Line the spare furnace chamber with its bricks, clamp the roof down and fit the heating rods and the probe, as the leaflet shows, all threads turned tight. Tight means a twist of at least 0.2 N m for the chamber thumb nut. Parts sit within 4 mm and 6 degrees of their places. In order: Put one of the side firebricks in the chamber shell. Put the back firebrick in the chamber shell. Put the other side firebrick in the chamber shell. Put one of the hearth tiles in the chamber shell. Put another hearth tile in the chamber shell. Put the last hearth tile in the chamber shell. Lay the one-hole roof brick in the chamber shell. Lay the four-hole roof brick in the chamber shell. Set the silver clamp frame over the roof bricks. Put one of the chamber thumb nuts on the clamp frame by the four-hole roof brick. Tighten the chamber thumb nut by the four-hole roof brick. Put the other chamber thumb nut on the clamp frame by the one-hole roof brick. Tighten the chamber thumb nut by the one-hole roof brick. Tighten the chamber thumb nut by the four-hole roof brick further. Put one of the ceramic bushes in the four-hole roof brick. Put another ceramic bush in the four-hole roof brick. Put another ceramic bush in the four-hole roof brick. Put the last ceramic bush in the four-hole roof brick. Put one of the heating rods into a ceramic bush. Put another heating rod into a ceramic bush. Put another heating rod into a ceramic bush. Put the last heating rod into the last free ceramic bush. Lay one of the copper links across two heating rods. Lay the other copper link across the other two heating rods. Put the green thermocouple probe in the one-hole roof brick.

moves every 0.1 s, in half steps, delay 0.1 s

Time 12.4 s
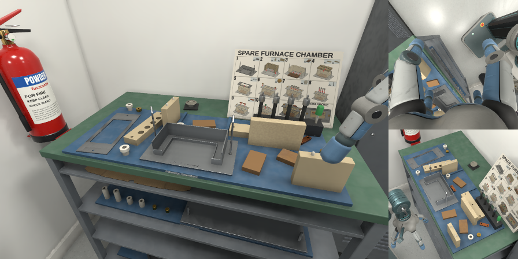C532 R561538295500600500400500502160t500407658i593500658m500593658r407500658e525482235

hold
R499500501
R490502507
R480508516501500501500
R464512526e504500502
R449518534500500503500e507500502
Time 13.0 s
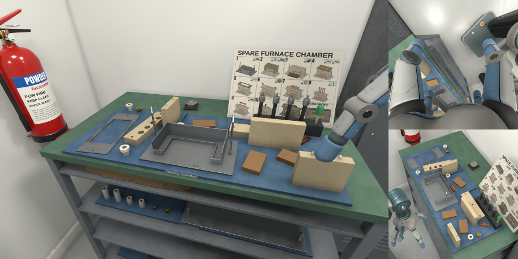C532 R558539298499600500400499502160t500407658i593500658m500593658r407500658e525482236

R436522537500500503500e507500504
R422526540500500503500e503500506
R411530537500500503500e501500507
R403534531e500500508
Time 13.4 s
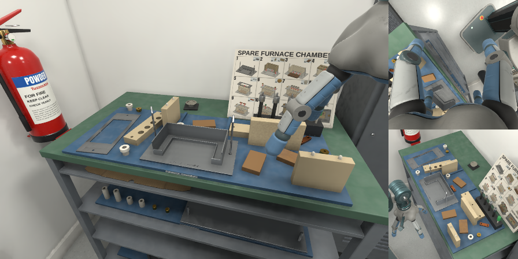C532 R543543306498600500400498502160t500407658i593500658m500593658r407500658e526482237

R399534523e498500507
R396534515e496500507
R398532505e494502508
R404530497500500500500
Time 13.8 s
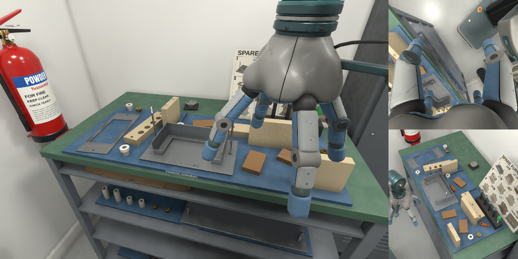C532 R521551310498600500400498502160t500407658i593500658m500593658r407500658e525482239

R415526491
R428524491501500499500
R442520488
R457514489500498500500
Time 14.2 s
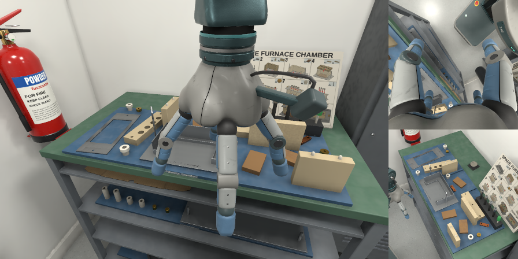C532 R504556309499600500400499503160t500407658i593500658m500593658r407500658e524482240

R473508492499498499500
Re493502498
hold
hold
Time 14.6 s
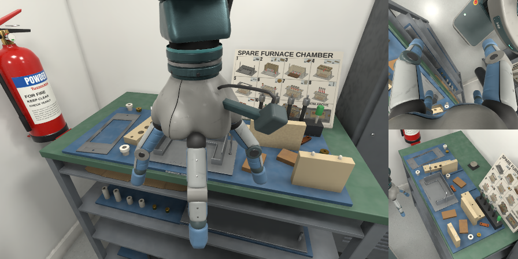C532 R499558307501600500400501502160t500407658i593500658m500593658r407500658e522482240

hold
hold
hold
B501500502
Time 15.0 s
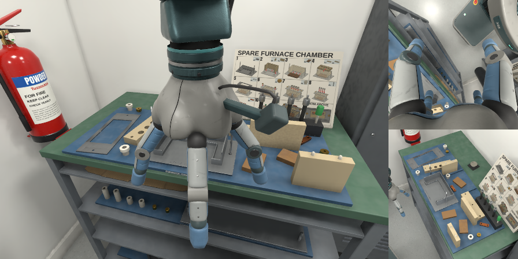C532 R499558307500600500400500502160t500407658i593500658m500593658r407500658e522482240

B504500509
B510500521
R499500501500500500500 B517501535
B523501547
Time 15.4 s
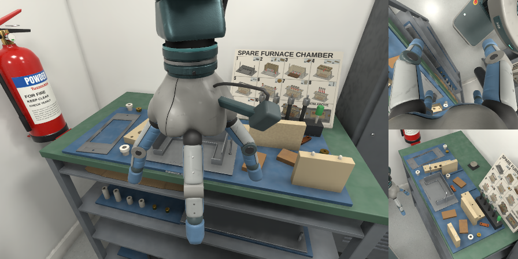C532 R495558311500600500400500498160t500407658i593500658m500593658r407500658e521482246

R497502503 B528501556
B532502564
R499500501 B534502571
B536503573
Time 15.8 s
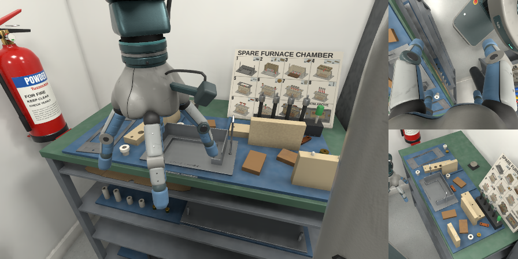C532 R476558324500600500402500479160t500407658i593500658m500593658r407500658e513482267

B537503573
B536502571
B534502566
B531502562
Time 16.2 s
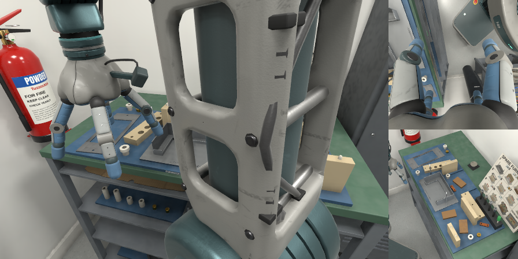C532 R450558336500600500409500458160t500407658i593500658m500593658r407500658e499482288

B527502554
B522501542
B516501530
B509501518
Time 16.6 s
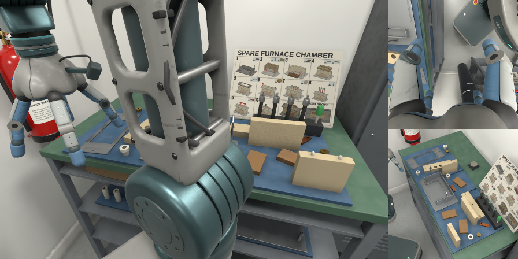C532 R431558340500600500417500445160t500407658i593500658m500593658r407500658e488482299

B503500506
R504500499 B501500493
R503500500 B502500482
B504500471
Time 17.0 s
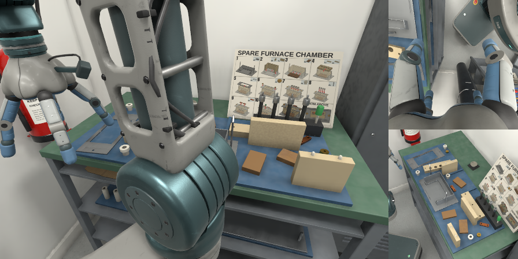C532 R430558341500600500417500444160t500407658i593500658m500593658r407500658e488482300

B506500462
B507500452
R501500501 B508500443
B509500436
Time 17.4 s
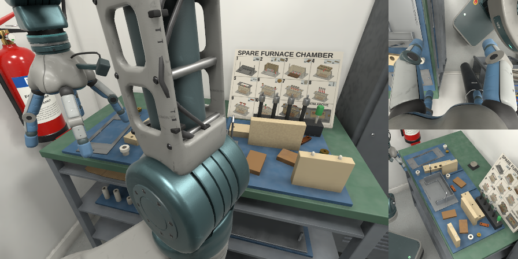C532 R439558348500600500411500455160t500407658i593500658m500593658r407500658e492482299

B510500431
B511500426
R501500499 B511499422
B512499419
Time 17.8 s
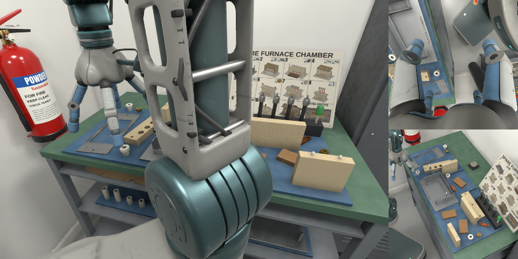C532 R458558357500600500403500475160t500407658i593500658m500593658r407500658e499482298

B512499420
B511499422
B511499425
B511499429
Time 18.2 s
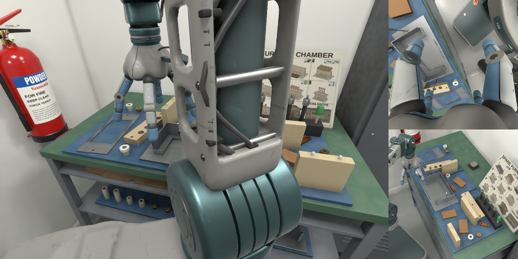C532 R480558361500600500400500499160t500407658i593500658m500593658r407500658e506482294

B510500435
B508500443
B507500452
B506500461
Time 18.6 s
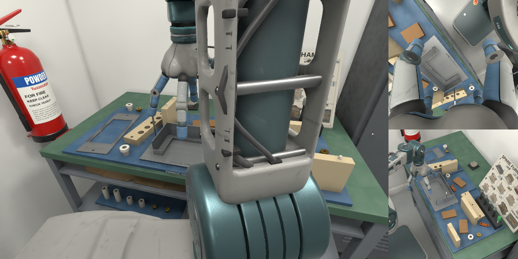C532 R498558361500600500402500518160t500407658i593500658m500593658r407500658e511482290

R499500501 B504500471
B503500482
B502500493
R499500501
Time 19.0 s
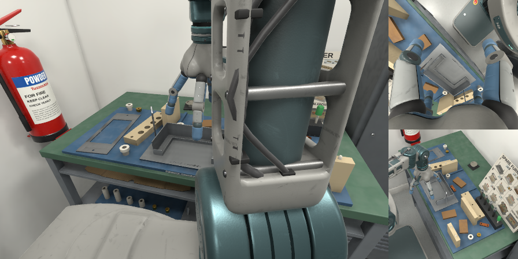C532 R505558360500600500403500525160t500407658i593500658m500593658r407500658e512482289

R499500501
hold
hold
R519504496500494500500t500504500i496500500m500496500r504500500 B500500500
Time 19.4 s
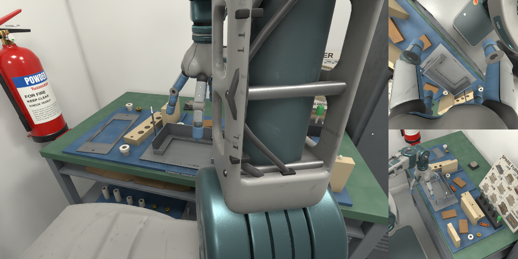C532 R505558360500600500403500525160t500407658i593500658m500593658r407500658e512482289

R540508493500488500500t500512500i488500500m500488500r512500500
R563514488500482500500t500512500
R580518486500478500500t500511499i489500499m500489499r511500499
R585520483500476500500t500511499i489500499m500489499r511500499
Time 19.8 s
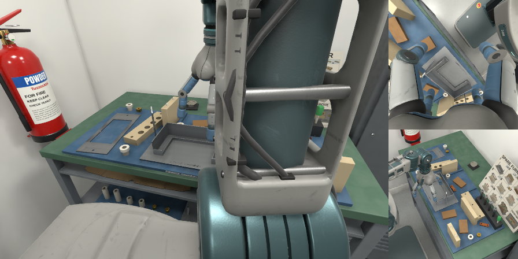C532 R515560359500600500401500515145t500419658i582500658m500582658r418500658e513482288

R587520485501476499500t500512500i489500500m500489500r511500500
R587520485501476499500t500513500i488500500m500488500r512500500
R587520485500476497500t500513500i488500500m500488500r512500500
R587520485500474497500t500512500i488500500m500488500r512500500
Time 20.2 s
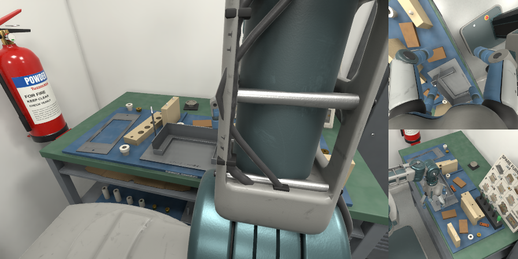C532 R534564355499600500400499497116t500434657i569500658m500569658r431500658e515483288

R587518485501474499500t500512500i488500500m500488500r512500500
R588518483500476500500t500512500i488500500m500488500r512500500
R588520483499476499500t500512500i488500500m500488500r512500500
R587520485500474497500t500510500i488500500m500488500r512500500
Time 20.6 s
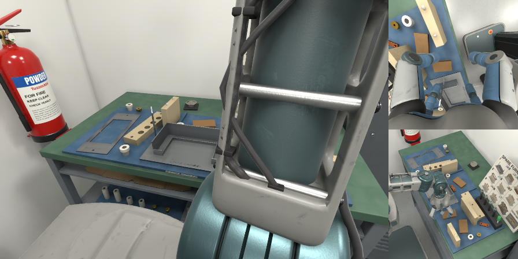C532 R553569351499600500403499478086t500449657i555500658m500555658r445500658e521484291

R585520486501474499500t500505500i489500500m500489500r511500500
R587520485501476499500t500503500i495500500m500495500r505500500e539520513
R583520486500478497500e539524513
R564514487500482497500t500506499i494500498m500494498r506500498
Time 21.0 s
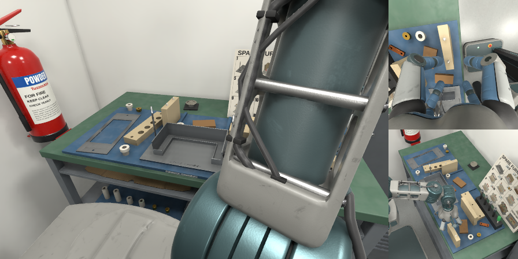C532 R571573348499600500408499460069t500457657i544500658m500544658r456500658e529488295

R546510493501486499500t500501500i499500500m500499500r501500500
R524504497t500499500i499500500m500499500r501500500
R507502499
R500500500500500497500
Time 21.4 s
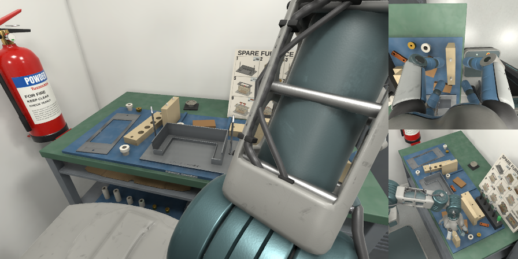C532 R580575346499600500412499452065t500458657i542500657m500542657r458500657e532490296

hold
hold
R494514505
R491530511
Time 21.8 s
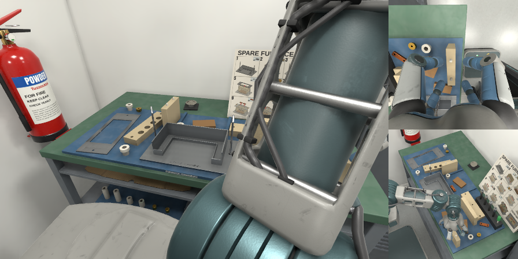C532 R580575346500600500412500452066t500458657i543500657m500542657r458500657e532490296

R494540511
R496542507
R497540503500498500500
R499532501
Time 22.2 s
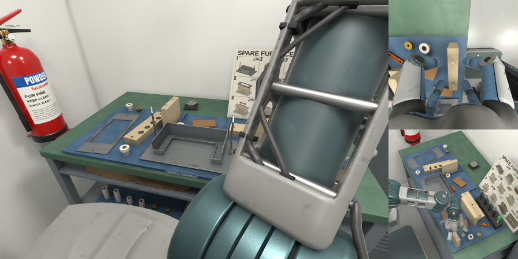C532 R578584348500600500412500452066t500458657i543500657m500542657r458500657e534492299

R500518500500500500500
hold
hold
R500500500t500505500i495500500m500495500r505500500
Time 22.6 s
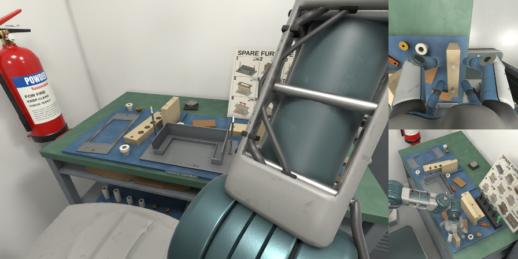C532 R578587348500600500413500451066t500458657i543500657m500542657r458500657e534492299

Rt500511500i489500500m500489500r511500500
Rt500511500i489500500m500489500r511500500
Rt500512500i488500500m500488500r512500500
Rt500512500i488500500m500488500r512500500
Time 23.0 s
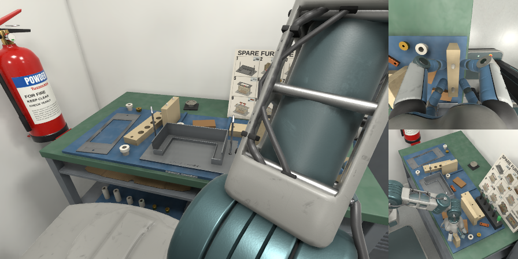C532 R578587348500600500413500451043t500470657i531500657m500531657r469500657e534492299

Rt500501499i497500499m500497499r503500499
Rt500507496i487500494m500487494r512500494
Rt500515491i475500486m500475486r524500486
R500496500t500520490i470500483m500470483r529500483
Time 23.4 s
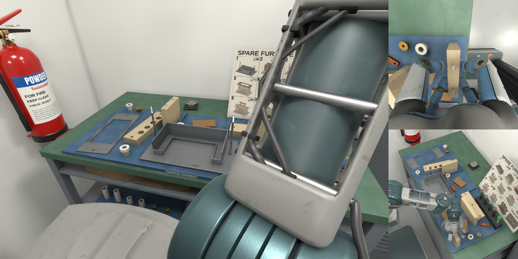C532 R578587348500600500413500451036t500473656i528500657m500527657r473500656e534492299

R497480500500502500500t500518491r528500485
R493458504500504500500
R481434512500514500500m500472485
R465418521500526500500
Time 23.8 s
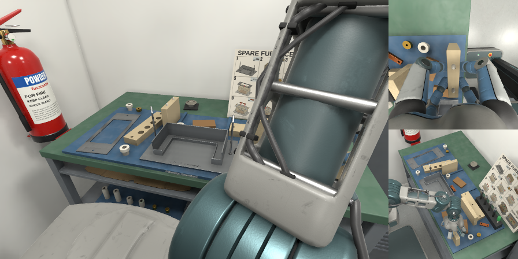C532 R576579349500600500410500456034t500474656i527500656m500527656r474500656e532490298

R444414533500540500500
R428420543499552501500
R418428547499558501500
R415432549499560501500
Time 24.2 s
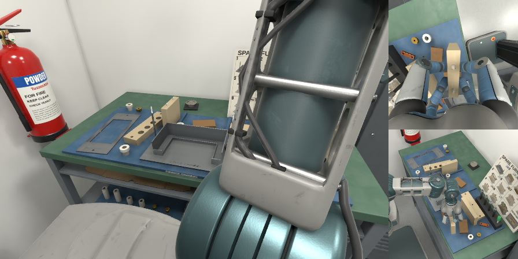C532 R563562358500600500401500490034t500474656i527500656m500527656r474500656e524486297

R415432549499562501500
R415434549500562500500
R415434549500562500500
R418436547500558503500
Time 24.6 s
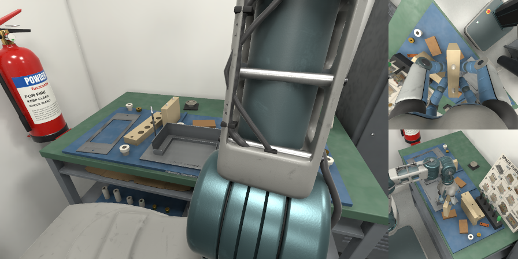C532 R544548368501600500407501536034t500474656i527500656m500527656r474500656e518483300

R435452539500546503500e496502525
R452468528500536500500e498502521
R462478521500530500500e489496521
R460484524500528500500e468488524
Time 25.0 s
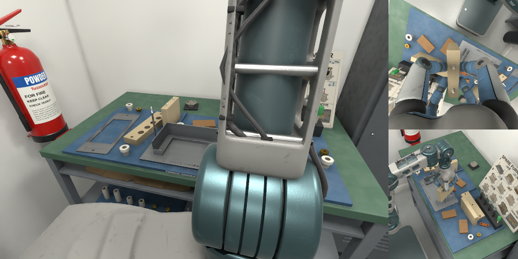C532 R533540375500600500421500562034t500474656i527500656m500527656r474500656e517483305

R448502532500538500500e454488530
R432524539499546501500e461494531
R439560532499542501500
R460592521500530500500
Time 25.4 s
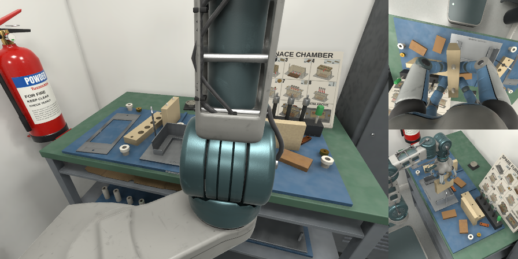C532 R520545382500600500443500582034t500474656i527500656m500527656r474500656e509482311

R477604513500518500500
R486596508500510500500
R493574504501506501500
R499552501
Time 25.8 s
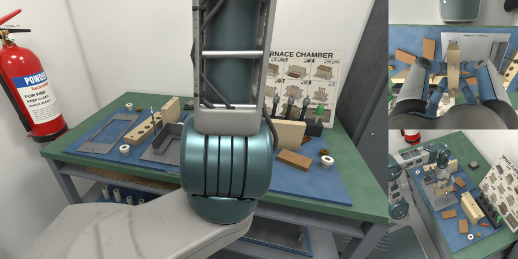C532 R517565384499600499451500587034t500474656i527500656m500527656r474500656e509482315

R500528500
hold
hold
hold
R503508500
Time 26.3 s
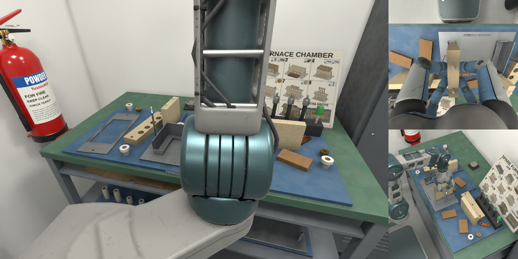C532 R517569384499600500452500587034t500474656i527500656m500527656r474500656e509482316

R501518501
R501526501
R503528500
R503528500t500516492m501472484
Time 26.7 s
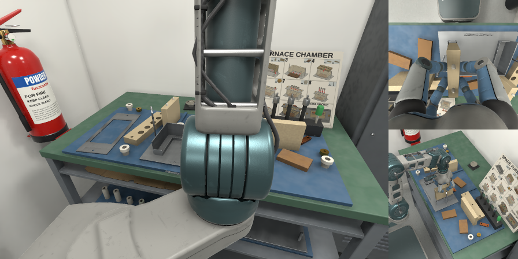C532 R517574384499600500451500587034t500474656i527500656m500527656r474500656e510483318

R506528503
R504530502
R503528500
R501524499
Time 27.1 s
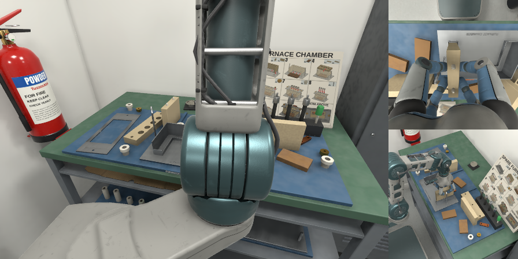C532 R518580385499600500451500587034t500474656i527500656m500527656r474500656e510483321

R500520497
R499516499
R499510499
R499508499
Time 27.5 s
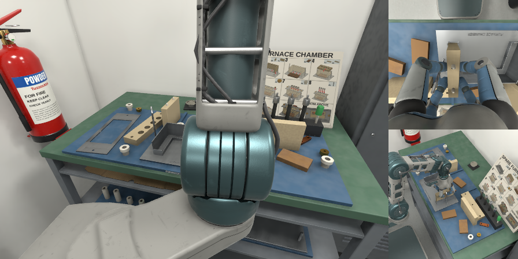C532 R518585385499600500451500587034t500474656i527500656m500527656r474500656e511484323

R500506500
hold
hold
Rt500508497i485500493m500485493r514500494
Rt500501500i501500500m500499500r500500499
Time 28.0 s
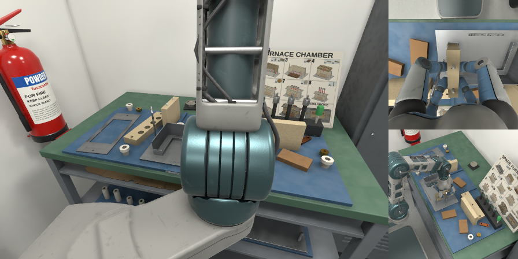C532 R518586385499600500451499587037t500472656i528500656m500528657r472500656e511484323

R500502500t500498500i502500500m500502500r498500500
Rt500496500i504500500m500504500r496500500
Rt500489500i511500500m500511500r489500500
Rt500485501i514500501m500515501r485500501
Rt500489501m500511501r488500501
Rt500496501i505500501r495500501
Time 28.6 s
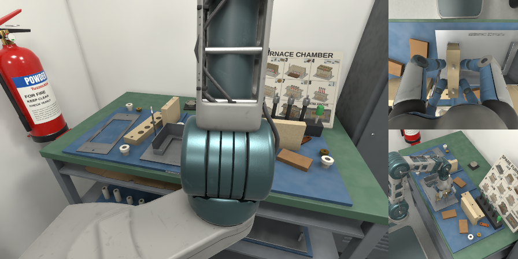C532 R518586385499600500451500587061t500460657i540500657m500540657r460500657e511484323

Rm500501500
hold
R500490500
R500472500
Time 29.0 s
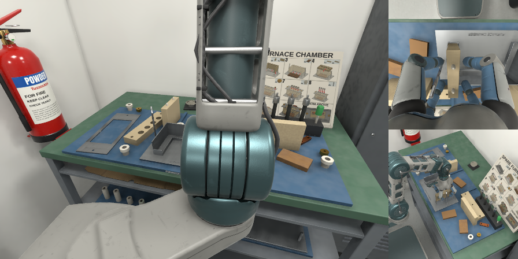C532 R518585385499600500451500587065t500458657i543500658m500542657r458500657e511484323

R504446502
R511420503
R531410507
R559416513
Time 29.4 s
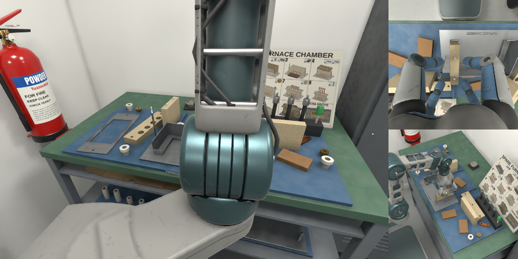C532 R521570385499600500451499587065t500458657i543500658m500542657r458500657e510482317

R587442520499498499500
R605480522
R612516524
R610542524
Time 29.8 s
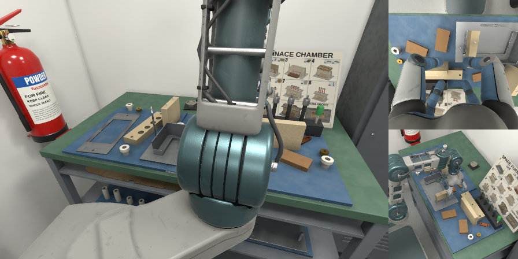C532 R541564390499600500450500587065t500458657i543500658m500542657r458500657e516485324

R603556522
R593558520
R574552515
R552540512503500497500e531524518
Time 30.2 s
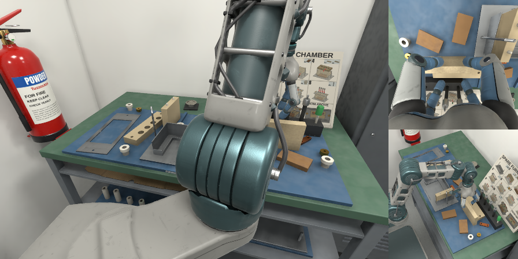C532 R561575394499600499451500587065t500458657i543500658m500542657r458500657e527491334

R528524507e518516508
R511510500e507506502
hold
hold
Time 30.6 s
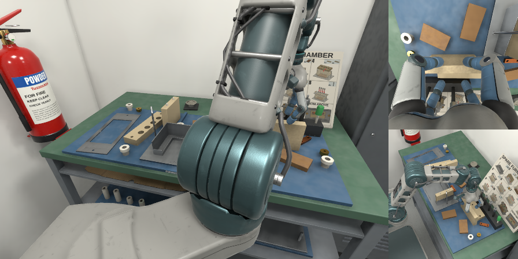C532 R564578394500600500450500587065t500458657i543500658m500542657r458500657e529493335

hold
R501512501
R501524501499500499500
R501532501
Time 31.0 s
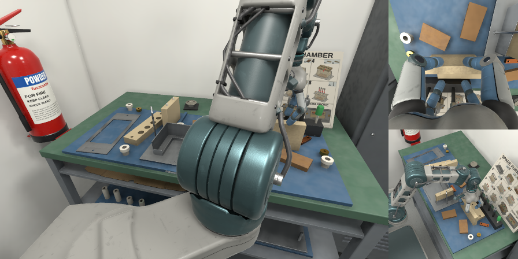C532 R565581394500600500451500587065t500458657i543500658m500542657r458500657e529494335

R500534500
R500530500
R500524500
R500512500
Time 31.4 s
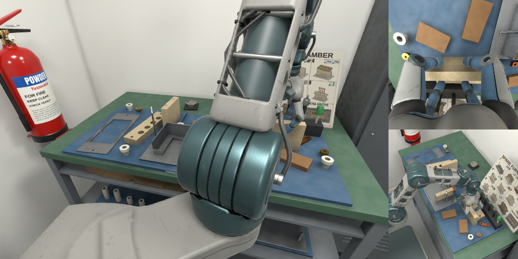C532 R565587395501600500451500587065t500458657i543500658m500542657r458500657e530495337

hold
hold
R500500500
Rt500506500i494500500m500495500r506500500
Rt500512500i488500500m500488500r512500500
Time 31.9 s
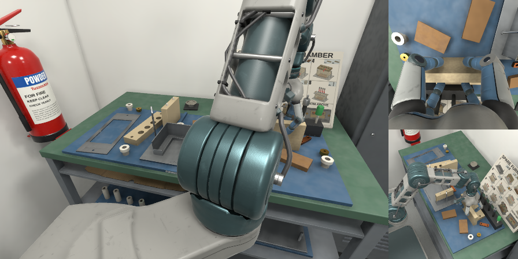C532 R565588395501600500451500587063t500459657i541500658m500541657r459500657e530495337

Rt500512500i487500500r512500500
Rt500512500i487500500m500488500r512500500
Rt500510500i488500500m500488500r512500500
Rt500503498i494500497m500495498r506500498
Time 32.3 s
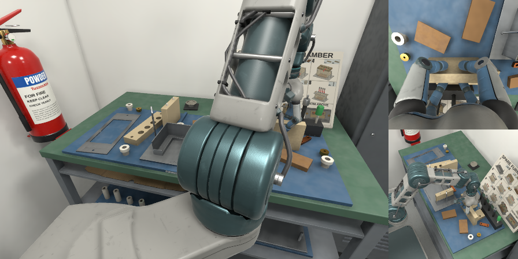C532 R565588394501600500451500587038t500472658i528500659m500529658r471500658e530495337

Rt500510494i483500491m500484492r517500491
Rt500518490i472500483m500473484r529500483
R500496500t500519490i470500483m500471484r530500483
R497480500i472500484
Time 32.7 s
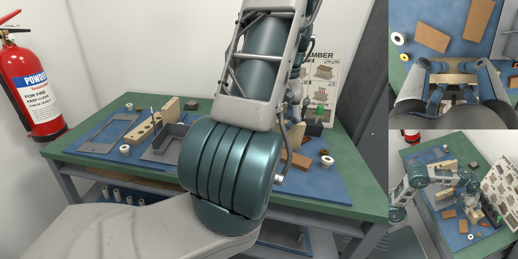C532 R565588394501600500450501587034t500474656i526500657m500527656r473500657e530495337

R493460501
R480434502
R467414503t500517492
R453402505
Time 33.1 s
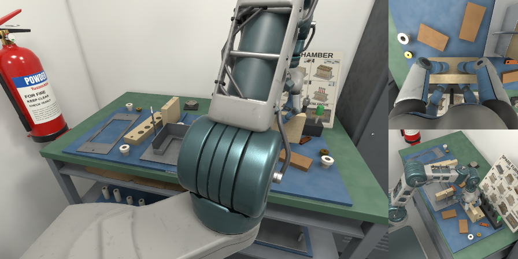C532 R561575395501600500450500587034t500474656i526500657m500527656r473500657e526491334

R442400508
R432404509
R422414510
R405442510
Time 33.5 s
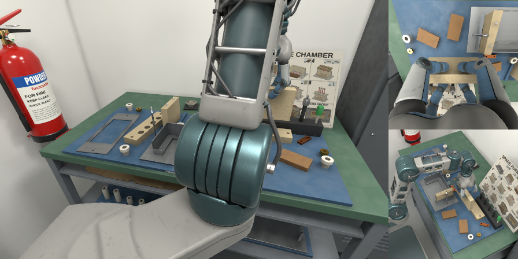C532 R547556397501600500451500587034t500474656i526500656m500527656r473500657e518487330

R389470513
R381488513e465492492
R381492513
R385494512
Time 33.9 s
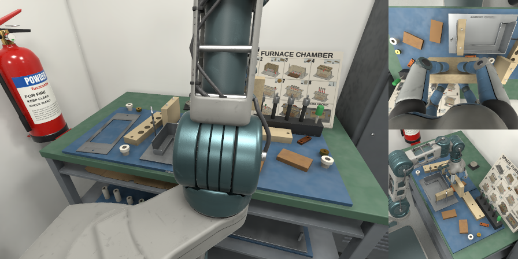C532 R522552399501600500451501587034t500474656i526500656m500527656r473500657e509484328

R384496513
R392506513500502503500
R411516510
R446526507
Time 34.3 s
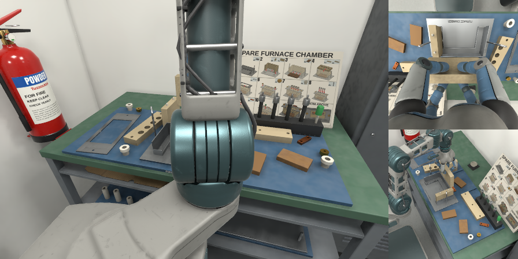C532 R500553402501600500452500588034t500474656i526500656m500527656r473500657e502484330

R477530502500500500500
R497520500
R501506499
hold
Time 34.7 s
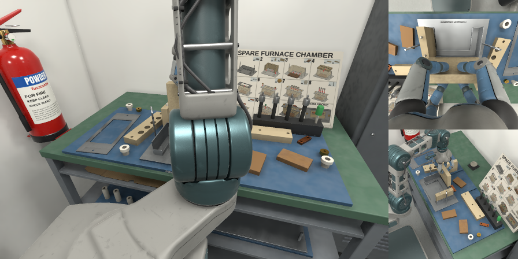C532 R497558402501600500452500588034t500474656i526500656m500527656r473500657e501484331

hold
R500508500
R500520500501500499500
R500528500
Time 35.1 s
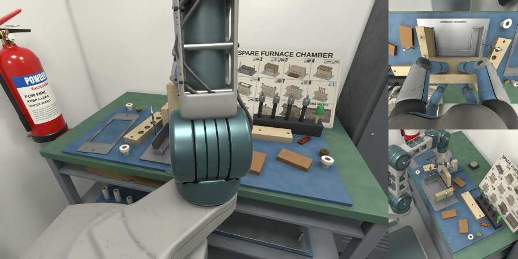C532 R497560402501600500452500588034t500474656i526500656m500527656r473500657e501484331

R500530500501500499500
R500534500
R499538499
R499536499
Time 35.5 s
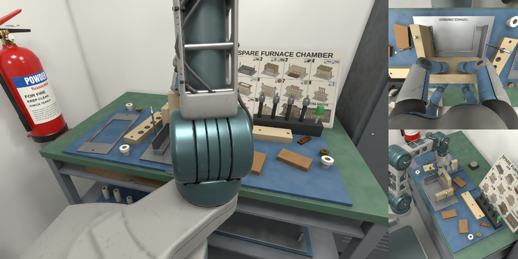C532 R497568402502600501452500588034t500474656i526500656m500527656r473500657e501484332

R500532500
R503528500t500516492i472499484m499472484r529499483
R503528500
R503530500
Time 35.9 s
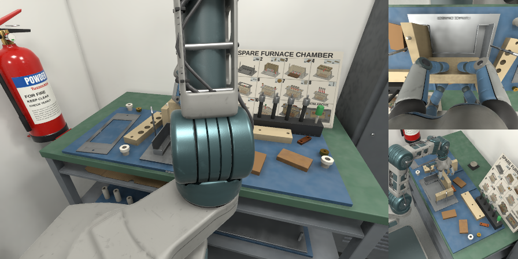C532 R497575403502600501452500587034t500474656i526500657m500527656r473500656e501485335

R504532502
R504530502
R503526500
R500520500
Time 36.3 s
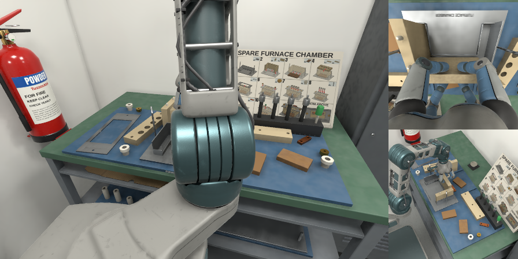C532 R498582403502600501452500587034t500474656i526500657m500527656r473500656e502486337

R499518499
R499514499
R501508499
R501504499i472499484m499472484r529499483
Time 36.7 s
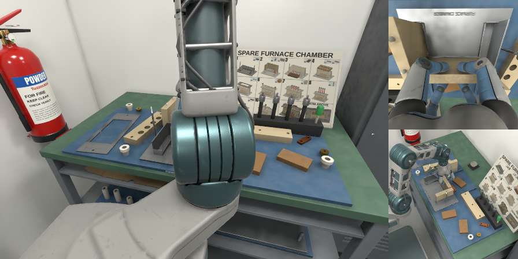C532 R498586403502600501452500588034t500474656i526500657m500527656r473500656e501487339

R500504500i472499484m499472484r529499483
Ri472499484m499472484r529499483
Ri473499484m499472484r529499483
Ri473499484m499472484r529499483
Rt500516493i473499485m499473484r529499483
R500502500t500512495i479499489m499479489r522499488
Rt500504498i493500497m500492497r508500497
Rt500499500i501500500m500501500r499500500
Rt500497500i503500500m500503500r497500500
Rt500495500i505500500m500505500r495500500
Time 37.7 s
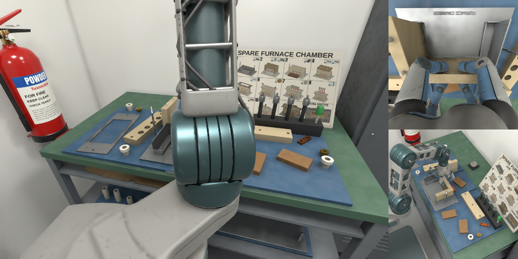C532 R498586403502600501452500588039t500472656i528500656m500529656r471500657e501487339

Rt500486501i514500501m500513501r486500501
Rt500484501i516500501m500515501r485500501
Rt500491501i510500501m500509501r491500501
Ri503500500r497500500
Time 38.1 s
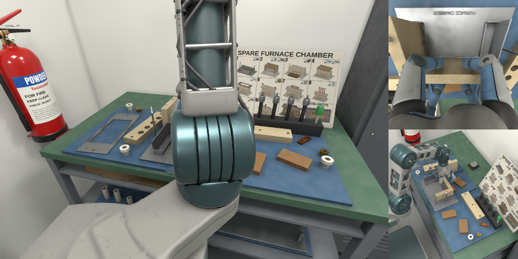C532 R498586403502600501452500587067t500456657i543500657m500542657r457500658e501487339

hold
R500498500t500501500
R500482500
R499462501
R493438510
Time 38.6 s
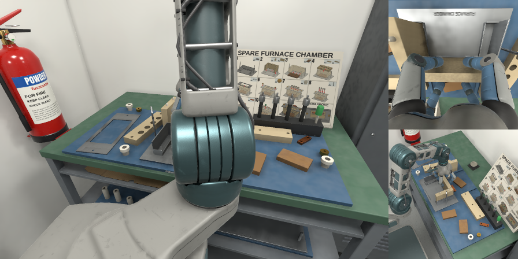C532 R498582403502600501452500588066t500457657i543500657m500543657r458500657e501486337

R484426524
R461444552499502501500
R442474579499504501500
R432496594499504501500
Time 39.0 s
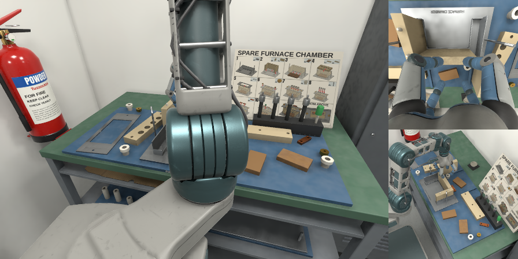C532 R490571413501600501453500588066t500457657i543500657m500543657r457500657e497487343

R430506595
R436516587501502501500
R444522577501504501500
R460522557e475538556
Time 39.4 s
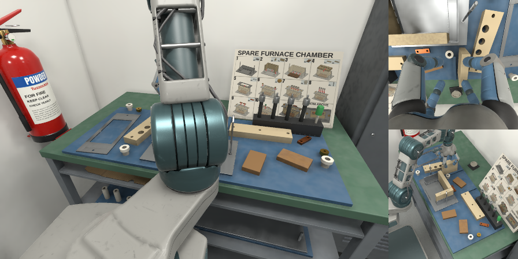C532 R477573432500600499455500589066t500457657i543500657m500543657r457500657e488495362

R473520536
R488512517
hold
hold
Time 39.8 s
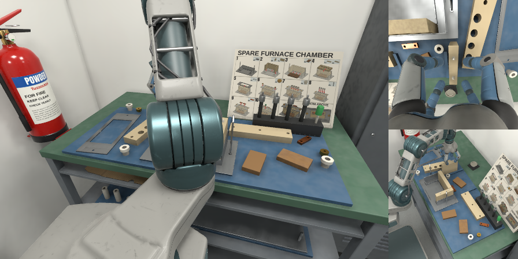C532 R473576437500600500456500590066t500457657i543500657m500543657r457500657e486499366

R501500499
hold
hold
R500514500
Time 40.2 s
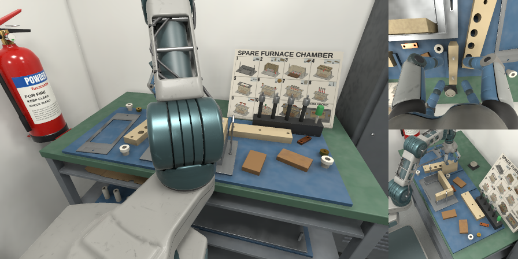C532 R473576436500600500455500590066t500457657i543500657m500543657r457500657e486499366

R500528500500502500500
R500538500
R501542499
R501538499
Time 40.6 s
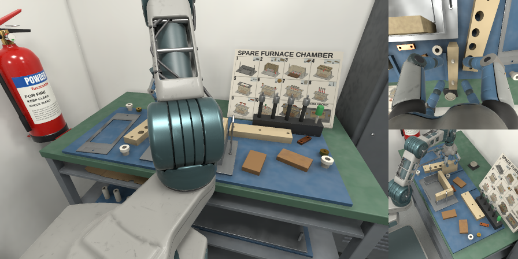C532 R473584436500600500456500590066t500457657i543500657m500543657r457500657e486500368

R500528500
R500516500
hold
hold
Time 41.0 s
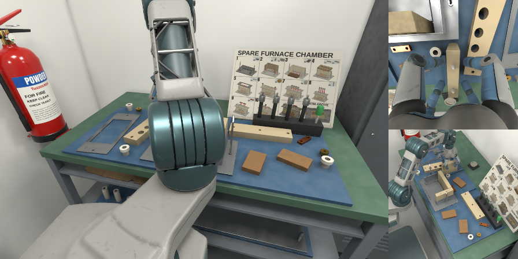C532 R473588436500600500456500590066t500457657i543500657m500543657r457500657e486501368

hold
Rt500505500i494500500m500494500r506500500
Rt500511500i488500500m500488500r512500500
Rt500511500i488500500m500488500r512500500
Rt500511500i488500500m500488500r512500500
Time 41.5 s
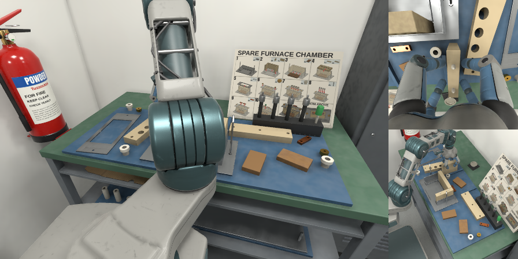C532 R473588436500600500456500590048t500467657i533500657m500533658r467500657e486501368

Rt500512500i488500500m500488500r512500500
Rt500502499i496500498m500496498r504500498
Rt500508495i485500492m500485492r515500492
Rt500516491i473500485m500473485r526500485
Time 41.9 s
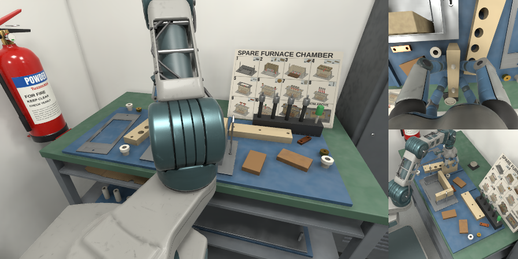C532 R473588436500600500456500590038t500472657i528500657m500528657r472500657e486501368

R500496500t500519490i470500483m500469483r530500483
R501476499m500471484
R500454497t500517492
R498424486
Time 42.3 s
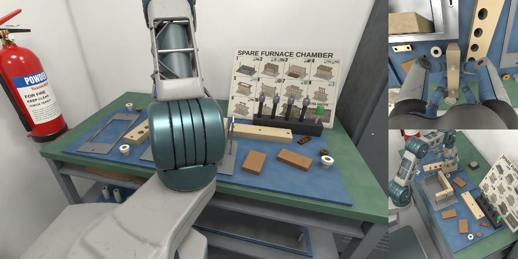C532 R474583436500600500456500590035t500473656i527500656m500527656r474500656e486500367

R497398473
R496386455500498500500
R496386440
R495390431497498500500
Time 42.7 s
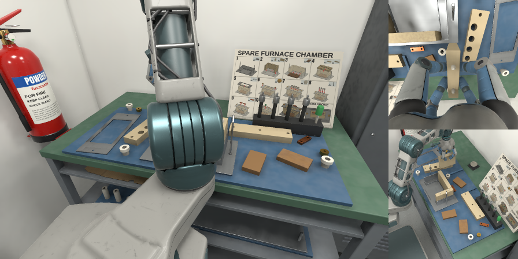C532 R473561428500600501455499590034t500473656i527500656m500527656r474500656e487491356

R494396423497496500500
R490422408
R491458396497496500500
R492514404497496500500
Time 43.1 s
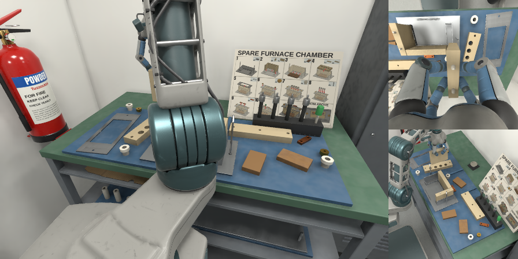C532 R471544409500600501453499588034t500473656i527500656m500527656r474500656e490484339

R494560426
R497568456497498500500
R499550479
R499526493
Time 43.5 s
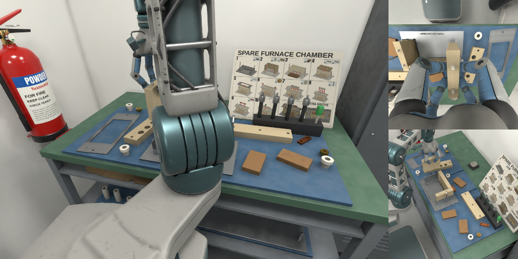C532 R470556398500600500452500588034t500473656i527500656m500527656r474500656e493483330

R499508499500500500500
R500498500
hold
hold
hold
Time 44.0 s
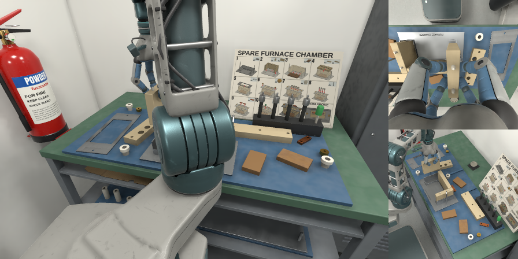C532 R470558398500600500452500588034t500473656i527500656m500527656r474500656e493483330

R500510500e508502503
R499522501
R501532501
R500534500
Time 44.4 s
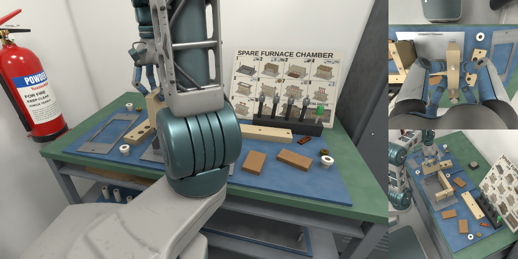C532 R470562398500600500452500588034t500473656i527500656m500527656r474500656e494483332

R501536499
R504538499501500501500
R504534499
R501528499
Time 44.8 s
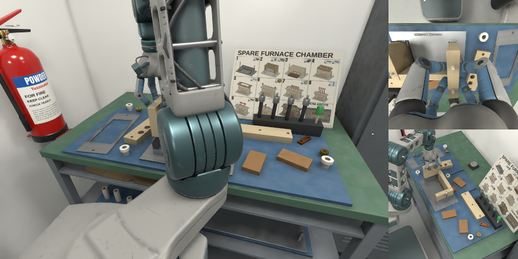C532 R471570398500600500452500588034t500473656i527500656m500527656r474500656e494483333

R501526499
R500526500
R501528501
R501530504
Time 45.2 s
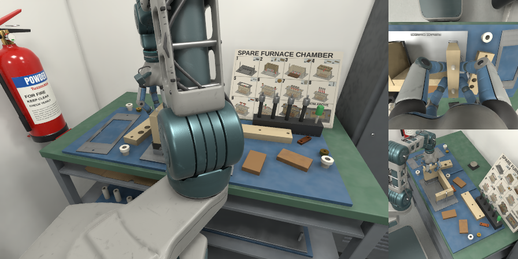C532 R471576398499600500452500588034t500473656i527500656m500527656r474500656e493484335

R501530501
R500528500
R500524500
R499520499
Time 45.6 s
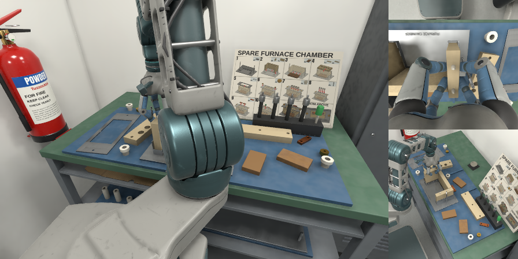C532 R471583398499600500452500588034t500473656i527500656m500527656r474500656e493485338

R499516499
R500512500
R500508500
R500508500
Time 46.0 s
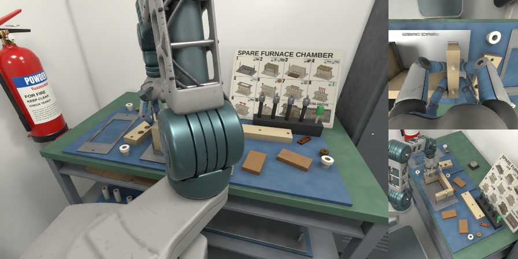C532 R471585398500600500452499588034t500473656i527500656m500527656r474500656e492485339

hold
Rt500516493m500471483r528500485
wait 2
Rt500508497i485500494m500484493r515500494
Rt500501500i501500500m500500501r501500500
R503504503t500498500i502500500m500502500r498500500
R503504503t500496500i504500500m500504500r496500500
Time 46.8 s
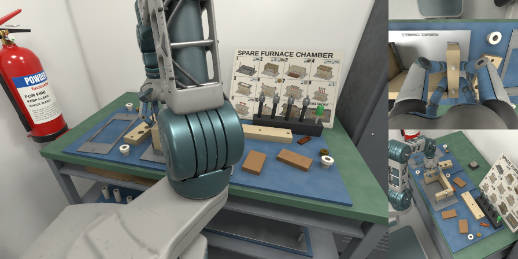C532 R470586398500600501452499588038t500472656i529500657m500529657r473500656e492485339

Rt500493500i506500500m500507499r492500500
Rt500492501i507500500m500507500r490500501
Rt500495501i507500500m500507500r487500502
Ri503500501m500503501r486500503
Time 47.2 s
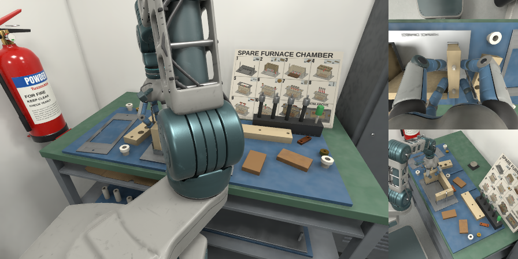C532 R470586398500600501452499588053t500464657i536500657m500536657r471500655e492485339

R503494503r485500504
R504480504r484500503
R504468504m500499500r485500503
R503466503r488500502
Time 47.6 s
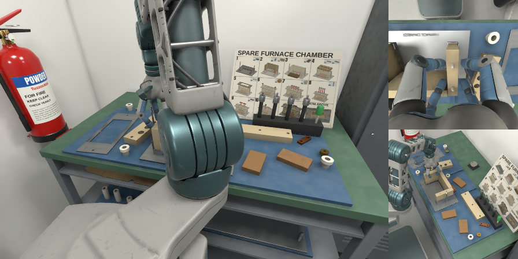C532 R471582398500600501452499588055t500464657i537500658m500537658r461500657e493485337

R501472501
Rr495500501
Rr498500500
Rr501500500
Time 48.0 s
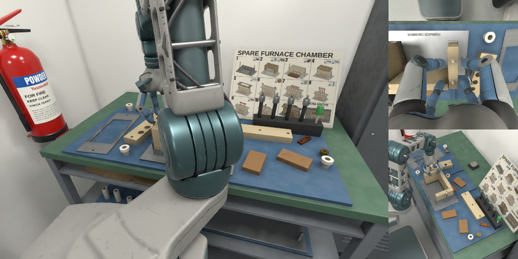C532 R471579398499600500452500588055t500464657i537500658m500537658r455500658e493484336

Rr503500500
R503490503500498500500t500487501i513500500m500513500r489500499
R507474507500494500500t500475501i525500500m500525500r474500498
R523462522500478500500t500478500r476500498
R549462544500456500500r490500499
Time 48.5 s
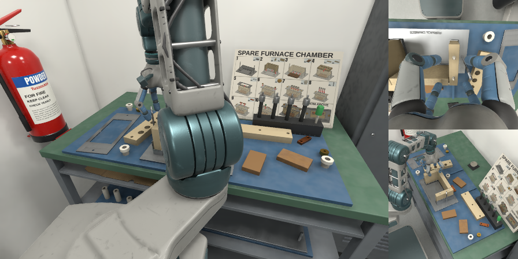C532 R473574400499600500445499584095t500443658i556500658m500556658r437500657e494484335

R571472565499440499500r501500500
R582488576499428499500m500502500
R588502582500424500500
R591514582501422499500
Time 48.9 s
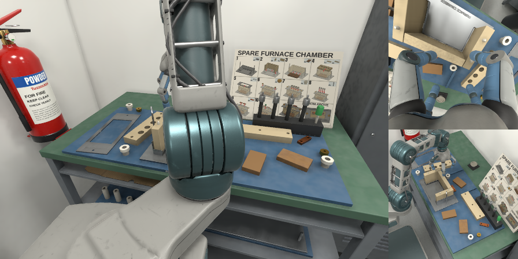C532 R490570416499600499412500547104t500439657i561500658m500562658r437500657e498489346

R580540571501432499500r501500500
R558578553501450499500
R538600538503466500500
R527606526504476499500
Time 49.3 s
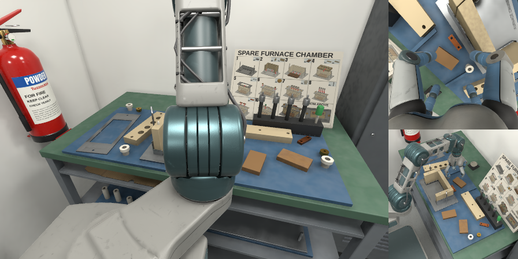C532 R503584428499600499400499508104t500439657i562500658m500562658r438500657e502498360

R519590518503484497500
R510566510501490499500
R504538507503494500500
hold
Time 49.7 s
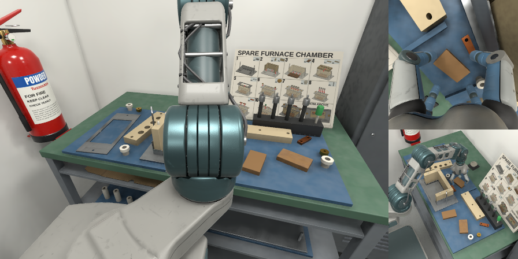C532 R506599431500600499400500499104t500439657i562500658m500562658r438500657e504504365

hold
R499500499
hold
Ri488500500r512500500
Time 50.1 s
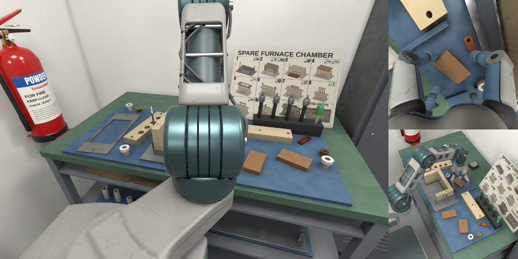C532 R506599430500600500400500499104t500439657i562500658m500562658r438500657e504503365

hold
Ri488500500r511500500
Ri490500500r510500500
Ri490500500r509500500
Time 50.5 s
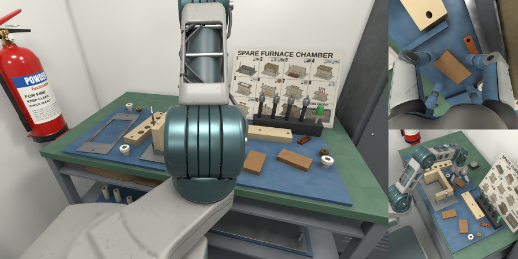C532 R506599430500600500400500499104t500439657i548500658m500562658r451500658e504503365

Rr508500500
hold
hold
hold
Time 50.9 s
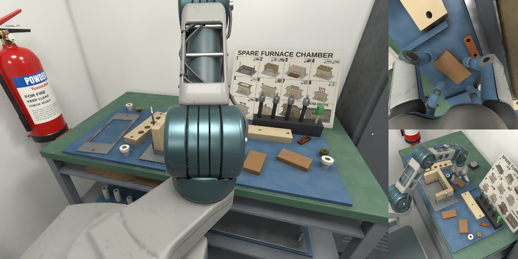C532 R506599430500600500400500499104t500439657i541500658m500562658r458500658e504503365

hold
R500512500
R501524501499500499500
R501530501
R500526500
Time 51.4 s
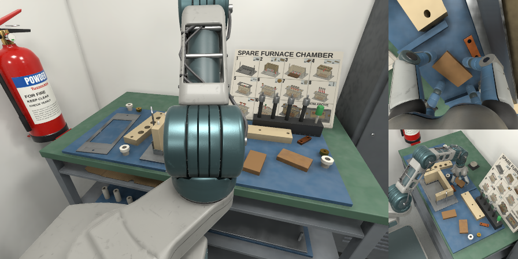C532 R506604431500600499400500499104t500439657i541500658m500562658r459500658e503505367

hold
R500504500
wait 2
Rt500506500i493500500m500494500r506500500
Rt500512500i489500500m500488500r511500500
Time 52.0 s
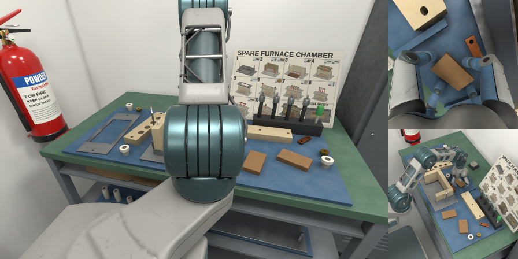C532 R506605430500600500400500499104t500439657i541500658m500562658r459500657e503506367

Rt500512500i494500500m500488500
Rt500512500i494500500m500488500r505500500
Rt500504499i492500497m500494499r506500498
Rt500513497i479500492m500480496r519500492
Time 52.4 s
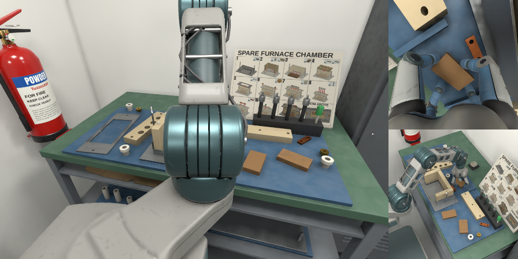C532 R506605431500600500400500499087t500448657i533500658m500553658r467500657e503506367

Rt500521494i468500484m500467490r531500484
Rt500524494i466500483m500463489r533500483
R500498500
R500482500e505500490
R500460497500502500500e505490482
R500432492500506500500
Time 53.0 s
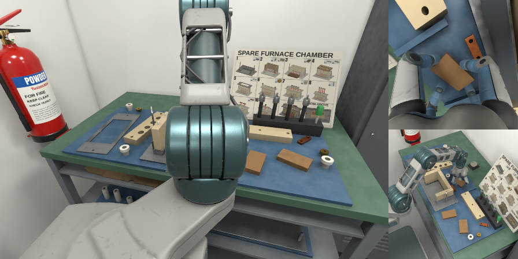C532 R506602430500600500400500499085t500448657i533500657m500553658r467500657e504505366

R498410486500512500500
R495398472500524500500
R495394453499536501500
R494396440499546501500
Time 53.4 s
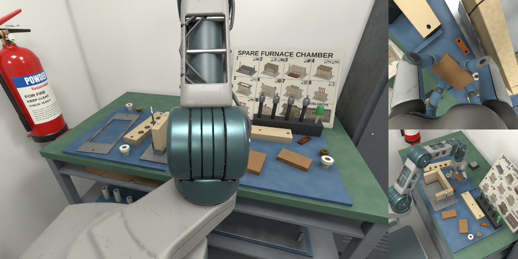C532 R505581424500600500401500516085t500448657i533500657m500553658r467500657e504495355

R491406429500556500500
R490436413499570501500
R488466399499580501500
R487486392497584500500
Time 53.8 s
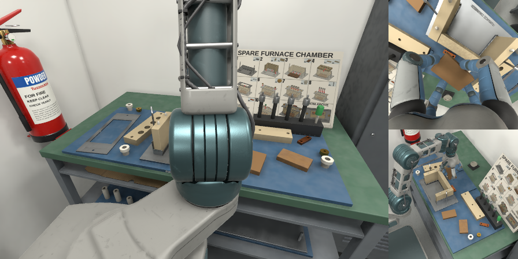C532 R503567407500600501421499561085t500448657i533500657m500553658r467500657e504485336

R485496391497586500500
R484502392497586503500
R485510393497586503500
R488526396499584501500
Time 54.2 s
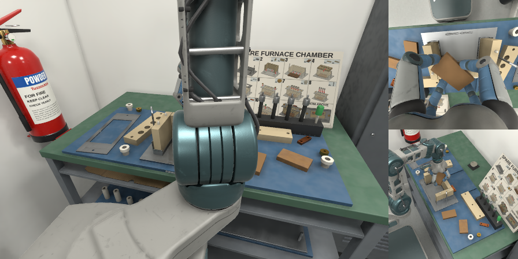C532 R500567384500600501472499596085t500448657i533500657m500553658r467500657e504482314

R489544403499578501500
R490574425499560501500e513502461
R493596449497540503500e515498505
R497604467497524503500e512496536
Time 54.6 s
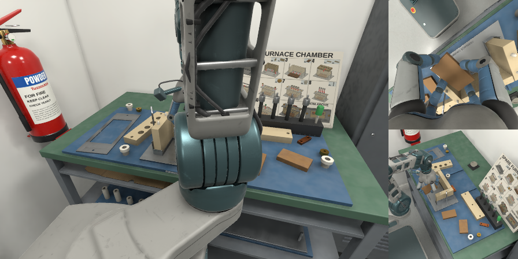C532 R498582368500600501518499598085t500448657i533500657m500553658r467500657e507482305

R498596477499516501500e507500548
R498572483500510500500e503504544
R499546490500506500500e500506530
R499522496
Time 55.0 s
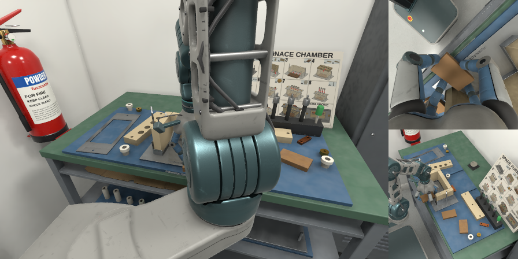C532 R497599364500600500527500596085t500448657i533500657m500553658r467500657e507482314

hold
hold
hold
R511506512
R519512520
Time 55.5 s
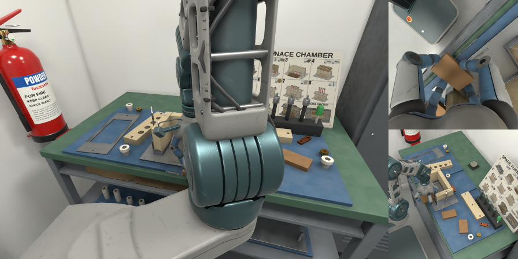C532 R497600364500600500527500596085t500448657i533500657m500553658r467500657e507483316

R519512520
R515508513
R508506506e505506506
R504506502
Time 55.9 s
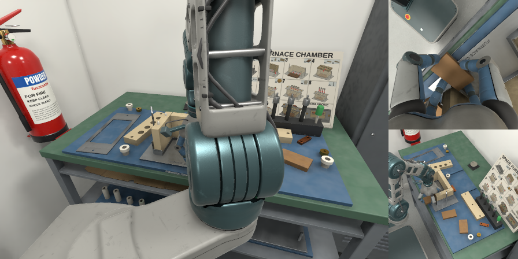C532 R501602368500600500527501596085t500448657i533500657m500553658r467500657e508484320

R501506499
R500508500
hold
hold
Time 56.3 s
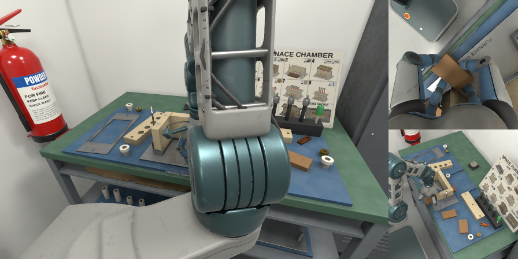C532 R502604368500600500527500596085t500448657i533500657m500553658r467500657e508484320

R500504500t500517496i475500489m500472493r525500489
Rt500506499i491500497m500490499r509500497
Rt500499500i501500500m500501500r499500500
Rt500497500i503500500m500503500r497500500
Rt500495500i505500500m500505500r495500500
Rt500485501i528500500m500515500r471500500
Rt500488500i534500499m500516499r466500499
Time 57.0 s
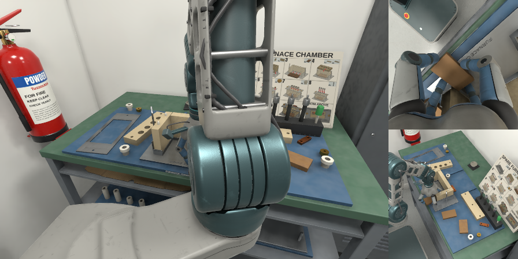C532 R502604368500600500527500596094t500443657i536500657m500556658r464500657e508484320

Rt500496500i534500497m500512499r466500498
Rt500505500i523500497m500499500r476500497
Rt500505500i503500500m500492500
Ri492500501m500491500r505500501
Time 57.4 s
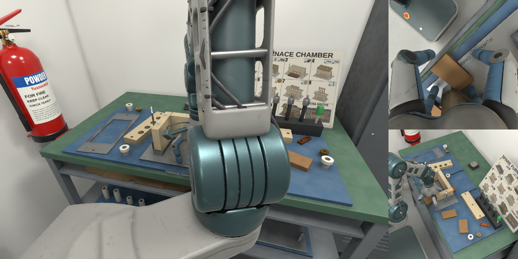C532 R502604368500600500527500596113t500437658i573500655m500569657r427500655e508484321

Ri489500502m500491500r512500502
Ri492500501m500492500r513500502
hold
R501498499m500495501r504500501
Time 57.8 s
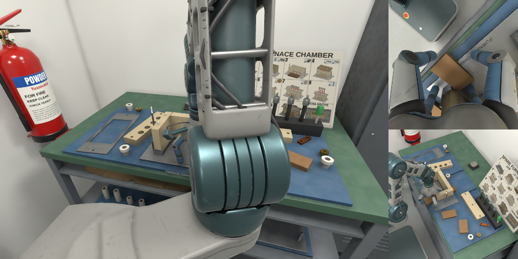C532 R502604368500600500527500596103t500439657i563500657m500561657r436500657e508484321

R500480497i498500500r503500501
R496460487497502500500m500500501
R480462450491502503500m500503500
R466476411483500505500e513498435
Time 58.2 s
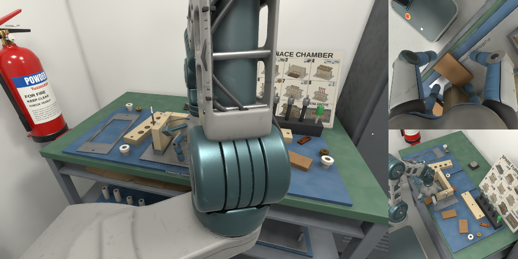C532 R501598365500600499528501596100t500439657i561500657m500558658r439500658e509483313

R460486387479500506500e512502431
R461492385479500506500e505500441
R473514430486500505500m500501500e497504476
R488534478494500503500e491510514
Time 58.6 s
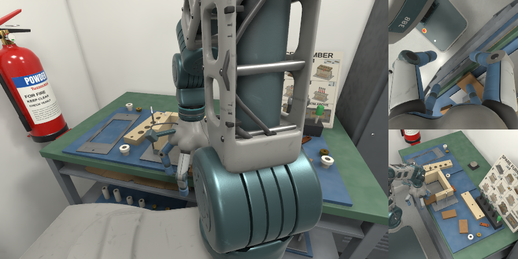C532 R493596343496599486527515595102t500439657i561500657m500560658r439500658e510483302

R502530520503500500500e492512529
R513516546510500499500
R517508556511500498500m500504500
R517508556511500498500m500508500
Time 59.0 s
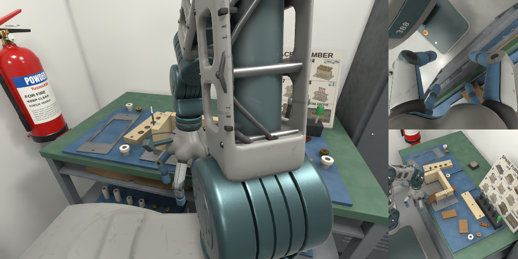C532 R494601348496599489527512595093t500439657i561500657m500551657r439500658e509485307

R513508549509500497500m500516501
R510510537506500497500m500525502
R504500513m500512500
R500494494500500500500
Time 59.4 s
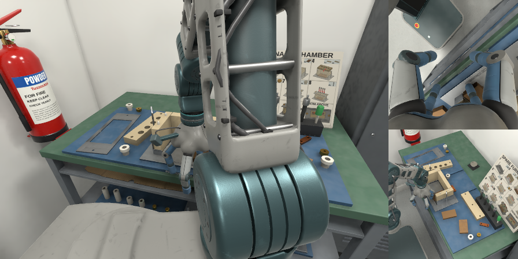C532 R496602356498600494527506596103t500439657i561500657m500561657r439500658e509485310

R499494493
Rm500503500
Rm500501500
R500500500m500498500
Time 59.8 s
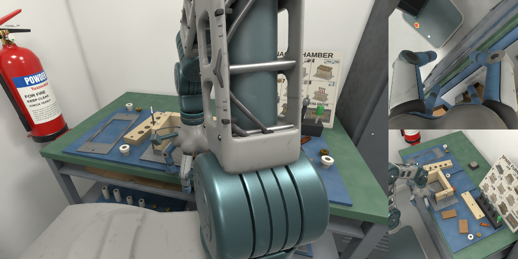C532 R496601355498600494527506596108t500439657i561500657m500566657r439500658e509485309

R500496500t500506500i494500500m500494500r506500499
R501478501t500512500i488500500m500488500r512500499
R504456502t500512500i488500500m500488500r512500500
R513426505500502500500t500512500i488500500m500488500r512500500
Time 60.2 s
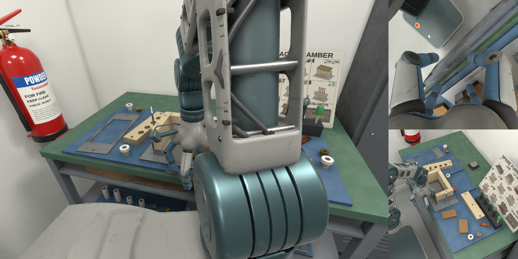C532 R496596355498600494527506596088t500449657i552500657m500556657r449500657e510484306

R525400509t500505500i494500500m500488500r505500500
R541390514500502500500t500505500i495500500m500489500r505500500
R559396519501502499500t500504500i496500500m500495500r504500500
R585426530503504497500i496500500m500495500r504500500
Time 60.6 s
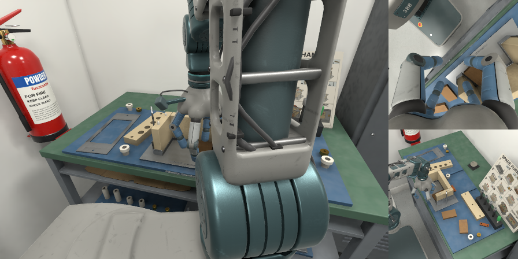C532 R505574358498600496529505596069t500457657i544500657m500544657r456500657e513482295

R609458538503506497500t500505498i492500498m500492498r508500498
R620486541503506497500t500501500i499500500m500498500r501500500
R620508541503506497500t500499500
R608536536503506497500t500498501
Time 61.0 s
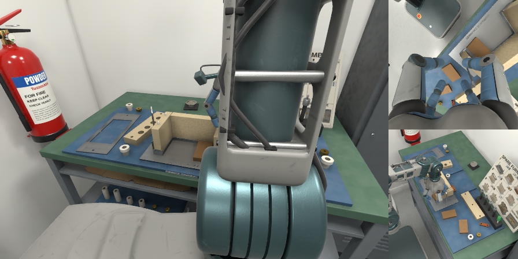C532 R528570366498600498533502594063t500459657i541500657m500541657r459500657e516483300

R590560531503506497500
R560578520503504497500e528524542
R532586511
R514584503503500497500
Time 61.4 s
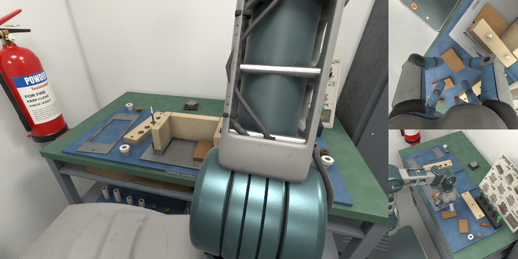C532 R542585371499600499535501594065t500458657i542500657m500542657r458500657e522488310

R504578502
R500564500
R500550500
R500528500
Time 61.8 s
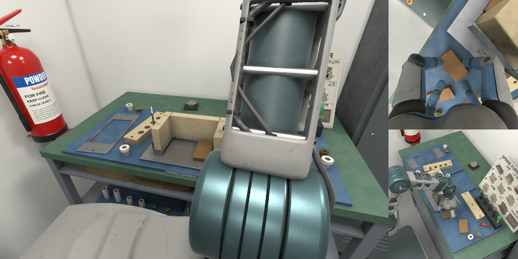C532 R543598371500600500535500594065t500458657i542500657m500542657r458500657e524491316

hold
hold
hold
Rt500486500m500510500
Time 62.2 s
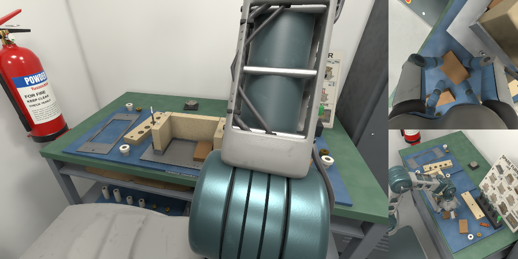C532 R543600371500600500535500594065t500458657i542500657m500542657r458500657e524491317

Rt500481500m500513501
Rt500481500m500513501
Rm500513500
Rm500511499
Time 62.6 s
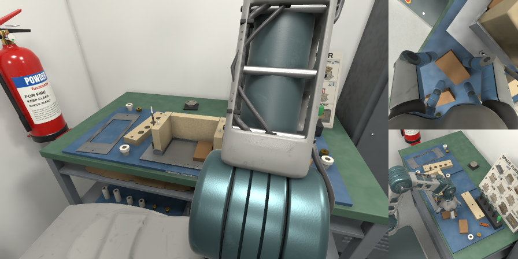C532 R543600371500600500535500594099t500438658i542500657m500556658r458500657e524491317

Rm500508499
hold
Rm500502500
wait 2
R500512500
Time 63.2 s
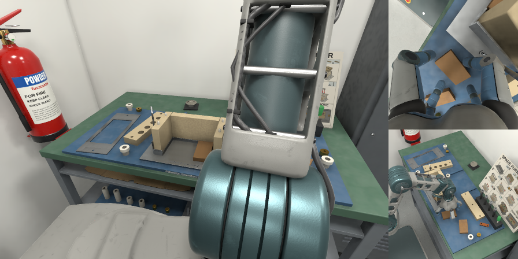C532 R543600371500600500535500594108t500436658i542500657m500564657r458500657e524491317

R500524500
R500528500
R499526499
R499516499
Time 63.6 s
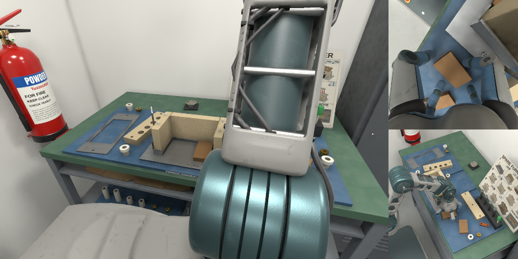C532 R543604371500600500535500594109t500436658i542500657m500564657r458500657e525493319

hold
hold
Rt500506500i495500500m500494500r505500500
Rt500512500i489500500m500488500r511500500
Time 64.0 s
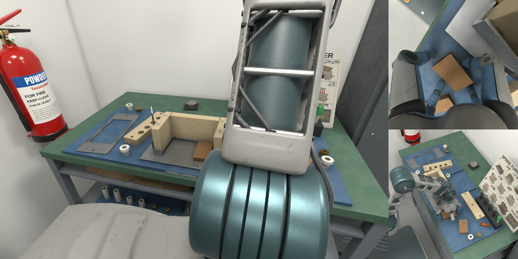C532 R543606371500600500535500594107t500437658i541500657m500563657r459500657e525493320

Rt500512500i489500500m500488500r511500500
Rt500512500i495500500m500488500r505500500
Rt500504500i499500500m500499500r501500500
Rt500508498i486500495m500486498r514500495
Rt500516496i474500489m500472494r526500489
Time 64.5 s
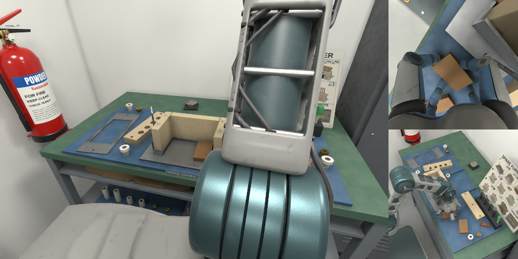C532 R543605371500600500535500594088t500448657i534500658m500555658r466500657e525493319

Rt500523494i465500483m500462489r534500483
R500498500
R500482500i467500483
R501460501
R500434500
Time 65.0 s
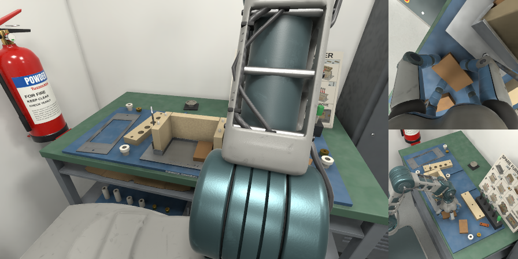C532 R543602371500600500535500594086t500449657i533500657m500555657r467500657e524492318

R499414501
R496404501
R492400500
R480400499
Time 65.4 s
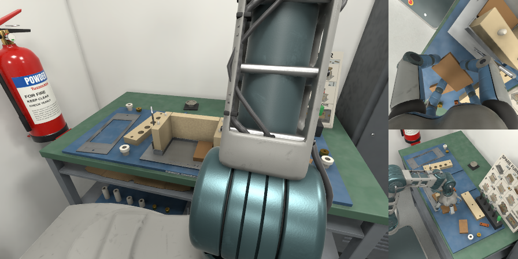C532 R542582371500600500535500594086t500449657i533500657m500555657r467500657e521486309

R462398500500496500500
R436406499500494500500
R417422499499492501500
R400458498497490500500
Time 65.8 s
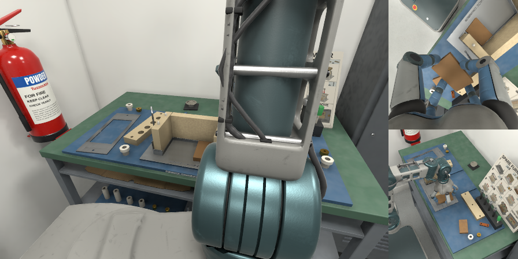C532 R530563371500600501532499595086t500449657i533500657m500555657r467500657e515483301

R388496498497488500500
R388530498499488501500
R394554498500490503500
R402572498500490503500
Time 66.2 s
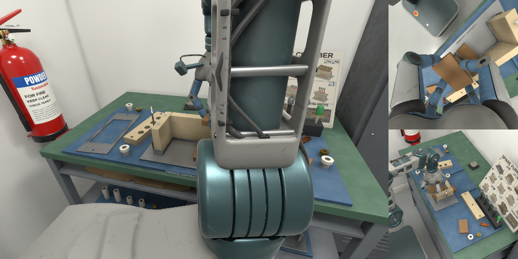C532 R507567370500600500524500597086t500449657i533500657m500555657r467500657e512482301

R411582498500490500500
R417586499500492500500e477512543
R421588497500492503500i467501483r532501483
R425586493500492503500i467501483r532501484
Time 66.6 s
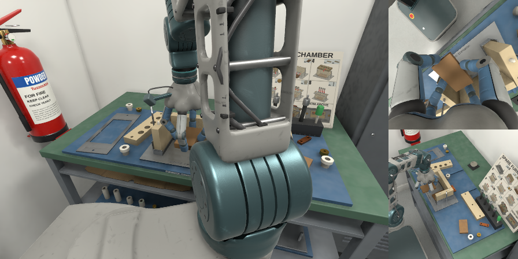C532 R489586370501600500518500598086t500449657i533500657m500555657r467500657e507484311

R432578498501492501500i467501483r532501484
R448560500i467501483r532501484
R468538497501498501500i467502483r532502484
R486518500i467502483r532502484
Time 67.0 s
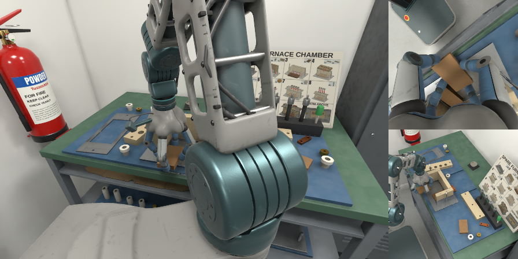C532 R478599369501600500515500599086t500449657i533500657m500554657r467500657e501487320

Ri467502483r532502484
Ri467502483r532502484
Ri467502483r532502484
R499500501i467502483r532502484
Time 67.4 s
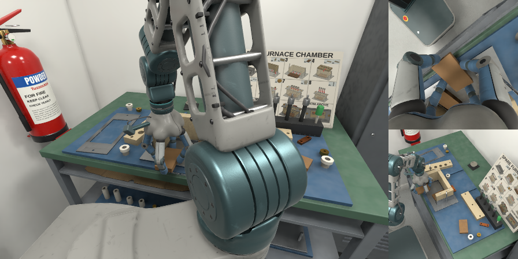C532 R477599369500600500515500599086t500449657i533500657m500554657r467500657e501487320

R494506514i467502483r532502484
R492512527i467502483r532502484
R491512528i467502483r532502484
R494510520503500500500i467502483r532502484
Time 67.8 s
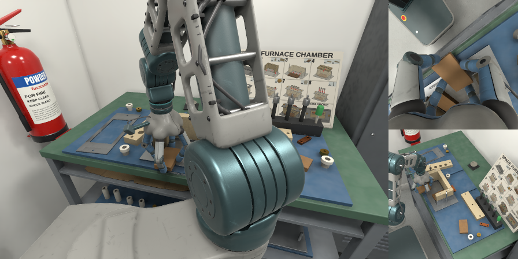C532 R476602374500600500514500599086t500449657i533500657m500554657r467500657e499489325

R495506510i467502483r532502484
R497506503i467502483r532502484
R497506500i467502483r532502484
R497508500i467502483r532502484
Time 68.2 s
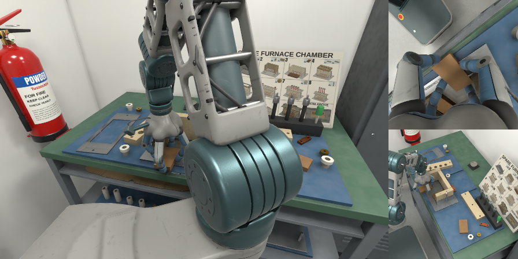C532 R475603375500600501515499599086t500449657i533500657m500554657r467500657e498489326

R497506500i467502483r532502484
Ri468502483r532502484
Ri468502483r532502484
Ri468503483r532503484
R499504501t500517496i475502489m500472493r525502489
Rt500506499i491501497m500490499r509501497
Rt500499500i501500500m500501500r499500500
Rt500497500i503500500m500503500r497500500
Rt500495500i505500500m500505500r495500500
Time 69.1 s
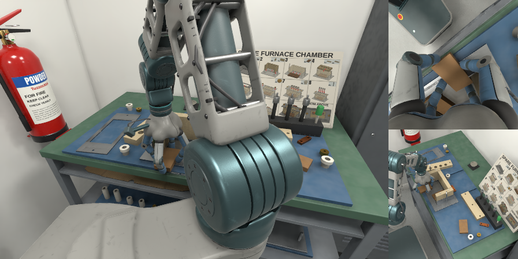C532 R475604375500600501515499599091t500447657i534500657m500557657r465500657e498490326

Rt500485500i529500500m500514500r472500500
Rt500488500i534500499m500512500r468500499
Rt500496500i534500498m500505500r467500498
Rt500504500i523500497m500496500r477500497
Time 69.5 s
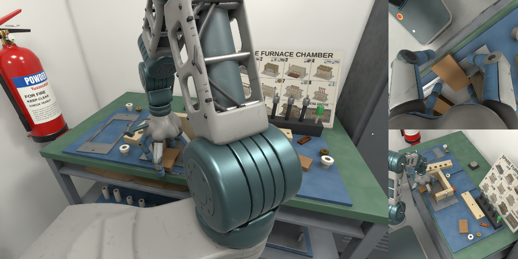C532 R475604375500600501514499599114t500435657i564500657m500568658r437500657e498490327

Ri503500500m500493500r487500498
Ri492500502m500493500r505500502
Ri489500502m500494500r512500502
Ri492500501m500495500r512500502
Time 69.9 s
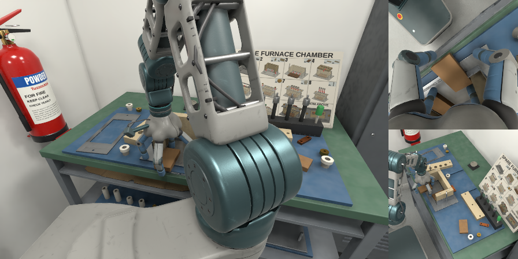C532 R475604375500600502514498599104t500439657i566500657m500562658r432500657e498490327

Ri494500500m500497500r507500501
R500498500i495500500m500501500r505500501
R500480497497500500500i496500500r505500500
R496462487496502501500i498500500r503500500
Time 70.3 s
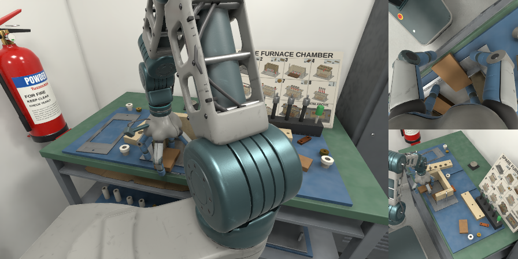C532 R475602375500600500514500599102t500439657i560500657m500560658r439500657e498489326

R489462447490506504500i500500501r501500500
R481476406483512505500i501500500
R476484383477516505500r499500500
R477492385477514505500
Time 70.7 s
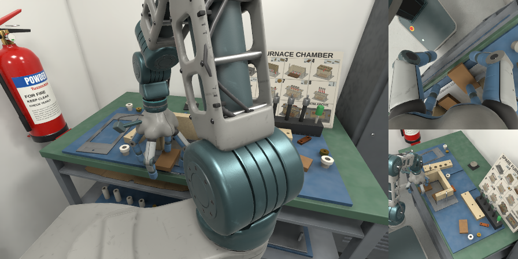C532 R471596358497599490522510597103t500439657i561500657m500561658r440500657e502485316

R487514427486510502500
R498534477
R506532521501502499500e487514521
R513516546509502497500
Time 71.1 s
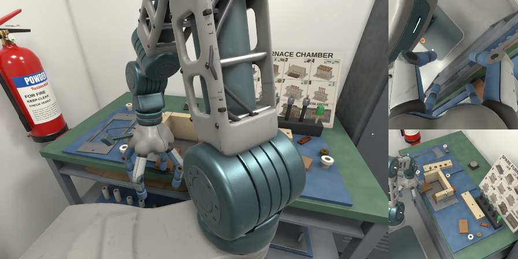C532 R470601350496599486526515595100t500439657i561500657m500558657r439500657e501486316

R517508553511500498500
R515508557511500498500m500508500
R514508550509500497500m500516501
R510508534504500499500m500521501
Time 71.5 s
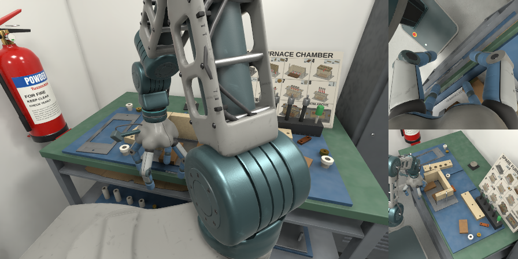C532 R473602361498600493527507596099t500439657i561500657m500557657r439500657e500487319

R502498511m500511500
R499494496m500505500
R499494493
R499498496m500499500
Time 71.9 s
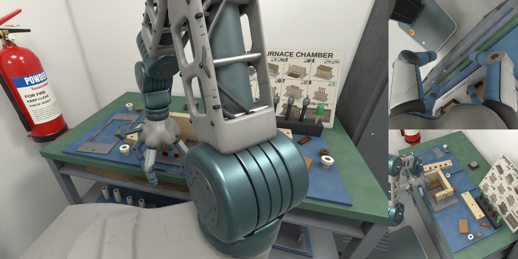C532 R473601362498600494527506596108t500439657i561500657m500566657r439500657e500487319

Rm500496500
hold
R503500500m500497500
R516500493503500500500m500498500
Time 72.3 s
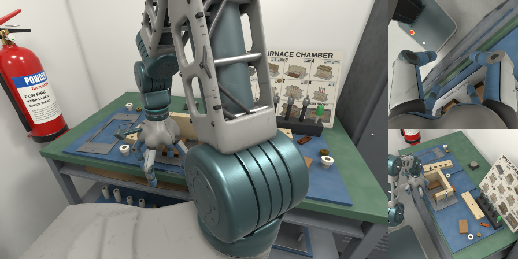C532 R473601362498600494527506596104t500439657i561500657m500562657r439500657e500487319

R531502490504502499500
R548504493507502496500
R556506505507500496500
R550506524504500499500
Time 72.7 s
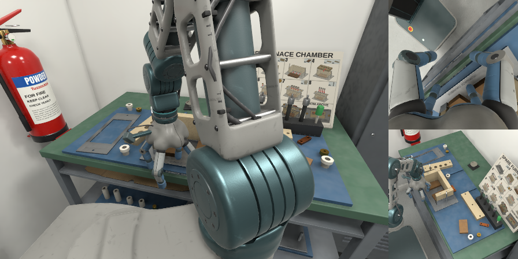C532 R483602361500600499528501596103t500439657i561500657m500561657r439500657e503486315

R534504542503500500500
R522504550
R518502543
R519500523
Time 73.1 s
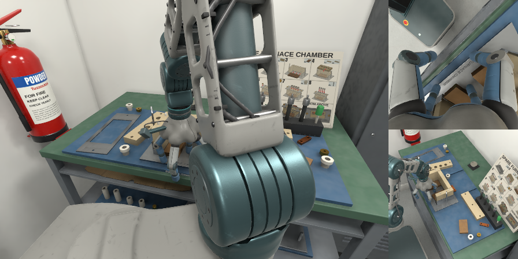C532 R489603370499600500527501596103t500439657i561500657m500561657r439500657e505488321

R518500508
R518500499
R516500496
R507498499
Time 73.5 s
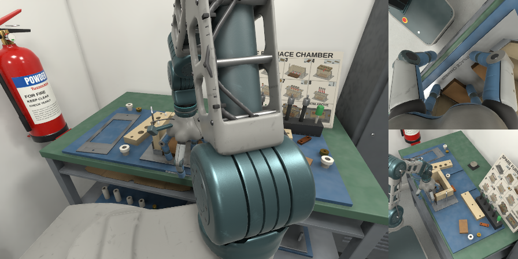C532 R492603371499600500527500596103t500439657i561500657m500561657r439500657e506488320

R497492500
R490480495
R489470491
R493476493
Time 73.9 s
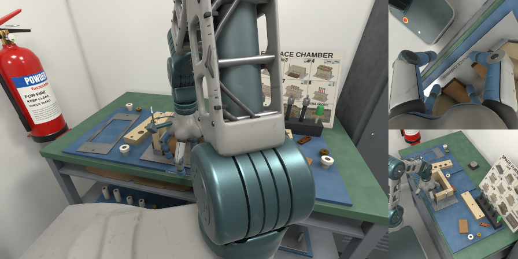C532 R491599370500600500527500596103t500439657i561500657m500561657r439500657e506486317

hold
hold
hold
R503482500
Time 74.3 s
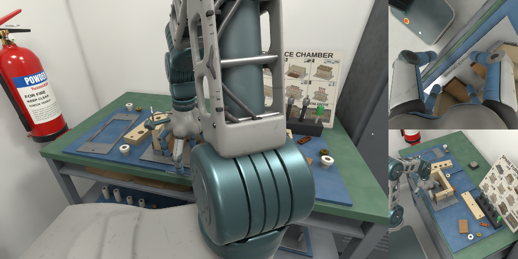C532 R491598370500600500527500596103t500439657i561500657m500561657r439500657e506486317

R508460500500498500500
R514430500500494500500
R521408502500490500500
R535396503500486500500
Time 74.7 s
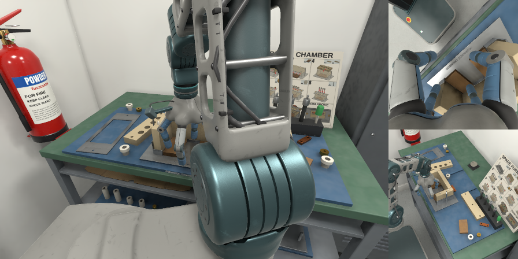C532 R494584370499600500524500597103t500439657i561500657m500561657r439500657e509484308

R555398503499480499500
R578412504499470499500
R595430505499464499500
R606446505499458499500
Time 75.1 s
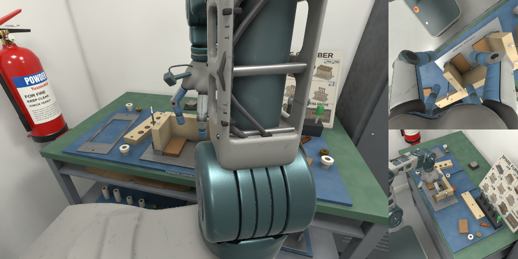C532 R509565370499600500503500600103t500439657i561500657m500561657r439500657e513482300

R613458507499456499500
R613482507499456499500
R613510507499456499500
R606544505500460497500
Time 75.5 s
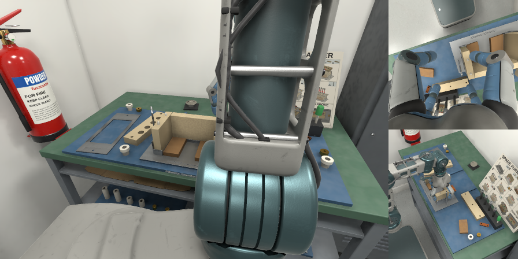C532 R533561371499600499471500596103t500439657i561500657m500561657r439500657e516483303

R599568506501462499500e537520531
R592580505501464499500e543526534
R592584505501464499500
R592584505500466497500
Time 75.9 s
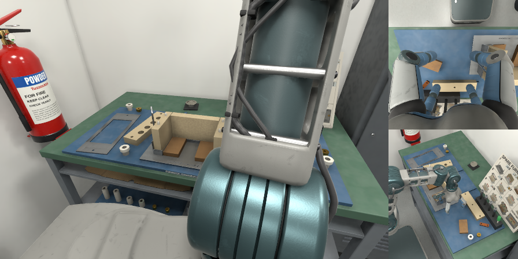C532 R553576372499600499446500584103t500439657i561500657m500561657r439500657e525488311

R589586504502466496500
R581584504503468497500
R569578504501474499500
R549562503501482499500
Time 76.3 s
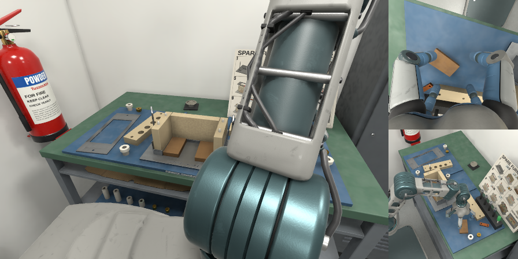C532 R570594373499600499429500570103t500439657i561500657m500561657r439500657e536496319

R531544501501488499500
R514522500
R504508502500498497500
hold
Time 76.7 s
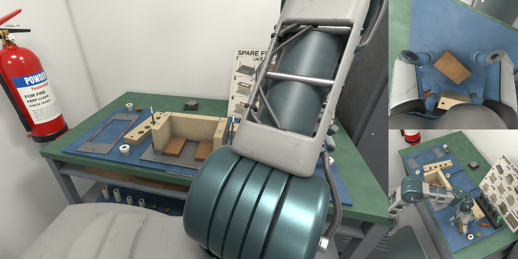C532 R574600373500600500425500566103t500439657i561500657m500561657r439500657e539499322

hold
R500512500501498499500
R501524501
R501528501
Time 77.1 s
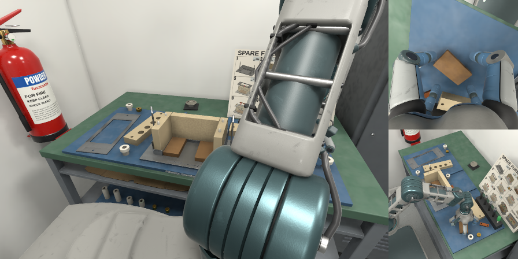C532 R574602373501600500424500565103t500439657i561500657m500561657r439500657e539500322

R500526500
R499516499
hold
hold
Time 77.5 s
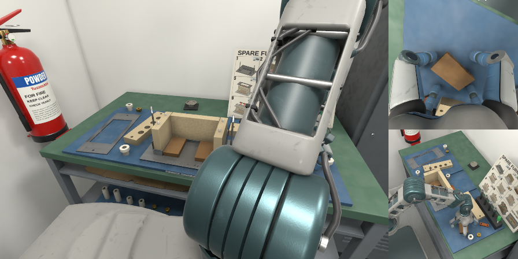C532 R574606373501600500424500565103t500439657i561500657m500561657r439500657e540501323

Rt500506500i494500500m500494500r506500500
Rt500512500i488500500m500488500r512500500
Rt500512500i488500500m500488500r512500500
Ri488500500m500488500r512500500
R500500500t500498500i488500500m500501500r512500500
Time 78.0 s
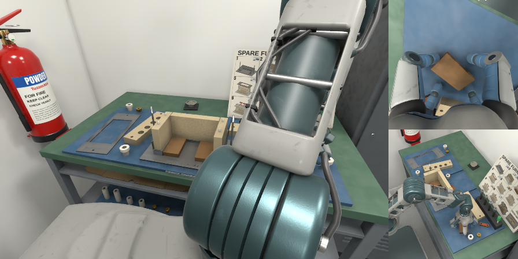C532 R574606373501600500424500565088t500447658i551500657m500554658r450500657e540501323

Ri488500500r512500500
Ri488500500r512500500
Ri488500500r512500500
Rt500505499i495500498m500493499r504500498
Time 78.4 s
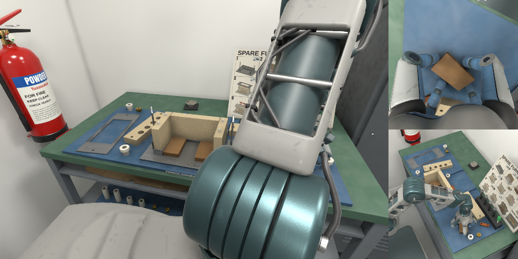C532 R574605373500600500424500565092t500445658i539500658m500556658r464500657e540501323

Rt500515497i483500493m500478496r515500493
Rt500523495i473500487m500466491r526500487
Rt500524494i471500486m500463489r529500486
R500496500i472500487r528500487
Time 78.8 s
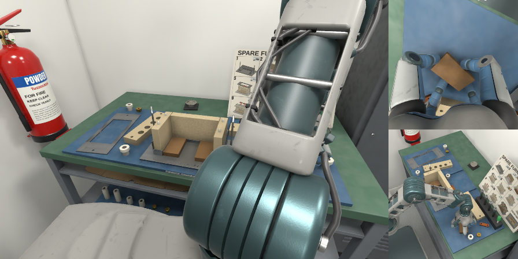C532 R574606373500600500424500565086t500449657i534500656m500553657r468500656e540501323

R494482500500502500500
R483464499500506500500r527500487
R462444497500514500500
R442428497500522500500e459464465
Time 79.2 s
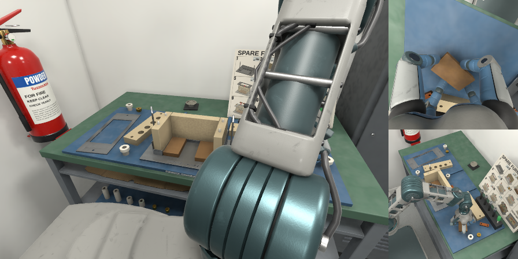C532 R571599373501600500428500569086t500449656i534500656m500553657r468500656e536497320

R427418495500528500500
R417416493500530500500
R412418494500532503500
R412418494500532503500
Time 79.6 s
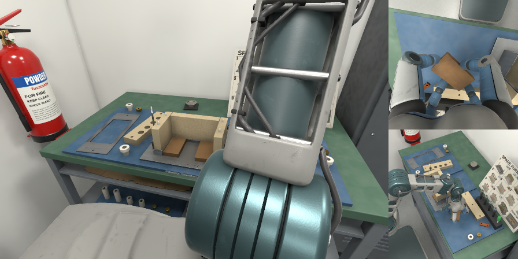C532 R554581372501600501444500583086t500449656i534500656m500553657r468500656e525489311

R411418493499532501500
R408422493499534501500
R400440492499538501500
R391464492499540501500
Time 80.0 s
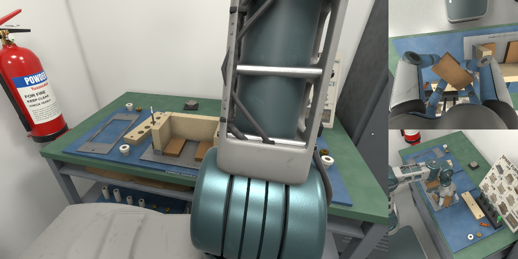C532 R534566370501600501468500595086t500449656i534500656m500553657r468500656e516483302

R387498493500542503500
R387526493500542503500
R393548494499540501500
R398562494499536501500
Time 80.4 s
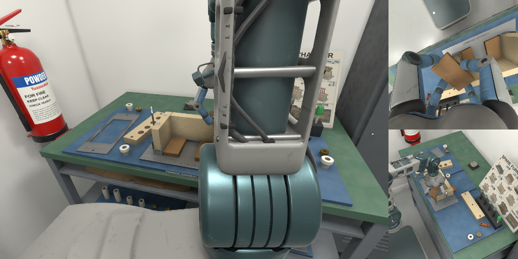C532 R510570369502600500498500600086t500449656i534500656m500553657r468500656e512482300

R408576493500532503500
R420586493500530503500
R429588495500526503500e476516547
R439582497500522503500
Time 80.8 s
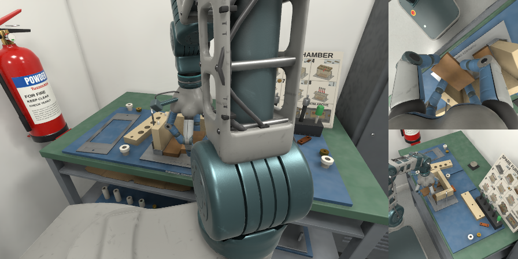C532 R493587368501600500520500598086t500449656i534500656m500553657r468500656e508484309

R459564494501514501500
R477544499501508501500
R492522500
R499506499i473501488r526501488
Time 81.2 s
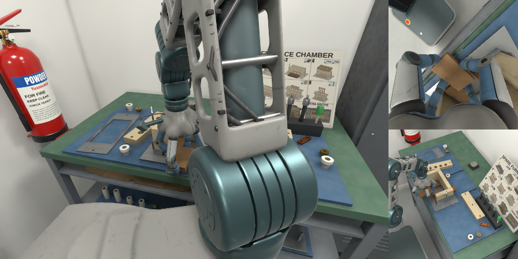C532 R487598367501600500528500596086t500449656i534500656m500553657r468500656e505486315

hold
hold
R505502514
R508506526500498500500
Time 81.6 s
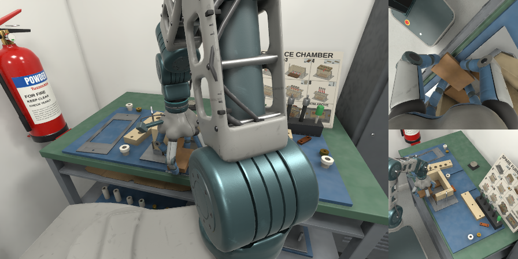C532 R487598368501600500528500596086t500449656i534500656m500553657r468500656e505486316

R506508524
R504508513
R501512504500500500500
R499516501
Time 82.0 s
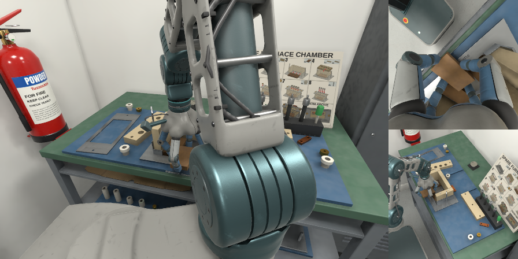C532 R488600371501600500527500596086t500449656i534500656m500553657r468500656e504488320

R499516501
R500514500
R500510500
R500508500
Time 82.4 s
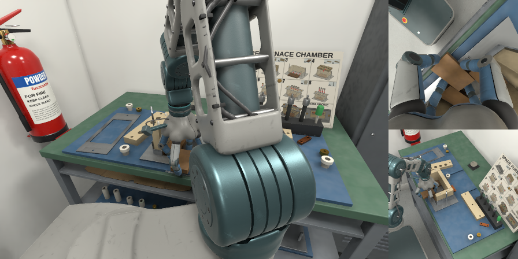C532 R488604372501600500527500596086t500449656i534500656m500553657r468500656e504489322

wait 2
Rt500517497i480501492m500472493r520501492
Rt500506499i493500498m500490499r507500498
Rt500499500i501500500m500501500r499500500
Rt500497500i503500500m500503500r497500500
Rt500495500i505500500m500505500r495500500
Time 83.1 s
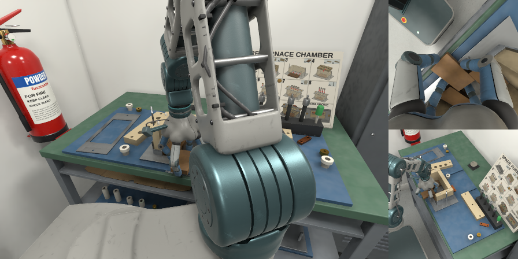C532 R488604372500600500527500596090t500446656i536500656m500555657r466500656e504489322

Rt500486500i527500500m500513500r472500500
Rt500489501i531500500m500515500r473500501
Rt500497501i532500499r480500501
Rt500504500i522500498m500500501r491500500
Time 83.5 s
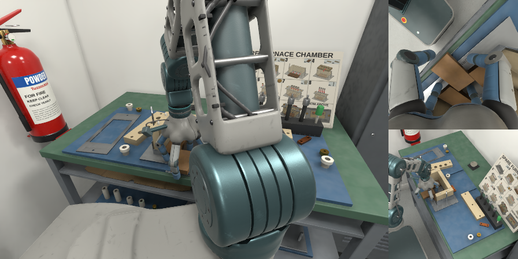C532 R488604372500600500527500596115t500435657i563500657m500569657r442500657e504489322

Rt500504500i505500500m500493500r494500500
Ri493500501m500492500
Ri489500502m500492500r499500500
R499498499m500494500r501500500
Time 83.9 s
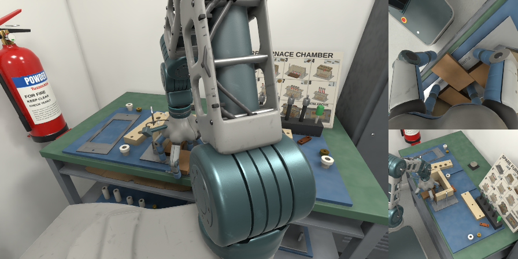C532 R488604372501600500527500596106t500439657i566500657m500563657r437500657e504489322

R499480496i495500501m500495500r502500500
R496462487497500500500m500498500
R486462450491500503500m500501500
R473476407483502505500
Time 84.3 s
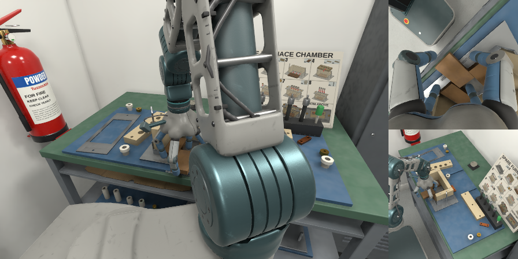C532 R487598367500600497527503596101t500439657i561500658m500560657r438500657e505486316

R467484386479502506500
R467490389480500508500
R480512429486500505500
R492534477494500503500
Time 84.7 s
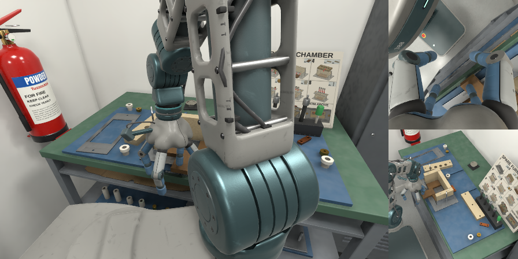C532 R481597345496599485527515595103t500439657i561500658m500561657r439500657e507484307

R504532521503500500500
R513516546509500497500
R517508556511500498500
R517508556511500498500m500507501
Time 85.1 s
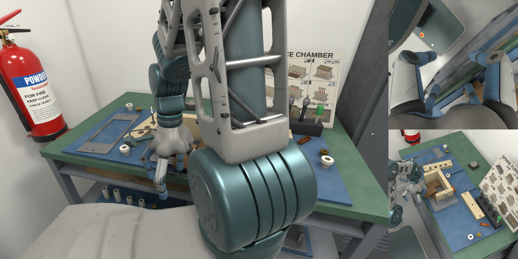C532 R483601352497599490527511596090t500439657i561500658m500548656r439500657e505485313

R513508549509502497500m500516502e495512515
R509504530504500499500
R504498507m500507500
R499494499
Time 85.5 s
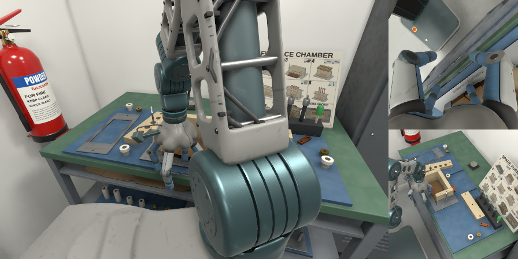C532 R485602359498600494527506596105t500439657i561500658m500563658r439500657e505487315

R497494494
Rm500499500
Rm500497500
hold
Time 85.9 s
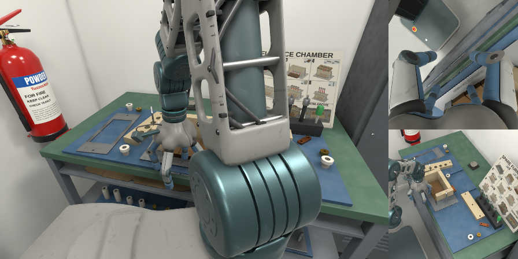C532 R484601359498600494527506596106t500439657i561500658m500564658r439500657e505486314

R500496500t500494500i507500500m500504500r494500500
R501480501t500482500i519500500m500517500r482500500
R504460504t500481500i519500500m500518500r482500500
R516436515497502500500r487500500
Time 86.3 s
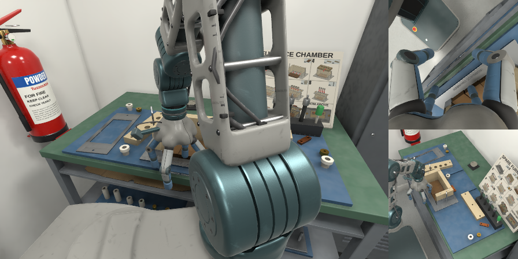C532 R485597359498600494527506596132t500424658i575500658m500575658r425500658e506485311

R530420526
R547416541494502500500t500499500
R562418552492502500500
R571422562490502498500
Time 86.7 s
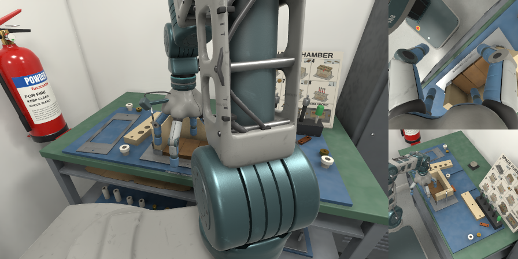C532 R494579367497600491529510595142t500419657i580500658m500580658r420500658e510484309

R577430565492504497500
R583448571492504497500
R588466577489504497500
R592480581489504497500
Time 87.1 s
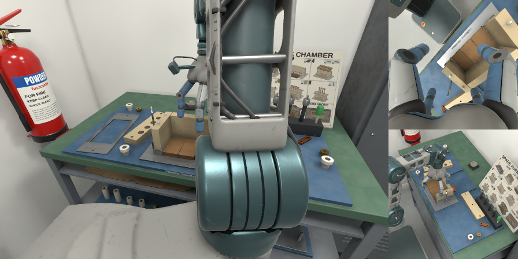C532 R512567381498599484531516594142t500419657i580500658m500581658r420500658e513486322

R591490579489504497500
R576500563492504497500
R556510551494504497500
R547516544496502496500
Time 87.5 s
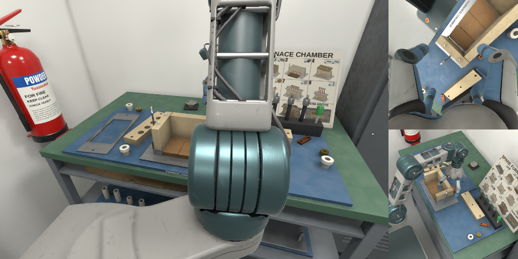C532 R529566395497597477534522591142t500419657i580500658m500581658r420500658e515493340

R545528543496502496500
R547558544494502497500
R550582541493502496500
R543594531
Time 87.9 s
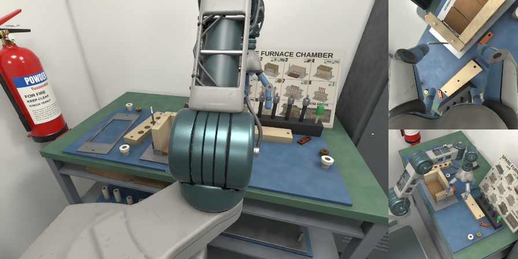C532 R539576404497596473535526590142t500419657i580500658m500581658r420500658e515500358

R526590525
R515568510500500497500
R507546504
R501524504
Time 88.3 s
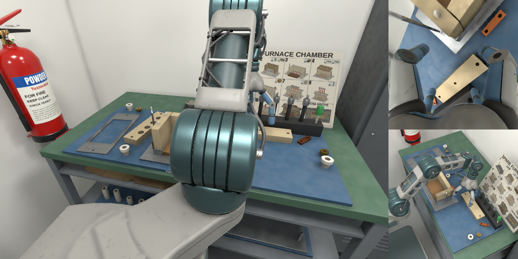C532 R542591407499596472536527589143t500419657i580500658m500581658r420500658e519508362

hold
hold
hold
R500516500
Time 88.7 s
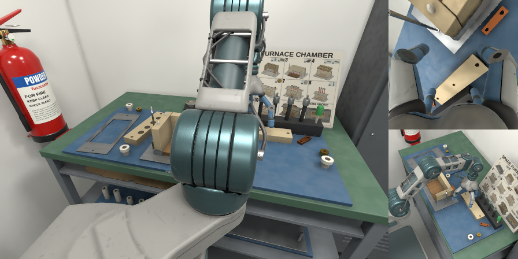C532 R543592407499596472536526590143t500419657i580500658m500581658r420500658e519508362

R501530499
R500536494500502500500
R499532490
R496520484
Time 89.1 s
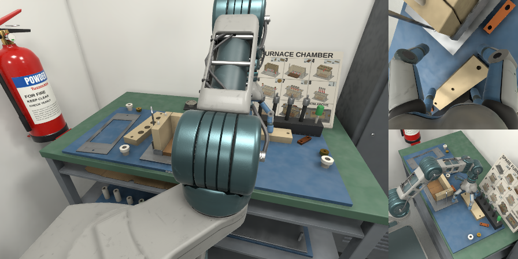C532 R543599406499596472537526589143t500419657i580500658m500581658r420500658e521509362

R495506477
R492500474m500499500
R492500471
R494500473m500496501
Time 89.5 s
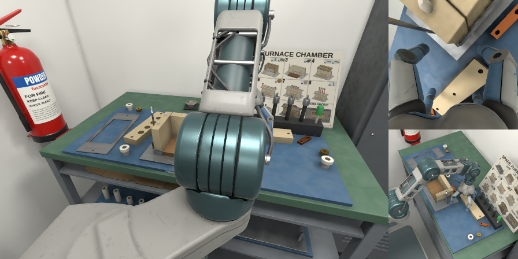C532 R541600401500596473537526589145t500419657i580500658m500583657r420500658e521506357

R494498479
R498494489500500500500m500495501
R501486501
R500468503m500495501
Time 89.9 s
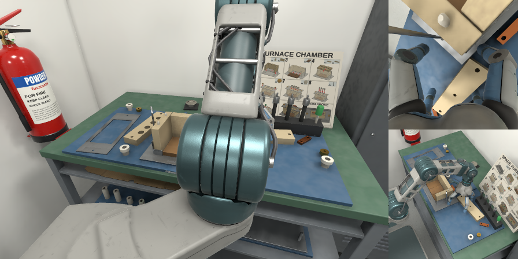C532 R541599399500596473536525590144t500419657i580500658m500582657r420500658e521504355

R499456501m500495501e498492489
R500468500
Rm500501500
hold
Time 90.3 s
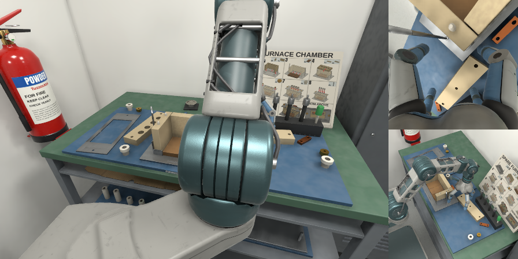C532 R541592399500596473537525590140t500419657i580500658m500578658r420500658e521503353

hold
R500480500501498501500t500506500i495500500m500495500r506500500
R504458502503492503500t500512500i489500500m500489500r512500500
R514436506510472505500t500512500i489500500r512500500
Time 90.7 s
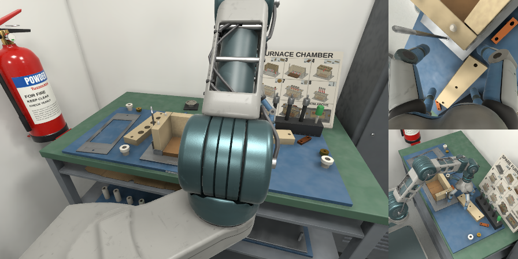C532 R541588399499597474534525591131t500425658i576500658m500575658r425500658e520501352

R521428511517450509500t500512500i489500500m500489500r512500500
R529450514521432511500t500511500i489500500m500489500r512500500
R535484517524420508500t500505500i490500500m500490500r505500500
R536516518525416504500t500504500i496500500m500496500r505500500
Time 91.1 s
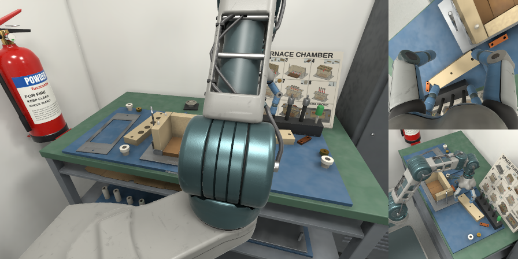C532 R547578402502599489487511599105t500439657i563500658m500562658r438500658e522497344

R535538517523418501500t500501500i501500500m500500499r501500500
R528562512518436499500t500506499i493500499m500493499r509500499
R518578511514456498500t500501500i497500500m500498500r502500500
R510570505509478497500t500506500i490500500m500491500r509500500
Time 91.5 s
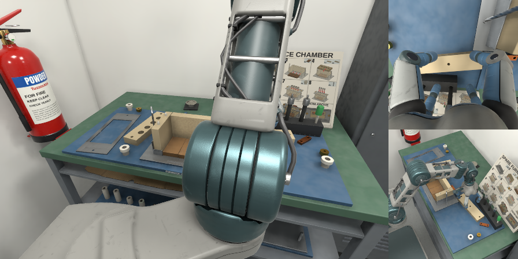C532 R553590406504600504442499582096t500442657i558500657m500558657r443500657e527498341

R503552500504492499500t500498500i501500500m500502500r498500500e511520503
R500528500t500498500m500502500
hold
hold
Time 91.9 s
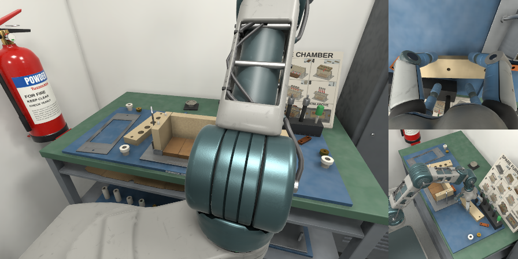C532 R554597406504600506439498579098t500441657i558500657m500558657r442500657e528501341

hold
R499514499
R499528499
R497534500
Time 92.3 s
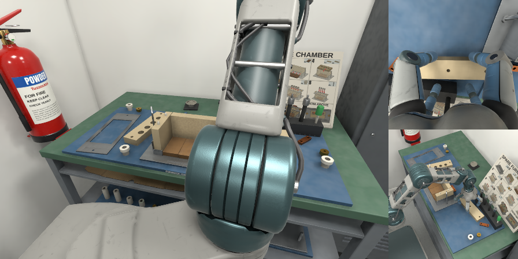C532 R554600406504600506439498580099t500441657i559500657m500559657r441500657e528502342

R500530500
R500518500
hold
hold
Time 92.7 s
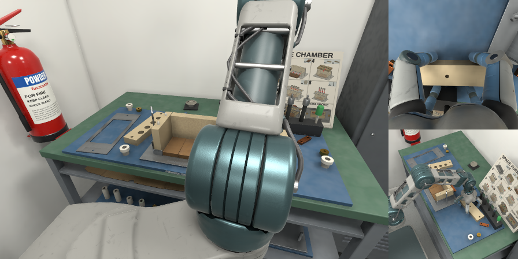C532 R553604406504600506439498580099t500441657i559500657m500559657r441500657e529503343

hold
Rt500512500i488500500m500488500r512500500
hold
Rt500512500i488500500m500488500r507500500
Rt500503499i495500499m500493499r506500499
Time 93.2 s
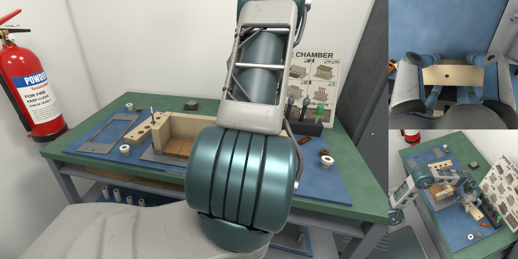C532 R554604406504600506440498580084t500449657i551500657m500552658r448500657e529503343

Rt500511497i482500496m500479495r520500496
Rt500520495i469500491m500466490r534500491
R500488500t500522494i466500489m500464488r536500489
R499470499m500465489
R499442499
R499418499i468500490
R497400500
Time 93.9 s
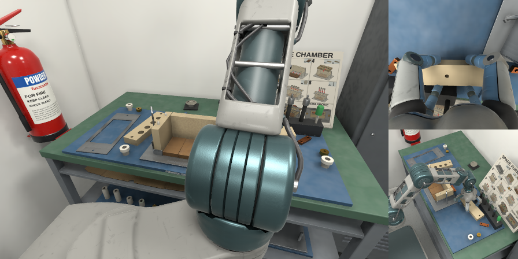C532 R553596406504600506440498580082t500450657i550500657m500552657r448500657e527499340

R493392498
R475392493
R451396486499502501500
R426410476500504500500
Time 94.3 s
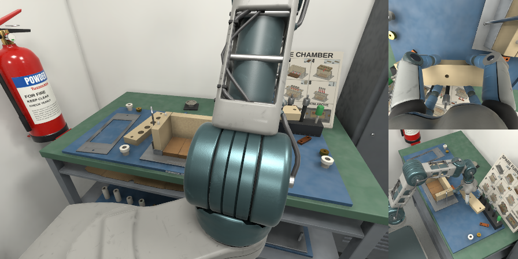C532 R550574405504600506440498580082t500450657i550500657m500552657r448500657e522492333

R405430468500506500500
R392446464499508501500
R388456462499508501500
R387464464499506501500
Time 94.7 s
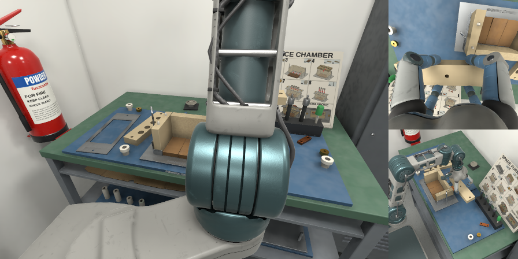C532 R529560398504600506444497583082t500450657i550500657m500552657r448500657e513485322

R382472462499506501500
R382488462499506501500
R384508461497508500500
R398534467499506501500
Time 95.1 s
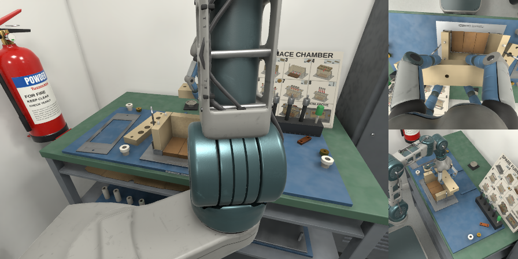C532 R505556390505600506448497586082t500450657i550500657m500552657r448500657e508482314

R419562475500504500500
R445570483
R468558489499502501500
R485536495
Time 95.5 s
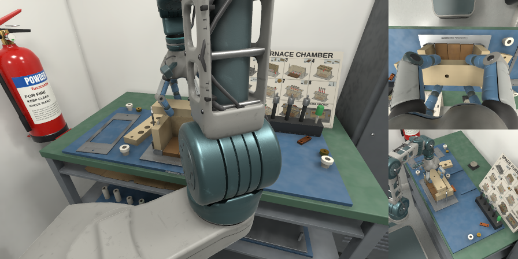C532 R490568385505600505451498587082t500450657i550500657m500552657r448500657e505482315

hold
R499502499
hold
hold
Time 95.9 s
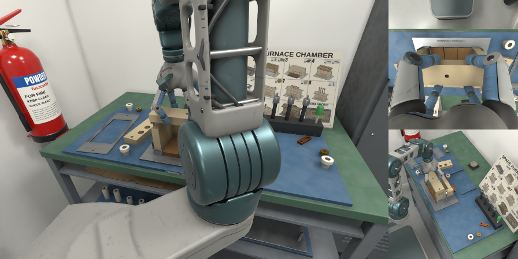C532 R488571384505600505451498587082t500450657i550500657m500552657r448500657e505482316

R501510501e503508503
R501520501499498501500
R501520499
R499514501t500520495i468501490m499465489r534501489
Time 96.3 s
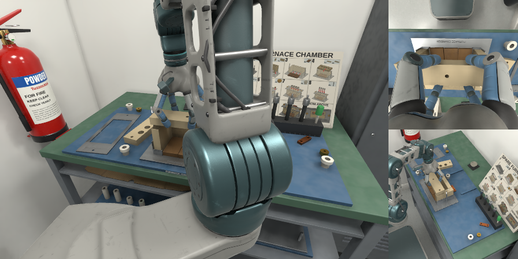C532 R489575384504600504451498587082t500450657i550500657m500552657r448500657e505483317

R499510501i468501490m499465489r534501489
R500508500i468501490m499465489r534501489
R500506500i468501490m499465489r534501490
R500504500i468501490m499465489r534501490
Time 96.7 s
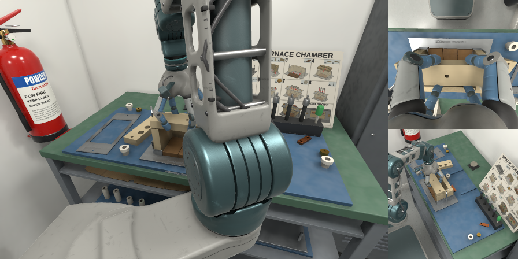C532 R489577385504600504451498587082t500450657i550500657m500551657r449500657e505484318

R500504500i468501490m498465489r534501489
Ri468501490m498465489r534501489
R500502500i468501490m498465489r534501490
Ri468501490m498465489r534501490
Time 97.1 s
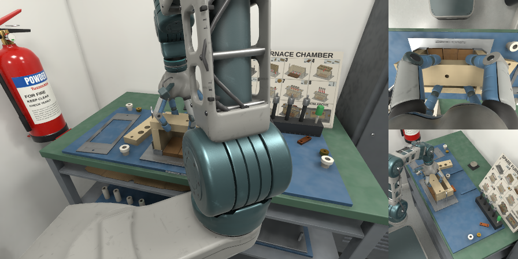C532 R489577385504600505451498587083t500450657i550500657m500552657r449500657e505484318

Ri468501490m498465489r534501490
Ri468501490m498465489r534501490
R500504500t500515497i475501493m499473493r526501493
Rt500505500i491500499m500491499r509500499
Rt500499500i501500500m500501500r499500500
Rt500497500i503500500m500503500r497500500
Rt500495500i505500500m500505500r496500500
Rt500491500i509500500m500508500r492500500
Rt500491500i509500500m500508500r492500500
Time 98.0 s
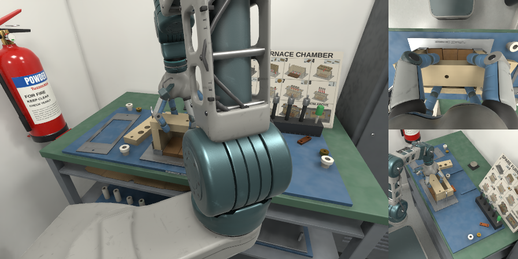C532 R488578385504600504451498587095t500444657i556500657m500557658r443500657e505484319

Rt500496500i505500500m500503500r496500500
R500496500i501500500
R500488500r501500500
R499478499m500499500
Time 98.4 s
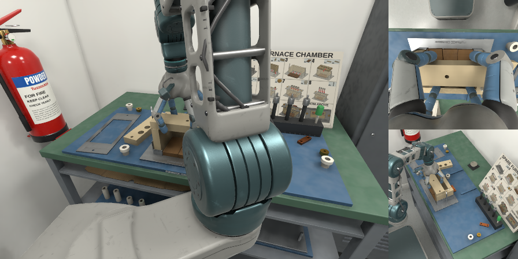C532 R489577385504600504451498587103t500439657i561500657m500561658r439500657e505484318

R499474499
R499478499
R499486501
hold
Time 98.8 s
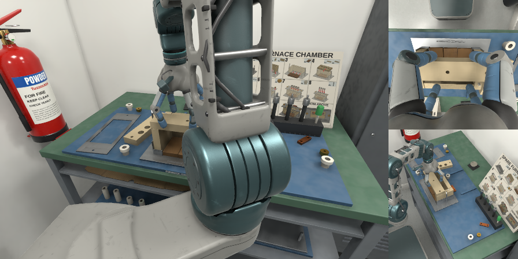C532 R488572384504600505451498587102t500439657i560500657m500560658r439500657e506483316

hold
hold
R497482503t500513500i488500500m500488500r512500500
R490464510
R469454534499504501500t500512500i488500500m500488500r512500500
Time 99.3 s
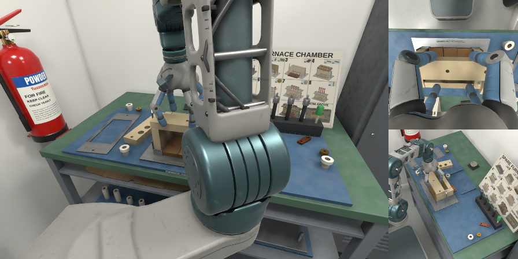C532 R488570385504600505451498587090t500446657i555500658m500555658r445500657e505483316

R447456558499508501500t500512500i488500500m500488500r512500500
R429470577499508501500t500511500i488500500m500488500r512500500
R421484585497508503500t500511500i488500500m500488500r512500500
R418502588497510503500t500511500i488500500m500487500r512500500
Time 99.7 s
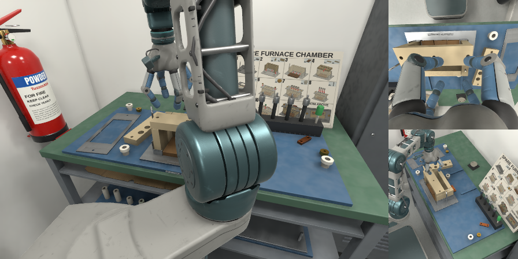C532 R476561398503600503455498589061t500461657i541500658m500541658r459500657e497485332

R419522589499510501500t500501500i498500499m500498499r501500499
R425548581500508503500t500506498i490500497m500490497r510500497
R434572570500508503500t500504500i495500500m500496500r505500500
R446590559500506503500t500503501i497500501r503500501
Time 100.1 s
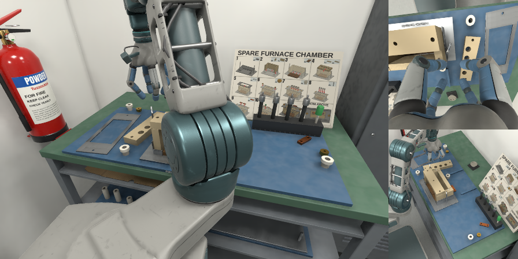C532 R459568416501600500461500592044t500469656i531500656m500531656r468500656e485493352

R454600551500506503500t500501501i499500501m500499501r501500501e465550563
R462600541t500506498i490500497m500490497r510500497e471556554
R471594533501504501500t500501500i499500500m500499500r501500500e473548544
R481572521r499500501
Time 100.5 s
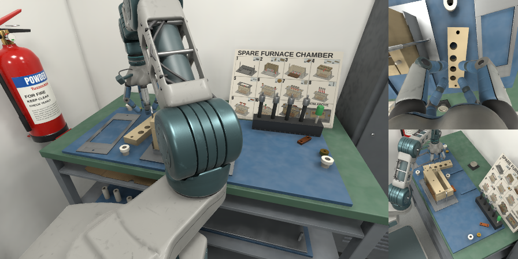C532 R450588426500600499465501594033t500474656i525500656m500525656r474500656e478504364

R490550510
R499526501
hold
Rm500501500
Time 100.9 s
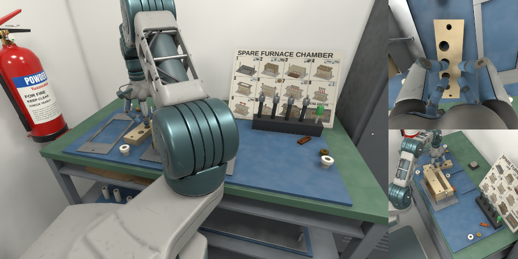C532 R448598428500600500466500594037t500472657i528500657m500528657r471500657e476507367

hold
Ri507500500m500507500
Rm500507500
Ri507500500m500507500
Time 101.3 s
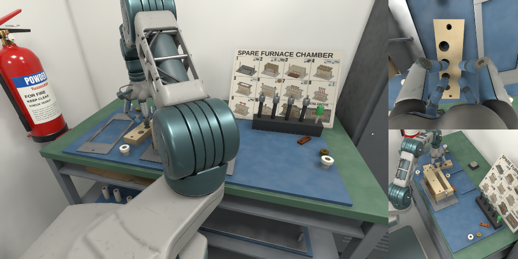C532 R448598428500600500466500594042t500472657i533500657m500533657r471500657e476507367

Ri508500500m500508500
Ri509500500m500509500
Ri509500500m500509500
Ri509500500m500509500
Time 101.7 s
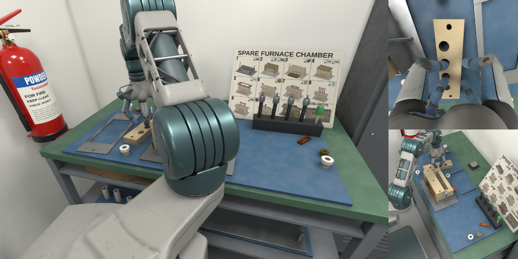C532 R448598428500600500466500594052t500472657i542500657m500542657r471500657e476507367

Ri509500500m500509500
hold
hold
hold
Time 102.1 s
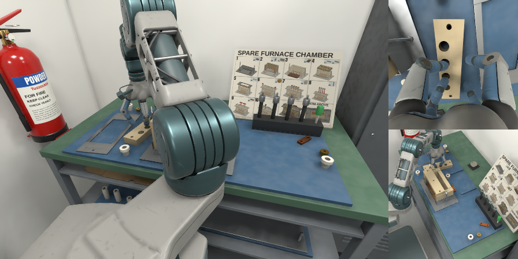C532 R448598428500600500466500594060t500472657i551500657m500551657r471500657e476507367

hold
R500512500
R500524500
R501530499
R501526499
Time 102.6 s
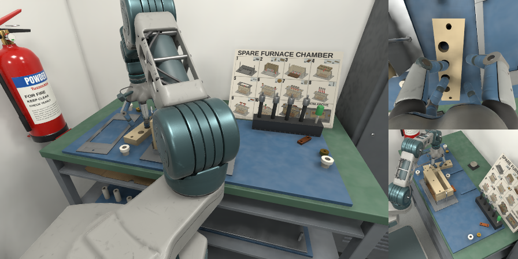C532 R448601428500600500466500594060t500472657i551500657m500551657r471500657e476508368

R500516500
hold
hold
hold
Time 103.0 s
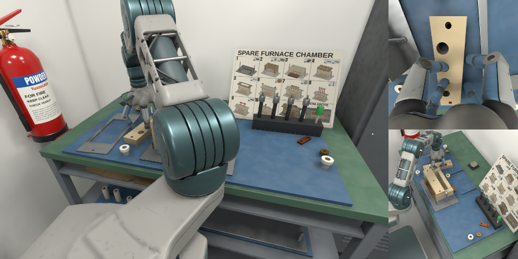C532 R448603428500600500466500594059t500473657i551500657m500551657r473500657e475509368

Rt500509501i488500500m500488500r509500501
hold
Rt500505500i488500500m500488500r504500500
R500500500501500501500t500501499i496500500m500496500r502500499
Rt500511495i488500497m500488497r515500493
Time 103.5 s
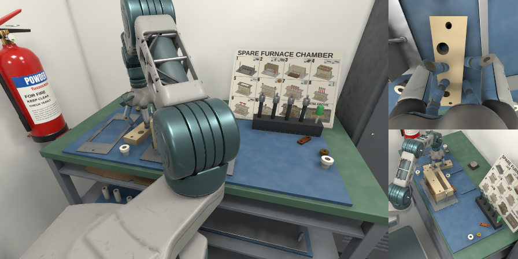C532 R448604428500600500466500594046t500477659i542500658m500542658r476500658e476509368

Rt500519490i476500491m500477491r527500485
Rt500525487i467500486m500467486r535500479
hold
R501488499500502500500t500523487m500470487
R504468499500504500500
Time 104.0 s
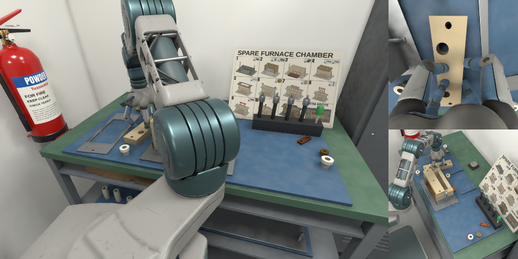C532 R448604428500600500466500594042t500479658i540500657m500539657r478500658e476508368

R511440495500510500500i470499487r533499479
R524414488500520500500
R539398480500530500500
R549390476500540500500
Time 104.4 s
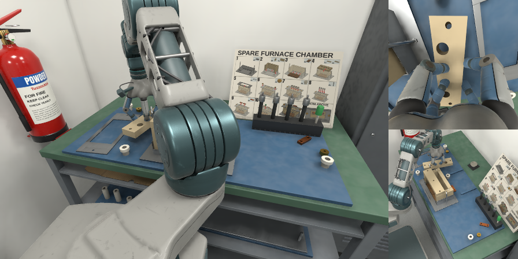C532 R452590426500600501476499597041t500479657i539500657m500539657r478500657e480500361

R556392472499546501500i470499488m499470488r533499480
R562394470499550501500i470499488m499470488r533499480
R570406467499556499500i470498487m499470487r533499479
R575426463499560499500i470498487m499470487r533498479
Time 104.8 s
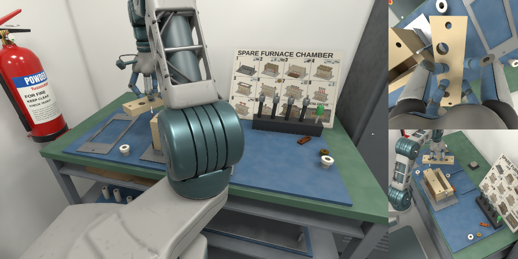C532 R464567420499600501511499599041t500479657i539500657m500539657r478500658e489491350

R576450462497564500500i470498487m498470487r533498479e545482452
R581472460497564500500i470498488m498470488r533498480
R580490463500564500500i470498488m498470488r533498480
R576502462500564500500i470498487m498470487r533498479
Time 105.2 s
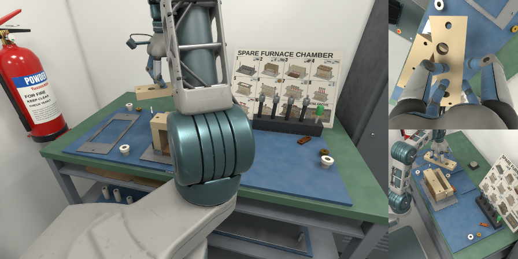C532 R481558412500600501555500584041t500479657i539500657m500539657r478500658e498487340

R573520464500560500500i470498487m498470487r533498479
R568544467499552499500t500522488i470498487m498470488r533498479
R549554476499538499500i470497487m498470488r533498479
R523550487500520500500i470497488m498470488r533497480
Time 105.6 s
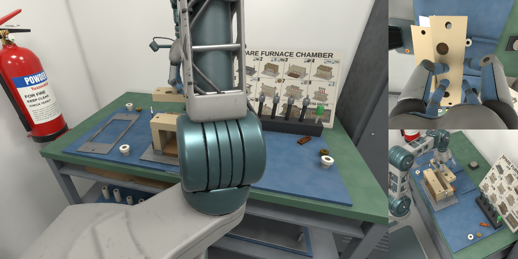C532 R496565404500600501584499554041t500479657i539500657m500539657r478500657e504486333

R507534496i470497487m498470487r533497479
R501514499i470497487m497470488r533497479
R500502500500500500500i470497487m497471488r533497479
Ri470497487m497471488r533497479
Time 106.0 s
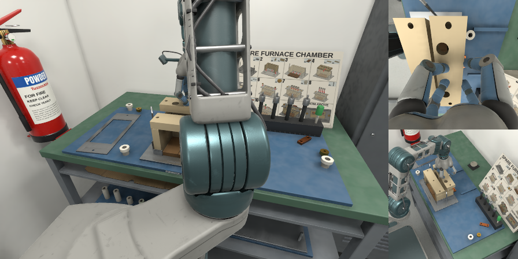C532 R498571403500600501587500549041t500479657i539500657m500539657r478500657e504486334

R500498500i470497488m497471488r533497479
R497500497497500500500i470497488m497471488r534497479
R496506490i470497488m497471488r534497479
R495510486497500500500i470497488m497471488r534497479
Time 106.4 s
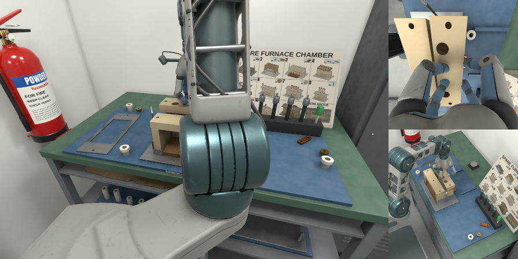C532 R497572403500600499587500549041t500479657i539500657m500539657r478500658e504486334

R496510487i470496488m497471488r534497479
R497510491t499522488i470496488m497471488r534497479
R497512494t499522488i470496488m497471488r534497479
R499510499t499522488i470496488m497471488r534497479
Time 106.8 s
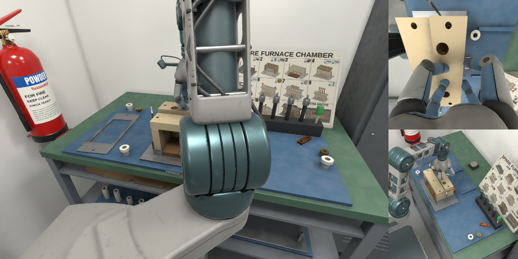C532 R497575400500600499587500549041t500479657i539500657m500539657r478500658e504486333

R500510500t499522488i471496488m497471488r534497479
R500508500t499522488i471496488m497471488r533496479
R499506499t499522488i471496488m497472488r534496479
R500504500t499522488i471496488m497472489r534496479
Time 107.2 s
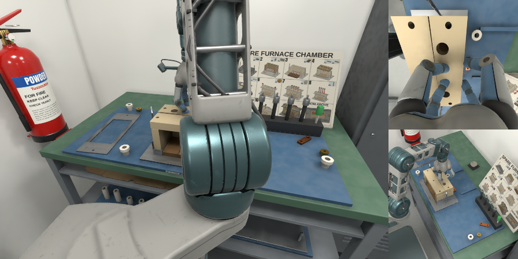C532 R497577400500600499587501549041t500479657i539500657m500539657r478500658e504487334

R500502500t499522488i471496488m497472489r534496479
R500502500t499522488i471496488m496472489r534496479
Rt499522488i471496488m496472489r534496479
Rt499522488i471496488m496472489r533496479
Rt499522488i471496488m496472489r533496479
Rt499522488i471496488m496472489r534496479
Rt500496500i509500500m500508500r496500500
Rt500494500r494500500
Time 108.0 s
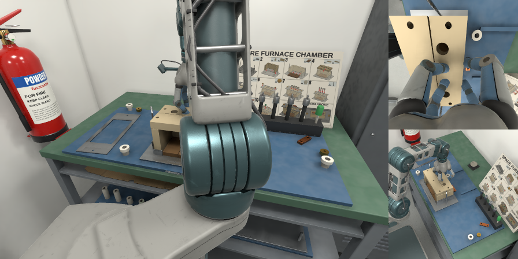C532 R497577400500600499587500549043t500478657i540500657m500540657r478500658e504487334

Rt500493500i509500500
Ri508500500m500508499r495500499
Rt500497501i501500500m500504500r497500500
Rt500499502i498500500m500501500r498500501
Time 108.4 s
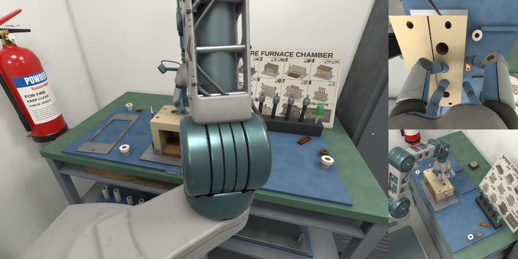C532 R497577400500600499587501549055t500475657i549500657m500549656r475500656e504487334

hold
Rt500502500i497500500m500498500r502500501
Rt500503500r505500501
Rt500504499
Rt500504499r505500500
Rt500504499
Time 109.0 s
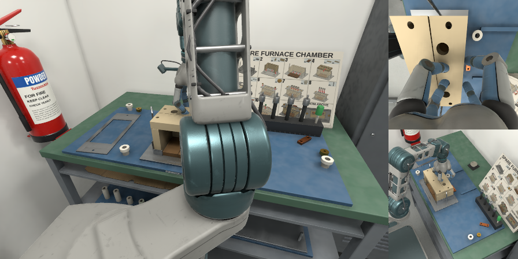C532 R497577400500600499587501549051t500477658i546500657m500548656r477500658e504487334

hold
R499494501
R499484501
R500472500
R500460500
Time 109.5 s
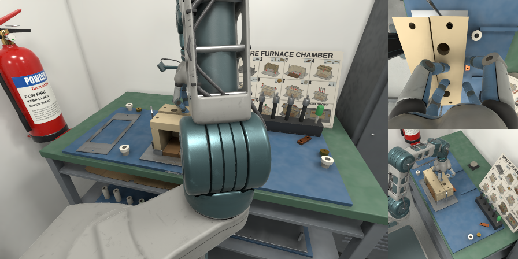C532 R496574400500600499587501549051t500478658i546500657m500548656r477500659e504486333

R500460500
R501468501
R501480501
R500490500
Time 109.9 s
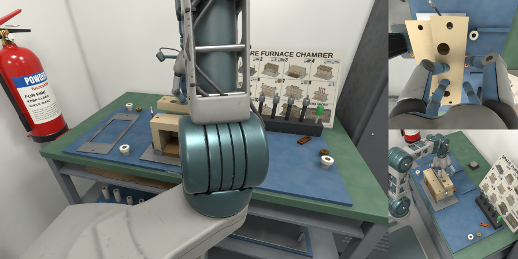C532 R497567401500600499587500549051t500478658i546500657m500548656r477500659e504485332

hold
hold
hold
R500500500t500495501i504500501m500502501r494500500
Rt500479505i520500503m500513504r476500505
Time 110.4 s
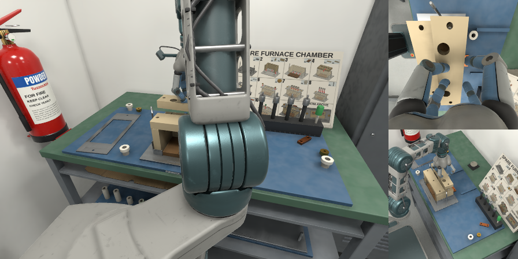C532 R496567401500600499587500549052t500477658i546500657m500548657r476500659e504485332

Rt500454505i553500497m500524504r432500499
Rt500447502i568500484m500537501r411500484
Rt500447497i551500483m500534498r417500477
Ri531500483
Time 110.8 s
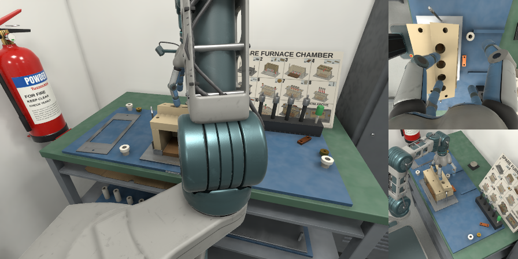C532 R496566401500600498587501549140t500424663i609500649m500582660r404500657e504485332

Rt500482494i514500490m500511497r474500483
Rt500492497i508500494r489500492
Rt500496499r496500497
Rr498500498
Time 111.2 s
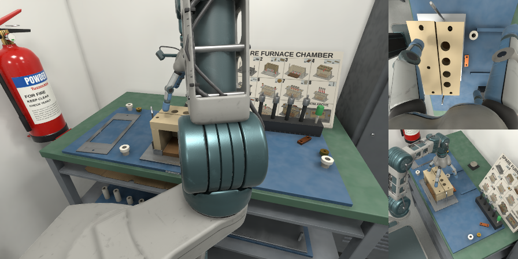C532 R496567401500600499587501549160t500406657i623500639m500593657r377500639e504485332

R490500501500490500500t500513500i501500499m500488500r499500499
R472502502500476500500
R446502504500458500500t500510500m500489500
R422504507500438500500t500511500m500489500
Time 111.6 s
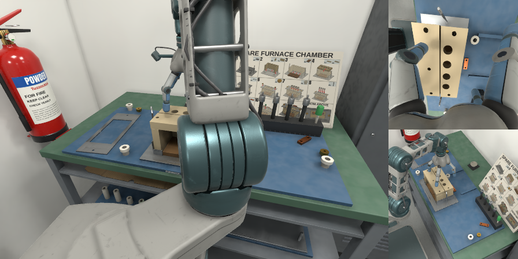C532 R491567401500600499577501563144t500419658i624500638m500582658r376500638e502485333

R408504510500426500500t500512500m500489500
R402506509500422500500t500511500m500489500
R401508508501420501500t500511500m500489500e467514526
R402514507500422503500t500511500m500489500
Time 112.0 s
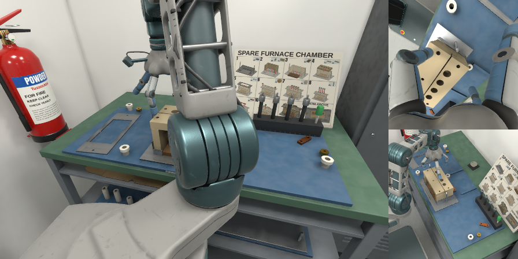C532 R470569403501600499530501595118t500432658i624500638m500569658r376500638e494487338

R408520507499424501500t500511500m500489500
R405528510501424501500t500511500m500489500
R408536510501426501500t500511500m500489500
R413540507501428501500t500512500m500488500
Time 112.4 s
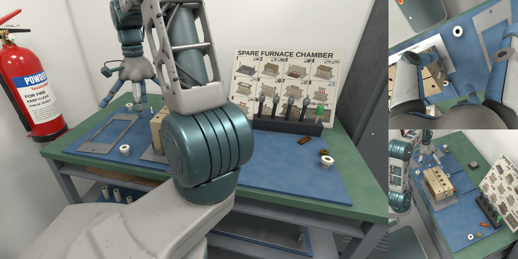C532 R450575405501600499474501597090t500447658i624500638m500556658r376500638e485490345

R413544507500430500500t500512500m500488500
R413546507501432501500t500513500m500488500
R416548507501432501500t500506499m500487499
R416550507501432501500t500506499m500494499
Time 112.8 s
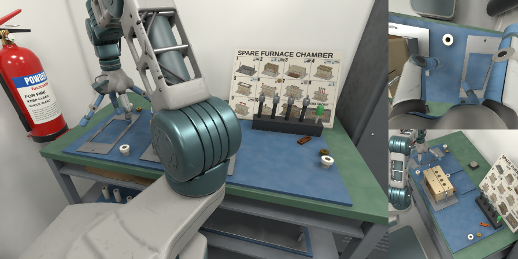C532 R431584406501600499429501571062t500461658i624500638m500542658r376500638e472496352

R416550507501434501500t500504500m500494500
R418548509501434501500t500502499m500497499
R431542505501442501500t500508497i498500502m500486496r504500504
R449532504503458500500t500504499i499500500m500495499r501500501
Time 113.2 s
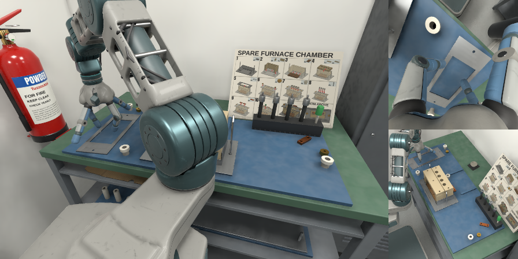C532 R414595408500600499405501530050t500466656i624500638m500535656r376500638e460503359

R470518503503476500500t500509498i497500502m500487496r505500504
R487506501501490501500t500496502i501500499m500505502r498500498
hold
R500498500500500500500
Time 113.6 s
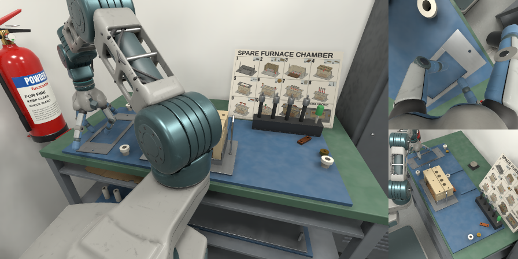C532 R410597408500600500402500519045t500467657i623500639m500532656r377500639e456504360

hold
R500500500
R501510499
R501524499
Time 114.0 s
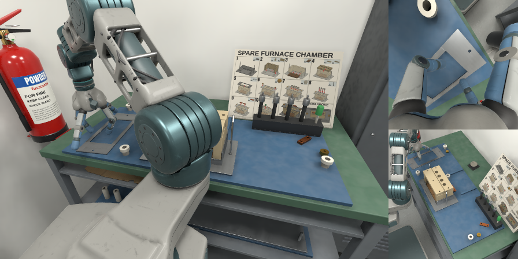C532 R410598408500600500402500519051t500465657i624500638m500535657r376500638e456505360

R500536500499500501500e500522508
R500542500
R502536490
R495520472
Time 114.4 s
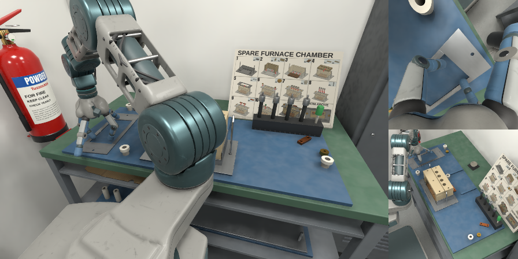C532 R410606408500600500402500519051t500465657i624500638m500535657r376500638e455508361

R492508456
R491508446500500500500
R489508439t500499501
R489508436
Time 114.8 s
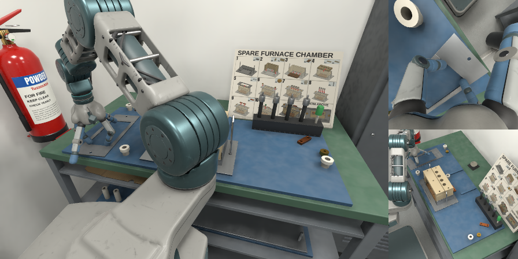C532 R409606399500600501402500519049t500467657i624500638m500535657r376500638e456505356

R488508437t500498501
R488508437m500501501
R491508443t500497501
R492508450t500496502
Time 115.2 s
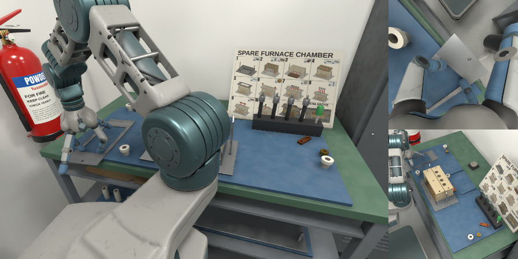C532 R407606389500600501402500519049t500467657i624500638m500534657r376500638e456502351

R494508464
R496506479m500501501
R499492487
R500468489t500496501m500502501
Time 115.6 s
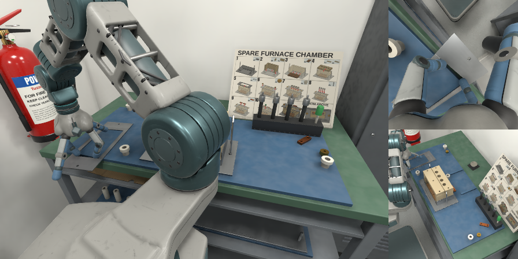C532 R406605385500600501402500519051t500464658i624500638m500534658r376500638e456501349

R500458494
R500474500t500501500
Rt500502499m500500499
hold
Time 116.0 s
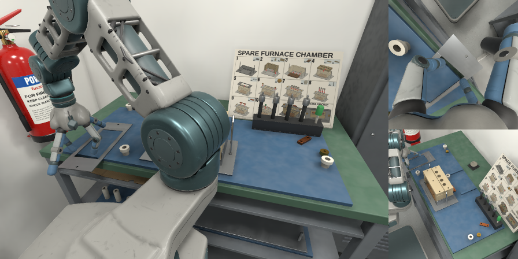C532 R406600384500600500402500519053t500464658i624500638m500536658r376500638e457499348

Rt500502499
R503496509504500499500t500490500m500511500
R505494526513500496500t500477500m500523500
R508490547523500495500t500468500m500533500
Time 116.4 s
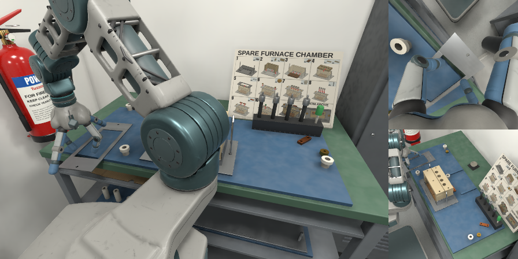C532 R406599387501600504402500519071t500454658i624500638m500545658r376500638e457499347

R512486568533500491500t500469500m500532500
R513484570534500490500
R509488557529500492500
R506492536520500495500
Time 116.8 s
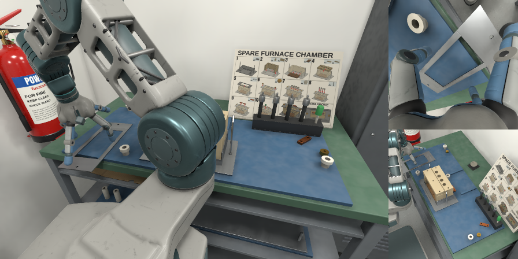C532 R409596401506597525402501519132t500424658i624500638m500575658r376500638e454499346

hold
hold
hold
R503516503501500499500
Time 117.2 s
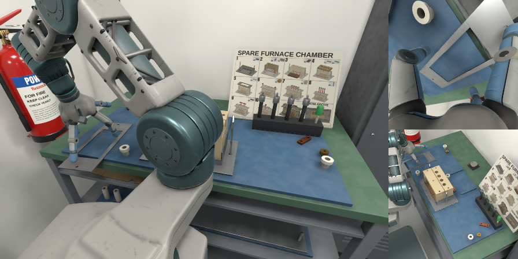C532 R409596403507595529402502519134t500424658i624500638m500576658r376500638e454499346

R503530506504500499500
R501534504e491518505
R501532501e494518505
R500530500e494516505
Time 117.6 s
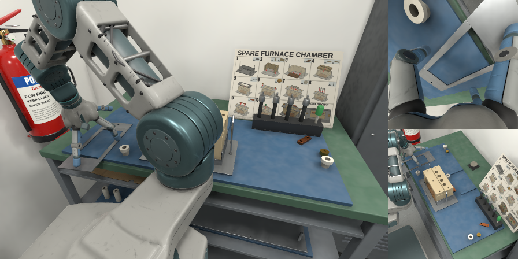C532 R410602404508595530402502519134t500424658i625500637m500576658r376500638e452502347

R500532500
R501522499
Ri498500502
Ri497500503
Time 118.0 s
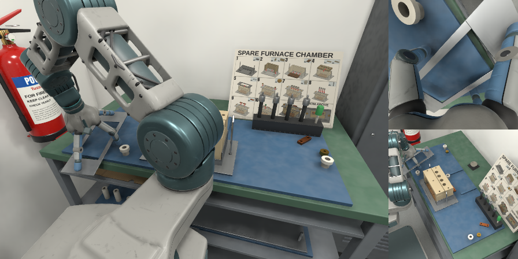C532 R409605403507595529402502519134t500424658i628500634m500576658r376500638e451503348

hold
hold
Ri495500505
Rt500504500m500495500
Rt500511500i496500504m500489500
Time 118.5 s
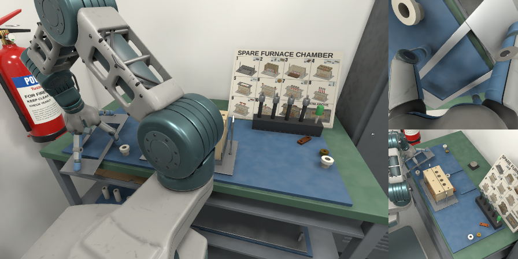C532 R409605403507596528402502519134t500424658i628500634m500576658r376500638e451503348

Rm500489500
Rt500510500m500490500
Rt500504500m500492500r501500501
Rt500513499i493500507m500478499r506500506
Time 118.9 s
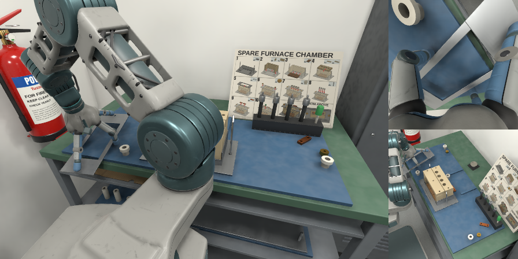C532 R409605403507596528402502519115t500433658i628500635m500567658r376500638e451503348

Rt500522498m500465496
Rt500523498m500464495r507500506
Rt500526497i493500507m500460493r507500505
Rr507500505
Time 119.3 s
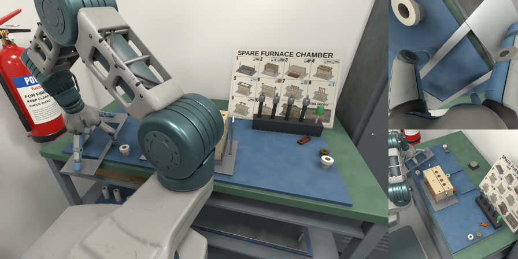C532 R409605403507596529402502519112t500435657i627500635m500566658r383500644e451503348

Rr507500505
Rr507500505
hold
Rt500523498i501500499r493500495
Ri495500505r491500493
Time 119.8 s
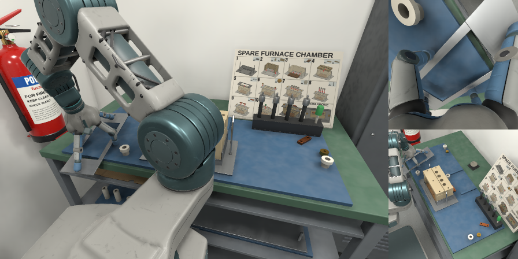C532 R409605403507596529402502519112t500435657i628500635m500566658r387500647e451503348

hold
Rm500461493r495500496
Ri495500504r499500499
Ri496500504r501500501
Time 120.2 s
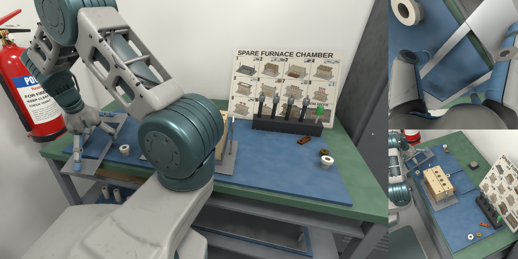C532 R409605403507595529402502519112t500435657i628500635m500565658r379500641e451503348

hold
hold
hold
hold
R501498501497500500500
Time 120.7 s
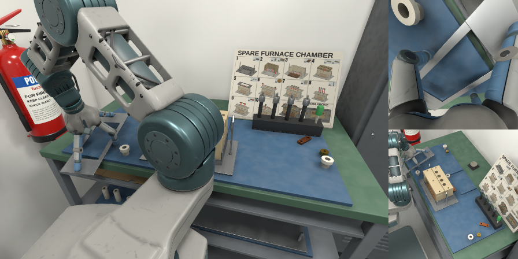C532 R409605403507595529402502519112t500435657i628500634m500565658r380500642e451503348

R501488501490500501500
R501474501483500505500i497500503
R500460500476500506500
R503454500469502507500i499500501
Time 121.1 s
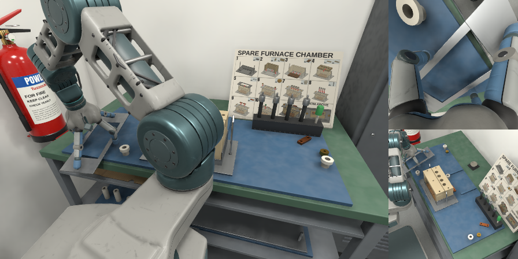C532 R410602403505598519402501519112t500435657i624500638m500566658r380500642e454502351

R504448502467502509500i498500502
R517448501480508508500
R533448497493516504500
R553436492499528501500
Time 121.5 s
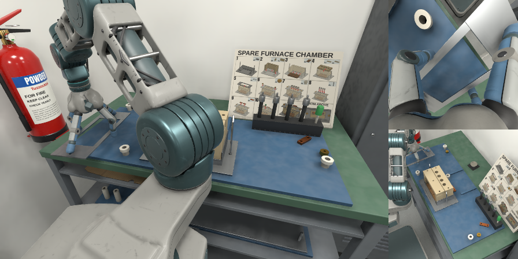C532 R412593402500600501403500523112t500435657i624500639m500566658r380500642e461500354

R568416491500538500500
R581406490500546500500
R587404487500550500500
R595416488499554499500
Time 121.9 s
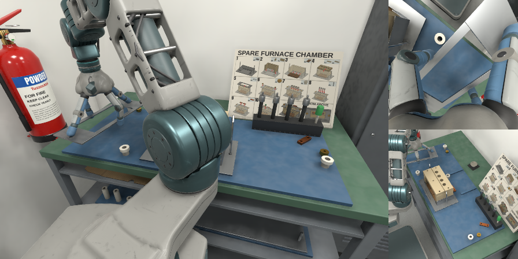C532 R427576400500600501414499551112t500435657i623500639m500566658r380500642e475491346

R605430487499558499500
R612452485499562499500
R614470484499564499500
R614484484500566500500
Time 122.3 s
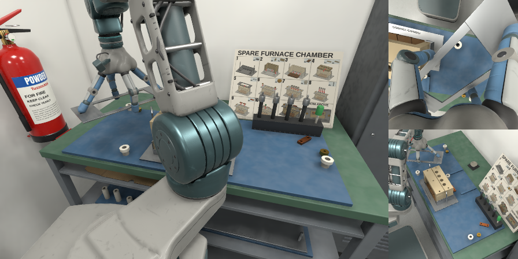C532 R449564397501600501444500583112t500435657i623500639m500565658r380500642e489486336

R614492487500564500500
R615496485500564500500
R612498485497564500500
R608502484497562500500
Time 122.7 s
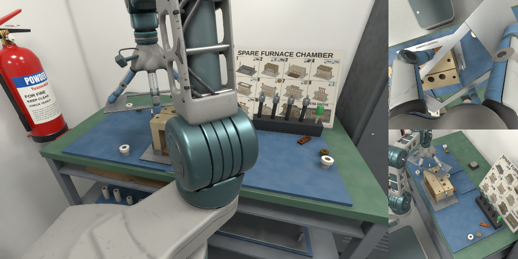C532 R474563394500600501489499599112t500435657i623500639m500566658r380500642e500484327

R601508485499556499500e539498474
R573516490501540499500
R543520493501524499500
R516514499500510500500
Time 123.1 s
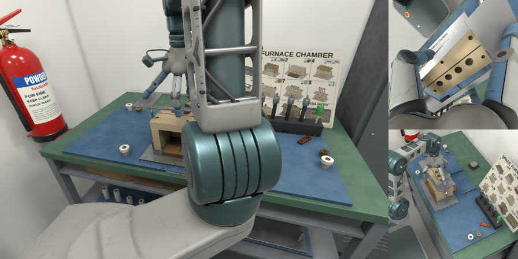C532 R493566391500600500526500597112t500435657i623500639m500566658r380500642e506484323

hold
hold
hold
hold
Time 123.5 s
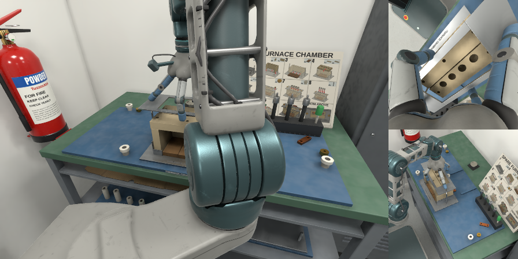C532 R494568391500600500528500596112t500435657i623500639m500566658r380500642e506484323

hold
R499504499500500497500
R497510500502500496500
R496510498
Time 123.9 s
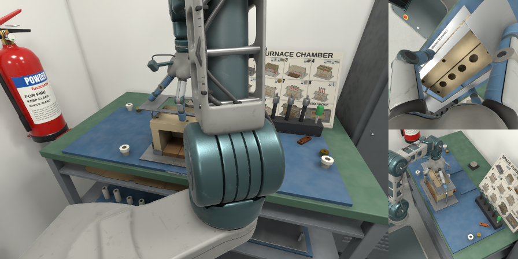C532 R493569391501600500528500596112t500435657i623500639m500566658r380500642e505484323

R499506499
hold
R500498500
hold
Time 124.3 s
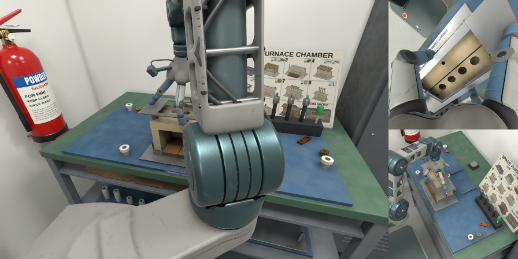C532 R493571391502600500528499596112t500435657i623500639m500566658r380500642e505484323

hold
R500498500
R500500500
R501502499
R503502500
hold
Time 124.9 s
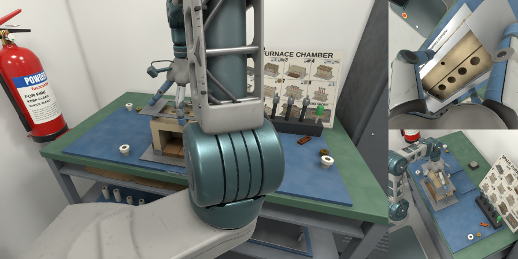C532 R493572391502600500528499596112t500435657i623500639m500566658r380500642e505484324

R499500501
hold
R496500498
R497498497
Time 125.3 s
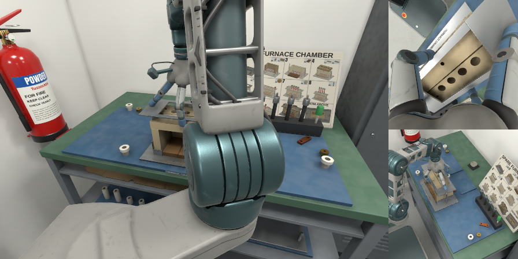C532 R493572392502600501528499596112t500435657i623500639m500565658r380500642e505484324

R500498494
R500500497499500499500
R501500501
hold
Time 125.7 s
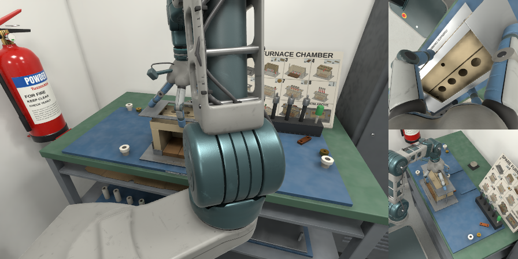C532 R493573391502600500528499596112t500435657i624500638m500565658r380500642e505484324

Ri498500502
hold
Ri497500503
R500500500
R500504500
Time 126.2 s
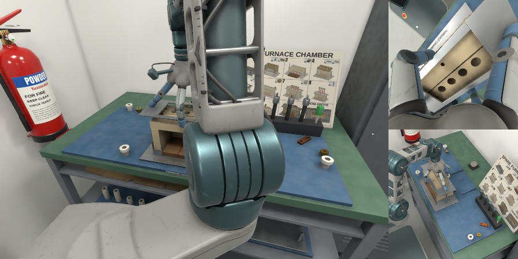C532 R493573392501600500528499596112t500435657i623500639m500566658r380500642e505484324

R500508500
R500510500
hold
R499508501i496500504
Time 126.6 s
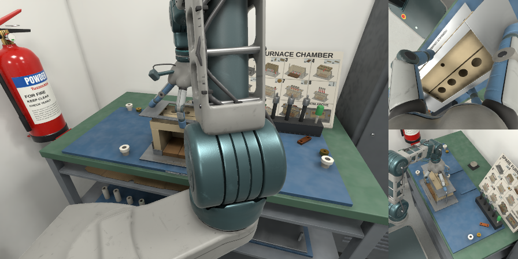C532 R493574391500600500528500596112t500435657i624500638m500565658r380500642e506485324

hold
hold
R497510500t500512500i498500502m500480499
Rt500499500i501500500m500499500
Rt500498500m500502500
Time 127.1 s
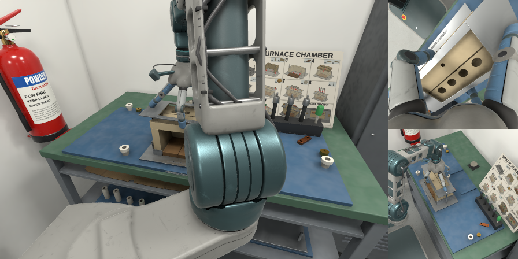C532 R494574391499600500528500596113t500434657i625500637m500566658r380500642e506485324

Rt500497500i499500501m500504500
Rt500491500m500509500r499500499
Rt500488500m500513500r497500498
Rt500491500m500509500r497500497
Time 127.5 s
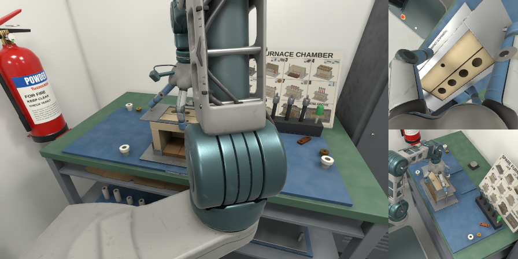C532 R494574391499600501528499596128t500426657i626500636m500573658r380500642e506485324

Rt500497500m500504500r498500498
Rt500501500i496500504r498500498
Rm500499500r497500497
R499498501i495500504r495500495
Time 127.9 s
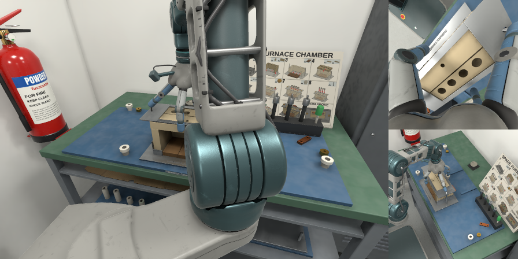C532 R493574391500600501528499596139t500421657i627500636m500579658r379500641e506485324

R499484501i495500505r494500495
R499472499
R499466499i499500501r499500500
R500472500i501500499
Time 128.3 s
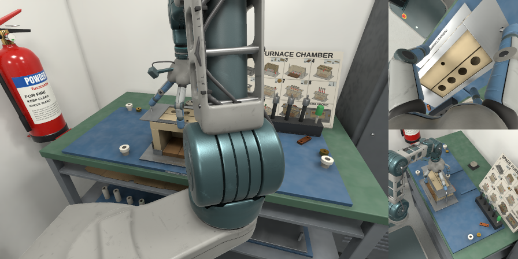C532 R493570391501600500528499596138t500422657i622500640m500578658r374500636e505484323

Ri502500498r502500502
hold
hold
Rt500499501i499500501m500501500r502500502
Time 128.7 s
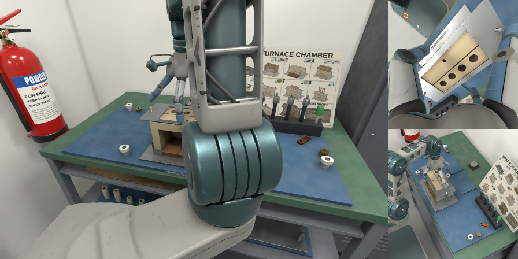C532 R493567391502600500528499596138t500422657i624500638m500578658r376500638e505484323

Rt500495501i492500507m500505500r509500507
Rt500490501i481500514m500510501r519500514
Rt500489500i475500516m500513500r526500516
Rt500491500i477500513m500510500r523500513
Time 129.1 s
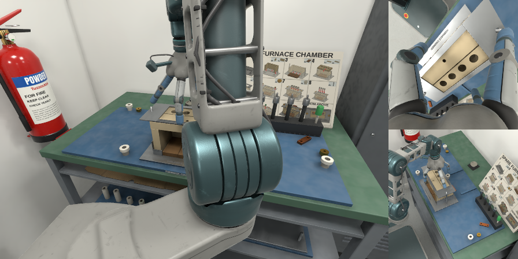C532 R493567391502600500528499596157t500412658i608500651m500588658r392500650e505484323

Rt500495499m500506499
hold
hold
hold
R517494498500498500500t500512500i487500500m500488500r512500500
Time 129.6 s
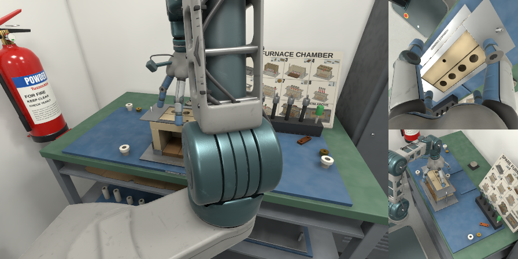C532 R493568391502600500528499596160t500407657i594500657m500594657r406500657e505484323

R540486496500494500500
R567482492500488500500t500511500m500489500r511500500
R585484492500486500500t500511499i490500499m500490499r510500499
R598488491500484500500t500511500i489500500m500489500r511500500
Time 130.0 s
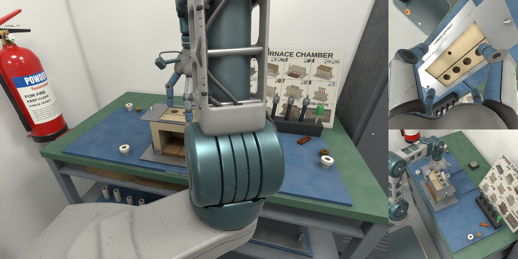C532 R504565390502600500522499598142t500420658i581500658m500581658r419500658e509484320

R602492489500482500500t500512500i489500500m500489500r511500500
R602496489500482500500t500512500i488500500m500488500r512500500
R604500491500482497500t500512500i489500500m500489500r511500500
R602506489500482497500t500512500i489500500m500489500r511500500
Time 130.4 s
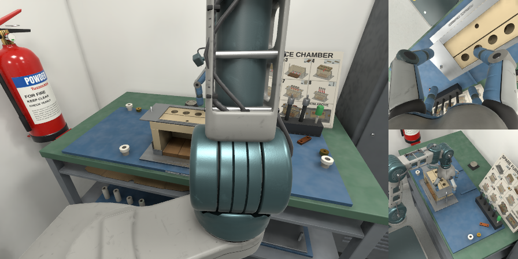C532 R525563388502600500509499600113t500436657i568500658m500567658r433500658e514484318

R601512491501484499500t500512500i488500500m500489500r511500500
R601522491501484499500t500512500i488500500m500488500r512500500
R598532491500484497500t500512500i488500500m500488500r512500500
R594540492499484499500t500512500i488500500m500488500r512500500e542524516
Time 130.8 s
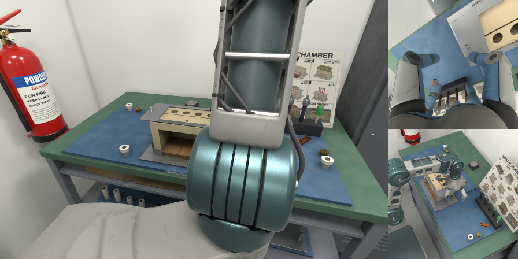C532 R547567386502600501495499600084t500451658i554500658m500554658r446500658e522487320

R591546492499484499500t500512500i488500500m500488500r512500500
R591548489501486499500t500512500i487500500m500487500r513500500
R589550490501486499500t500505500i487500500m500487500r513500500
R588550492501484499500i498500499m500498499r502500499
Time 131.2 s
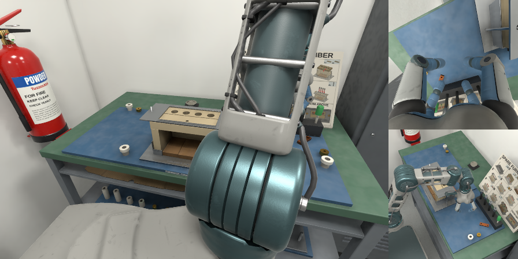C532 R567577384502600501484500599055t500466658i539500658m500540658r460500658e532493324

R589552493500484497500t500507498i490500497m500490497r510500497
R589552493500486497500t500502500i496500500m500496500r504500500
R585554492501486499500t500507498i488500497m500488497r512500497
R580560491501486499500t500513495i479500492m500479492r521500492
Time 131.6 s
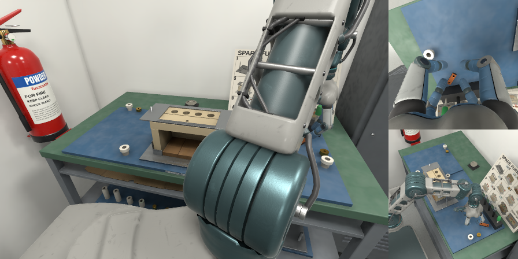C532 R586588382502600501473500596043t500470657i531500657m500531657r469500657e543501329

R571560494501488499500t500498501i502500501m500501501r499500501
R551550499500492497500i508500503
R530536500500494497500
R514518500m500506502
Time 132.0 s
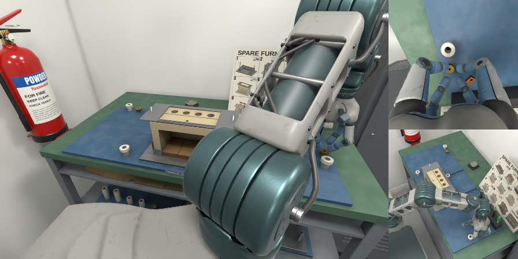C532 R600599380502600501465500594039t500470657i528500656m500528656r472500656e551510332

R503506500
hold
Rr499500500
R500500500
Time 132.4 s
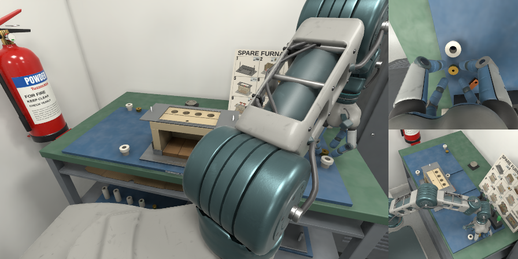C532 R601601380502600501464500593044t500468658i531500657m500531657r469500657e551510332

R501508501499500501500
R501518501498500504500
R500522500498500504500
R501518499
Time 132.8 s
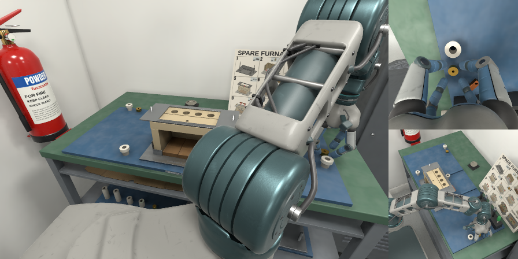C532 R601603380501600500464500593044t500468658i531500657m500531657r468500657e552512333

R500510500
hold
hold
hold
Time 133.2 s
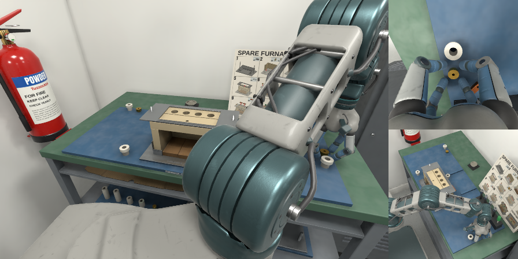C532 R601605380500600500464500593044t500468658i531500657m500531657r468500657e553513334

Rt500512500i489500500m500488500r512500500
Rt500513500
Rt500513500i488500500m500487500r512500500
Ri495500500m500494500r506500500
Rt500502499i499500500m500499499
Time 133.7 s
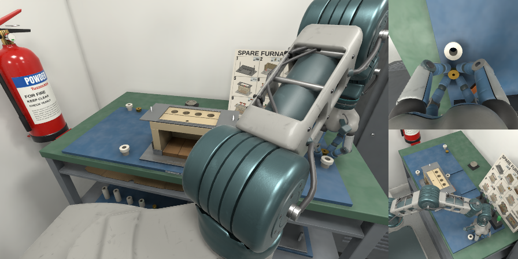C532 R601605380500600500464500593021t500481658i521500658m500521658r480500658e553513334

Rt500509495i488500494m500487493r511500494
Rt500515491i479500488m500477487r520500488
Rt500512493i483500491m500481490r516500491
R494490500500496500500t500513493i481500490m500479489r517500490
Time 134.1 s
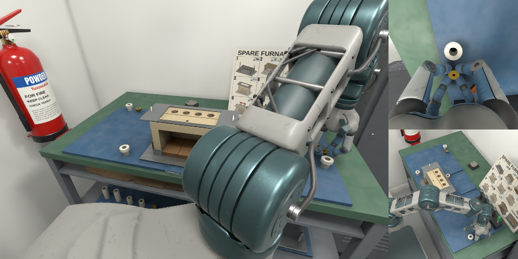C532 R601605380500600500464500593018t500482657i520500657m500520657r482500657e553513334

R486472500500490500500t500514493i479500489m500477487r519500489
R465454500500470500500i479500488r520500489e477472481
R432444501499444501500t500515493
R407442503500422500500t500516492i477500487m500475486r521500488
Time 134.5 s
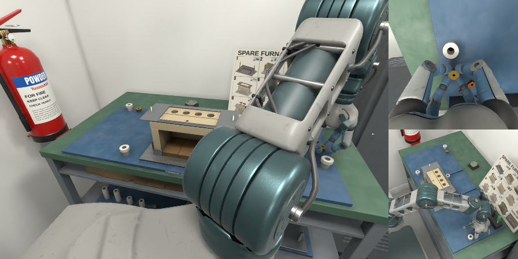C532 R596598380500600500449500586018t500482657i520500657m500519657r482500656e547507330

R394442503500412500500t500518490i474500484m500472483r524500485
R390442502499408501500t500520489i472500482m500469481r527500483
R390442502499408501500t500521488i470500481m500468480r528500482
R388442503499408501500
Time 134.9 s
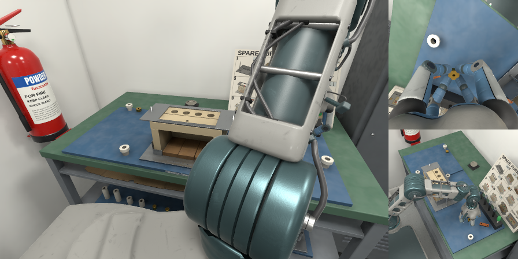C532 R573586381501600501407500538018t500483657i519500656m500519657r483500656e534495323

R387442502499408501500
R390444502499408501500
R390444502499408501500
R391446503499408501500
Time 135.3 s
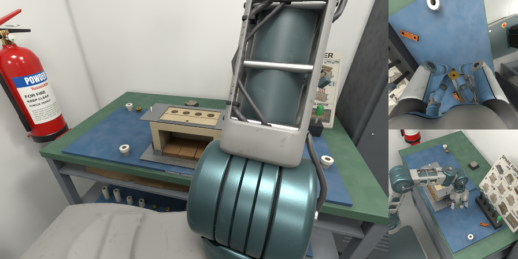C532 R549574381501600501404501471018t500483657i519500656m500519657r483500656e522488315

R394448503499412501500
R411462504499426501500
R436482502499448501500
R465496503499470501500
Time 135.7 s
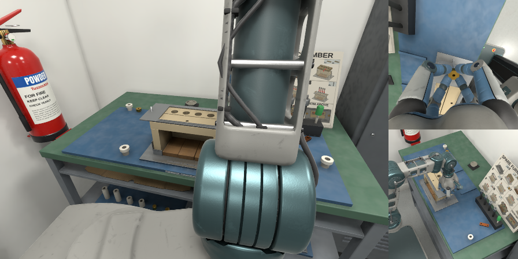C532 R529565382501600501437501423018t500483657i519500656m500519657r483500656e516485312

R486498502
Rt500515492i477501487m501475485r521501488
R500500500500500500500t500514493i479501488m501477487r519501489
Rm501477487
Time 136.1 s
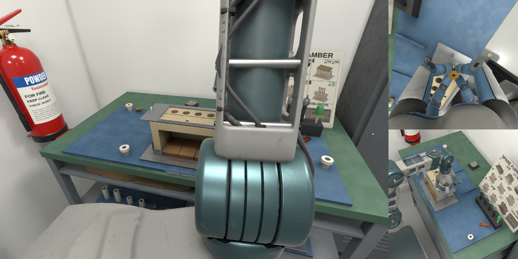C532 R526564382500600500444500417018t500482657i519500656m500519657r482500656e516485312

hold
R500504500
R500512503499500501500
R500516503
R500512503499500501500
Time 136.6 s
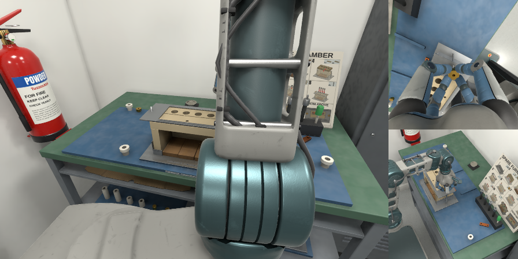C532 R526566382500600499444499417018t500482657i519500656m500519657r482500656e516485313

R500508500
R500508500
R500510500
R499510499
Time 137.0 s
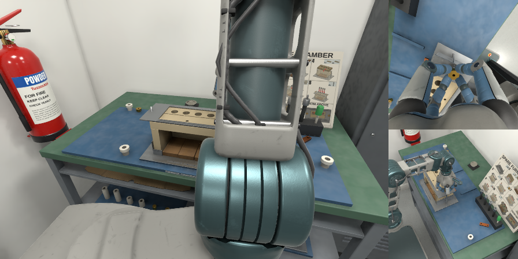C532 R526568383499600499444499417018t500482657i519500656m500519657r482500656e516486314

R499510499
R500508500
R500506500i479501488m501476486r519501489
hold
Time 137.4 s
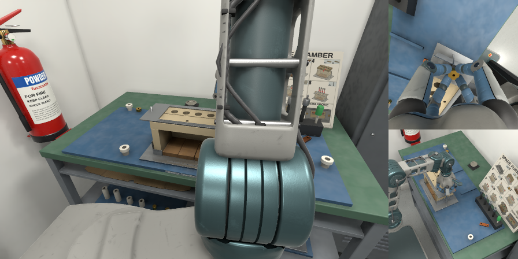C532 R526570382499600499444499417018t500482657i519500656m500519657r482500656e516486314

Rt500516491i476501486m501473484r522501487
Rt500518490i473501484m501471482r525501485
Rt500520488i470501481m501468479r528501482
Rt500520489i470501481m501468479r528501482
R500498497501500499500i470501481m501468479r528501482
R499496496501524499500i470501481m501468479r528501482e502504490
R499496496500568500500
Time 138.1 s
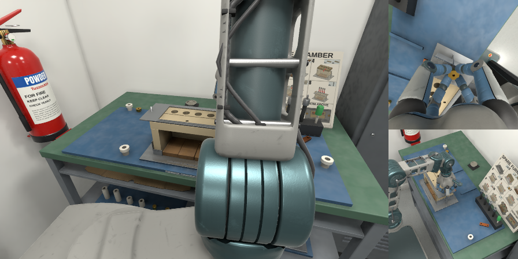C532 R526570382500600500442500418018t500482657i519500656m500519657r482500656e516486313

R500496497500600500500
R499496499500612500500
R497496497500614500500
R497496497500614500500
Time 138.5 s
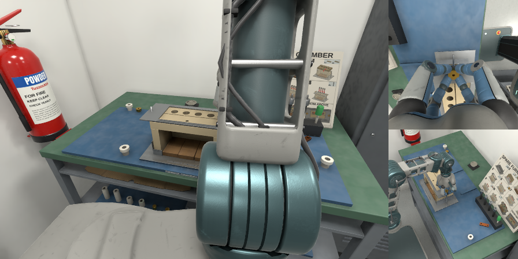C532 R526570382500600500403500476018t500482657i519500656m500519657r482500656e516486313

R497496497500612500500
R497496497500612500500
R497496497500614500500
R497496497500614500500
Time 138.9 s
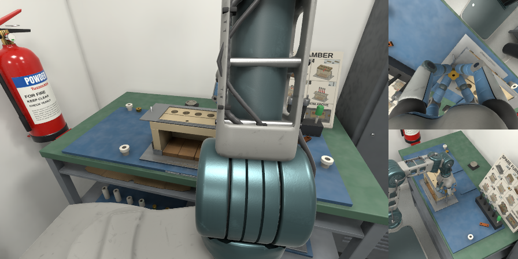C532 R526570382500600500417500556018t500482657i519500656m500519657r482500656e516485313

R497496500500612500500e501504499
R497496500500612500500
R497496500500612500500
R497496500500612500500
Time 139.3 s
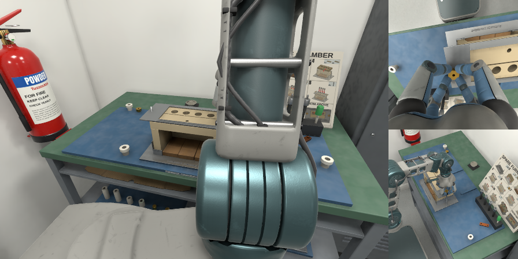C532 R526570382501600500485500599018t500482657i519500656m500519657r482500656e516485313

R497496500501612501500
R497496500501612501500
R497496500500612500500
R499496501500612500500
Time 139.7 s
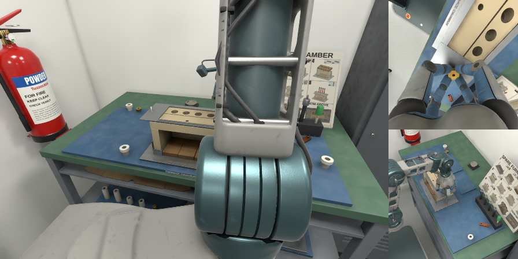C532 R526570382500600500563500578018t500482657i519500656m500519657r482500656e515484314

R499496501500612500500
R500496500501612501500
R500496500500612500500e503502497
R500496500500612500500
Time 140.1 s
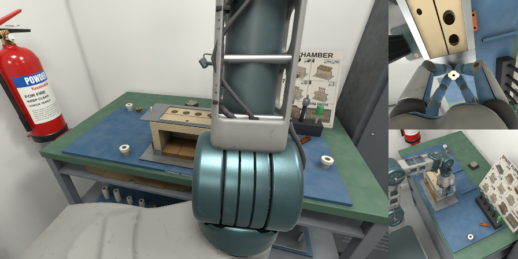C532 R526570382500600500600500506018t500482657i519500656m500519657r482500656e515484314

R500496500500612500500
R500496500500612500500
R500496500501612499500
R500496500501612499500
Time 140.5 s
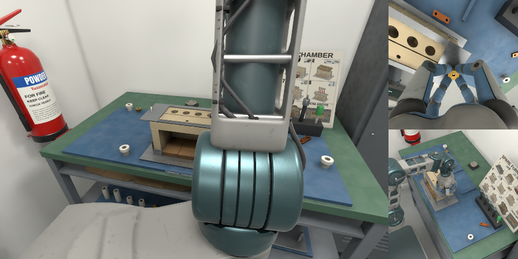C532 R526570382500600499572500430018t500482657i519500656m500519657r482500656e515484314

R500494500500592500500
R501494499500554500500
R500496497500528500500
R500496497500522500500
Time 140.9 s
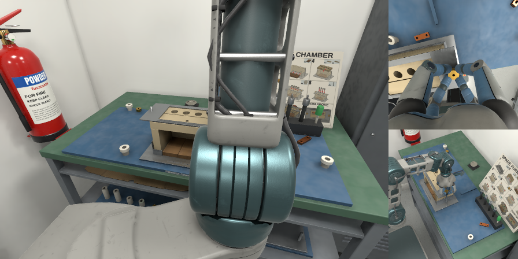C532 R526570382500600500524500403018t500482657i519500656m500519657r482500656e514483314

R500494497500520500500
R500494497500520500500
R500496497500520500500
R500494497500518500500
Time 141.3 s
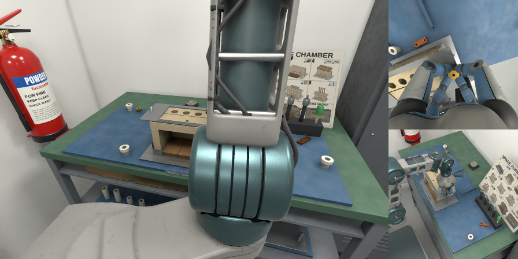C532 R526570382500600500508500400018t500482657i519500656m500519657r482500656e514483314

R500494497500518500500i470501481m501468479r528501483
R501494499500520500500e491496503
R504494499500520500500e470492509
R500496497500516500500m501468479e457492510
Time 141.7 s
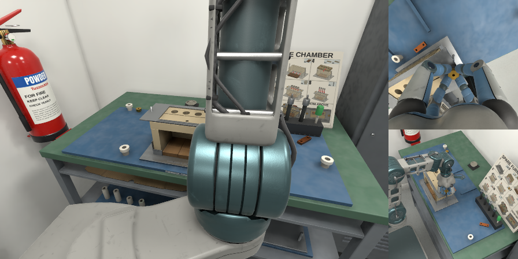C532 R526570382499600500494500400018t500482657i519500656m500519657r482500657e511482315

Ri471501481m501468478r528501482
hold
Ri471501481m501468478r528501482
Ri471501481m501468479r528501482
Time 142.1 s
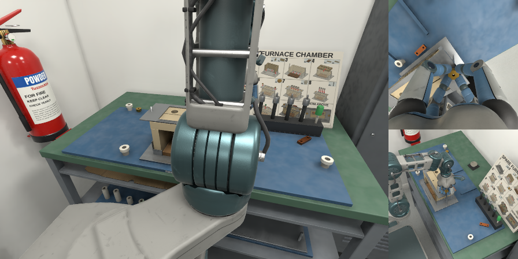C532 R526570382499600500489500401017t500482657i519500656m500519657r482500657e508482316

Rt500511495i483500491m501481490r516500492
Rt500501499i498500499m500498499r502500499
Rt500498500i502500500m500502500r498500500
Rt500496500i504500500m500504500r496500500
Rt500491500i509500500m500509500r491500500
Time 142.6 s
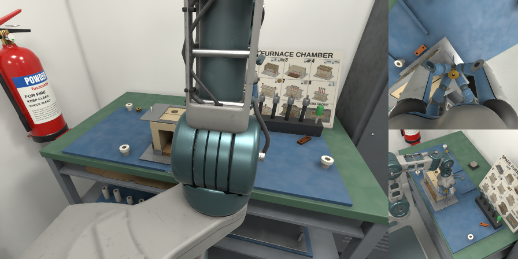C532 R526570382500600500489500401023t500479657i522500657m500521657r479500657e508482316

Rt500490500i509500500r490500500
Rt500494500i505500500r493500500
Rr497500500
R499500501500480500500
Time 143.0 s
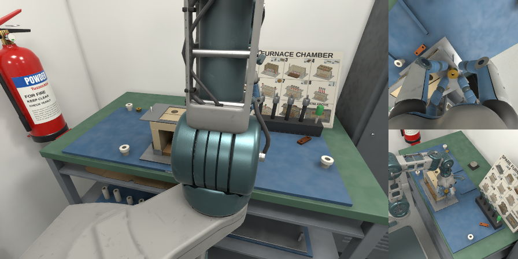C532 R526570382500600500489500401040t500470657i529500657m500529657r471500657e508482316

R499500501500438500500i500500501
R500500500500404500500
R501500499500392500500
R500500500500390500500
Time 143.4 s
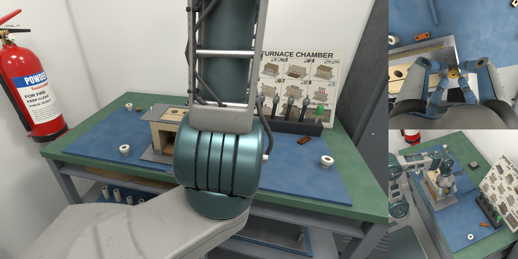C532 R526570382500600500547500412040t500470657i529500658m500529657r471500657e509482316

R500500500500390500500
R500498500500390500500
R500498500500390500500
R500500500500390500500
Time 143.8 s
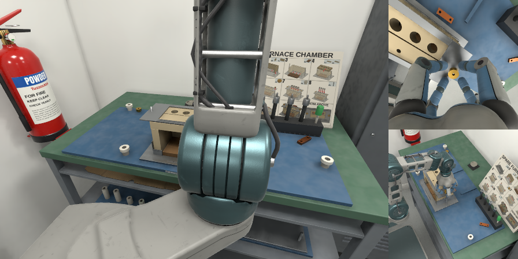C532 R526570382500600499597500475040t500470657i529500658m500529657r471500657e511482315

R500500500500390500500
R500500500500390500500
R500500500500390500500
R500500500500390500500
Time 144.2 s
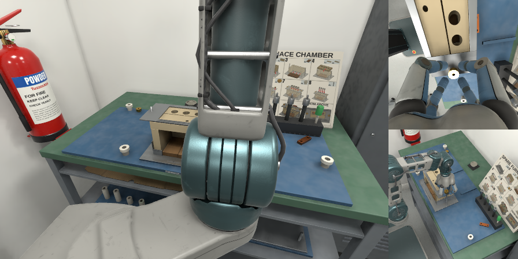C532 R526570382501600500585500553040t500470657i529500658m500529657r471500657e512483315

R500500500500390500500e513504496
R500500500500390500500
R501500499500392500500
R499500501500392500500
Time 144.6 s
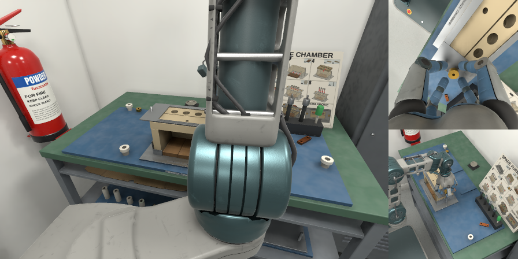C532 R526570382500600500519499598040t500470657i529500658m500529657r471500657e514483314

R499500501500390500500
R500500500500390500500
R501500499500390500500
R500500500500390500500
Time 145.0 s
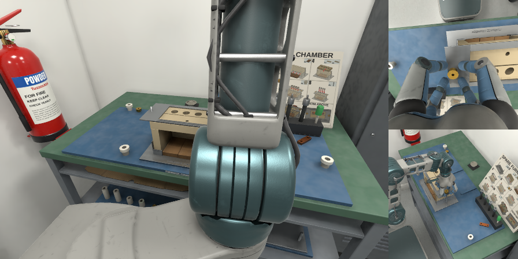C532 R526570382500600501441499581040t500470657i529500658m500529657r471500657e514483314

R500500500500390500500
R500500500499390499500
R500500500499390499500
R500498500500392500500
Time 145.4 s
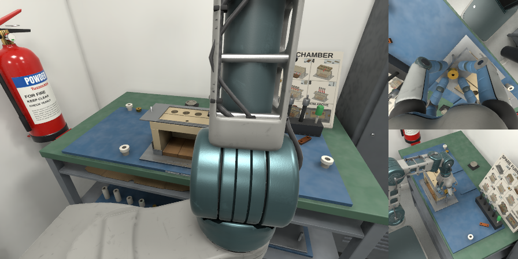C532 R526570382500600500401500512040t500470657i529500658m500529657r471500657e515484314

R499498499500392500500
R499500499500390500500
R500500500500390500500
R500500500501390501500
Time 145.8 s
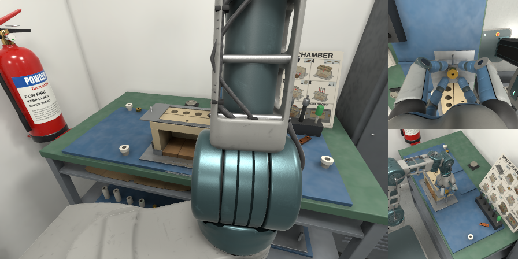C532 R526570382500600499423499436040t500470657i529500658m500529657r471500657e515484314

R500500500501390501500
R500500500501410499500e507510496
R499500501501454499500
hold
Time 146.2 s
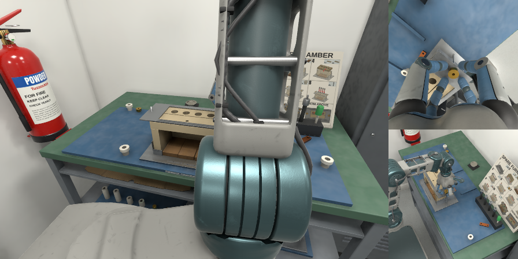C532 R525570382500600500473500404040t500470657i529500658m500529657r471500657e516485313

R500500500500500500500
hold
R501500499
Rt500511500i488500500m500489500r510500500
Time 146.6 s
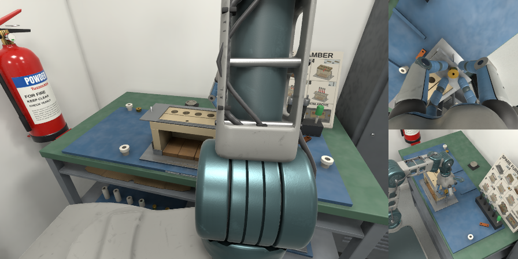C532 R526570382500600500474500404040t500470657i529500658m500529657r471500657e516485313

Rt500512500m500488500r512500500
Rt500506500i498500499m500494500r506500500
Rt500506497i490500495m500491496r509500496
Rt500513493i478500488m500481489r518500490
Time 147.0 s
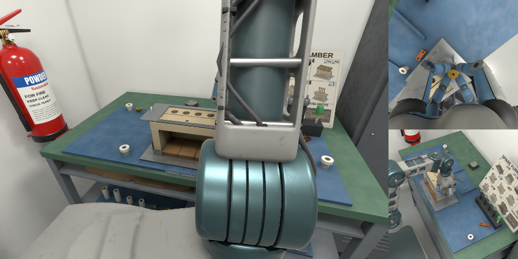C532 R526570382500600500473500404022t500479658i521500657m500520657r480500657e516485313

Rt500514492i477500488m500479488r520500489
R500498500500520500500
R500498500500562500500
R500498500500596500500t500514493i477500488m500479489r520500489
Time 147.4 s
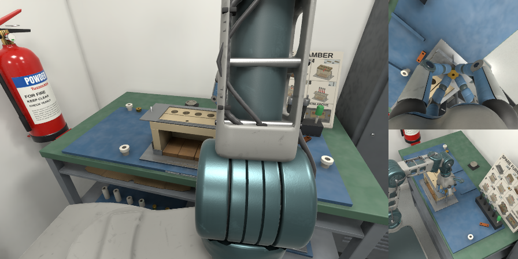C532 R526570382500600500455500411019t500481656i519500656m500518656r481500656e516485313

R500498500500610500500t500516491i474500485m500476486r523500486
R500498500500612500500t500518490i472500483m500474484r526500484
R499496499500610500500t500519489i471500481m500472482r528500482
R499496499500610500500r527500483
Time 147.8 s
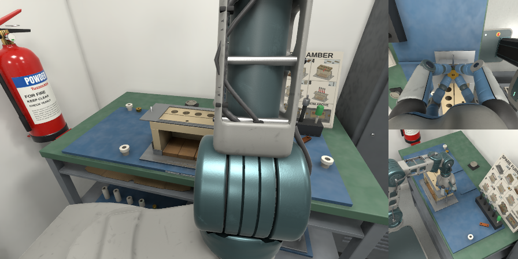C532 R526570382500600500404500472018t500481656i519500656m500518656r482500656e516485314

R499496499500610500500
R499496499500610500500
R499496499500610500500
R499496499500610500500e501502499
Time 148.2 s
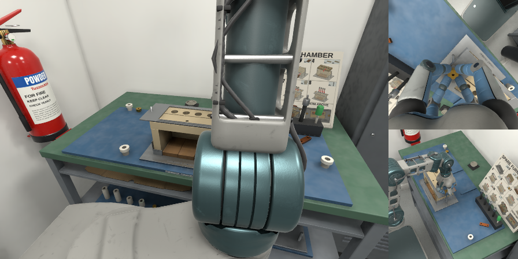C532 R526570382500600501414500551018t500481656i518500656m500518656r482500656e515484314

R499496499500610500500
R499496499500610500500
R499496499500610500500
R499496499500610500500
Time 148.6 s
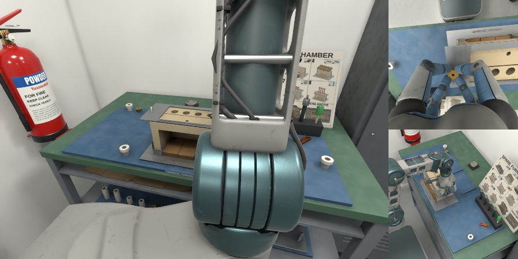C532 R526570382501600500479500598018t500481656i518500656m500518656r482500656e515484314

R499496499500610500500
R499496499500610500500
R499496499501610501500
R499496499501610501500
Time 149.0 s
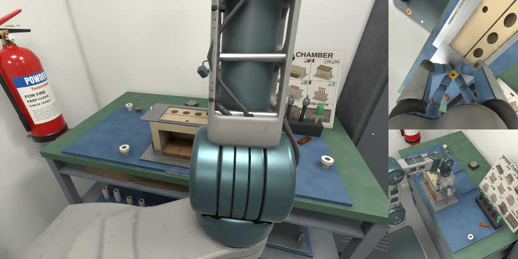C532 R526570382501600500557499582018t500481656i519500656m500518656r482500656e514483314

R499496499500610500500
R499496499499610501500e501502501
R499496499499610501500
R499496499500610500500
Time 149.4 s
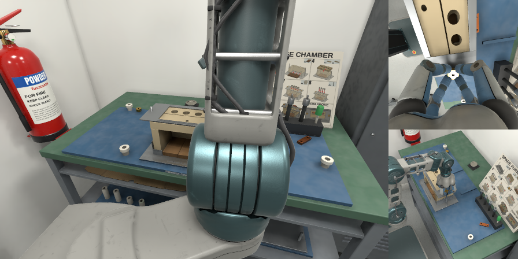C532 R526570382500600500599500515018t500481656i519500656m500518656r482500656e513483315

R497496500500610500500
R499496499500610500500
R499496499500610500500
R497496500501612499500e497498497
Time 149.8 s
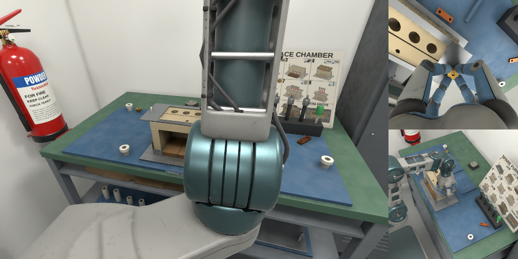C532 R526570382500600499578500438018t500481656i519500656m500518656r482500656e512483315

R499496499501610499500
R499496499500596500500
R497496500500572500500t500518490i470499481m499473482
R499496499500552500500i470499481m499473482
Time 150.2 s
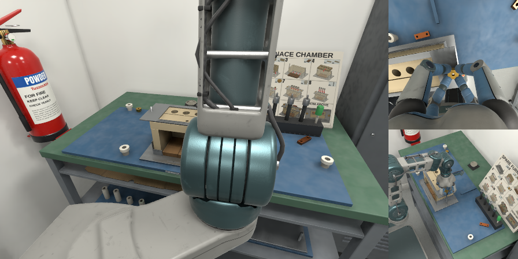C532 R526570382500600499520499402018t500481656i519500656m500518656r482500656e511482315

R500496500500542500500i470499481m499473482r527499482
R500496500500542500500i470499481m499473483r527499483
R500494500500536500500i470499481m499473482r527499482e481496504
R500496500500520500500i470499481m499473483r527499483
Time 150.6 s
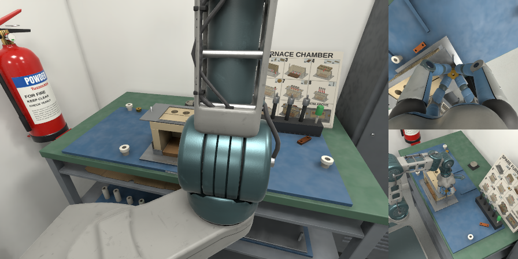C532 R526570382500600500490499400018t500481656i519500656m500518656r482500656e509482316

Ri470499481m499473483r527499483
Ri470499481m499473483r527499483
Rt500515493i475499486m498477487r523499487
Rt500512495i479499489m498481490r519499490
Rt500512494i479499488m498481489r519499489
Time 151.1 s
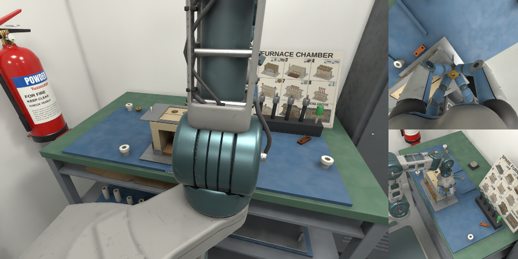C532 R526570382500600499488499401019t500481656i519500657m500518656r481500656e508482316

R500494500i478499488m498481490r519499490
R500492500i478499488m498481490r519499490
Ri477499488m498480489r520499489
Rt500515492i474499485m498477486r523499486
Rt500517491i472499482m498474484r526499484
Ri472499483m498475484r525499484
Rt500508496i487499493m499488494r512499494
Rt500499500i501500500m500501500r499500500
Rt500497500i503500500m500503500r497500500
Rt500496500i504500500m500504500r496500500
R499498499t500492500i508500500m500508500r492500500
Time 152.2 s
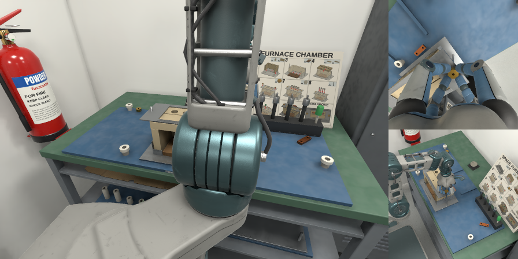C532 R526569382500600500488500401024t500479657i521500657m500521657r479500657e508482316

hold
Rt500495501r495500501
hold
R500500500500468500500
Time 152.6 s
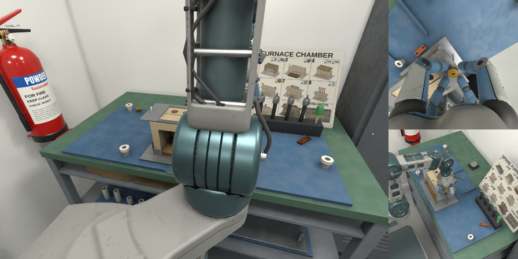C532 R526569382500600500488500401038t500471657i528500657m500528657r472500657e508482316

R500500500500424500500r499500500
R500500500500398500500
R500500500500390500500
R500500500500390500500
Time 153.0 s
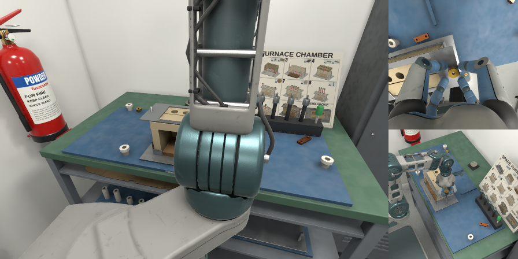C532 R526569382500600499543499410039t500471658i529500657m500529657r471500657e510482316

R500500500500390500500m500501500
R500500500500390500500
R500500500501390501500
R500500500500390500500
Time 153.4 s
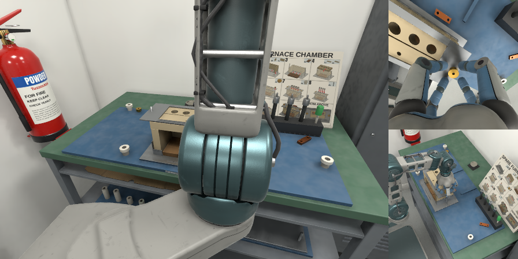C532 R526569382501600500595499470040t500471658i529500657m500529657r471500657e511482315

R500500500500390500500
R500500500500390500500
R500500500500390500500
R500498500500390500500e511504498
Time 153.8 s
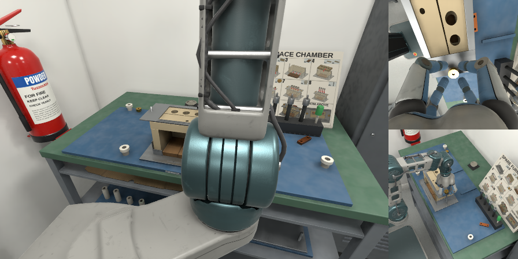C532 R526569382500600500587499549040t500471658i529500657m500529657r471500657e512482314

R500498500500390500500
R501500499500390500500
R500500500500390500500
R499500501499390499500
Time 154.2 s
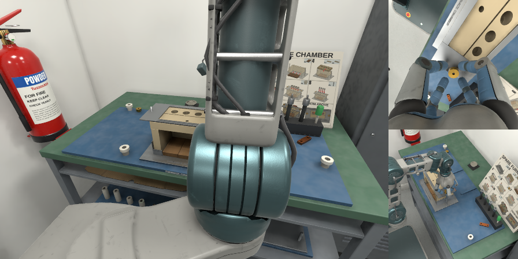C532 R526569382500600501524499597040t500471658i529500657m500529657r471500657e514483314

R500500500499390499500
R500500500500390500500
R500500500500392500500
R501500499500392500500
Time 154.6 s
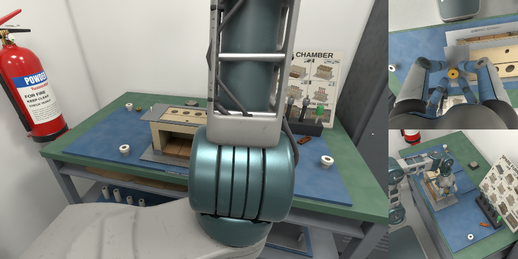C532 R526569382500600500445500584040t500471658i529500657m500529657r471500657e514483314

R499500499500390500500
R497500500500390500500
R500500500500390500500
R501500501500390500500
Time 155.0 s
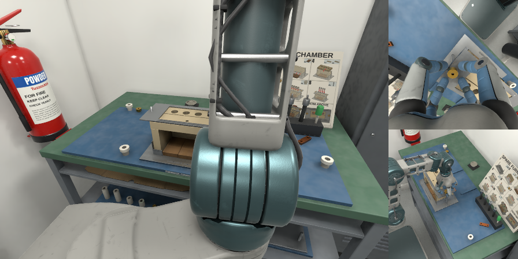C532 R525569382499600500402499518040t500471658i529500657m500529657r471500657e515484314

R500500500501390499500
R499500499501390499500
R499498499500390500500
R500500500500390500500e507508499
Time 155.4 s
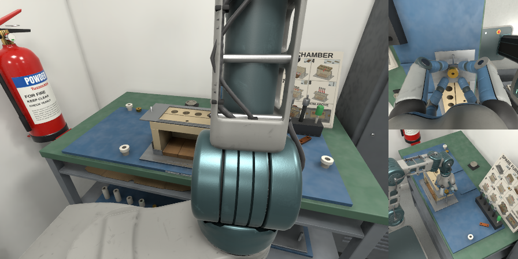C532 R526569382500600500420500440040t500471658i529500657m500529657r471500657e515484314

R501500501500392500500
R501500499500422500500
R499502501500466500500
R499504501
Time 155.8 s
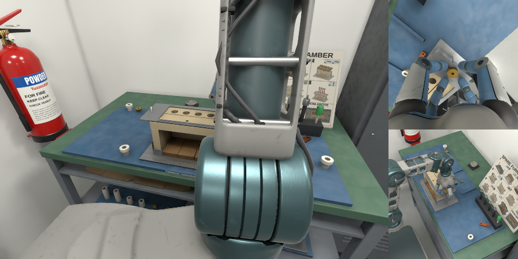C532 R526569382500600499473499404040t500471658i529500657m500529657r471500657e516485314

hold
hold
hold
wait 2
R500502500
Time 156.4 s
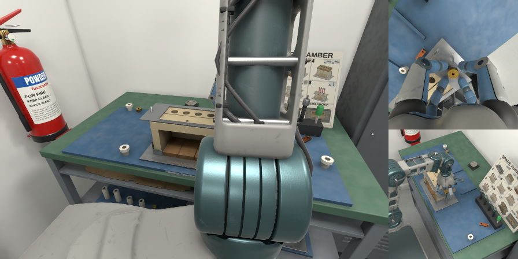C532 R526570382500600499473499404040t500471658i529500657m500529657r471500657e516485314

hold
R500502500
hold
hold
Rt500509500i492500500m500493500r508500500
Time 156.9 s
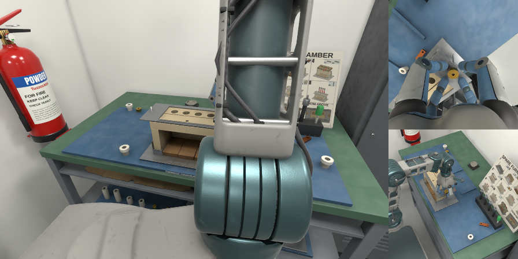C532 R526570382500600499473499404040t500471658i529500657m500529657r471500657e516485314

Rt500512500i488500500m500489500r511500500
Rt500508500m500489500r511500500
Rt500505500i495500500m500496500r505500500
Rt500503499i497500499
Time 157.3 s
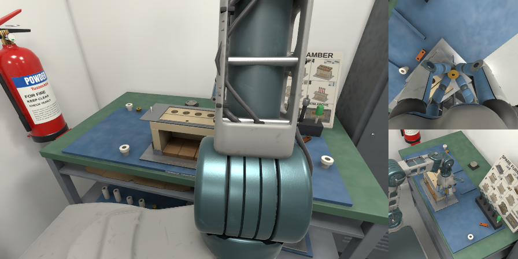C532 R526570382500600500473499404023t500479658i521500659m500521658r480500658e516485314

Rt500511494i485500492m500487493r513500493
R500500500500514500500t500517491i475500486m500477487r523500487
R499500499500554500500t500517491i475500485m500477487r523500486
R499498499500592500500r523500487
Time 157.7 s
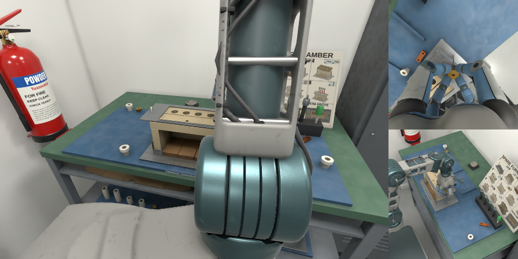C532 R526570382500600500457500410019t500481657i519500657m500519656r481500657e516485314

R499498499500608500500t500517491i474500485m500477487r524500486
R499498499500610500500t500519490i472500483m500474485r526500484
R499498499500610500500
R499498499500610500500
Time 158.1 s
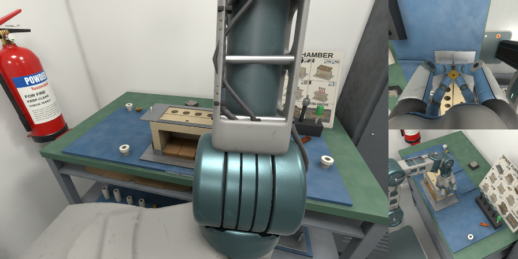C532 R526570382500600500405500468018t500481657i519500657m500519656r482500657e515484314

R499498499500610500500m500475485e501502499
R499498499500610500500
R499498499500610500500
R499498499499610501500
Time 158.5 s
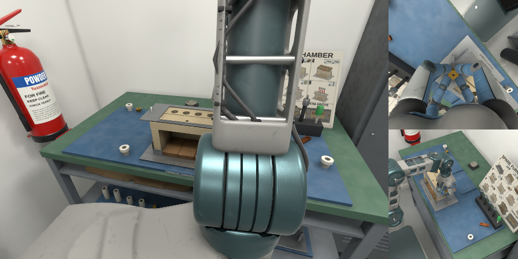C532 R526570382500600501412500548018t500481657i519500657m500519656r482500657e515484314

R499498499500610500500
R499498499500610500500
R499498499500610500500
R499498499500610500500
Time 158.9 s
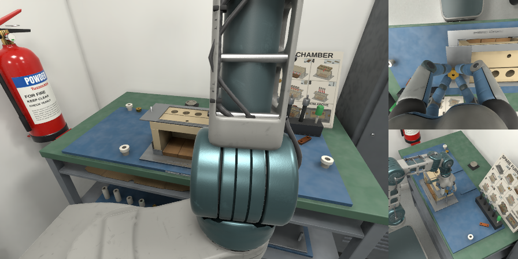C532 R526570382501600500475500597018t500481657i519500657m500519656r482500657e514484314

R499498499500610500500
R499498499501610501500e501502499
R499498499501610501500
R499498499500610500500
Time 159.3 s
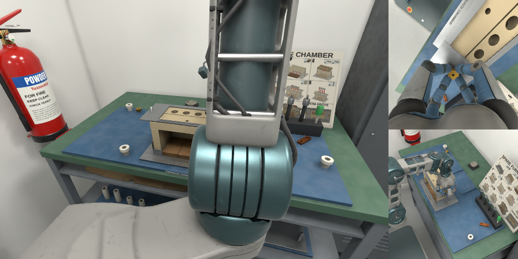C532 R526571382500600500553499585018t500482657i519500657m500519657r482500657e514484314

R499498499500610500500
R499498499500610500500
R499498499500610500500
R499498499500610500500
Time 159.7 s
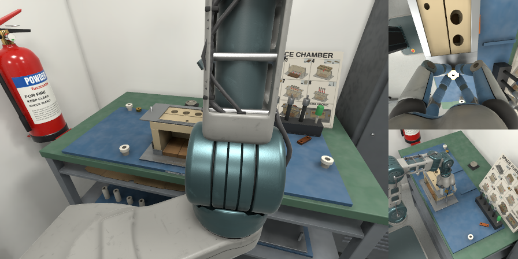C532 R526571382500600500598500519018t500482657i519500657m500519656r482500657e512483315

R499498499500610500500e500498500
R499498499500612500500
R499496499500610500500
R500496500500610500500
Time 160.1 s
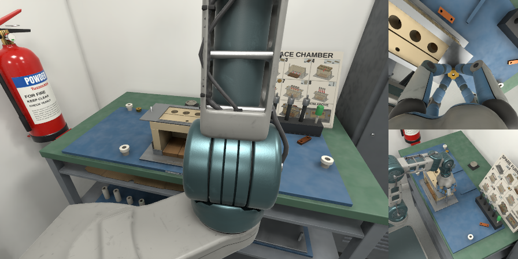C532 R526571382500600499581500441018t500481657i519500657m500519656r482500657e512483315

R499498499500610500500
R499496499501606499500
R499496499500590500500e496500498
R499496499500574500500
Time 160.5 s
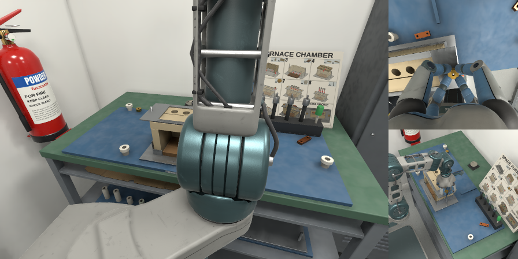C532 R526571382500600500518500402018t500481657i519500657m500519656r482500657e510482316

R500496500500564500500
R499496499500542500500e484498504
hold
Rt500518490i473499484r526499484
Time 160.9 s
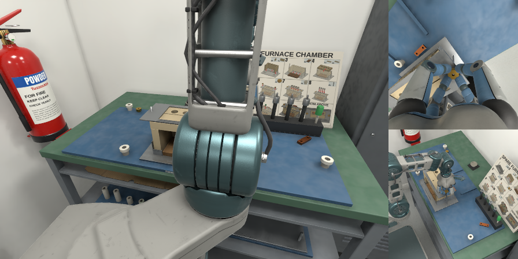C532 R526571382500600500487500401018t500481657i519500657m500519656r482500657e508482316

hold
Rt500514493i478499488m500480489r521499488
Rt500506497i491500496m500492496r508500496
Rt500499500i501500500m500501500r499500500
Rt500497500i503500500m500503500r497500500
R500498500t500496500i504500500m500505500r495500500
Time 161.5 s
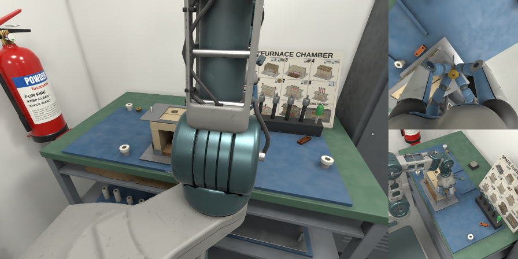C532 R526570382500600500487500401023t500479658i522500658m500521657r480500657e508482316

Rt500491499i508500499m500510500r491500500
Rt500492500m500507501
Rt500495500i505500500
R500500500500496500500
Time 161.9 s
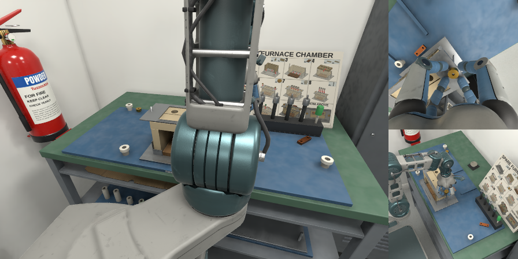C532 R526570382500600500487500401039t500470657i529500657m500528657r471500657e508482316

R500500500500460500500
R500500500500416500500
R500500500500394500500
R500500500500390500500
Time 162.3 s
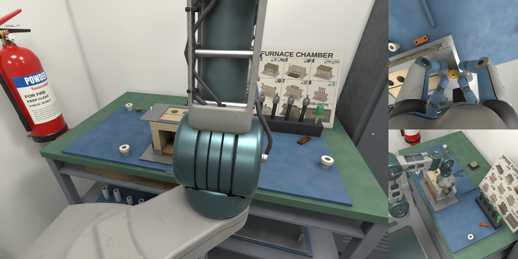C532 R526570382500600500537500407040t500470657i529500657m500529658r471500657e509482316

R500500500500390500500
R501500499500390500500
R500500500500390500500
R500500500500390500500
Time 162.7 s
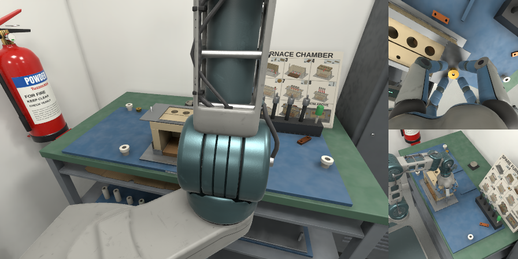C532 R526570382500600500593500464040t500470657i529500657m500529658r471500657e511482316

R500500500500390500500
R500498500500390500500e513502493
R500498500500390500500
R500500497500390500500
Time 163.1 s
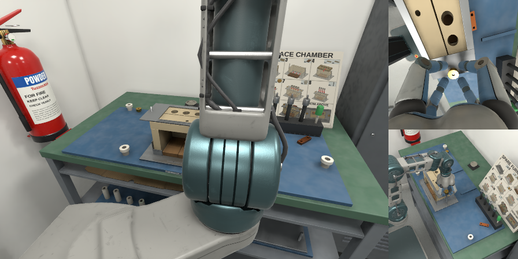C532 R526570382501600500590500544040t500470657i529500657m500529658r471500657e513483315

R499502501500390500500
R499500501500390500500
R500500500500390500500
R501500499500390500500
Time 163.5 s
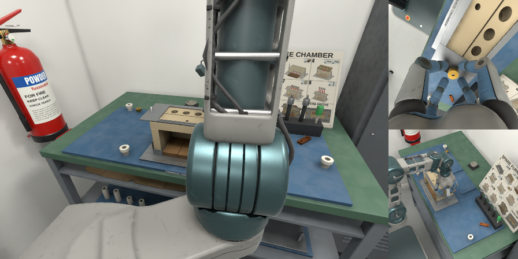C532 R526570382500600500530499596040t500470657i529500657m500529658r471500657e513483314

R500500500500390500500
R500500500500390500500
R500500500500390500500
R500500500499390499500
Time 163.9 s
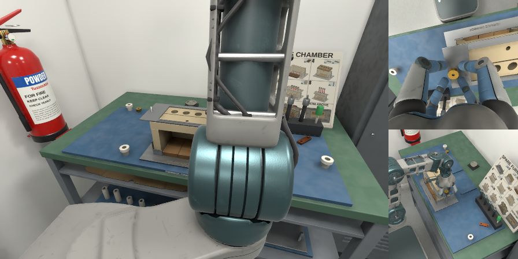C532 R526570382500600501450499587040t500470657i529500657m500529658r471500657e514483314

R500498500499390499500
R500498500500390500500
R500500500500390500500
R500502500500390500500
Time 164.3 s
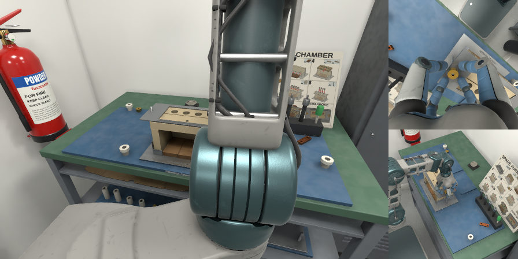C532 R526570382500600500403500523040t500470657i529500657m500529658r471500657e515484314

R500500500500392500500
R500498500500390500500
R500500500501390499500e506506495
R500500500500390500500
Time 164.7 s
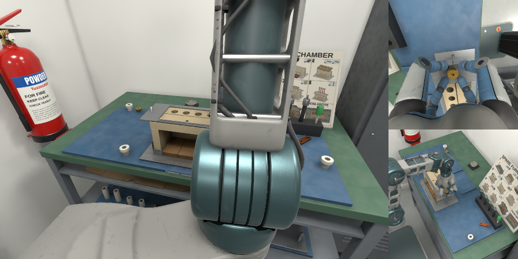C532 R526570382500600500417500444040t500470657i529500657m500529658r471500657e515484314

R500500497500390500500
R499500501501396501500
R499500501500432500500e503506494
R500500500500474500500
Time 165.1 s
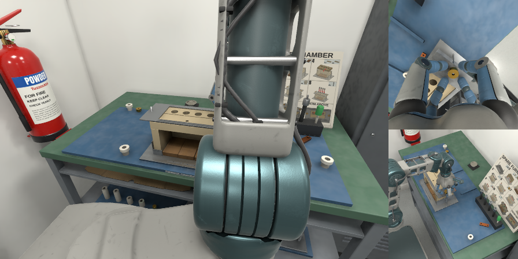C532 R526570382500600500472499404040t500470657i529500657m500529658r471500657e516485314

hold
R500500500500500500500
hold
hold
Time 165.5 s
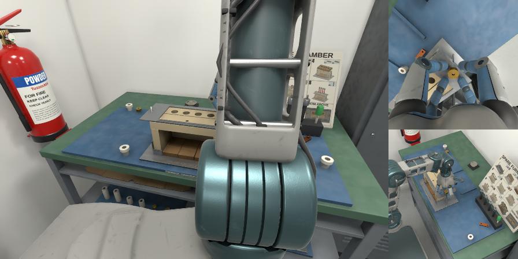C532 R525570382500600499474499403040t500470657i529500657m500529658r471500657e516486313

Rt500504500i495500500m500495500r504500500
Rt500512500i488500500m500488500r511500500
Rr511500500
Rt500505500i495500500m500494500r505500500
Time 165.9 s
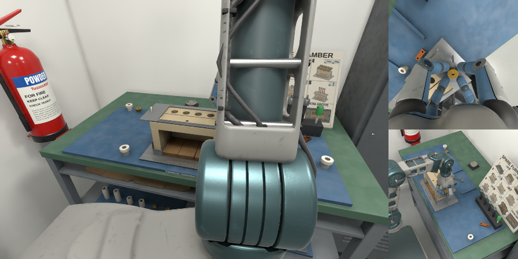C532 R526570382500600500474500403023t500479658i522500658m500520658r479500657e516486313

Rt500499499i500500499m500499499r504500500
Rt500509496i488500494m500488494r510500495
Rt500516492i476500488m500477488r520500489
Rt500523488i467500480m500469480r529500481
R500498500500504500500t500522488i467500480m500469480
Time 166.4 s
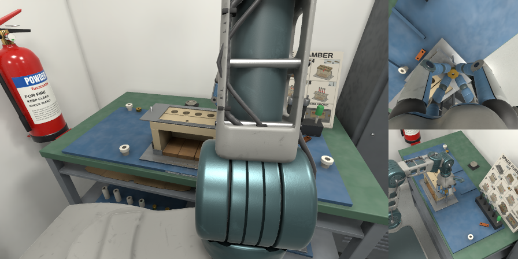C532 R526570382500600499474499403020t500480657i520500657m500518657r482500657e516486313

R500498500500540500500i468500480r528500482
R500498500500584500500
R500498500500606500500
R500498500500610500500
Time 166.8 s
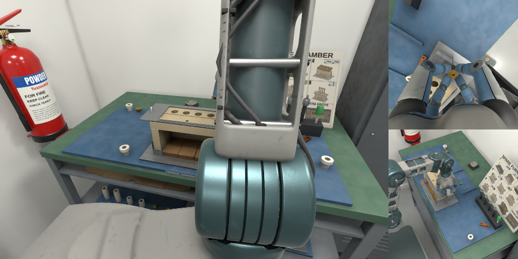C532 R526570382500600500438499422018t500480657i519500657m500518657r482500656e516485314

R500498500500612500500
R500498500500610500500
R501498499500610500500
R501498499500610500500
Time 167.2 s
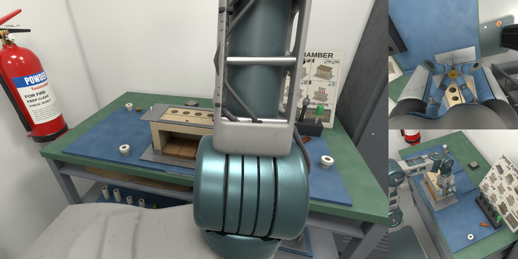C532 R526570382499600500400499492018t500481657i519500657m500518657r482500656e515485314

R500498497500610500500e501502499
R500498497500610500500
R500498497500612500500
R499498499499612501500
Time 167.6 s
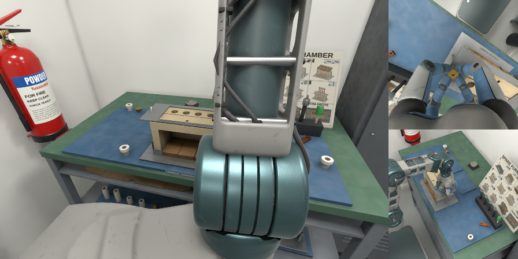C532 R526571382500600501426499567018t500481657i519500657m500518657r482500657e515484313

R500498497500610500500
R500498497500610500500
R499498499500610500500
R499498499499610501500
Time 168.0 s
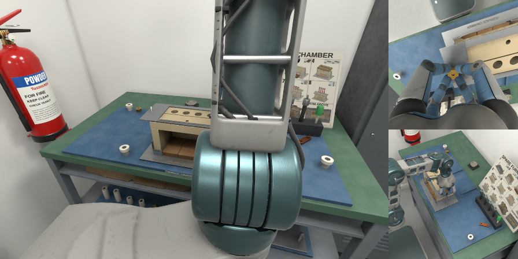C532 R526571382500600501499499600018t500481657i519500657m500518657r482500656e514484314

R497496497499610501500e503502500
R497496497500610500500
R497496497500610500500
R499498499500610500500
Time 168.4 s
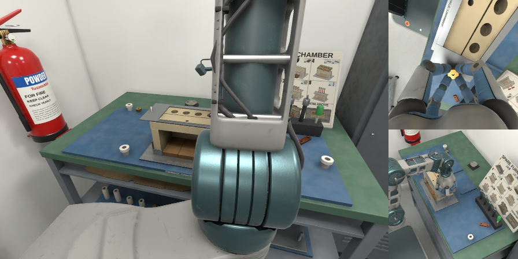C532 R526571382501600500572499569018t500481657i519500657m500518657r482500656e514484314

R499496499500610500500
R497496500500610500500
R497496500500610500500
R497496500500610500500
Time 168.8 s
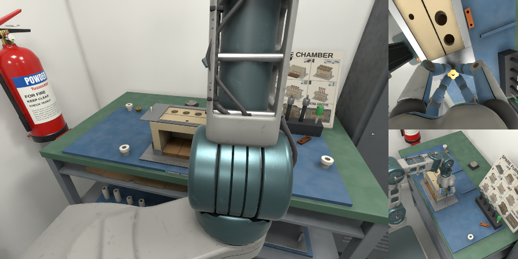C532 R526571382500600499600500494018t500481657i519500657m500518657r482500656e513483315

R497496500500610500500
R497496500500610500500e500500497
R497496500500610500500
R497496500500606500500m501469480r529499481
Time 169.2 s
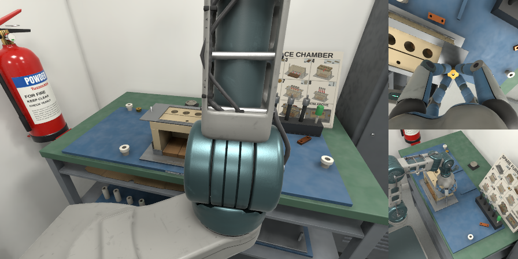C532 R526571382500600499564499423018t500481657i519500657m500518657r482500656e513483315

R499496501500580500500
R500496500501548499500
R500496500501532499500
R500496500500528500500
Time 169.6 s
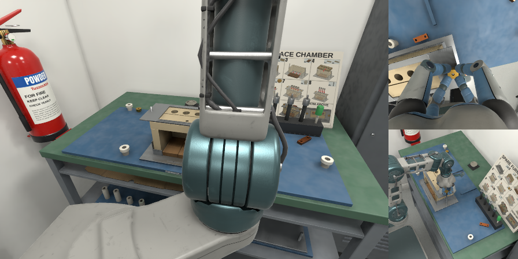C532 R526571382500600500517500401018t500481657i519500657m500518657r482500656e512483315

R500496500500528500500
R500496500500528500500
R501496501500528500500e491496503
R500496500500524500500i469499480m501469480r529499481e474494508
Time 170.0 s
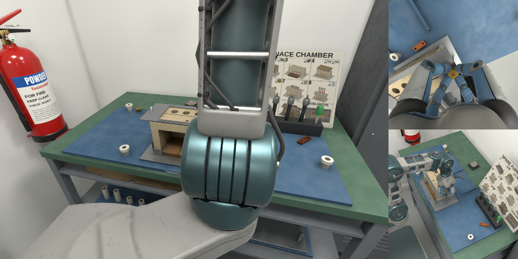C532 R526571382500600499496499400018t500481657i519500657m500518657r482500656e511482316

R500496500500514500500i469499480m501469480r529499481
Ri469499480m501469480r529499481
R500496500t500520489i469499480m501469480r529499481
Ri469499480m501469480r529499481
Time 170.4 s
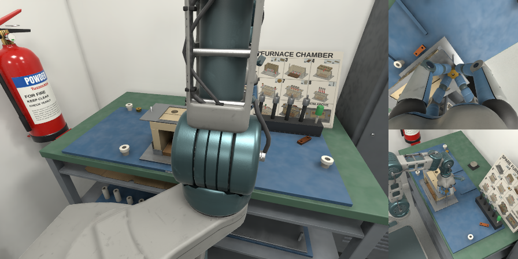C532 R526571382500600499487499401018t500481657i519500657m500518657r482500656e508482316

Rt500514493i479499488m501479488r520499489
Rt500503499i495500498m500495498r505500498
Rt500498500i501500500m500502500r498500500
Rt500497500i503500500m500503500r496500500
Rt500494499i506500499m500507499r494500499
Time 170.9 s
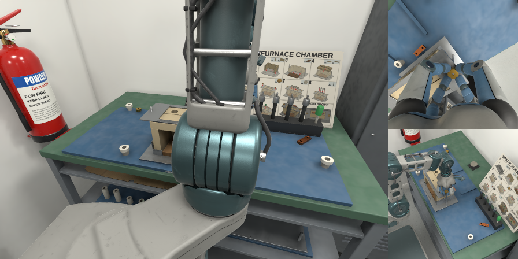C532 R526570382500600500487499401024t500478657i522500658m500521658r479500657e508482316

Rt500491500i509500499m500510499r491500500
Rt500494500i507500500m500508500
Rr496500501
R500498500
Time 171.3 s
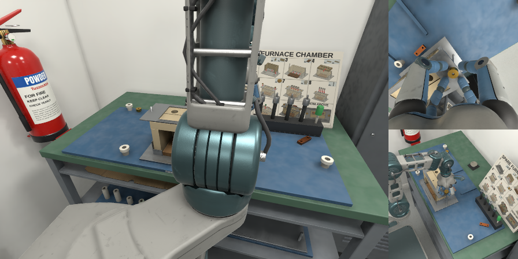C532 R526570382500600500487500401040t500471657i529500657m500529657r471500657e508482316

R500490500
R500484500
R499482499
R500484500
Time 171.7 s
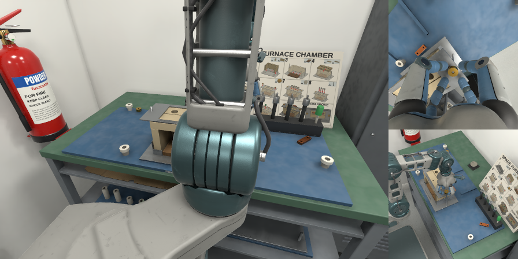C532 R526567382500600500487500401040t500471657i530500657m500530657r471500658e508482315

hold
hold
hold
R499490499
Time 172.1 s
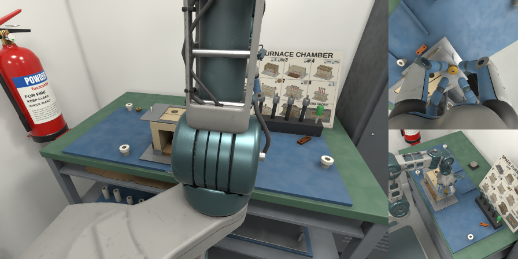C532 R526566382500600499487499401040t500471657i530500657m500530657r471500658e508482315

R499478499
R500474500
R500478500
R500488500
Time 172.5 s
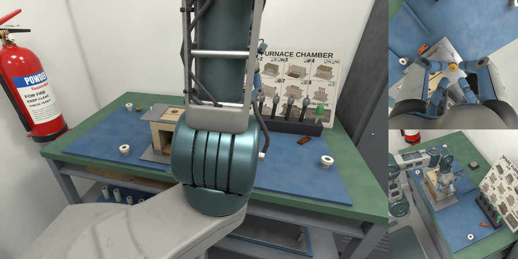C532 R526562382500600500487500401040t500471657i530500657m500530657r471500658e507482314

hold
hold
B501500500
B510500500
B525500500
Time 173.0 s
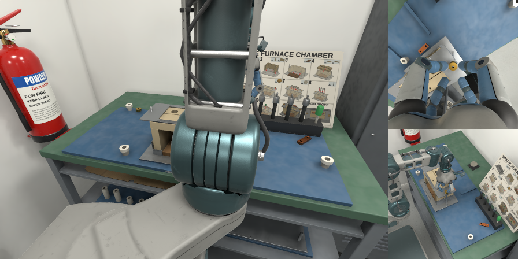C532 R526561382500600500488500401040t500471657i530500657m500530657r471500658e507482316

B537500499
B541500499
B534500499
B520500499
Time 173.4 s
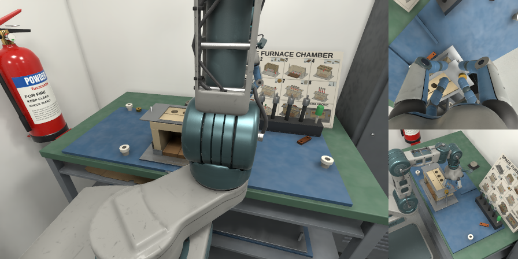C532 R530561398500600499487499401040t500471657i530500657m500530657r471500658e512482331

hold
hold
hold
hold
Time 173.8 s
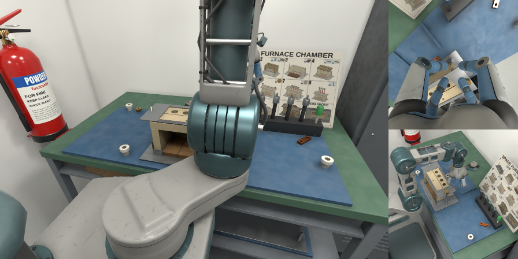C532 R531561400500600499487499401040t500471657i530500657m500530657r471500658e512482333

R485506511500490500500t500498500i502500500m500502500r498500500
R465512521500480500500
R441522539500466500500r498500500
R422530554500454500500
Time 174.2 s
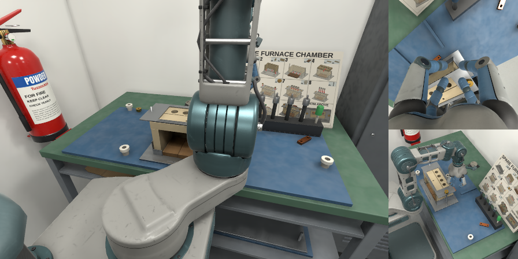C532 R526563404500600499497499400043t500469657i531500657m500531657r469500658e511482337

R410534562500446500500
R404536568501442501500
R402538567501442501500
R402538565501442501500
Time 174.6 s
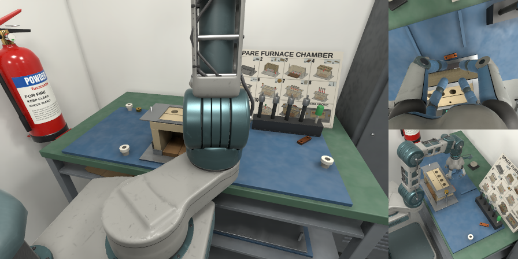C532 R506571417500600499537499407044t500469657i531500657m500532657r469500658e505483351

R402536565503442500500
R403536566503442500500
R404536568501442501500
R402538567501442501500e452536575
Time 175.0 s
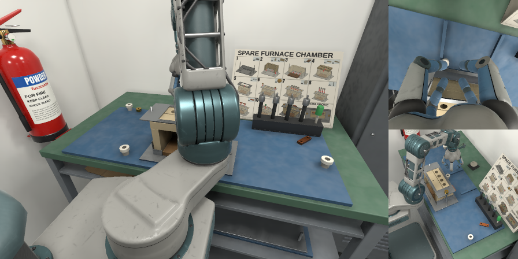C532 R485579431500600499573499432044t500469657i531500657m500532657r469500658e495488368

R403538566503442500500
R402536565503442500500
R403536566501442501500
R403538566501442501500
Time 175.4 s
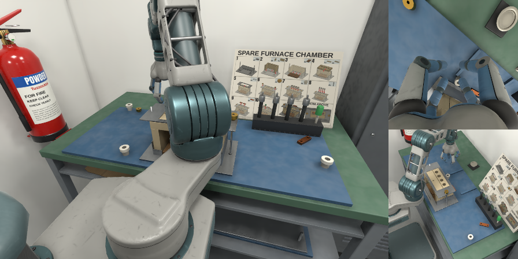C532 R464587446500600499595499469044t500469657i531500657m500532657r469500658e483498384

R404538568503442500500
R404536568503444500500
R409534563503446500500
R419532557501450501500
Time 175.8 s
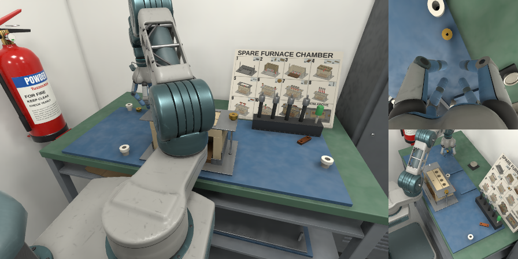C532 R443595460500600499599500511044t500469657i531500657m500532657r469500658e467511397

R439524543501462501500
R459516530503476500500
R484506515503488500500
R497500506
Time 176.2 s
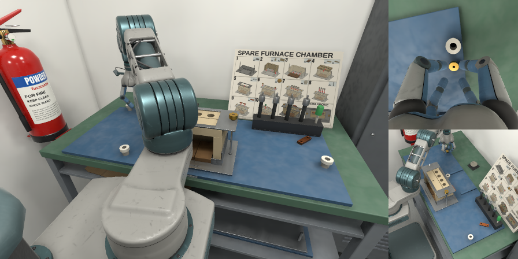C532 R431599468500600499593500536044t500469657i531500657m500532657r469500658e458521403

hold
hold
R499512501
R497522503500502500500
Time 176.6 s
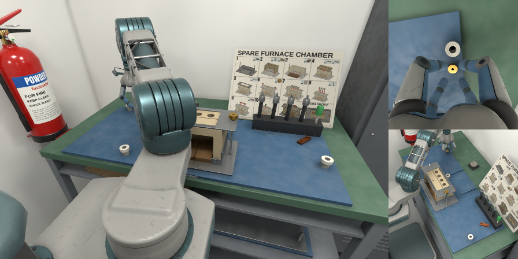C532 R431599468500600500593500536044t500469657i531500657m500532657r469500658e458521403

R499526501
R500522500
R500514500
hold
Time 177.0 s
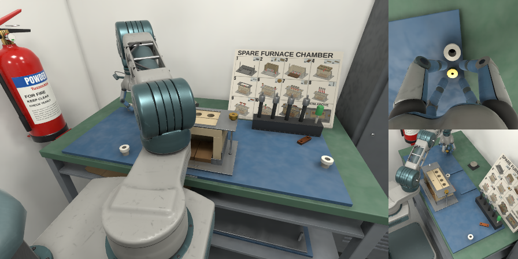C532 R431605468500600500593500536044t500469657i531500657m500532657r469500658e458523404

hold
hold
Rt500505500i495500500m500495500r506500500
Rt500511500i489500500m500488500r512500500
Rt500511500i489500500r512500500
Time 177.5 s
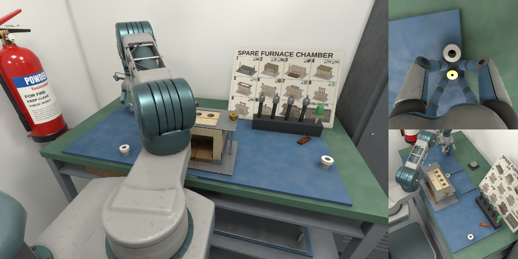C532 R431605469500600500593500536035t500474657i527500657m500527657r473500658e458523404

Rt500510500i489500500m500489500
Rt500504498i493500497m500493497r508500496
Rt500508495i486500492m500486492r516500491
R501498499500498500500t500512492i481500487m500480487r522500486
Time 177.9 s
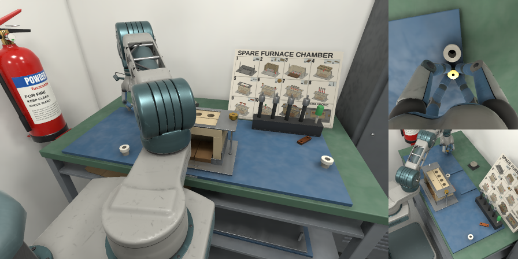C532 R431605469500600500593500536020t500481656i519500657m500519657r481500657e458523404

R505486490500486500500r521500488
R508472482500468500500i481500489e519478482
R515464469500442500500t500512493i480500488m500480488r522500487e528470477
R521464458500422500500t500514493i477500487m500477486r525500485
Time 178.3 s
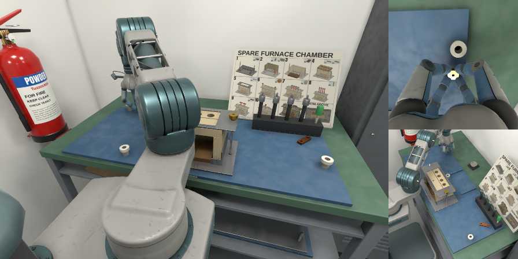C532 R433600465500600500582499557018t500481655i519500655m500519656r482500656e461519400

R521464453499410501500t500516491i474500484m500474483r528500482
R522466450499408501500
R524468450499406499500m500474484
R524468450499406499500
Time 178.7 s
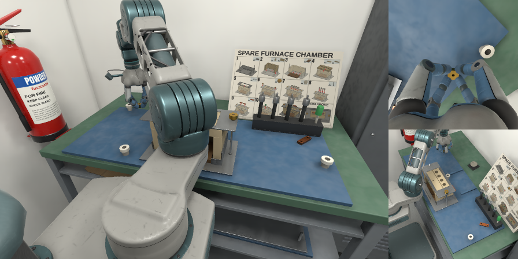C532 R438593454500600501528499596018t500482655i518500655m500518655r482500656e469509392

R522468450497406500500
R522470450497408500500
R524470450499408499500
R524468450500406500500e534474457
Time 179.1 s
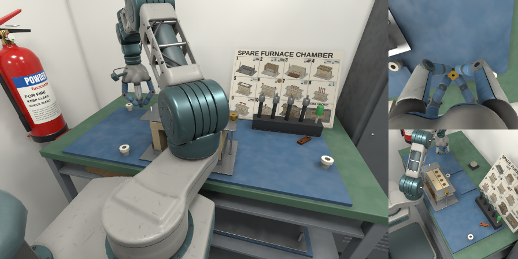C532 R443587444500600501460500592018t500482655i518500655m500518655r482500656e476501382

R523468451500406500500e534478457
R524468450499406499500
R523468451499408499500
R523470451499408499500
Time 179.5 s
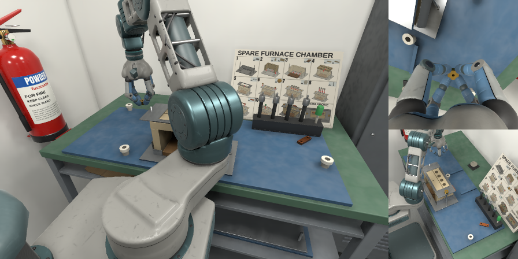C532 R447580433500600501411499545018t500482655i518500655m500518655r482500656e483495372

R523470451499406499500
R522468450499406499500
R522468450499406499500
R524470450499406499500
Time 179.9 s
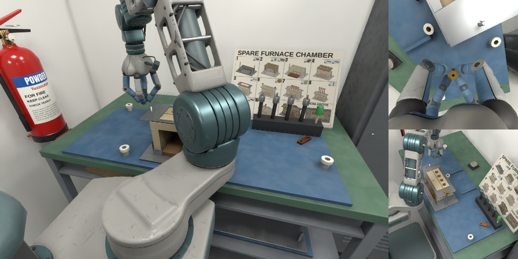C532 R452573422500600501403500477018t500482655i518500655m500518655r482500656e489490362

R524470450499408499500
R523470451497408500500
R523472451497406500500
R523476451500406500500
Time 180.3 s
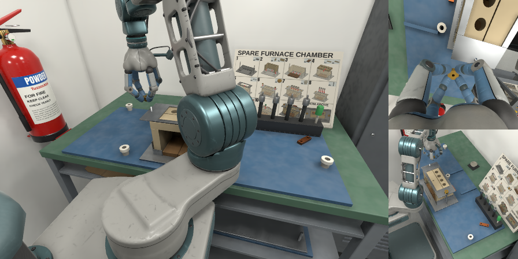C532 R457567412500600500440500420018t500482655i518500655m500518655r482500656e496486352

R523480451500410500500
R523486454499416499500
R517494465499432499500
R509500478500454500500
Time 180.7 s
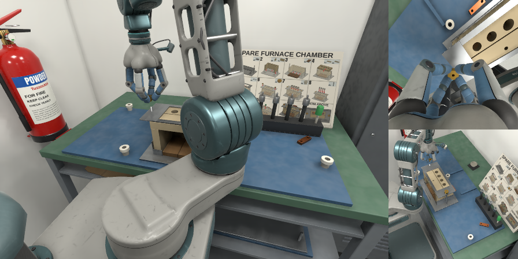C532 R462564402500600500497500400018t500482655i518500655m500518655r482500656e501483343

R503500489500476500500
R502500496
hold
Ri475499485r528499482
R500500500
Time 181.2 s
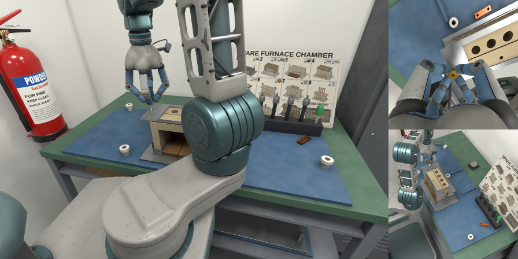C532 R462564401500600500507500400018t500482655i518500655m500518655r482500656e502483342

R501508499497500500500
R501516499
R501516499
R500510500
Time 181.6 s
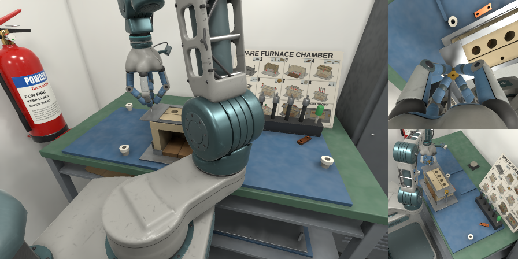C532 R462567400500600499507499400018t500482655i519500655m500518655r482500656e502483343

R500508500t500515492i475499485r528499482
R500508500i475499485r528499482
R500508500i475499485r528499482
R500510500i475499485r528499482
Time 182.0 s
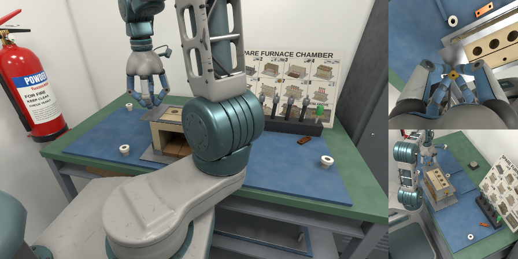C532 R462569400500600499507499400018t500481655i519500655m500518655r482500656e501483343

R500510500i475499485r528499482
R500508500i475499485r528499482
Ri475499485r528499482
Ri475499485r528499482
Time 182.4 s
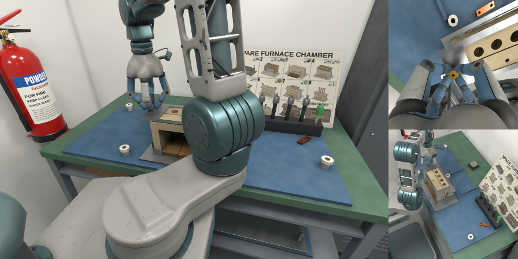C532 R462570400500600499507499400018t500481655i519500655m500518655r482500656e501484344

Ri475498485r528499482
Ri475498485r528498482
R503500500i475498485r528498482
R501498499i475498485r528498482
R501496499500508500500i475498485r528498482
R501496499500546500500i475498485r528498482
R501496499500586500500i475498485r528498482
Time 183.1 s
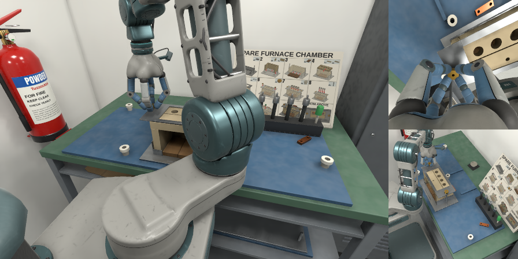C532 R462570400500600499494499400018t500481655i519500655m500518655r482500656e501484344

R501496499500608500500i475498485r528498482
R501496499500612500500i475498485r528498482
R501496499500612500500i475498485r528498482e503504497
R501496499500612500500i475498485r528498482
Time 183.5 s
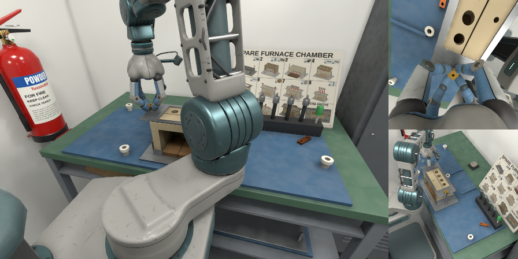C532 R462570400499600500424499435018t500481655i518500655m500518655r482500656e502484343

R501496499500612500500i475498485r528498482
R501496499499610499500i475498485r528498482
R501496499500610500500i475498485r528498482
R501496499500610500500i475498485r528498482
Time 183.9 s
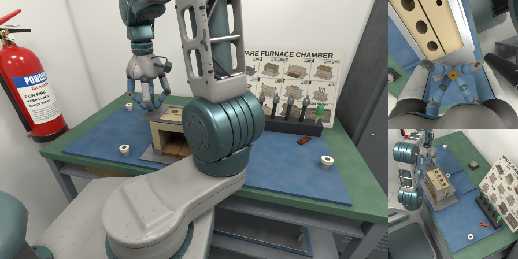C532 R462570400499600500401499511018t500481655i518500655m500518655r482500656e502484343

R501496499500612500500i475498485r528498482
R501496499499612501500i475498485m500474483r528498481
R501496499499610501500i475498485r528498482
R501496499500610500500i475498485r528498482
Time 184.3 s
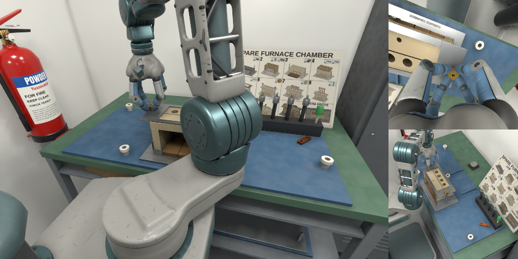C532 R462570400499600501440499580018t500482655i519500655m500518655r482500656e502483343

R500496497500610500500i475498485r528498482e501506499
R500494497500612500500i475498485r528498482
R501494499500610500500i475498485r528498482
R501496499499610501500i474498485r528498482
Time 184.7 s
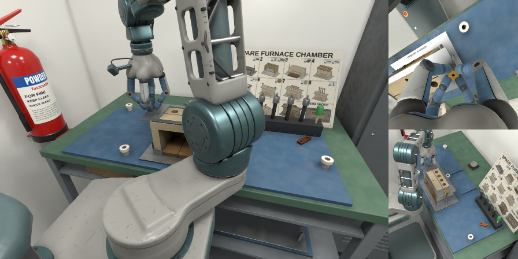C532 R462570400501600501518499598018t500481655i519500655m500518655r482500656e501484343

R501494499501610501500i475498485r528498482
R501494499500610500500i474498485r528498482
R500496500500610500500i474498484r528498482
R500494500500610500500i474498484r528498482
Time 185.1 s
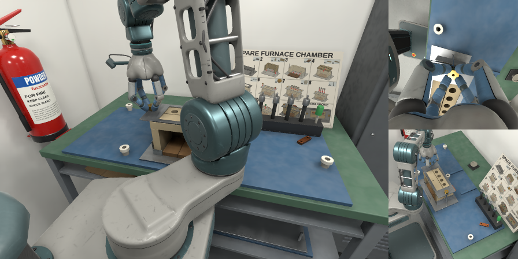C532 R462570400501600500584499554018t500481655i519500655m500518655r482500656e501484343

R501494499501610501500i475498485r528498482
R501496499501610501500i474497485r528498482
R501494499500610500500i474497485r528498482
R500494500500604500500i474497485r528497482
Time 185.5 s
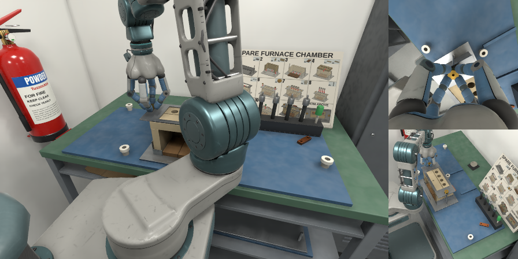C532 R462570400501600500597499476018t500481655i519500656m500518655r482500656e501484343

R501494499500572500500i474497484r528497482
R501494499500538500500i475497484r528497482
R501494499500520500500i474497484m500474484r528497482
R501494499500516500500i474497484r528497482
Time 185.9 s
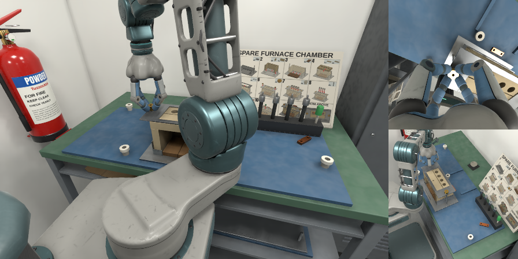C532 R462570400500600499581499442018t500481655i519500656m500518655r482500656e501484343

R501494499500516500500i474497484r528497482
R501494499500516500500i474497484r528497482
R501494499500516500500i474497484r528497482
R501494499500516500500i474497484r528497482
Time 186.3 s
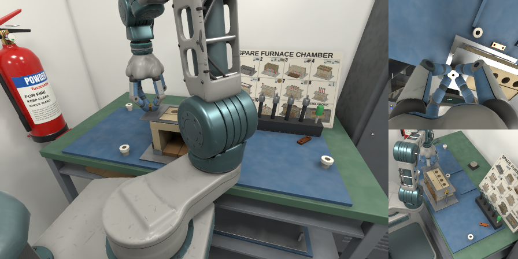C532 R462570400500600499573499432018t500481655i519500656m500518655r482500656e501484344

R503494500500516500500i474497484r528497482
R504492502500516500500i474497484r528497482
R503492500500516500500i474497484r528497482
R503492500500516500500i475497484r529497481e480588461
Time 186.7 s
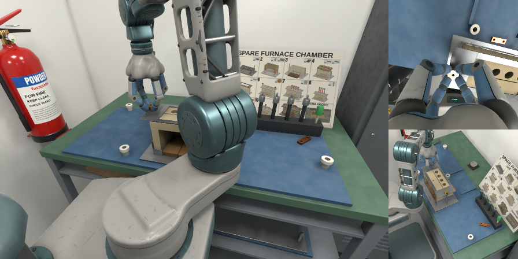C532 R462570400500600499565499424018t500481655i518500656m500518655r482500656e501483344

R503494500500518500500i475497484r529497481e469618452
R499498493t500516491i475500483r529500481e459620445
R491504481501512501500
hold
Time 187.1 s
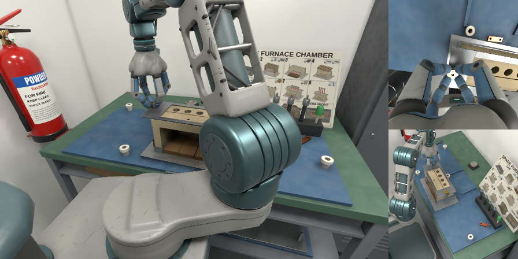C532 R463570402500600499559499419018t500480655i518500656m500517655r482500656e498496339

hold
R496498487
Rt500516491i476500485m500477485r525500484
Rt500507497i489500494m500489494r512500494
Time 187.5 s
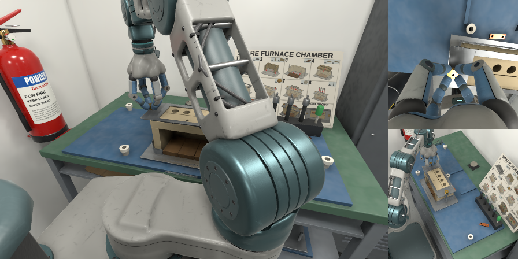C532 R463570402500600500557500418018t500480655i519500655m500517655r482500656e496500337

Rt500499500i501500500m500501500r499500500
Rt500497500i502500500m500503500r497500500
Rt500496500i504500500m500504500r495500500
Rt500495500i505500500m500508501r492500501
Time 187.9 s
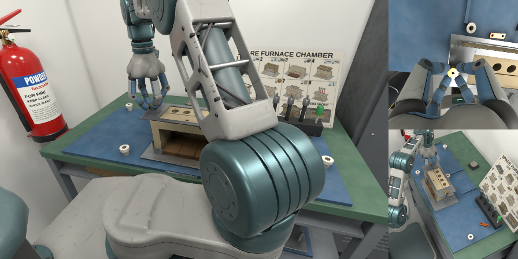C532 R463570401500600500558500418025t500476656i524500657m500520655r479500656e496499337

Rt500494501i505500500m500508502r493500501
R499500499t500494501i505500501m500507502r494500501
Rt500498501i503500501
R500500500500468500500e507486504
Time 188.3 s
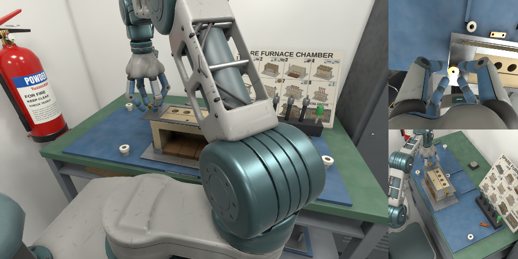C532 R462570400500600499558499419039t500469657i529500657m500528657r472500657e496499337

R503500500500424500500e515468510
R501500501500398500500t500501500m500501500e517464512
R500500500500390500500
R499500499500390500500
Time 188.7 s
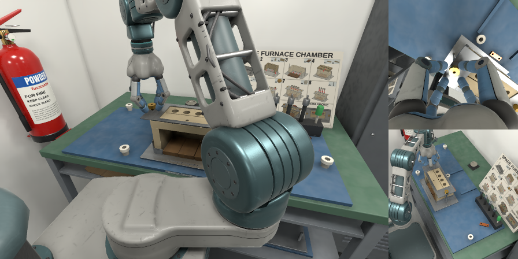C532 R463570400500600500596500472039t500471657i530500657m500529657r471500657e499493339

R500498500500390500500
R500500500500390500500
R500500500500390500500
R500498500500390500500
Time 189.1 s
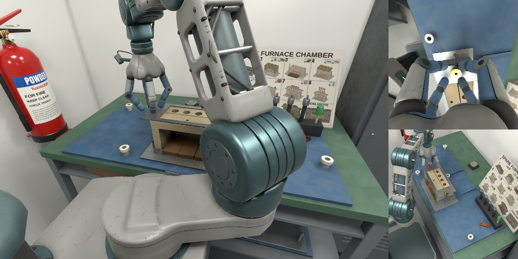C532 R463570400500600500586500551039t500471657i530500657m500529657r471500657e500491340

R500500500500390500500
R497500500500390500500
R500500500500390500500
R500500500500390500500
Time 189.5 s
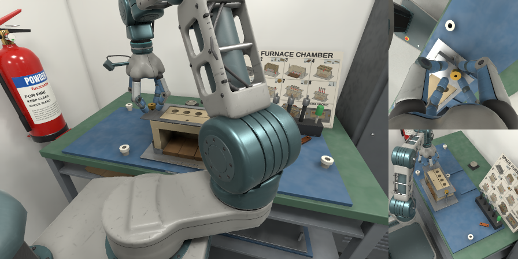C532 R462570400500600500521500598039t500471657i530500657m500529657r471500657e500490340

R500500500501390499500e499500499
R500500500501390499500
R499498499500390500500
R500500500500390500500
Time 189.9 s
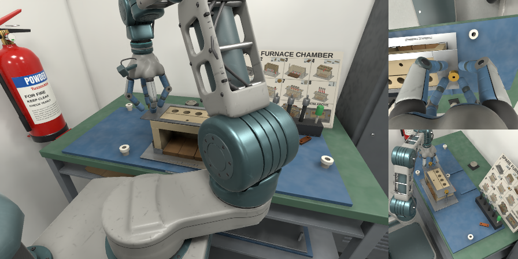C532 R462570400499600501443499582039t500471657i530500657m500529657r471500657e501489340

R501500501500390500500
R500500500499390499500
R500500500501390499500
R500500500501392499500e499500499
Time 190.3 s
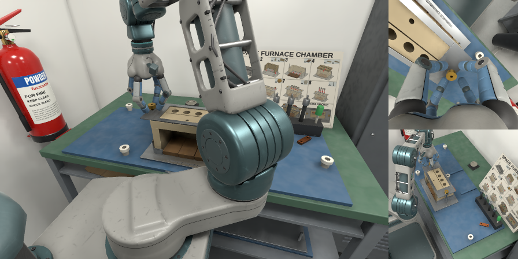C532 R462570400499600500401499514039t500471657i530500657m500529657r471500657e501488341

R499498499500392500500
R500500500500390500500
R500502500500390500500
R500500500500390500500
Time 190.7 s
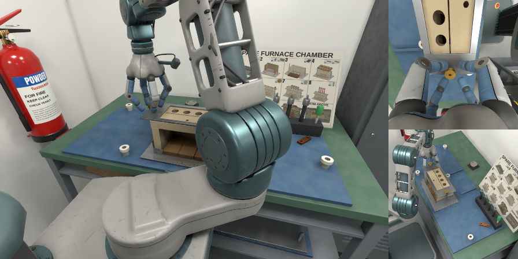C532 R462570400499600499422499438039t500471657i530500657m500529657r471500657e501488342

R500498500501390499500e497502500
R500500500501390499500
R501500499500392500500
R500500500500414500500
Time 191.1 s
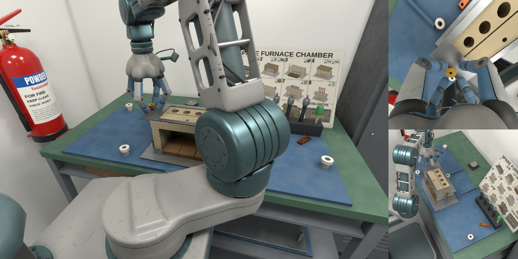C532 R463570400500600499492499400039t500471657i530500657m500529657r471500657e501488342

R500500500500444500500
R499498499500464500500
R500498500500470500500
R501500501500470500500
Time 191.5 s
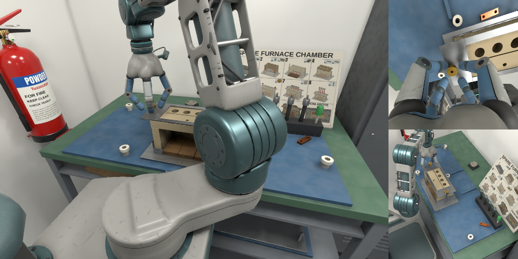C532 R462570400500600499525499403039t500471657i530500657m500529657r471500657e501487342

R500500500500470500500
R500500500500472500500e501488504
R499500499500478500500e503480506
R497502500
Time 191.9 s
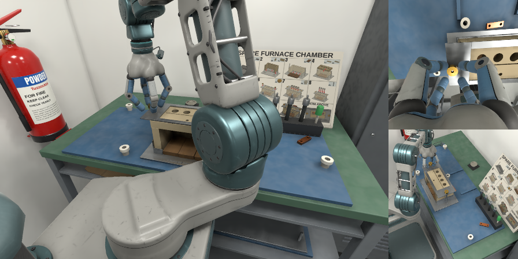C532 R463570400500600499544499410039t500471657i530500657m500529657r471500657e501485343

R499502499500498500500
hold
R500498500
hold
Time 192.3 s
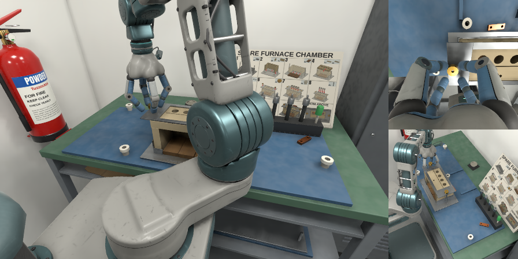C532 R462570400500600499545499411039t500471657i530500657m500529657r471500657e501484343

hold
R501500501
R501500504501500501500
Re501494501
hold
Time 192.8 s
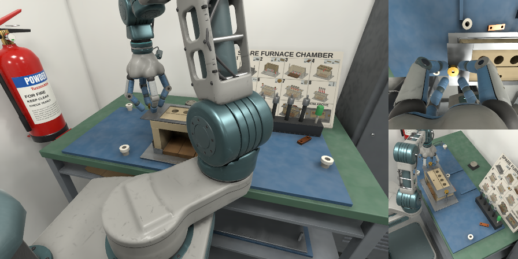C532 R462570401499600500545500411039t500471657i530500657m500529657r471500657e501484343

hold
hold
hold
hold
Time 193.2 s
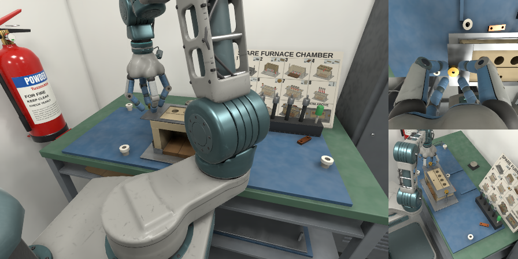C532 R462570401499600500545500411039t500471657i530500657m500529657r471500657e501484343

Rt500512500i488500500m500488500r512500500
hold
Rt500503500i497500500m500497500r503500500
Rt500505496i490500494m500493495r507500495
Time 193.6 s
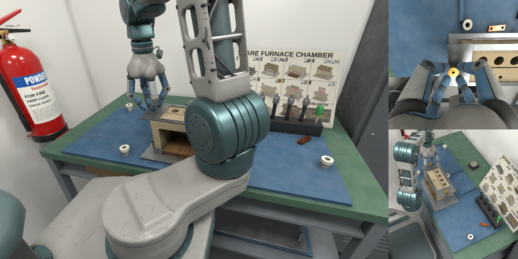C532 R462570401499600500545500411023t500477659i524500659m500520658r480500657e501484343

Rt500512492i478500487m500483489r517500489
Rt500520488i469500480m500473482r527500482
R503498500501524499500m500477485r522500486
R503498500501566499500t500518490i471500482m500478486r520500487
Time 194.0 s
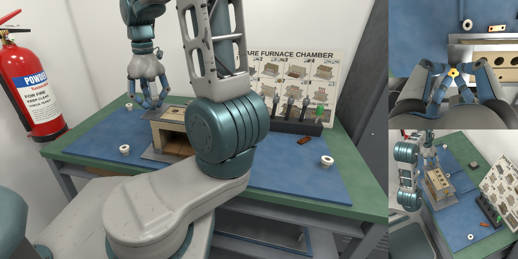C532 R462570401500600500540500408018t500479656i522500656m500516654r485500653e501484344

R503496500500598500500r521500487
R504496499499610499500
R506496497499614499500
R507496496500614500500
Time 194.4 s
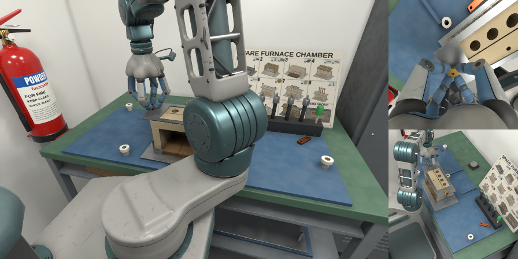C532 R462570401500600500466500406018t500479656i521500656m500516654r484500654e501484344

R509496495500612500500
R509496495497612500500
R507496493497614500500
R509496492499614499500
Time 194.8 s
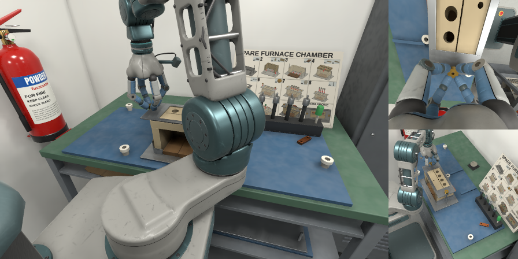C532 R462570402499600500408500461018t500479656i521500656m500516654r484500654e501483344

R507496490499612499500i473499484r522499486
R507496488497612500500
R507496488497612500500
R505496487497612500500
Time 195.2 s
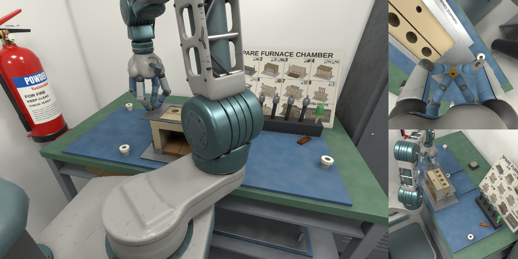C532 R463570403499600501409499541018t500479655i521500656m500516654r484500654e501483344

R503496486497610500500
R503496486497610500500
R500496486497610500500
R500496486497610500500i472500483m500476485
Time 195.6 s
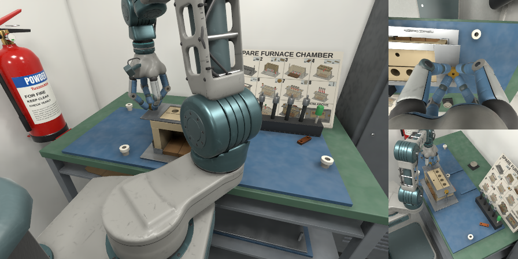C532 R463570403499600501468499595018t500480655i521500656m500517654r484500654e501483344

R499496487497610500500
R496496487497610500500
R496496487499610499500
R496496490500610500500
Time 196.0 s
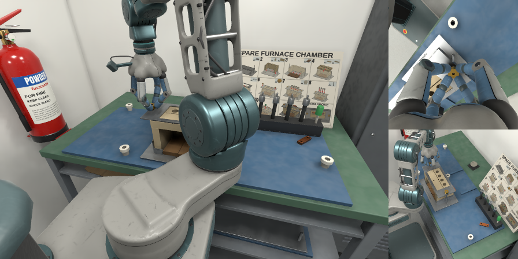C532 R464570402500600500547500588018t500480655i521500656m500517654r484500654e501483344

R495496491499610501500
R495496491499610501500e503504497
R493496493500610500500e503506497
R495496494500610500500
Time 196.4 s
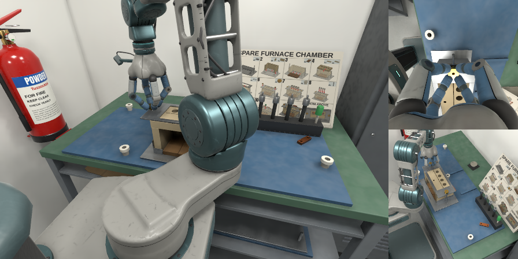C532 R464570401500600500597500526018t500480655i521500656m500517654r485500654e501483344

R496496496500610500500
R496496496500612500500
R497496497501592501500
R499496499501554501500
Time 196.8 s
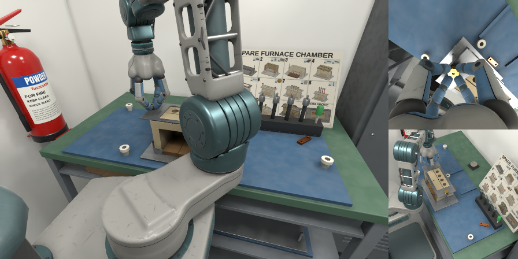C532 R463570401501600500588500452018t500479655i521500656m500516654r485500654e501483344

R499496499500528500500
R499496499499518501500
R501496499499516501500t500515492i474500484m501480488r518500489
R501496499500518500500t500511495i480500489m501486493r512500494
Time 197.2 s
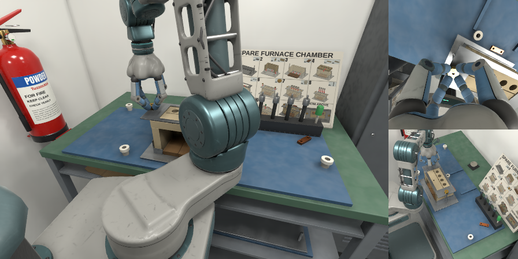C532 R463570401500600500578500438018t500479655i521500656m500516654r484500654e501483344

R501496499500518500500t500514493i477500486m501483490r515500491
R501496499500518500500t500516492i474500484m501480488r518500489
R503494500500518500500t500514493i477500487m501483490r515500491
R506494503500518500500t500516492i474500485m501480488r518500489e492492494
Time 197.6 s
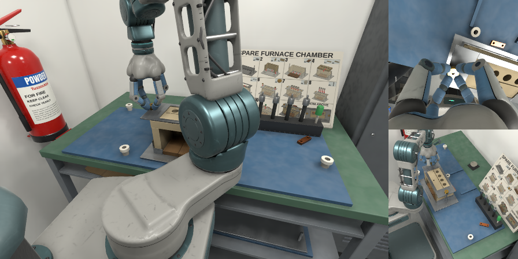C532 R463570401500600500569499428018t500479656i521500656m500516654r484500654e501483344

R504494502501518501500t500518490i471500482m501478486r521500487e478490485
R503496500501518499500m501478486e468494478
R501496499501518499500e467500479
R501496499m501478486
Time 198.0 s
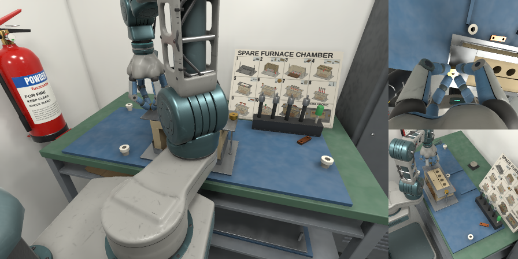C532 R463570401500600500559500419018t500479656i521500656m500516654r484500654e495482341

hold
Rt500516492i475499485m501481488r518499489
Rt500517491i473499484m501479487r520499488
R501496499t500514493i478499488m501483490r516499491
Rt500505498i492500496m500494497r506500497
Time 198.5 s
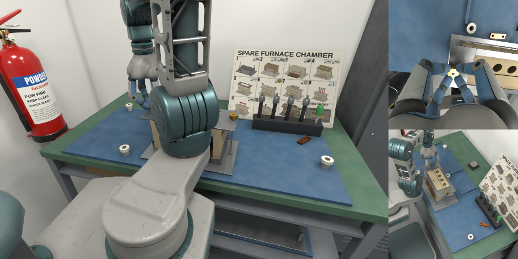C532 R463570401500600500558500419018t500479656i521500656m500516654r484500654e494482340

Rt500499500i501500500m500501500r499500500
Rt500497500i503500500m500503500r497500500
Rt500497500i503500500m500504500r496500500
hold
hold
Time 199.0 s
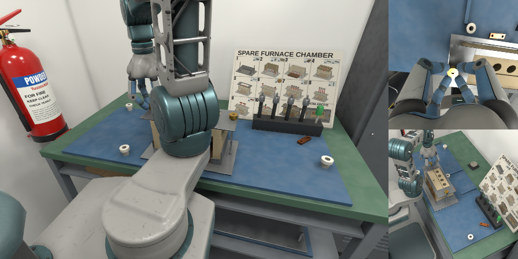C532 R463570401500600500558500419026t500475656i525500657m500520654r480500654e495482340

Ri501500500m500503501r498500501
R500500500500492500500t500498501i502500501m500505502r495500502
R500500500500454500500t500497501i503500500m500506502r494500502
R500500500500414500500t500497501i503500501m500506502r494500502
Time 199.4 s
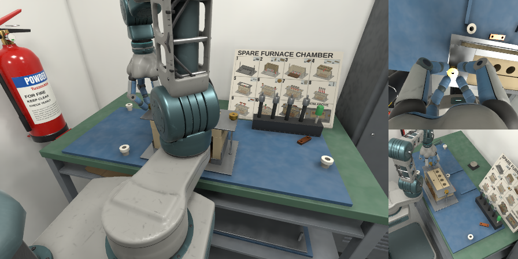C532 R463570401500600500569500427032t500473657i527500657m500524656r476500656e495482340

R500500500500394500500
R500498500500390500500m500503501r497500501
R500500500500390500500t500499500i501500500r498500501
R500500500500390500500
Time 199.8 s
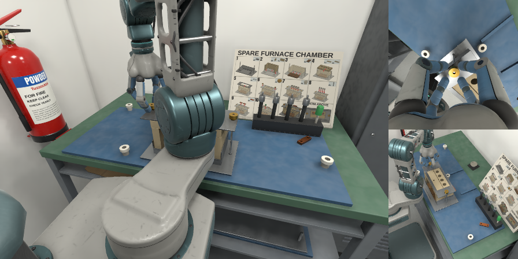C532 R463570401500600500600500499038t500471657i529500658m500528657r472500657e496482341

R500500500500390500500
R500500500500390500500
R500500500500392500500
R500500500500392500500
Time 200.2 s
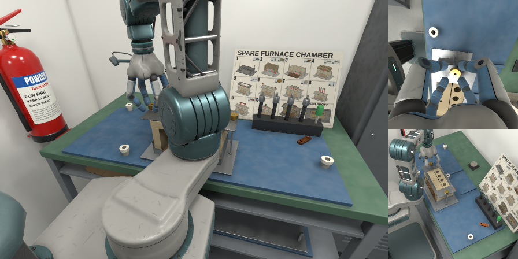C532 R463570401500600500569500572039t500471657i529500657m500529657r471500657e498482342

R500498500500390500500
R500498500500390500500
R500500500500390500500
R503500500500390500500
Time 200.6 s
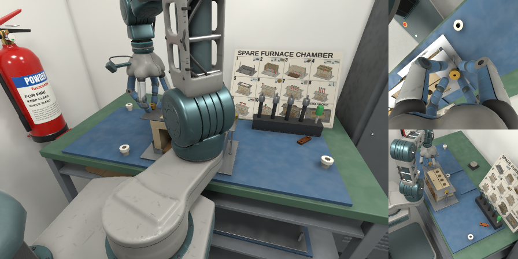C532 R463570401500600500495500600039t500471657i529500657m500529657r471500657e499482342

R500500500500390500500
R500500500499390499500
R500500500499390499500
R500500500500390500500
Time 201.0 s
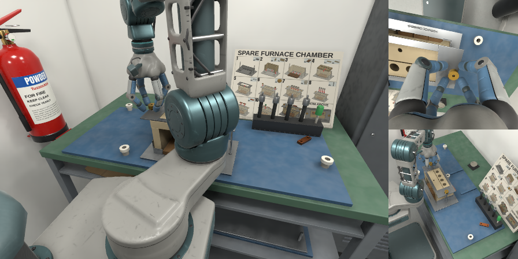C532 R463570401500600499423500564039t500471657i529500657m500529657r471500657e499482343

R500500500500390500500
R499500499500390500500
R500500500500392500500
R500500500500390500500
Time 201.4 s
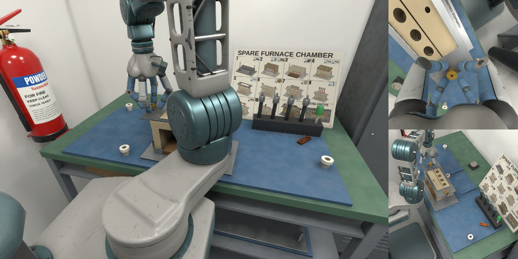C532 R463570401500600499401500488039t500471657i529500657m500529657r471500657e499482343

R500500500501390501500
R500500500501390501500
R501500499501390499500
R500500500501390499500
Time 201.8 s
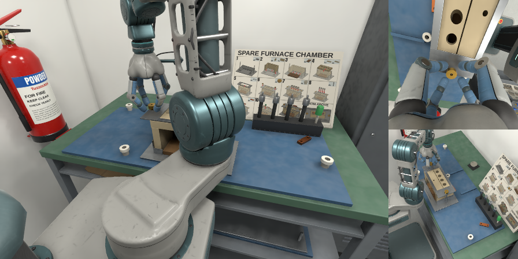C532 R463570401500600500441500419039t500471657i529500657m500529657r471500657e500482343

R500500500500392500500
R500500500500396500500
R500500500500424500500
R500498500500454500500
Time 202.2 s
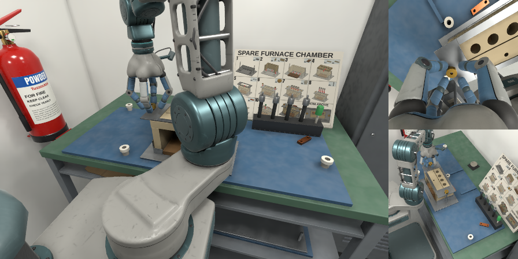C532 R463570401500600500508500400039t500471657i529500657m500529657r471500657e500482343

R500498500500470500500
R500500500500472500500
R500500500500472500500
R500500500500474500500
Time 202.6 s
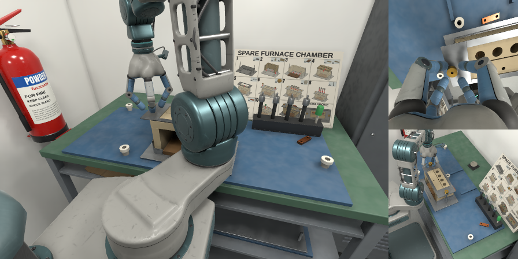C532 R463570401500600500530500405039t500471657i529500657m500529657r471500657e500482344

R501498501500474500500e508508500
R499500499500478500500e511514500
R499502496501488501500
hold
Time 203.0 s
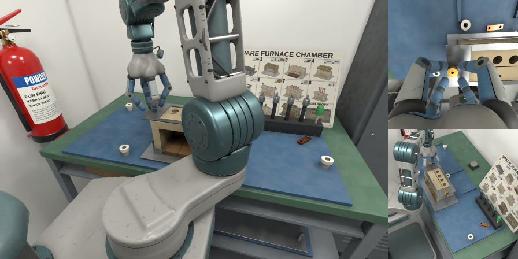C532 R463570401500600500544500410039t500471657i529500657m500529657r471500657e501484343

hold
hold
hold
Rt500502500i498500500m500498500r502500500
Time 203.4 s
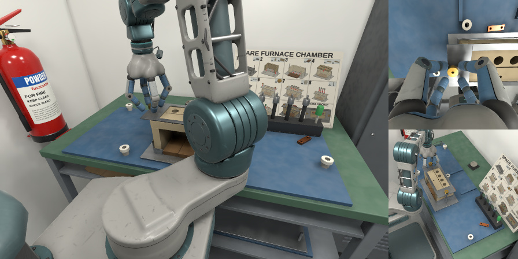C532 R463570401500600500545500410039t500471657i529500657m500529657r471500657e501484343

Rt500512500i488500500m500488500r512500500
hold
Rt500503499i494500498m500494498r506500498
Rt500508494i485500491m500488492r513500492
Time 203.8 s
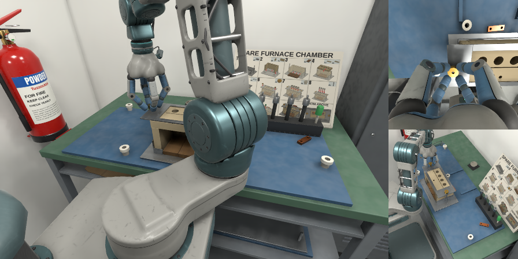C532 R463570401500600500544501410023t500477658i523500659m500519657r481500657e501484343

Rt500516489i474500483m500479485r521500485
hold
R500496500500532500500t500513494i480500489m500487493r514500492
R500496500500578500500t500512495m500489494r512500494
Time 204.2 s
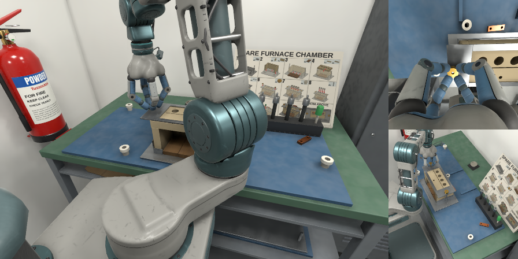C532 R463570401500600500537500407019t500478656i522500656m500516654r484500654e501484343

R501496499500604500500t500514493i478500488m500486492r515500492
R501496499500610500500t500516492i475500486m500483490r518500489
R504496499500610500500t500518490i473500483m500480487r521500486
R506496497500610500500t500519490i473499483r522499486
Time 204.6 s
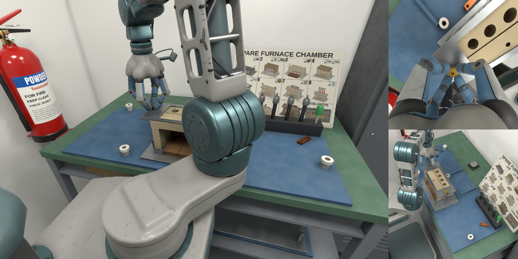C532 R462570401500600501460501408019t500478656i521500656m500516654r484500654e501484344

R507496496499612501500i473499483r522499486
R506496495497612500500i473499484m500480488r522499486
R507496493497612500500
R507496490499610499500
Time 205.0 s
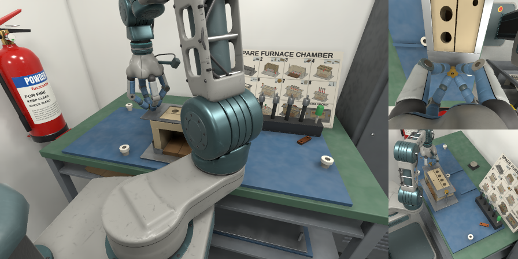C532 R462570402499600501406500467019t500478656i521500656m500516654r483500654e501483344

R507496490499610499500e504508496
R506496489497610500500i474499484r523499485e504508496
R507496488497610500500e504504496
R505496487497610500500t500517491m500478486r524500485e503498497
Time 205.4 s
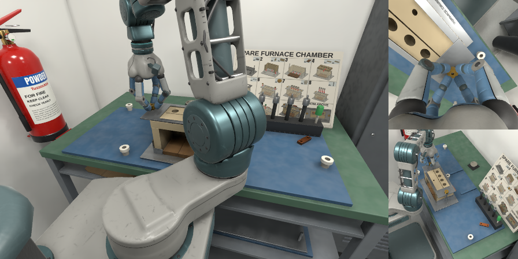C532 R462570403500600501411499546019t500479656i520500656m500516654r483500655e501485344

R503496486497610500500e503500497
R502496485497610500500e500500494
R500496486497610500500e500502497
R499496484497608500500
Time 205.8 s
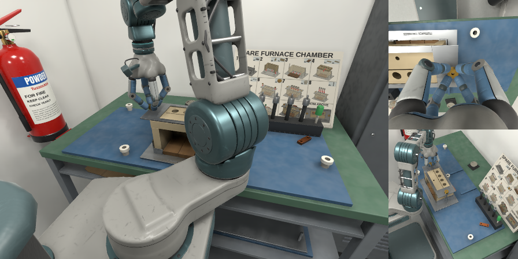C532 R463570403500600501475499597019t500479655i520500656m500517654r483500655e501485344

R499496484497608500500
R498496486497608500500
R496496487499608501500
R496496487500608500500
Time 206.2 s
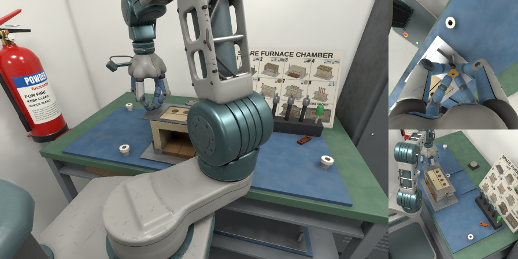C532 R464570402500600500553500585019t500479655i521500656m500517654r484500654e501485343

R495496489500608500500i472500483m500477485
R493496490499608501500
R492496491499610501500
R493496493499610501500
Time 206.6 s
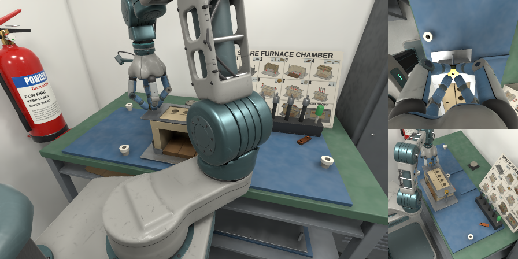C532 R464570401500600500598500519018t500479655i521500656m500517654r484500654e501484343

R493496493500608500500
R495496494500606500500e499504499
R493496496500580500500e499510496
R494494497501542501500i471500482m501478486r521500486e500504497
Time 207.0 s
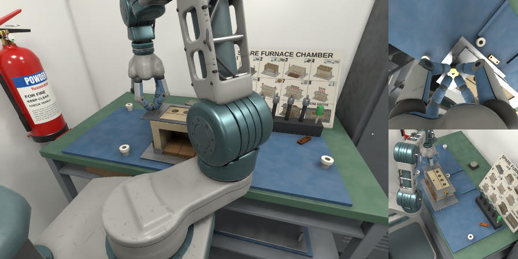C532 R463570401501600500585499448019t500479655i521500656m500516654r484500654e501485343

R497494497500518503500
R497496497499510501500
R497494497500510500500
R497494497500510500500t500518490m501479487
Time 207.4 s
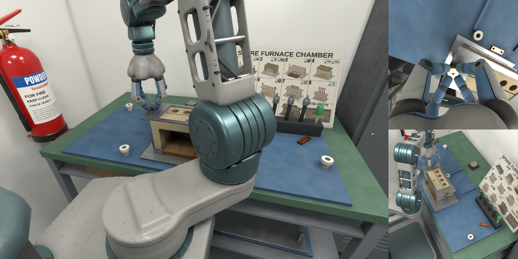C532 R463570401500600500579500438019t500478656i521500656m500516654r484500654e501485343

R497496497500510500500
R497496497500510500500
R497494497500510500500
R499494499500510500500
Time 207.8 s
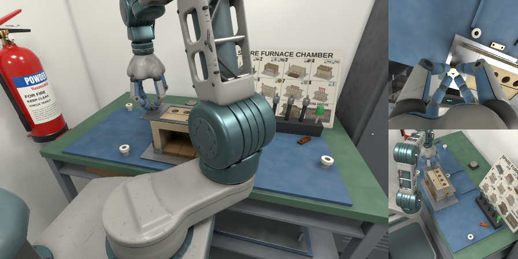C532 R463570401500600500573500431019t500478656i521500656m500516654r484500654e501485343

R499494499500510500500i471499482m501479487r521499487
R499494499500510500500i471499482m501479487r521499487
R501492501501510501500i471499482m502479487r521499487e500510494
R506488503501512501500i471499482m502479487r521499487e496532484
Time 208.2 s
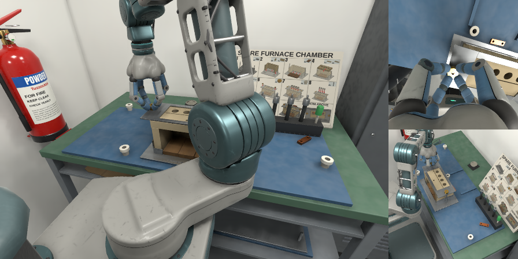C532 R463570401501600500567499426019t500479655i521500656m500516654r484500654e501486343

R504490502501512501500i472499482m502479487r522499486e485556473
R499496499501512501500i472499482m502479487r522499486e474564469
R499496499501512501500i472499482m502479487r522499485e478550477
R499494499500512500500i472499482m502480487r522499486e484536482
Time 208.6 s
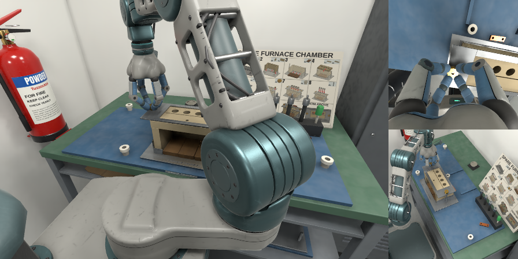C532 R463570401500600500560500420019t500478656i521500656m500516654r484500654e497497338

R499496499500510500500i472499482m502480487r522499486
Rt500516492i474498485m502482490r519498489e495512494
Rt500518490i471498482m502480488r521498487
Rt500514493i477498487m502485492r516498491
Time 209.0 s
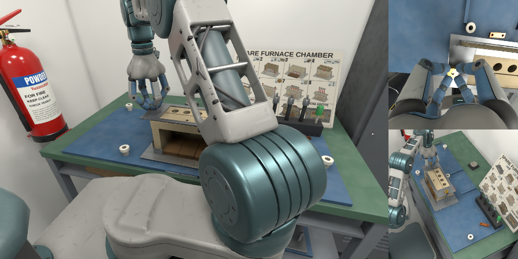C532 R463570401500600500557500418019t500478656i521500656m500516654r484500654e495501337

Rt500513494i478498488m502487493r514498492
Rt500508496i487499493m501492496r509499495
Rt500502499i498500499m500498499r502500499
Rt500498500i502500500m500501500r499500500
R499496499t500497500i503500500m500503500r497500500
Rt500497500m500503500r497500500
hold
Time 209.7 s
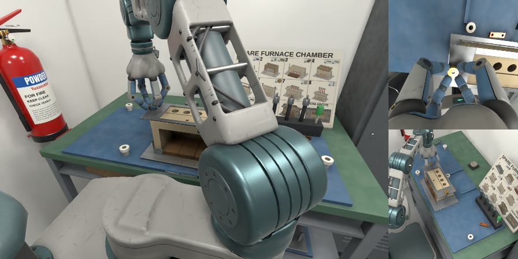C532 R463570401500600500557500418025t500475656i525500657m500519654r481500655e495501337

Rt500501500
Rt500501500
R501500499500484500500
R503500500500442500500e514474509
R501500501500406500500e522456518
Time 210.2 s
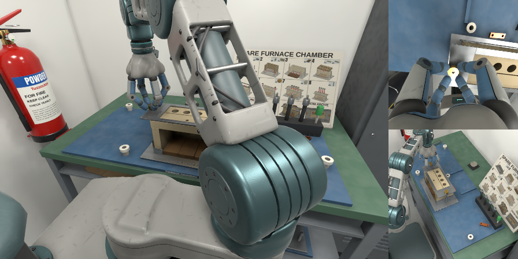C532 R463570401500600500565500424026t500475656i525500657m500520655r480500655e497499337

R500500503500392500500
R499500499500390500500t500499500i502500500m500504501r496500501
R500498497500390500500t500498501m500506502r494500502
R500500500500390500500i502500500m500505501r495500501
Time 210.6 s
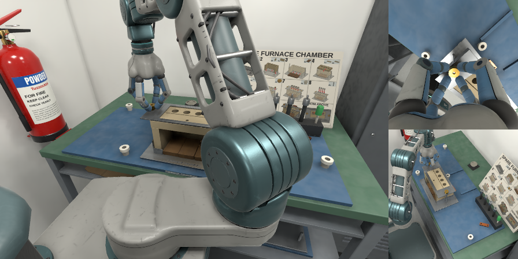C532 R463570401500600500600500493029t500474656i527500657m500522655r478500655e499493339

R499500501500392500500m500503501
R499498499500390500500t500498501m500503501r497500501
R500500500500390500500t500498500m500503501r497500501
R501500501500390500500i501500501
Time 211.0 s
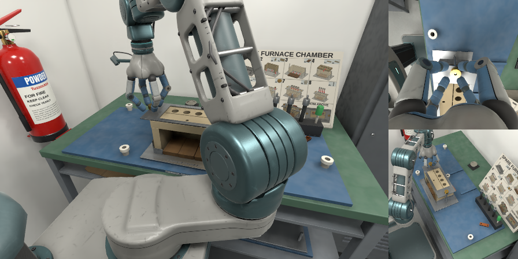C532 R463570401500600500573500568035t500472657i528500657m500527656r474500656e500492340

R500500500499390499500t500499500r498500501
R499498499499390499500e497502500
R500500500500392500500
R501500499500392500500m500501501
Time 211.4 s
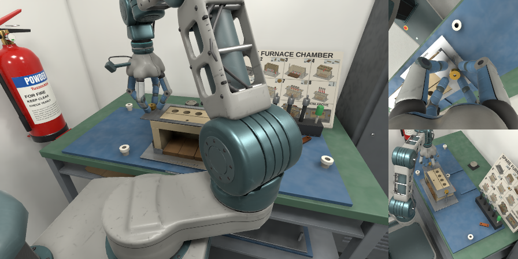C532 R463570401500600500501500600038t500471657i529500658m500528657r471500657e500491340

R500500500500390500500
R499500501500390500500
R500500500500390500500
R500500500500390500500
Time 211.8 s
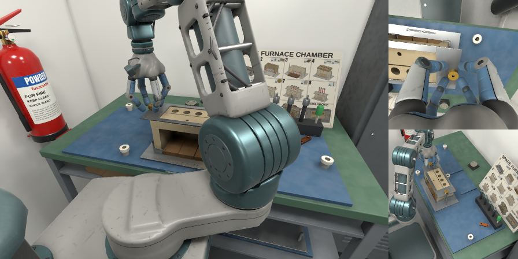C532 R463570401500600500428500569040t500471657i529500658m500529658r471500658e500490341

R500500500501390499500e499498499
R499500499501390499500
R500498500500390500500
R501500501500390500500
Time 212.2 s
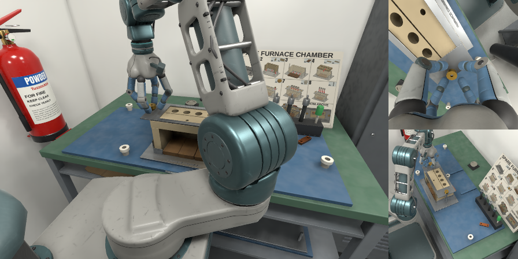C532 R463570400500600500400500494040t500471657i529500658m500529658r471500658e501489341

R500500500500392500500e499502499
R499500499500392500500
R499500499500390500500
R501500501501390499500
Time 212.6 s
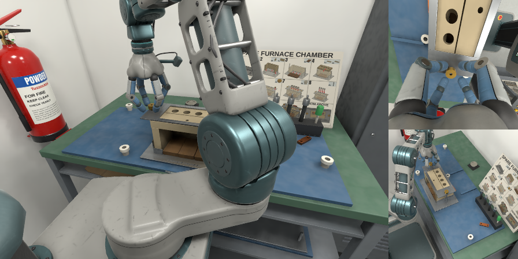C532 R463570401500600500435500424040t500471657i529500658m500529658r471500658e501489342

R500500500501390499500
R500498500500390500500
R500500500500390500500
R500500500500408500500
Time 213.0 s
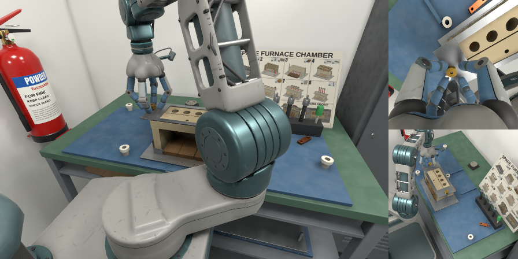C532 R463570401500600500512500401040t500471657i529500658m500529658r471500658e501487342

R501502499500450500500
R500502500500484500500
R500502500
hold
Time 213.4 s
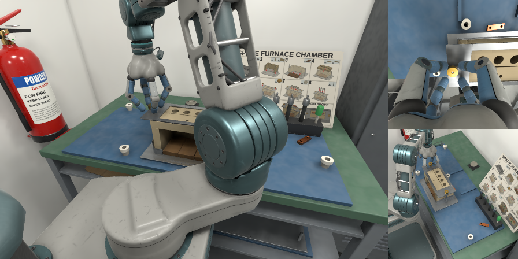C532 R463570401500600500543500410040t500471657i529500658m500529658r471500658e501487342

hold
Rt500503500i496500500m500495500r504500500
Rt500512500i488500500m500488500r512500500
Rt500509500i491500500m500491500r509500500
Rt500504498i492500497m500492497r507500497
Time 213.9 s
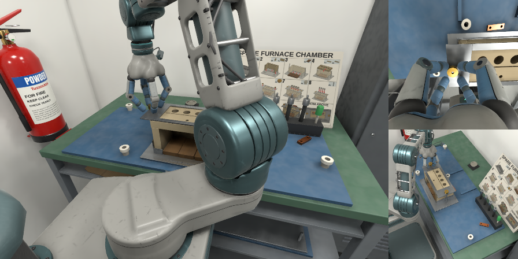C532 R463570401500600500543500410027t500476658i523500658m500523658r478500658e501487342

Rt500510493i483500490m500485490r515500491
Rt500518489i472500482m500475483r524500484
R500500500500504500500t500519489i471500481m500477484r524500484
R500498500500536500500i472500482m500479486r522500486
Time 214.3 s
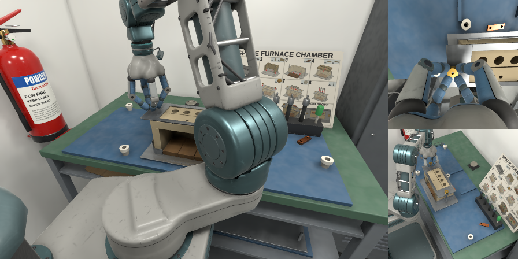C532 R463571401500600500543500410019t500477656i521500657m500515654r484500654e501487342

R500496500500580500500m500480487r521500487
R500496500500604500500e500506494
R503496500500610500500
R504496499500612500500
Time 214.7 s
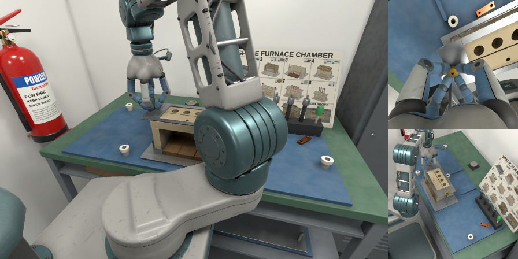C532 R462571401500600500486500401019t500477656i520500656m500515654r484500654e500488342

R506496497500612500500
R507496496500612500500
R509496495500612500500
R507496493497612500500i473499483r522499486e502506496
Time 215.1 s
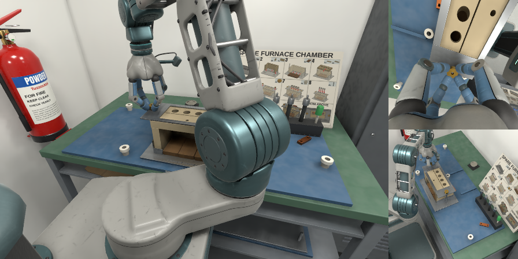C532 R462571402500600501418500443019t500477656i520500656m500515654r484500654e500488342

R509496492497612500500e500508494
R509496489497610500500i473499483r522499486e502506493
R507496488497610500500m500478486r523500485
R507496488497610500500
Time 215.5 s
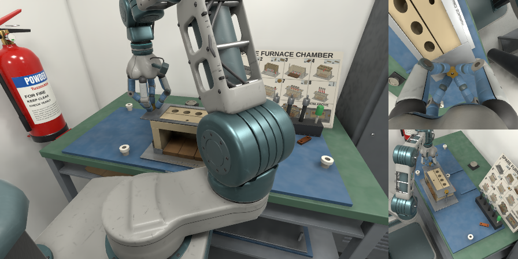C532 R462571403499600501402499521019t500477656i520500656m500516654r483500655e500490342

R506496486499610499500
R503496483499610499500
R503496483497610500500
R501496483497610500500e499506493
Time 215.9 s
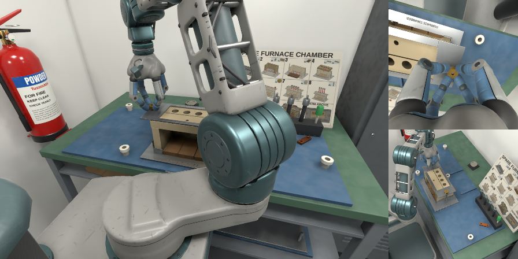C532 R463571403500600501449499586019t500478655i520500656m500516654r483500654e500490342

R499496482497608500500e497508491
R498496483497608500500
R496496484497608500500
R495496486499608501500
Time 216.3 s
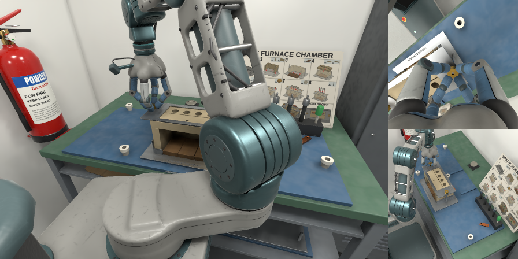C532 R464571402500600500529499596019t500478655i521500656m500516654r484500654e500491341

R493496487499608501500
R492496488500608500500e496506493
R490494490500608500500e495508491
R492494491500608500500e496506496
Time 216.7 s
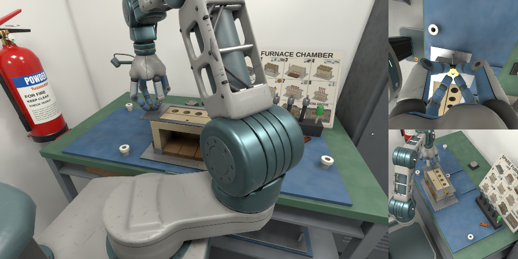C532 R464571402500600501590499544019t500478655i521500656m500515654r485500654e500492340

R492496494499608501500e497506497
R490494495499608501500
R492494497501606501500
R493494498501580501500
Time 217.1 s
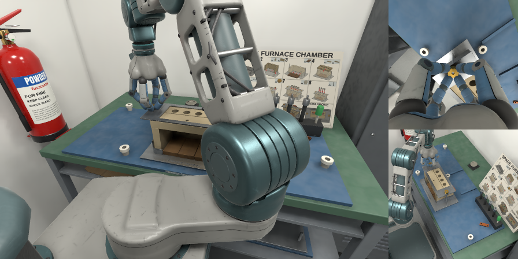C532 R463571401500600500594500466018t500478655i521500656m500515654r485500654e499493340

R494494500501548501500
R497494500500528500500
R497494500500524500500
R497494500500522500500
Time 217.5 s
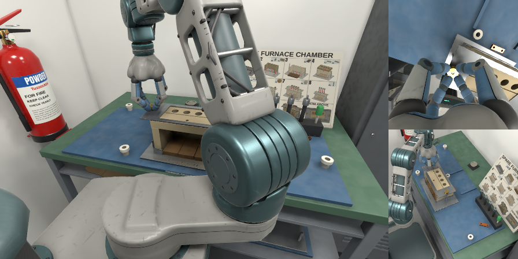C532 R463571401501600500576499435018t500478655i521500656m500515654r485500654e499493339

R497494500501522501500
R499494501501524501500r521500486e499508496
R499494501500524500500e492522491
R501494501500524500500e477552481
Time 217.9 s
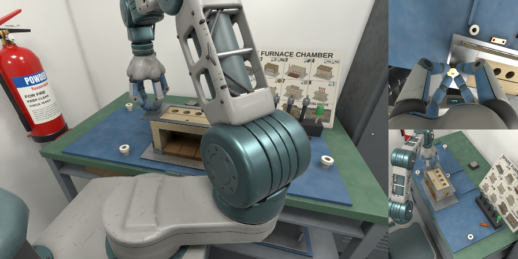C532 R463571401500600500563500422019t500477655i521500656m500515654r485500654e498495339

R500494500500518500500e474554478
R500494500501508501500
hold
hold
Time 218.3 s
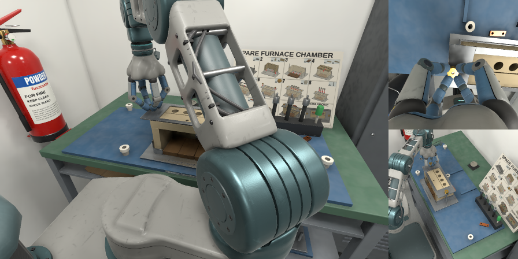C532 R463571401500600500555500416018t500477656i521500656m500515654r485500654e495502336

Rt500513493i479499488m501485491r515499491
Rt500504498i494500497m500496498r504500498
Rt500499500i501500500m500501500r499500500
Rt500497500i503500500m500503500r497500500
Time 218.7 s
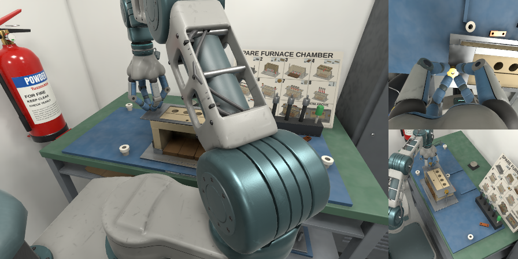C532 R463571401500600500555500416021t500476656i523500657m500516654r483500654e495502336

R500496500i503500500
Rt500498500
Rt500501500m500501500
hold
R500502500500490500500t500500501i502500500m500505501r495500501
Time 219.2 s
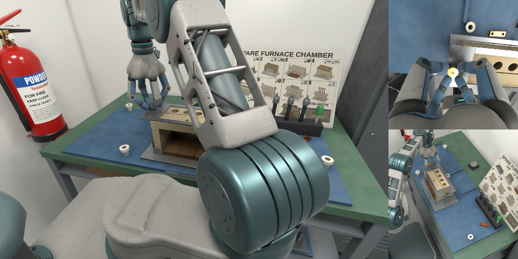C532 R463570401500600500555500416025t500475656i525500657m500519654r481500654e495502336

R500502500500450500500t500498501m500507502r494500502e510480507
R500500500500412500500r494500502e519460515
R500498500500394500500t500498501i502500501m500505502r495500502e522454518
R500500500500390500500m500504502r495500502
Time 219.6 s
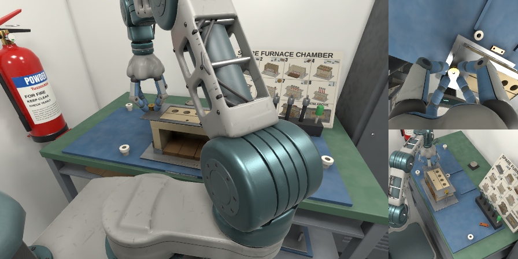C532 R463570401500600500590500457034t500473657i527500657m500525656r475500656e498495338

R500500500500390500500t500498500m500504501
R500498500500390500500t500499500i501500500
R500498500500390500500
R500500500500390500500r499500500
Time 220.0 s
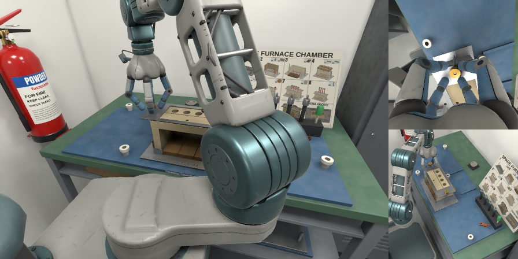C532 R463570401500600500593500537039t500471657i529500657m500529657r472500657e499493340

R500500500501392499500
R500500500501392499500
R500500500500390500500
R500500500499390499500
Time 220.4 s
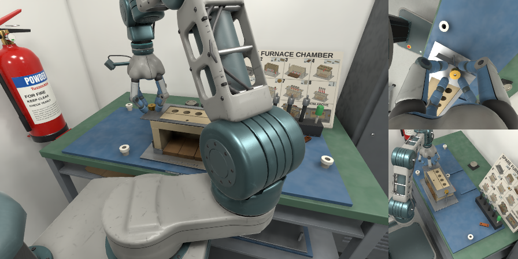C532 R463570401500600500537500593039t500471657i529500657m500529657r471500657e500491340

R500500500499390499500e499500501
R500498500500390500500
R500498497500390500500
R500500500500392500500
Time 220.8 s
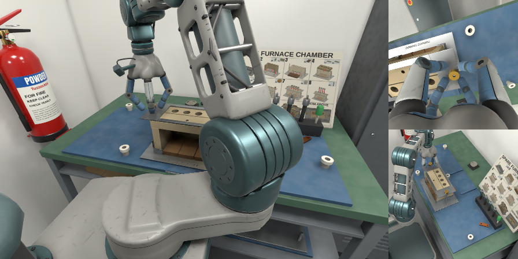C532 R463570401500600500458500591039t500471657i529500657m500529657r471500657e500490341

R499502501500392500500
R500500500500390500500e499502501
R500498500501390499500
R500500500501390499500
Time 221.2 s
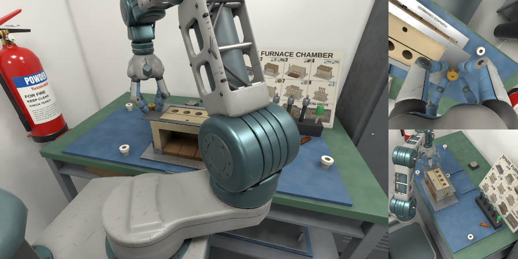C532 R463570401500600500405500531039t500471657i529500657m500529657r471500657e500490341

R500500500500390500500
R500500500500392500500
R499500499500392500500
R500500500501390499500e497502500
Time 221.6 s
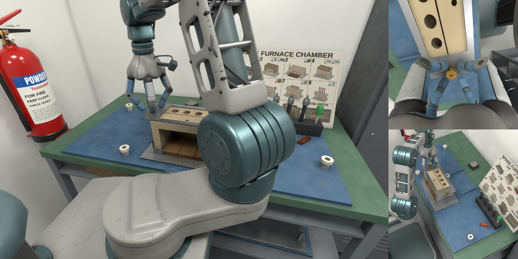C532 R463570401500600500412500453039t500471657i529500657m500529657r471500657e501489342

R500500500501390499500
R501498499500392500500
R500500500500392500500
R499500501500390500500
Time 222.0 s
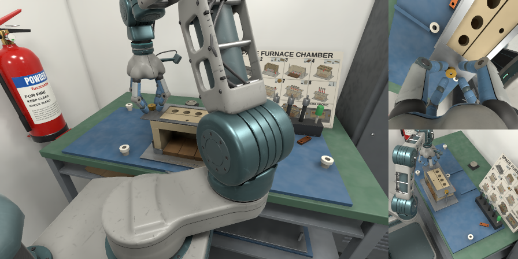C532 R463570401500600500474500404039t500471657i529500657m500529657r471500657e501488342

R500500500500390500500
R500500500500400500500
R500500500500440500500
hold
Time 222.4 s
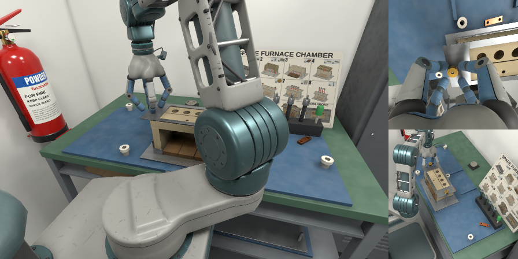C532 R463570401500600500539500408039t500471657i529500657m500529657r471500657e501487342

hold
R500500500501500499500t500501500i499500500m500499500r501500500
Rt500512500i489500500m500489500r512500500
R500500500500500500500
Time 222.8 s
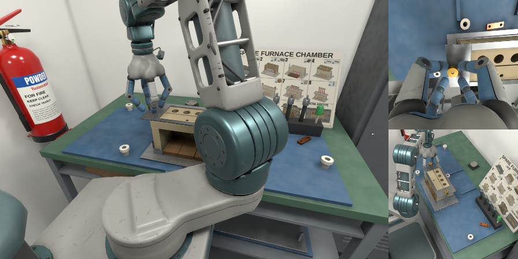C532 R463570401500600500540500408034t500474657i527500657m500527657r473500658e501487342

Rt500501499i499500499m500499499r502500499
Rt500504496i493500495m500494495r506500495
Rt500512491i481500488m500483489r517500488
Rt500513493
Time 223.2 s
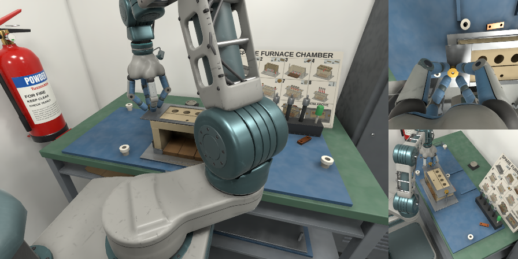C532 R463571401500600500540500408021t500477656i521500655m500517653r482500654e501487342

R500498497500528500500t500514493i480500489m500485492r517500490e499506496
R500496497500572500500t500515493i479500488m500485491r518500490
R501496499500600500500t500517492i476500486m500482490r521500488
R501498499500608500500t500518491i475500485m500482489r522500487
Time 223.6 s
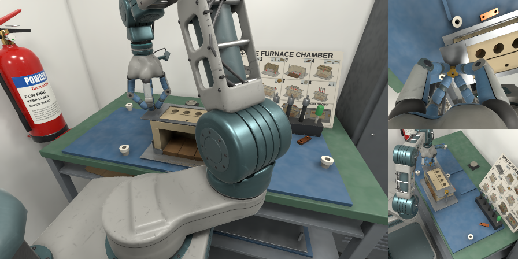C532 R462571401500600500498500400019t500477656i520500655m500515653r482500654e500488342

R503496497500610500500
R504496496500610500500e500506494
R504496496500610500500
R506496495500610500500
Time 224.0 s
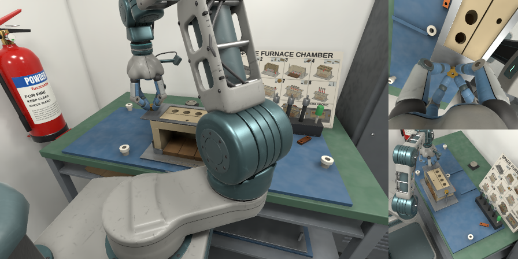C532 R462571401500600501427500432019t500478656i519500655m500515653r482500654e500489342

R506496495497610500500i477499486m500481488r523499485
R506496492497610500500
R506496492499610499500
R506496492499610499500e499506493
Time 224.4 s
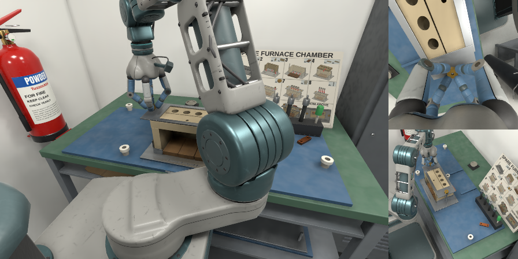C532 R462571402500600501400500506018t500479655i519500655m500516653r481500655e500489342

R505496490497610500500t500516492i478499487r524499485e499510493
R505496490499610501500i478499487m500479487r524499485
R503498489500608500500
R502496490499608499500
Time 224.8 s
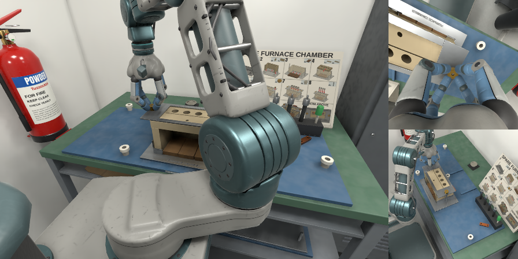C532 R463571402500600501435499576018t500480655i519500655m500517654r481500654e500491341

R500496489497610500500t500514493i478499487m499477486r525499485
R502496490499610501500
R500496489499610501500t500513493i478499487m499476485r525499485e499508493
R499496490499610501500
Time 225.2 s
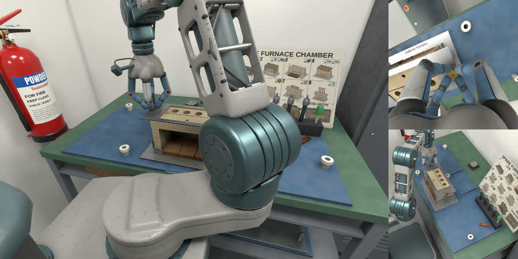C532 R463571402500600501509499600018t500481655i519500655m500518654r482500654e500491341

R499496490499582501500m499475484
R500498492500540500500
Rt500511494i477500486m499475484
Rm499475484
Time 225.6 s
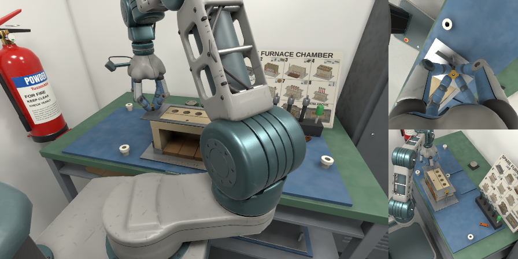C532 R463571402500600501544499590018t500481654i519500655m500519654r482500654e499492340

R499496493497502500500m499475483
R497496491497532500500m499474483
R497496491499576501500i477501486m499473482
R497496491500576500500i477501486m498474483r524501485
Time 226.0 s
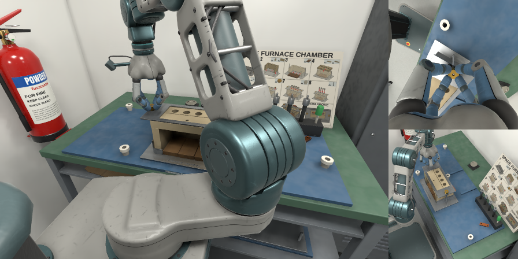C532 R463571402500600500564500577019t500481654i519500655m500519654r482500654e499492340

R499496493500542500500i477501486m498474483r524501485
Ri477501486m498474483r524501485
Rt500510495i477502486m498474483r524502485
Ri477502486m498474483r524502485
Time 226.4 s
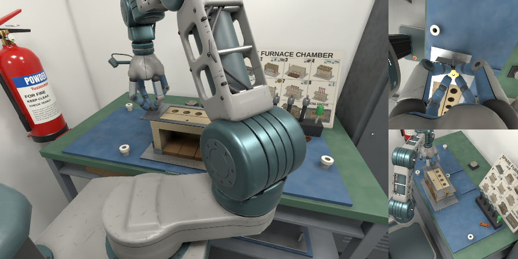C532 R463571402500600501576500565019t500481654i519500655m500519654r482500654e499492340

R499498493499534499500i477502486m498474483r524502485
R499498493500578500500i477502486m498474483r524502485e496508493
R499496493500578500500i476502486m498473482r524502485
R499496493500544500500i476503486m498472481r524503485
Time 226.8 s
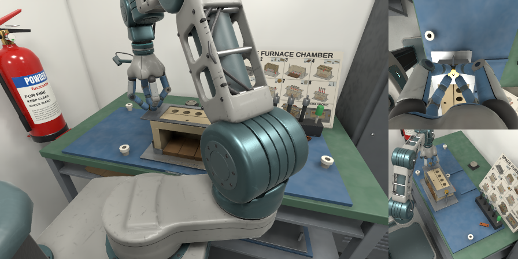C532 R463571401500600500594500533018t500482654i523500656m500519654r484500653e499493339

Ri472503484m498471481r520503487
Rt500508496i470503482m499471480r519503488
Ri470503482m499471480r519503488
R500500500499530501500i470503482m499471480r518503489
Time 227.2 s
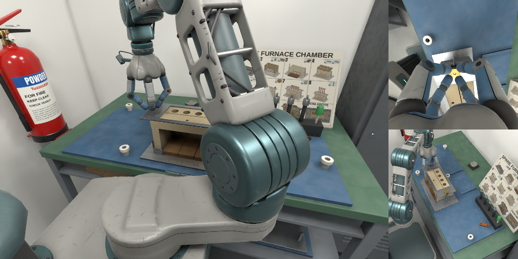C532 R463570401500600500596500528018t500482654i523500656m500519654r485500653e499493339

R499500499499574501500i470503482m499471480r518503489
R499500499500576500500i470503482r518504489
R496500498500540500500i471503482m500476483r517503489
Rt500510495i472503482m500480486r511503493
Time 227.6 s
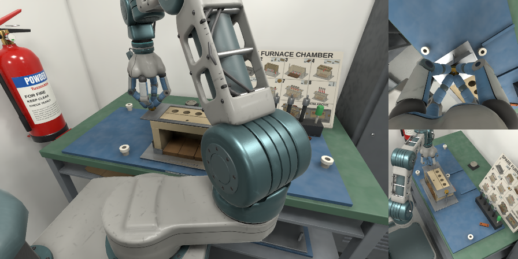C532 R463570401500600500599500487012t500481655i521500655m500512650r489500651e499493339

Ri473503483r512503493
Ri474503484m501481487r511503493
Rt500504498i487501494m500491494r506501497
Rt500499501i503500502m500500499r500500499
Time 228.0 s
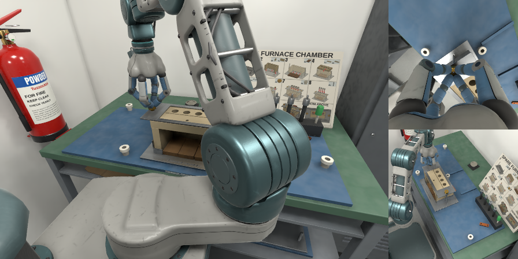C532 R463569401500600501599501486011t500483653i515500652m500513651r488500651e499493339

Rt500495501i508500503m500502500r498500500
Rt500494501i509500503m500503500r496500500
hold
Rt500498500i508500503
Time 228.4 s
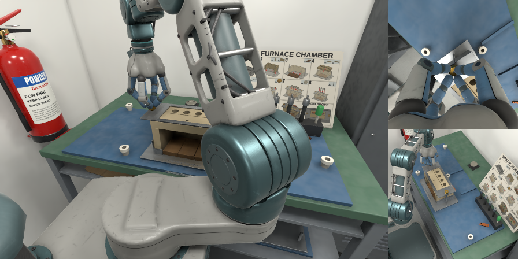C532 R463569401500600501599500486019t500477655i518500652m500515651r486500651e499493339

Ri509500504
Ri510500504
R500502500i511500505
R500494500i512500506
R501488501i511500505
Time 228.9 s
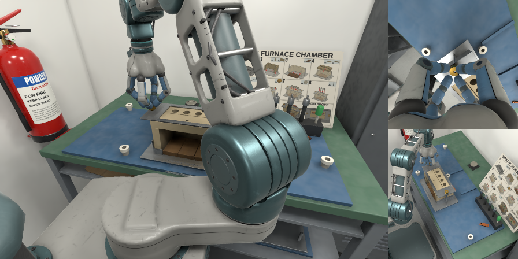C532 R463569401500600500599500486020t500477654i526500656m500516651r485500651e499493339

R501484501t500499501i503500502m500503502r496500502
R500488500t500496502i499500500m500508504r491500504
R500494500t500495502i499500499m500510505r489500505
Rm500509504r491500504
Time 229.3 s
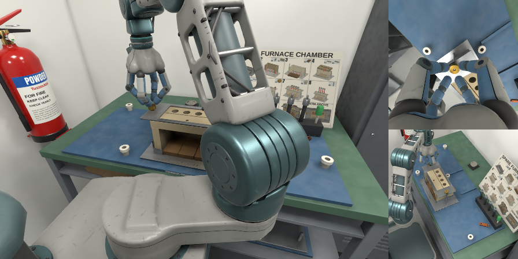C532 R463566401500600500599500486029t500473656i529500657m500522654r478500654e499492339

Rt500497501m500507503r494500503
Ri501500501r496500502
R500498500500490500500m500503501
R500494500500476500500
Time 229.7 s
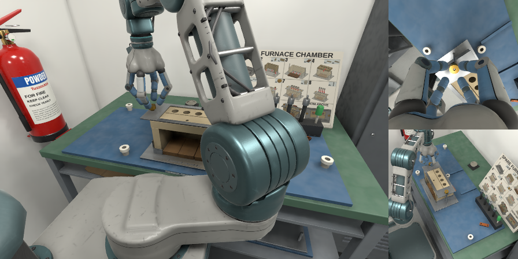C532 R463566401500600500599500489039t500471657i530500658m500528657r472500657e500492339

R500494500500452500500
R500496500500430500500
R497498500500416500500e500500500
R499498499500412500500
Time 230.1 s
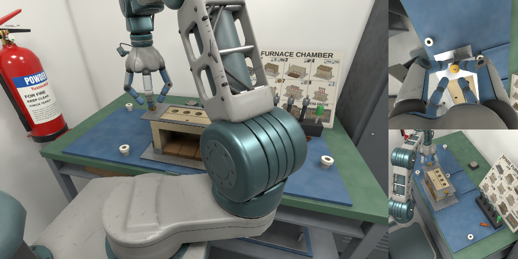C532 R463565401500600500594500535039t500471657i530500658m500529657r471500658e500492339

R500500500500410500500
R501500501500408500500
R500500500500408500500
R499500499500410500500
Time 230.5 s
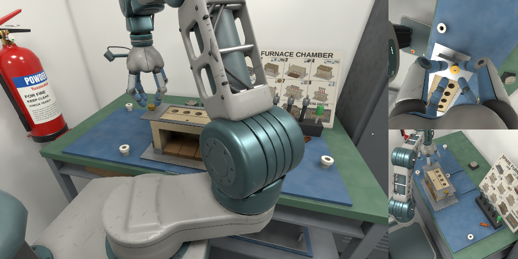C532 R463565401500600500551500586039t500471657i530500658m500529657r471500658e500491340

R500500500501410499500e499500499
R500500500501410499500
R500500500500410500500
R500500500500408500500
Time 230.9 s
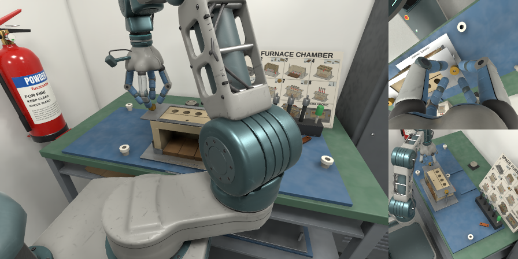C532 R463565401500600500486500599039t500471657i530500658m500529657r471500658e501490340

R500500500500408500500
R499500499500410500500
R500500500500410500500e499502501
R501500501500410500500
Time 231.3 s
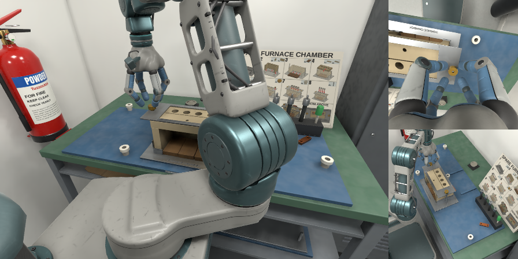C532 R463565401499600500427499568039t500471657i530500658m500529657r471500658e501489340

R501500499501410499500
R500500500501408499500
R500500500500408500500
R500500500500410500500
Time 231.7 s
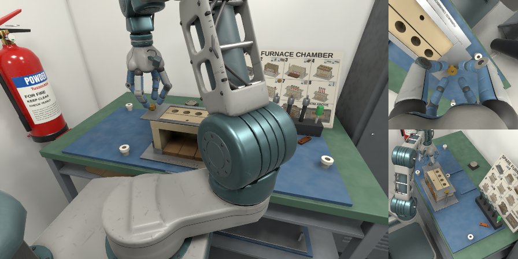C532 R463565401499600500400499507039t500471657i530500658m500529657r471500658e501489340

R500500500501410499500
R499500499501408499500e497500500
R500498500500410500500
R500498500500410500500
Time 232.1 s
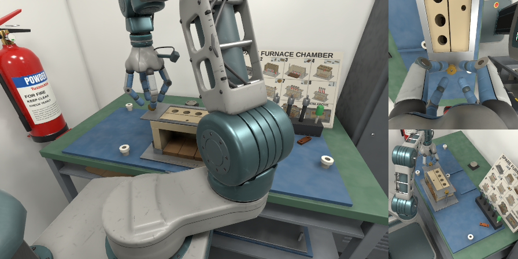C532 R463565401499600500418499443040t500471657i530500658m500529657r471500658e501488341

R500500500500408500500
R500500500501408499500
R500500500501412499500
R500502500500414500500e497504500
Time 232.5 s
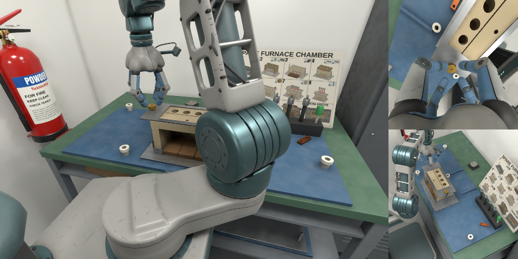C532 R463565400500600500471500404040t500471657i530500658m500529657r471500658e502487341

R500506500500428500500
R501508499500448500500
R500508500500470500500
R499504501
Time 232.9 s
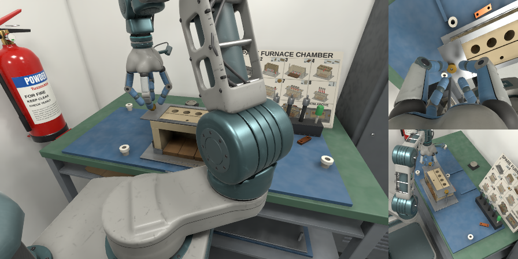C532 R463567401500600500512500401040t500471657i530500658m500529657r471500658e501488341

hold
hold
hold
R501508501
R501516504
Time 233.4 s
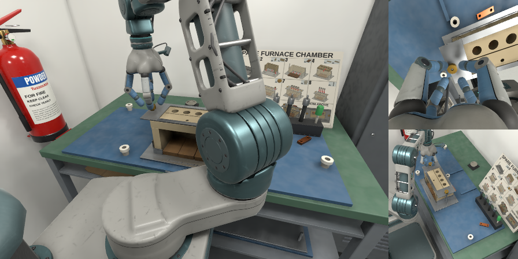C532 R463567401500600500512500401040t500471657i530500658m500529657r471500658e501488341

R501520507
R501518507
R501510504
hold
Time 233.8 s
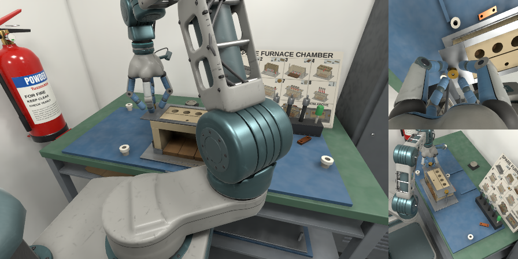C532 R463571402500600499512499401040t500471657i530500658m500529657r471500658e500489343

R500500500
hold
Rt500505501i493500500m500495501r506500500
Rt500511501i487500500m500489501r512500500
Rt500511500m500489500
Rt500506497i490500496m500490496r510500496
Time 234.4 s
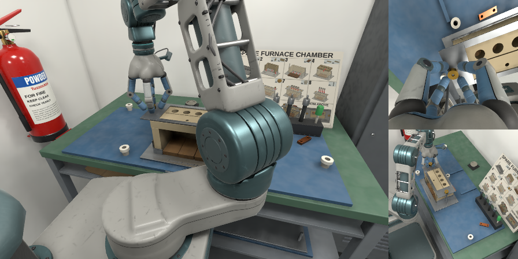C532 R463571402500600500512500401026t500478658i522500658m500523658r478500658e500489343

Rt500511493i482500490m500482490r519500490
Rt500511494i482500490
R500498500501508499500t500512494i481500489m500481490r520500489
R500496500501546499500t500514493i476500486m500477487r525500486
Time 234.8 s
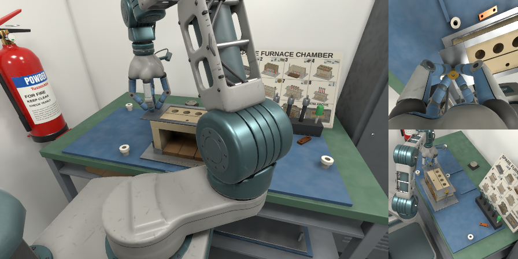C532 R463571402500600500512500401019t500481656i518500657m500519657r481500657e500489343

R500496500500580500500t500516491i473500483m500474484r528500483
R500498500500562500500t500514493i476500486m500477487r525500486
Rt500516491i473500483m500474484r528500483
R501498501500506500500t500518490i470500481m500471482r531500480
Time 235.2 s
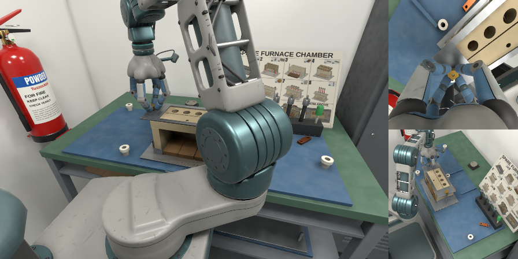C532 R463571402500600500473500404019t500481656i519500657m500519657r481500657e500489343

hold
hold
Rt500514493i477500486m500477487r524500486
Rt500505498i492500496m500492496r509500496
Rt500499500i501500500m500501500r499500500
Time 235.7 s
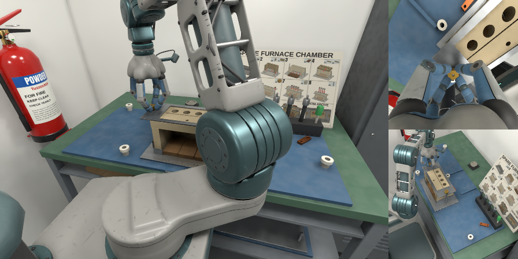C532 R463571402500600500474500403019t500481656i519500657m500519657r481500657e500489343

Rt500497500i503500500m500503500r497500500
Rt500495500i505500500m500504500r496500500
Rt500491501i510500500m500508500r492500500
R499500499t500493501i508500501m500508500
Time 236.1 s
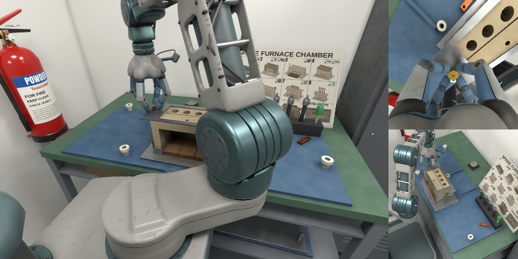C532 R463571402500600500472500404031t500475657i524500657m500525657r475500658e500489343

Ri505500500m500505500r495500500
R499496499m500501500
R501480499
R511466498500502500500
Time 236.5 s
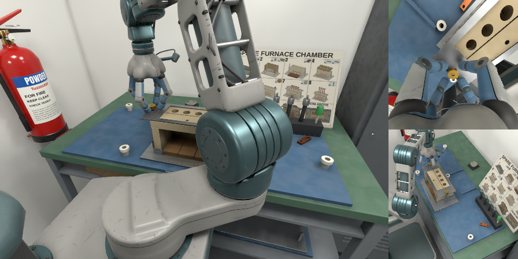C532 R463569402500600500471500404039t500471657i529500657m500529657r470500658e501488342

R546466487500506500500
R581474476500512500500
R606484467500516500500
R614494464500516500500
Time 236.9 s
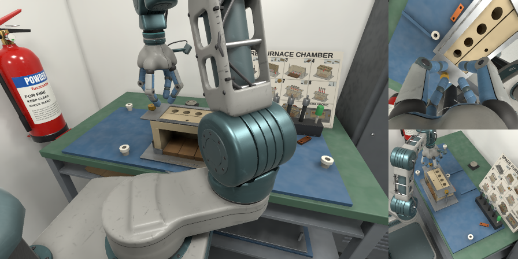C532 R478563397500600500464500407039t500471657i529500657m500529657r470500658e508485333

R617500464500516500500e536496436
R617500464499516499500
R619498463499516499500
R617500467499516499500
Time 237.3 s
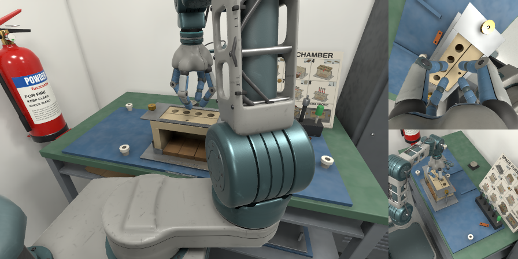C532 R503563390500600500453500412039t500471657i529500657m500529657r470500658e515484320

R611504467500516500500
R599506468500514500500
R570512478499510499500
R540520490
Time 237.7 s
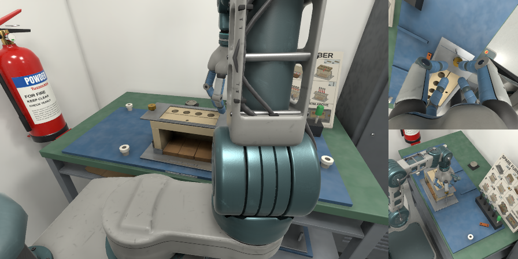C532 R524565383499600500445500417039t500471657i529500657m500529657r470500658e519483313

R516516496
hold
hold
hold
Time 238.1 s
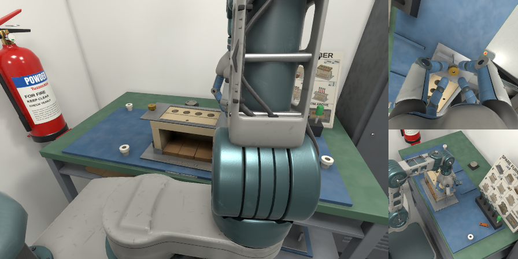C532 R526567383500600500444500417039t500471657i529500657m500529657r470500658e519483313

R500508500
R499516499
R499520499501502499500
R499518499
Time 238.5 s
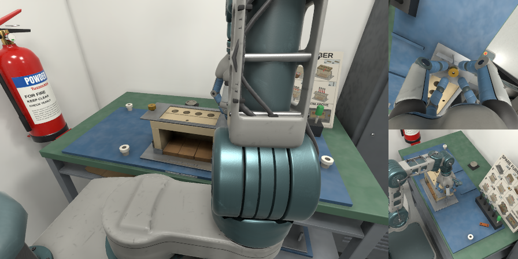C532 R526570383500600500444500417039t500471657i529500657m500529657r470500658e519483314

hold
R500502500
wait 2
Rt500511500i489500500m500489500r512500500
hold
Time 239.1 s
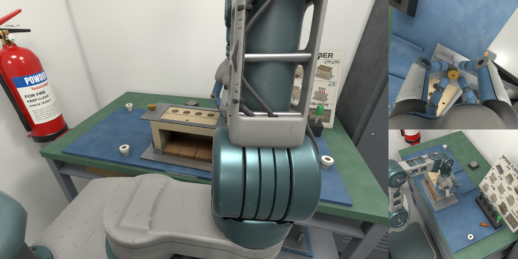C532 R526571382501600500444501417038t500471657i529500657m500529657r471500658e519484314

Rt500507500i492500500m500492500r508500500
Rt500505497i492500496m500491496r509500496
Rt500512493i481500490m500481489r519500489
Rt500519489i472500483m500471482r529500482
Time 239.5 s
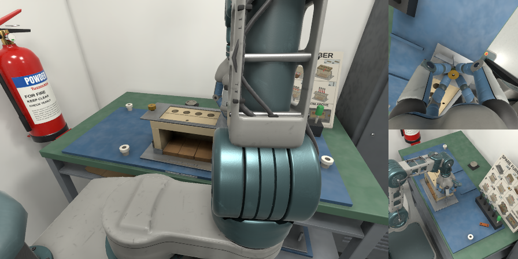C532 R526571382501600500444500417020t500480657i520500657m500520657r481500657e519484314

R500498500500522500500t500519489i472500482m500471481r529500481
R500498500500564500500i472500482
R500498500501594501500
R500498500501604501500
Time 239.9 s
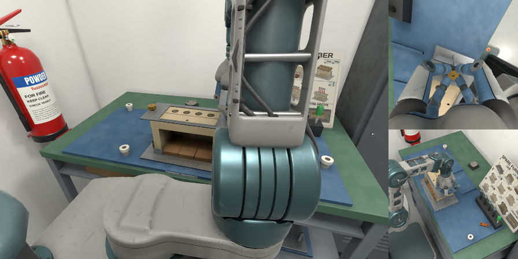C532 R526571382501600500421500438018t500482656i519500656m500519656r482500656e519483314

R500498500500604500500t500518490
R499498501500604500500e497506500
R500498500500604500500
R500498500500606500500
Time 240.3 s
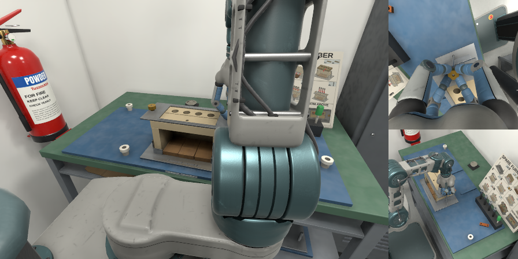C532 R526571382500600500401500510018t500482656i519500656m500519656r482500656e519484314

R499498501499606501500
R500496500500604500500
R500498500500580500500
R499498501500542500500
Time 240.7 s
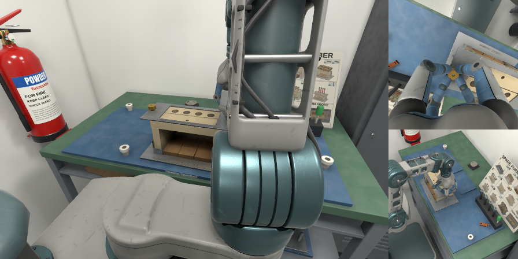C532 R526571382500600500435501576018t500482656i519500656m500519656r482500656e519484314

hold
hold
hold
R500496500500546500500
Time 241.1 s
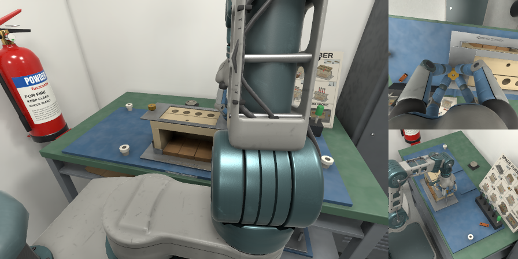C532 R526571382500600499443500582018t500482656i519500656m500518656r482500656e519484314

R499496501500584500500
R499498501500564500500
R500496500500526500500
hold
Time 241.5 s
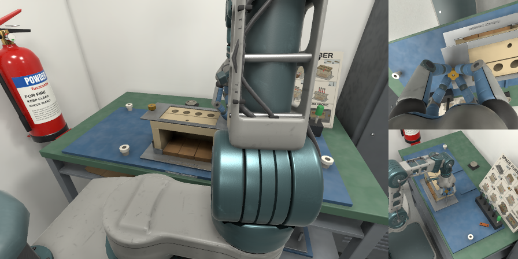C532 R526571382500600499480501598018t500482656i519500656m500518656r482500656e519484314

hold
R499496501500546500500e497506497
R499498501500586500500
R499496501501566499500
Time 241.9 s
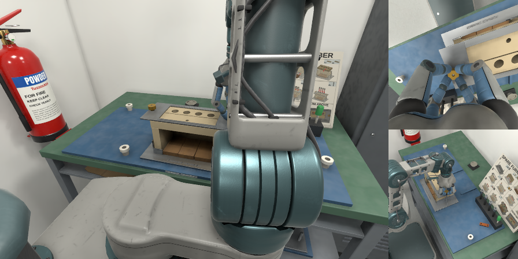C532 R526571382500600499503501600018t500482656i519500656m500518656r482500656e519485314

hold
hold
hold
R499496501500548500500
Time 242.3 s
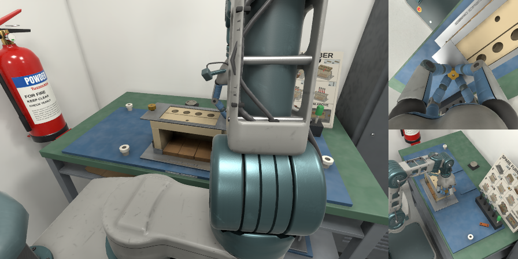C532 R526571382500600500522500598018t500482656i518500656m500518656r482500656e518485314

R500496500500586500500
R500496500500566500500
hold
R499496501501506501500
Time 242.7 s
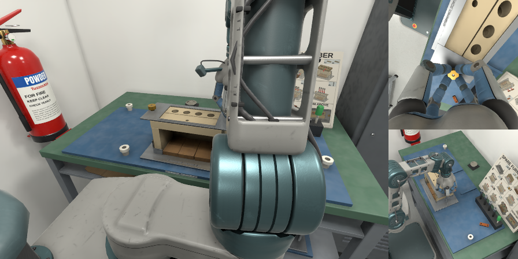C532 R526571382500600499558500581018t500482656i518500656m500518656r482500656e519485314

hold
R500496500
R499498501500510500500
R499498501500548500500
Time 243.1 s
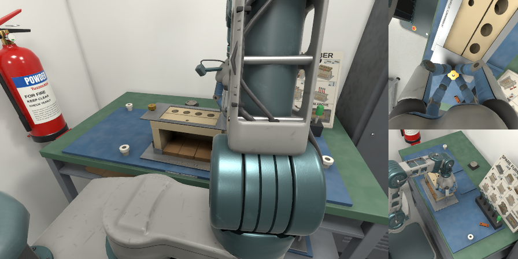C532 R526571382499600500559500581018t500482656i518500656m500518656r482500656e519485314

R499496501500582500500
R499496501500564500500
R499498501500528500500
Rt500517491i472499482m500471482r528499482
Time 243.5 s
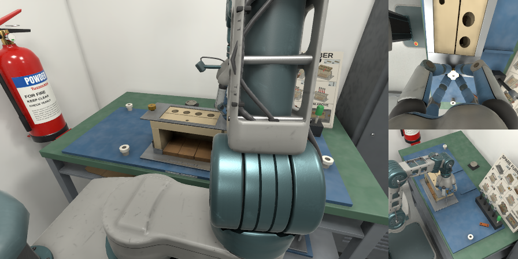C532 R526571382500600500586500551018t500482656i518500656m500519656r482500656e519485314

hold
R500498500500510500500
R500498500500548500500i472499482r529499482e496506498
R500498500500584500500i472499482r529499482
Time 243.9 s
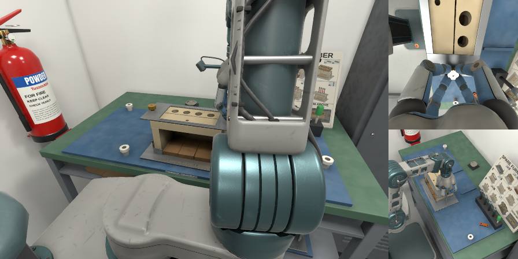C532 R526571382500600500589500545018t500481656i518500656m500519656r481500657e518485314

R500498500500566500500i472499482r529499481
R500498500500528500500t500519490i472499482r531499480
R499498499500508500500i473499483r531499481
Ri473499483r530499480
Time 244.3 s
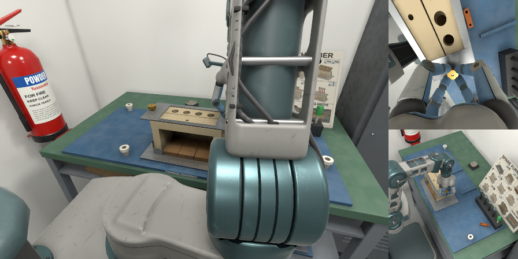C532 R526571382500600500599500511019t500481656i518500656m500518656r480500657e518485314

Ri473498483r530498481
Ri473498483r530498481
Ri473498483r530498481
Ri473498483r530498481
Ri473498483r530498481
Ri473498483r530498481
Ri473498483r530498481
Ri473498483m499472482r530498481
Ri473498483m499472482r530498481
R499498499500524500500i473498483m499472482r530498481
R499498499500568500500i473498483m499472482r530498481
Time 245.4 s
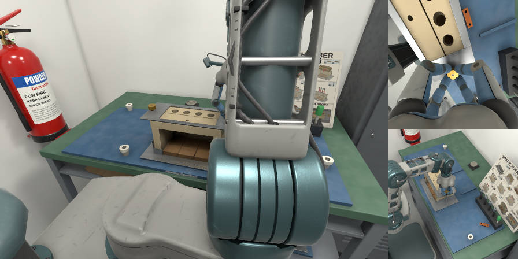C532 R526571382500600500600500508018t500481656i518500656m500518656r481500657e518485314

R500498500500576500500i473498483m499471481r530498481
R500498500500544500500i473498483m499471481r529498481
Ri473498483m499471481r529498481
Ri473498482m499471481r529498480
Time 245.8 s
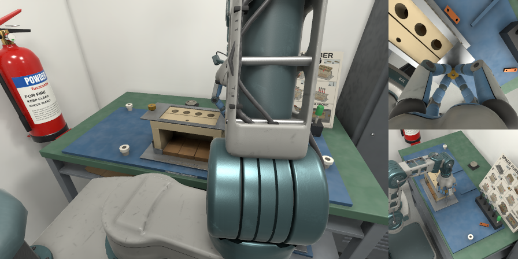C532 R526571382500600500596500471018t500481656i518500656m500518656r481500657e518485314

Ri473497483m499471481r529497481
R500498500500530500500i473497483m499471481r529497481
R500498500500574500500i473497483m499471481r529497481
R500498500500580500500i472497483m499471481r529497481
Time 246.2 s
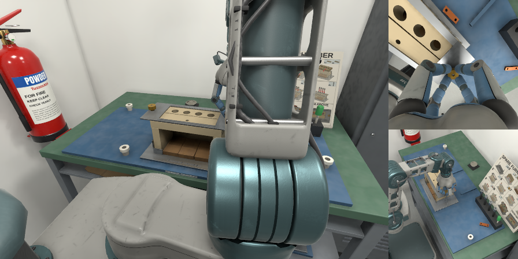C532 R526571382500600500591500458019t500481656i519500656m500519657r481500657e518485314

R500498497500548500500t500518490i472497483m499469480r531497480
Ri473497483m499470480r531497480
Ri473497483m499471481r530497481
Ri473497483m499471481r530497481
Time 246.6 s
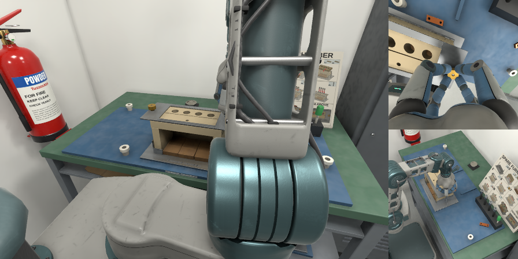C532 R526571382500600500575500433018t500482656i518500656m500519656r481500656e518485313

R500498500500526500500i473497483m499471481r530497481
R500498500500570500500i473497483m499471481r530497481e496506498
R500498500500576500500i473497483m499471481r529497481
R500498500500542500500i473497483m499471482r529497481
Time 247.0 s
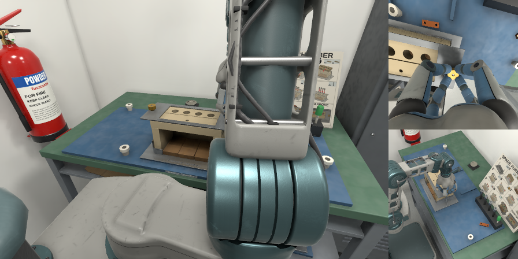C532 R526571382500600500551500414018t500482656i518500656m500518656r481500656e518486313

R500498500500514500500i472497483m499471482r529497481
Ri472497483m499471482r529497481
Ri472497482m499471481r530497481
Rt500509496i485498492m499484492r516498492
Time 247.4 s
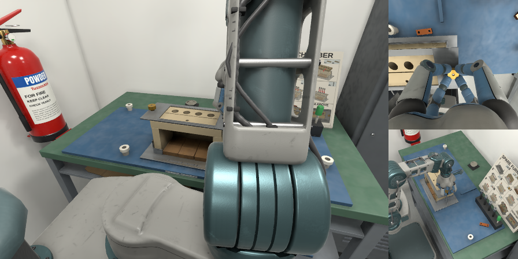C532 R526571382500600500543500410018t500481656i519500656m500519656r481500656e518486313

Rt500499500i500500499m500500501r499500500
Rt500498500i502500500m500502500r498500500
Rt500496500i504500500m500504500r496500500
Rt500490500i510500500m500511499r489500500
Rt500486500i514500500m500514500r486500500
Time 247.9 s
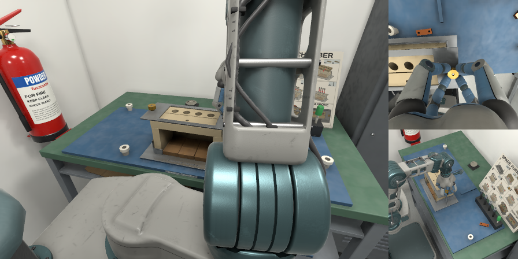C532 R526571382500600500542500409026t500477656i522500656m500522657r477500657e518486313

Rt500490501i511500501m500511501r489500501
Ri506500501m500505501
Rr499500500
hold
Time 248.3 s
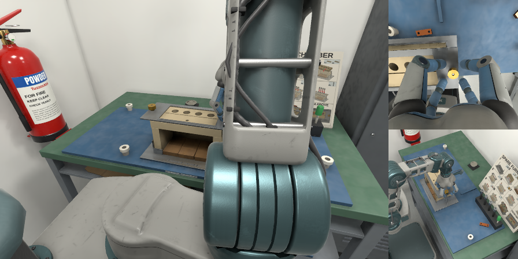C532 R526571382500600500541500409050t500465657i534500657m500534658r466500658e518486313

R503492500500496500500
R507474499500492500500
R527468494500472500500
R557478488500444500500
R578500484500424500500
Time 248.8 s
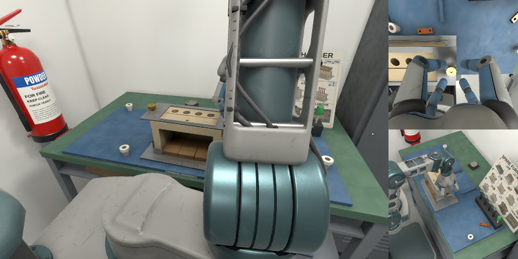C532 R530566381500600500555500416050t500465658i535500657m500534658r466500657e519485311

R585524483500416500500
R587540482500412500500
R587546482500410500500
R588546480500412497500e532520514
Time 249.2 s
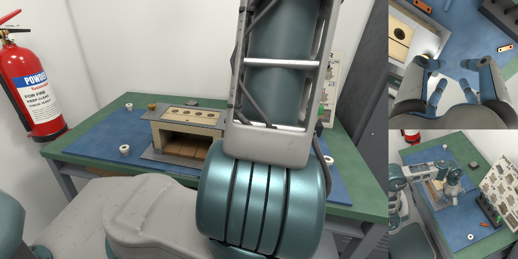C532 R548571378499600500593501465050t500465658i535500657m500534658r466500657e525487313

R588546483500412497500e532524514
R587546482501412499500e539528515
R588548483501412499500
R587548482501412499500
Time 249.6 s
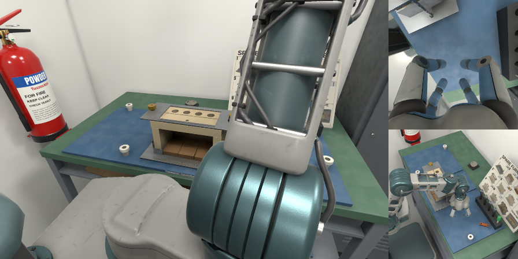C532 R567582374499600500596501529050t500465658i535500657m500534658r466500657e533492317

R587546482500410497500
R585544483500412497500
R581544484500416500500
R570538487500428500500
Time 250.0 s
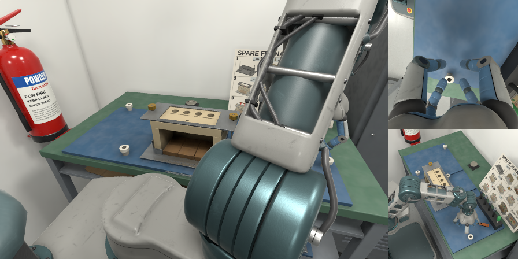C532 R586591370499600500559501581050t500465658i535500657m500534658r466500657e544499320

R551528490500448497500
R528514495500470497500
R510504499500488497500
hold
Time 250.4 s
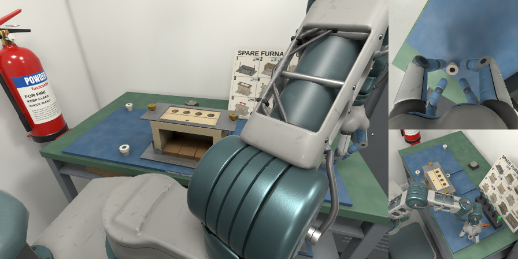C532 R595597368499600500529501596050t500465658i535500657m500534658r466500657e549502322

hold
R500510500
R503522500e503512500
R503526500e504514502
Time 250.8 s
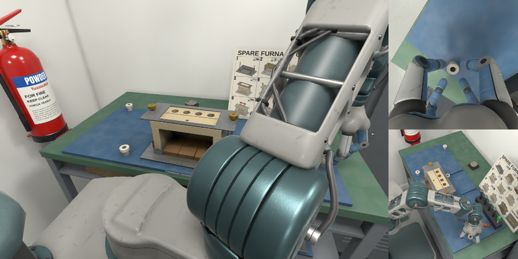C532 R596598368500600500529500596050t500465658i535500657m500534658r466500657e549503322

R501520499e503510500
R500512500
R500504500
hold
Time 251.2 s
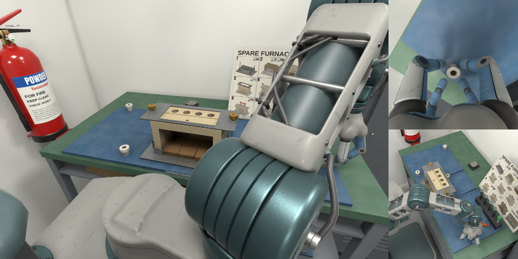C532 R596602368500600500529500596050t500465658i535500657m500534658r466500657e550505322

hold
Rt500506500i494500500m500494500r506500500
Rt500512500i488500500m500488500r512500500
Rt500512500i488500500m500487500r512500500
Rt500503499i496500499m500496499r504500499
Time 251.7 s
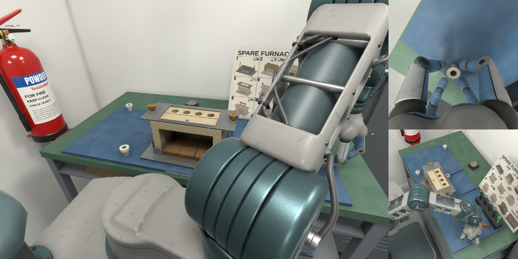C532 R596602368500600500529500596034t500474658i527500658m500527658r473500658e549505322

Rt500508496i487500494m500487494r512500494
Rt500514493i478500489m500478489r521500490
R500498500t500516493i477500488m500477488r522500489
R494482503501498499500t500514494i479500489m500479489r520500490
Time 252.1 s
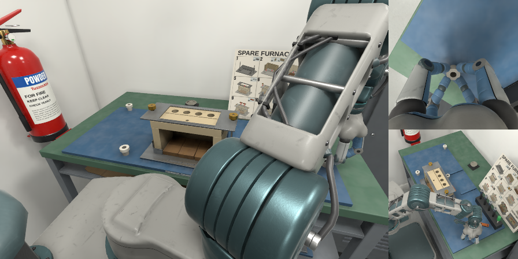C532 R596602368500600500529500596024t500478656i522500656m500521656r479500656e549505322

R484464504501496499500
R462446509501490499500
R439436516503484500500
R419434524503478500500t500515493i477500488m500478488r521500489
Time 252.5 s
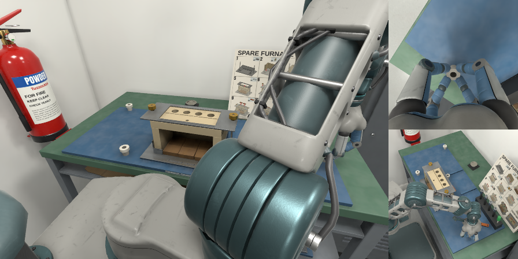C532 R590593369501600501523499597024t500478656i522500656m500521656r479500656e543498319

R407436527501476499500t500517492i474500486m500475486r524500487
R403438528501474499500t500519490i472500484m500472483r527500484
R400438528503474500500i470500483m500470482r529500483
R399440526503474500500t500519490e451476474
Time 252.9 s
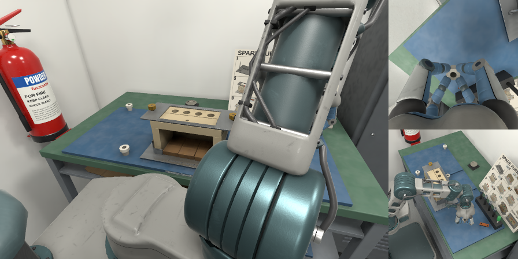C532 R571580375502600504506496600023t500479656i522500656m500521656r479500656e531490314

R400440528504474499500e455482479
R400440528504474499500e461484482
R400440528501474499500
R399442529501474499500
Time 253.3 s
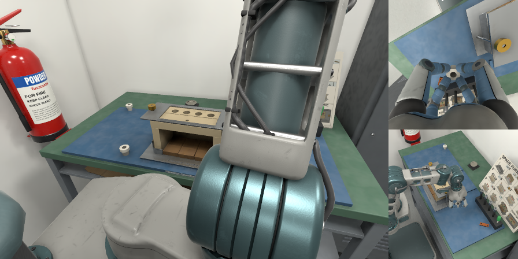C532 R549567380503600507486493599023t500479656i522500656m500521656r480500656e521486310

R396448529503474497500
R393464529503472497500
R390484529503472497500t500517491i473500485m500474485r525500486
R399510529503474497500t500515493i476500487m500477488r522500488
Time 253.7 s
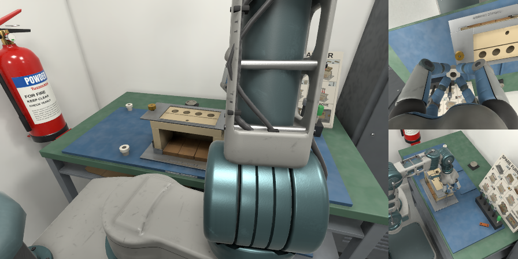C532 R527557387504599510467492594023t500479656i522500656m500521656r479500656e516484310

R411530525503478497500t500513494i479500489m500479489r519500490
R444536517501486499500t500514493i477500488m500478488r521500489
R474532508500492500500t500516492i474500486m500475486r524500487e490508510
R493520501t500518490i471500483m500472483r527500484
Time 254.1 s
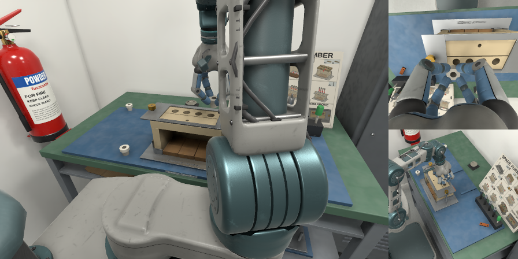C532 R511563391505599511454492588024t500478656i522500657m500521656r479500656e514485314

R497508500t500516492i474500486m500475486r524500487
Rt500515493i476500487m500477487r522500488
Rt500513494i479500489m500479489r520500490
R501500499501500501500
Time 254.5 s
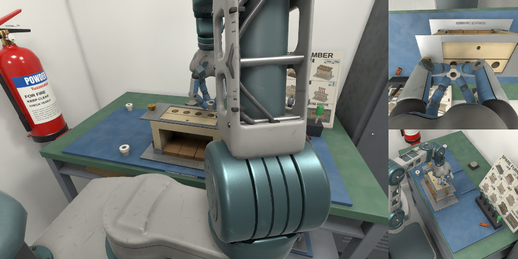C532 R510565392504599511453492588024t500479656i522500657m500521656r479500656e514485314

hold
hold
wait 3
R500502500
hold
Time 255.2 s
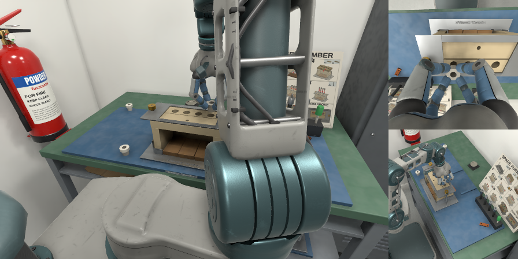C532 R510565391504599512453491588024t500478656i522500657m500521656r479500656e514485313

hold
hold
R500508500501500499500
R499516501504500496500
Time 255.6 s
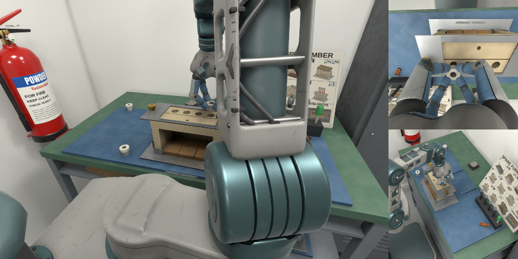C532 R510566391504599512453491588024t500478656i522500657m500521656r479500656e514485313

R497518500
R499514499
R500510500
R500506500501500501500
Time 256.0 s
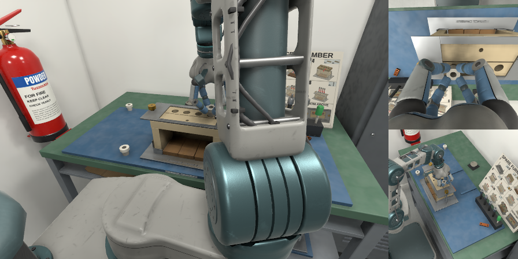C532 R510569391506599514453490588024t500478656i522500657m500521656r479500656e513485313

R499504499t500514493i477500487m500478488r522500488
R499502496t500513494i479500489m500479490r520500490
R499504496
R499504496497500500500m500479489
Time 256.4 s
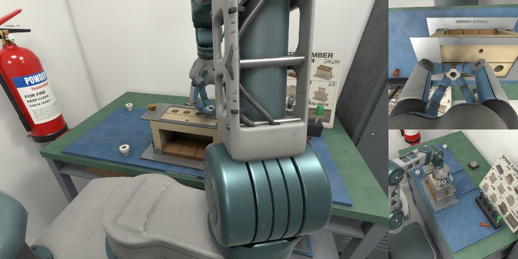C532 R510570391505599515453489588024t500478656i522500657m500521657r479500656e513485313

R501508501490500501500t500515492i475500486m500476486r523500487
R503510506483500505500t500514493i477500487m500477487r522500488
R504512507483500505500t500516492i474500485m500475485r525500486
R503510506487500504500t500515493i476500487m500476487r523500487
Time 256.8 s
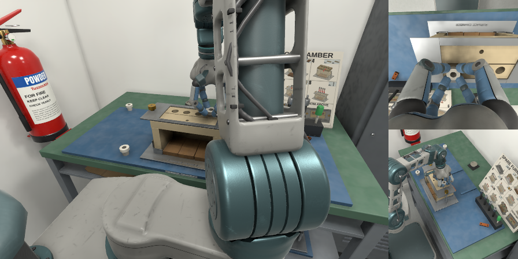C532 R510572392503600505453497588024t500479656i522500656m500521657r479500656e514486319

R500508503t500513494i479500488m500479489r520500489
R501506501
Rt500514493i477500488m500478488r522500488
Rt500516492i474500486m500475486r525500486
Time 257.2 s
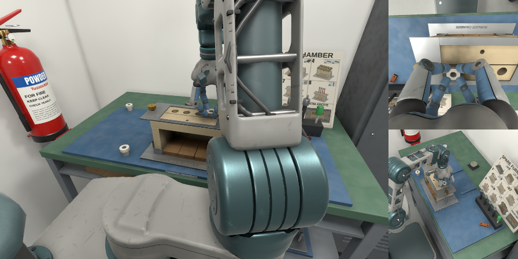C532 R510572392502600502454499589024t500478656i522500656m500521657r479500656e514487321

Rt500518490i472500483m500472483r528500483
Rt500519490i470500482m500471482r529500482
Rt500515493i477500488m500477488r522500488
Rt500505498i492500497m500492497r508500497
Rt500499500i501500500m500501500r499500500
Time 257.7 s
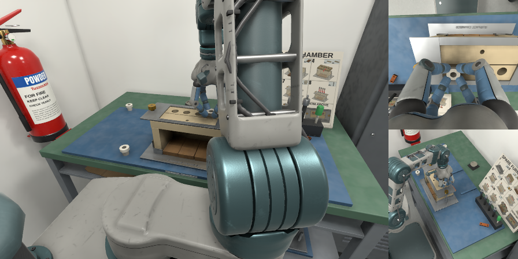C532 R510572392502600502454499589024t500479656i522500656m500521657r479500656e514487321

R500504500t500497500i503500500m500503500r497500500
Rt500495500i505500500m500505500r495500500
Rt500493501i508500501m500508500r493500500
Rt500492501i509500501m500509500
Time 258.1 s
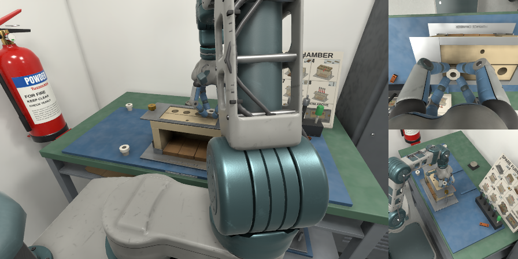C532 R510573392502600503454498589030t500475656i524500656m500524657r475500657e514487321

Rt500492502i510500502m500509501r495500501
R499500501t500492501i509500502m500508501r495500501
R498486504t500492502m500508502
R495472513t500498501i500500501m500502501r500500501
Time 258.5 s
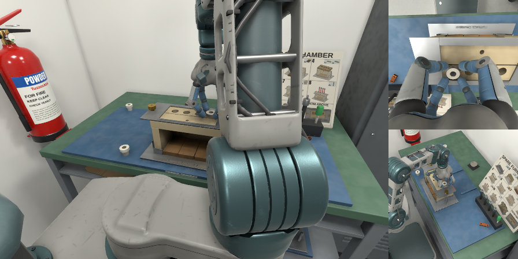C532 R510572392502600502454499589042t500469657i533500657m500530656r471500657e514487321

R478468535499498501500t500508498i489500497m500491498r509500497
R457474562499496501500t500516495i478500492m500478492r521500492
R443492583499496501500t500500501i499500501m500500501r498500501
R437510591499496501500t500495502i506500503
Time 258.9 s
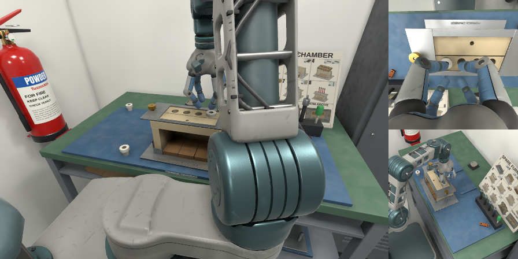C532 R504566401501600502452499588024t500477654i521500654m500520653r482500653e513489332

R439528590499496501500i510500504
R441544586500496500500e470542591
R447562575500496500500e470548580
R454572562r499500500e472548573
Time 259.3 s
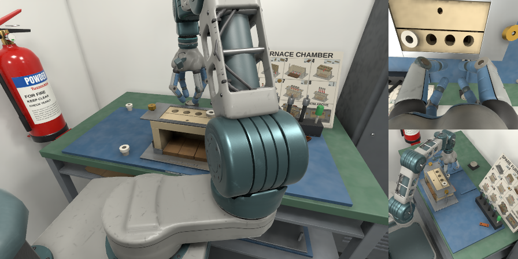C532 R491573420501600500450501586041t500470657i530500657m500530658r470500658e507498353

R469574543499498501500
R481568523496498504500
R491560503491500508500
R495552491485500511500
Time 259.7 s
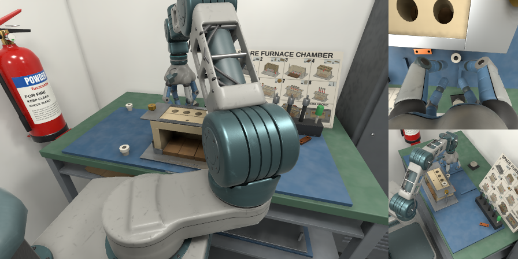C532 R485588428499600496448503586042t500470657i530500658m500530658r470500658e505506364

R495542489484500512500
R493532490485500511500
R496518493
R500506497497500503500
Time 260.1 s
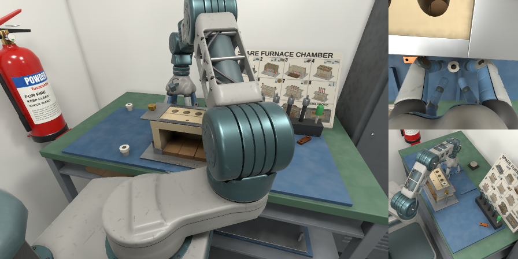C532 R483596425492599485448508585042t500470657i530500658m500530658r470500658e507509370

R501500499
hold
R500502500
R497510497
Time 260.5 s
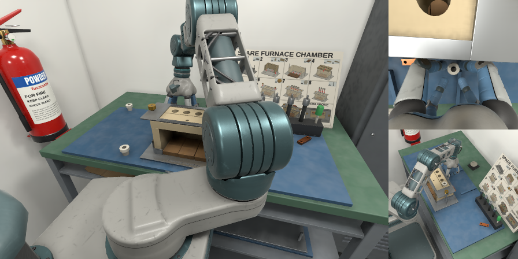C532 R483597425491598485448508585042t500470657i530500658m500530658r470500658e507509370

R497520494
R497526494
R499524496
R500514497
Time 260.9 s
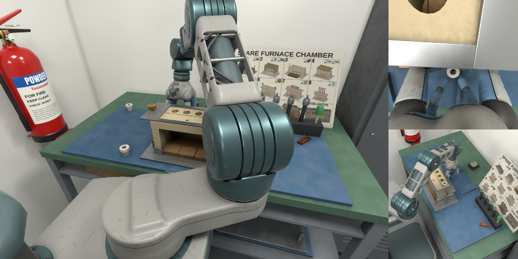C532 R483601424491598485448508585042t500470657i530500658m500530658r470500658e506511370

hold
hold
Rt500510500i495500500m500490500r510500500
hold
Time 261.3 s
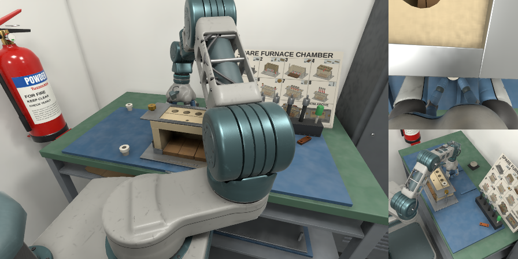C532 R483602424491599485448508585038t500472657i529500658m500529657r471500658e506511370

R501504499t500505500i495500500m500495500r505500500
Ri495500500r504500500
Ri495500500m500501500r501500500
Rt500505498i495500498m500494498r507500497
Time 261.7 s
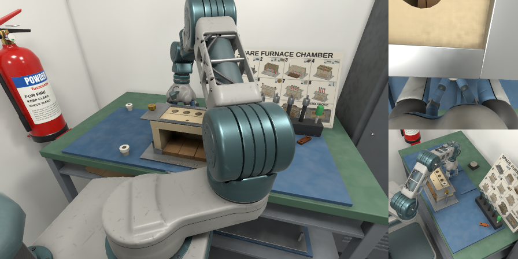C532 R483602424491599485448508585029t500476658i524500658m500524657r477500658e506511370

Rt500513494i483500491m500482492r519500490
Rt500520490i472500484m500471484r530500483
R501498501501500499500t500520489i470500482m500470482r531500481
R501490504506500497500m500470482r531500481
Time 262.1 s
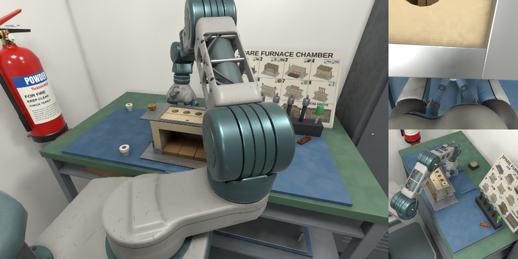C532 R483602424491599486448508585024t500479656i522500657m500522657r479500657e506511369

R503486509510500493500i471500482
R507486513516500491500t500519490m500469481e488494470
R508488514517500489500
R508490512516500491500
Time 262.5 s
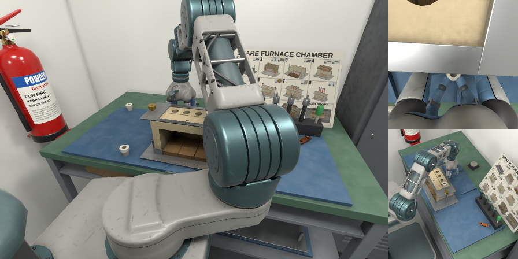C532 R484599427497600496448502586023t500479656i522500656m500522657r479500657e504509364

R504484507510500493500
R503468503
R503442494
R505418487
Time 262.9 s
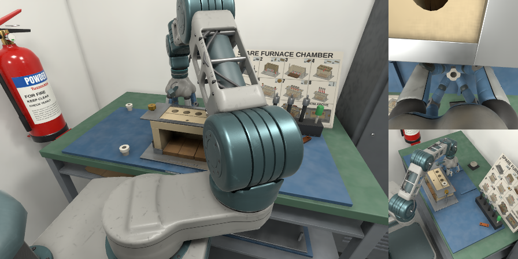C532 R485592427500600500448500586023t500479656i522500656m500522657r479500657e504505361

R512402472
R521398453501502499500
R531406433503504500500e521456417
R538420418503504500500
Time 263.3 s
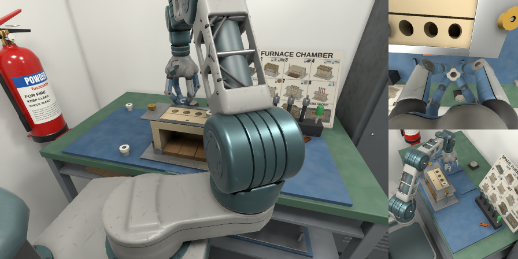C532 R489572418500600502449498586023t500479656i522500656m500522657r479500657e508496348

R543446408503504500500
R544476401501504501500
R540498414501504501500
R528506439
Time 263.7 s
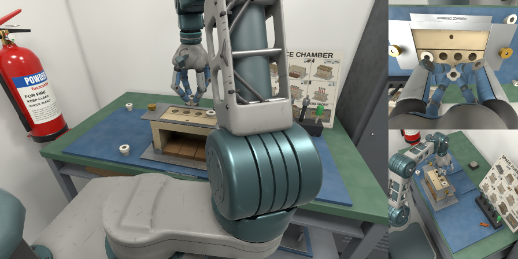C532 R498565399499600505452495588023t500479656i522500656m500522657r479500657e512488326

R515506467500502500500
R506504486
R503502494
hold
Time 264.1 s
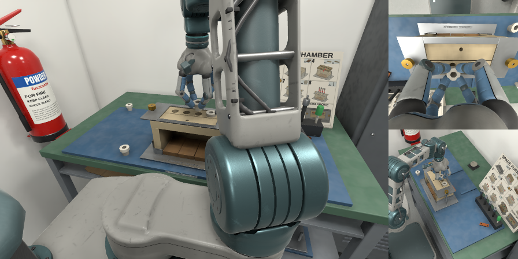C532 R500566394499600506453495588023t500479656i522500656m500522657r479500657e513486321

hold
hold
R501508501497500503500
R503516503496498507500
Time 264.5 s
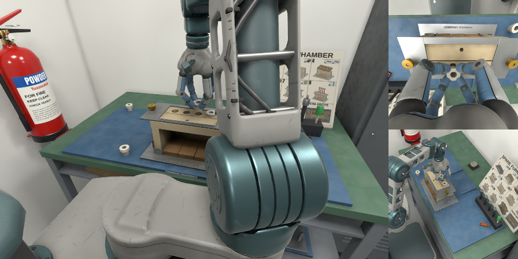C532 R500566394499600505453495588023t500479656i522500656m500522657r479500657e513487321

R504518502i471501482r531501480
R503512500
R499508499
R499506499
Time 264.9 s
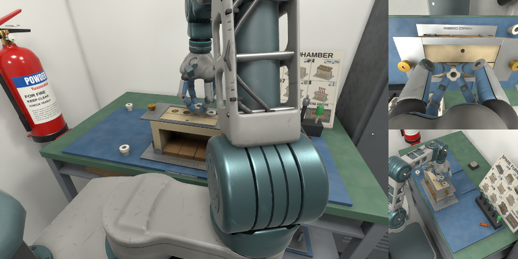C532 R501569394496600503452495588023t500479656i522500656m500522657r479500657e513487323

R500504497
R499504496
R499504496
R500502497499500501500
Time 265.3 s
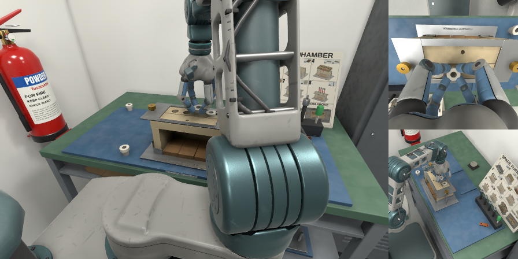C532 R501570394496600504452495588023t500479656i522500656m500522657r479500657e513487322

R500506500490500504500
R500510506483500505500
R501514507483500505500
R501512504487500504500
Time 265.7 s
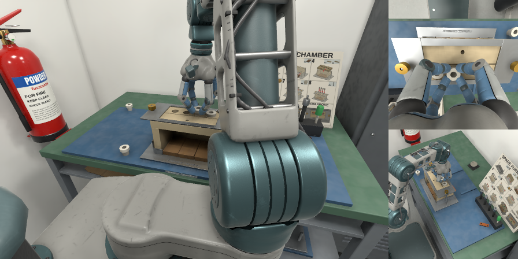C532 R501572395493600495452502588023t500479656i522500656m500522657r479500657e515489329

R501508501
R501508501
Rt500518491i471501482m499469480r531501481
Ri471501482m499468480r530501481
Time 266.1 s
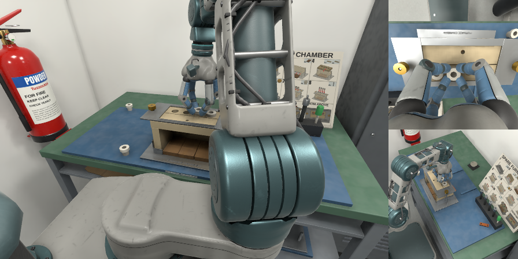C532 R501572395493599492452503588023t500479656i522500657m500521657r480500656e515490331

Ri470501482m499469480r530501481
Ri470501482m499469480r530501481
R500508500t500514493i477501487m499476486r523501487
Rt500505498i492500496m500491496r508500496
Rt500499500i501500500m500501500r499500500
Rt500497500i503500500m500503500r497500500
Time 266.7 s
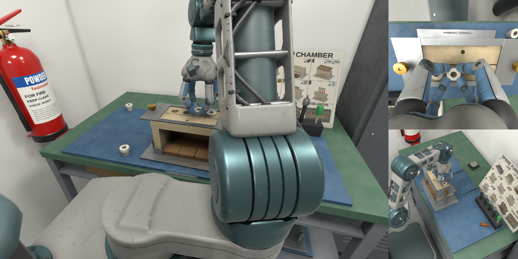C532 R501572395493599493452503588025t500478656i523500657m500522657r479500656e515490331

Rt500495500i504500500m500505500r495500501
Rt500491500i508500499m500510500r488500501
Rt500492501i508500500m500511501r485500502
Rt500495501i504500500m500512502r484500503
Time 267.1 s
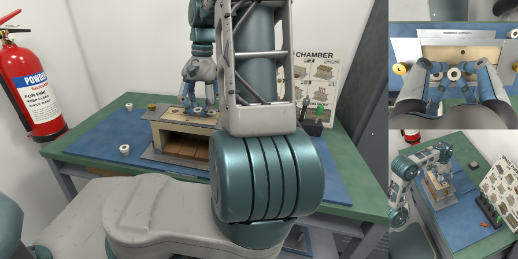C532 R501572395493599492452503588037t500471657i530500657m500526656r477500655e515490331

R501502501i501500501m500510503r484500504
R503494503m500509502r485500504
R504486504m500509502r486500504
R505480506m500507502r488500504
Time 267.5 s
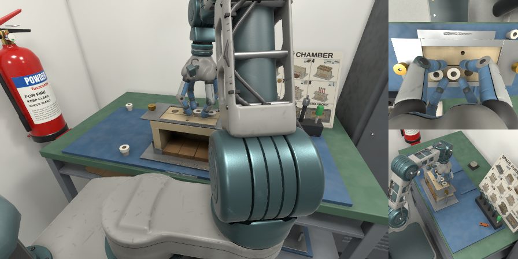C532 R501571394493599492452504588047t500468657i532500658m500534657r468500656e515490331

R504480504m500502501
R501488501m500496500r503500500
Rm500494499r508500498
R499500501r509500498
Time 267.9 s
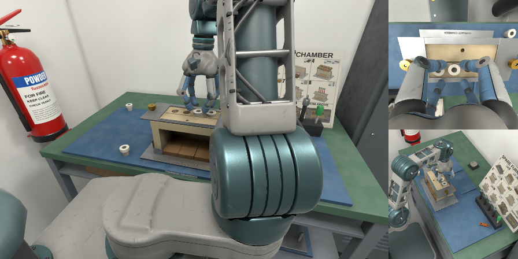C532 R501568395493599492452503588050t500468657i532500658m500536658r460500659e516489331

hold
R499496499t500498500i502500500m500501500r501500500
R496482498r499500500
R487468498
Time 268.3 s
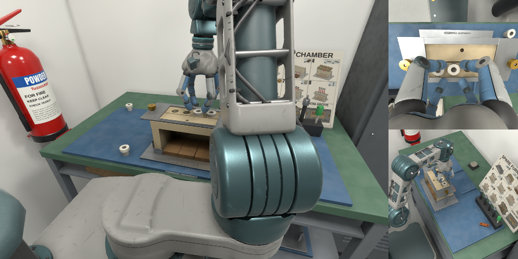C532 R501567395493599492452503588048t500467658i533500658m500534658r467500658e516489331

R452468496501500499500e487498498
R415476491503500497500e475498499
R392484486503500497500e469496502
R383492486503500497500e464498506
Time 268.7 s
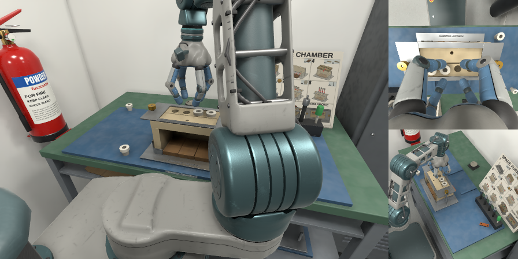C532 R489561394494600494453503588050t500466658i534500658m500535658r466500658e511488330

R380500486504500496500
R379506485504498496500
R380516486504498496500
R386528489e456504532
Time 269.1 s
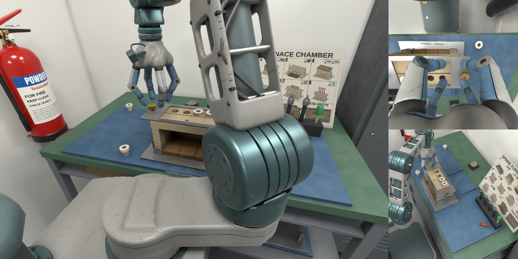C532 R463562391497600496452502588050t500466658i534500658m500535658r466500658e502489334

R396548488504500499500e453504538
R411568490504500499500e451510535
R437586491e455512534
R461596493503498500500
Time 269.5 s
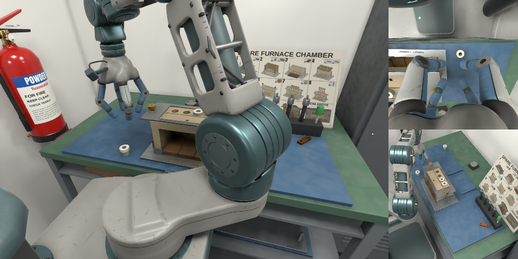C532 R442573388500600499452501588050t500466658i534500658m500535658r466500658e492491342

R482594498
R493584498
R500564500
R501546501
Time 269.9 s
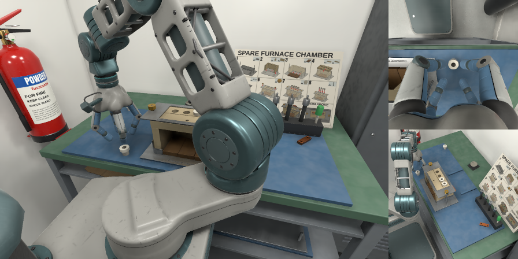C532 R438592388500600499452501588050t500466658i534500658m500535658r466500658e486495346

R503524500500500500500
hold
R500500500
hold
R500502500
R499510501
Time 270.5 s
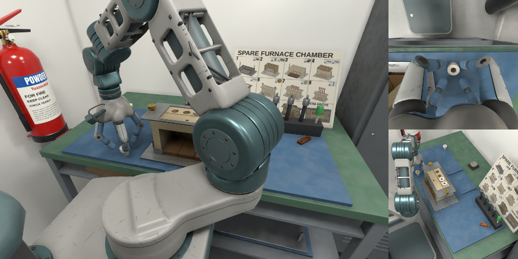C532 R438597388500600499452501588050t500466658i534500658m500535658r466500658e485496347

R500520503
R501524501
R501522499
R500512500
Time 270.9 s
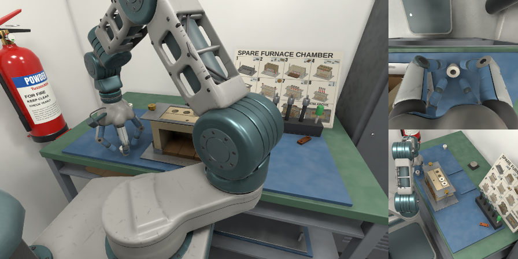C532 R438601388500600499452501588050t500466658i534500658m500535658r466500658e483497349

hold
hold
hold
Rt500512500i487500500m500488500r512500500
hold
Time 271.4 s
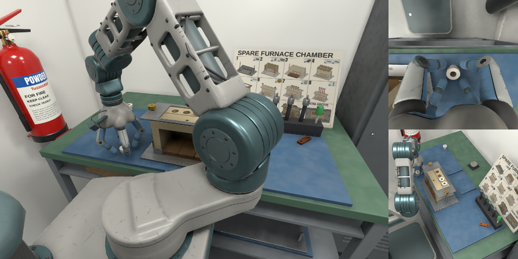C532 R438602388500600499452500588045t500468658i532500658m500533658r468500658e483497349

Rt500512500i488500500m500487500r512500500
Rt500506498i491500497m500491497r509500497
Rt500511494i482500491m500483491r517500491
Rt500512493i480500489m500481490r519500490
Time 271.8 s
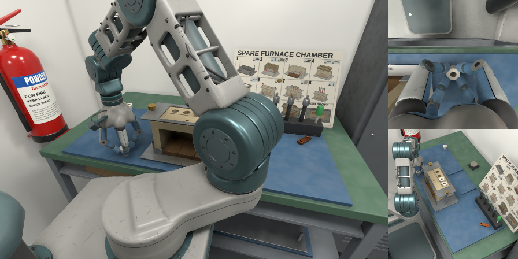C532 R438602388500600499452500588025t500478657i522500658m500522657r478500657e483497349

R500490500t500510495i483500491m500484492r516500492
R500470500t500512494i480500489m500481490r519500490
R503442500t500513494i479500488m500480489r520500489
R507416502503502500500
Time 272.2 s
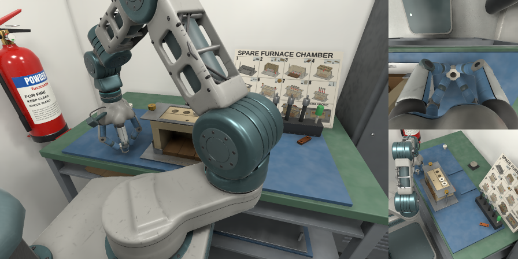C532 R438595388500600499452500588024t500479656i521500657m500522657r479500657e485495347

R520398506t500514493i477500487m500478488r522500488
R541392511503500497500t500516492i474500485m500475486r525500486
R560396518503500497500t500518491i472500483m500473484r527500484e548476463
R574404521506500497500t500519490i470500481m500471482r529500482
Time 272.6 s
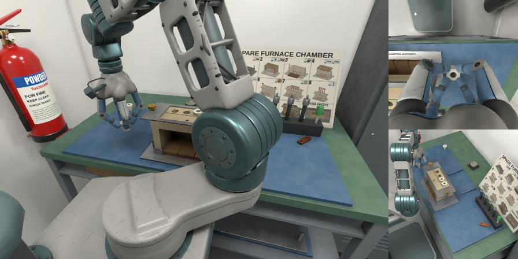C532 R446573391500600502452498588023t500479656i521500657m500521657r479500656e495488340

R588422524506502497500
R601446529507502496500
R608476531507502496500
R608504528509502495500
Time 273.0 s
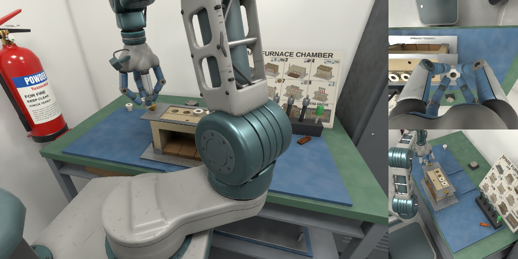C532 R466561396501600508453494588023t500479656i521500657m500521656r479500656e505484332

R591520524507502496500
R562520519506500497500
R534514510
R514508503
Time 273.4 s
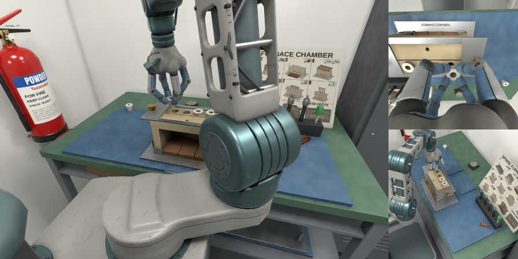C532 R481565400503599511453491588023t500479656i521500657m500521656r479500656e509484329

R504502502
R501500501
hold
hold
R499510499501500499500
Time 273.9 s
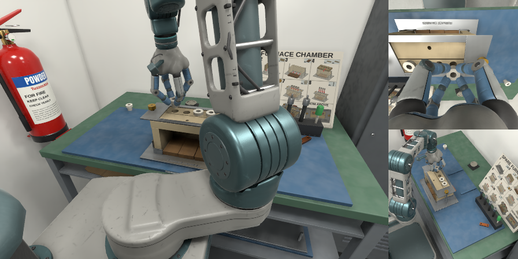C532 R482565400503599512453491588023t500479656i521500657m500521656r479500656e509484329

R500518497
R501518499503500500500
R501514499
R500510500
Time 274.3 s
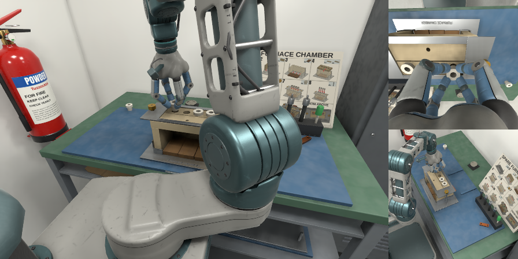C532 R482569400504599513453490588023t500479656i521500657m500521656r479500656e509484329

R500506500
R499504499
R499504496
R499506496
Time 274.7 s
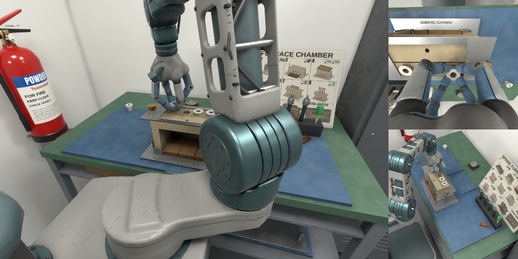C532 R481569400504599513453490588023t500479656i521500657m500521656r479500656e508484329

R500504497499500501500t500516492i473499484m501474485r525499485
R501504501490500504500t500512494i479499488m501480489r520499489
R501508507483500505500i479499488m501480489
R501512507483500505500t500514493i476499486m501477487r523499487
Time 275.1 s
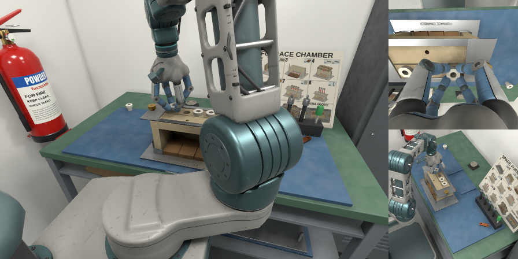C532 R481571400502600509453493588024t500479656i521500657m500522657r479500656e508485333

R503510506487500504500t500513494i477499488m501479489r521499489
R503508503t500512494i479499488m501480489r520499489
R501506501i479499488m501480489r520499489
R500504500t500513493i477499487m501478488r522499488
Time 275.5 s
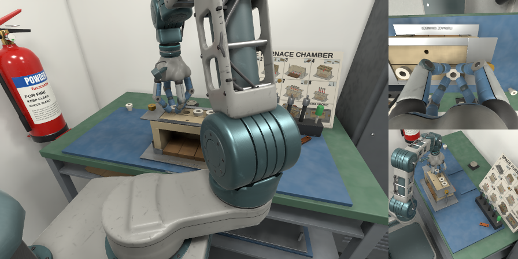C532 R482573401500600501453499588024t500479656i521500656m500521656r479500656e508486336

Rt500515492i474499485m501475486r525499486
Rt500517491i472499483m501472484r527499484
Rt500518491i470499482m501471482r529499483
Rt500514494i477499488m501478488r522499488
Rt500505498i492500497m500492497r508500497
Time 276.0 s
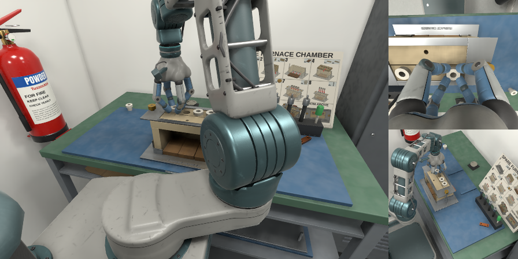C532 R482573401500600501454499589023t500479656i521500656m500521656r479500656e508486336

Rt500499500i501500500m500501500r499500500
Rt500497500i503500500m500503500r497500500
Rt500495500i505500500m500505500r495500500
Rt500491500i510500500m500509500r491500500
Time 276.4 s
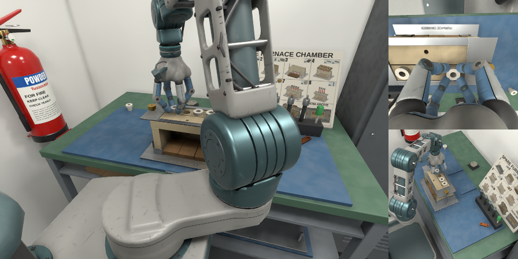C532 R482573401500600501454499589028t500477656i523500656m500524657r477500656e508486336

Rt500489501i511500501m500511501r489500501
Rt500489501i511500501m500510501r489500501
R501502501t500492502i509500502m500510502r490500502
R500494503t500497502i505500502m500506502r493500502
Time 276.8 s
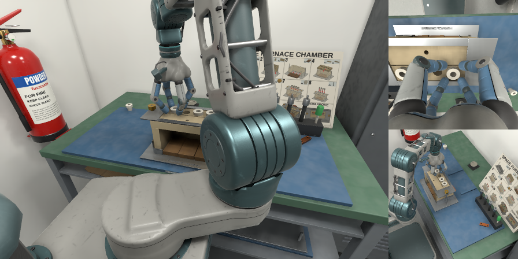C532 R482573400500600501453499588045t500466656i531500656m500530656r470500656e508486336

R501484504t500504499i494500499m500495499r505500499
R501478504t500514495i481500493m500481493r518500493
R500480500t500520491i470500485m500470485r530500486
R499486499t500514495i479500490m500480490r520500491
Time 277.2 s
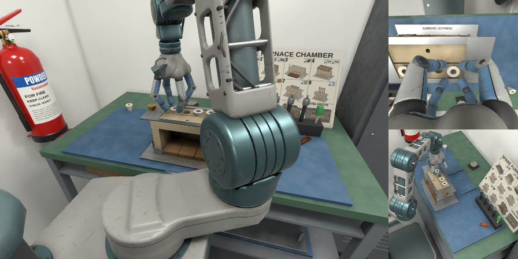C532 R482569401500600501453499588029t500473654i522500654m500521653r478500653e508486335

Rt500491505i515500507m500517507r484500507
hold
Ri519500508m500519508
R498500504t500493501i511500502m500510502r489500502
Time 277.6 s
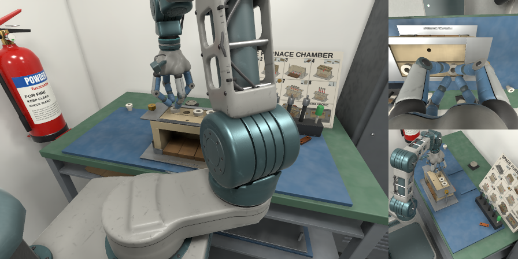C532 R482568401500600501454499589039t500470657i527500656m500528656r473500656e508485335

R487494515
R472488532t500498500i503500500m500503500r497500500
R451488556e471522554
R435492577
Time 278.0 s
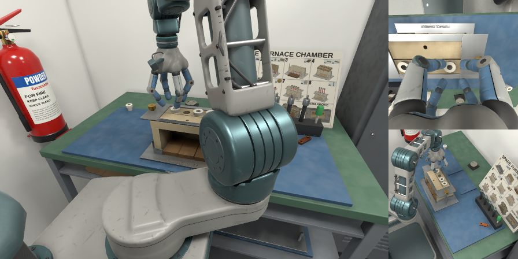C532 R478566405500600501454499589050t500465657i534500657m500534657r466500657e505488342

R423508588
R419524592503498500500
R419536592
R421542591
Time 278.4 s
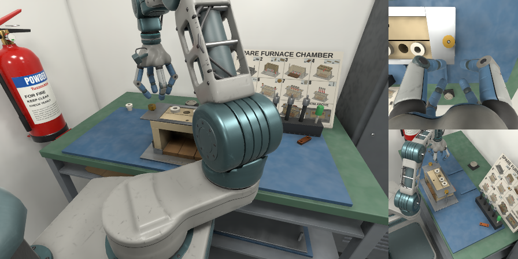C532 R462569424500600501453499588050t500466657i534500657m500534657r466500657e493496363

R422548589
R422552589
R423552588504500502500
R423554588e429568580
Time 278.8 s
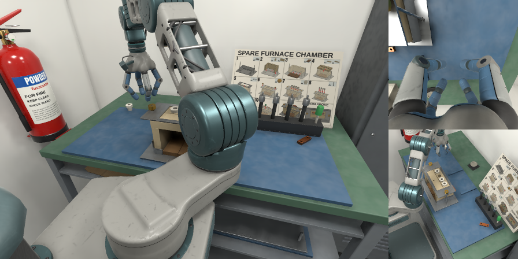C532 R445579443500600501453499588050t500466657i534500657m500534657r466500657e478507382

R423554588e424574580
R423554588e418576576
R426550585504498502500
R434546578
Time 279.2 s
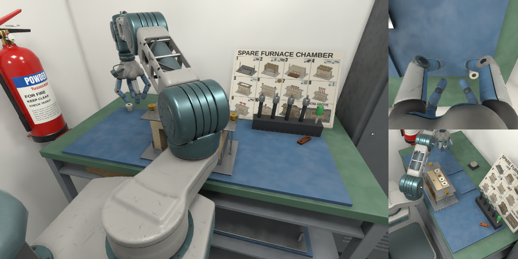C532 R429590462500600501453499588050t500466657i534500657m500534657r466500657e461524399

R450534561
R465524538
R484510521
hold
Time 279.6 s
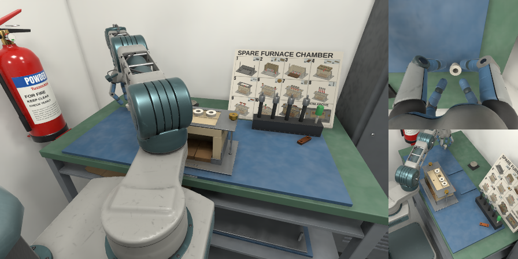C532 R419597473499600502452498588050t500466657i534500657m500534657r466500657e450534406

R503500503
hold
hold
R499510501
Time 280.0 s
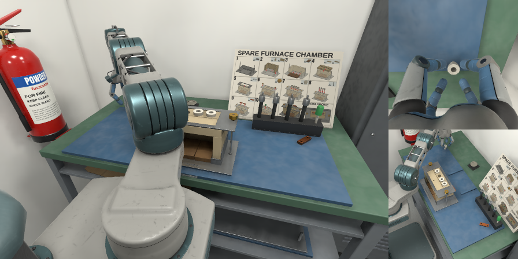C532 R419597473499600503452497588050t500466657i534500657m500534657r466500657e450533406

R499520501501500499500
R499524501
R500522500
hold
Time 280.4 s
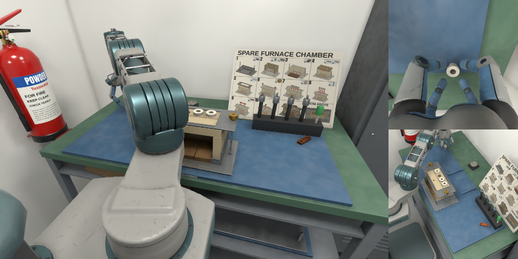C532 R419601474500600504452497588050t500466657i534500657m500534657r466500657e449535406

R500504500
hold
hold
Rt500506500i494500500m500495500r505500500
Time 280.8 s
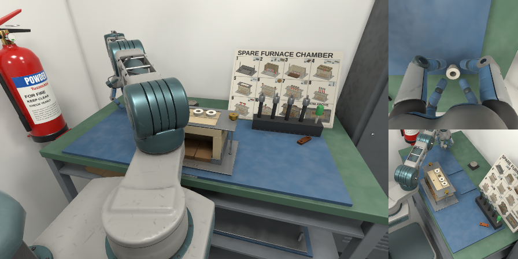C532 R419602474500600504452497588050t500466657i534500657m500534657r466500657e449535406

Rt500512500i488500500m500489500r511500500
Rt500512500i488500500m500489500r511500500
Rt500505500i495500500m500490500r510500500
Rt500504500i495500500m500495500r505500500
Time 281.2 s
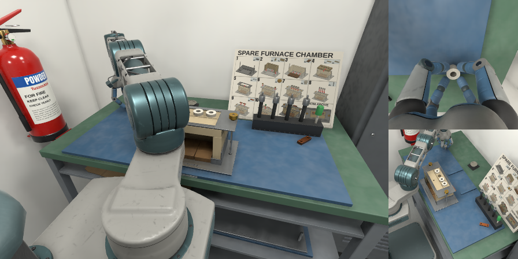C532 R419602474500600504452497588028t500477658i524500658m500524658r476500657e449535406

Rt500502499i498500499m500499499r500500499
Rt500510496i486500494m500488494r511500494
Rt500516492i477500488m500478488r522500488
R501498499t500513494i481500490m500481490r519500491
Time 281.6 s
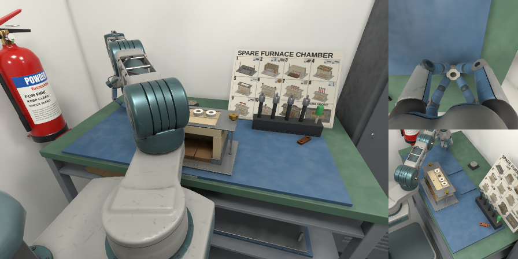C532 R419602474500600504452497588025t500479657i521500657m500523657r478500656e449535406

R510486490t500512494
R522470480501500501500i481500490m500481490
R542456458503500500500e561448462
R562448437t500514493i479500489m500479489r520500490
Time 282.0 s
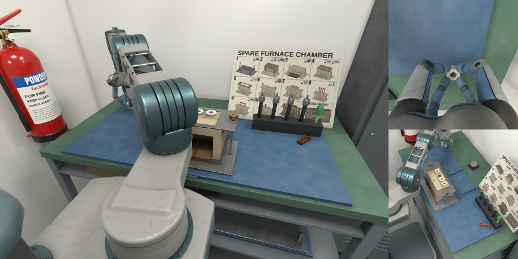C532 R423597469500600505452495588024t500479657i521500657m500522657r478500656e457528402

R573446423503500500500t500516492i476500487m500476487r523500488
R578446416503500500500t500518491i473500485m500473485r526500486
R578446413501500499500t500518490i472500483m500472484r527500484
R576446415501500499500
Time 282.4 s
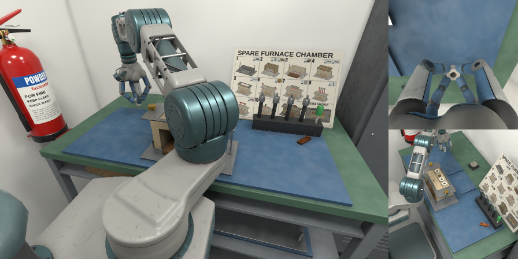C532 R440585452500600509452493588024t500480657i521500657m500522657r478500656e475512384

R578448416r526500485
R581448416501502499500t500518490m500472483r527500484
R581446416
R579446415500500497500t500519489i471500482m500471482r528500483
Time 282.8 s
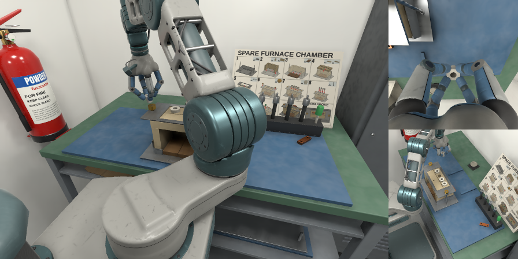C532 R456574434501599511453490588023t500480656i521500657m500522656r478500656e490498364

R579450415500500497500
R582454415501500499500e558462404
R585464412501500499500e557468397
R585476409501502499500
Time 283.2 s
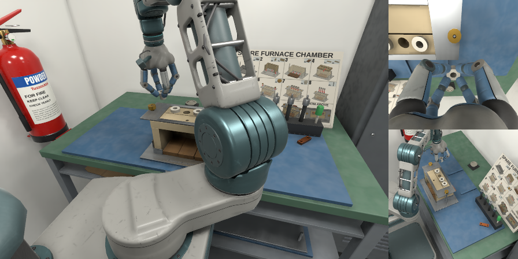C532 R474565416502599514453489587023t500480656i521500657m500522656r478500656e503489343

R581488414501502499500
R573496423501500499500
R554506444
R532512467499500499500
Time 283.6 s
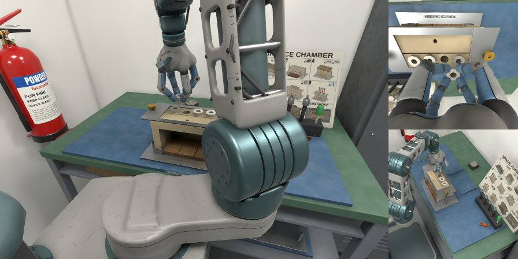C532 R489564399502599516453487587023t500480656i521500657m500522656r478500656e511484323

R515510486t500517491i473500484m500473484r526500485
R506504495t500513494i479500488m500478489r520500490
hold
hold
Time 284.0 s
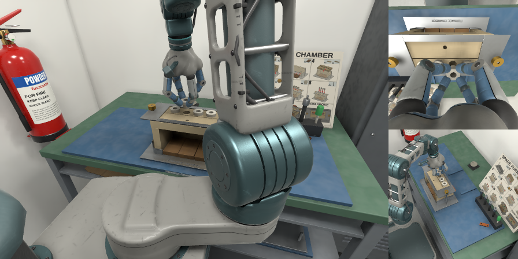C532 R491565397503599515453488587024t500479656i521500657m500522657r478500656e512483322

hold
R500510497
R503518494501500501500
R502518496
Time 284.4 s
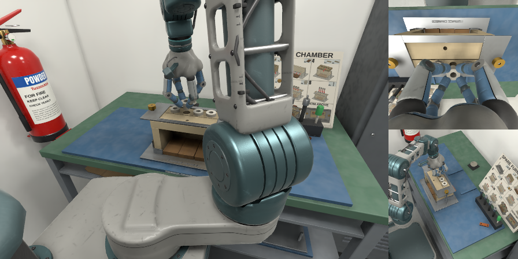C532 R491567397503599515453488587024t500479656i521500657m500522657r478500656e512483321

R501512499
R500510500
R500506500
R500506497t500514493i477500487m500476487r522500488
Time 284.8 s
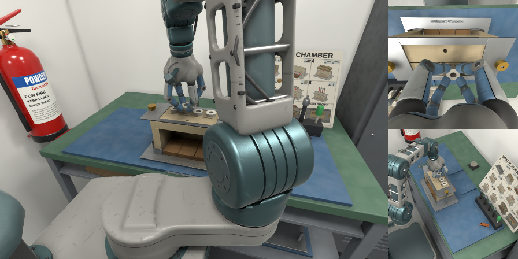C532 R491569397502599516453487587024t500479656i521500657m500522657r478500656e512484321

R499506496t500516492i474500485m500473485r525500486
R499506496t500518491i471500483m500471483r528500484
R499508496t500519490i470500481m500469481r529500483
R503512500490500504500
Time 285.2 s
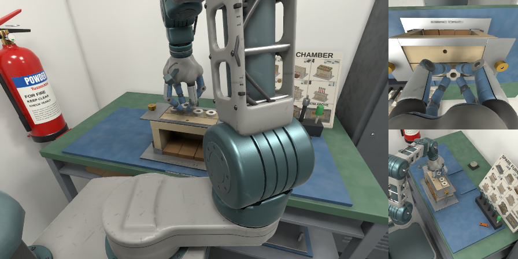C532 R491569396502599516453487587023t500480656i521500657m500522657r479500656e512483321

R504514504481500506500
R504514507483500505500
R503510506487500504500
R501508501t500517492i473500484m500472484r526500486
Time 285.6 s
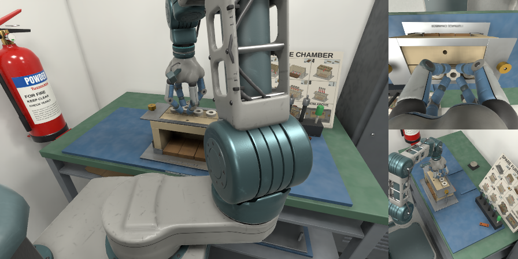C532 R491572397499600505453495588023t500480656i521500656m500522657r479500656e512485328

R501508501t500518491i471500483m500471483r527500484
Rt500513494i478500488m500478488r520500489
Rt500515493i476500486m500475486r523500487
Rt500517491i473500483m500472483r526500485
Rt500519490i470500481m500469481r529500483
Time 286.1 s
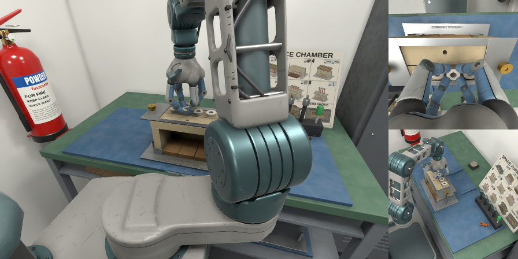C532 R491572397498600504453496588023t500480656i521500656m500522657r478500656e512485329

Rt500514493i477500487m500476487r523500488
Rt500505498i492500496m500492496r508500496
Rt500499500i501500500m500501500r499500500
Rt500497500i503500500m500503500r497500500
Rt500494500i505500500m500504500r495500500
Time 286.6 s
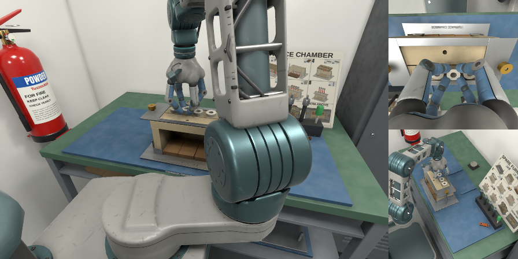C532 R491572397498600504453495588027t500479656i523500657m500525657r476500657e512485329

Rt500491501i508500500m500506500r493500500
Rt500490502i509500501r492500501
Rt500490502i508500501m500503500
R500500500t500491502i506500501r495500501
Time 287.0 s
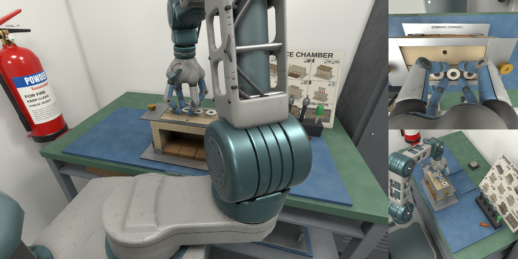C532 R491572397498600504453495588038t500472656i531500657m500530657r471500656e512485329

R503486500t500492502i504500501r495500501
R511470503t500499501i498500500m500498500r501500500
R538466517t500509497i487500496m500489496r512500496
R568472532499500499500t500517494i477500491m500479491r523500491
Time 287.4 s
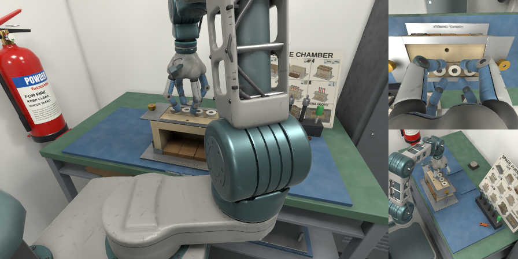C532 R495567399498600504453495588039t500469657i530500657m500527656r471500656e513485328

R593482541t500502499i496500499m500498499r502500499
R603492546497498500500t500495503i508500504m500510504r491500504
R606496546499498499500i512500505
R607498547e528522545
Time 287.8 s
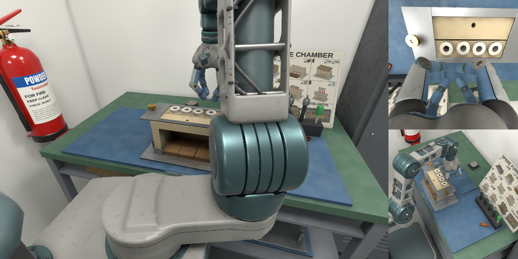C532 R516565408498600502453497588037t500471657i527500657m500527657r473500656e518487335

R607498547499500499500i503500501e532526546
R609498546499500499500e536530554
R607498547e538528555
R605500547500500497500e538534558
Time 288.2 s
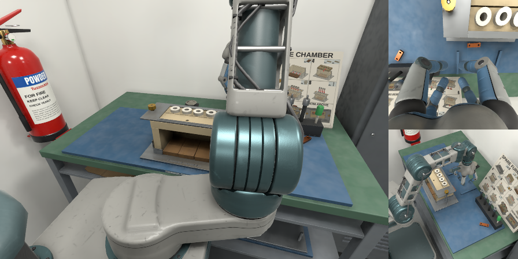C532 R539564418498600501452498588041t500470658i530500658m500530658r470500658e526493347

R599504544499498496500
R588508541
R564510530
R540510520
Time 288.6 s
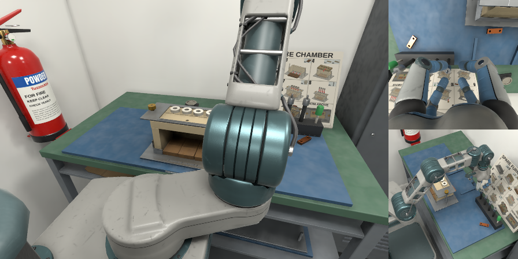C532 R558566426499600500451500587041t500470658i530500658m500530658r470500658e534501358

R518506511
hold
hold
hold
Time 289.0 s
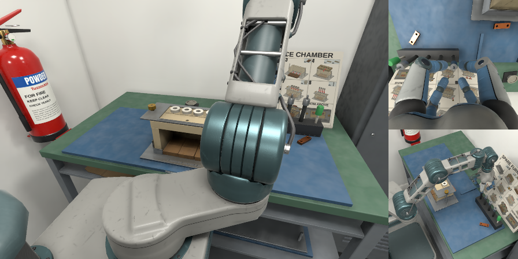C532 R561566427500600500451500587041t500470658i530500658m500530658r470500658e534502360

R499512501
R499526501
R500536500
R500540500
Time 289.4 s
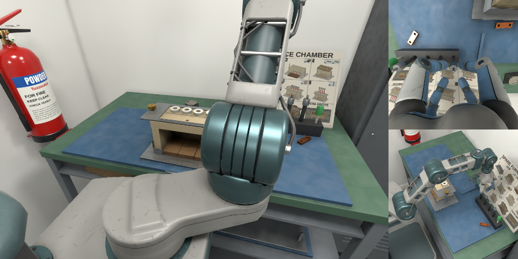C532 R560571427500600500451500587041t500470658i530500658m500530658r470500658e534502360

R500534500
R500526500
R499514501500500500500
hold
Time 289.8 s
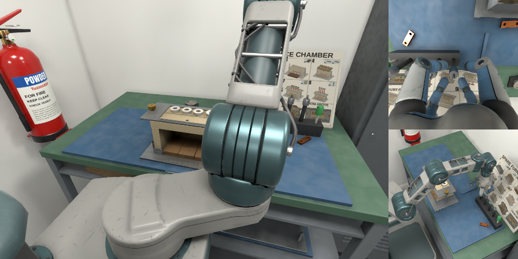C532 R561577427500600500452500587041t500470658i530500658m500530658r470500658e535504360

hold
hold
Rt500512500i488500500m500488500r512500500
hold
Rt500513500i487500500m500487500r513500500
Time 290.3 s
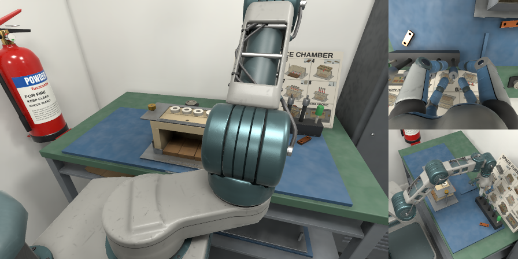C532 R560577427500600500452500587030t500476658i525500658m500525658r475500658e535504360

Rt500504498i495500498m500495498r505500498
Rt500510495i484500492m500484492r515500492
R500502500t500517489i474500483m500473483r526500483
Rt500520488i469500480m500469480r530500480
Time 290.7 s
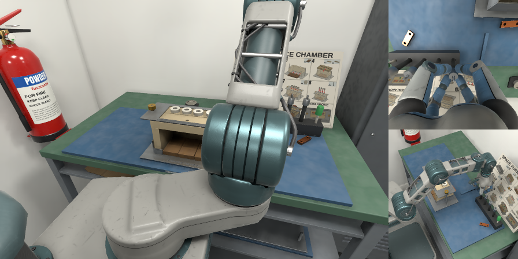C532 R560577427500600500452500587017t500483657i518500657m500519657r482500657e535504360

Ri470500480r529500481
R500488500
R500470500
R499446499
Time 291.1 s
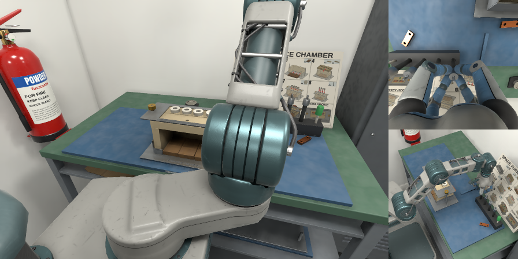C532 R560575427500600500452500587016t500484656i517500657m500518657r483500656e534503360

R499422499
R483412494e487482495
R457414486e471470486
R429426476e456456476
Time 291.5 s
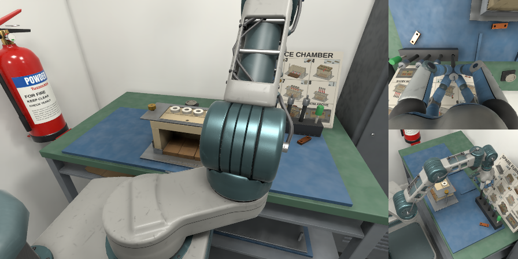C532 R558559427500600500452500588016t500484656i517500657m500518657r483500656e531498358

R406442470e449456463
R394454465499502501500e449458457
R390458461e449458454
R392458464e450458459
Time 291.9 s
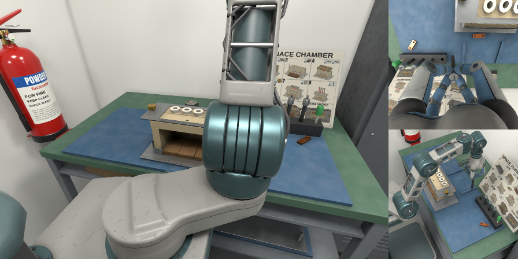C532 R538547420500600500452500588016t500484656i517500657m500518657r483500656e520489349

R401462467e452464466
R413466472e441468473
R436476478499502501500e434476482
R454486486e431486491
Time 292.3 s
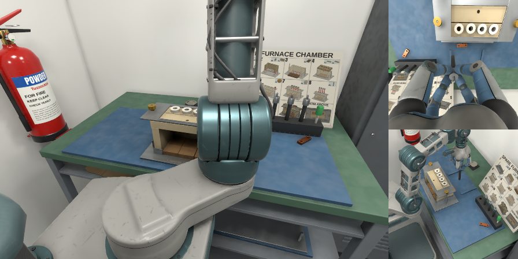C532 R518539413500600501452499588016t500484656i517500657m500518657r483500656e508482342

R462492489t500518490m500469480e441494492
R464494487e459498489
R465492486e478500488
R466488488
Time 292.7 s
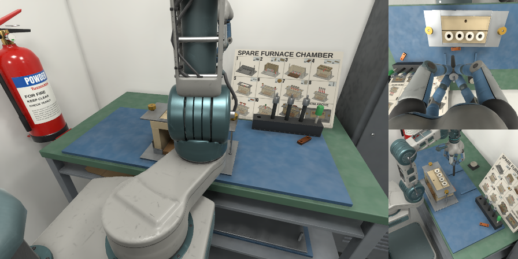C532 R510537411500600500453500588016t500484656i517500657m500518657r483500656e499482339

R445482483
R413478472499500499500
R398490467
R405514468
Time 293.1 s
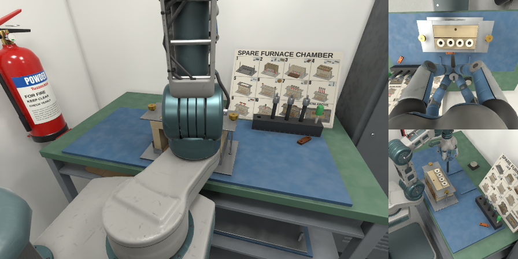C532 R496533406501600500453500588016t500484656i517500657m500518657r483500656e495482334

R429530476
R457532486e485504484
R480524494e479504489
R492516497500502500500e479502495
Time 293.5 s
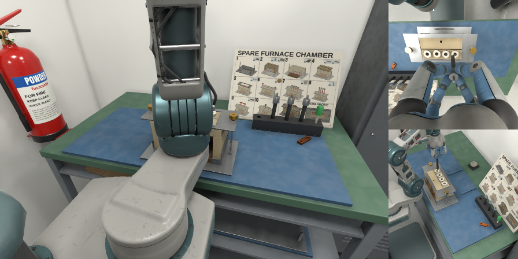C532 R483538401500600500453500588016t500484656i517500657m500518657r483500656e491483330

Re485500498
R500502500500500500500
R499502501
Ri470501481m500469479r528501482
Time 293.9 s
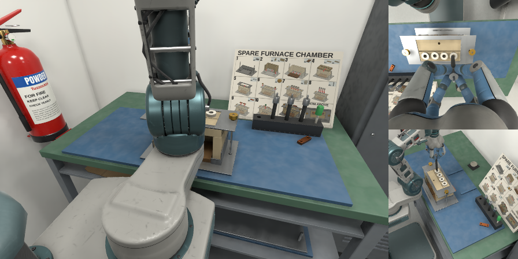C532 R482539401500600500454500589016t500484656i517500657m500518657r483500656e489483330

hold
hold
R498508504e480500497
R500516506e466502496
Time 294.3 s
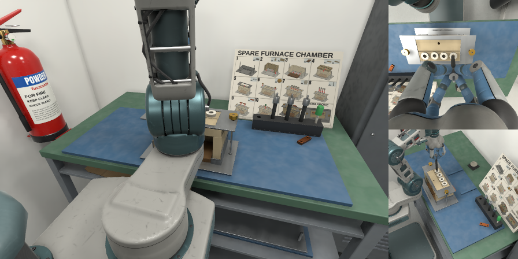C532 R482540401500600500454500589016t500484656i517500657m500518657r483500656e488483330

R499514501e473502495
R500508500
R501508499
R500510500501500499500
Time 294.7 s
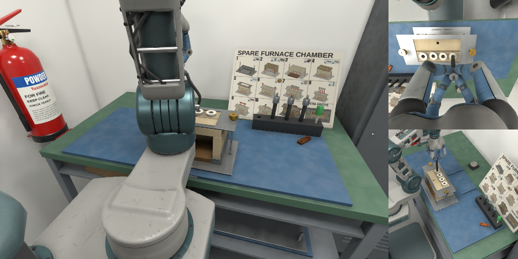C532 R482543402500600500454500589016t500484656i517500657m500518657r483500656e485484330

R500510500i470501480r528501481
R500512500i470501480r528501481
R500514500i470501480r528501481
R500514500t500517490i470501480r528501481
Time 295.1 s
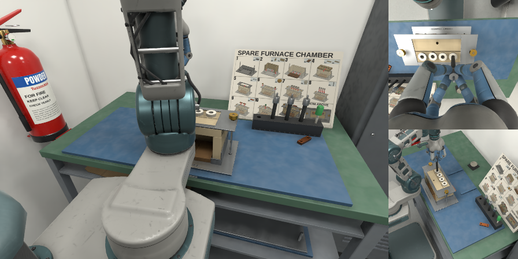C532 R482546402500600500454500589015t500484656i517500657m500518657r483500656e485484329

Ri470501480r528501482
R500502500
hold
hold
R500518497t500515492i473501483m500472482r525501485
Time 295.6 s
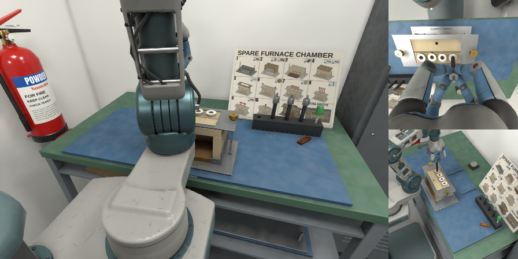C532 R482547402501600500454500589016t500484656i517500657m500518657r483500656e485484329

R500538494t500511495i479501488m500477487r519501490
R500548494t500508497i483501491m501482490r515501493
R502546496t500506498i487501493m501485492r512501494
R502546496t500505498i489501494m501487493r510502495
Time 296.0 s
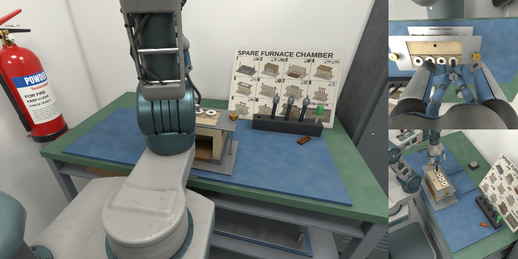C532 R482556401501600500454500589017t500483657i518500657m500518657r482500657e485484329

R500546497t500504498i490501495m501489494r508501496
R501544499i491501496m501490495r507501497
R500542500t500503499i492501496m500491495r506501497
R500534500i493501497r505501498
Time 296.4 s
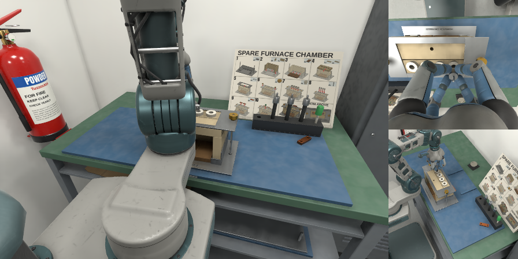C532 R482566400501600500454500589018t500482657i518500657m500519657r482500657e485484330

R500524500t500502499i493501497m500492496r505501498
R500514500i494501497r505501498
R500508500i494501497r505501498
Ri494501497m500493497r505501498
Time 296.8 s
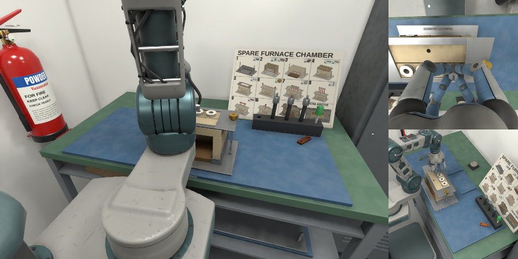C532 R482570401501600500454500589018t500482657i519500657m500519657r482500657e485483331

Ri494501497r504501498
Ri494501497r504501498
Ri494501497r504501498
R500502500t500502499i496501498m500495497r503501498
Rt500501500i499500500m500498500r501500500
Rt500499500i501500500m500501500r499500500
Rt500496500i503500500m500503500r497500500
Rt500494500i505500500m500505500r495500500
Rt500489500i511500500m500511500r489500500
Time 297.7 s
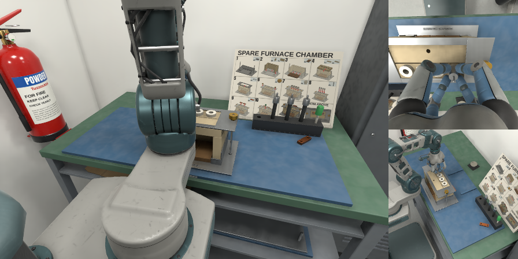C532 R482570401501600500454500589025t500478657i522500657m500522657r479500657e485483331

Ri509500500m500508500r491500500
Rm500505500
hold
hold
R501496499
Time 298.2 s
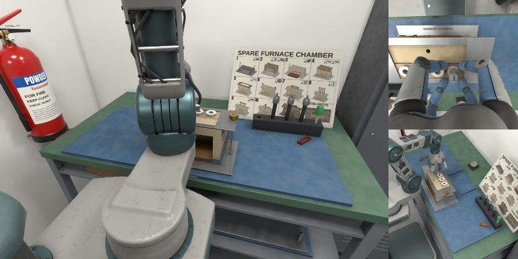C532 R482570401501600500454500589041t500470657i530500657m500530657r470500657e485483331

R501482499
R503462500
R511434503
R528420507
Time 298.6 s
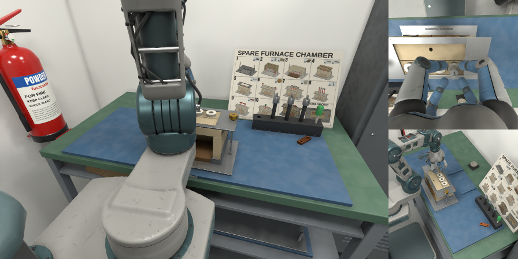C532 R483562401501600501454500589041t500469657i530500657m500530657r470500657e485484329

R565442516
R598474526
R615498532
R618508529500498500500
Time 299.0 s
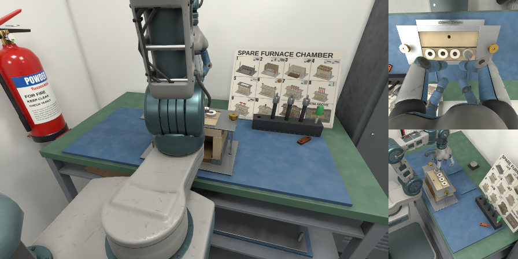C532 R501554405500600500454500589041t500469657i530500657m500530657r470500657e490482334

R615510529
R616510531
R616512531
R616512531
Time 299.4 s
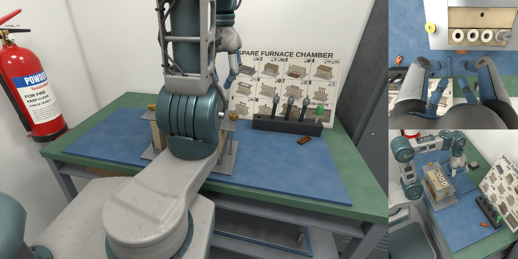C532 R526556412500600500453500588041t500469657i530500657m500530657r470500657e499482345

R616512531501498499500
R618512529
R618514529
R615518529
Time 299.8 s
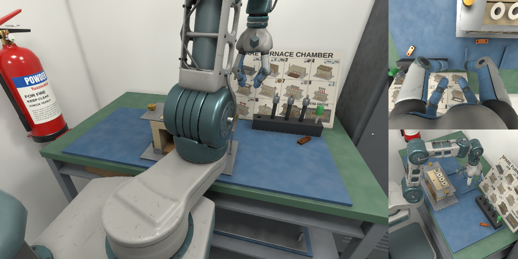C532 R551559418499600500452500588041t500469657i530500657m500530657r470500657e513485357

R607524529
R593530526
R567530519
R541526511
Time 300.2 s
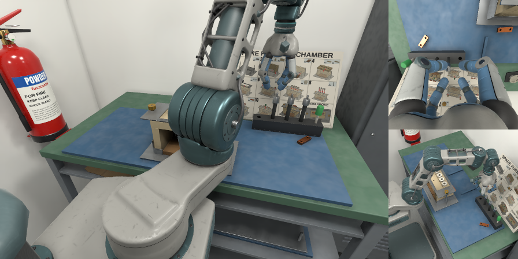C532 R570564423499600500452500588041t500469657i530500657m500530657r470500657e527493366

R517514506
R506506503
hold
R499500501500498500500
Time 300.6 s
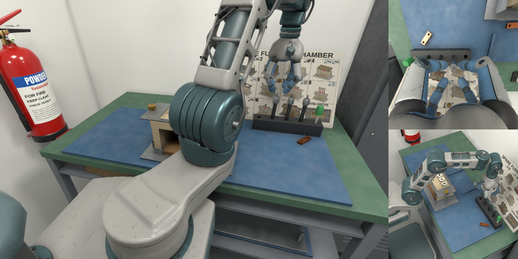C532 R573566424500600500452500588041t500469657i530500657m500530657r470500657e528494367

hold
hold
R499512499
R499526499
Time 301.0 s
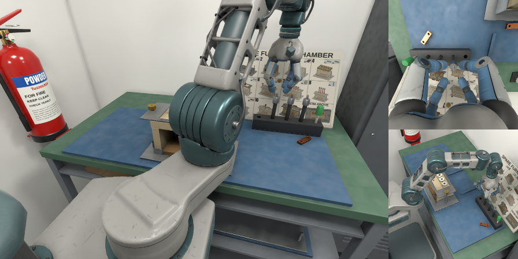C532 R572567424500600500451500587041t500469657i530500657m500530657r470500657e528494367

R500536500499500499500
R500540500
R497536500
R500526500
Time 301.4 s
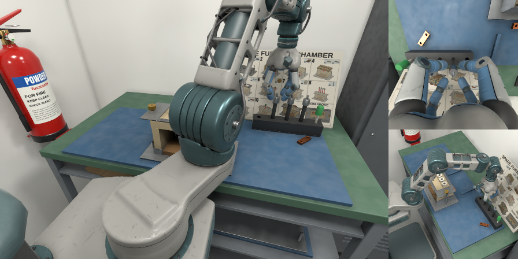C532 R572575424500600500451500587041t500469657i530500657m500530657r470500657e528495368

R500514500
hold
hold
hold
Rt500511500i489500500m500489500r511500500
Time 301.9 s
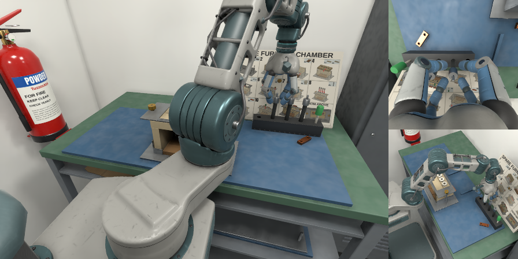C532 R572577424500600500451500587041t500469657i530500657m500530657r470500657e529495368

hold
Rt500512500i489500500m500489500r511500500
Rt500501500i497500500m500498500r503500500
Rt500506497i491500496m500491496r509500496
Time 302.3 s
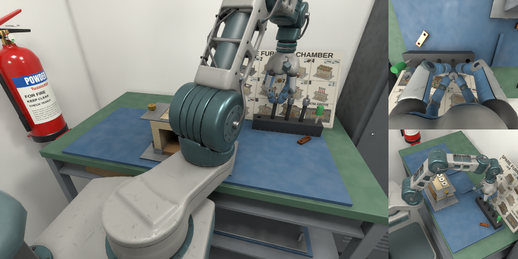C532 R572577424500600500451500587020t500481658i520500657m500520658r480500657e529495368

Rt500513492i480500489m500480488r519500489
Rt500520488i470500481m500470481r529500481
R500500500t500519489m500471481
R500490500
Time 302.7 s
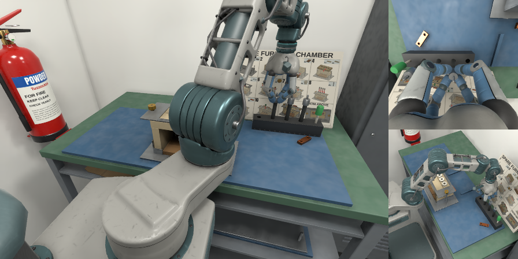C532 R572577424500600500451500587016t500483656i517500656m500518656r483500656e529495368

R500470500t500518490
R499444499
R497420500
R482410495
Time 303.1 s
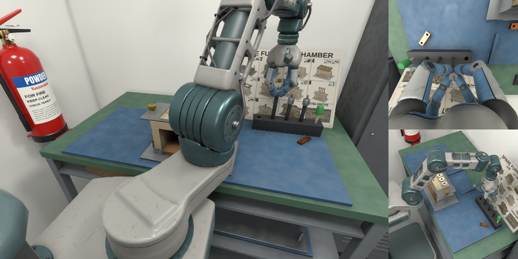C532 R572566424501600500451500587016t500483656i517500656m500517656r483500656e527493367

R454414486
R426426476500502500500
R402442468
R391454465
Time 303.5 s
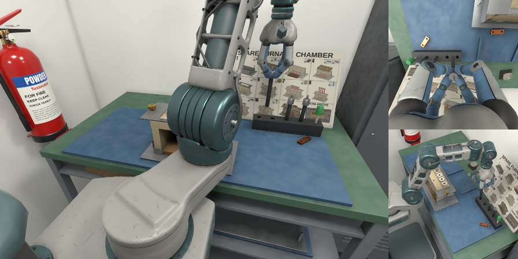C532 R558550419501600501452500588016t500483656i517500656m500517656r483500656e516486359

R388458465
R387458464
R387458464
R395462467
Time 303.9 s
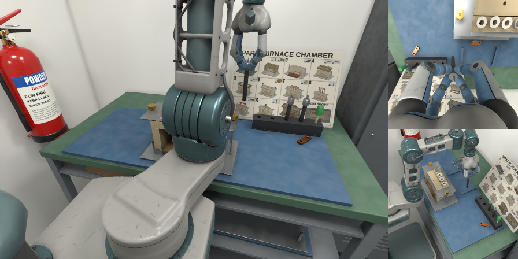C532 R534541411501600501452500588016t500483656i517500656m500517656r483500656e502482346

R410466472497502503500e452498463
R422470475e457500472
R417472473
R401474467
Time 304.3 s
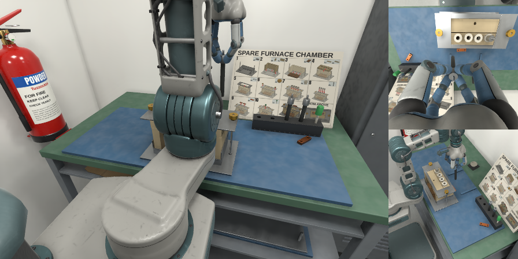C532 R515535405500600500453500588016t500483656i517500656m500517656r483500656e492482338

R392488467
R398512470
R422528478499502501500
R451532486
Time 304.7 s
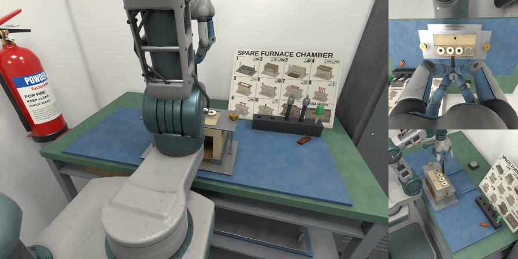C532 R495536399500600500453500588016t500483656i517500656m500517656r483500656e485484329

R475526491
R489514497
Re493500501
hold
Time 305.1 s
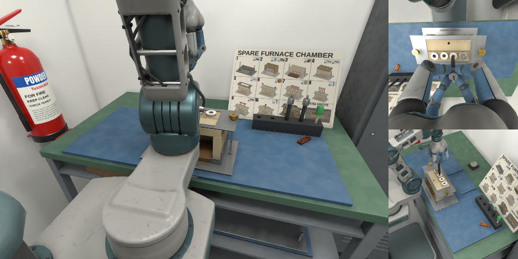C532 R491540398500600500454500589016t500483656i517500656m500517656r483500656e484484327

hold
hold
hold
hold
R499508501e476502501
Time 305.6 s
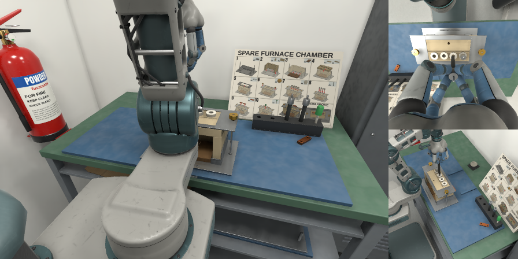C532 R491540398500600500454500589016t500483656i517500656m500517656r483500656e483484327

R497516500501500499500e465502500
R496516498e477502496
R500510497e493500496
R501508499
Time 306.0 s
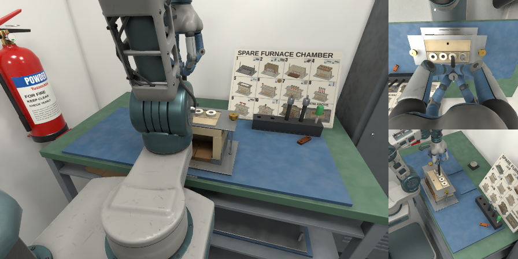C532 R491542398500600500454500589016t500483656i517500656m500517656r483500656e479485327

R499508501
R500510500t500517491i471500481
R501512499
R500514500
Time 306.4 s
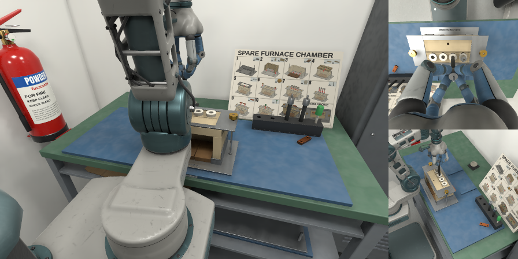C532 R491544398501600500454500589016t500483656i517500656m500517656r483500656e479485327

R500514500
R500508500
hold
hold
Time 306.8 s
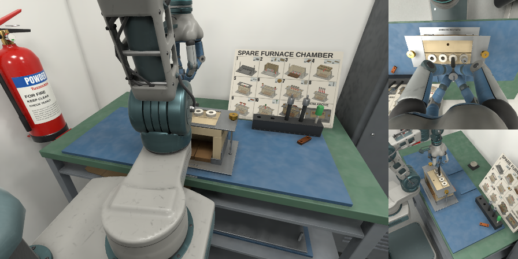C532 R491547398501600500454500589016t500483656i517500656m500517656r483500656e479485327

R499520499t500513494i478501486m500478487r521501488
R500540497t500509496i483501490m500483491r516501492
R500546497t500507497i486501492m500486493r512501494
R501544499t500505498i489501494m500489495r510501496
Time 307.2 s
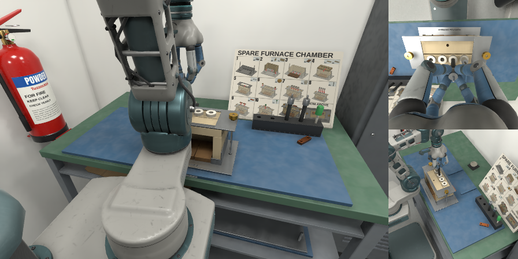C532 R491552398501600500454500589016t500482656i518500656m500518656r482500656e478485326

R501546499t500504499i491501496m500491496r508501497
R501546499t500503499i492501496m500492496r507501497
R501544499i493501497m500493497r506501497
R500542500t500503499i494501497m500494497r505501497
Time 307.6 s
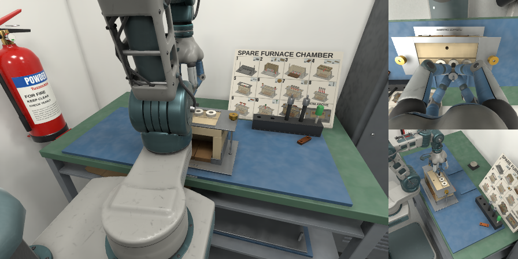C532 R491562397501600500454500589018t500481657i518500656m500518656r482500657e479484327

R500534500r505501498
R500524500t500502499m500495498
R499514499i495501497r504501498
R500508500
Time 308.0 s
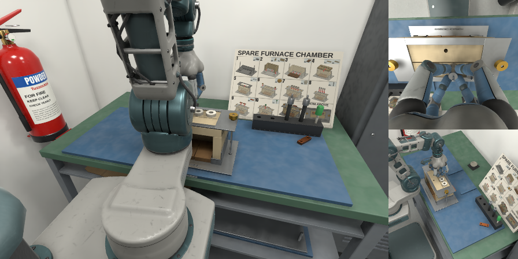C532 R491569397501600500454500589018t500481657i518500656m500518657r481500657e479484329

R500504500i495501498
Rm500495498
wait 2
Rt500501500i498500499m500498499r502500499
Rt500501500i500500499m500499500r501500500
Rt500498500i502500500m500502500r498500500
Rt500496500i504500500m500504500r496500500
Rt500490500i510500500m500510500r490500500
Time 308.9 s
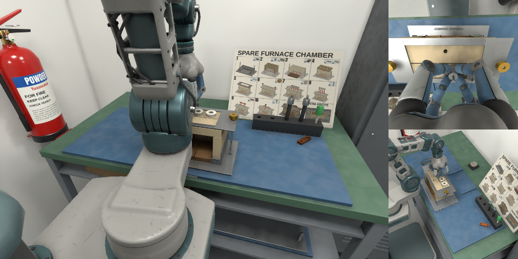C532 R491570397501600500454500589021t500480657i520500656m500520657r480500657e479484329

Rt500490500i509500500m500510500
Ri506500501r493500501
Ri503500501
R500490500
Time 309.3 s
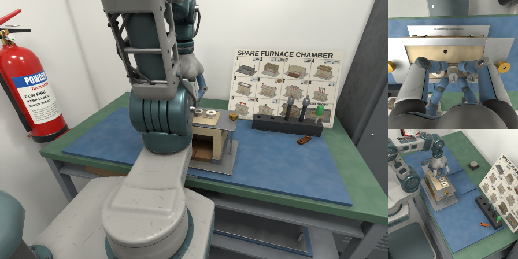C532 R491570397501600500454500589041t500470657i529500657m500530657r471500657e479484329

R500472500
R507446502
R520422503
R549428512
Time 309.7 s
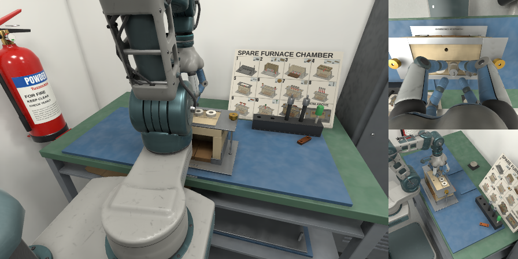C532 R492562398501600501454500589042t500469657i530500657m500531657r470500657e479484327

R586460521
R612490529499498501500
R621504530500498500500
R622508528
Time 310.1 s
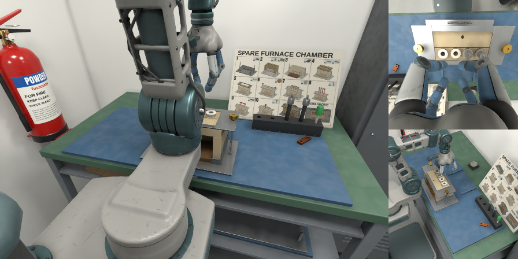C532 R511554402500600500453500588042t500469657i530500657m500531657r470500657e487482336

R619510528
R621512530
R621512530
R619512528501498499500
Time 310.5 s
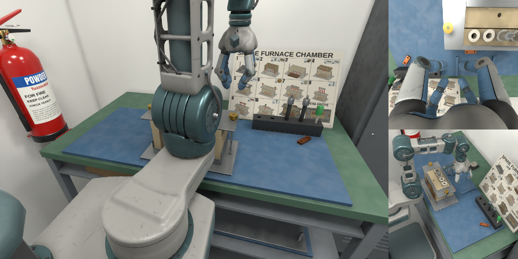C532 R536556408500600500453500588042t500469657i530500657m500531657r470500657e501482349

R618512529
R618514529
R619514528
R615520527
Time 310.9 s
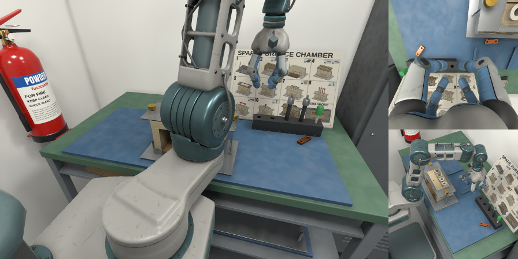C532 R561559414499600500452500588042t500469657i530500657m500531657r470500657e519487360

R607528526
R584532523
R556530516501498499500
R529520508
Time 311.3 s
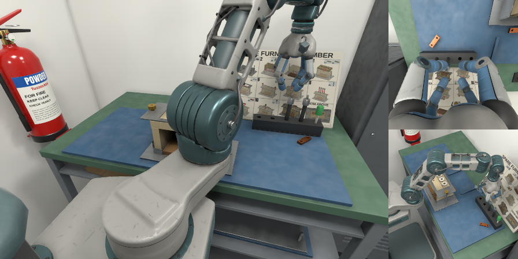C532 R582564419499600500452500587042t500469657i530500657m500531657r470500657e533496368

R511508503
hold
R500500500
hold
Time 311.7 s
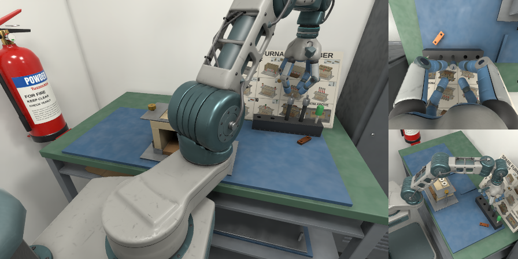C532 R584566420500600500451500587042t500469657i530500657m500531657r470500657e534497368

R500508500
R501520501499502499500
R503532503
R500540503
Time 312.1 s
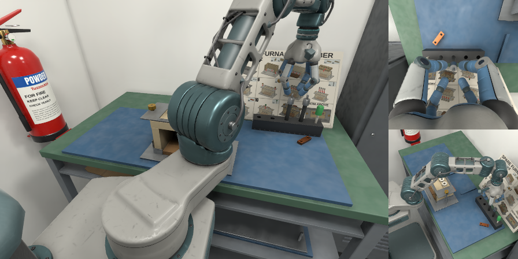C532 R585569420500600500452500588042t500469657i530500657m500531657r470500657e534498369

R500538500
R500530500501500499500
R500522500
hold
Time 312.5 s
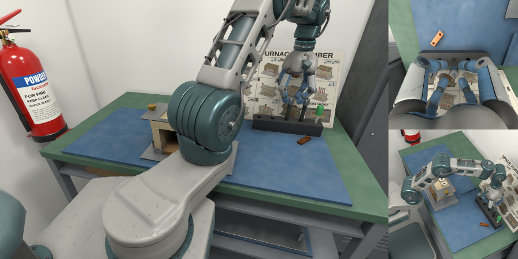C532 R585577420501600500452500588042t500469657i530500657m500531657r470500657e534498369

hold
hold
Rt500511500i489500500m500489500r512500500
hold
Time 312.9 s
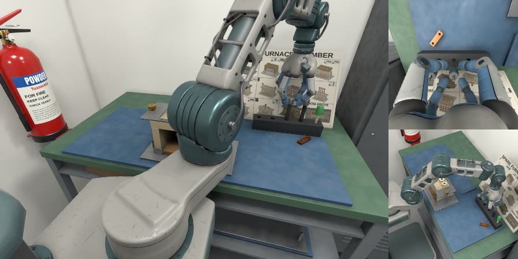C532 R585577420501600500452500588038t500472657i528500657m500529657r472500658e534498369

Rt500511500i488500500m500489500r512500500
Rt500505500i495500500m500490500r506500500
Rt500504501i499500500m500496501r501500500
Rt500503498i493500496m500495497r507500496
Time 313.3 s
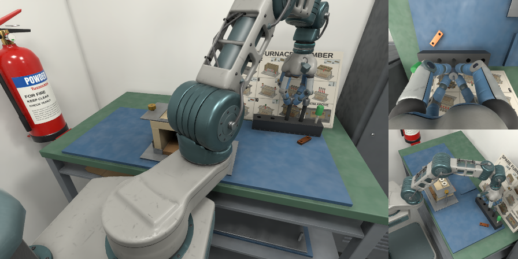C532 R585577420501600500452500588019t500481658i520500658m500519658r481500658e534498369

Rt500512493i480500489m500484490r520500489
Rt500519488i470500481m500472481r530500481
Rt500520488i468500480m500470480r532500479
Re490504512
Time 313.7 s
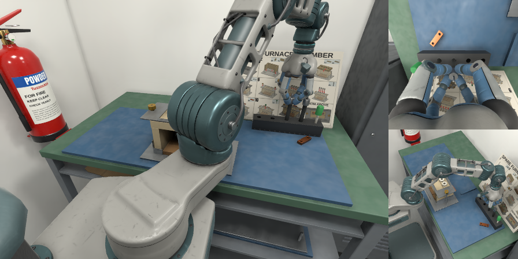C532 R585577420501600500452500588016t500483656i518500657m500518657r483500657e534498369

hold
Re484506515
Re484508518
R500488500
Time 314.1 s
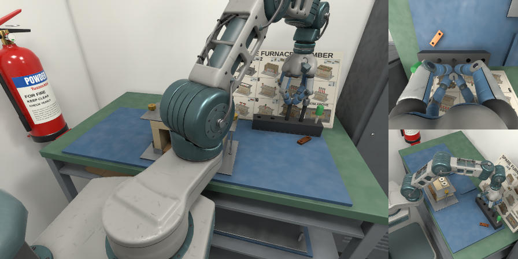C532 R585577420500600500452500588016t500483656i518500657m500518657r483500657e531500372

R499468501
R501442499
R500416500
R485412495
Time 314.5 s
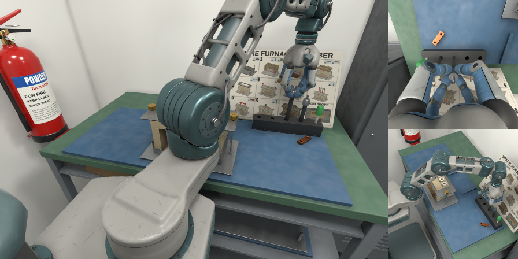C532 R585566420501600501452500588016t500483656i518500657m500518657r483500657e530498372

R461422487
R436438481
R420456476
R413466474e420462470
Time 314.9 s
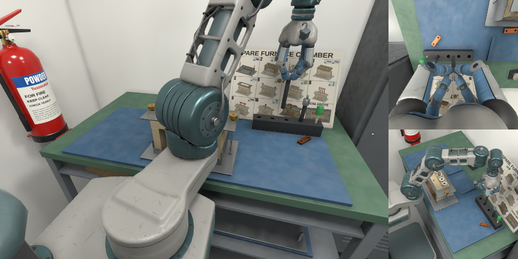C532 R573552417501600501452500588016t500483656i518500657m500518657r483500657e520491366

R412468473499502501500
R409468473
R412468473
R412470473
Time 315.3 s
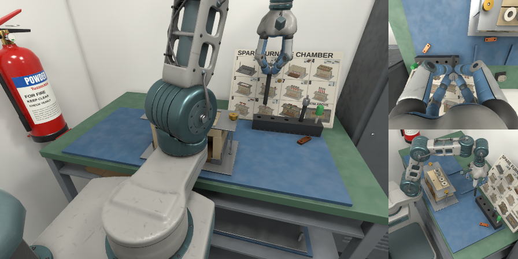C532 R554545411501600501452500588016t500483656i518500657m500518657r483500657e503484359

R412470473
R412470473
R416470475e442494470
R430474481499502501500e441498481
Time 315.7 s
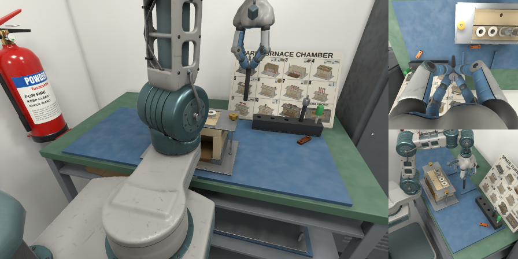C532 R535538405501600501453500588016t500483656i518500657m500518657r483500657e489482350

R454486491e454500494
R471494489e467500500
R479492489e479500498
R479492492e485500492
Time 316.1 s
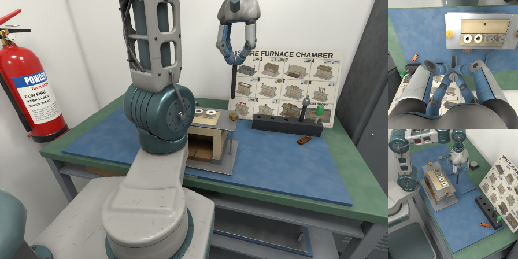C532 R527536403500600501453500588016t500483656i518500657m500518657r483500657e480481348

R479494495e490500490
R480494494e493500487
R480492494
R480492494
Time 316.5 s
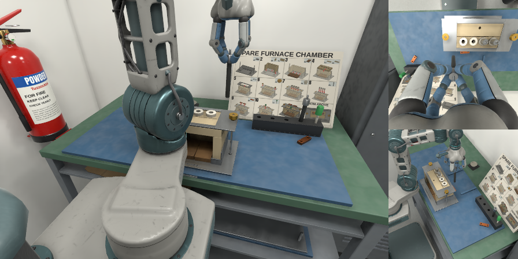C532 R523534401501600500453500588016t500483656i518500657m500518657r483500657e478482346

R462488489
R434482479t500518490m501470480r530500480
R416494475
R417518476
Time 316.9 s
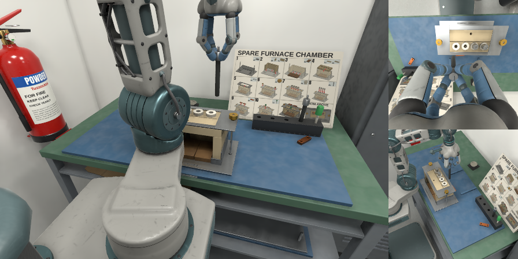C532 R510532398501600501453500588016t500483656i518500657m500517657r483500657e470482339

R443530483
R468528492
R485524498e535506476
R492518497e572506468
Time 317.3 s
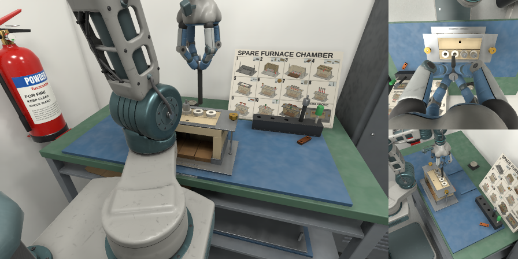C532 R501538396501600500453500588016t500483656i518500657m500517657r483500657e468484333

R502514493e572504471
R499516499500502503500e546502485
R496512504
hold
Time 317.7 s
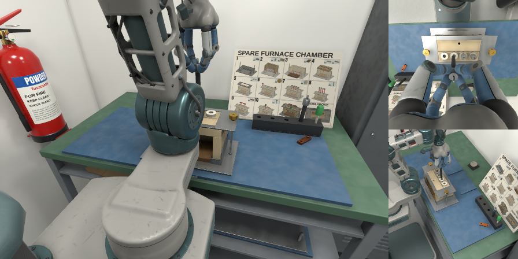C532 R501539395501600500454500589016t500483656i518500657m500517657r483500657e478484328

hold
hold
hold
hold
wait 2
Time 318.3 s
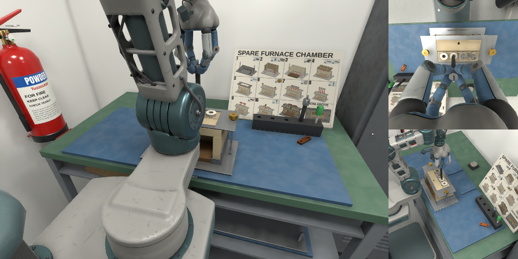C532 R501540395501600500454500589016t500483656i518500657m500517657r483500657e478484329

R500508506501498501500e505502490
R501514504m501470479e505504485
R500514497500500500500
R499506496
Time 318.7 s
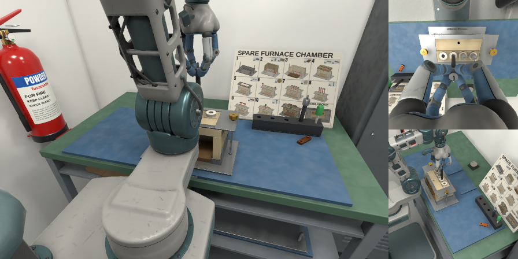C532 R501543395500600500454500589015t500483656i518500657m500517656r483500657e479485327

R499506499
R500508500
R500510500
R500510500
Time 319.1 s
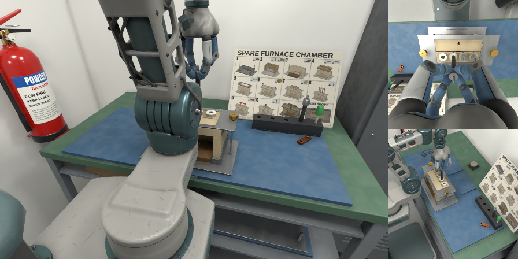C532 R501544395500600500454500589015t500483656i518500657m500517656r483500657e479485326

R500512500
R500514500
hold
R500502500
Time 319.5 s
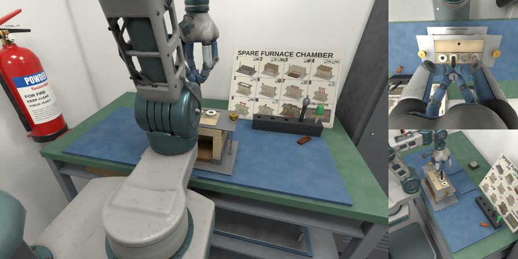C532 R501547395500600500454500589015t500483656i518500657m500517656r483500657e479485326

R500500500
hold
R500502500t500516491i472500483m501472481r528500483
R499518499t500512494i478500488m501478487r521500488
R500536497t500508496i483500491m501483490r517500491
R500544497t500506497i486500493m501486492r513500493
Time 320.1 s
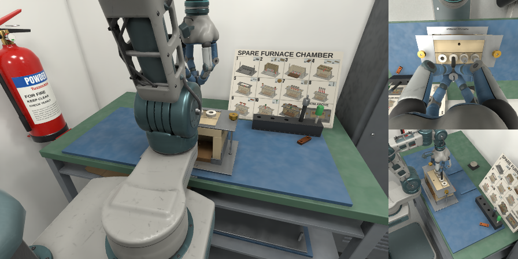C532 R501550395500600500454500589016t500483656i518500657m500518656r483500657e479485326

R500544497t500505498i488500495m502488494r511500495
R499546499t500504499i490500496m502490495r510500496
R499546499501500499500i491500496m501491495r508500496
R499546499t500504499m501492496r508500497
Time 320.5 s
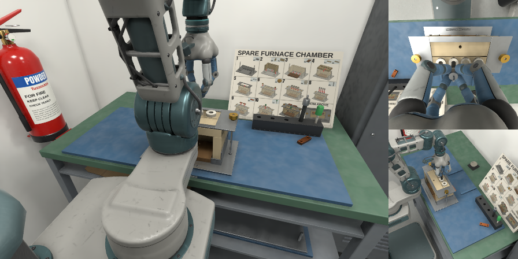C532 R501560395500600500454500589018t500481657i519500657m500518657r483500657e479485326

R500544500t500503498i492500496m501493496r507500497
R500534500m501493496
R501524499i493499497m501493497r506499497
R500514497t500503499m501494497
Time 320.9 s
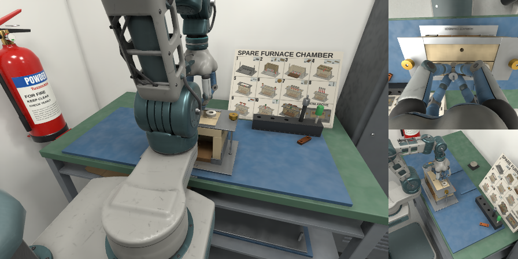C532 R501568395501600501454500589018t500481657i519500657m500518656r482500658e479484328

R500508500m501494497
R500504500m501494497
R500502500i493499497m501494497r506499498
Rm501494497
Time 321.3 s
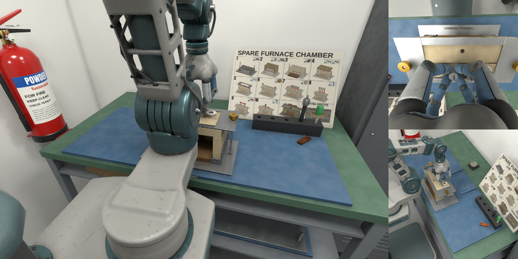C532 R501570395501600501454499589018t500481657i519500657m500519657r482500657e480484328

Rm501494497
Rt500502499i495499498m501495498r504499498
Rt500501499i498500499m500498499r502500499
Rt500499500i501500500m500501500r499500500
Rt500497500i503500500m500503500r497500500
Rt500495500i505500500m500505500r495500500
Rt500489500i511500499m500511500r488500499
Rt500491501i509500500m500508501r490500500
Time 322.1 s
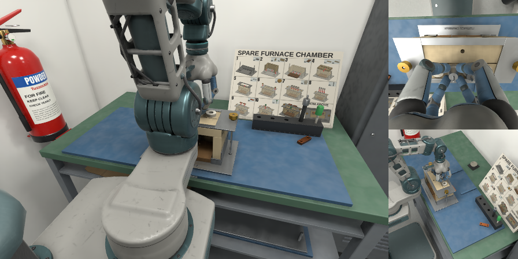C532 R501570395501600501454499589030t500475657i525500657m500524657r476500658e480484328

Ri506500500
R500498500t500499500
R500482500m500501500
R503462500
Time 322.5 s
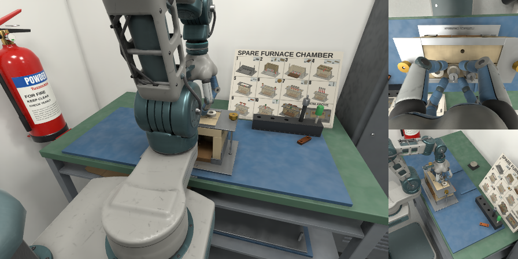C532 R501569395501600501454499589040t500470657i530500657m500529658r470500658e479484327

R514436503
R532420508
R567438516
R601474523
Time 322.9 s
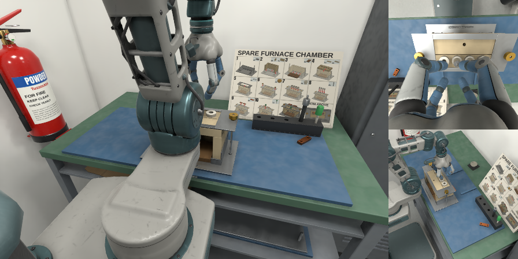C532 R508555396501600501454499589041t500470657i531500657m500530657r470500658e481484328

R619498528499498501500
R625508528
R624510527
R622512528
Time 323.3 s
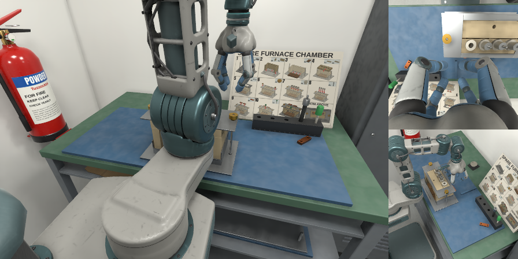C532 R533555402499600500453499588041t500470657i531500657m500530657r470500658e495481342

R622512528
R622512528500498497500
R622512528
R624514530
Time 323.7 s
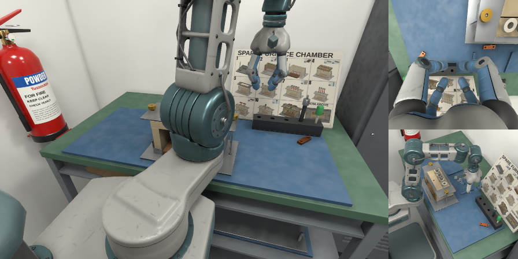C532 R559557408500600500452500588041t500470657i531500657m500530657r470500658e513484354

R624514530
R622516528
R614524525503498497500
R602530525
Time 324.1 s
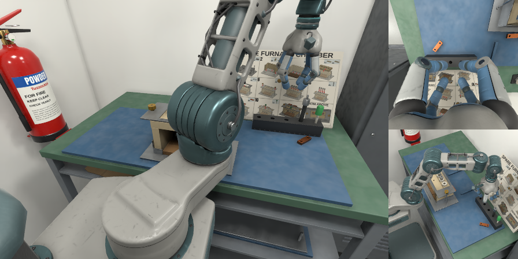C532 R585561414500600500452500587041t500470657i531500657m500530657r470500658e533494364

R576532520
R548530513501500499500
R522516506
R507506502
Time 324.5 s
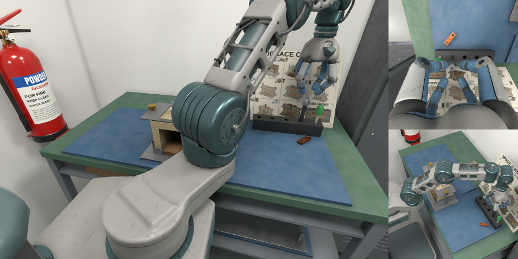C532 R596566416500600500451500587041t500470657i531500657m500530657r470500658e542503368

hold
R500500500
hold
R501512501
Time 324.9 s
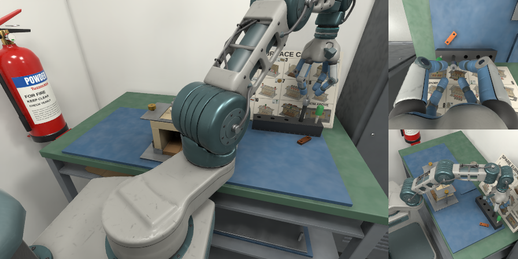C532 R596566416500600501451500587041t500470657i531500657m500530657r470500658e542503368

R501524501
R501536501
R501540501
R500536500
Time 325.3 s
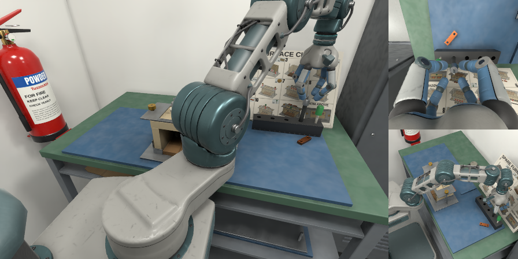C532 R597573417500600501451500587041t500470657i531500657m500530657r470500658e543504369

R500528500
R500514500
hold
R499500501
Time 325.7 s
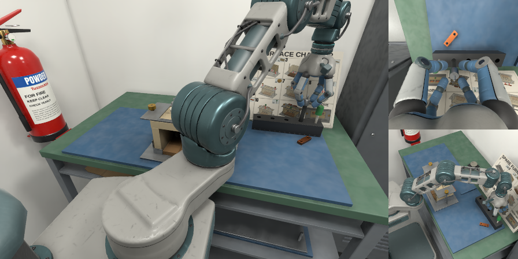C532 R597577417500600501451500587041t500470657i531500657m500530657r470500658e543504369

hold
Rt500504500i495500500m500495500r505500500
Rt500511500i488500500m500488500r512500500
Rt500511500i488500500m500488500r512500500
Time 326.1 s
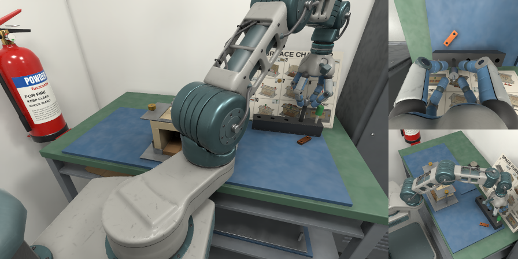C532 R597577417500600501451500587032t500475657i526500658m500525658r474500658e543504369

Rt500512500i488500500m500488500r512500500
Rt500504498i493500497m500493497r508500497
Rt500510494i483500490m500482490r517500490
Rt500518488i472500481m500471480r528500481
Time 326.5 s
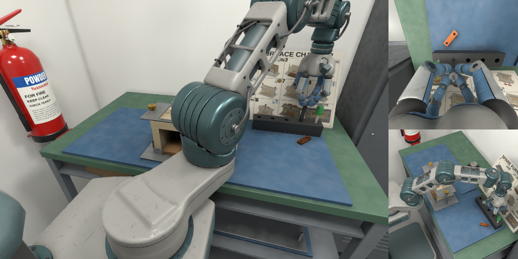C532 R597577417500600501451500587017t500482657i519500657m500518657r482500657e543504369

Rt500519488i470500480m500470479r529500480
R500496500i471500481m500471480
R500480500t500518490m500471481
R500458500r528500482
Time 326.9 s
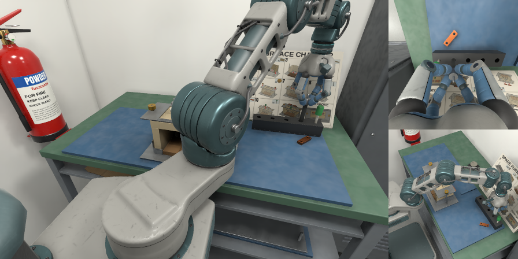C532 R597576417500600501451499587016t500483656i518500656m500517657r483500656e543504369

R499432499t500514493i477500486m500477486r522500487
R492412497t500512494i480500488m500480488r519500489
R466412490t500514493i477500486m500477486r522500487e470474495
R436420481499502501500t500516491i474500483m500474483r525500484
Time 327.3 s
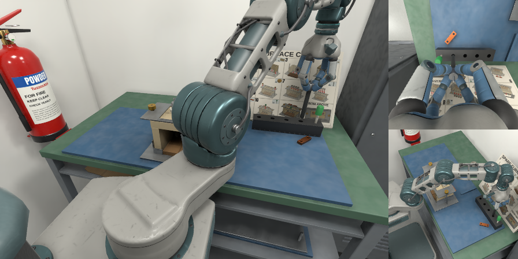C532 R594559416501600501451499587016t500482656i518500656m500517657r483500656e540501367

R405434474t500518490i471500481m500471481r528500482
R391448468
R385458465
R381460466
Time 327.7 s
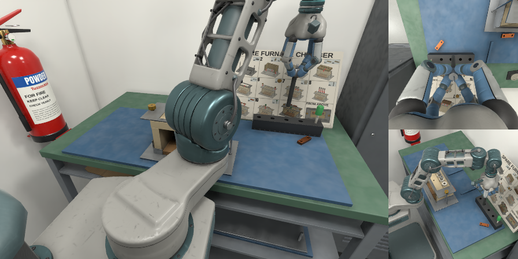C532 R572547410501600501452499588016t500483656i518500656m500517656r483500656e521487358

R381460466
R382460465499502501500
R382460465
R382462465
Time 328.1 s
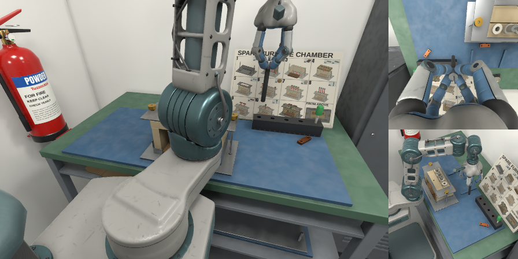C532 R547539403501600501453499588016t500483656i518500656m500517656r483500656e501482346

R379466465
R379474465e438506440
R387496466
R398518470497502503500
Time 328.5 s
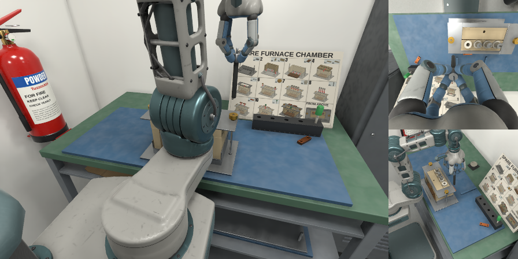C532 R522534395501600501453499588016t500483656i518500656m500517656r483500656e486483333

R426528479
R457528489
R482520495
R492510497
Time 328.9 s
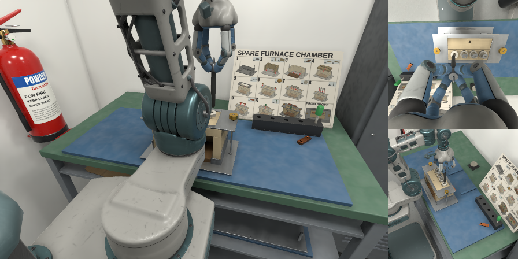C532 R511539392500600500454500589016t500483656i518500656m500517656r483500656e481485327

hold
hold
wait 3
R500498500
hold
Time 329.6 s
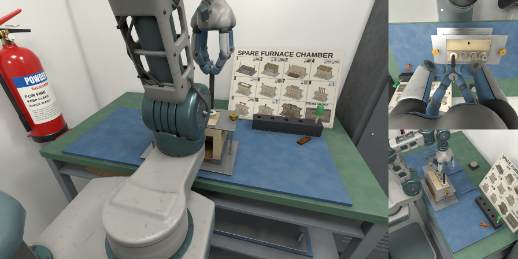C532 R511540392500600500453500589016t500483656i518500656m500517656r483500656e481485327

Rm501471480
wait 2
R499508501501500499500e489500502
R499516501
R499516501
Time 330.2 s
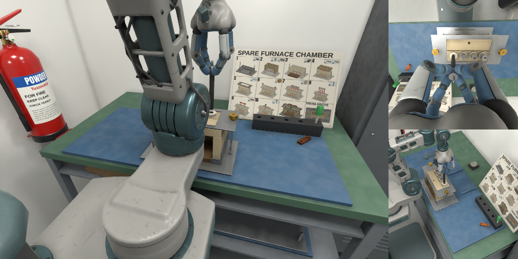C532 R510541392500600501453500588016t500483656i518500656m500517656r483500656e480485327

R503512500
R503508500
R500508500m501471481
R499510499m501471481
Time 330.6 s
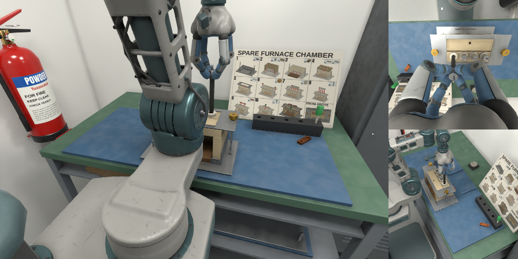C532 R511544392501600501453500588016t500483656i518500656m500517656r483500656e480485327

R500512500m501471480
R500512500m501471480
R500514500m501471480
Rm501471480
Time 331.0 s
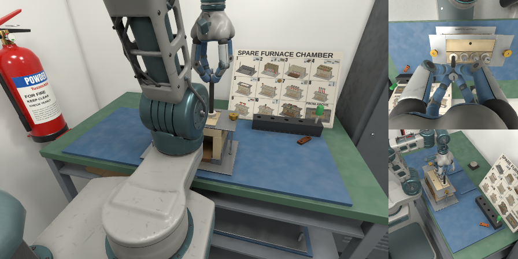C532 R511546392501600501453500588016t500483656i518500656m500517656r483500656e480485327

Ri471499481m501471480r528499482
Ri471499481m501471480r528499482
Ri471499481m501471480r528499482
Ri471499481m501471480r528499482
Ri471499481m501471480r528499482
Ri471499481m502471480r528499482
R499504499t500515492i474499484m502474483r525499485
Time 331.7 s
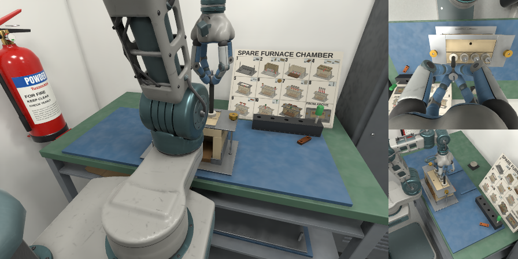C532 R511547392501600501453500589016t500483656i518500656m500517656r483500656e480485327

R497520497t500511495i480499489m502480488r519499489
R499536496t500508496i484499491m502484491r514499492
R499544496t500506497i487499493m502487493r511499494
R499544496t500505499i489499495m502489495r509499496
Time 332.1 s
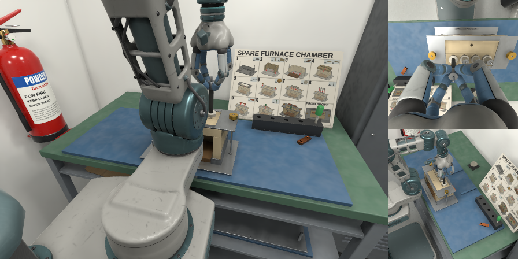C532 R510553392500600501453500588017t500482656i518500656m500517656r483500656e479485326

R499544496t500504499i491499496m502491496r507499497
R500544497t500503499i492499496m502492496r506499497
R500546500i493499497m502493497r505499498
R500544500i493499497m502494497r504499498
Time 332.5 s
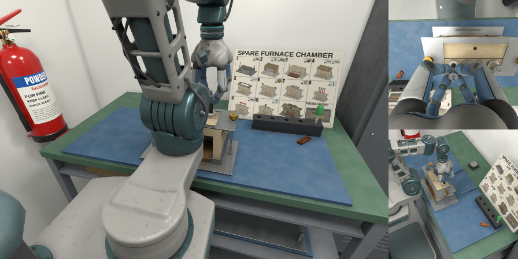C532 R510563391500600501453500588018t500481657i519500657m500518657r482500657e480485327

R500534500i494499497m502494497r504499498
R499524499t500503499i494499497m502494497r504499498
R499514499i494499497m502494497r504499498
R500508500i494499497m502495498r503499499
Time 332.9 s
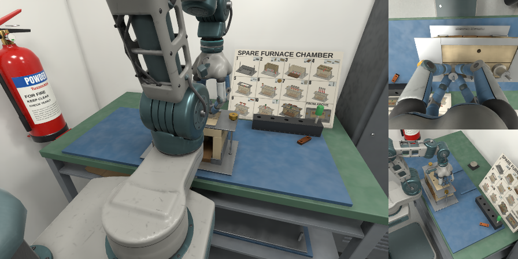C532 R510569391501600501453500588018t500481657i519500657m500518657r482500657e480484328

Ri494499497m502495498r503499499
Ri494499498m502495498r503499499
Ri494499497m502495497r504499498
Ri494499497m501495497r504499498
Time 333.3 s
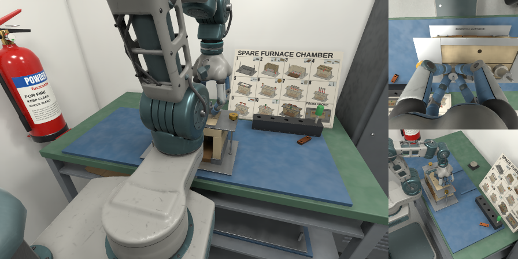C532 R510570391501600501453500588018t500481657i519500657m500518657r481500657e480484328

Rt500502499i496499498m501496498r503499499
Rt500501500i499500500m500499500r501500500
Rt500499500i501500500m500501500r499500500
Rt500497500i503500500m500503500r497500500
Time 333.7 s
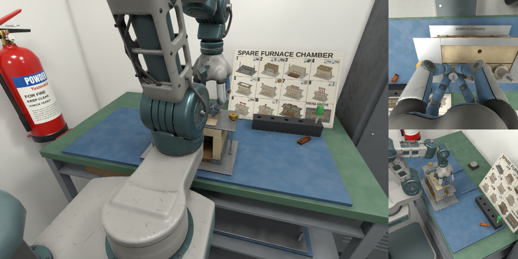C532 R510570391501600501453500588020t500481657i520500657m500519657r481500657e480484328

Rt500495500i505500500m500505500r495500500
Rt500484500i516500500m500517500r483500500
Rt500475500i527500500m500527500r473500500
Rt500471500i535500500m500535500r465500500
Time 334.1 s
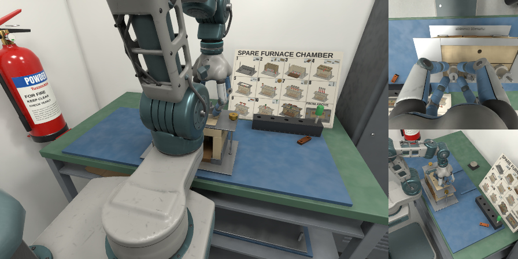C532 R510570391501600501453500588051t500465658i534500658m500534657r466500658e480484328

Rt500466501i538500500m500538500r462500500
Rt500464500i539500500m500539500r461500500
Rt500462499i532500500m500537499r463500499
Ri520500500m500525499
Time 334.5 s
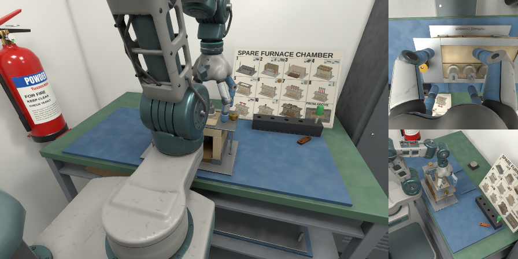C532 R510570391501600501453500588142t500419659i580500659m500580658r420500659e480484328

Ri514500499
hold
R500498500
R500482500
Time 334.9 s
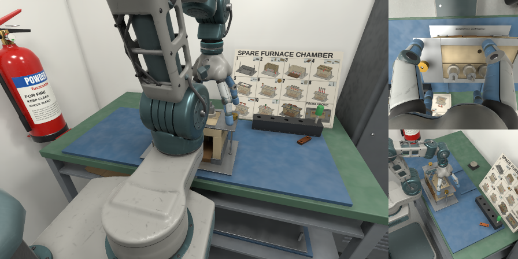C532 R510569391501600501453500588160t500407657i593500658m500594657r407500657e480484328

R500460500
R500434503500502500500
R501416513500508500500
R504424548503526500500
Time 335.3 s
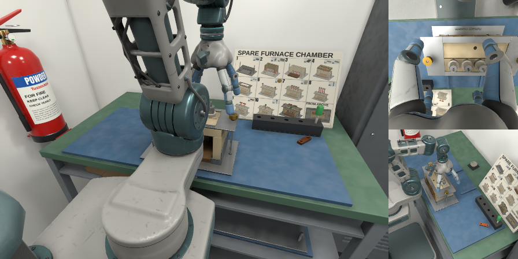C532 R510556392501600501456499590160t500407657i594500658m500594657r407500657e479485327

R507442584506544500500
R509466609508556500500
R510490616508562500500
R511532608508558500500
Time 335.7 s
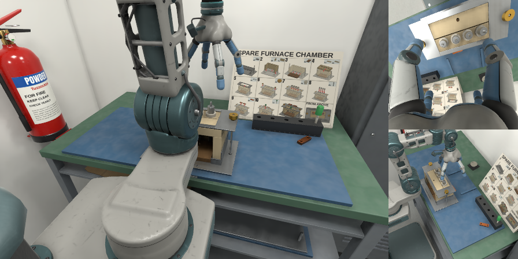C532 R512548413502600505492495600160t500407657i594500658m500594657r407500657e483481343

R510570592508550500500
R506598568508536500500
R503612547508524500500
R502616531506516500500
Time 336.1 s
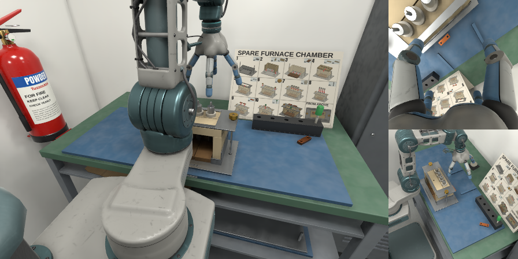C532 R513567429503600508521491597160t500407657i594500658m500594657r407500657e486482358

R502614523506514500500
R502602514
R500584506503504500500
R499564501
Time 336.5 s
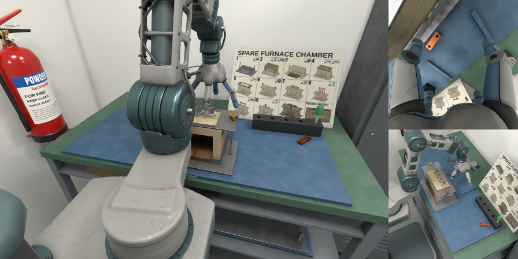C532 R514588432504599510527490596160t500407657i594500658m500594657r407500657e490485368

R500548500
R501526499
R501508499
hold
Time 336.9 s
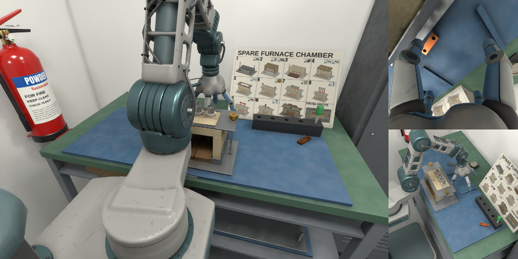C532 R514594432504599510528489596160t500407657i594500658m500594657r407500657e491487371

hold
R499514499
R499526496
R497532494
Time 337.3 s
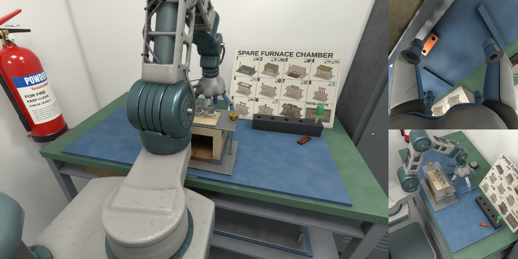C532 R513597432504599510528489596160t500407657i594500658m500594657r407500657e491487372

R499532496
R500526500
R503516509500500503500
R505508517
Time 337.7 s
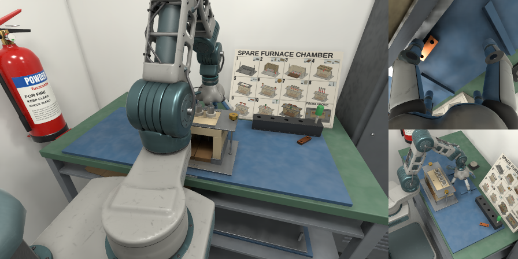C532 R513602432503600510528490596160t500405657i594500658m500594657r407500657e493489376

R508508526
R509506536t500503502
R511504544t500505503
R513502549t500507503
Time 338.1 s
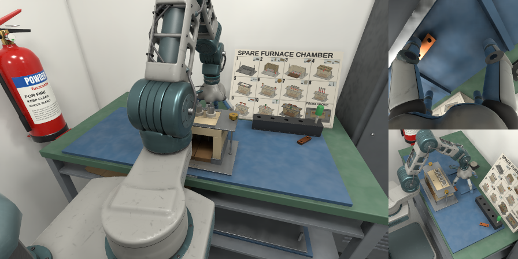C532 R515603438502600509528491596160t500402656i594500658m500594657r407500657e495492381

R514502547t500507503
R513500546t500505502
R511500541
R510500537
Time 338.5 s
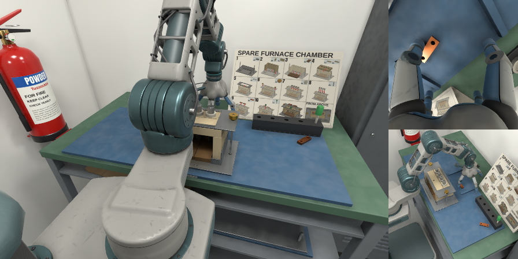C532 R518603448502600509528490596160t500408658i594500658m500594657r407500657e497496387

R508500529501500499500
R505498514
R500492503t500501500
R500474497t500500499
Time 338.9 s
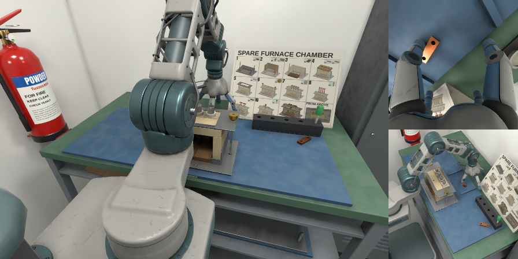C532 R519603452503599510528490596160t500409659i594500658m500594657r407500657e497498388

R499460496t500499499
R499470496t500497499
hold
hold
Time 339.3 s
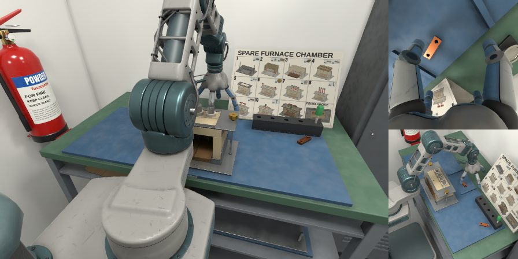C532 R519597451503599510528489596160t500407657i594500658m500594657r407500657e496496386

hold
R499498490499484499500t500506500i494500500m500493500r507500500
R494500479496464498500t500512500i488500500m500487500r513500500
R488502464492440497500t500512500i489500500m500488500r512500500
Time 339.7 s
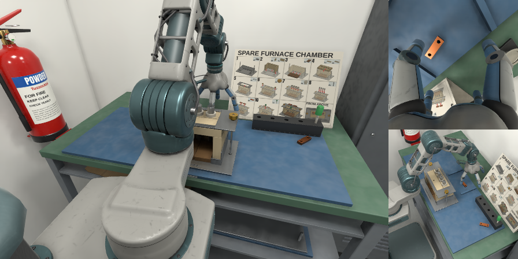C532 R518597449502600509515491598155t500413658i588500658m500587658r413500658e497495385

R486506453489424497500t500511500i489500500m500488500r512500500
R483510447489416497500t500511500i489500500m500488500r512500500
R485512449489420500500t500511500i489500500m500488500r512500500
R489512461492436500500t500511500i490500500m500488500r512500500
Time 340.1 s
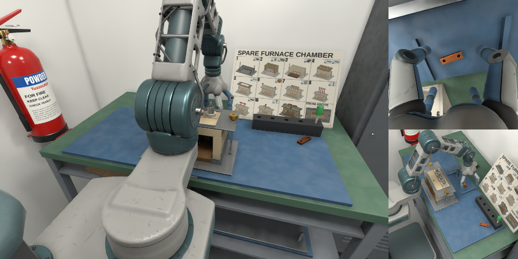C532 R515599438501600502458498591126t500428658i574500658m500572658r428500658e497492380

R492514474496458501500t500511500i490500500m500488500r512500500
R496510487496480501500t500511500i490500500m500488500r512500500
R499502496497494500500t500511500i490500500m500488500r512500500
R500500500t500511500i489500500m500488500r512500500
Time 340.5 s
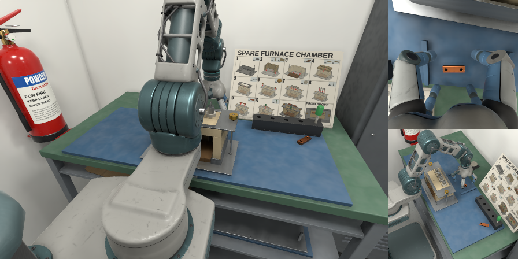C532 R514601435500600500440500580098t500442658i563500658m500558658r442500658e497492380

Rt500512500i489500500m500488500r512500500
Rt500512500i489500500m500488500r512500500
Rt500513500i488500500m500488500r512500500
Rt500513500i487500500m500487500r513500500
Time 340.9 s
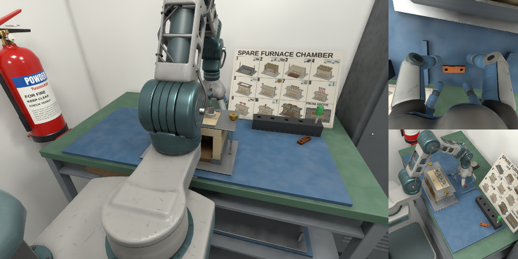C532 R514601434501600500441500580069t500457658i550500658m500544658r456500658e497492380

Rt500506500i487500500m500488500r511500500
Rt500506500i487500500m500494500r506500500
Ri493500500m500496500r504500500
Rt500503499i497500499m500497499r503500499
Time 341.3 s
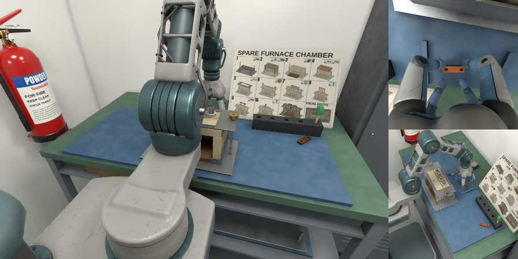C532 R514601434501600500441500580049t500466658i535500658m500534658r466500658e497492380

Ri498500500m500499500r501500500
Ri498500500
Ri498500500
R500502500
R499510501
R497518500500500503500
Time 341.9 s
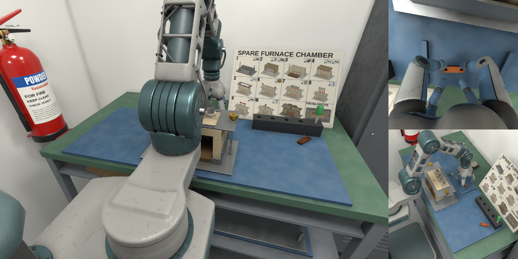C532 R514602435501600500441500581047t500467657i533500658m500533658r467500658e497492380

R497520500
R500516500
R500508500
R500502500
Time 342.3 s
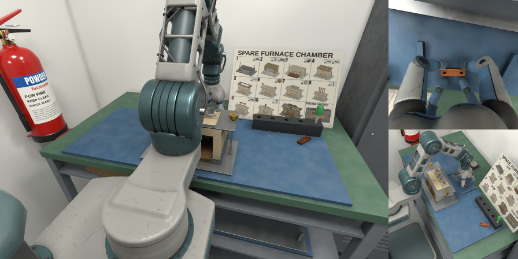C532 R513605435499600500441500580047t500467657i533500658m500533658r467500658e498493382

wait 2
Rt500507501i491500500m500491500r509500500
Rt500511501i487500500m500487500r512500500
Rt500511501i487500500m500487500r513500500
Rt500513500i487500500m500487500r513500500
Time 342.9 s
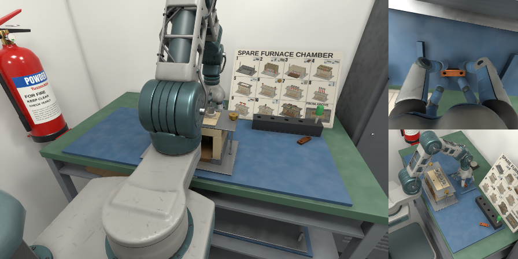C532 R513605435499600500441500580031t500475658i525500658m500525658r475500658e498493382

Rt500503498i495500498m500496498r504500498
Rt500510493i483500490m500483490r516500491
Rt500518488i471500481m500471481r527500482
Rt500521488i467500478m500467479r532500479
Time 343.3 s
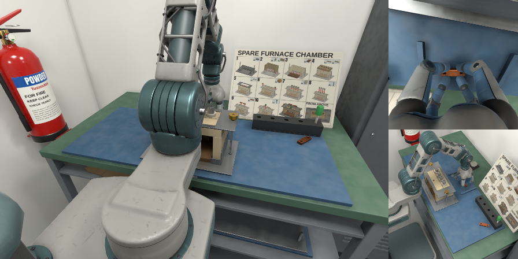C532 R513605435499600500441500580024t500479657i522500658m500522658r478500658e498493382

R499496499m500469481r530500481
R496484496t500516491i473500483m500474484r525500484
R489462485500502500500i472500482m500473483r526500483
R478436471501504499500
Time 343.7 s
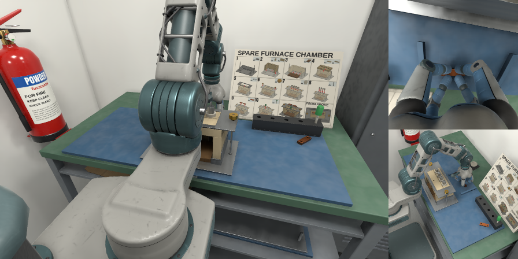C532 R513602434499600500441500581017t500482655i518500656m500518656r482500655e497491379

R469418458500506500500
R461410449500508500500
R457408442497508500500e454470409
R453406438497508500500
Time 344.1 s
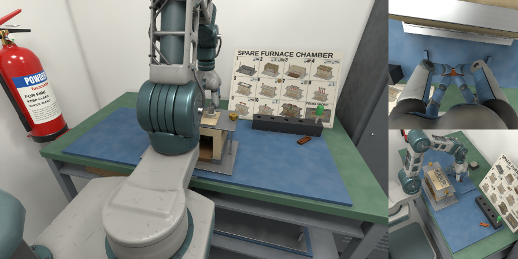C532 R506585425500600501445499583017t500482655i518500656m500518656r482500655e489483361

R453408438497510500500
R453410435499510501500
R451414433499510501500
R451422436497510500500
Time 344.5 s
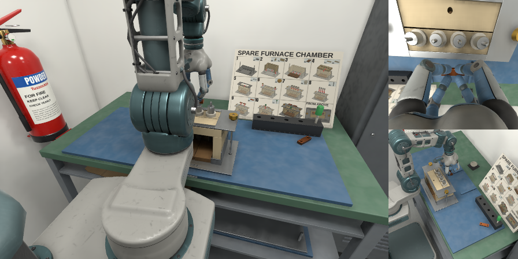C532 R496566411500600501451499587017t500482655i518500656m500518656r482500655e480482339

R455436440497508500500
R468456456499506501500
R480474472497504503500
R490488490
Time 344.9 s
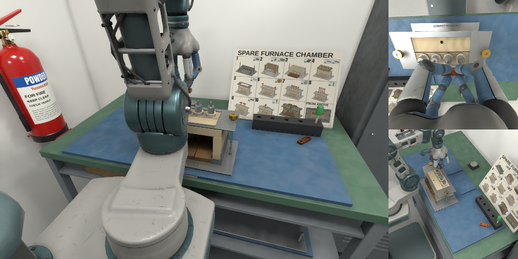C532 R487554400500600502455499590017t500482655i518500656m500518656r482500655e476485328

R497494497
hold
hold
R500500500
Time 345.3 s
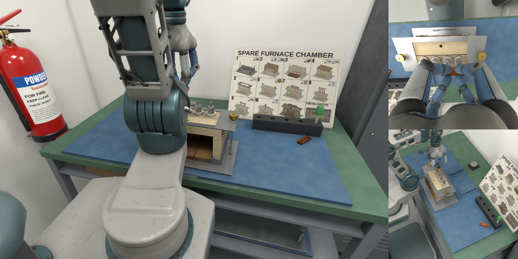C532 R486553399499600500456500590017t500482655i518500656m500518656r482500655e476485328

hold
R499504499
R500516497501500499500
R502526496503502497500
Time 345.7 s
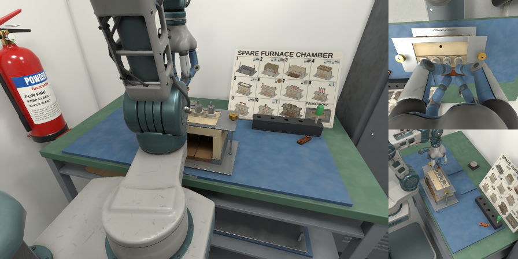C532 R486554399500600500456500590017t500482655i518500656m500518656r482500655e476485327

R500526497
R499520499
R500514500
R500510500
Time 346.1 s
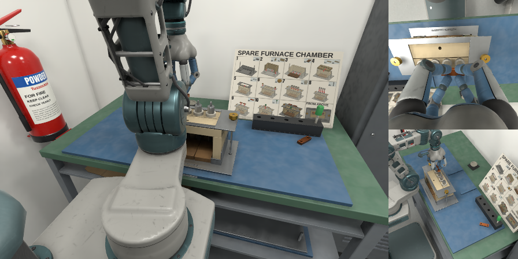C532 R486559399501600501457499590017t500482655i518500656m500518656r482500655e476485327

R500508500
R500508500
R500510500
R500510500
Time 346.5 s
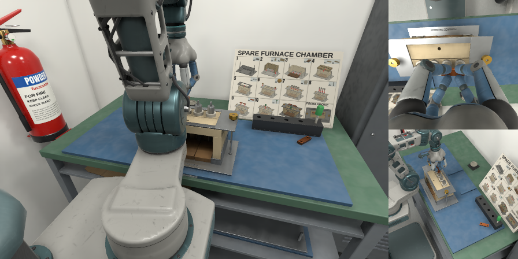C532 R486561399501600501457499590017t500482655i518500656m500518656r482500655e476485327

R500510500
R500508500
R501506499
hold
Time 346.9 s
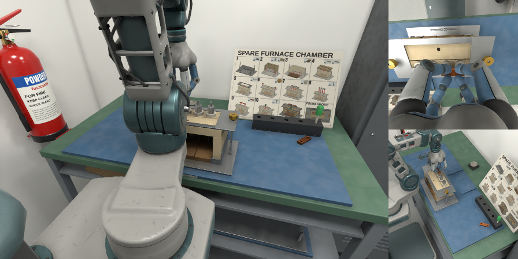C532 R486563399501600501457499590017t500482655i518500656m500518656r482500655e476485327

hold
R500500500
Rt500510494i480500487m500481488r519500488
Rt500491500i503500497m500504498r496500498
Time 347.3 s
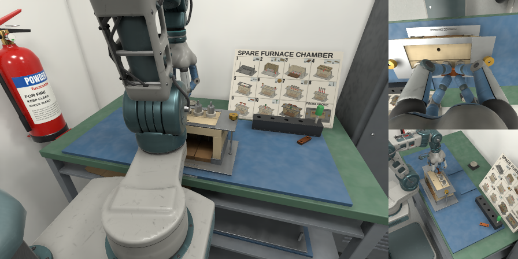C532 R486563399501600501457499590017t500482655i518500656m500518656r482500655e476485327

Rt500476502i525500501m500526502r474500502
Rt500468504i532500503m500532503r467500503
Ri529500503m500529503r471500503
Ri515500501m500515501r485500501
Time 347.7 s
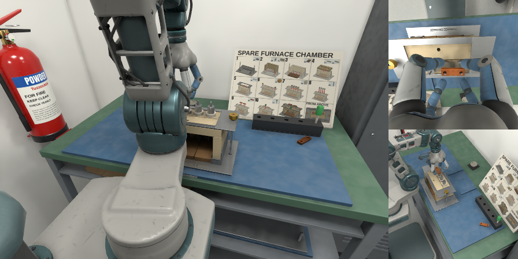C532 R486563399501600501457499590074t500453658i545500658m500545658r454500658e476485327

Rm500506500r495500500
hold
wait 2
R507490499
R518476499
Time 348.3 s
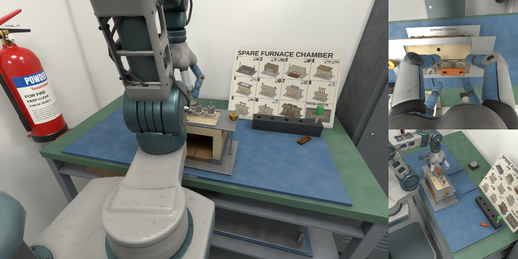C532 R486563399501600501457499590083t500449658i551500658m500551658r449500658e476485327

R550472500499498501500
R582476500
R605484501500500503500
R615490500498500504500
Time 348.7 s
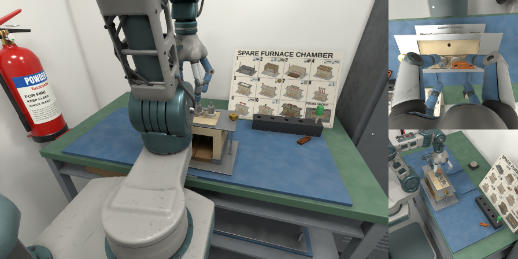C532 R499557399500600501456499590083t500449658i551500658m500551658r449500658e480484330

R620500500497498503500
R620512500499498501500
R615528500500498500500
R609544499500498500500
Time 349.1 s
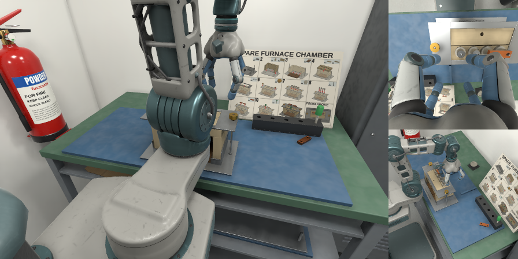C532 R525559398497600499455499589083t500449658i551500658m500551658r449500658e492482339

R608556501499500501500
R605564501499500501500
R602568501
R596570500500498500500
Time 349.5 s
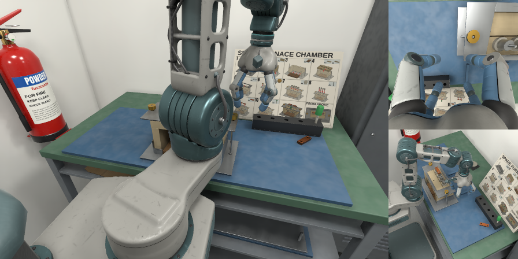C532 R547571398494600498454499589083t500449658i551500658m500551658r449500658e509483349

R593572500
R595576502500500500500
R589574502500500500500
R582568500
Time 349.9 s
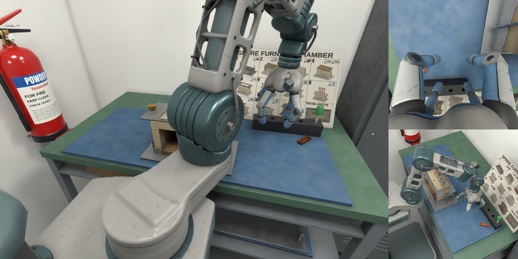C532 R568586398492600497453499588083t500449658i551500658m500551658r449500658e528489357

R565554502500498497500
R544538503
R523520504
hold
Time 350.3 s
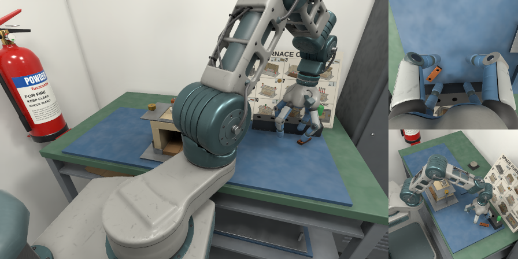C532 R580597398493600496452500588083t500449658i551500658m500551658r449500658e537495361

R500500500500500500500
hold
hold
R499514501
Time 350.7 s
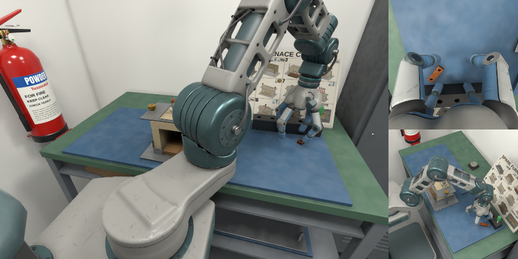C532 R581597398493600496452500588083t500449658i551500658m500551658r449500658e537495361

R497528503
R499534501
R503530494
R510518485
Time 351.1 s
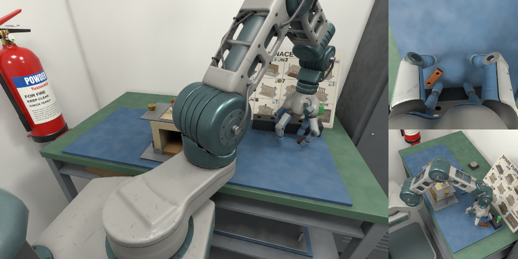C532 R581603398493600496452500588083t500449658i551500658m500551658r449500658e539498362

R515506475
R518500469
R519500468
R518500472r499500500
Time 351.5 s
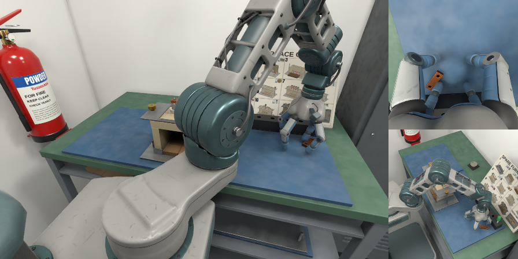C532 R584604392493600497452499588083t500449658i551500658m500551658r450500658e542497359

R515500478497502500500
R507496488
R501490499500500500500
R497476503
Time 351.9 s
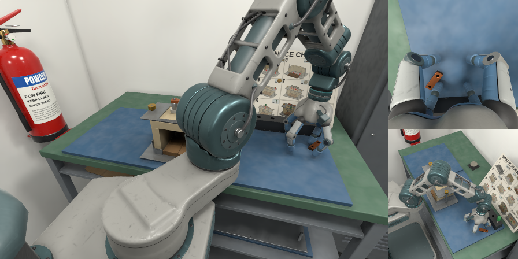C532 R586603389493600496452500588083t500449658i551500658m500551658r449500658e542497358

R496464504
R498474504
R500490503
hold
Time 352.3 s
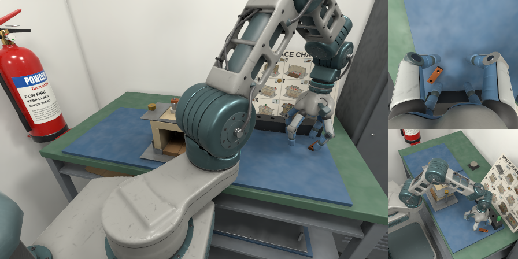C532 R586598390493600496452500588083t500449658i551500658m500551658r449500658e540495357

hold
R506496500501488499500t500513500i488500500m500488500r512500500
R514492503503472500500m500487500
R525486504504454499500t500513500i487500500m500487500r512500500
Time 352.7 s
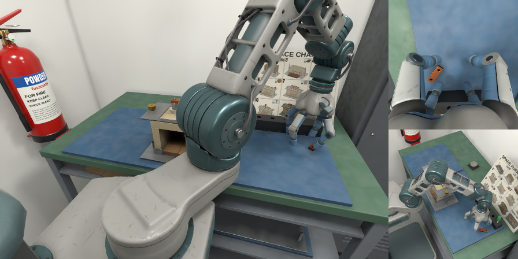C532 R587597390493600496444499583065t500459658i543500658m500543658r457500658e541495357

R534482504507438496500i494500500r510500500
R538480506507428496500t500505500i494500500m500494500r505500500
R539484504506426495500t500502499i498500499m500498499
R538506506506428495500t500506498i492500498m500492498r506500498
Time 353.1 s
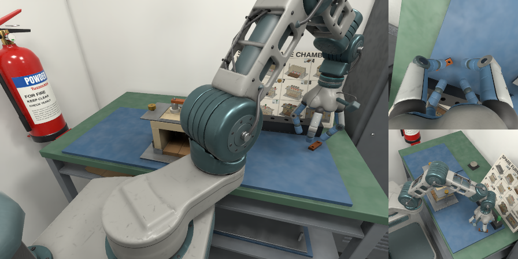C532 R595594391497600499411498545050t500466658i535500658m500535658r465500658e544496355

R532526505504438496500t500501500i497500500m500498500r502500500
R520534503502460496500
R510532502502484496500i501500501
R501518501501496499500t500499500
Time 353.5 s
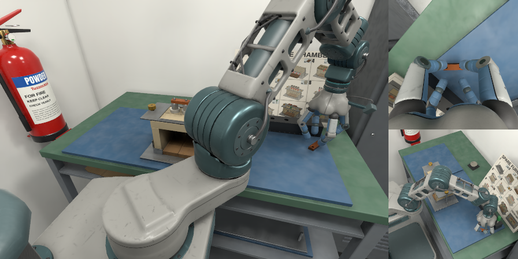C532 R600600392500600500401500515046t500468658i532500657m500533658r467500657e548500355

hold
hold
R499500499
R499502499
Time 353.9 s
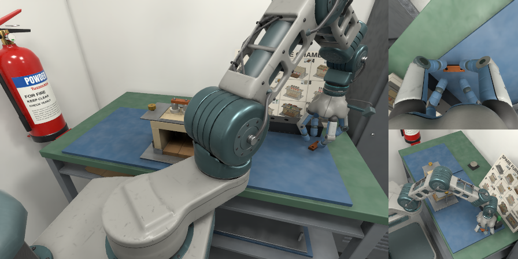C532 R600601392500600500401500515047t500467658i533500658m500533658r467500658e549500355

R499510499
R499518499
R499522499
R500520497
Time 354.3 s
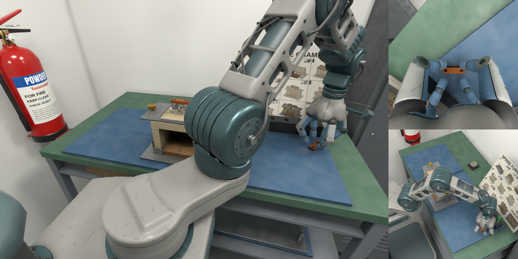C532 R600604392500600500401500515047t500467658i533500658m500533658r467500658e550501356

R501512499
R500504500
hold
hold
Rt500512500i488500500m500487500r512500500
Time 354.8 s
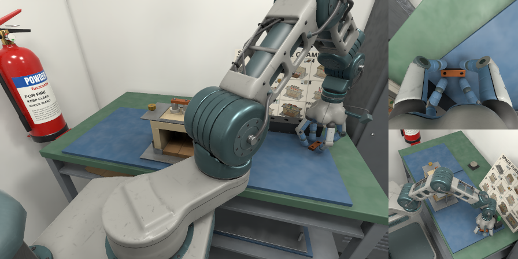C532 R600605391500600500401500515047t500467658i533500658m500533658r467500658e550501356

hold
Rt500513500i487500500m500487500r513500500
Rt500502500i487500500m500486499r510500500
Rt500508496i488500494m500487494r512500494
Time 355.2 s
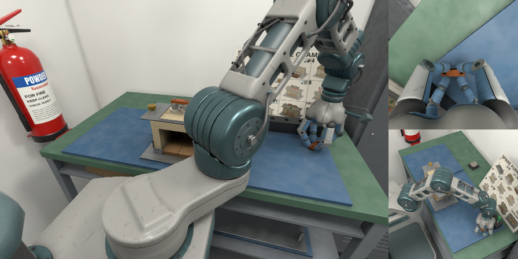C532 R600605391500600500401500515028t500477659i523500660m500524660r476500659e550501356

Rt500516490i477500485m500475485r524500485
Rt500522487i468500477m500467477r532500478
Rt500520489m500468479r530500481
R494494500499502499500t500516491i472500482m500471481r527500483
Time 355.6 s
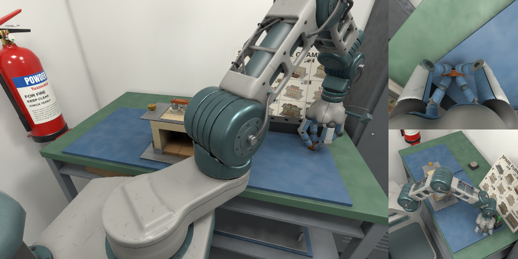C532 R600605391500600501401500515017t500482655i518500655m500518656r482500655e550501356

R487482501499504501500t500516491i475500484m500474483
R466462502500510500500i474500484m500473483
R439446499500516500500
R416438501500522500500
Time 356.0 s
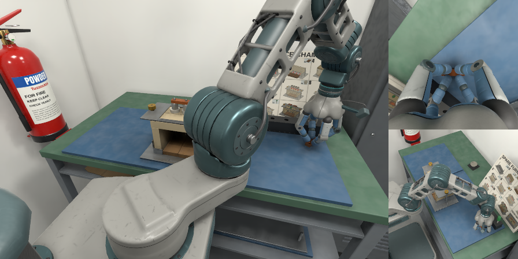C532 R593598391500600500403500522017t500482655i518500655m500518656r482500655e543495354

R404438502500528500500
R395438502499530501500e406454481
R394440501499530501500
R392440502499530501500
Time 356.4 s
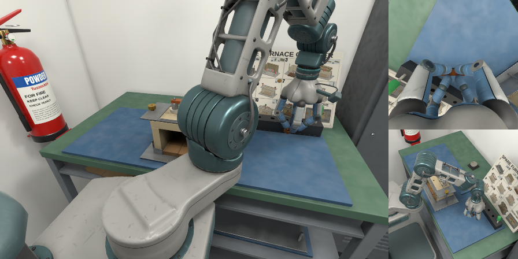C532 R571585392501600500409501542018t500482655i518500655m500518656r482500655e523485349

R394440501499530501500
R394440501500530503500
R392440502500530503500
R392440502498530504500
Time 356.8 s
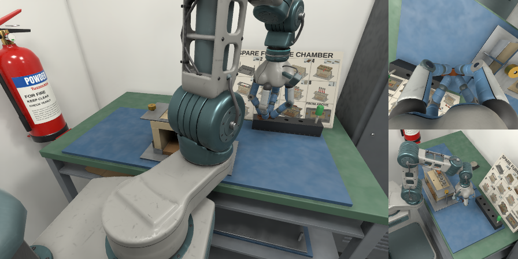C532 R548572392501600501421500562018t500482655i518500655m500518656r482500655e504481340

R391442503497530503500
R390446502499532501500
R390448502499532501500
R392452502500530503500
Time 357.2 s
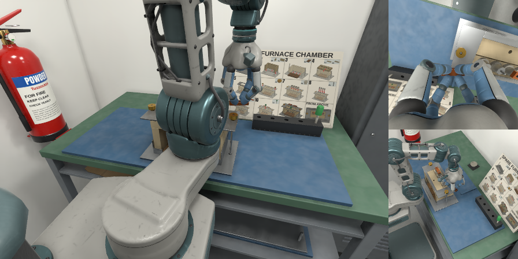C532 R525560393501600500438501578018t500482655i518500655m500518656r482500655e488483331

R398458502500528503500
R415468500499524501500
R441478501499518501500
R466488502500510503500
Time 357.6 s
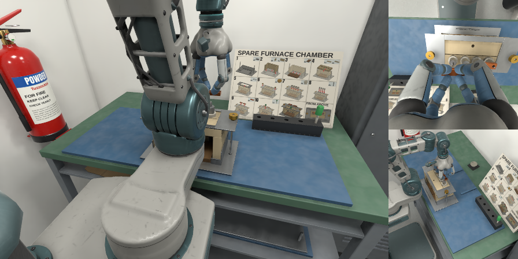C532 R507554393501600500452500588018t500482655i518500655m500518656r482500655e480485326

R484494501
R494498500
R499500501499500501500
hold
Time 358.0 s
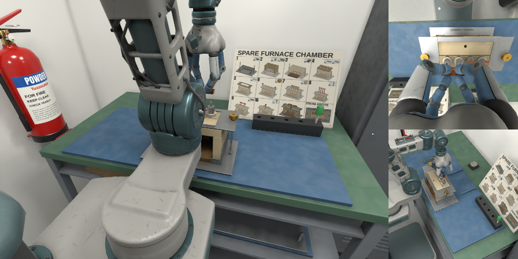C532 R505553393500600500454500589018t500482655i518500655m500518656r482500655e480485325

hold
hold
R500512497503500500500
R502524496
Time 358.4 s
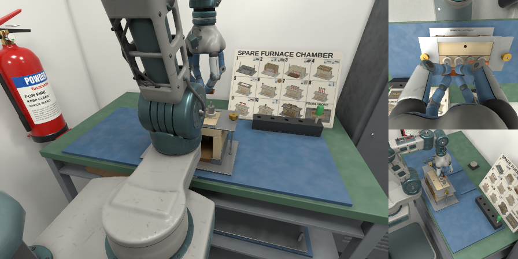C532 R505554393500600500454500589018t500482655i518500655m500518656r482500655e479485325

R500524497
R500520500501500499500
R500516500
R500510500
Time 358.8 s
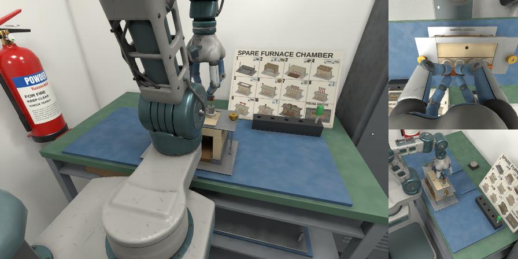C532 R505559393500600502454499589018t500482655i518500655m500518656r482500655e479486325

R500508500
R500508500
R500508500
R500510500
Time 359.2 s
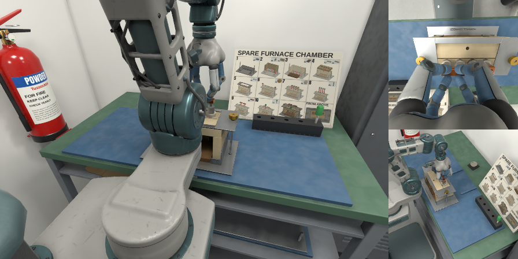C532 R505561393500600502454499589018t500482655i518500655m500518656r482500655e479485325

R500510500
R500510500
R500506500
R500504500
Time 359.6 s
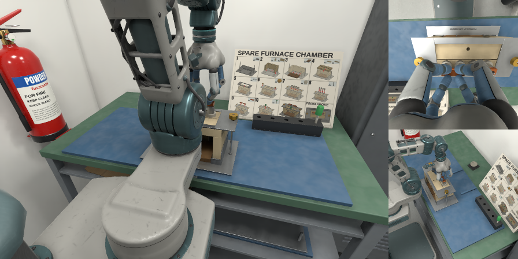C532 R505563393500600501454499589018t500482655i518500655m500518656r482500655e480485325

hold
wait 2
Rt500514492i477500486m500476485r523500486
Rt500504497i490500494m500489493r510500494
Rt500492502i506500501m500506500r494500501
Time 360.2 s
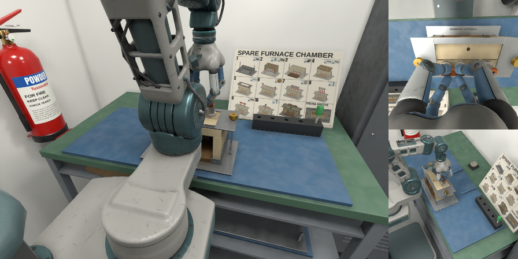C532 R505563393500600502454499589018t500482655i518500655m500519656r482500655e480485325

Rt500488502i512500502m500512501r488500502
Rt500487503i514500503m500514502r486500503
Rt500493502i509500502m500509502r491500502
Rt500498501m500503501r497500501
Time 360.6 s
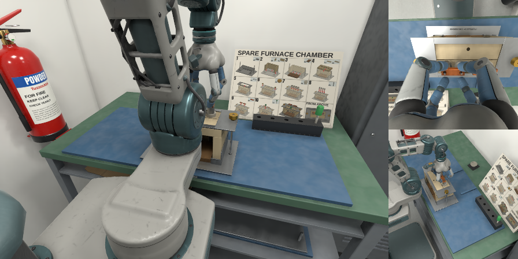C532 R505563393500600502454499589042t500469657i530500658m500530657r470500657e480485325

hold
R504492499
R510476502
R534468507
R570474514
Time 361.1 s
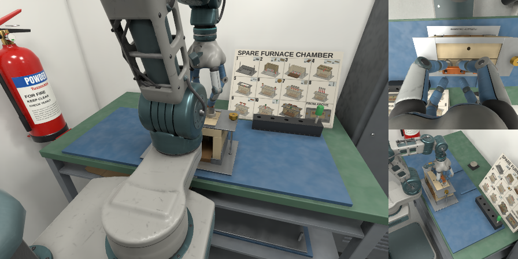C532 R507560393500600502454499589043t500469658i530500658m500531658r470500658e480485326

R598490520500500500500
R612508524
R617518522
R620522522
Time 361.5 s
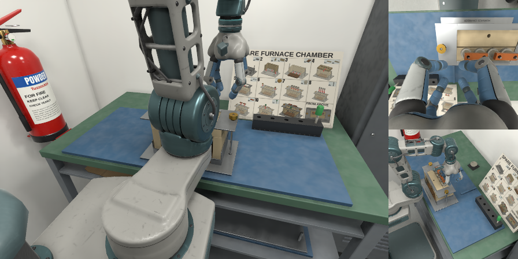C532 R528559397500600501454499589043t500469658i530500658m500531658r470500658e492482337

R620524522503498497500
R617524522
R615524524502500496500
R618526524502500496500
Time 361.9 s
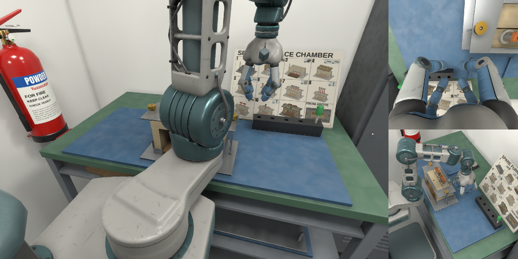C532 R553563402500600502453498588043t500469658i530500658m500531658r470500658e509483349

R618526524
R618524524
R617524525
R617526525502498496500
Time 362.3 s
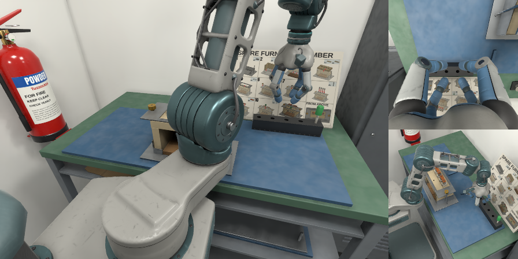C532 R578569407501600502453499588043t500469658i530500658m500531658r470500658e528490359

R615526524
R608524522503500497500
R587520520503500497500
R560516515
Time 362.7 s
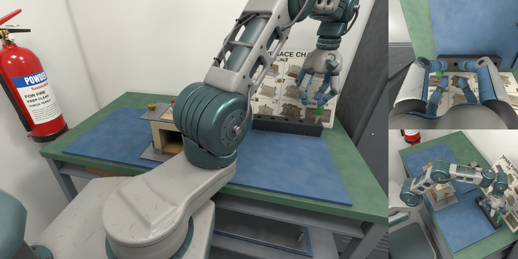C532 R602574411501600502452499588043t500469658i530500658m500531658r470500658e546504365

R534508510
hold
hold
hold
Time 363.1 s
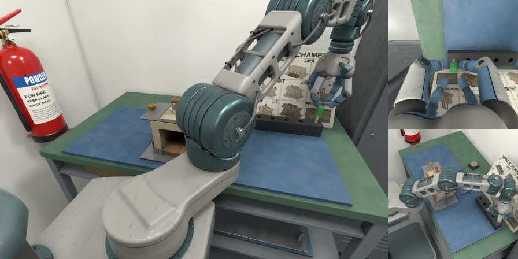C532 R608575413502600503452499588043t500469658i530500658m500531658r470500658e550509366

hold
R500518503
R501534504499500499500
R501538504
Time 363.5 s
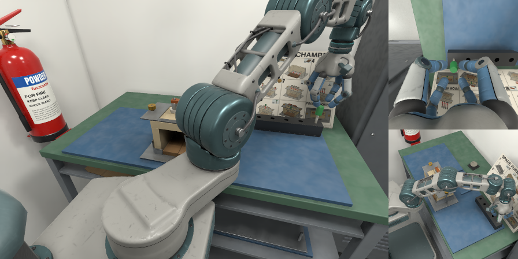C532 R608578413503600503452499588043t500469658i530500658m500531658r470500658e550509367

R500532503
R500520500500500500500
hold
hold
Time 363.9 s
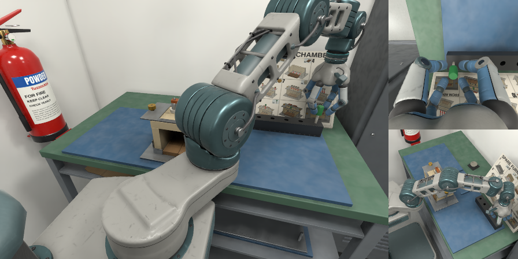C532 R608584413503600502452499588043t500469658i530500658m500531658r470500658e550510368

hold
Rt500513500i488500500m500488500r512500500
Ri487500500
Rt500514500i487500500m500487500r513500500
Rt500507499i494500499m500494499r506500499
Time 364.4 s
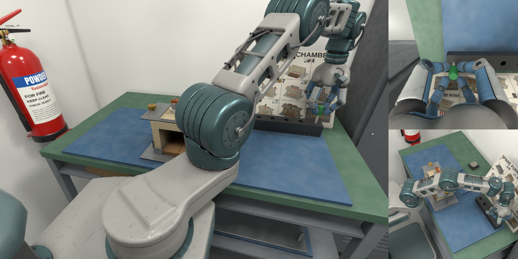C532 R608583413503600502452499588022t500480658i521500658m500521658r479500658e550510368

Rt500502499i498500499m500498499r502500499
Rt500509495i486500493m500486493r513500493
Rt500516490i476500486m500476486r524500486
Rt500521487i469500480m500468480r531500480
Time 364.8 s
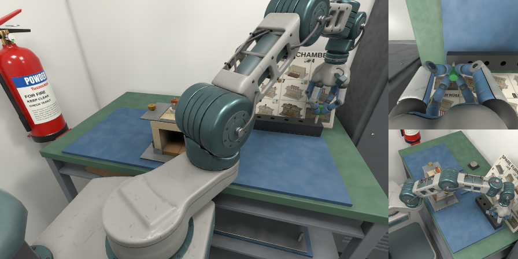C532 R608584413503600502452499588017t500484657i518500657m500519658r482500657e550510368

R500488500t500521487i469500479m500468479r531500480
R500470500t500520488m500468479
R499444499i469500480
R496420498
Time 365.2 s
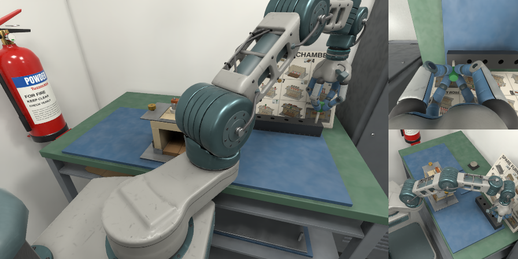C532 R608577413503600502452499588016t500484657i517500657m500519657r483500657e550509367

R479410495
R451414488
R420428482
R398444475499500501500
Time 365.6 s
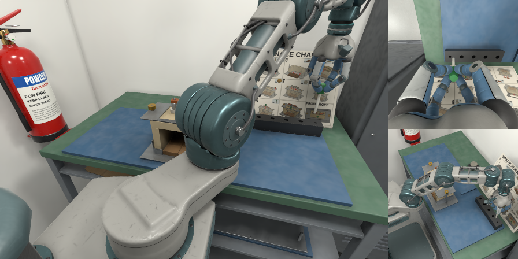C532 R599560411503600503452499588016t500484657i517500657m500519657r483500657e541499363

R388456471
R385460471
R383460472497502503500
R383458472
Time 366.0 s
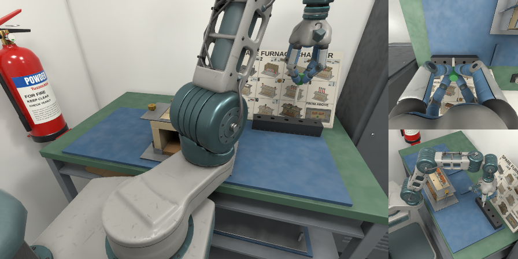C532 R575551405503600503452499588015t500484657i517500657m500519657r483500657e520486354

R383460472
R382460471
R382460471498500504500e418490453
R383458472e421496459
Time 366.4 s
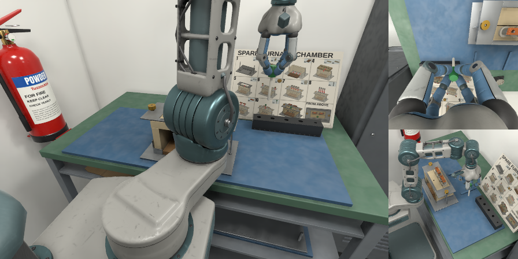C532 R550542399503600502452499588015t500484657i517500657m500519657r483500657e502482342

R404466480e418500489
R441480487e417500526
R465490495e424500544
R472492493e434500540
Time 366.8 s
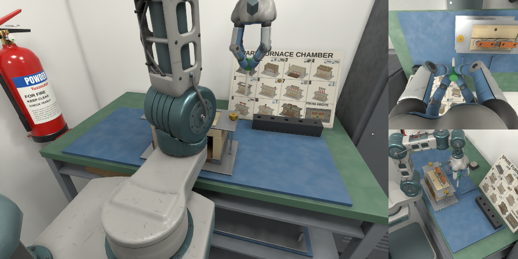C532 R535537396502600502453499588015t500484657i517500657m500519657r483500657e484482344

R475492491499500501500e450500522
R475492491t500519489i469501480m500467478r531501480e467498506
R478494494
R478492494i469501480r531501480
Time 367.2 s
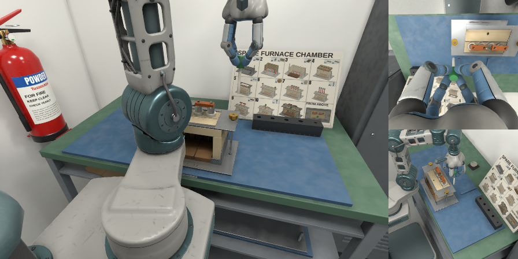C532 R529535394501600501453499588015t500484657i517500657m500519657r483500657e476481346

R475492493i469501480r531501480
R454486489i469501480r531501480
R419474480499502501500i469501480r531501480
R393484474i469501480r531501480
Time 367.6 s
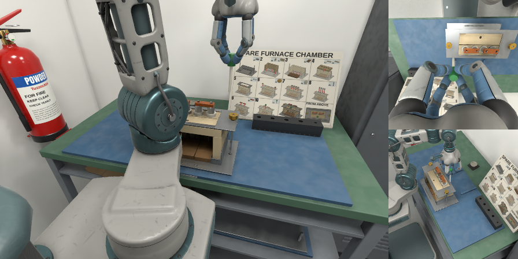C532 R519531392501600501453500588015t500484657i517500657m500519657r483500657e468482341

R391516474i469501480r531501480
R405552477499500501500i469502480r531502480
R423574482i469502480r531502480e442512458
R445572485i469502480r531502480e459508470
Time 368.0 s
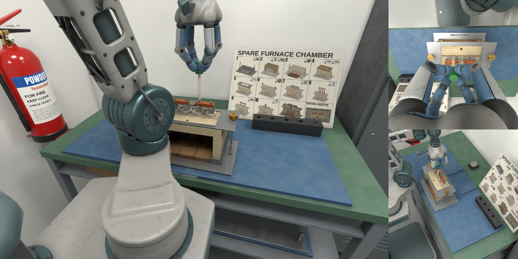C532 R498541387501600501453500589015t500484657i517500657m500519657r483500657e454485330

R465552492i469502480r531502480
R482530495i469502480r531502480
R493514498i469502480r531502480
Ri469502480r531502480
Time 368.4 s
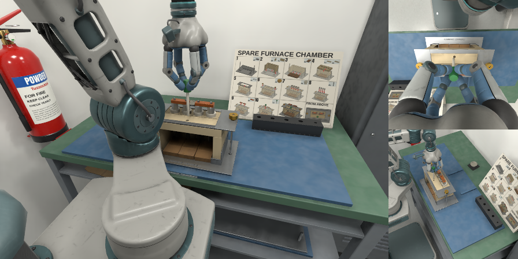C532 R493549385501600500453500588015t500484657i517500657m500519657r483500657e451486327

R499500499i469502480r531502480
Ri469502480r531502480
Ri469502480r531502480
Ri469502480r531502480
R501504501i469502480r531502480
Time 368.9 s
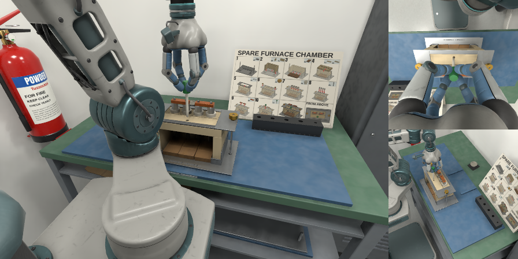C532 R493549385501600500453500588015t500484657i517500657m500519657r483500657e450486326

R500512503i469502480r531502480
R499516501501500501500i469502480r531502480
R500514500i469502480r531502480
R500510500i469502480m500467477r531502480
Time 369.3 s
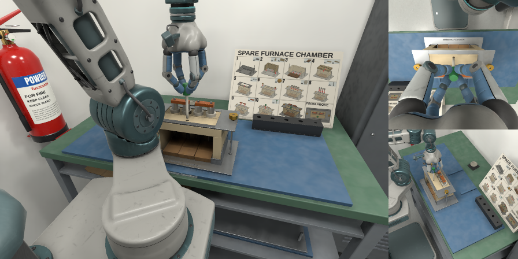C532 R493551386500600501453499589015t500484657i517500657m500519657r483500657e450486327

R500508500t500519490i469502480r531502480
R500508500i469502480r531502480
R500510500i469502480m500467478r531502480
R500512500i469502480r531502480
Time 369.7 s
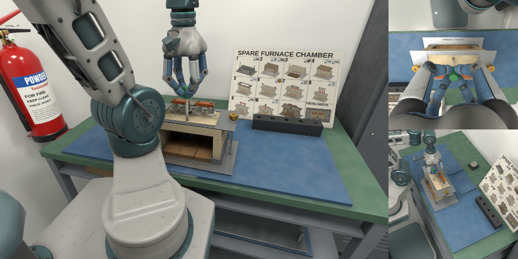C532 R493553386500600501453499588015t500484657i517500657m500519657r483500657e450486327

R499514499i469502480r531502480
R500512500i469502480r531502480
Ri469502480r531502480
Ri469503480r531503480
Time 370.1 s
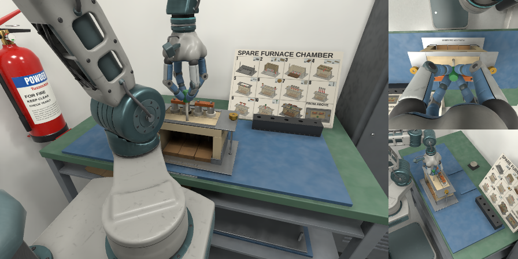C532 R492556386500600501453499588015t500484657i517500657m500519657r483500657e450486327

Ri469503480r531503480
Ri469503480r531503480
R500508497t500514493i475503486m500473484r524503486
R500522497t500511495i480503489m500478487r519503489
R500534497t500508497i484503492m500481490r516503492
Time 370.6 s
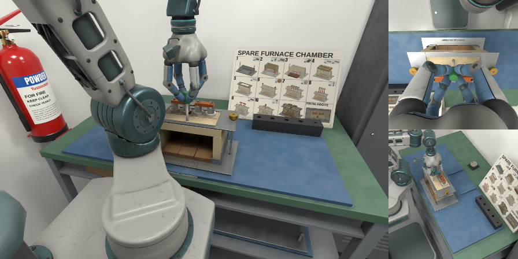C532 R492558385500600501453499588016t500484657i517500657m500519657r483500657e450486327

R499536496t500506497i487503493m500484491r513503493
R499536496t500505498i488503494m500486493r511503495
R499536496t500504498i490502495m500487494r510502496
R500532497i491502495m500488494r509502496
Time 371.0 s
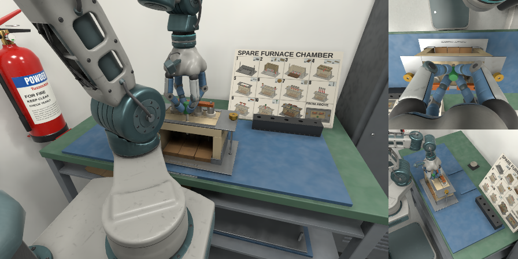C532 R492566384500600501453499588017t500483658i518500657m500519657r482500657e451486327

R499526499t500504498i491502496m500489495r508502496
R500518500i492502496m500490495r508502496
R500512500t500503499i492502497r507502497
Ri493502497m500491496r507502497
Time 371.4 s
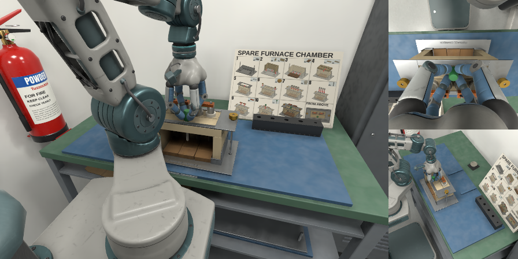C532 R492570384500600501453499588018t500483658i518500657m500519657r482500657e451485328

Ri493502497r507502497
R500502500i493502497r506502497
Ri493502497r506502497
Ri493502497r506502497
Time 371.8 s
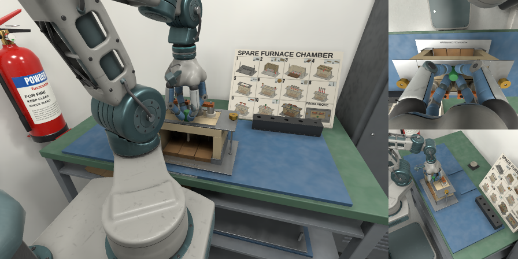C532 R492570384500600501453499588018t500483658i518500658m500519657r482500657e451485328

Rt500502499i496501498m500496498r503501499
Rt500499500i501500500m500501500r500500501
Rt500498500i502500500m500502500r498500500
Rt500496500i504500500m500504500r496500500
Rt500490500i508500500m500508500r491500500
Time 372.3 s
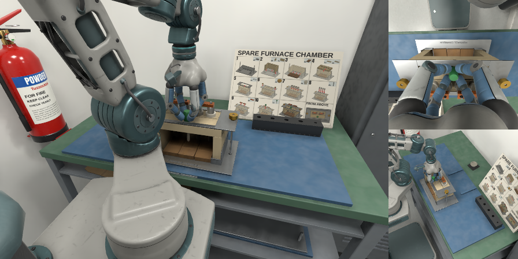C532 R492571384500600501453499588021t500481658i520500658m500521658r480500658e451485328

Rt500492500m500509500r493500500
Ri504500500
hold
R500490500r498500500
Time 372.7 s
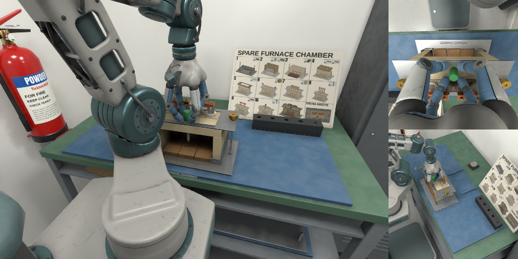C532 R492571384500600501453499588037t500473658i527500658m500529657r474500657e451485328

R500474500
R500464500t500501500m500499500
R500462500m500497500r501500500
R500470500r501500500
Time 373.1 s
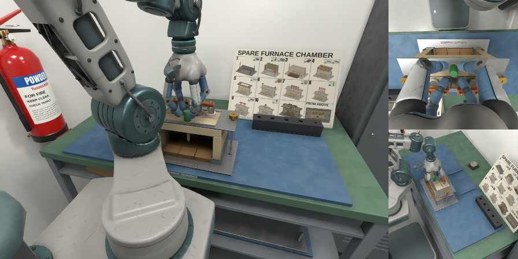C532 R492565384500600501453499588038t500473658i527500658m500530657r472500658e450486326

hold
hold
hold
hold
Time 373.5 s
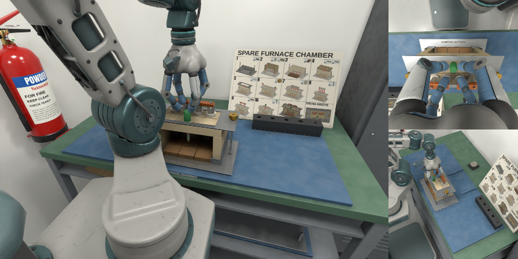C532 R492562384500600501453499588035t500473658i527500658m500527657r473500657e450486326

R484488501t500495500i505500500m500505500r495500500
R463474502
R432460506m500504500
R409454508
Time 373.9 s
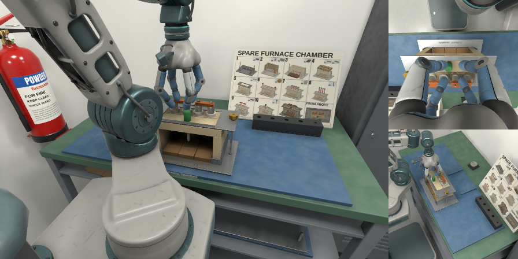C532 R484557385500600501454499589044t500469658i531500658m500532657r469500658e448487322

R394450509e486496467
R385448509499500501500e490492474
R387450507
R398454508
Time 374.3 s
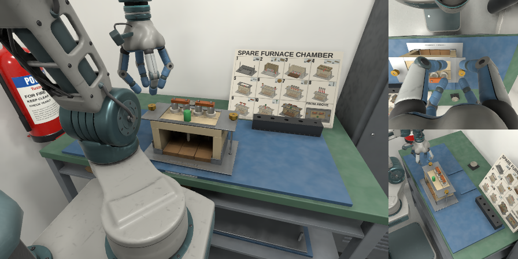C532 R461546387500600500454500589045t500468658i532500658m500532657r468500658e447486316

R423466506e490492501
R450480505e479492506
R477492505e483494505
R494500503
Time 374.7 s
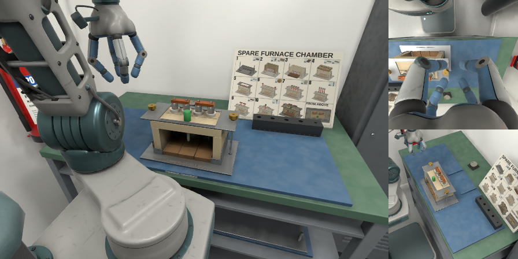C532 R448540387500600500454500589045t500468658i532500658m500532657r468500658e445484316

hold
hold
hold
hold
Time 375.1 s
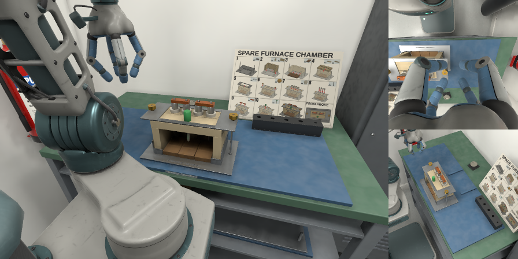C532 R449541387500600500454500589045t500468658i532500658m500532657r468500658e444484316

hold
R499500501
hold
R501500501
hold
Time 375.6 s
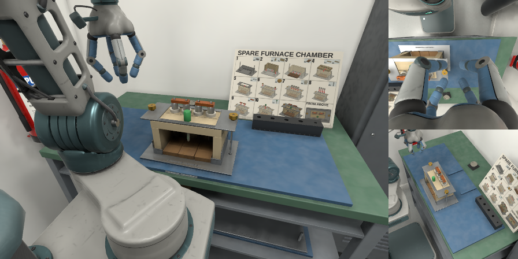C532 R448541388500600500454500589045t500468658i532500658m500532657r468500658e444484316

hold
hold
hold
hold
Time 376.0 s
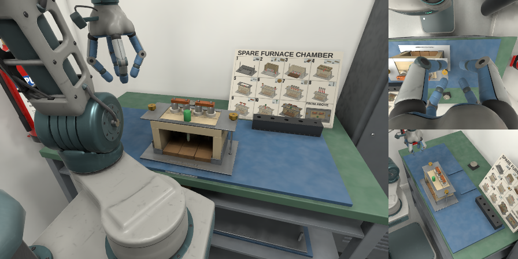C532 R449541388500600500454500589045t500468658i532500658m500532657r468500658e444484316

hold
hold
hold
hold
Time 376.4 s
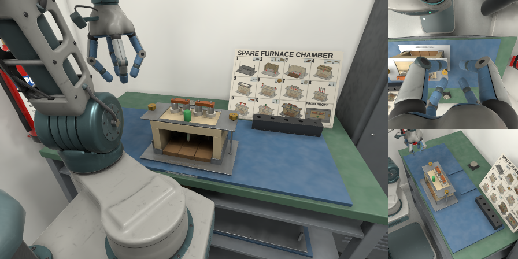C532 R449541388500600500453500589045t500468658i532500658m500532657r468500658e444484316

done
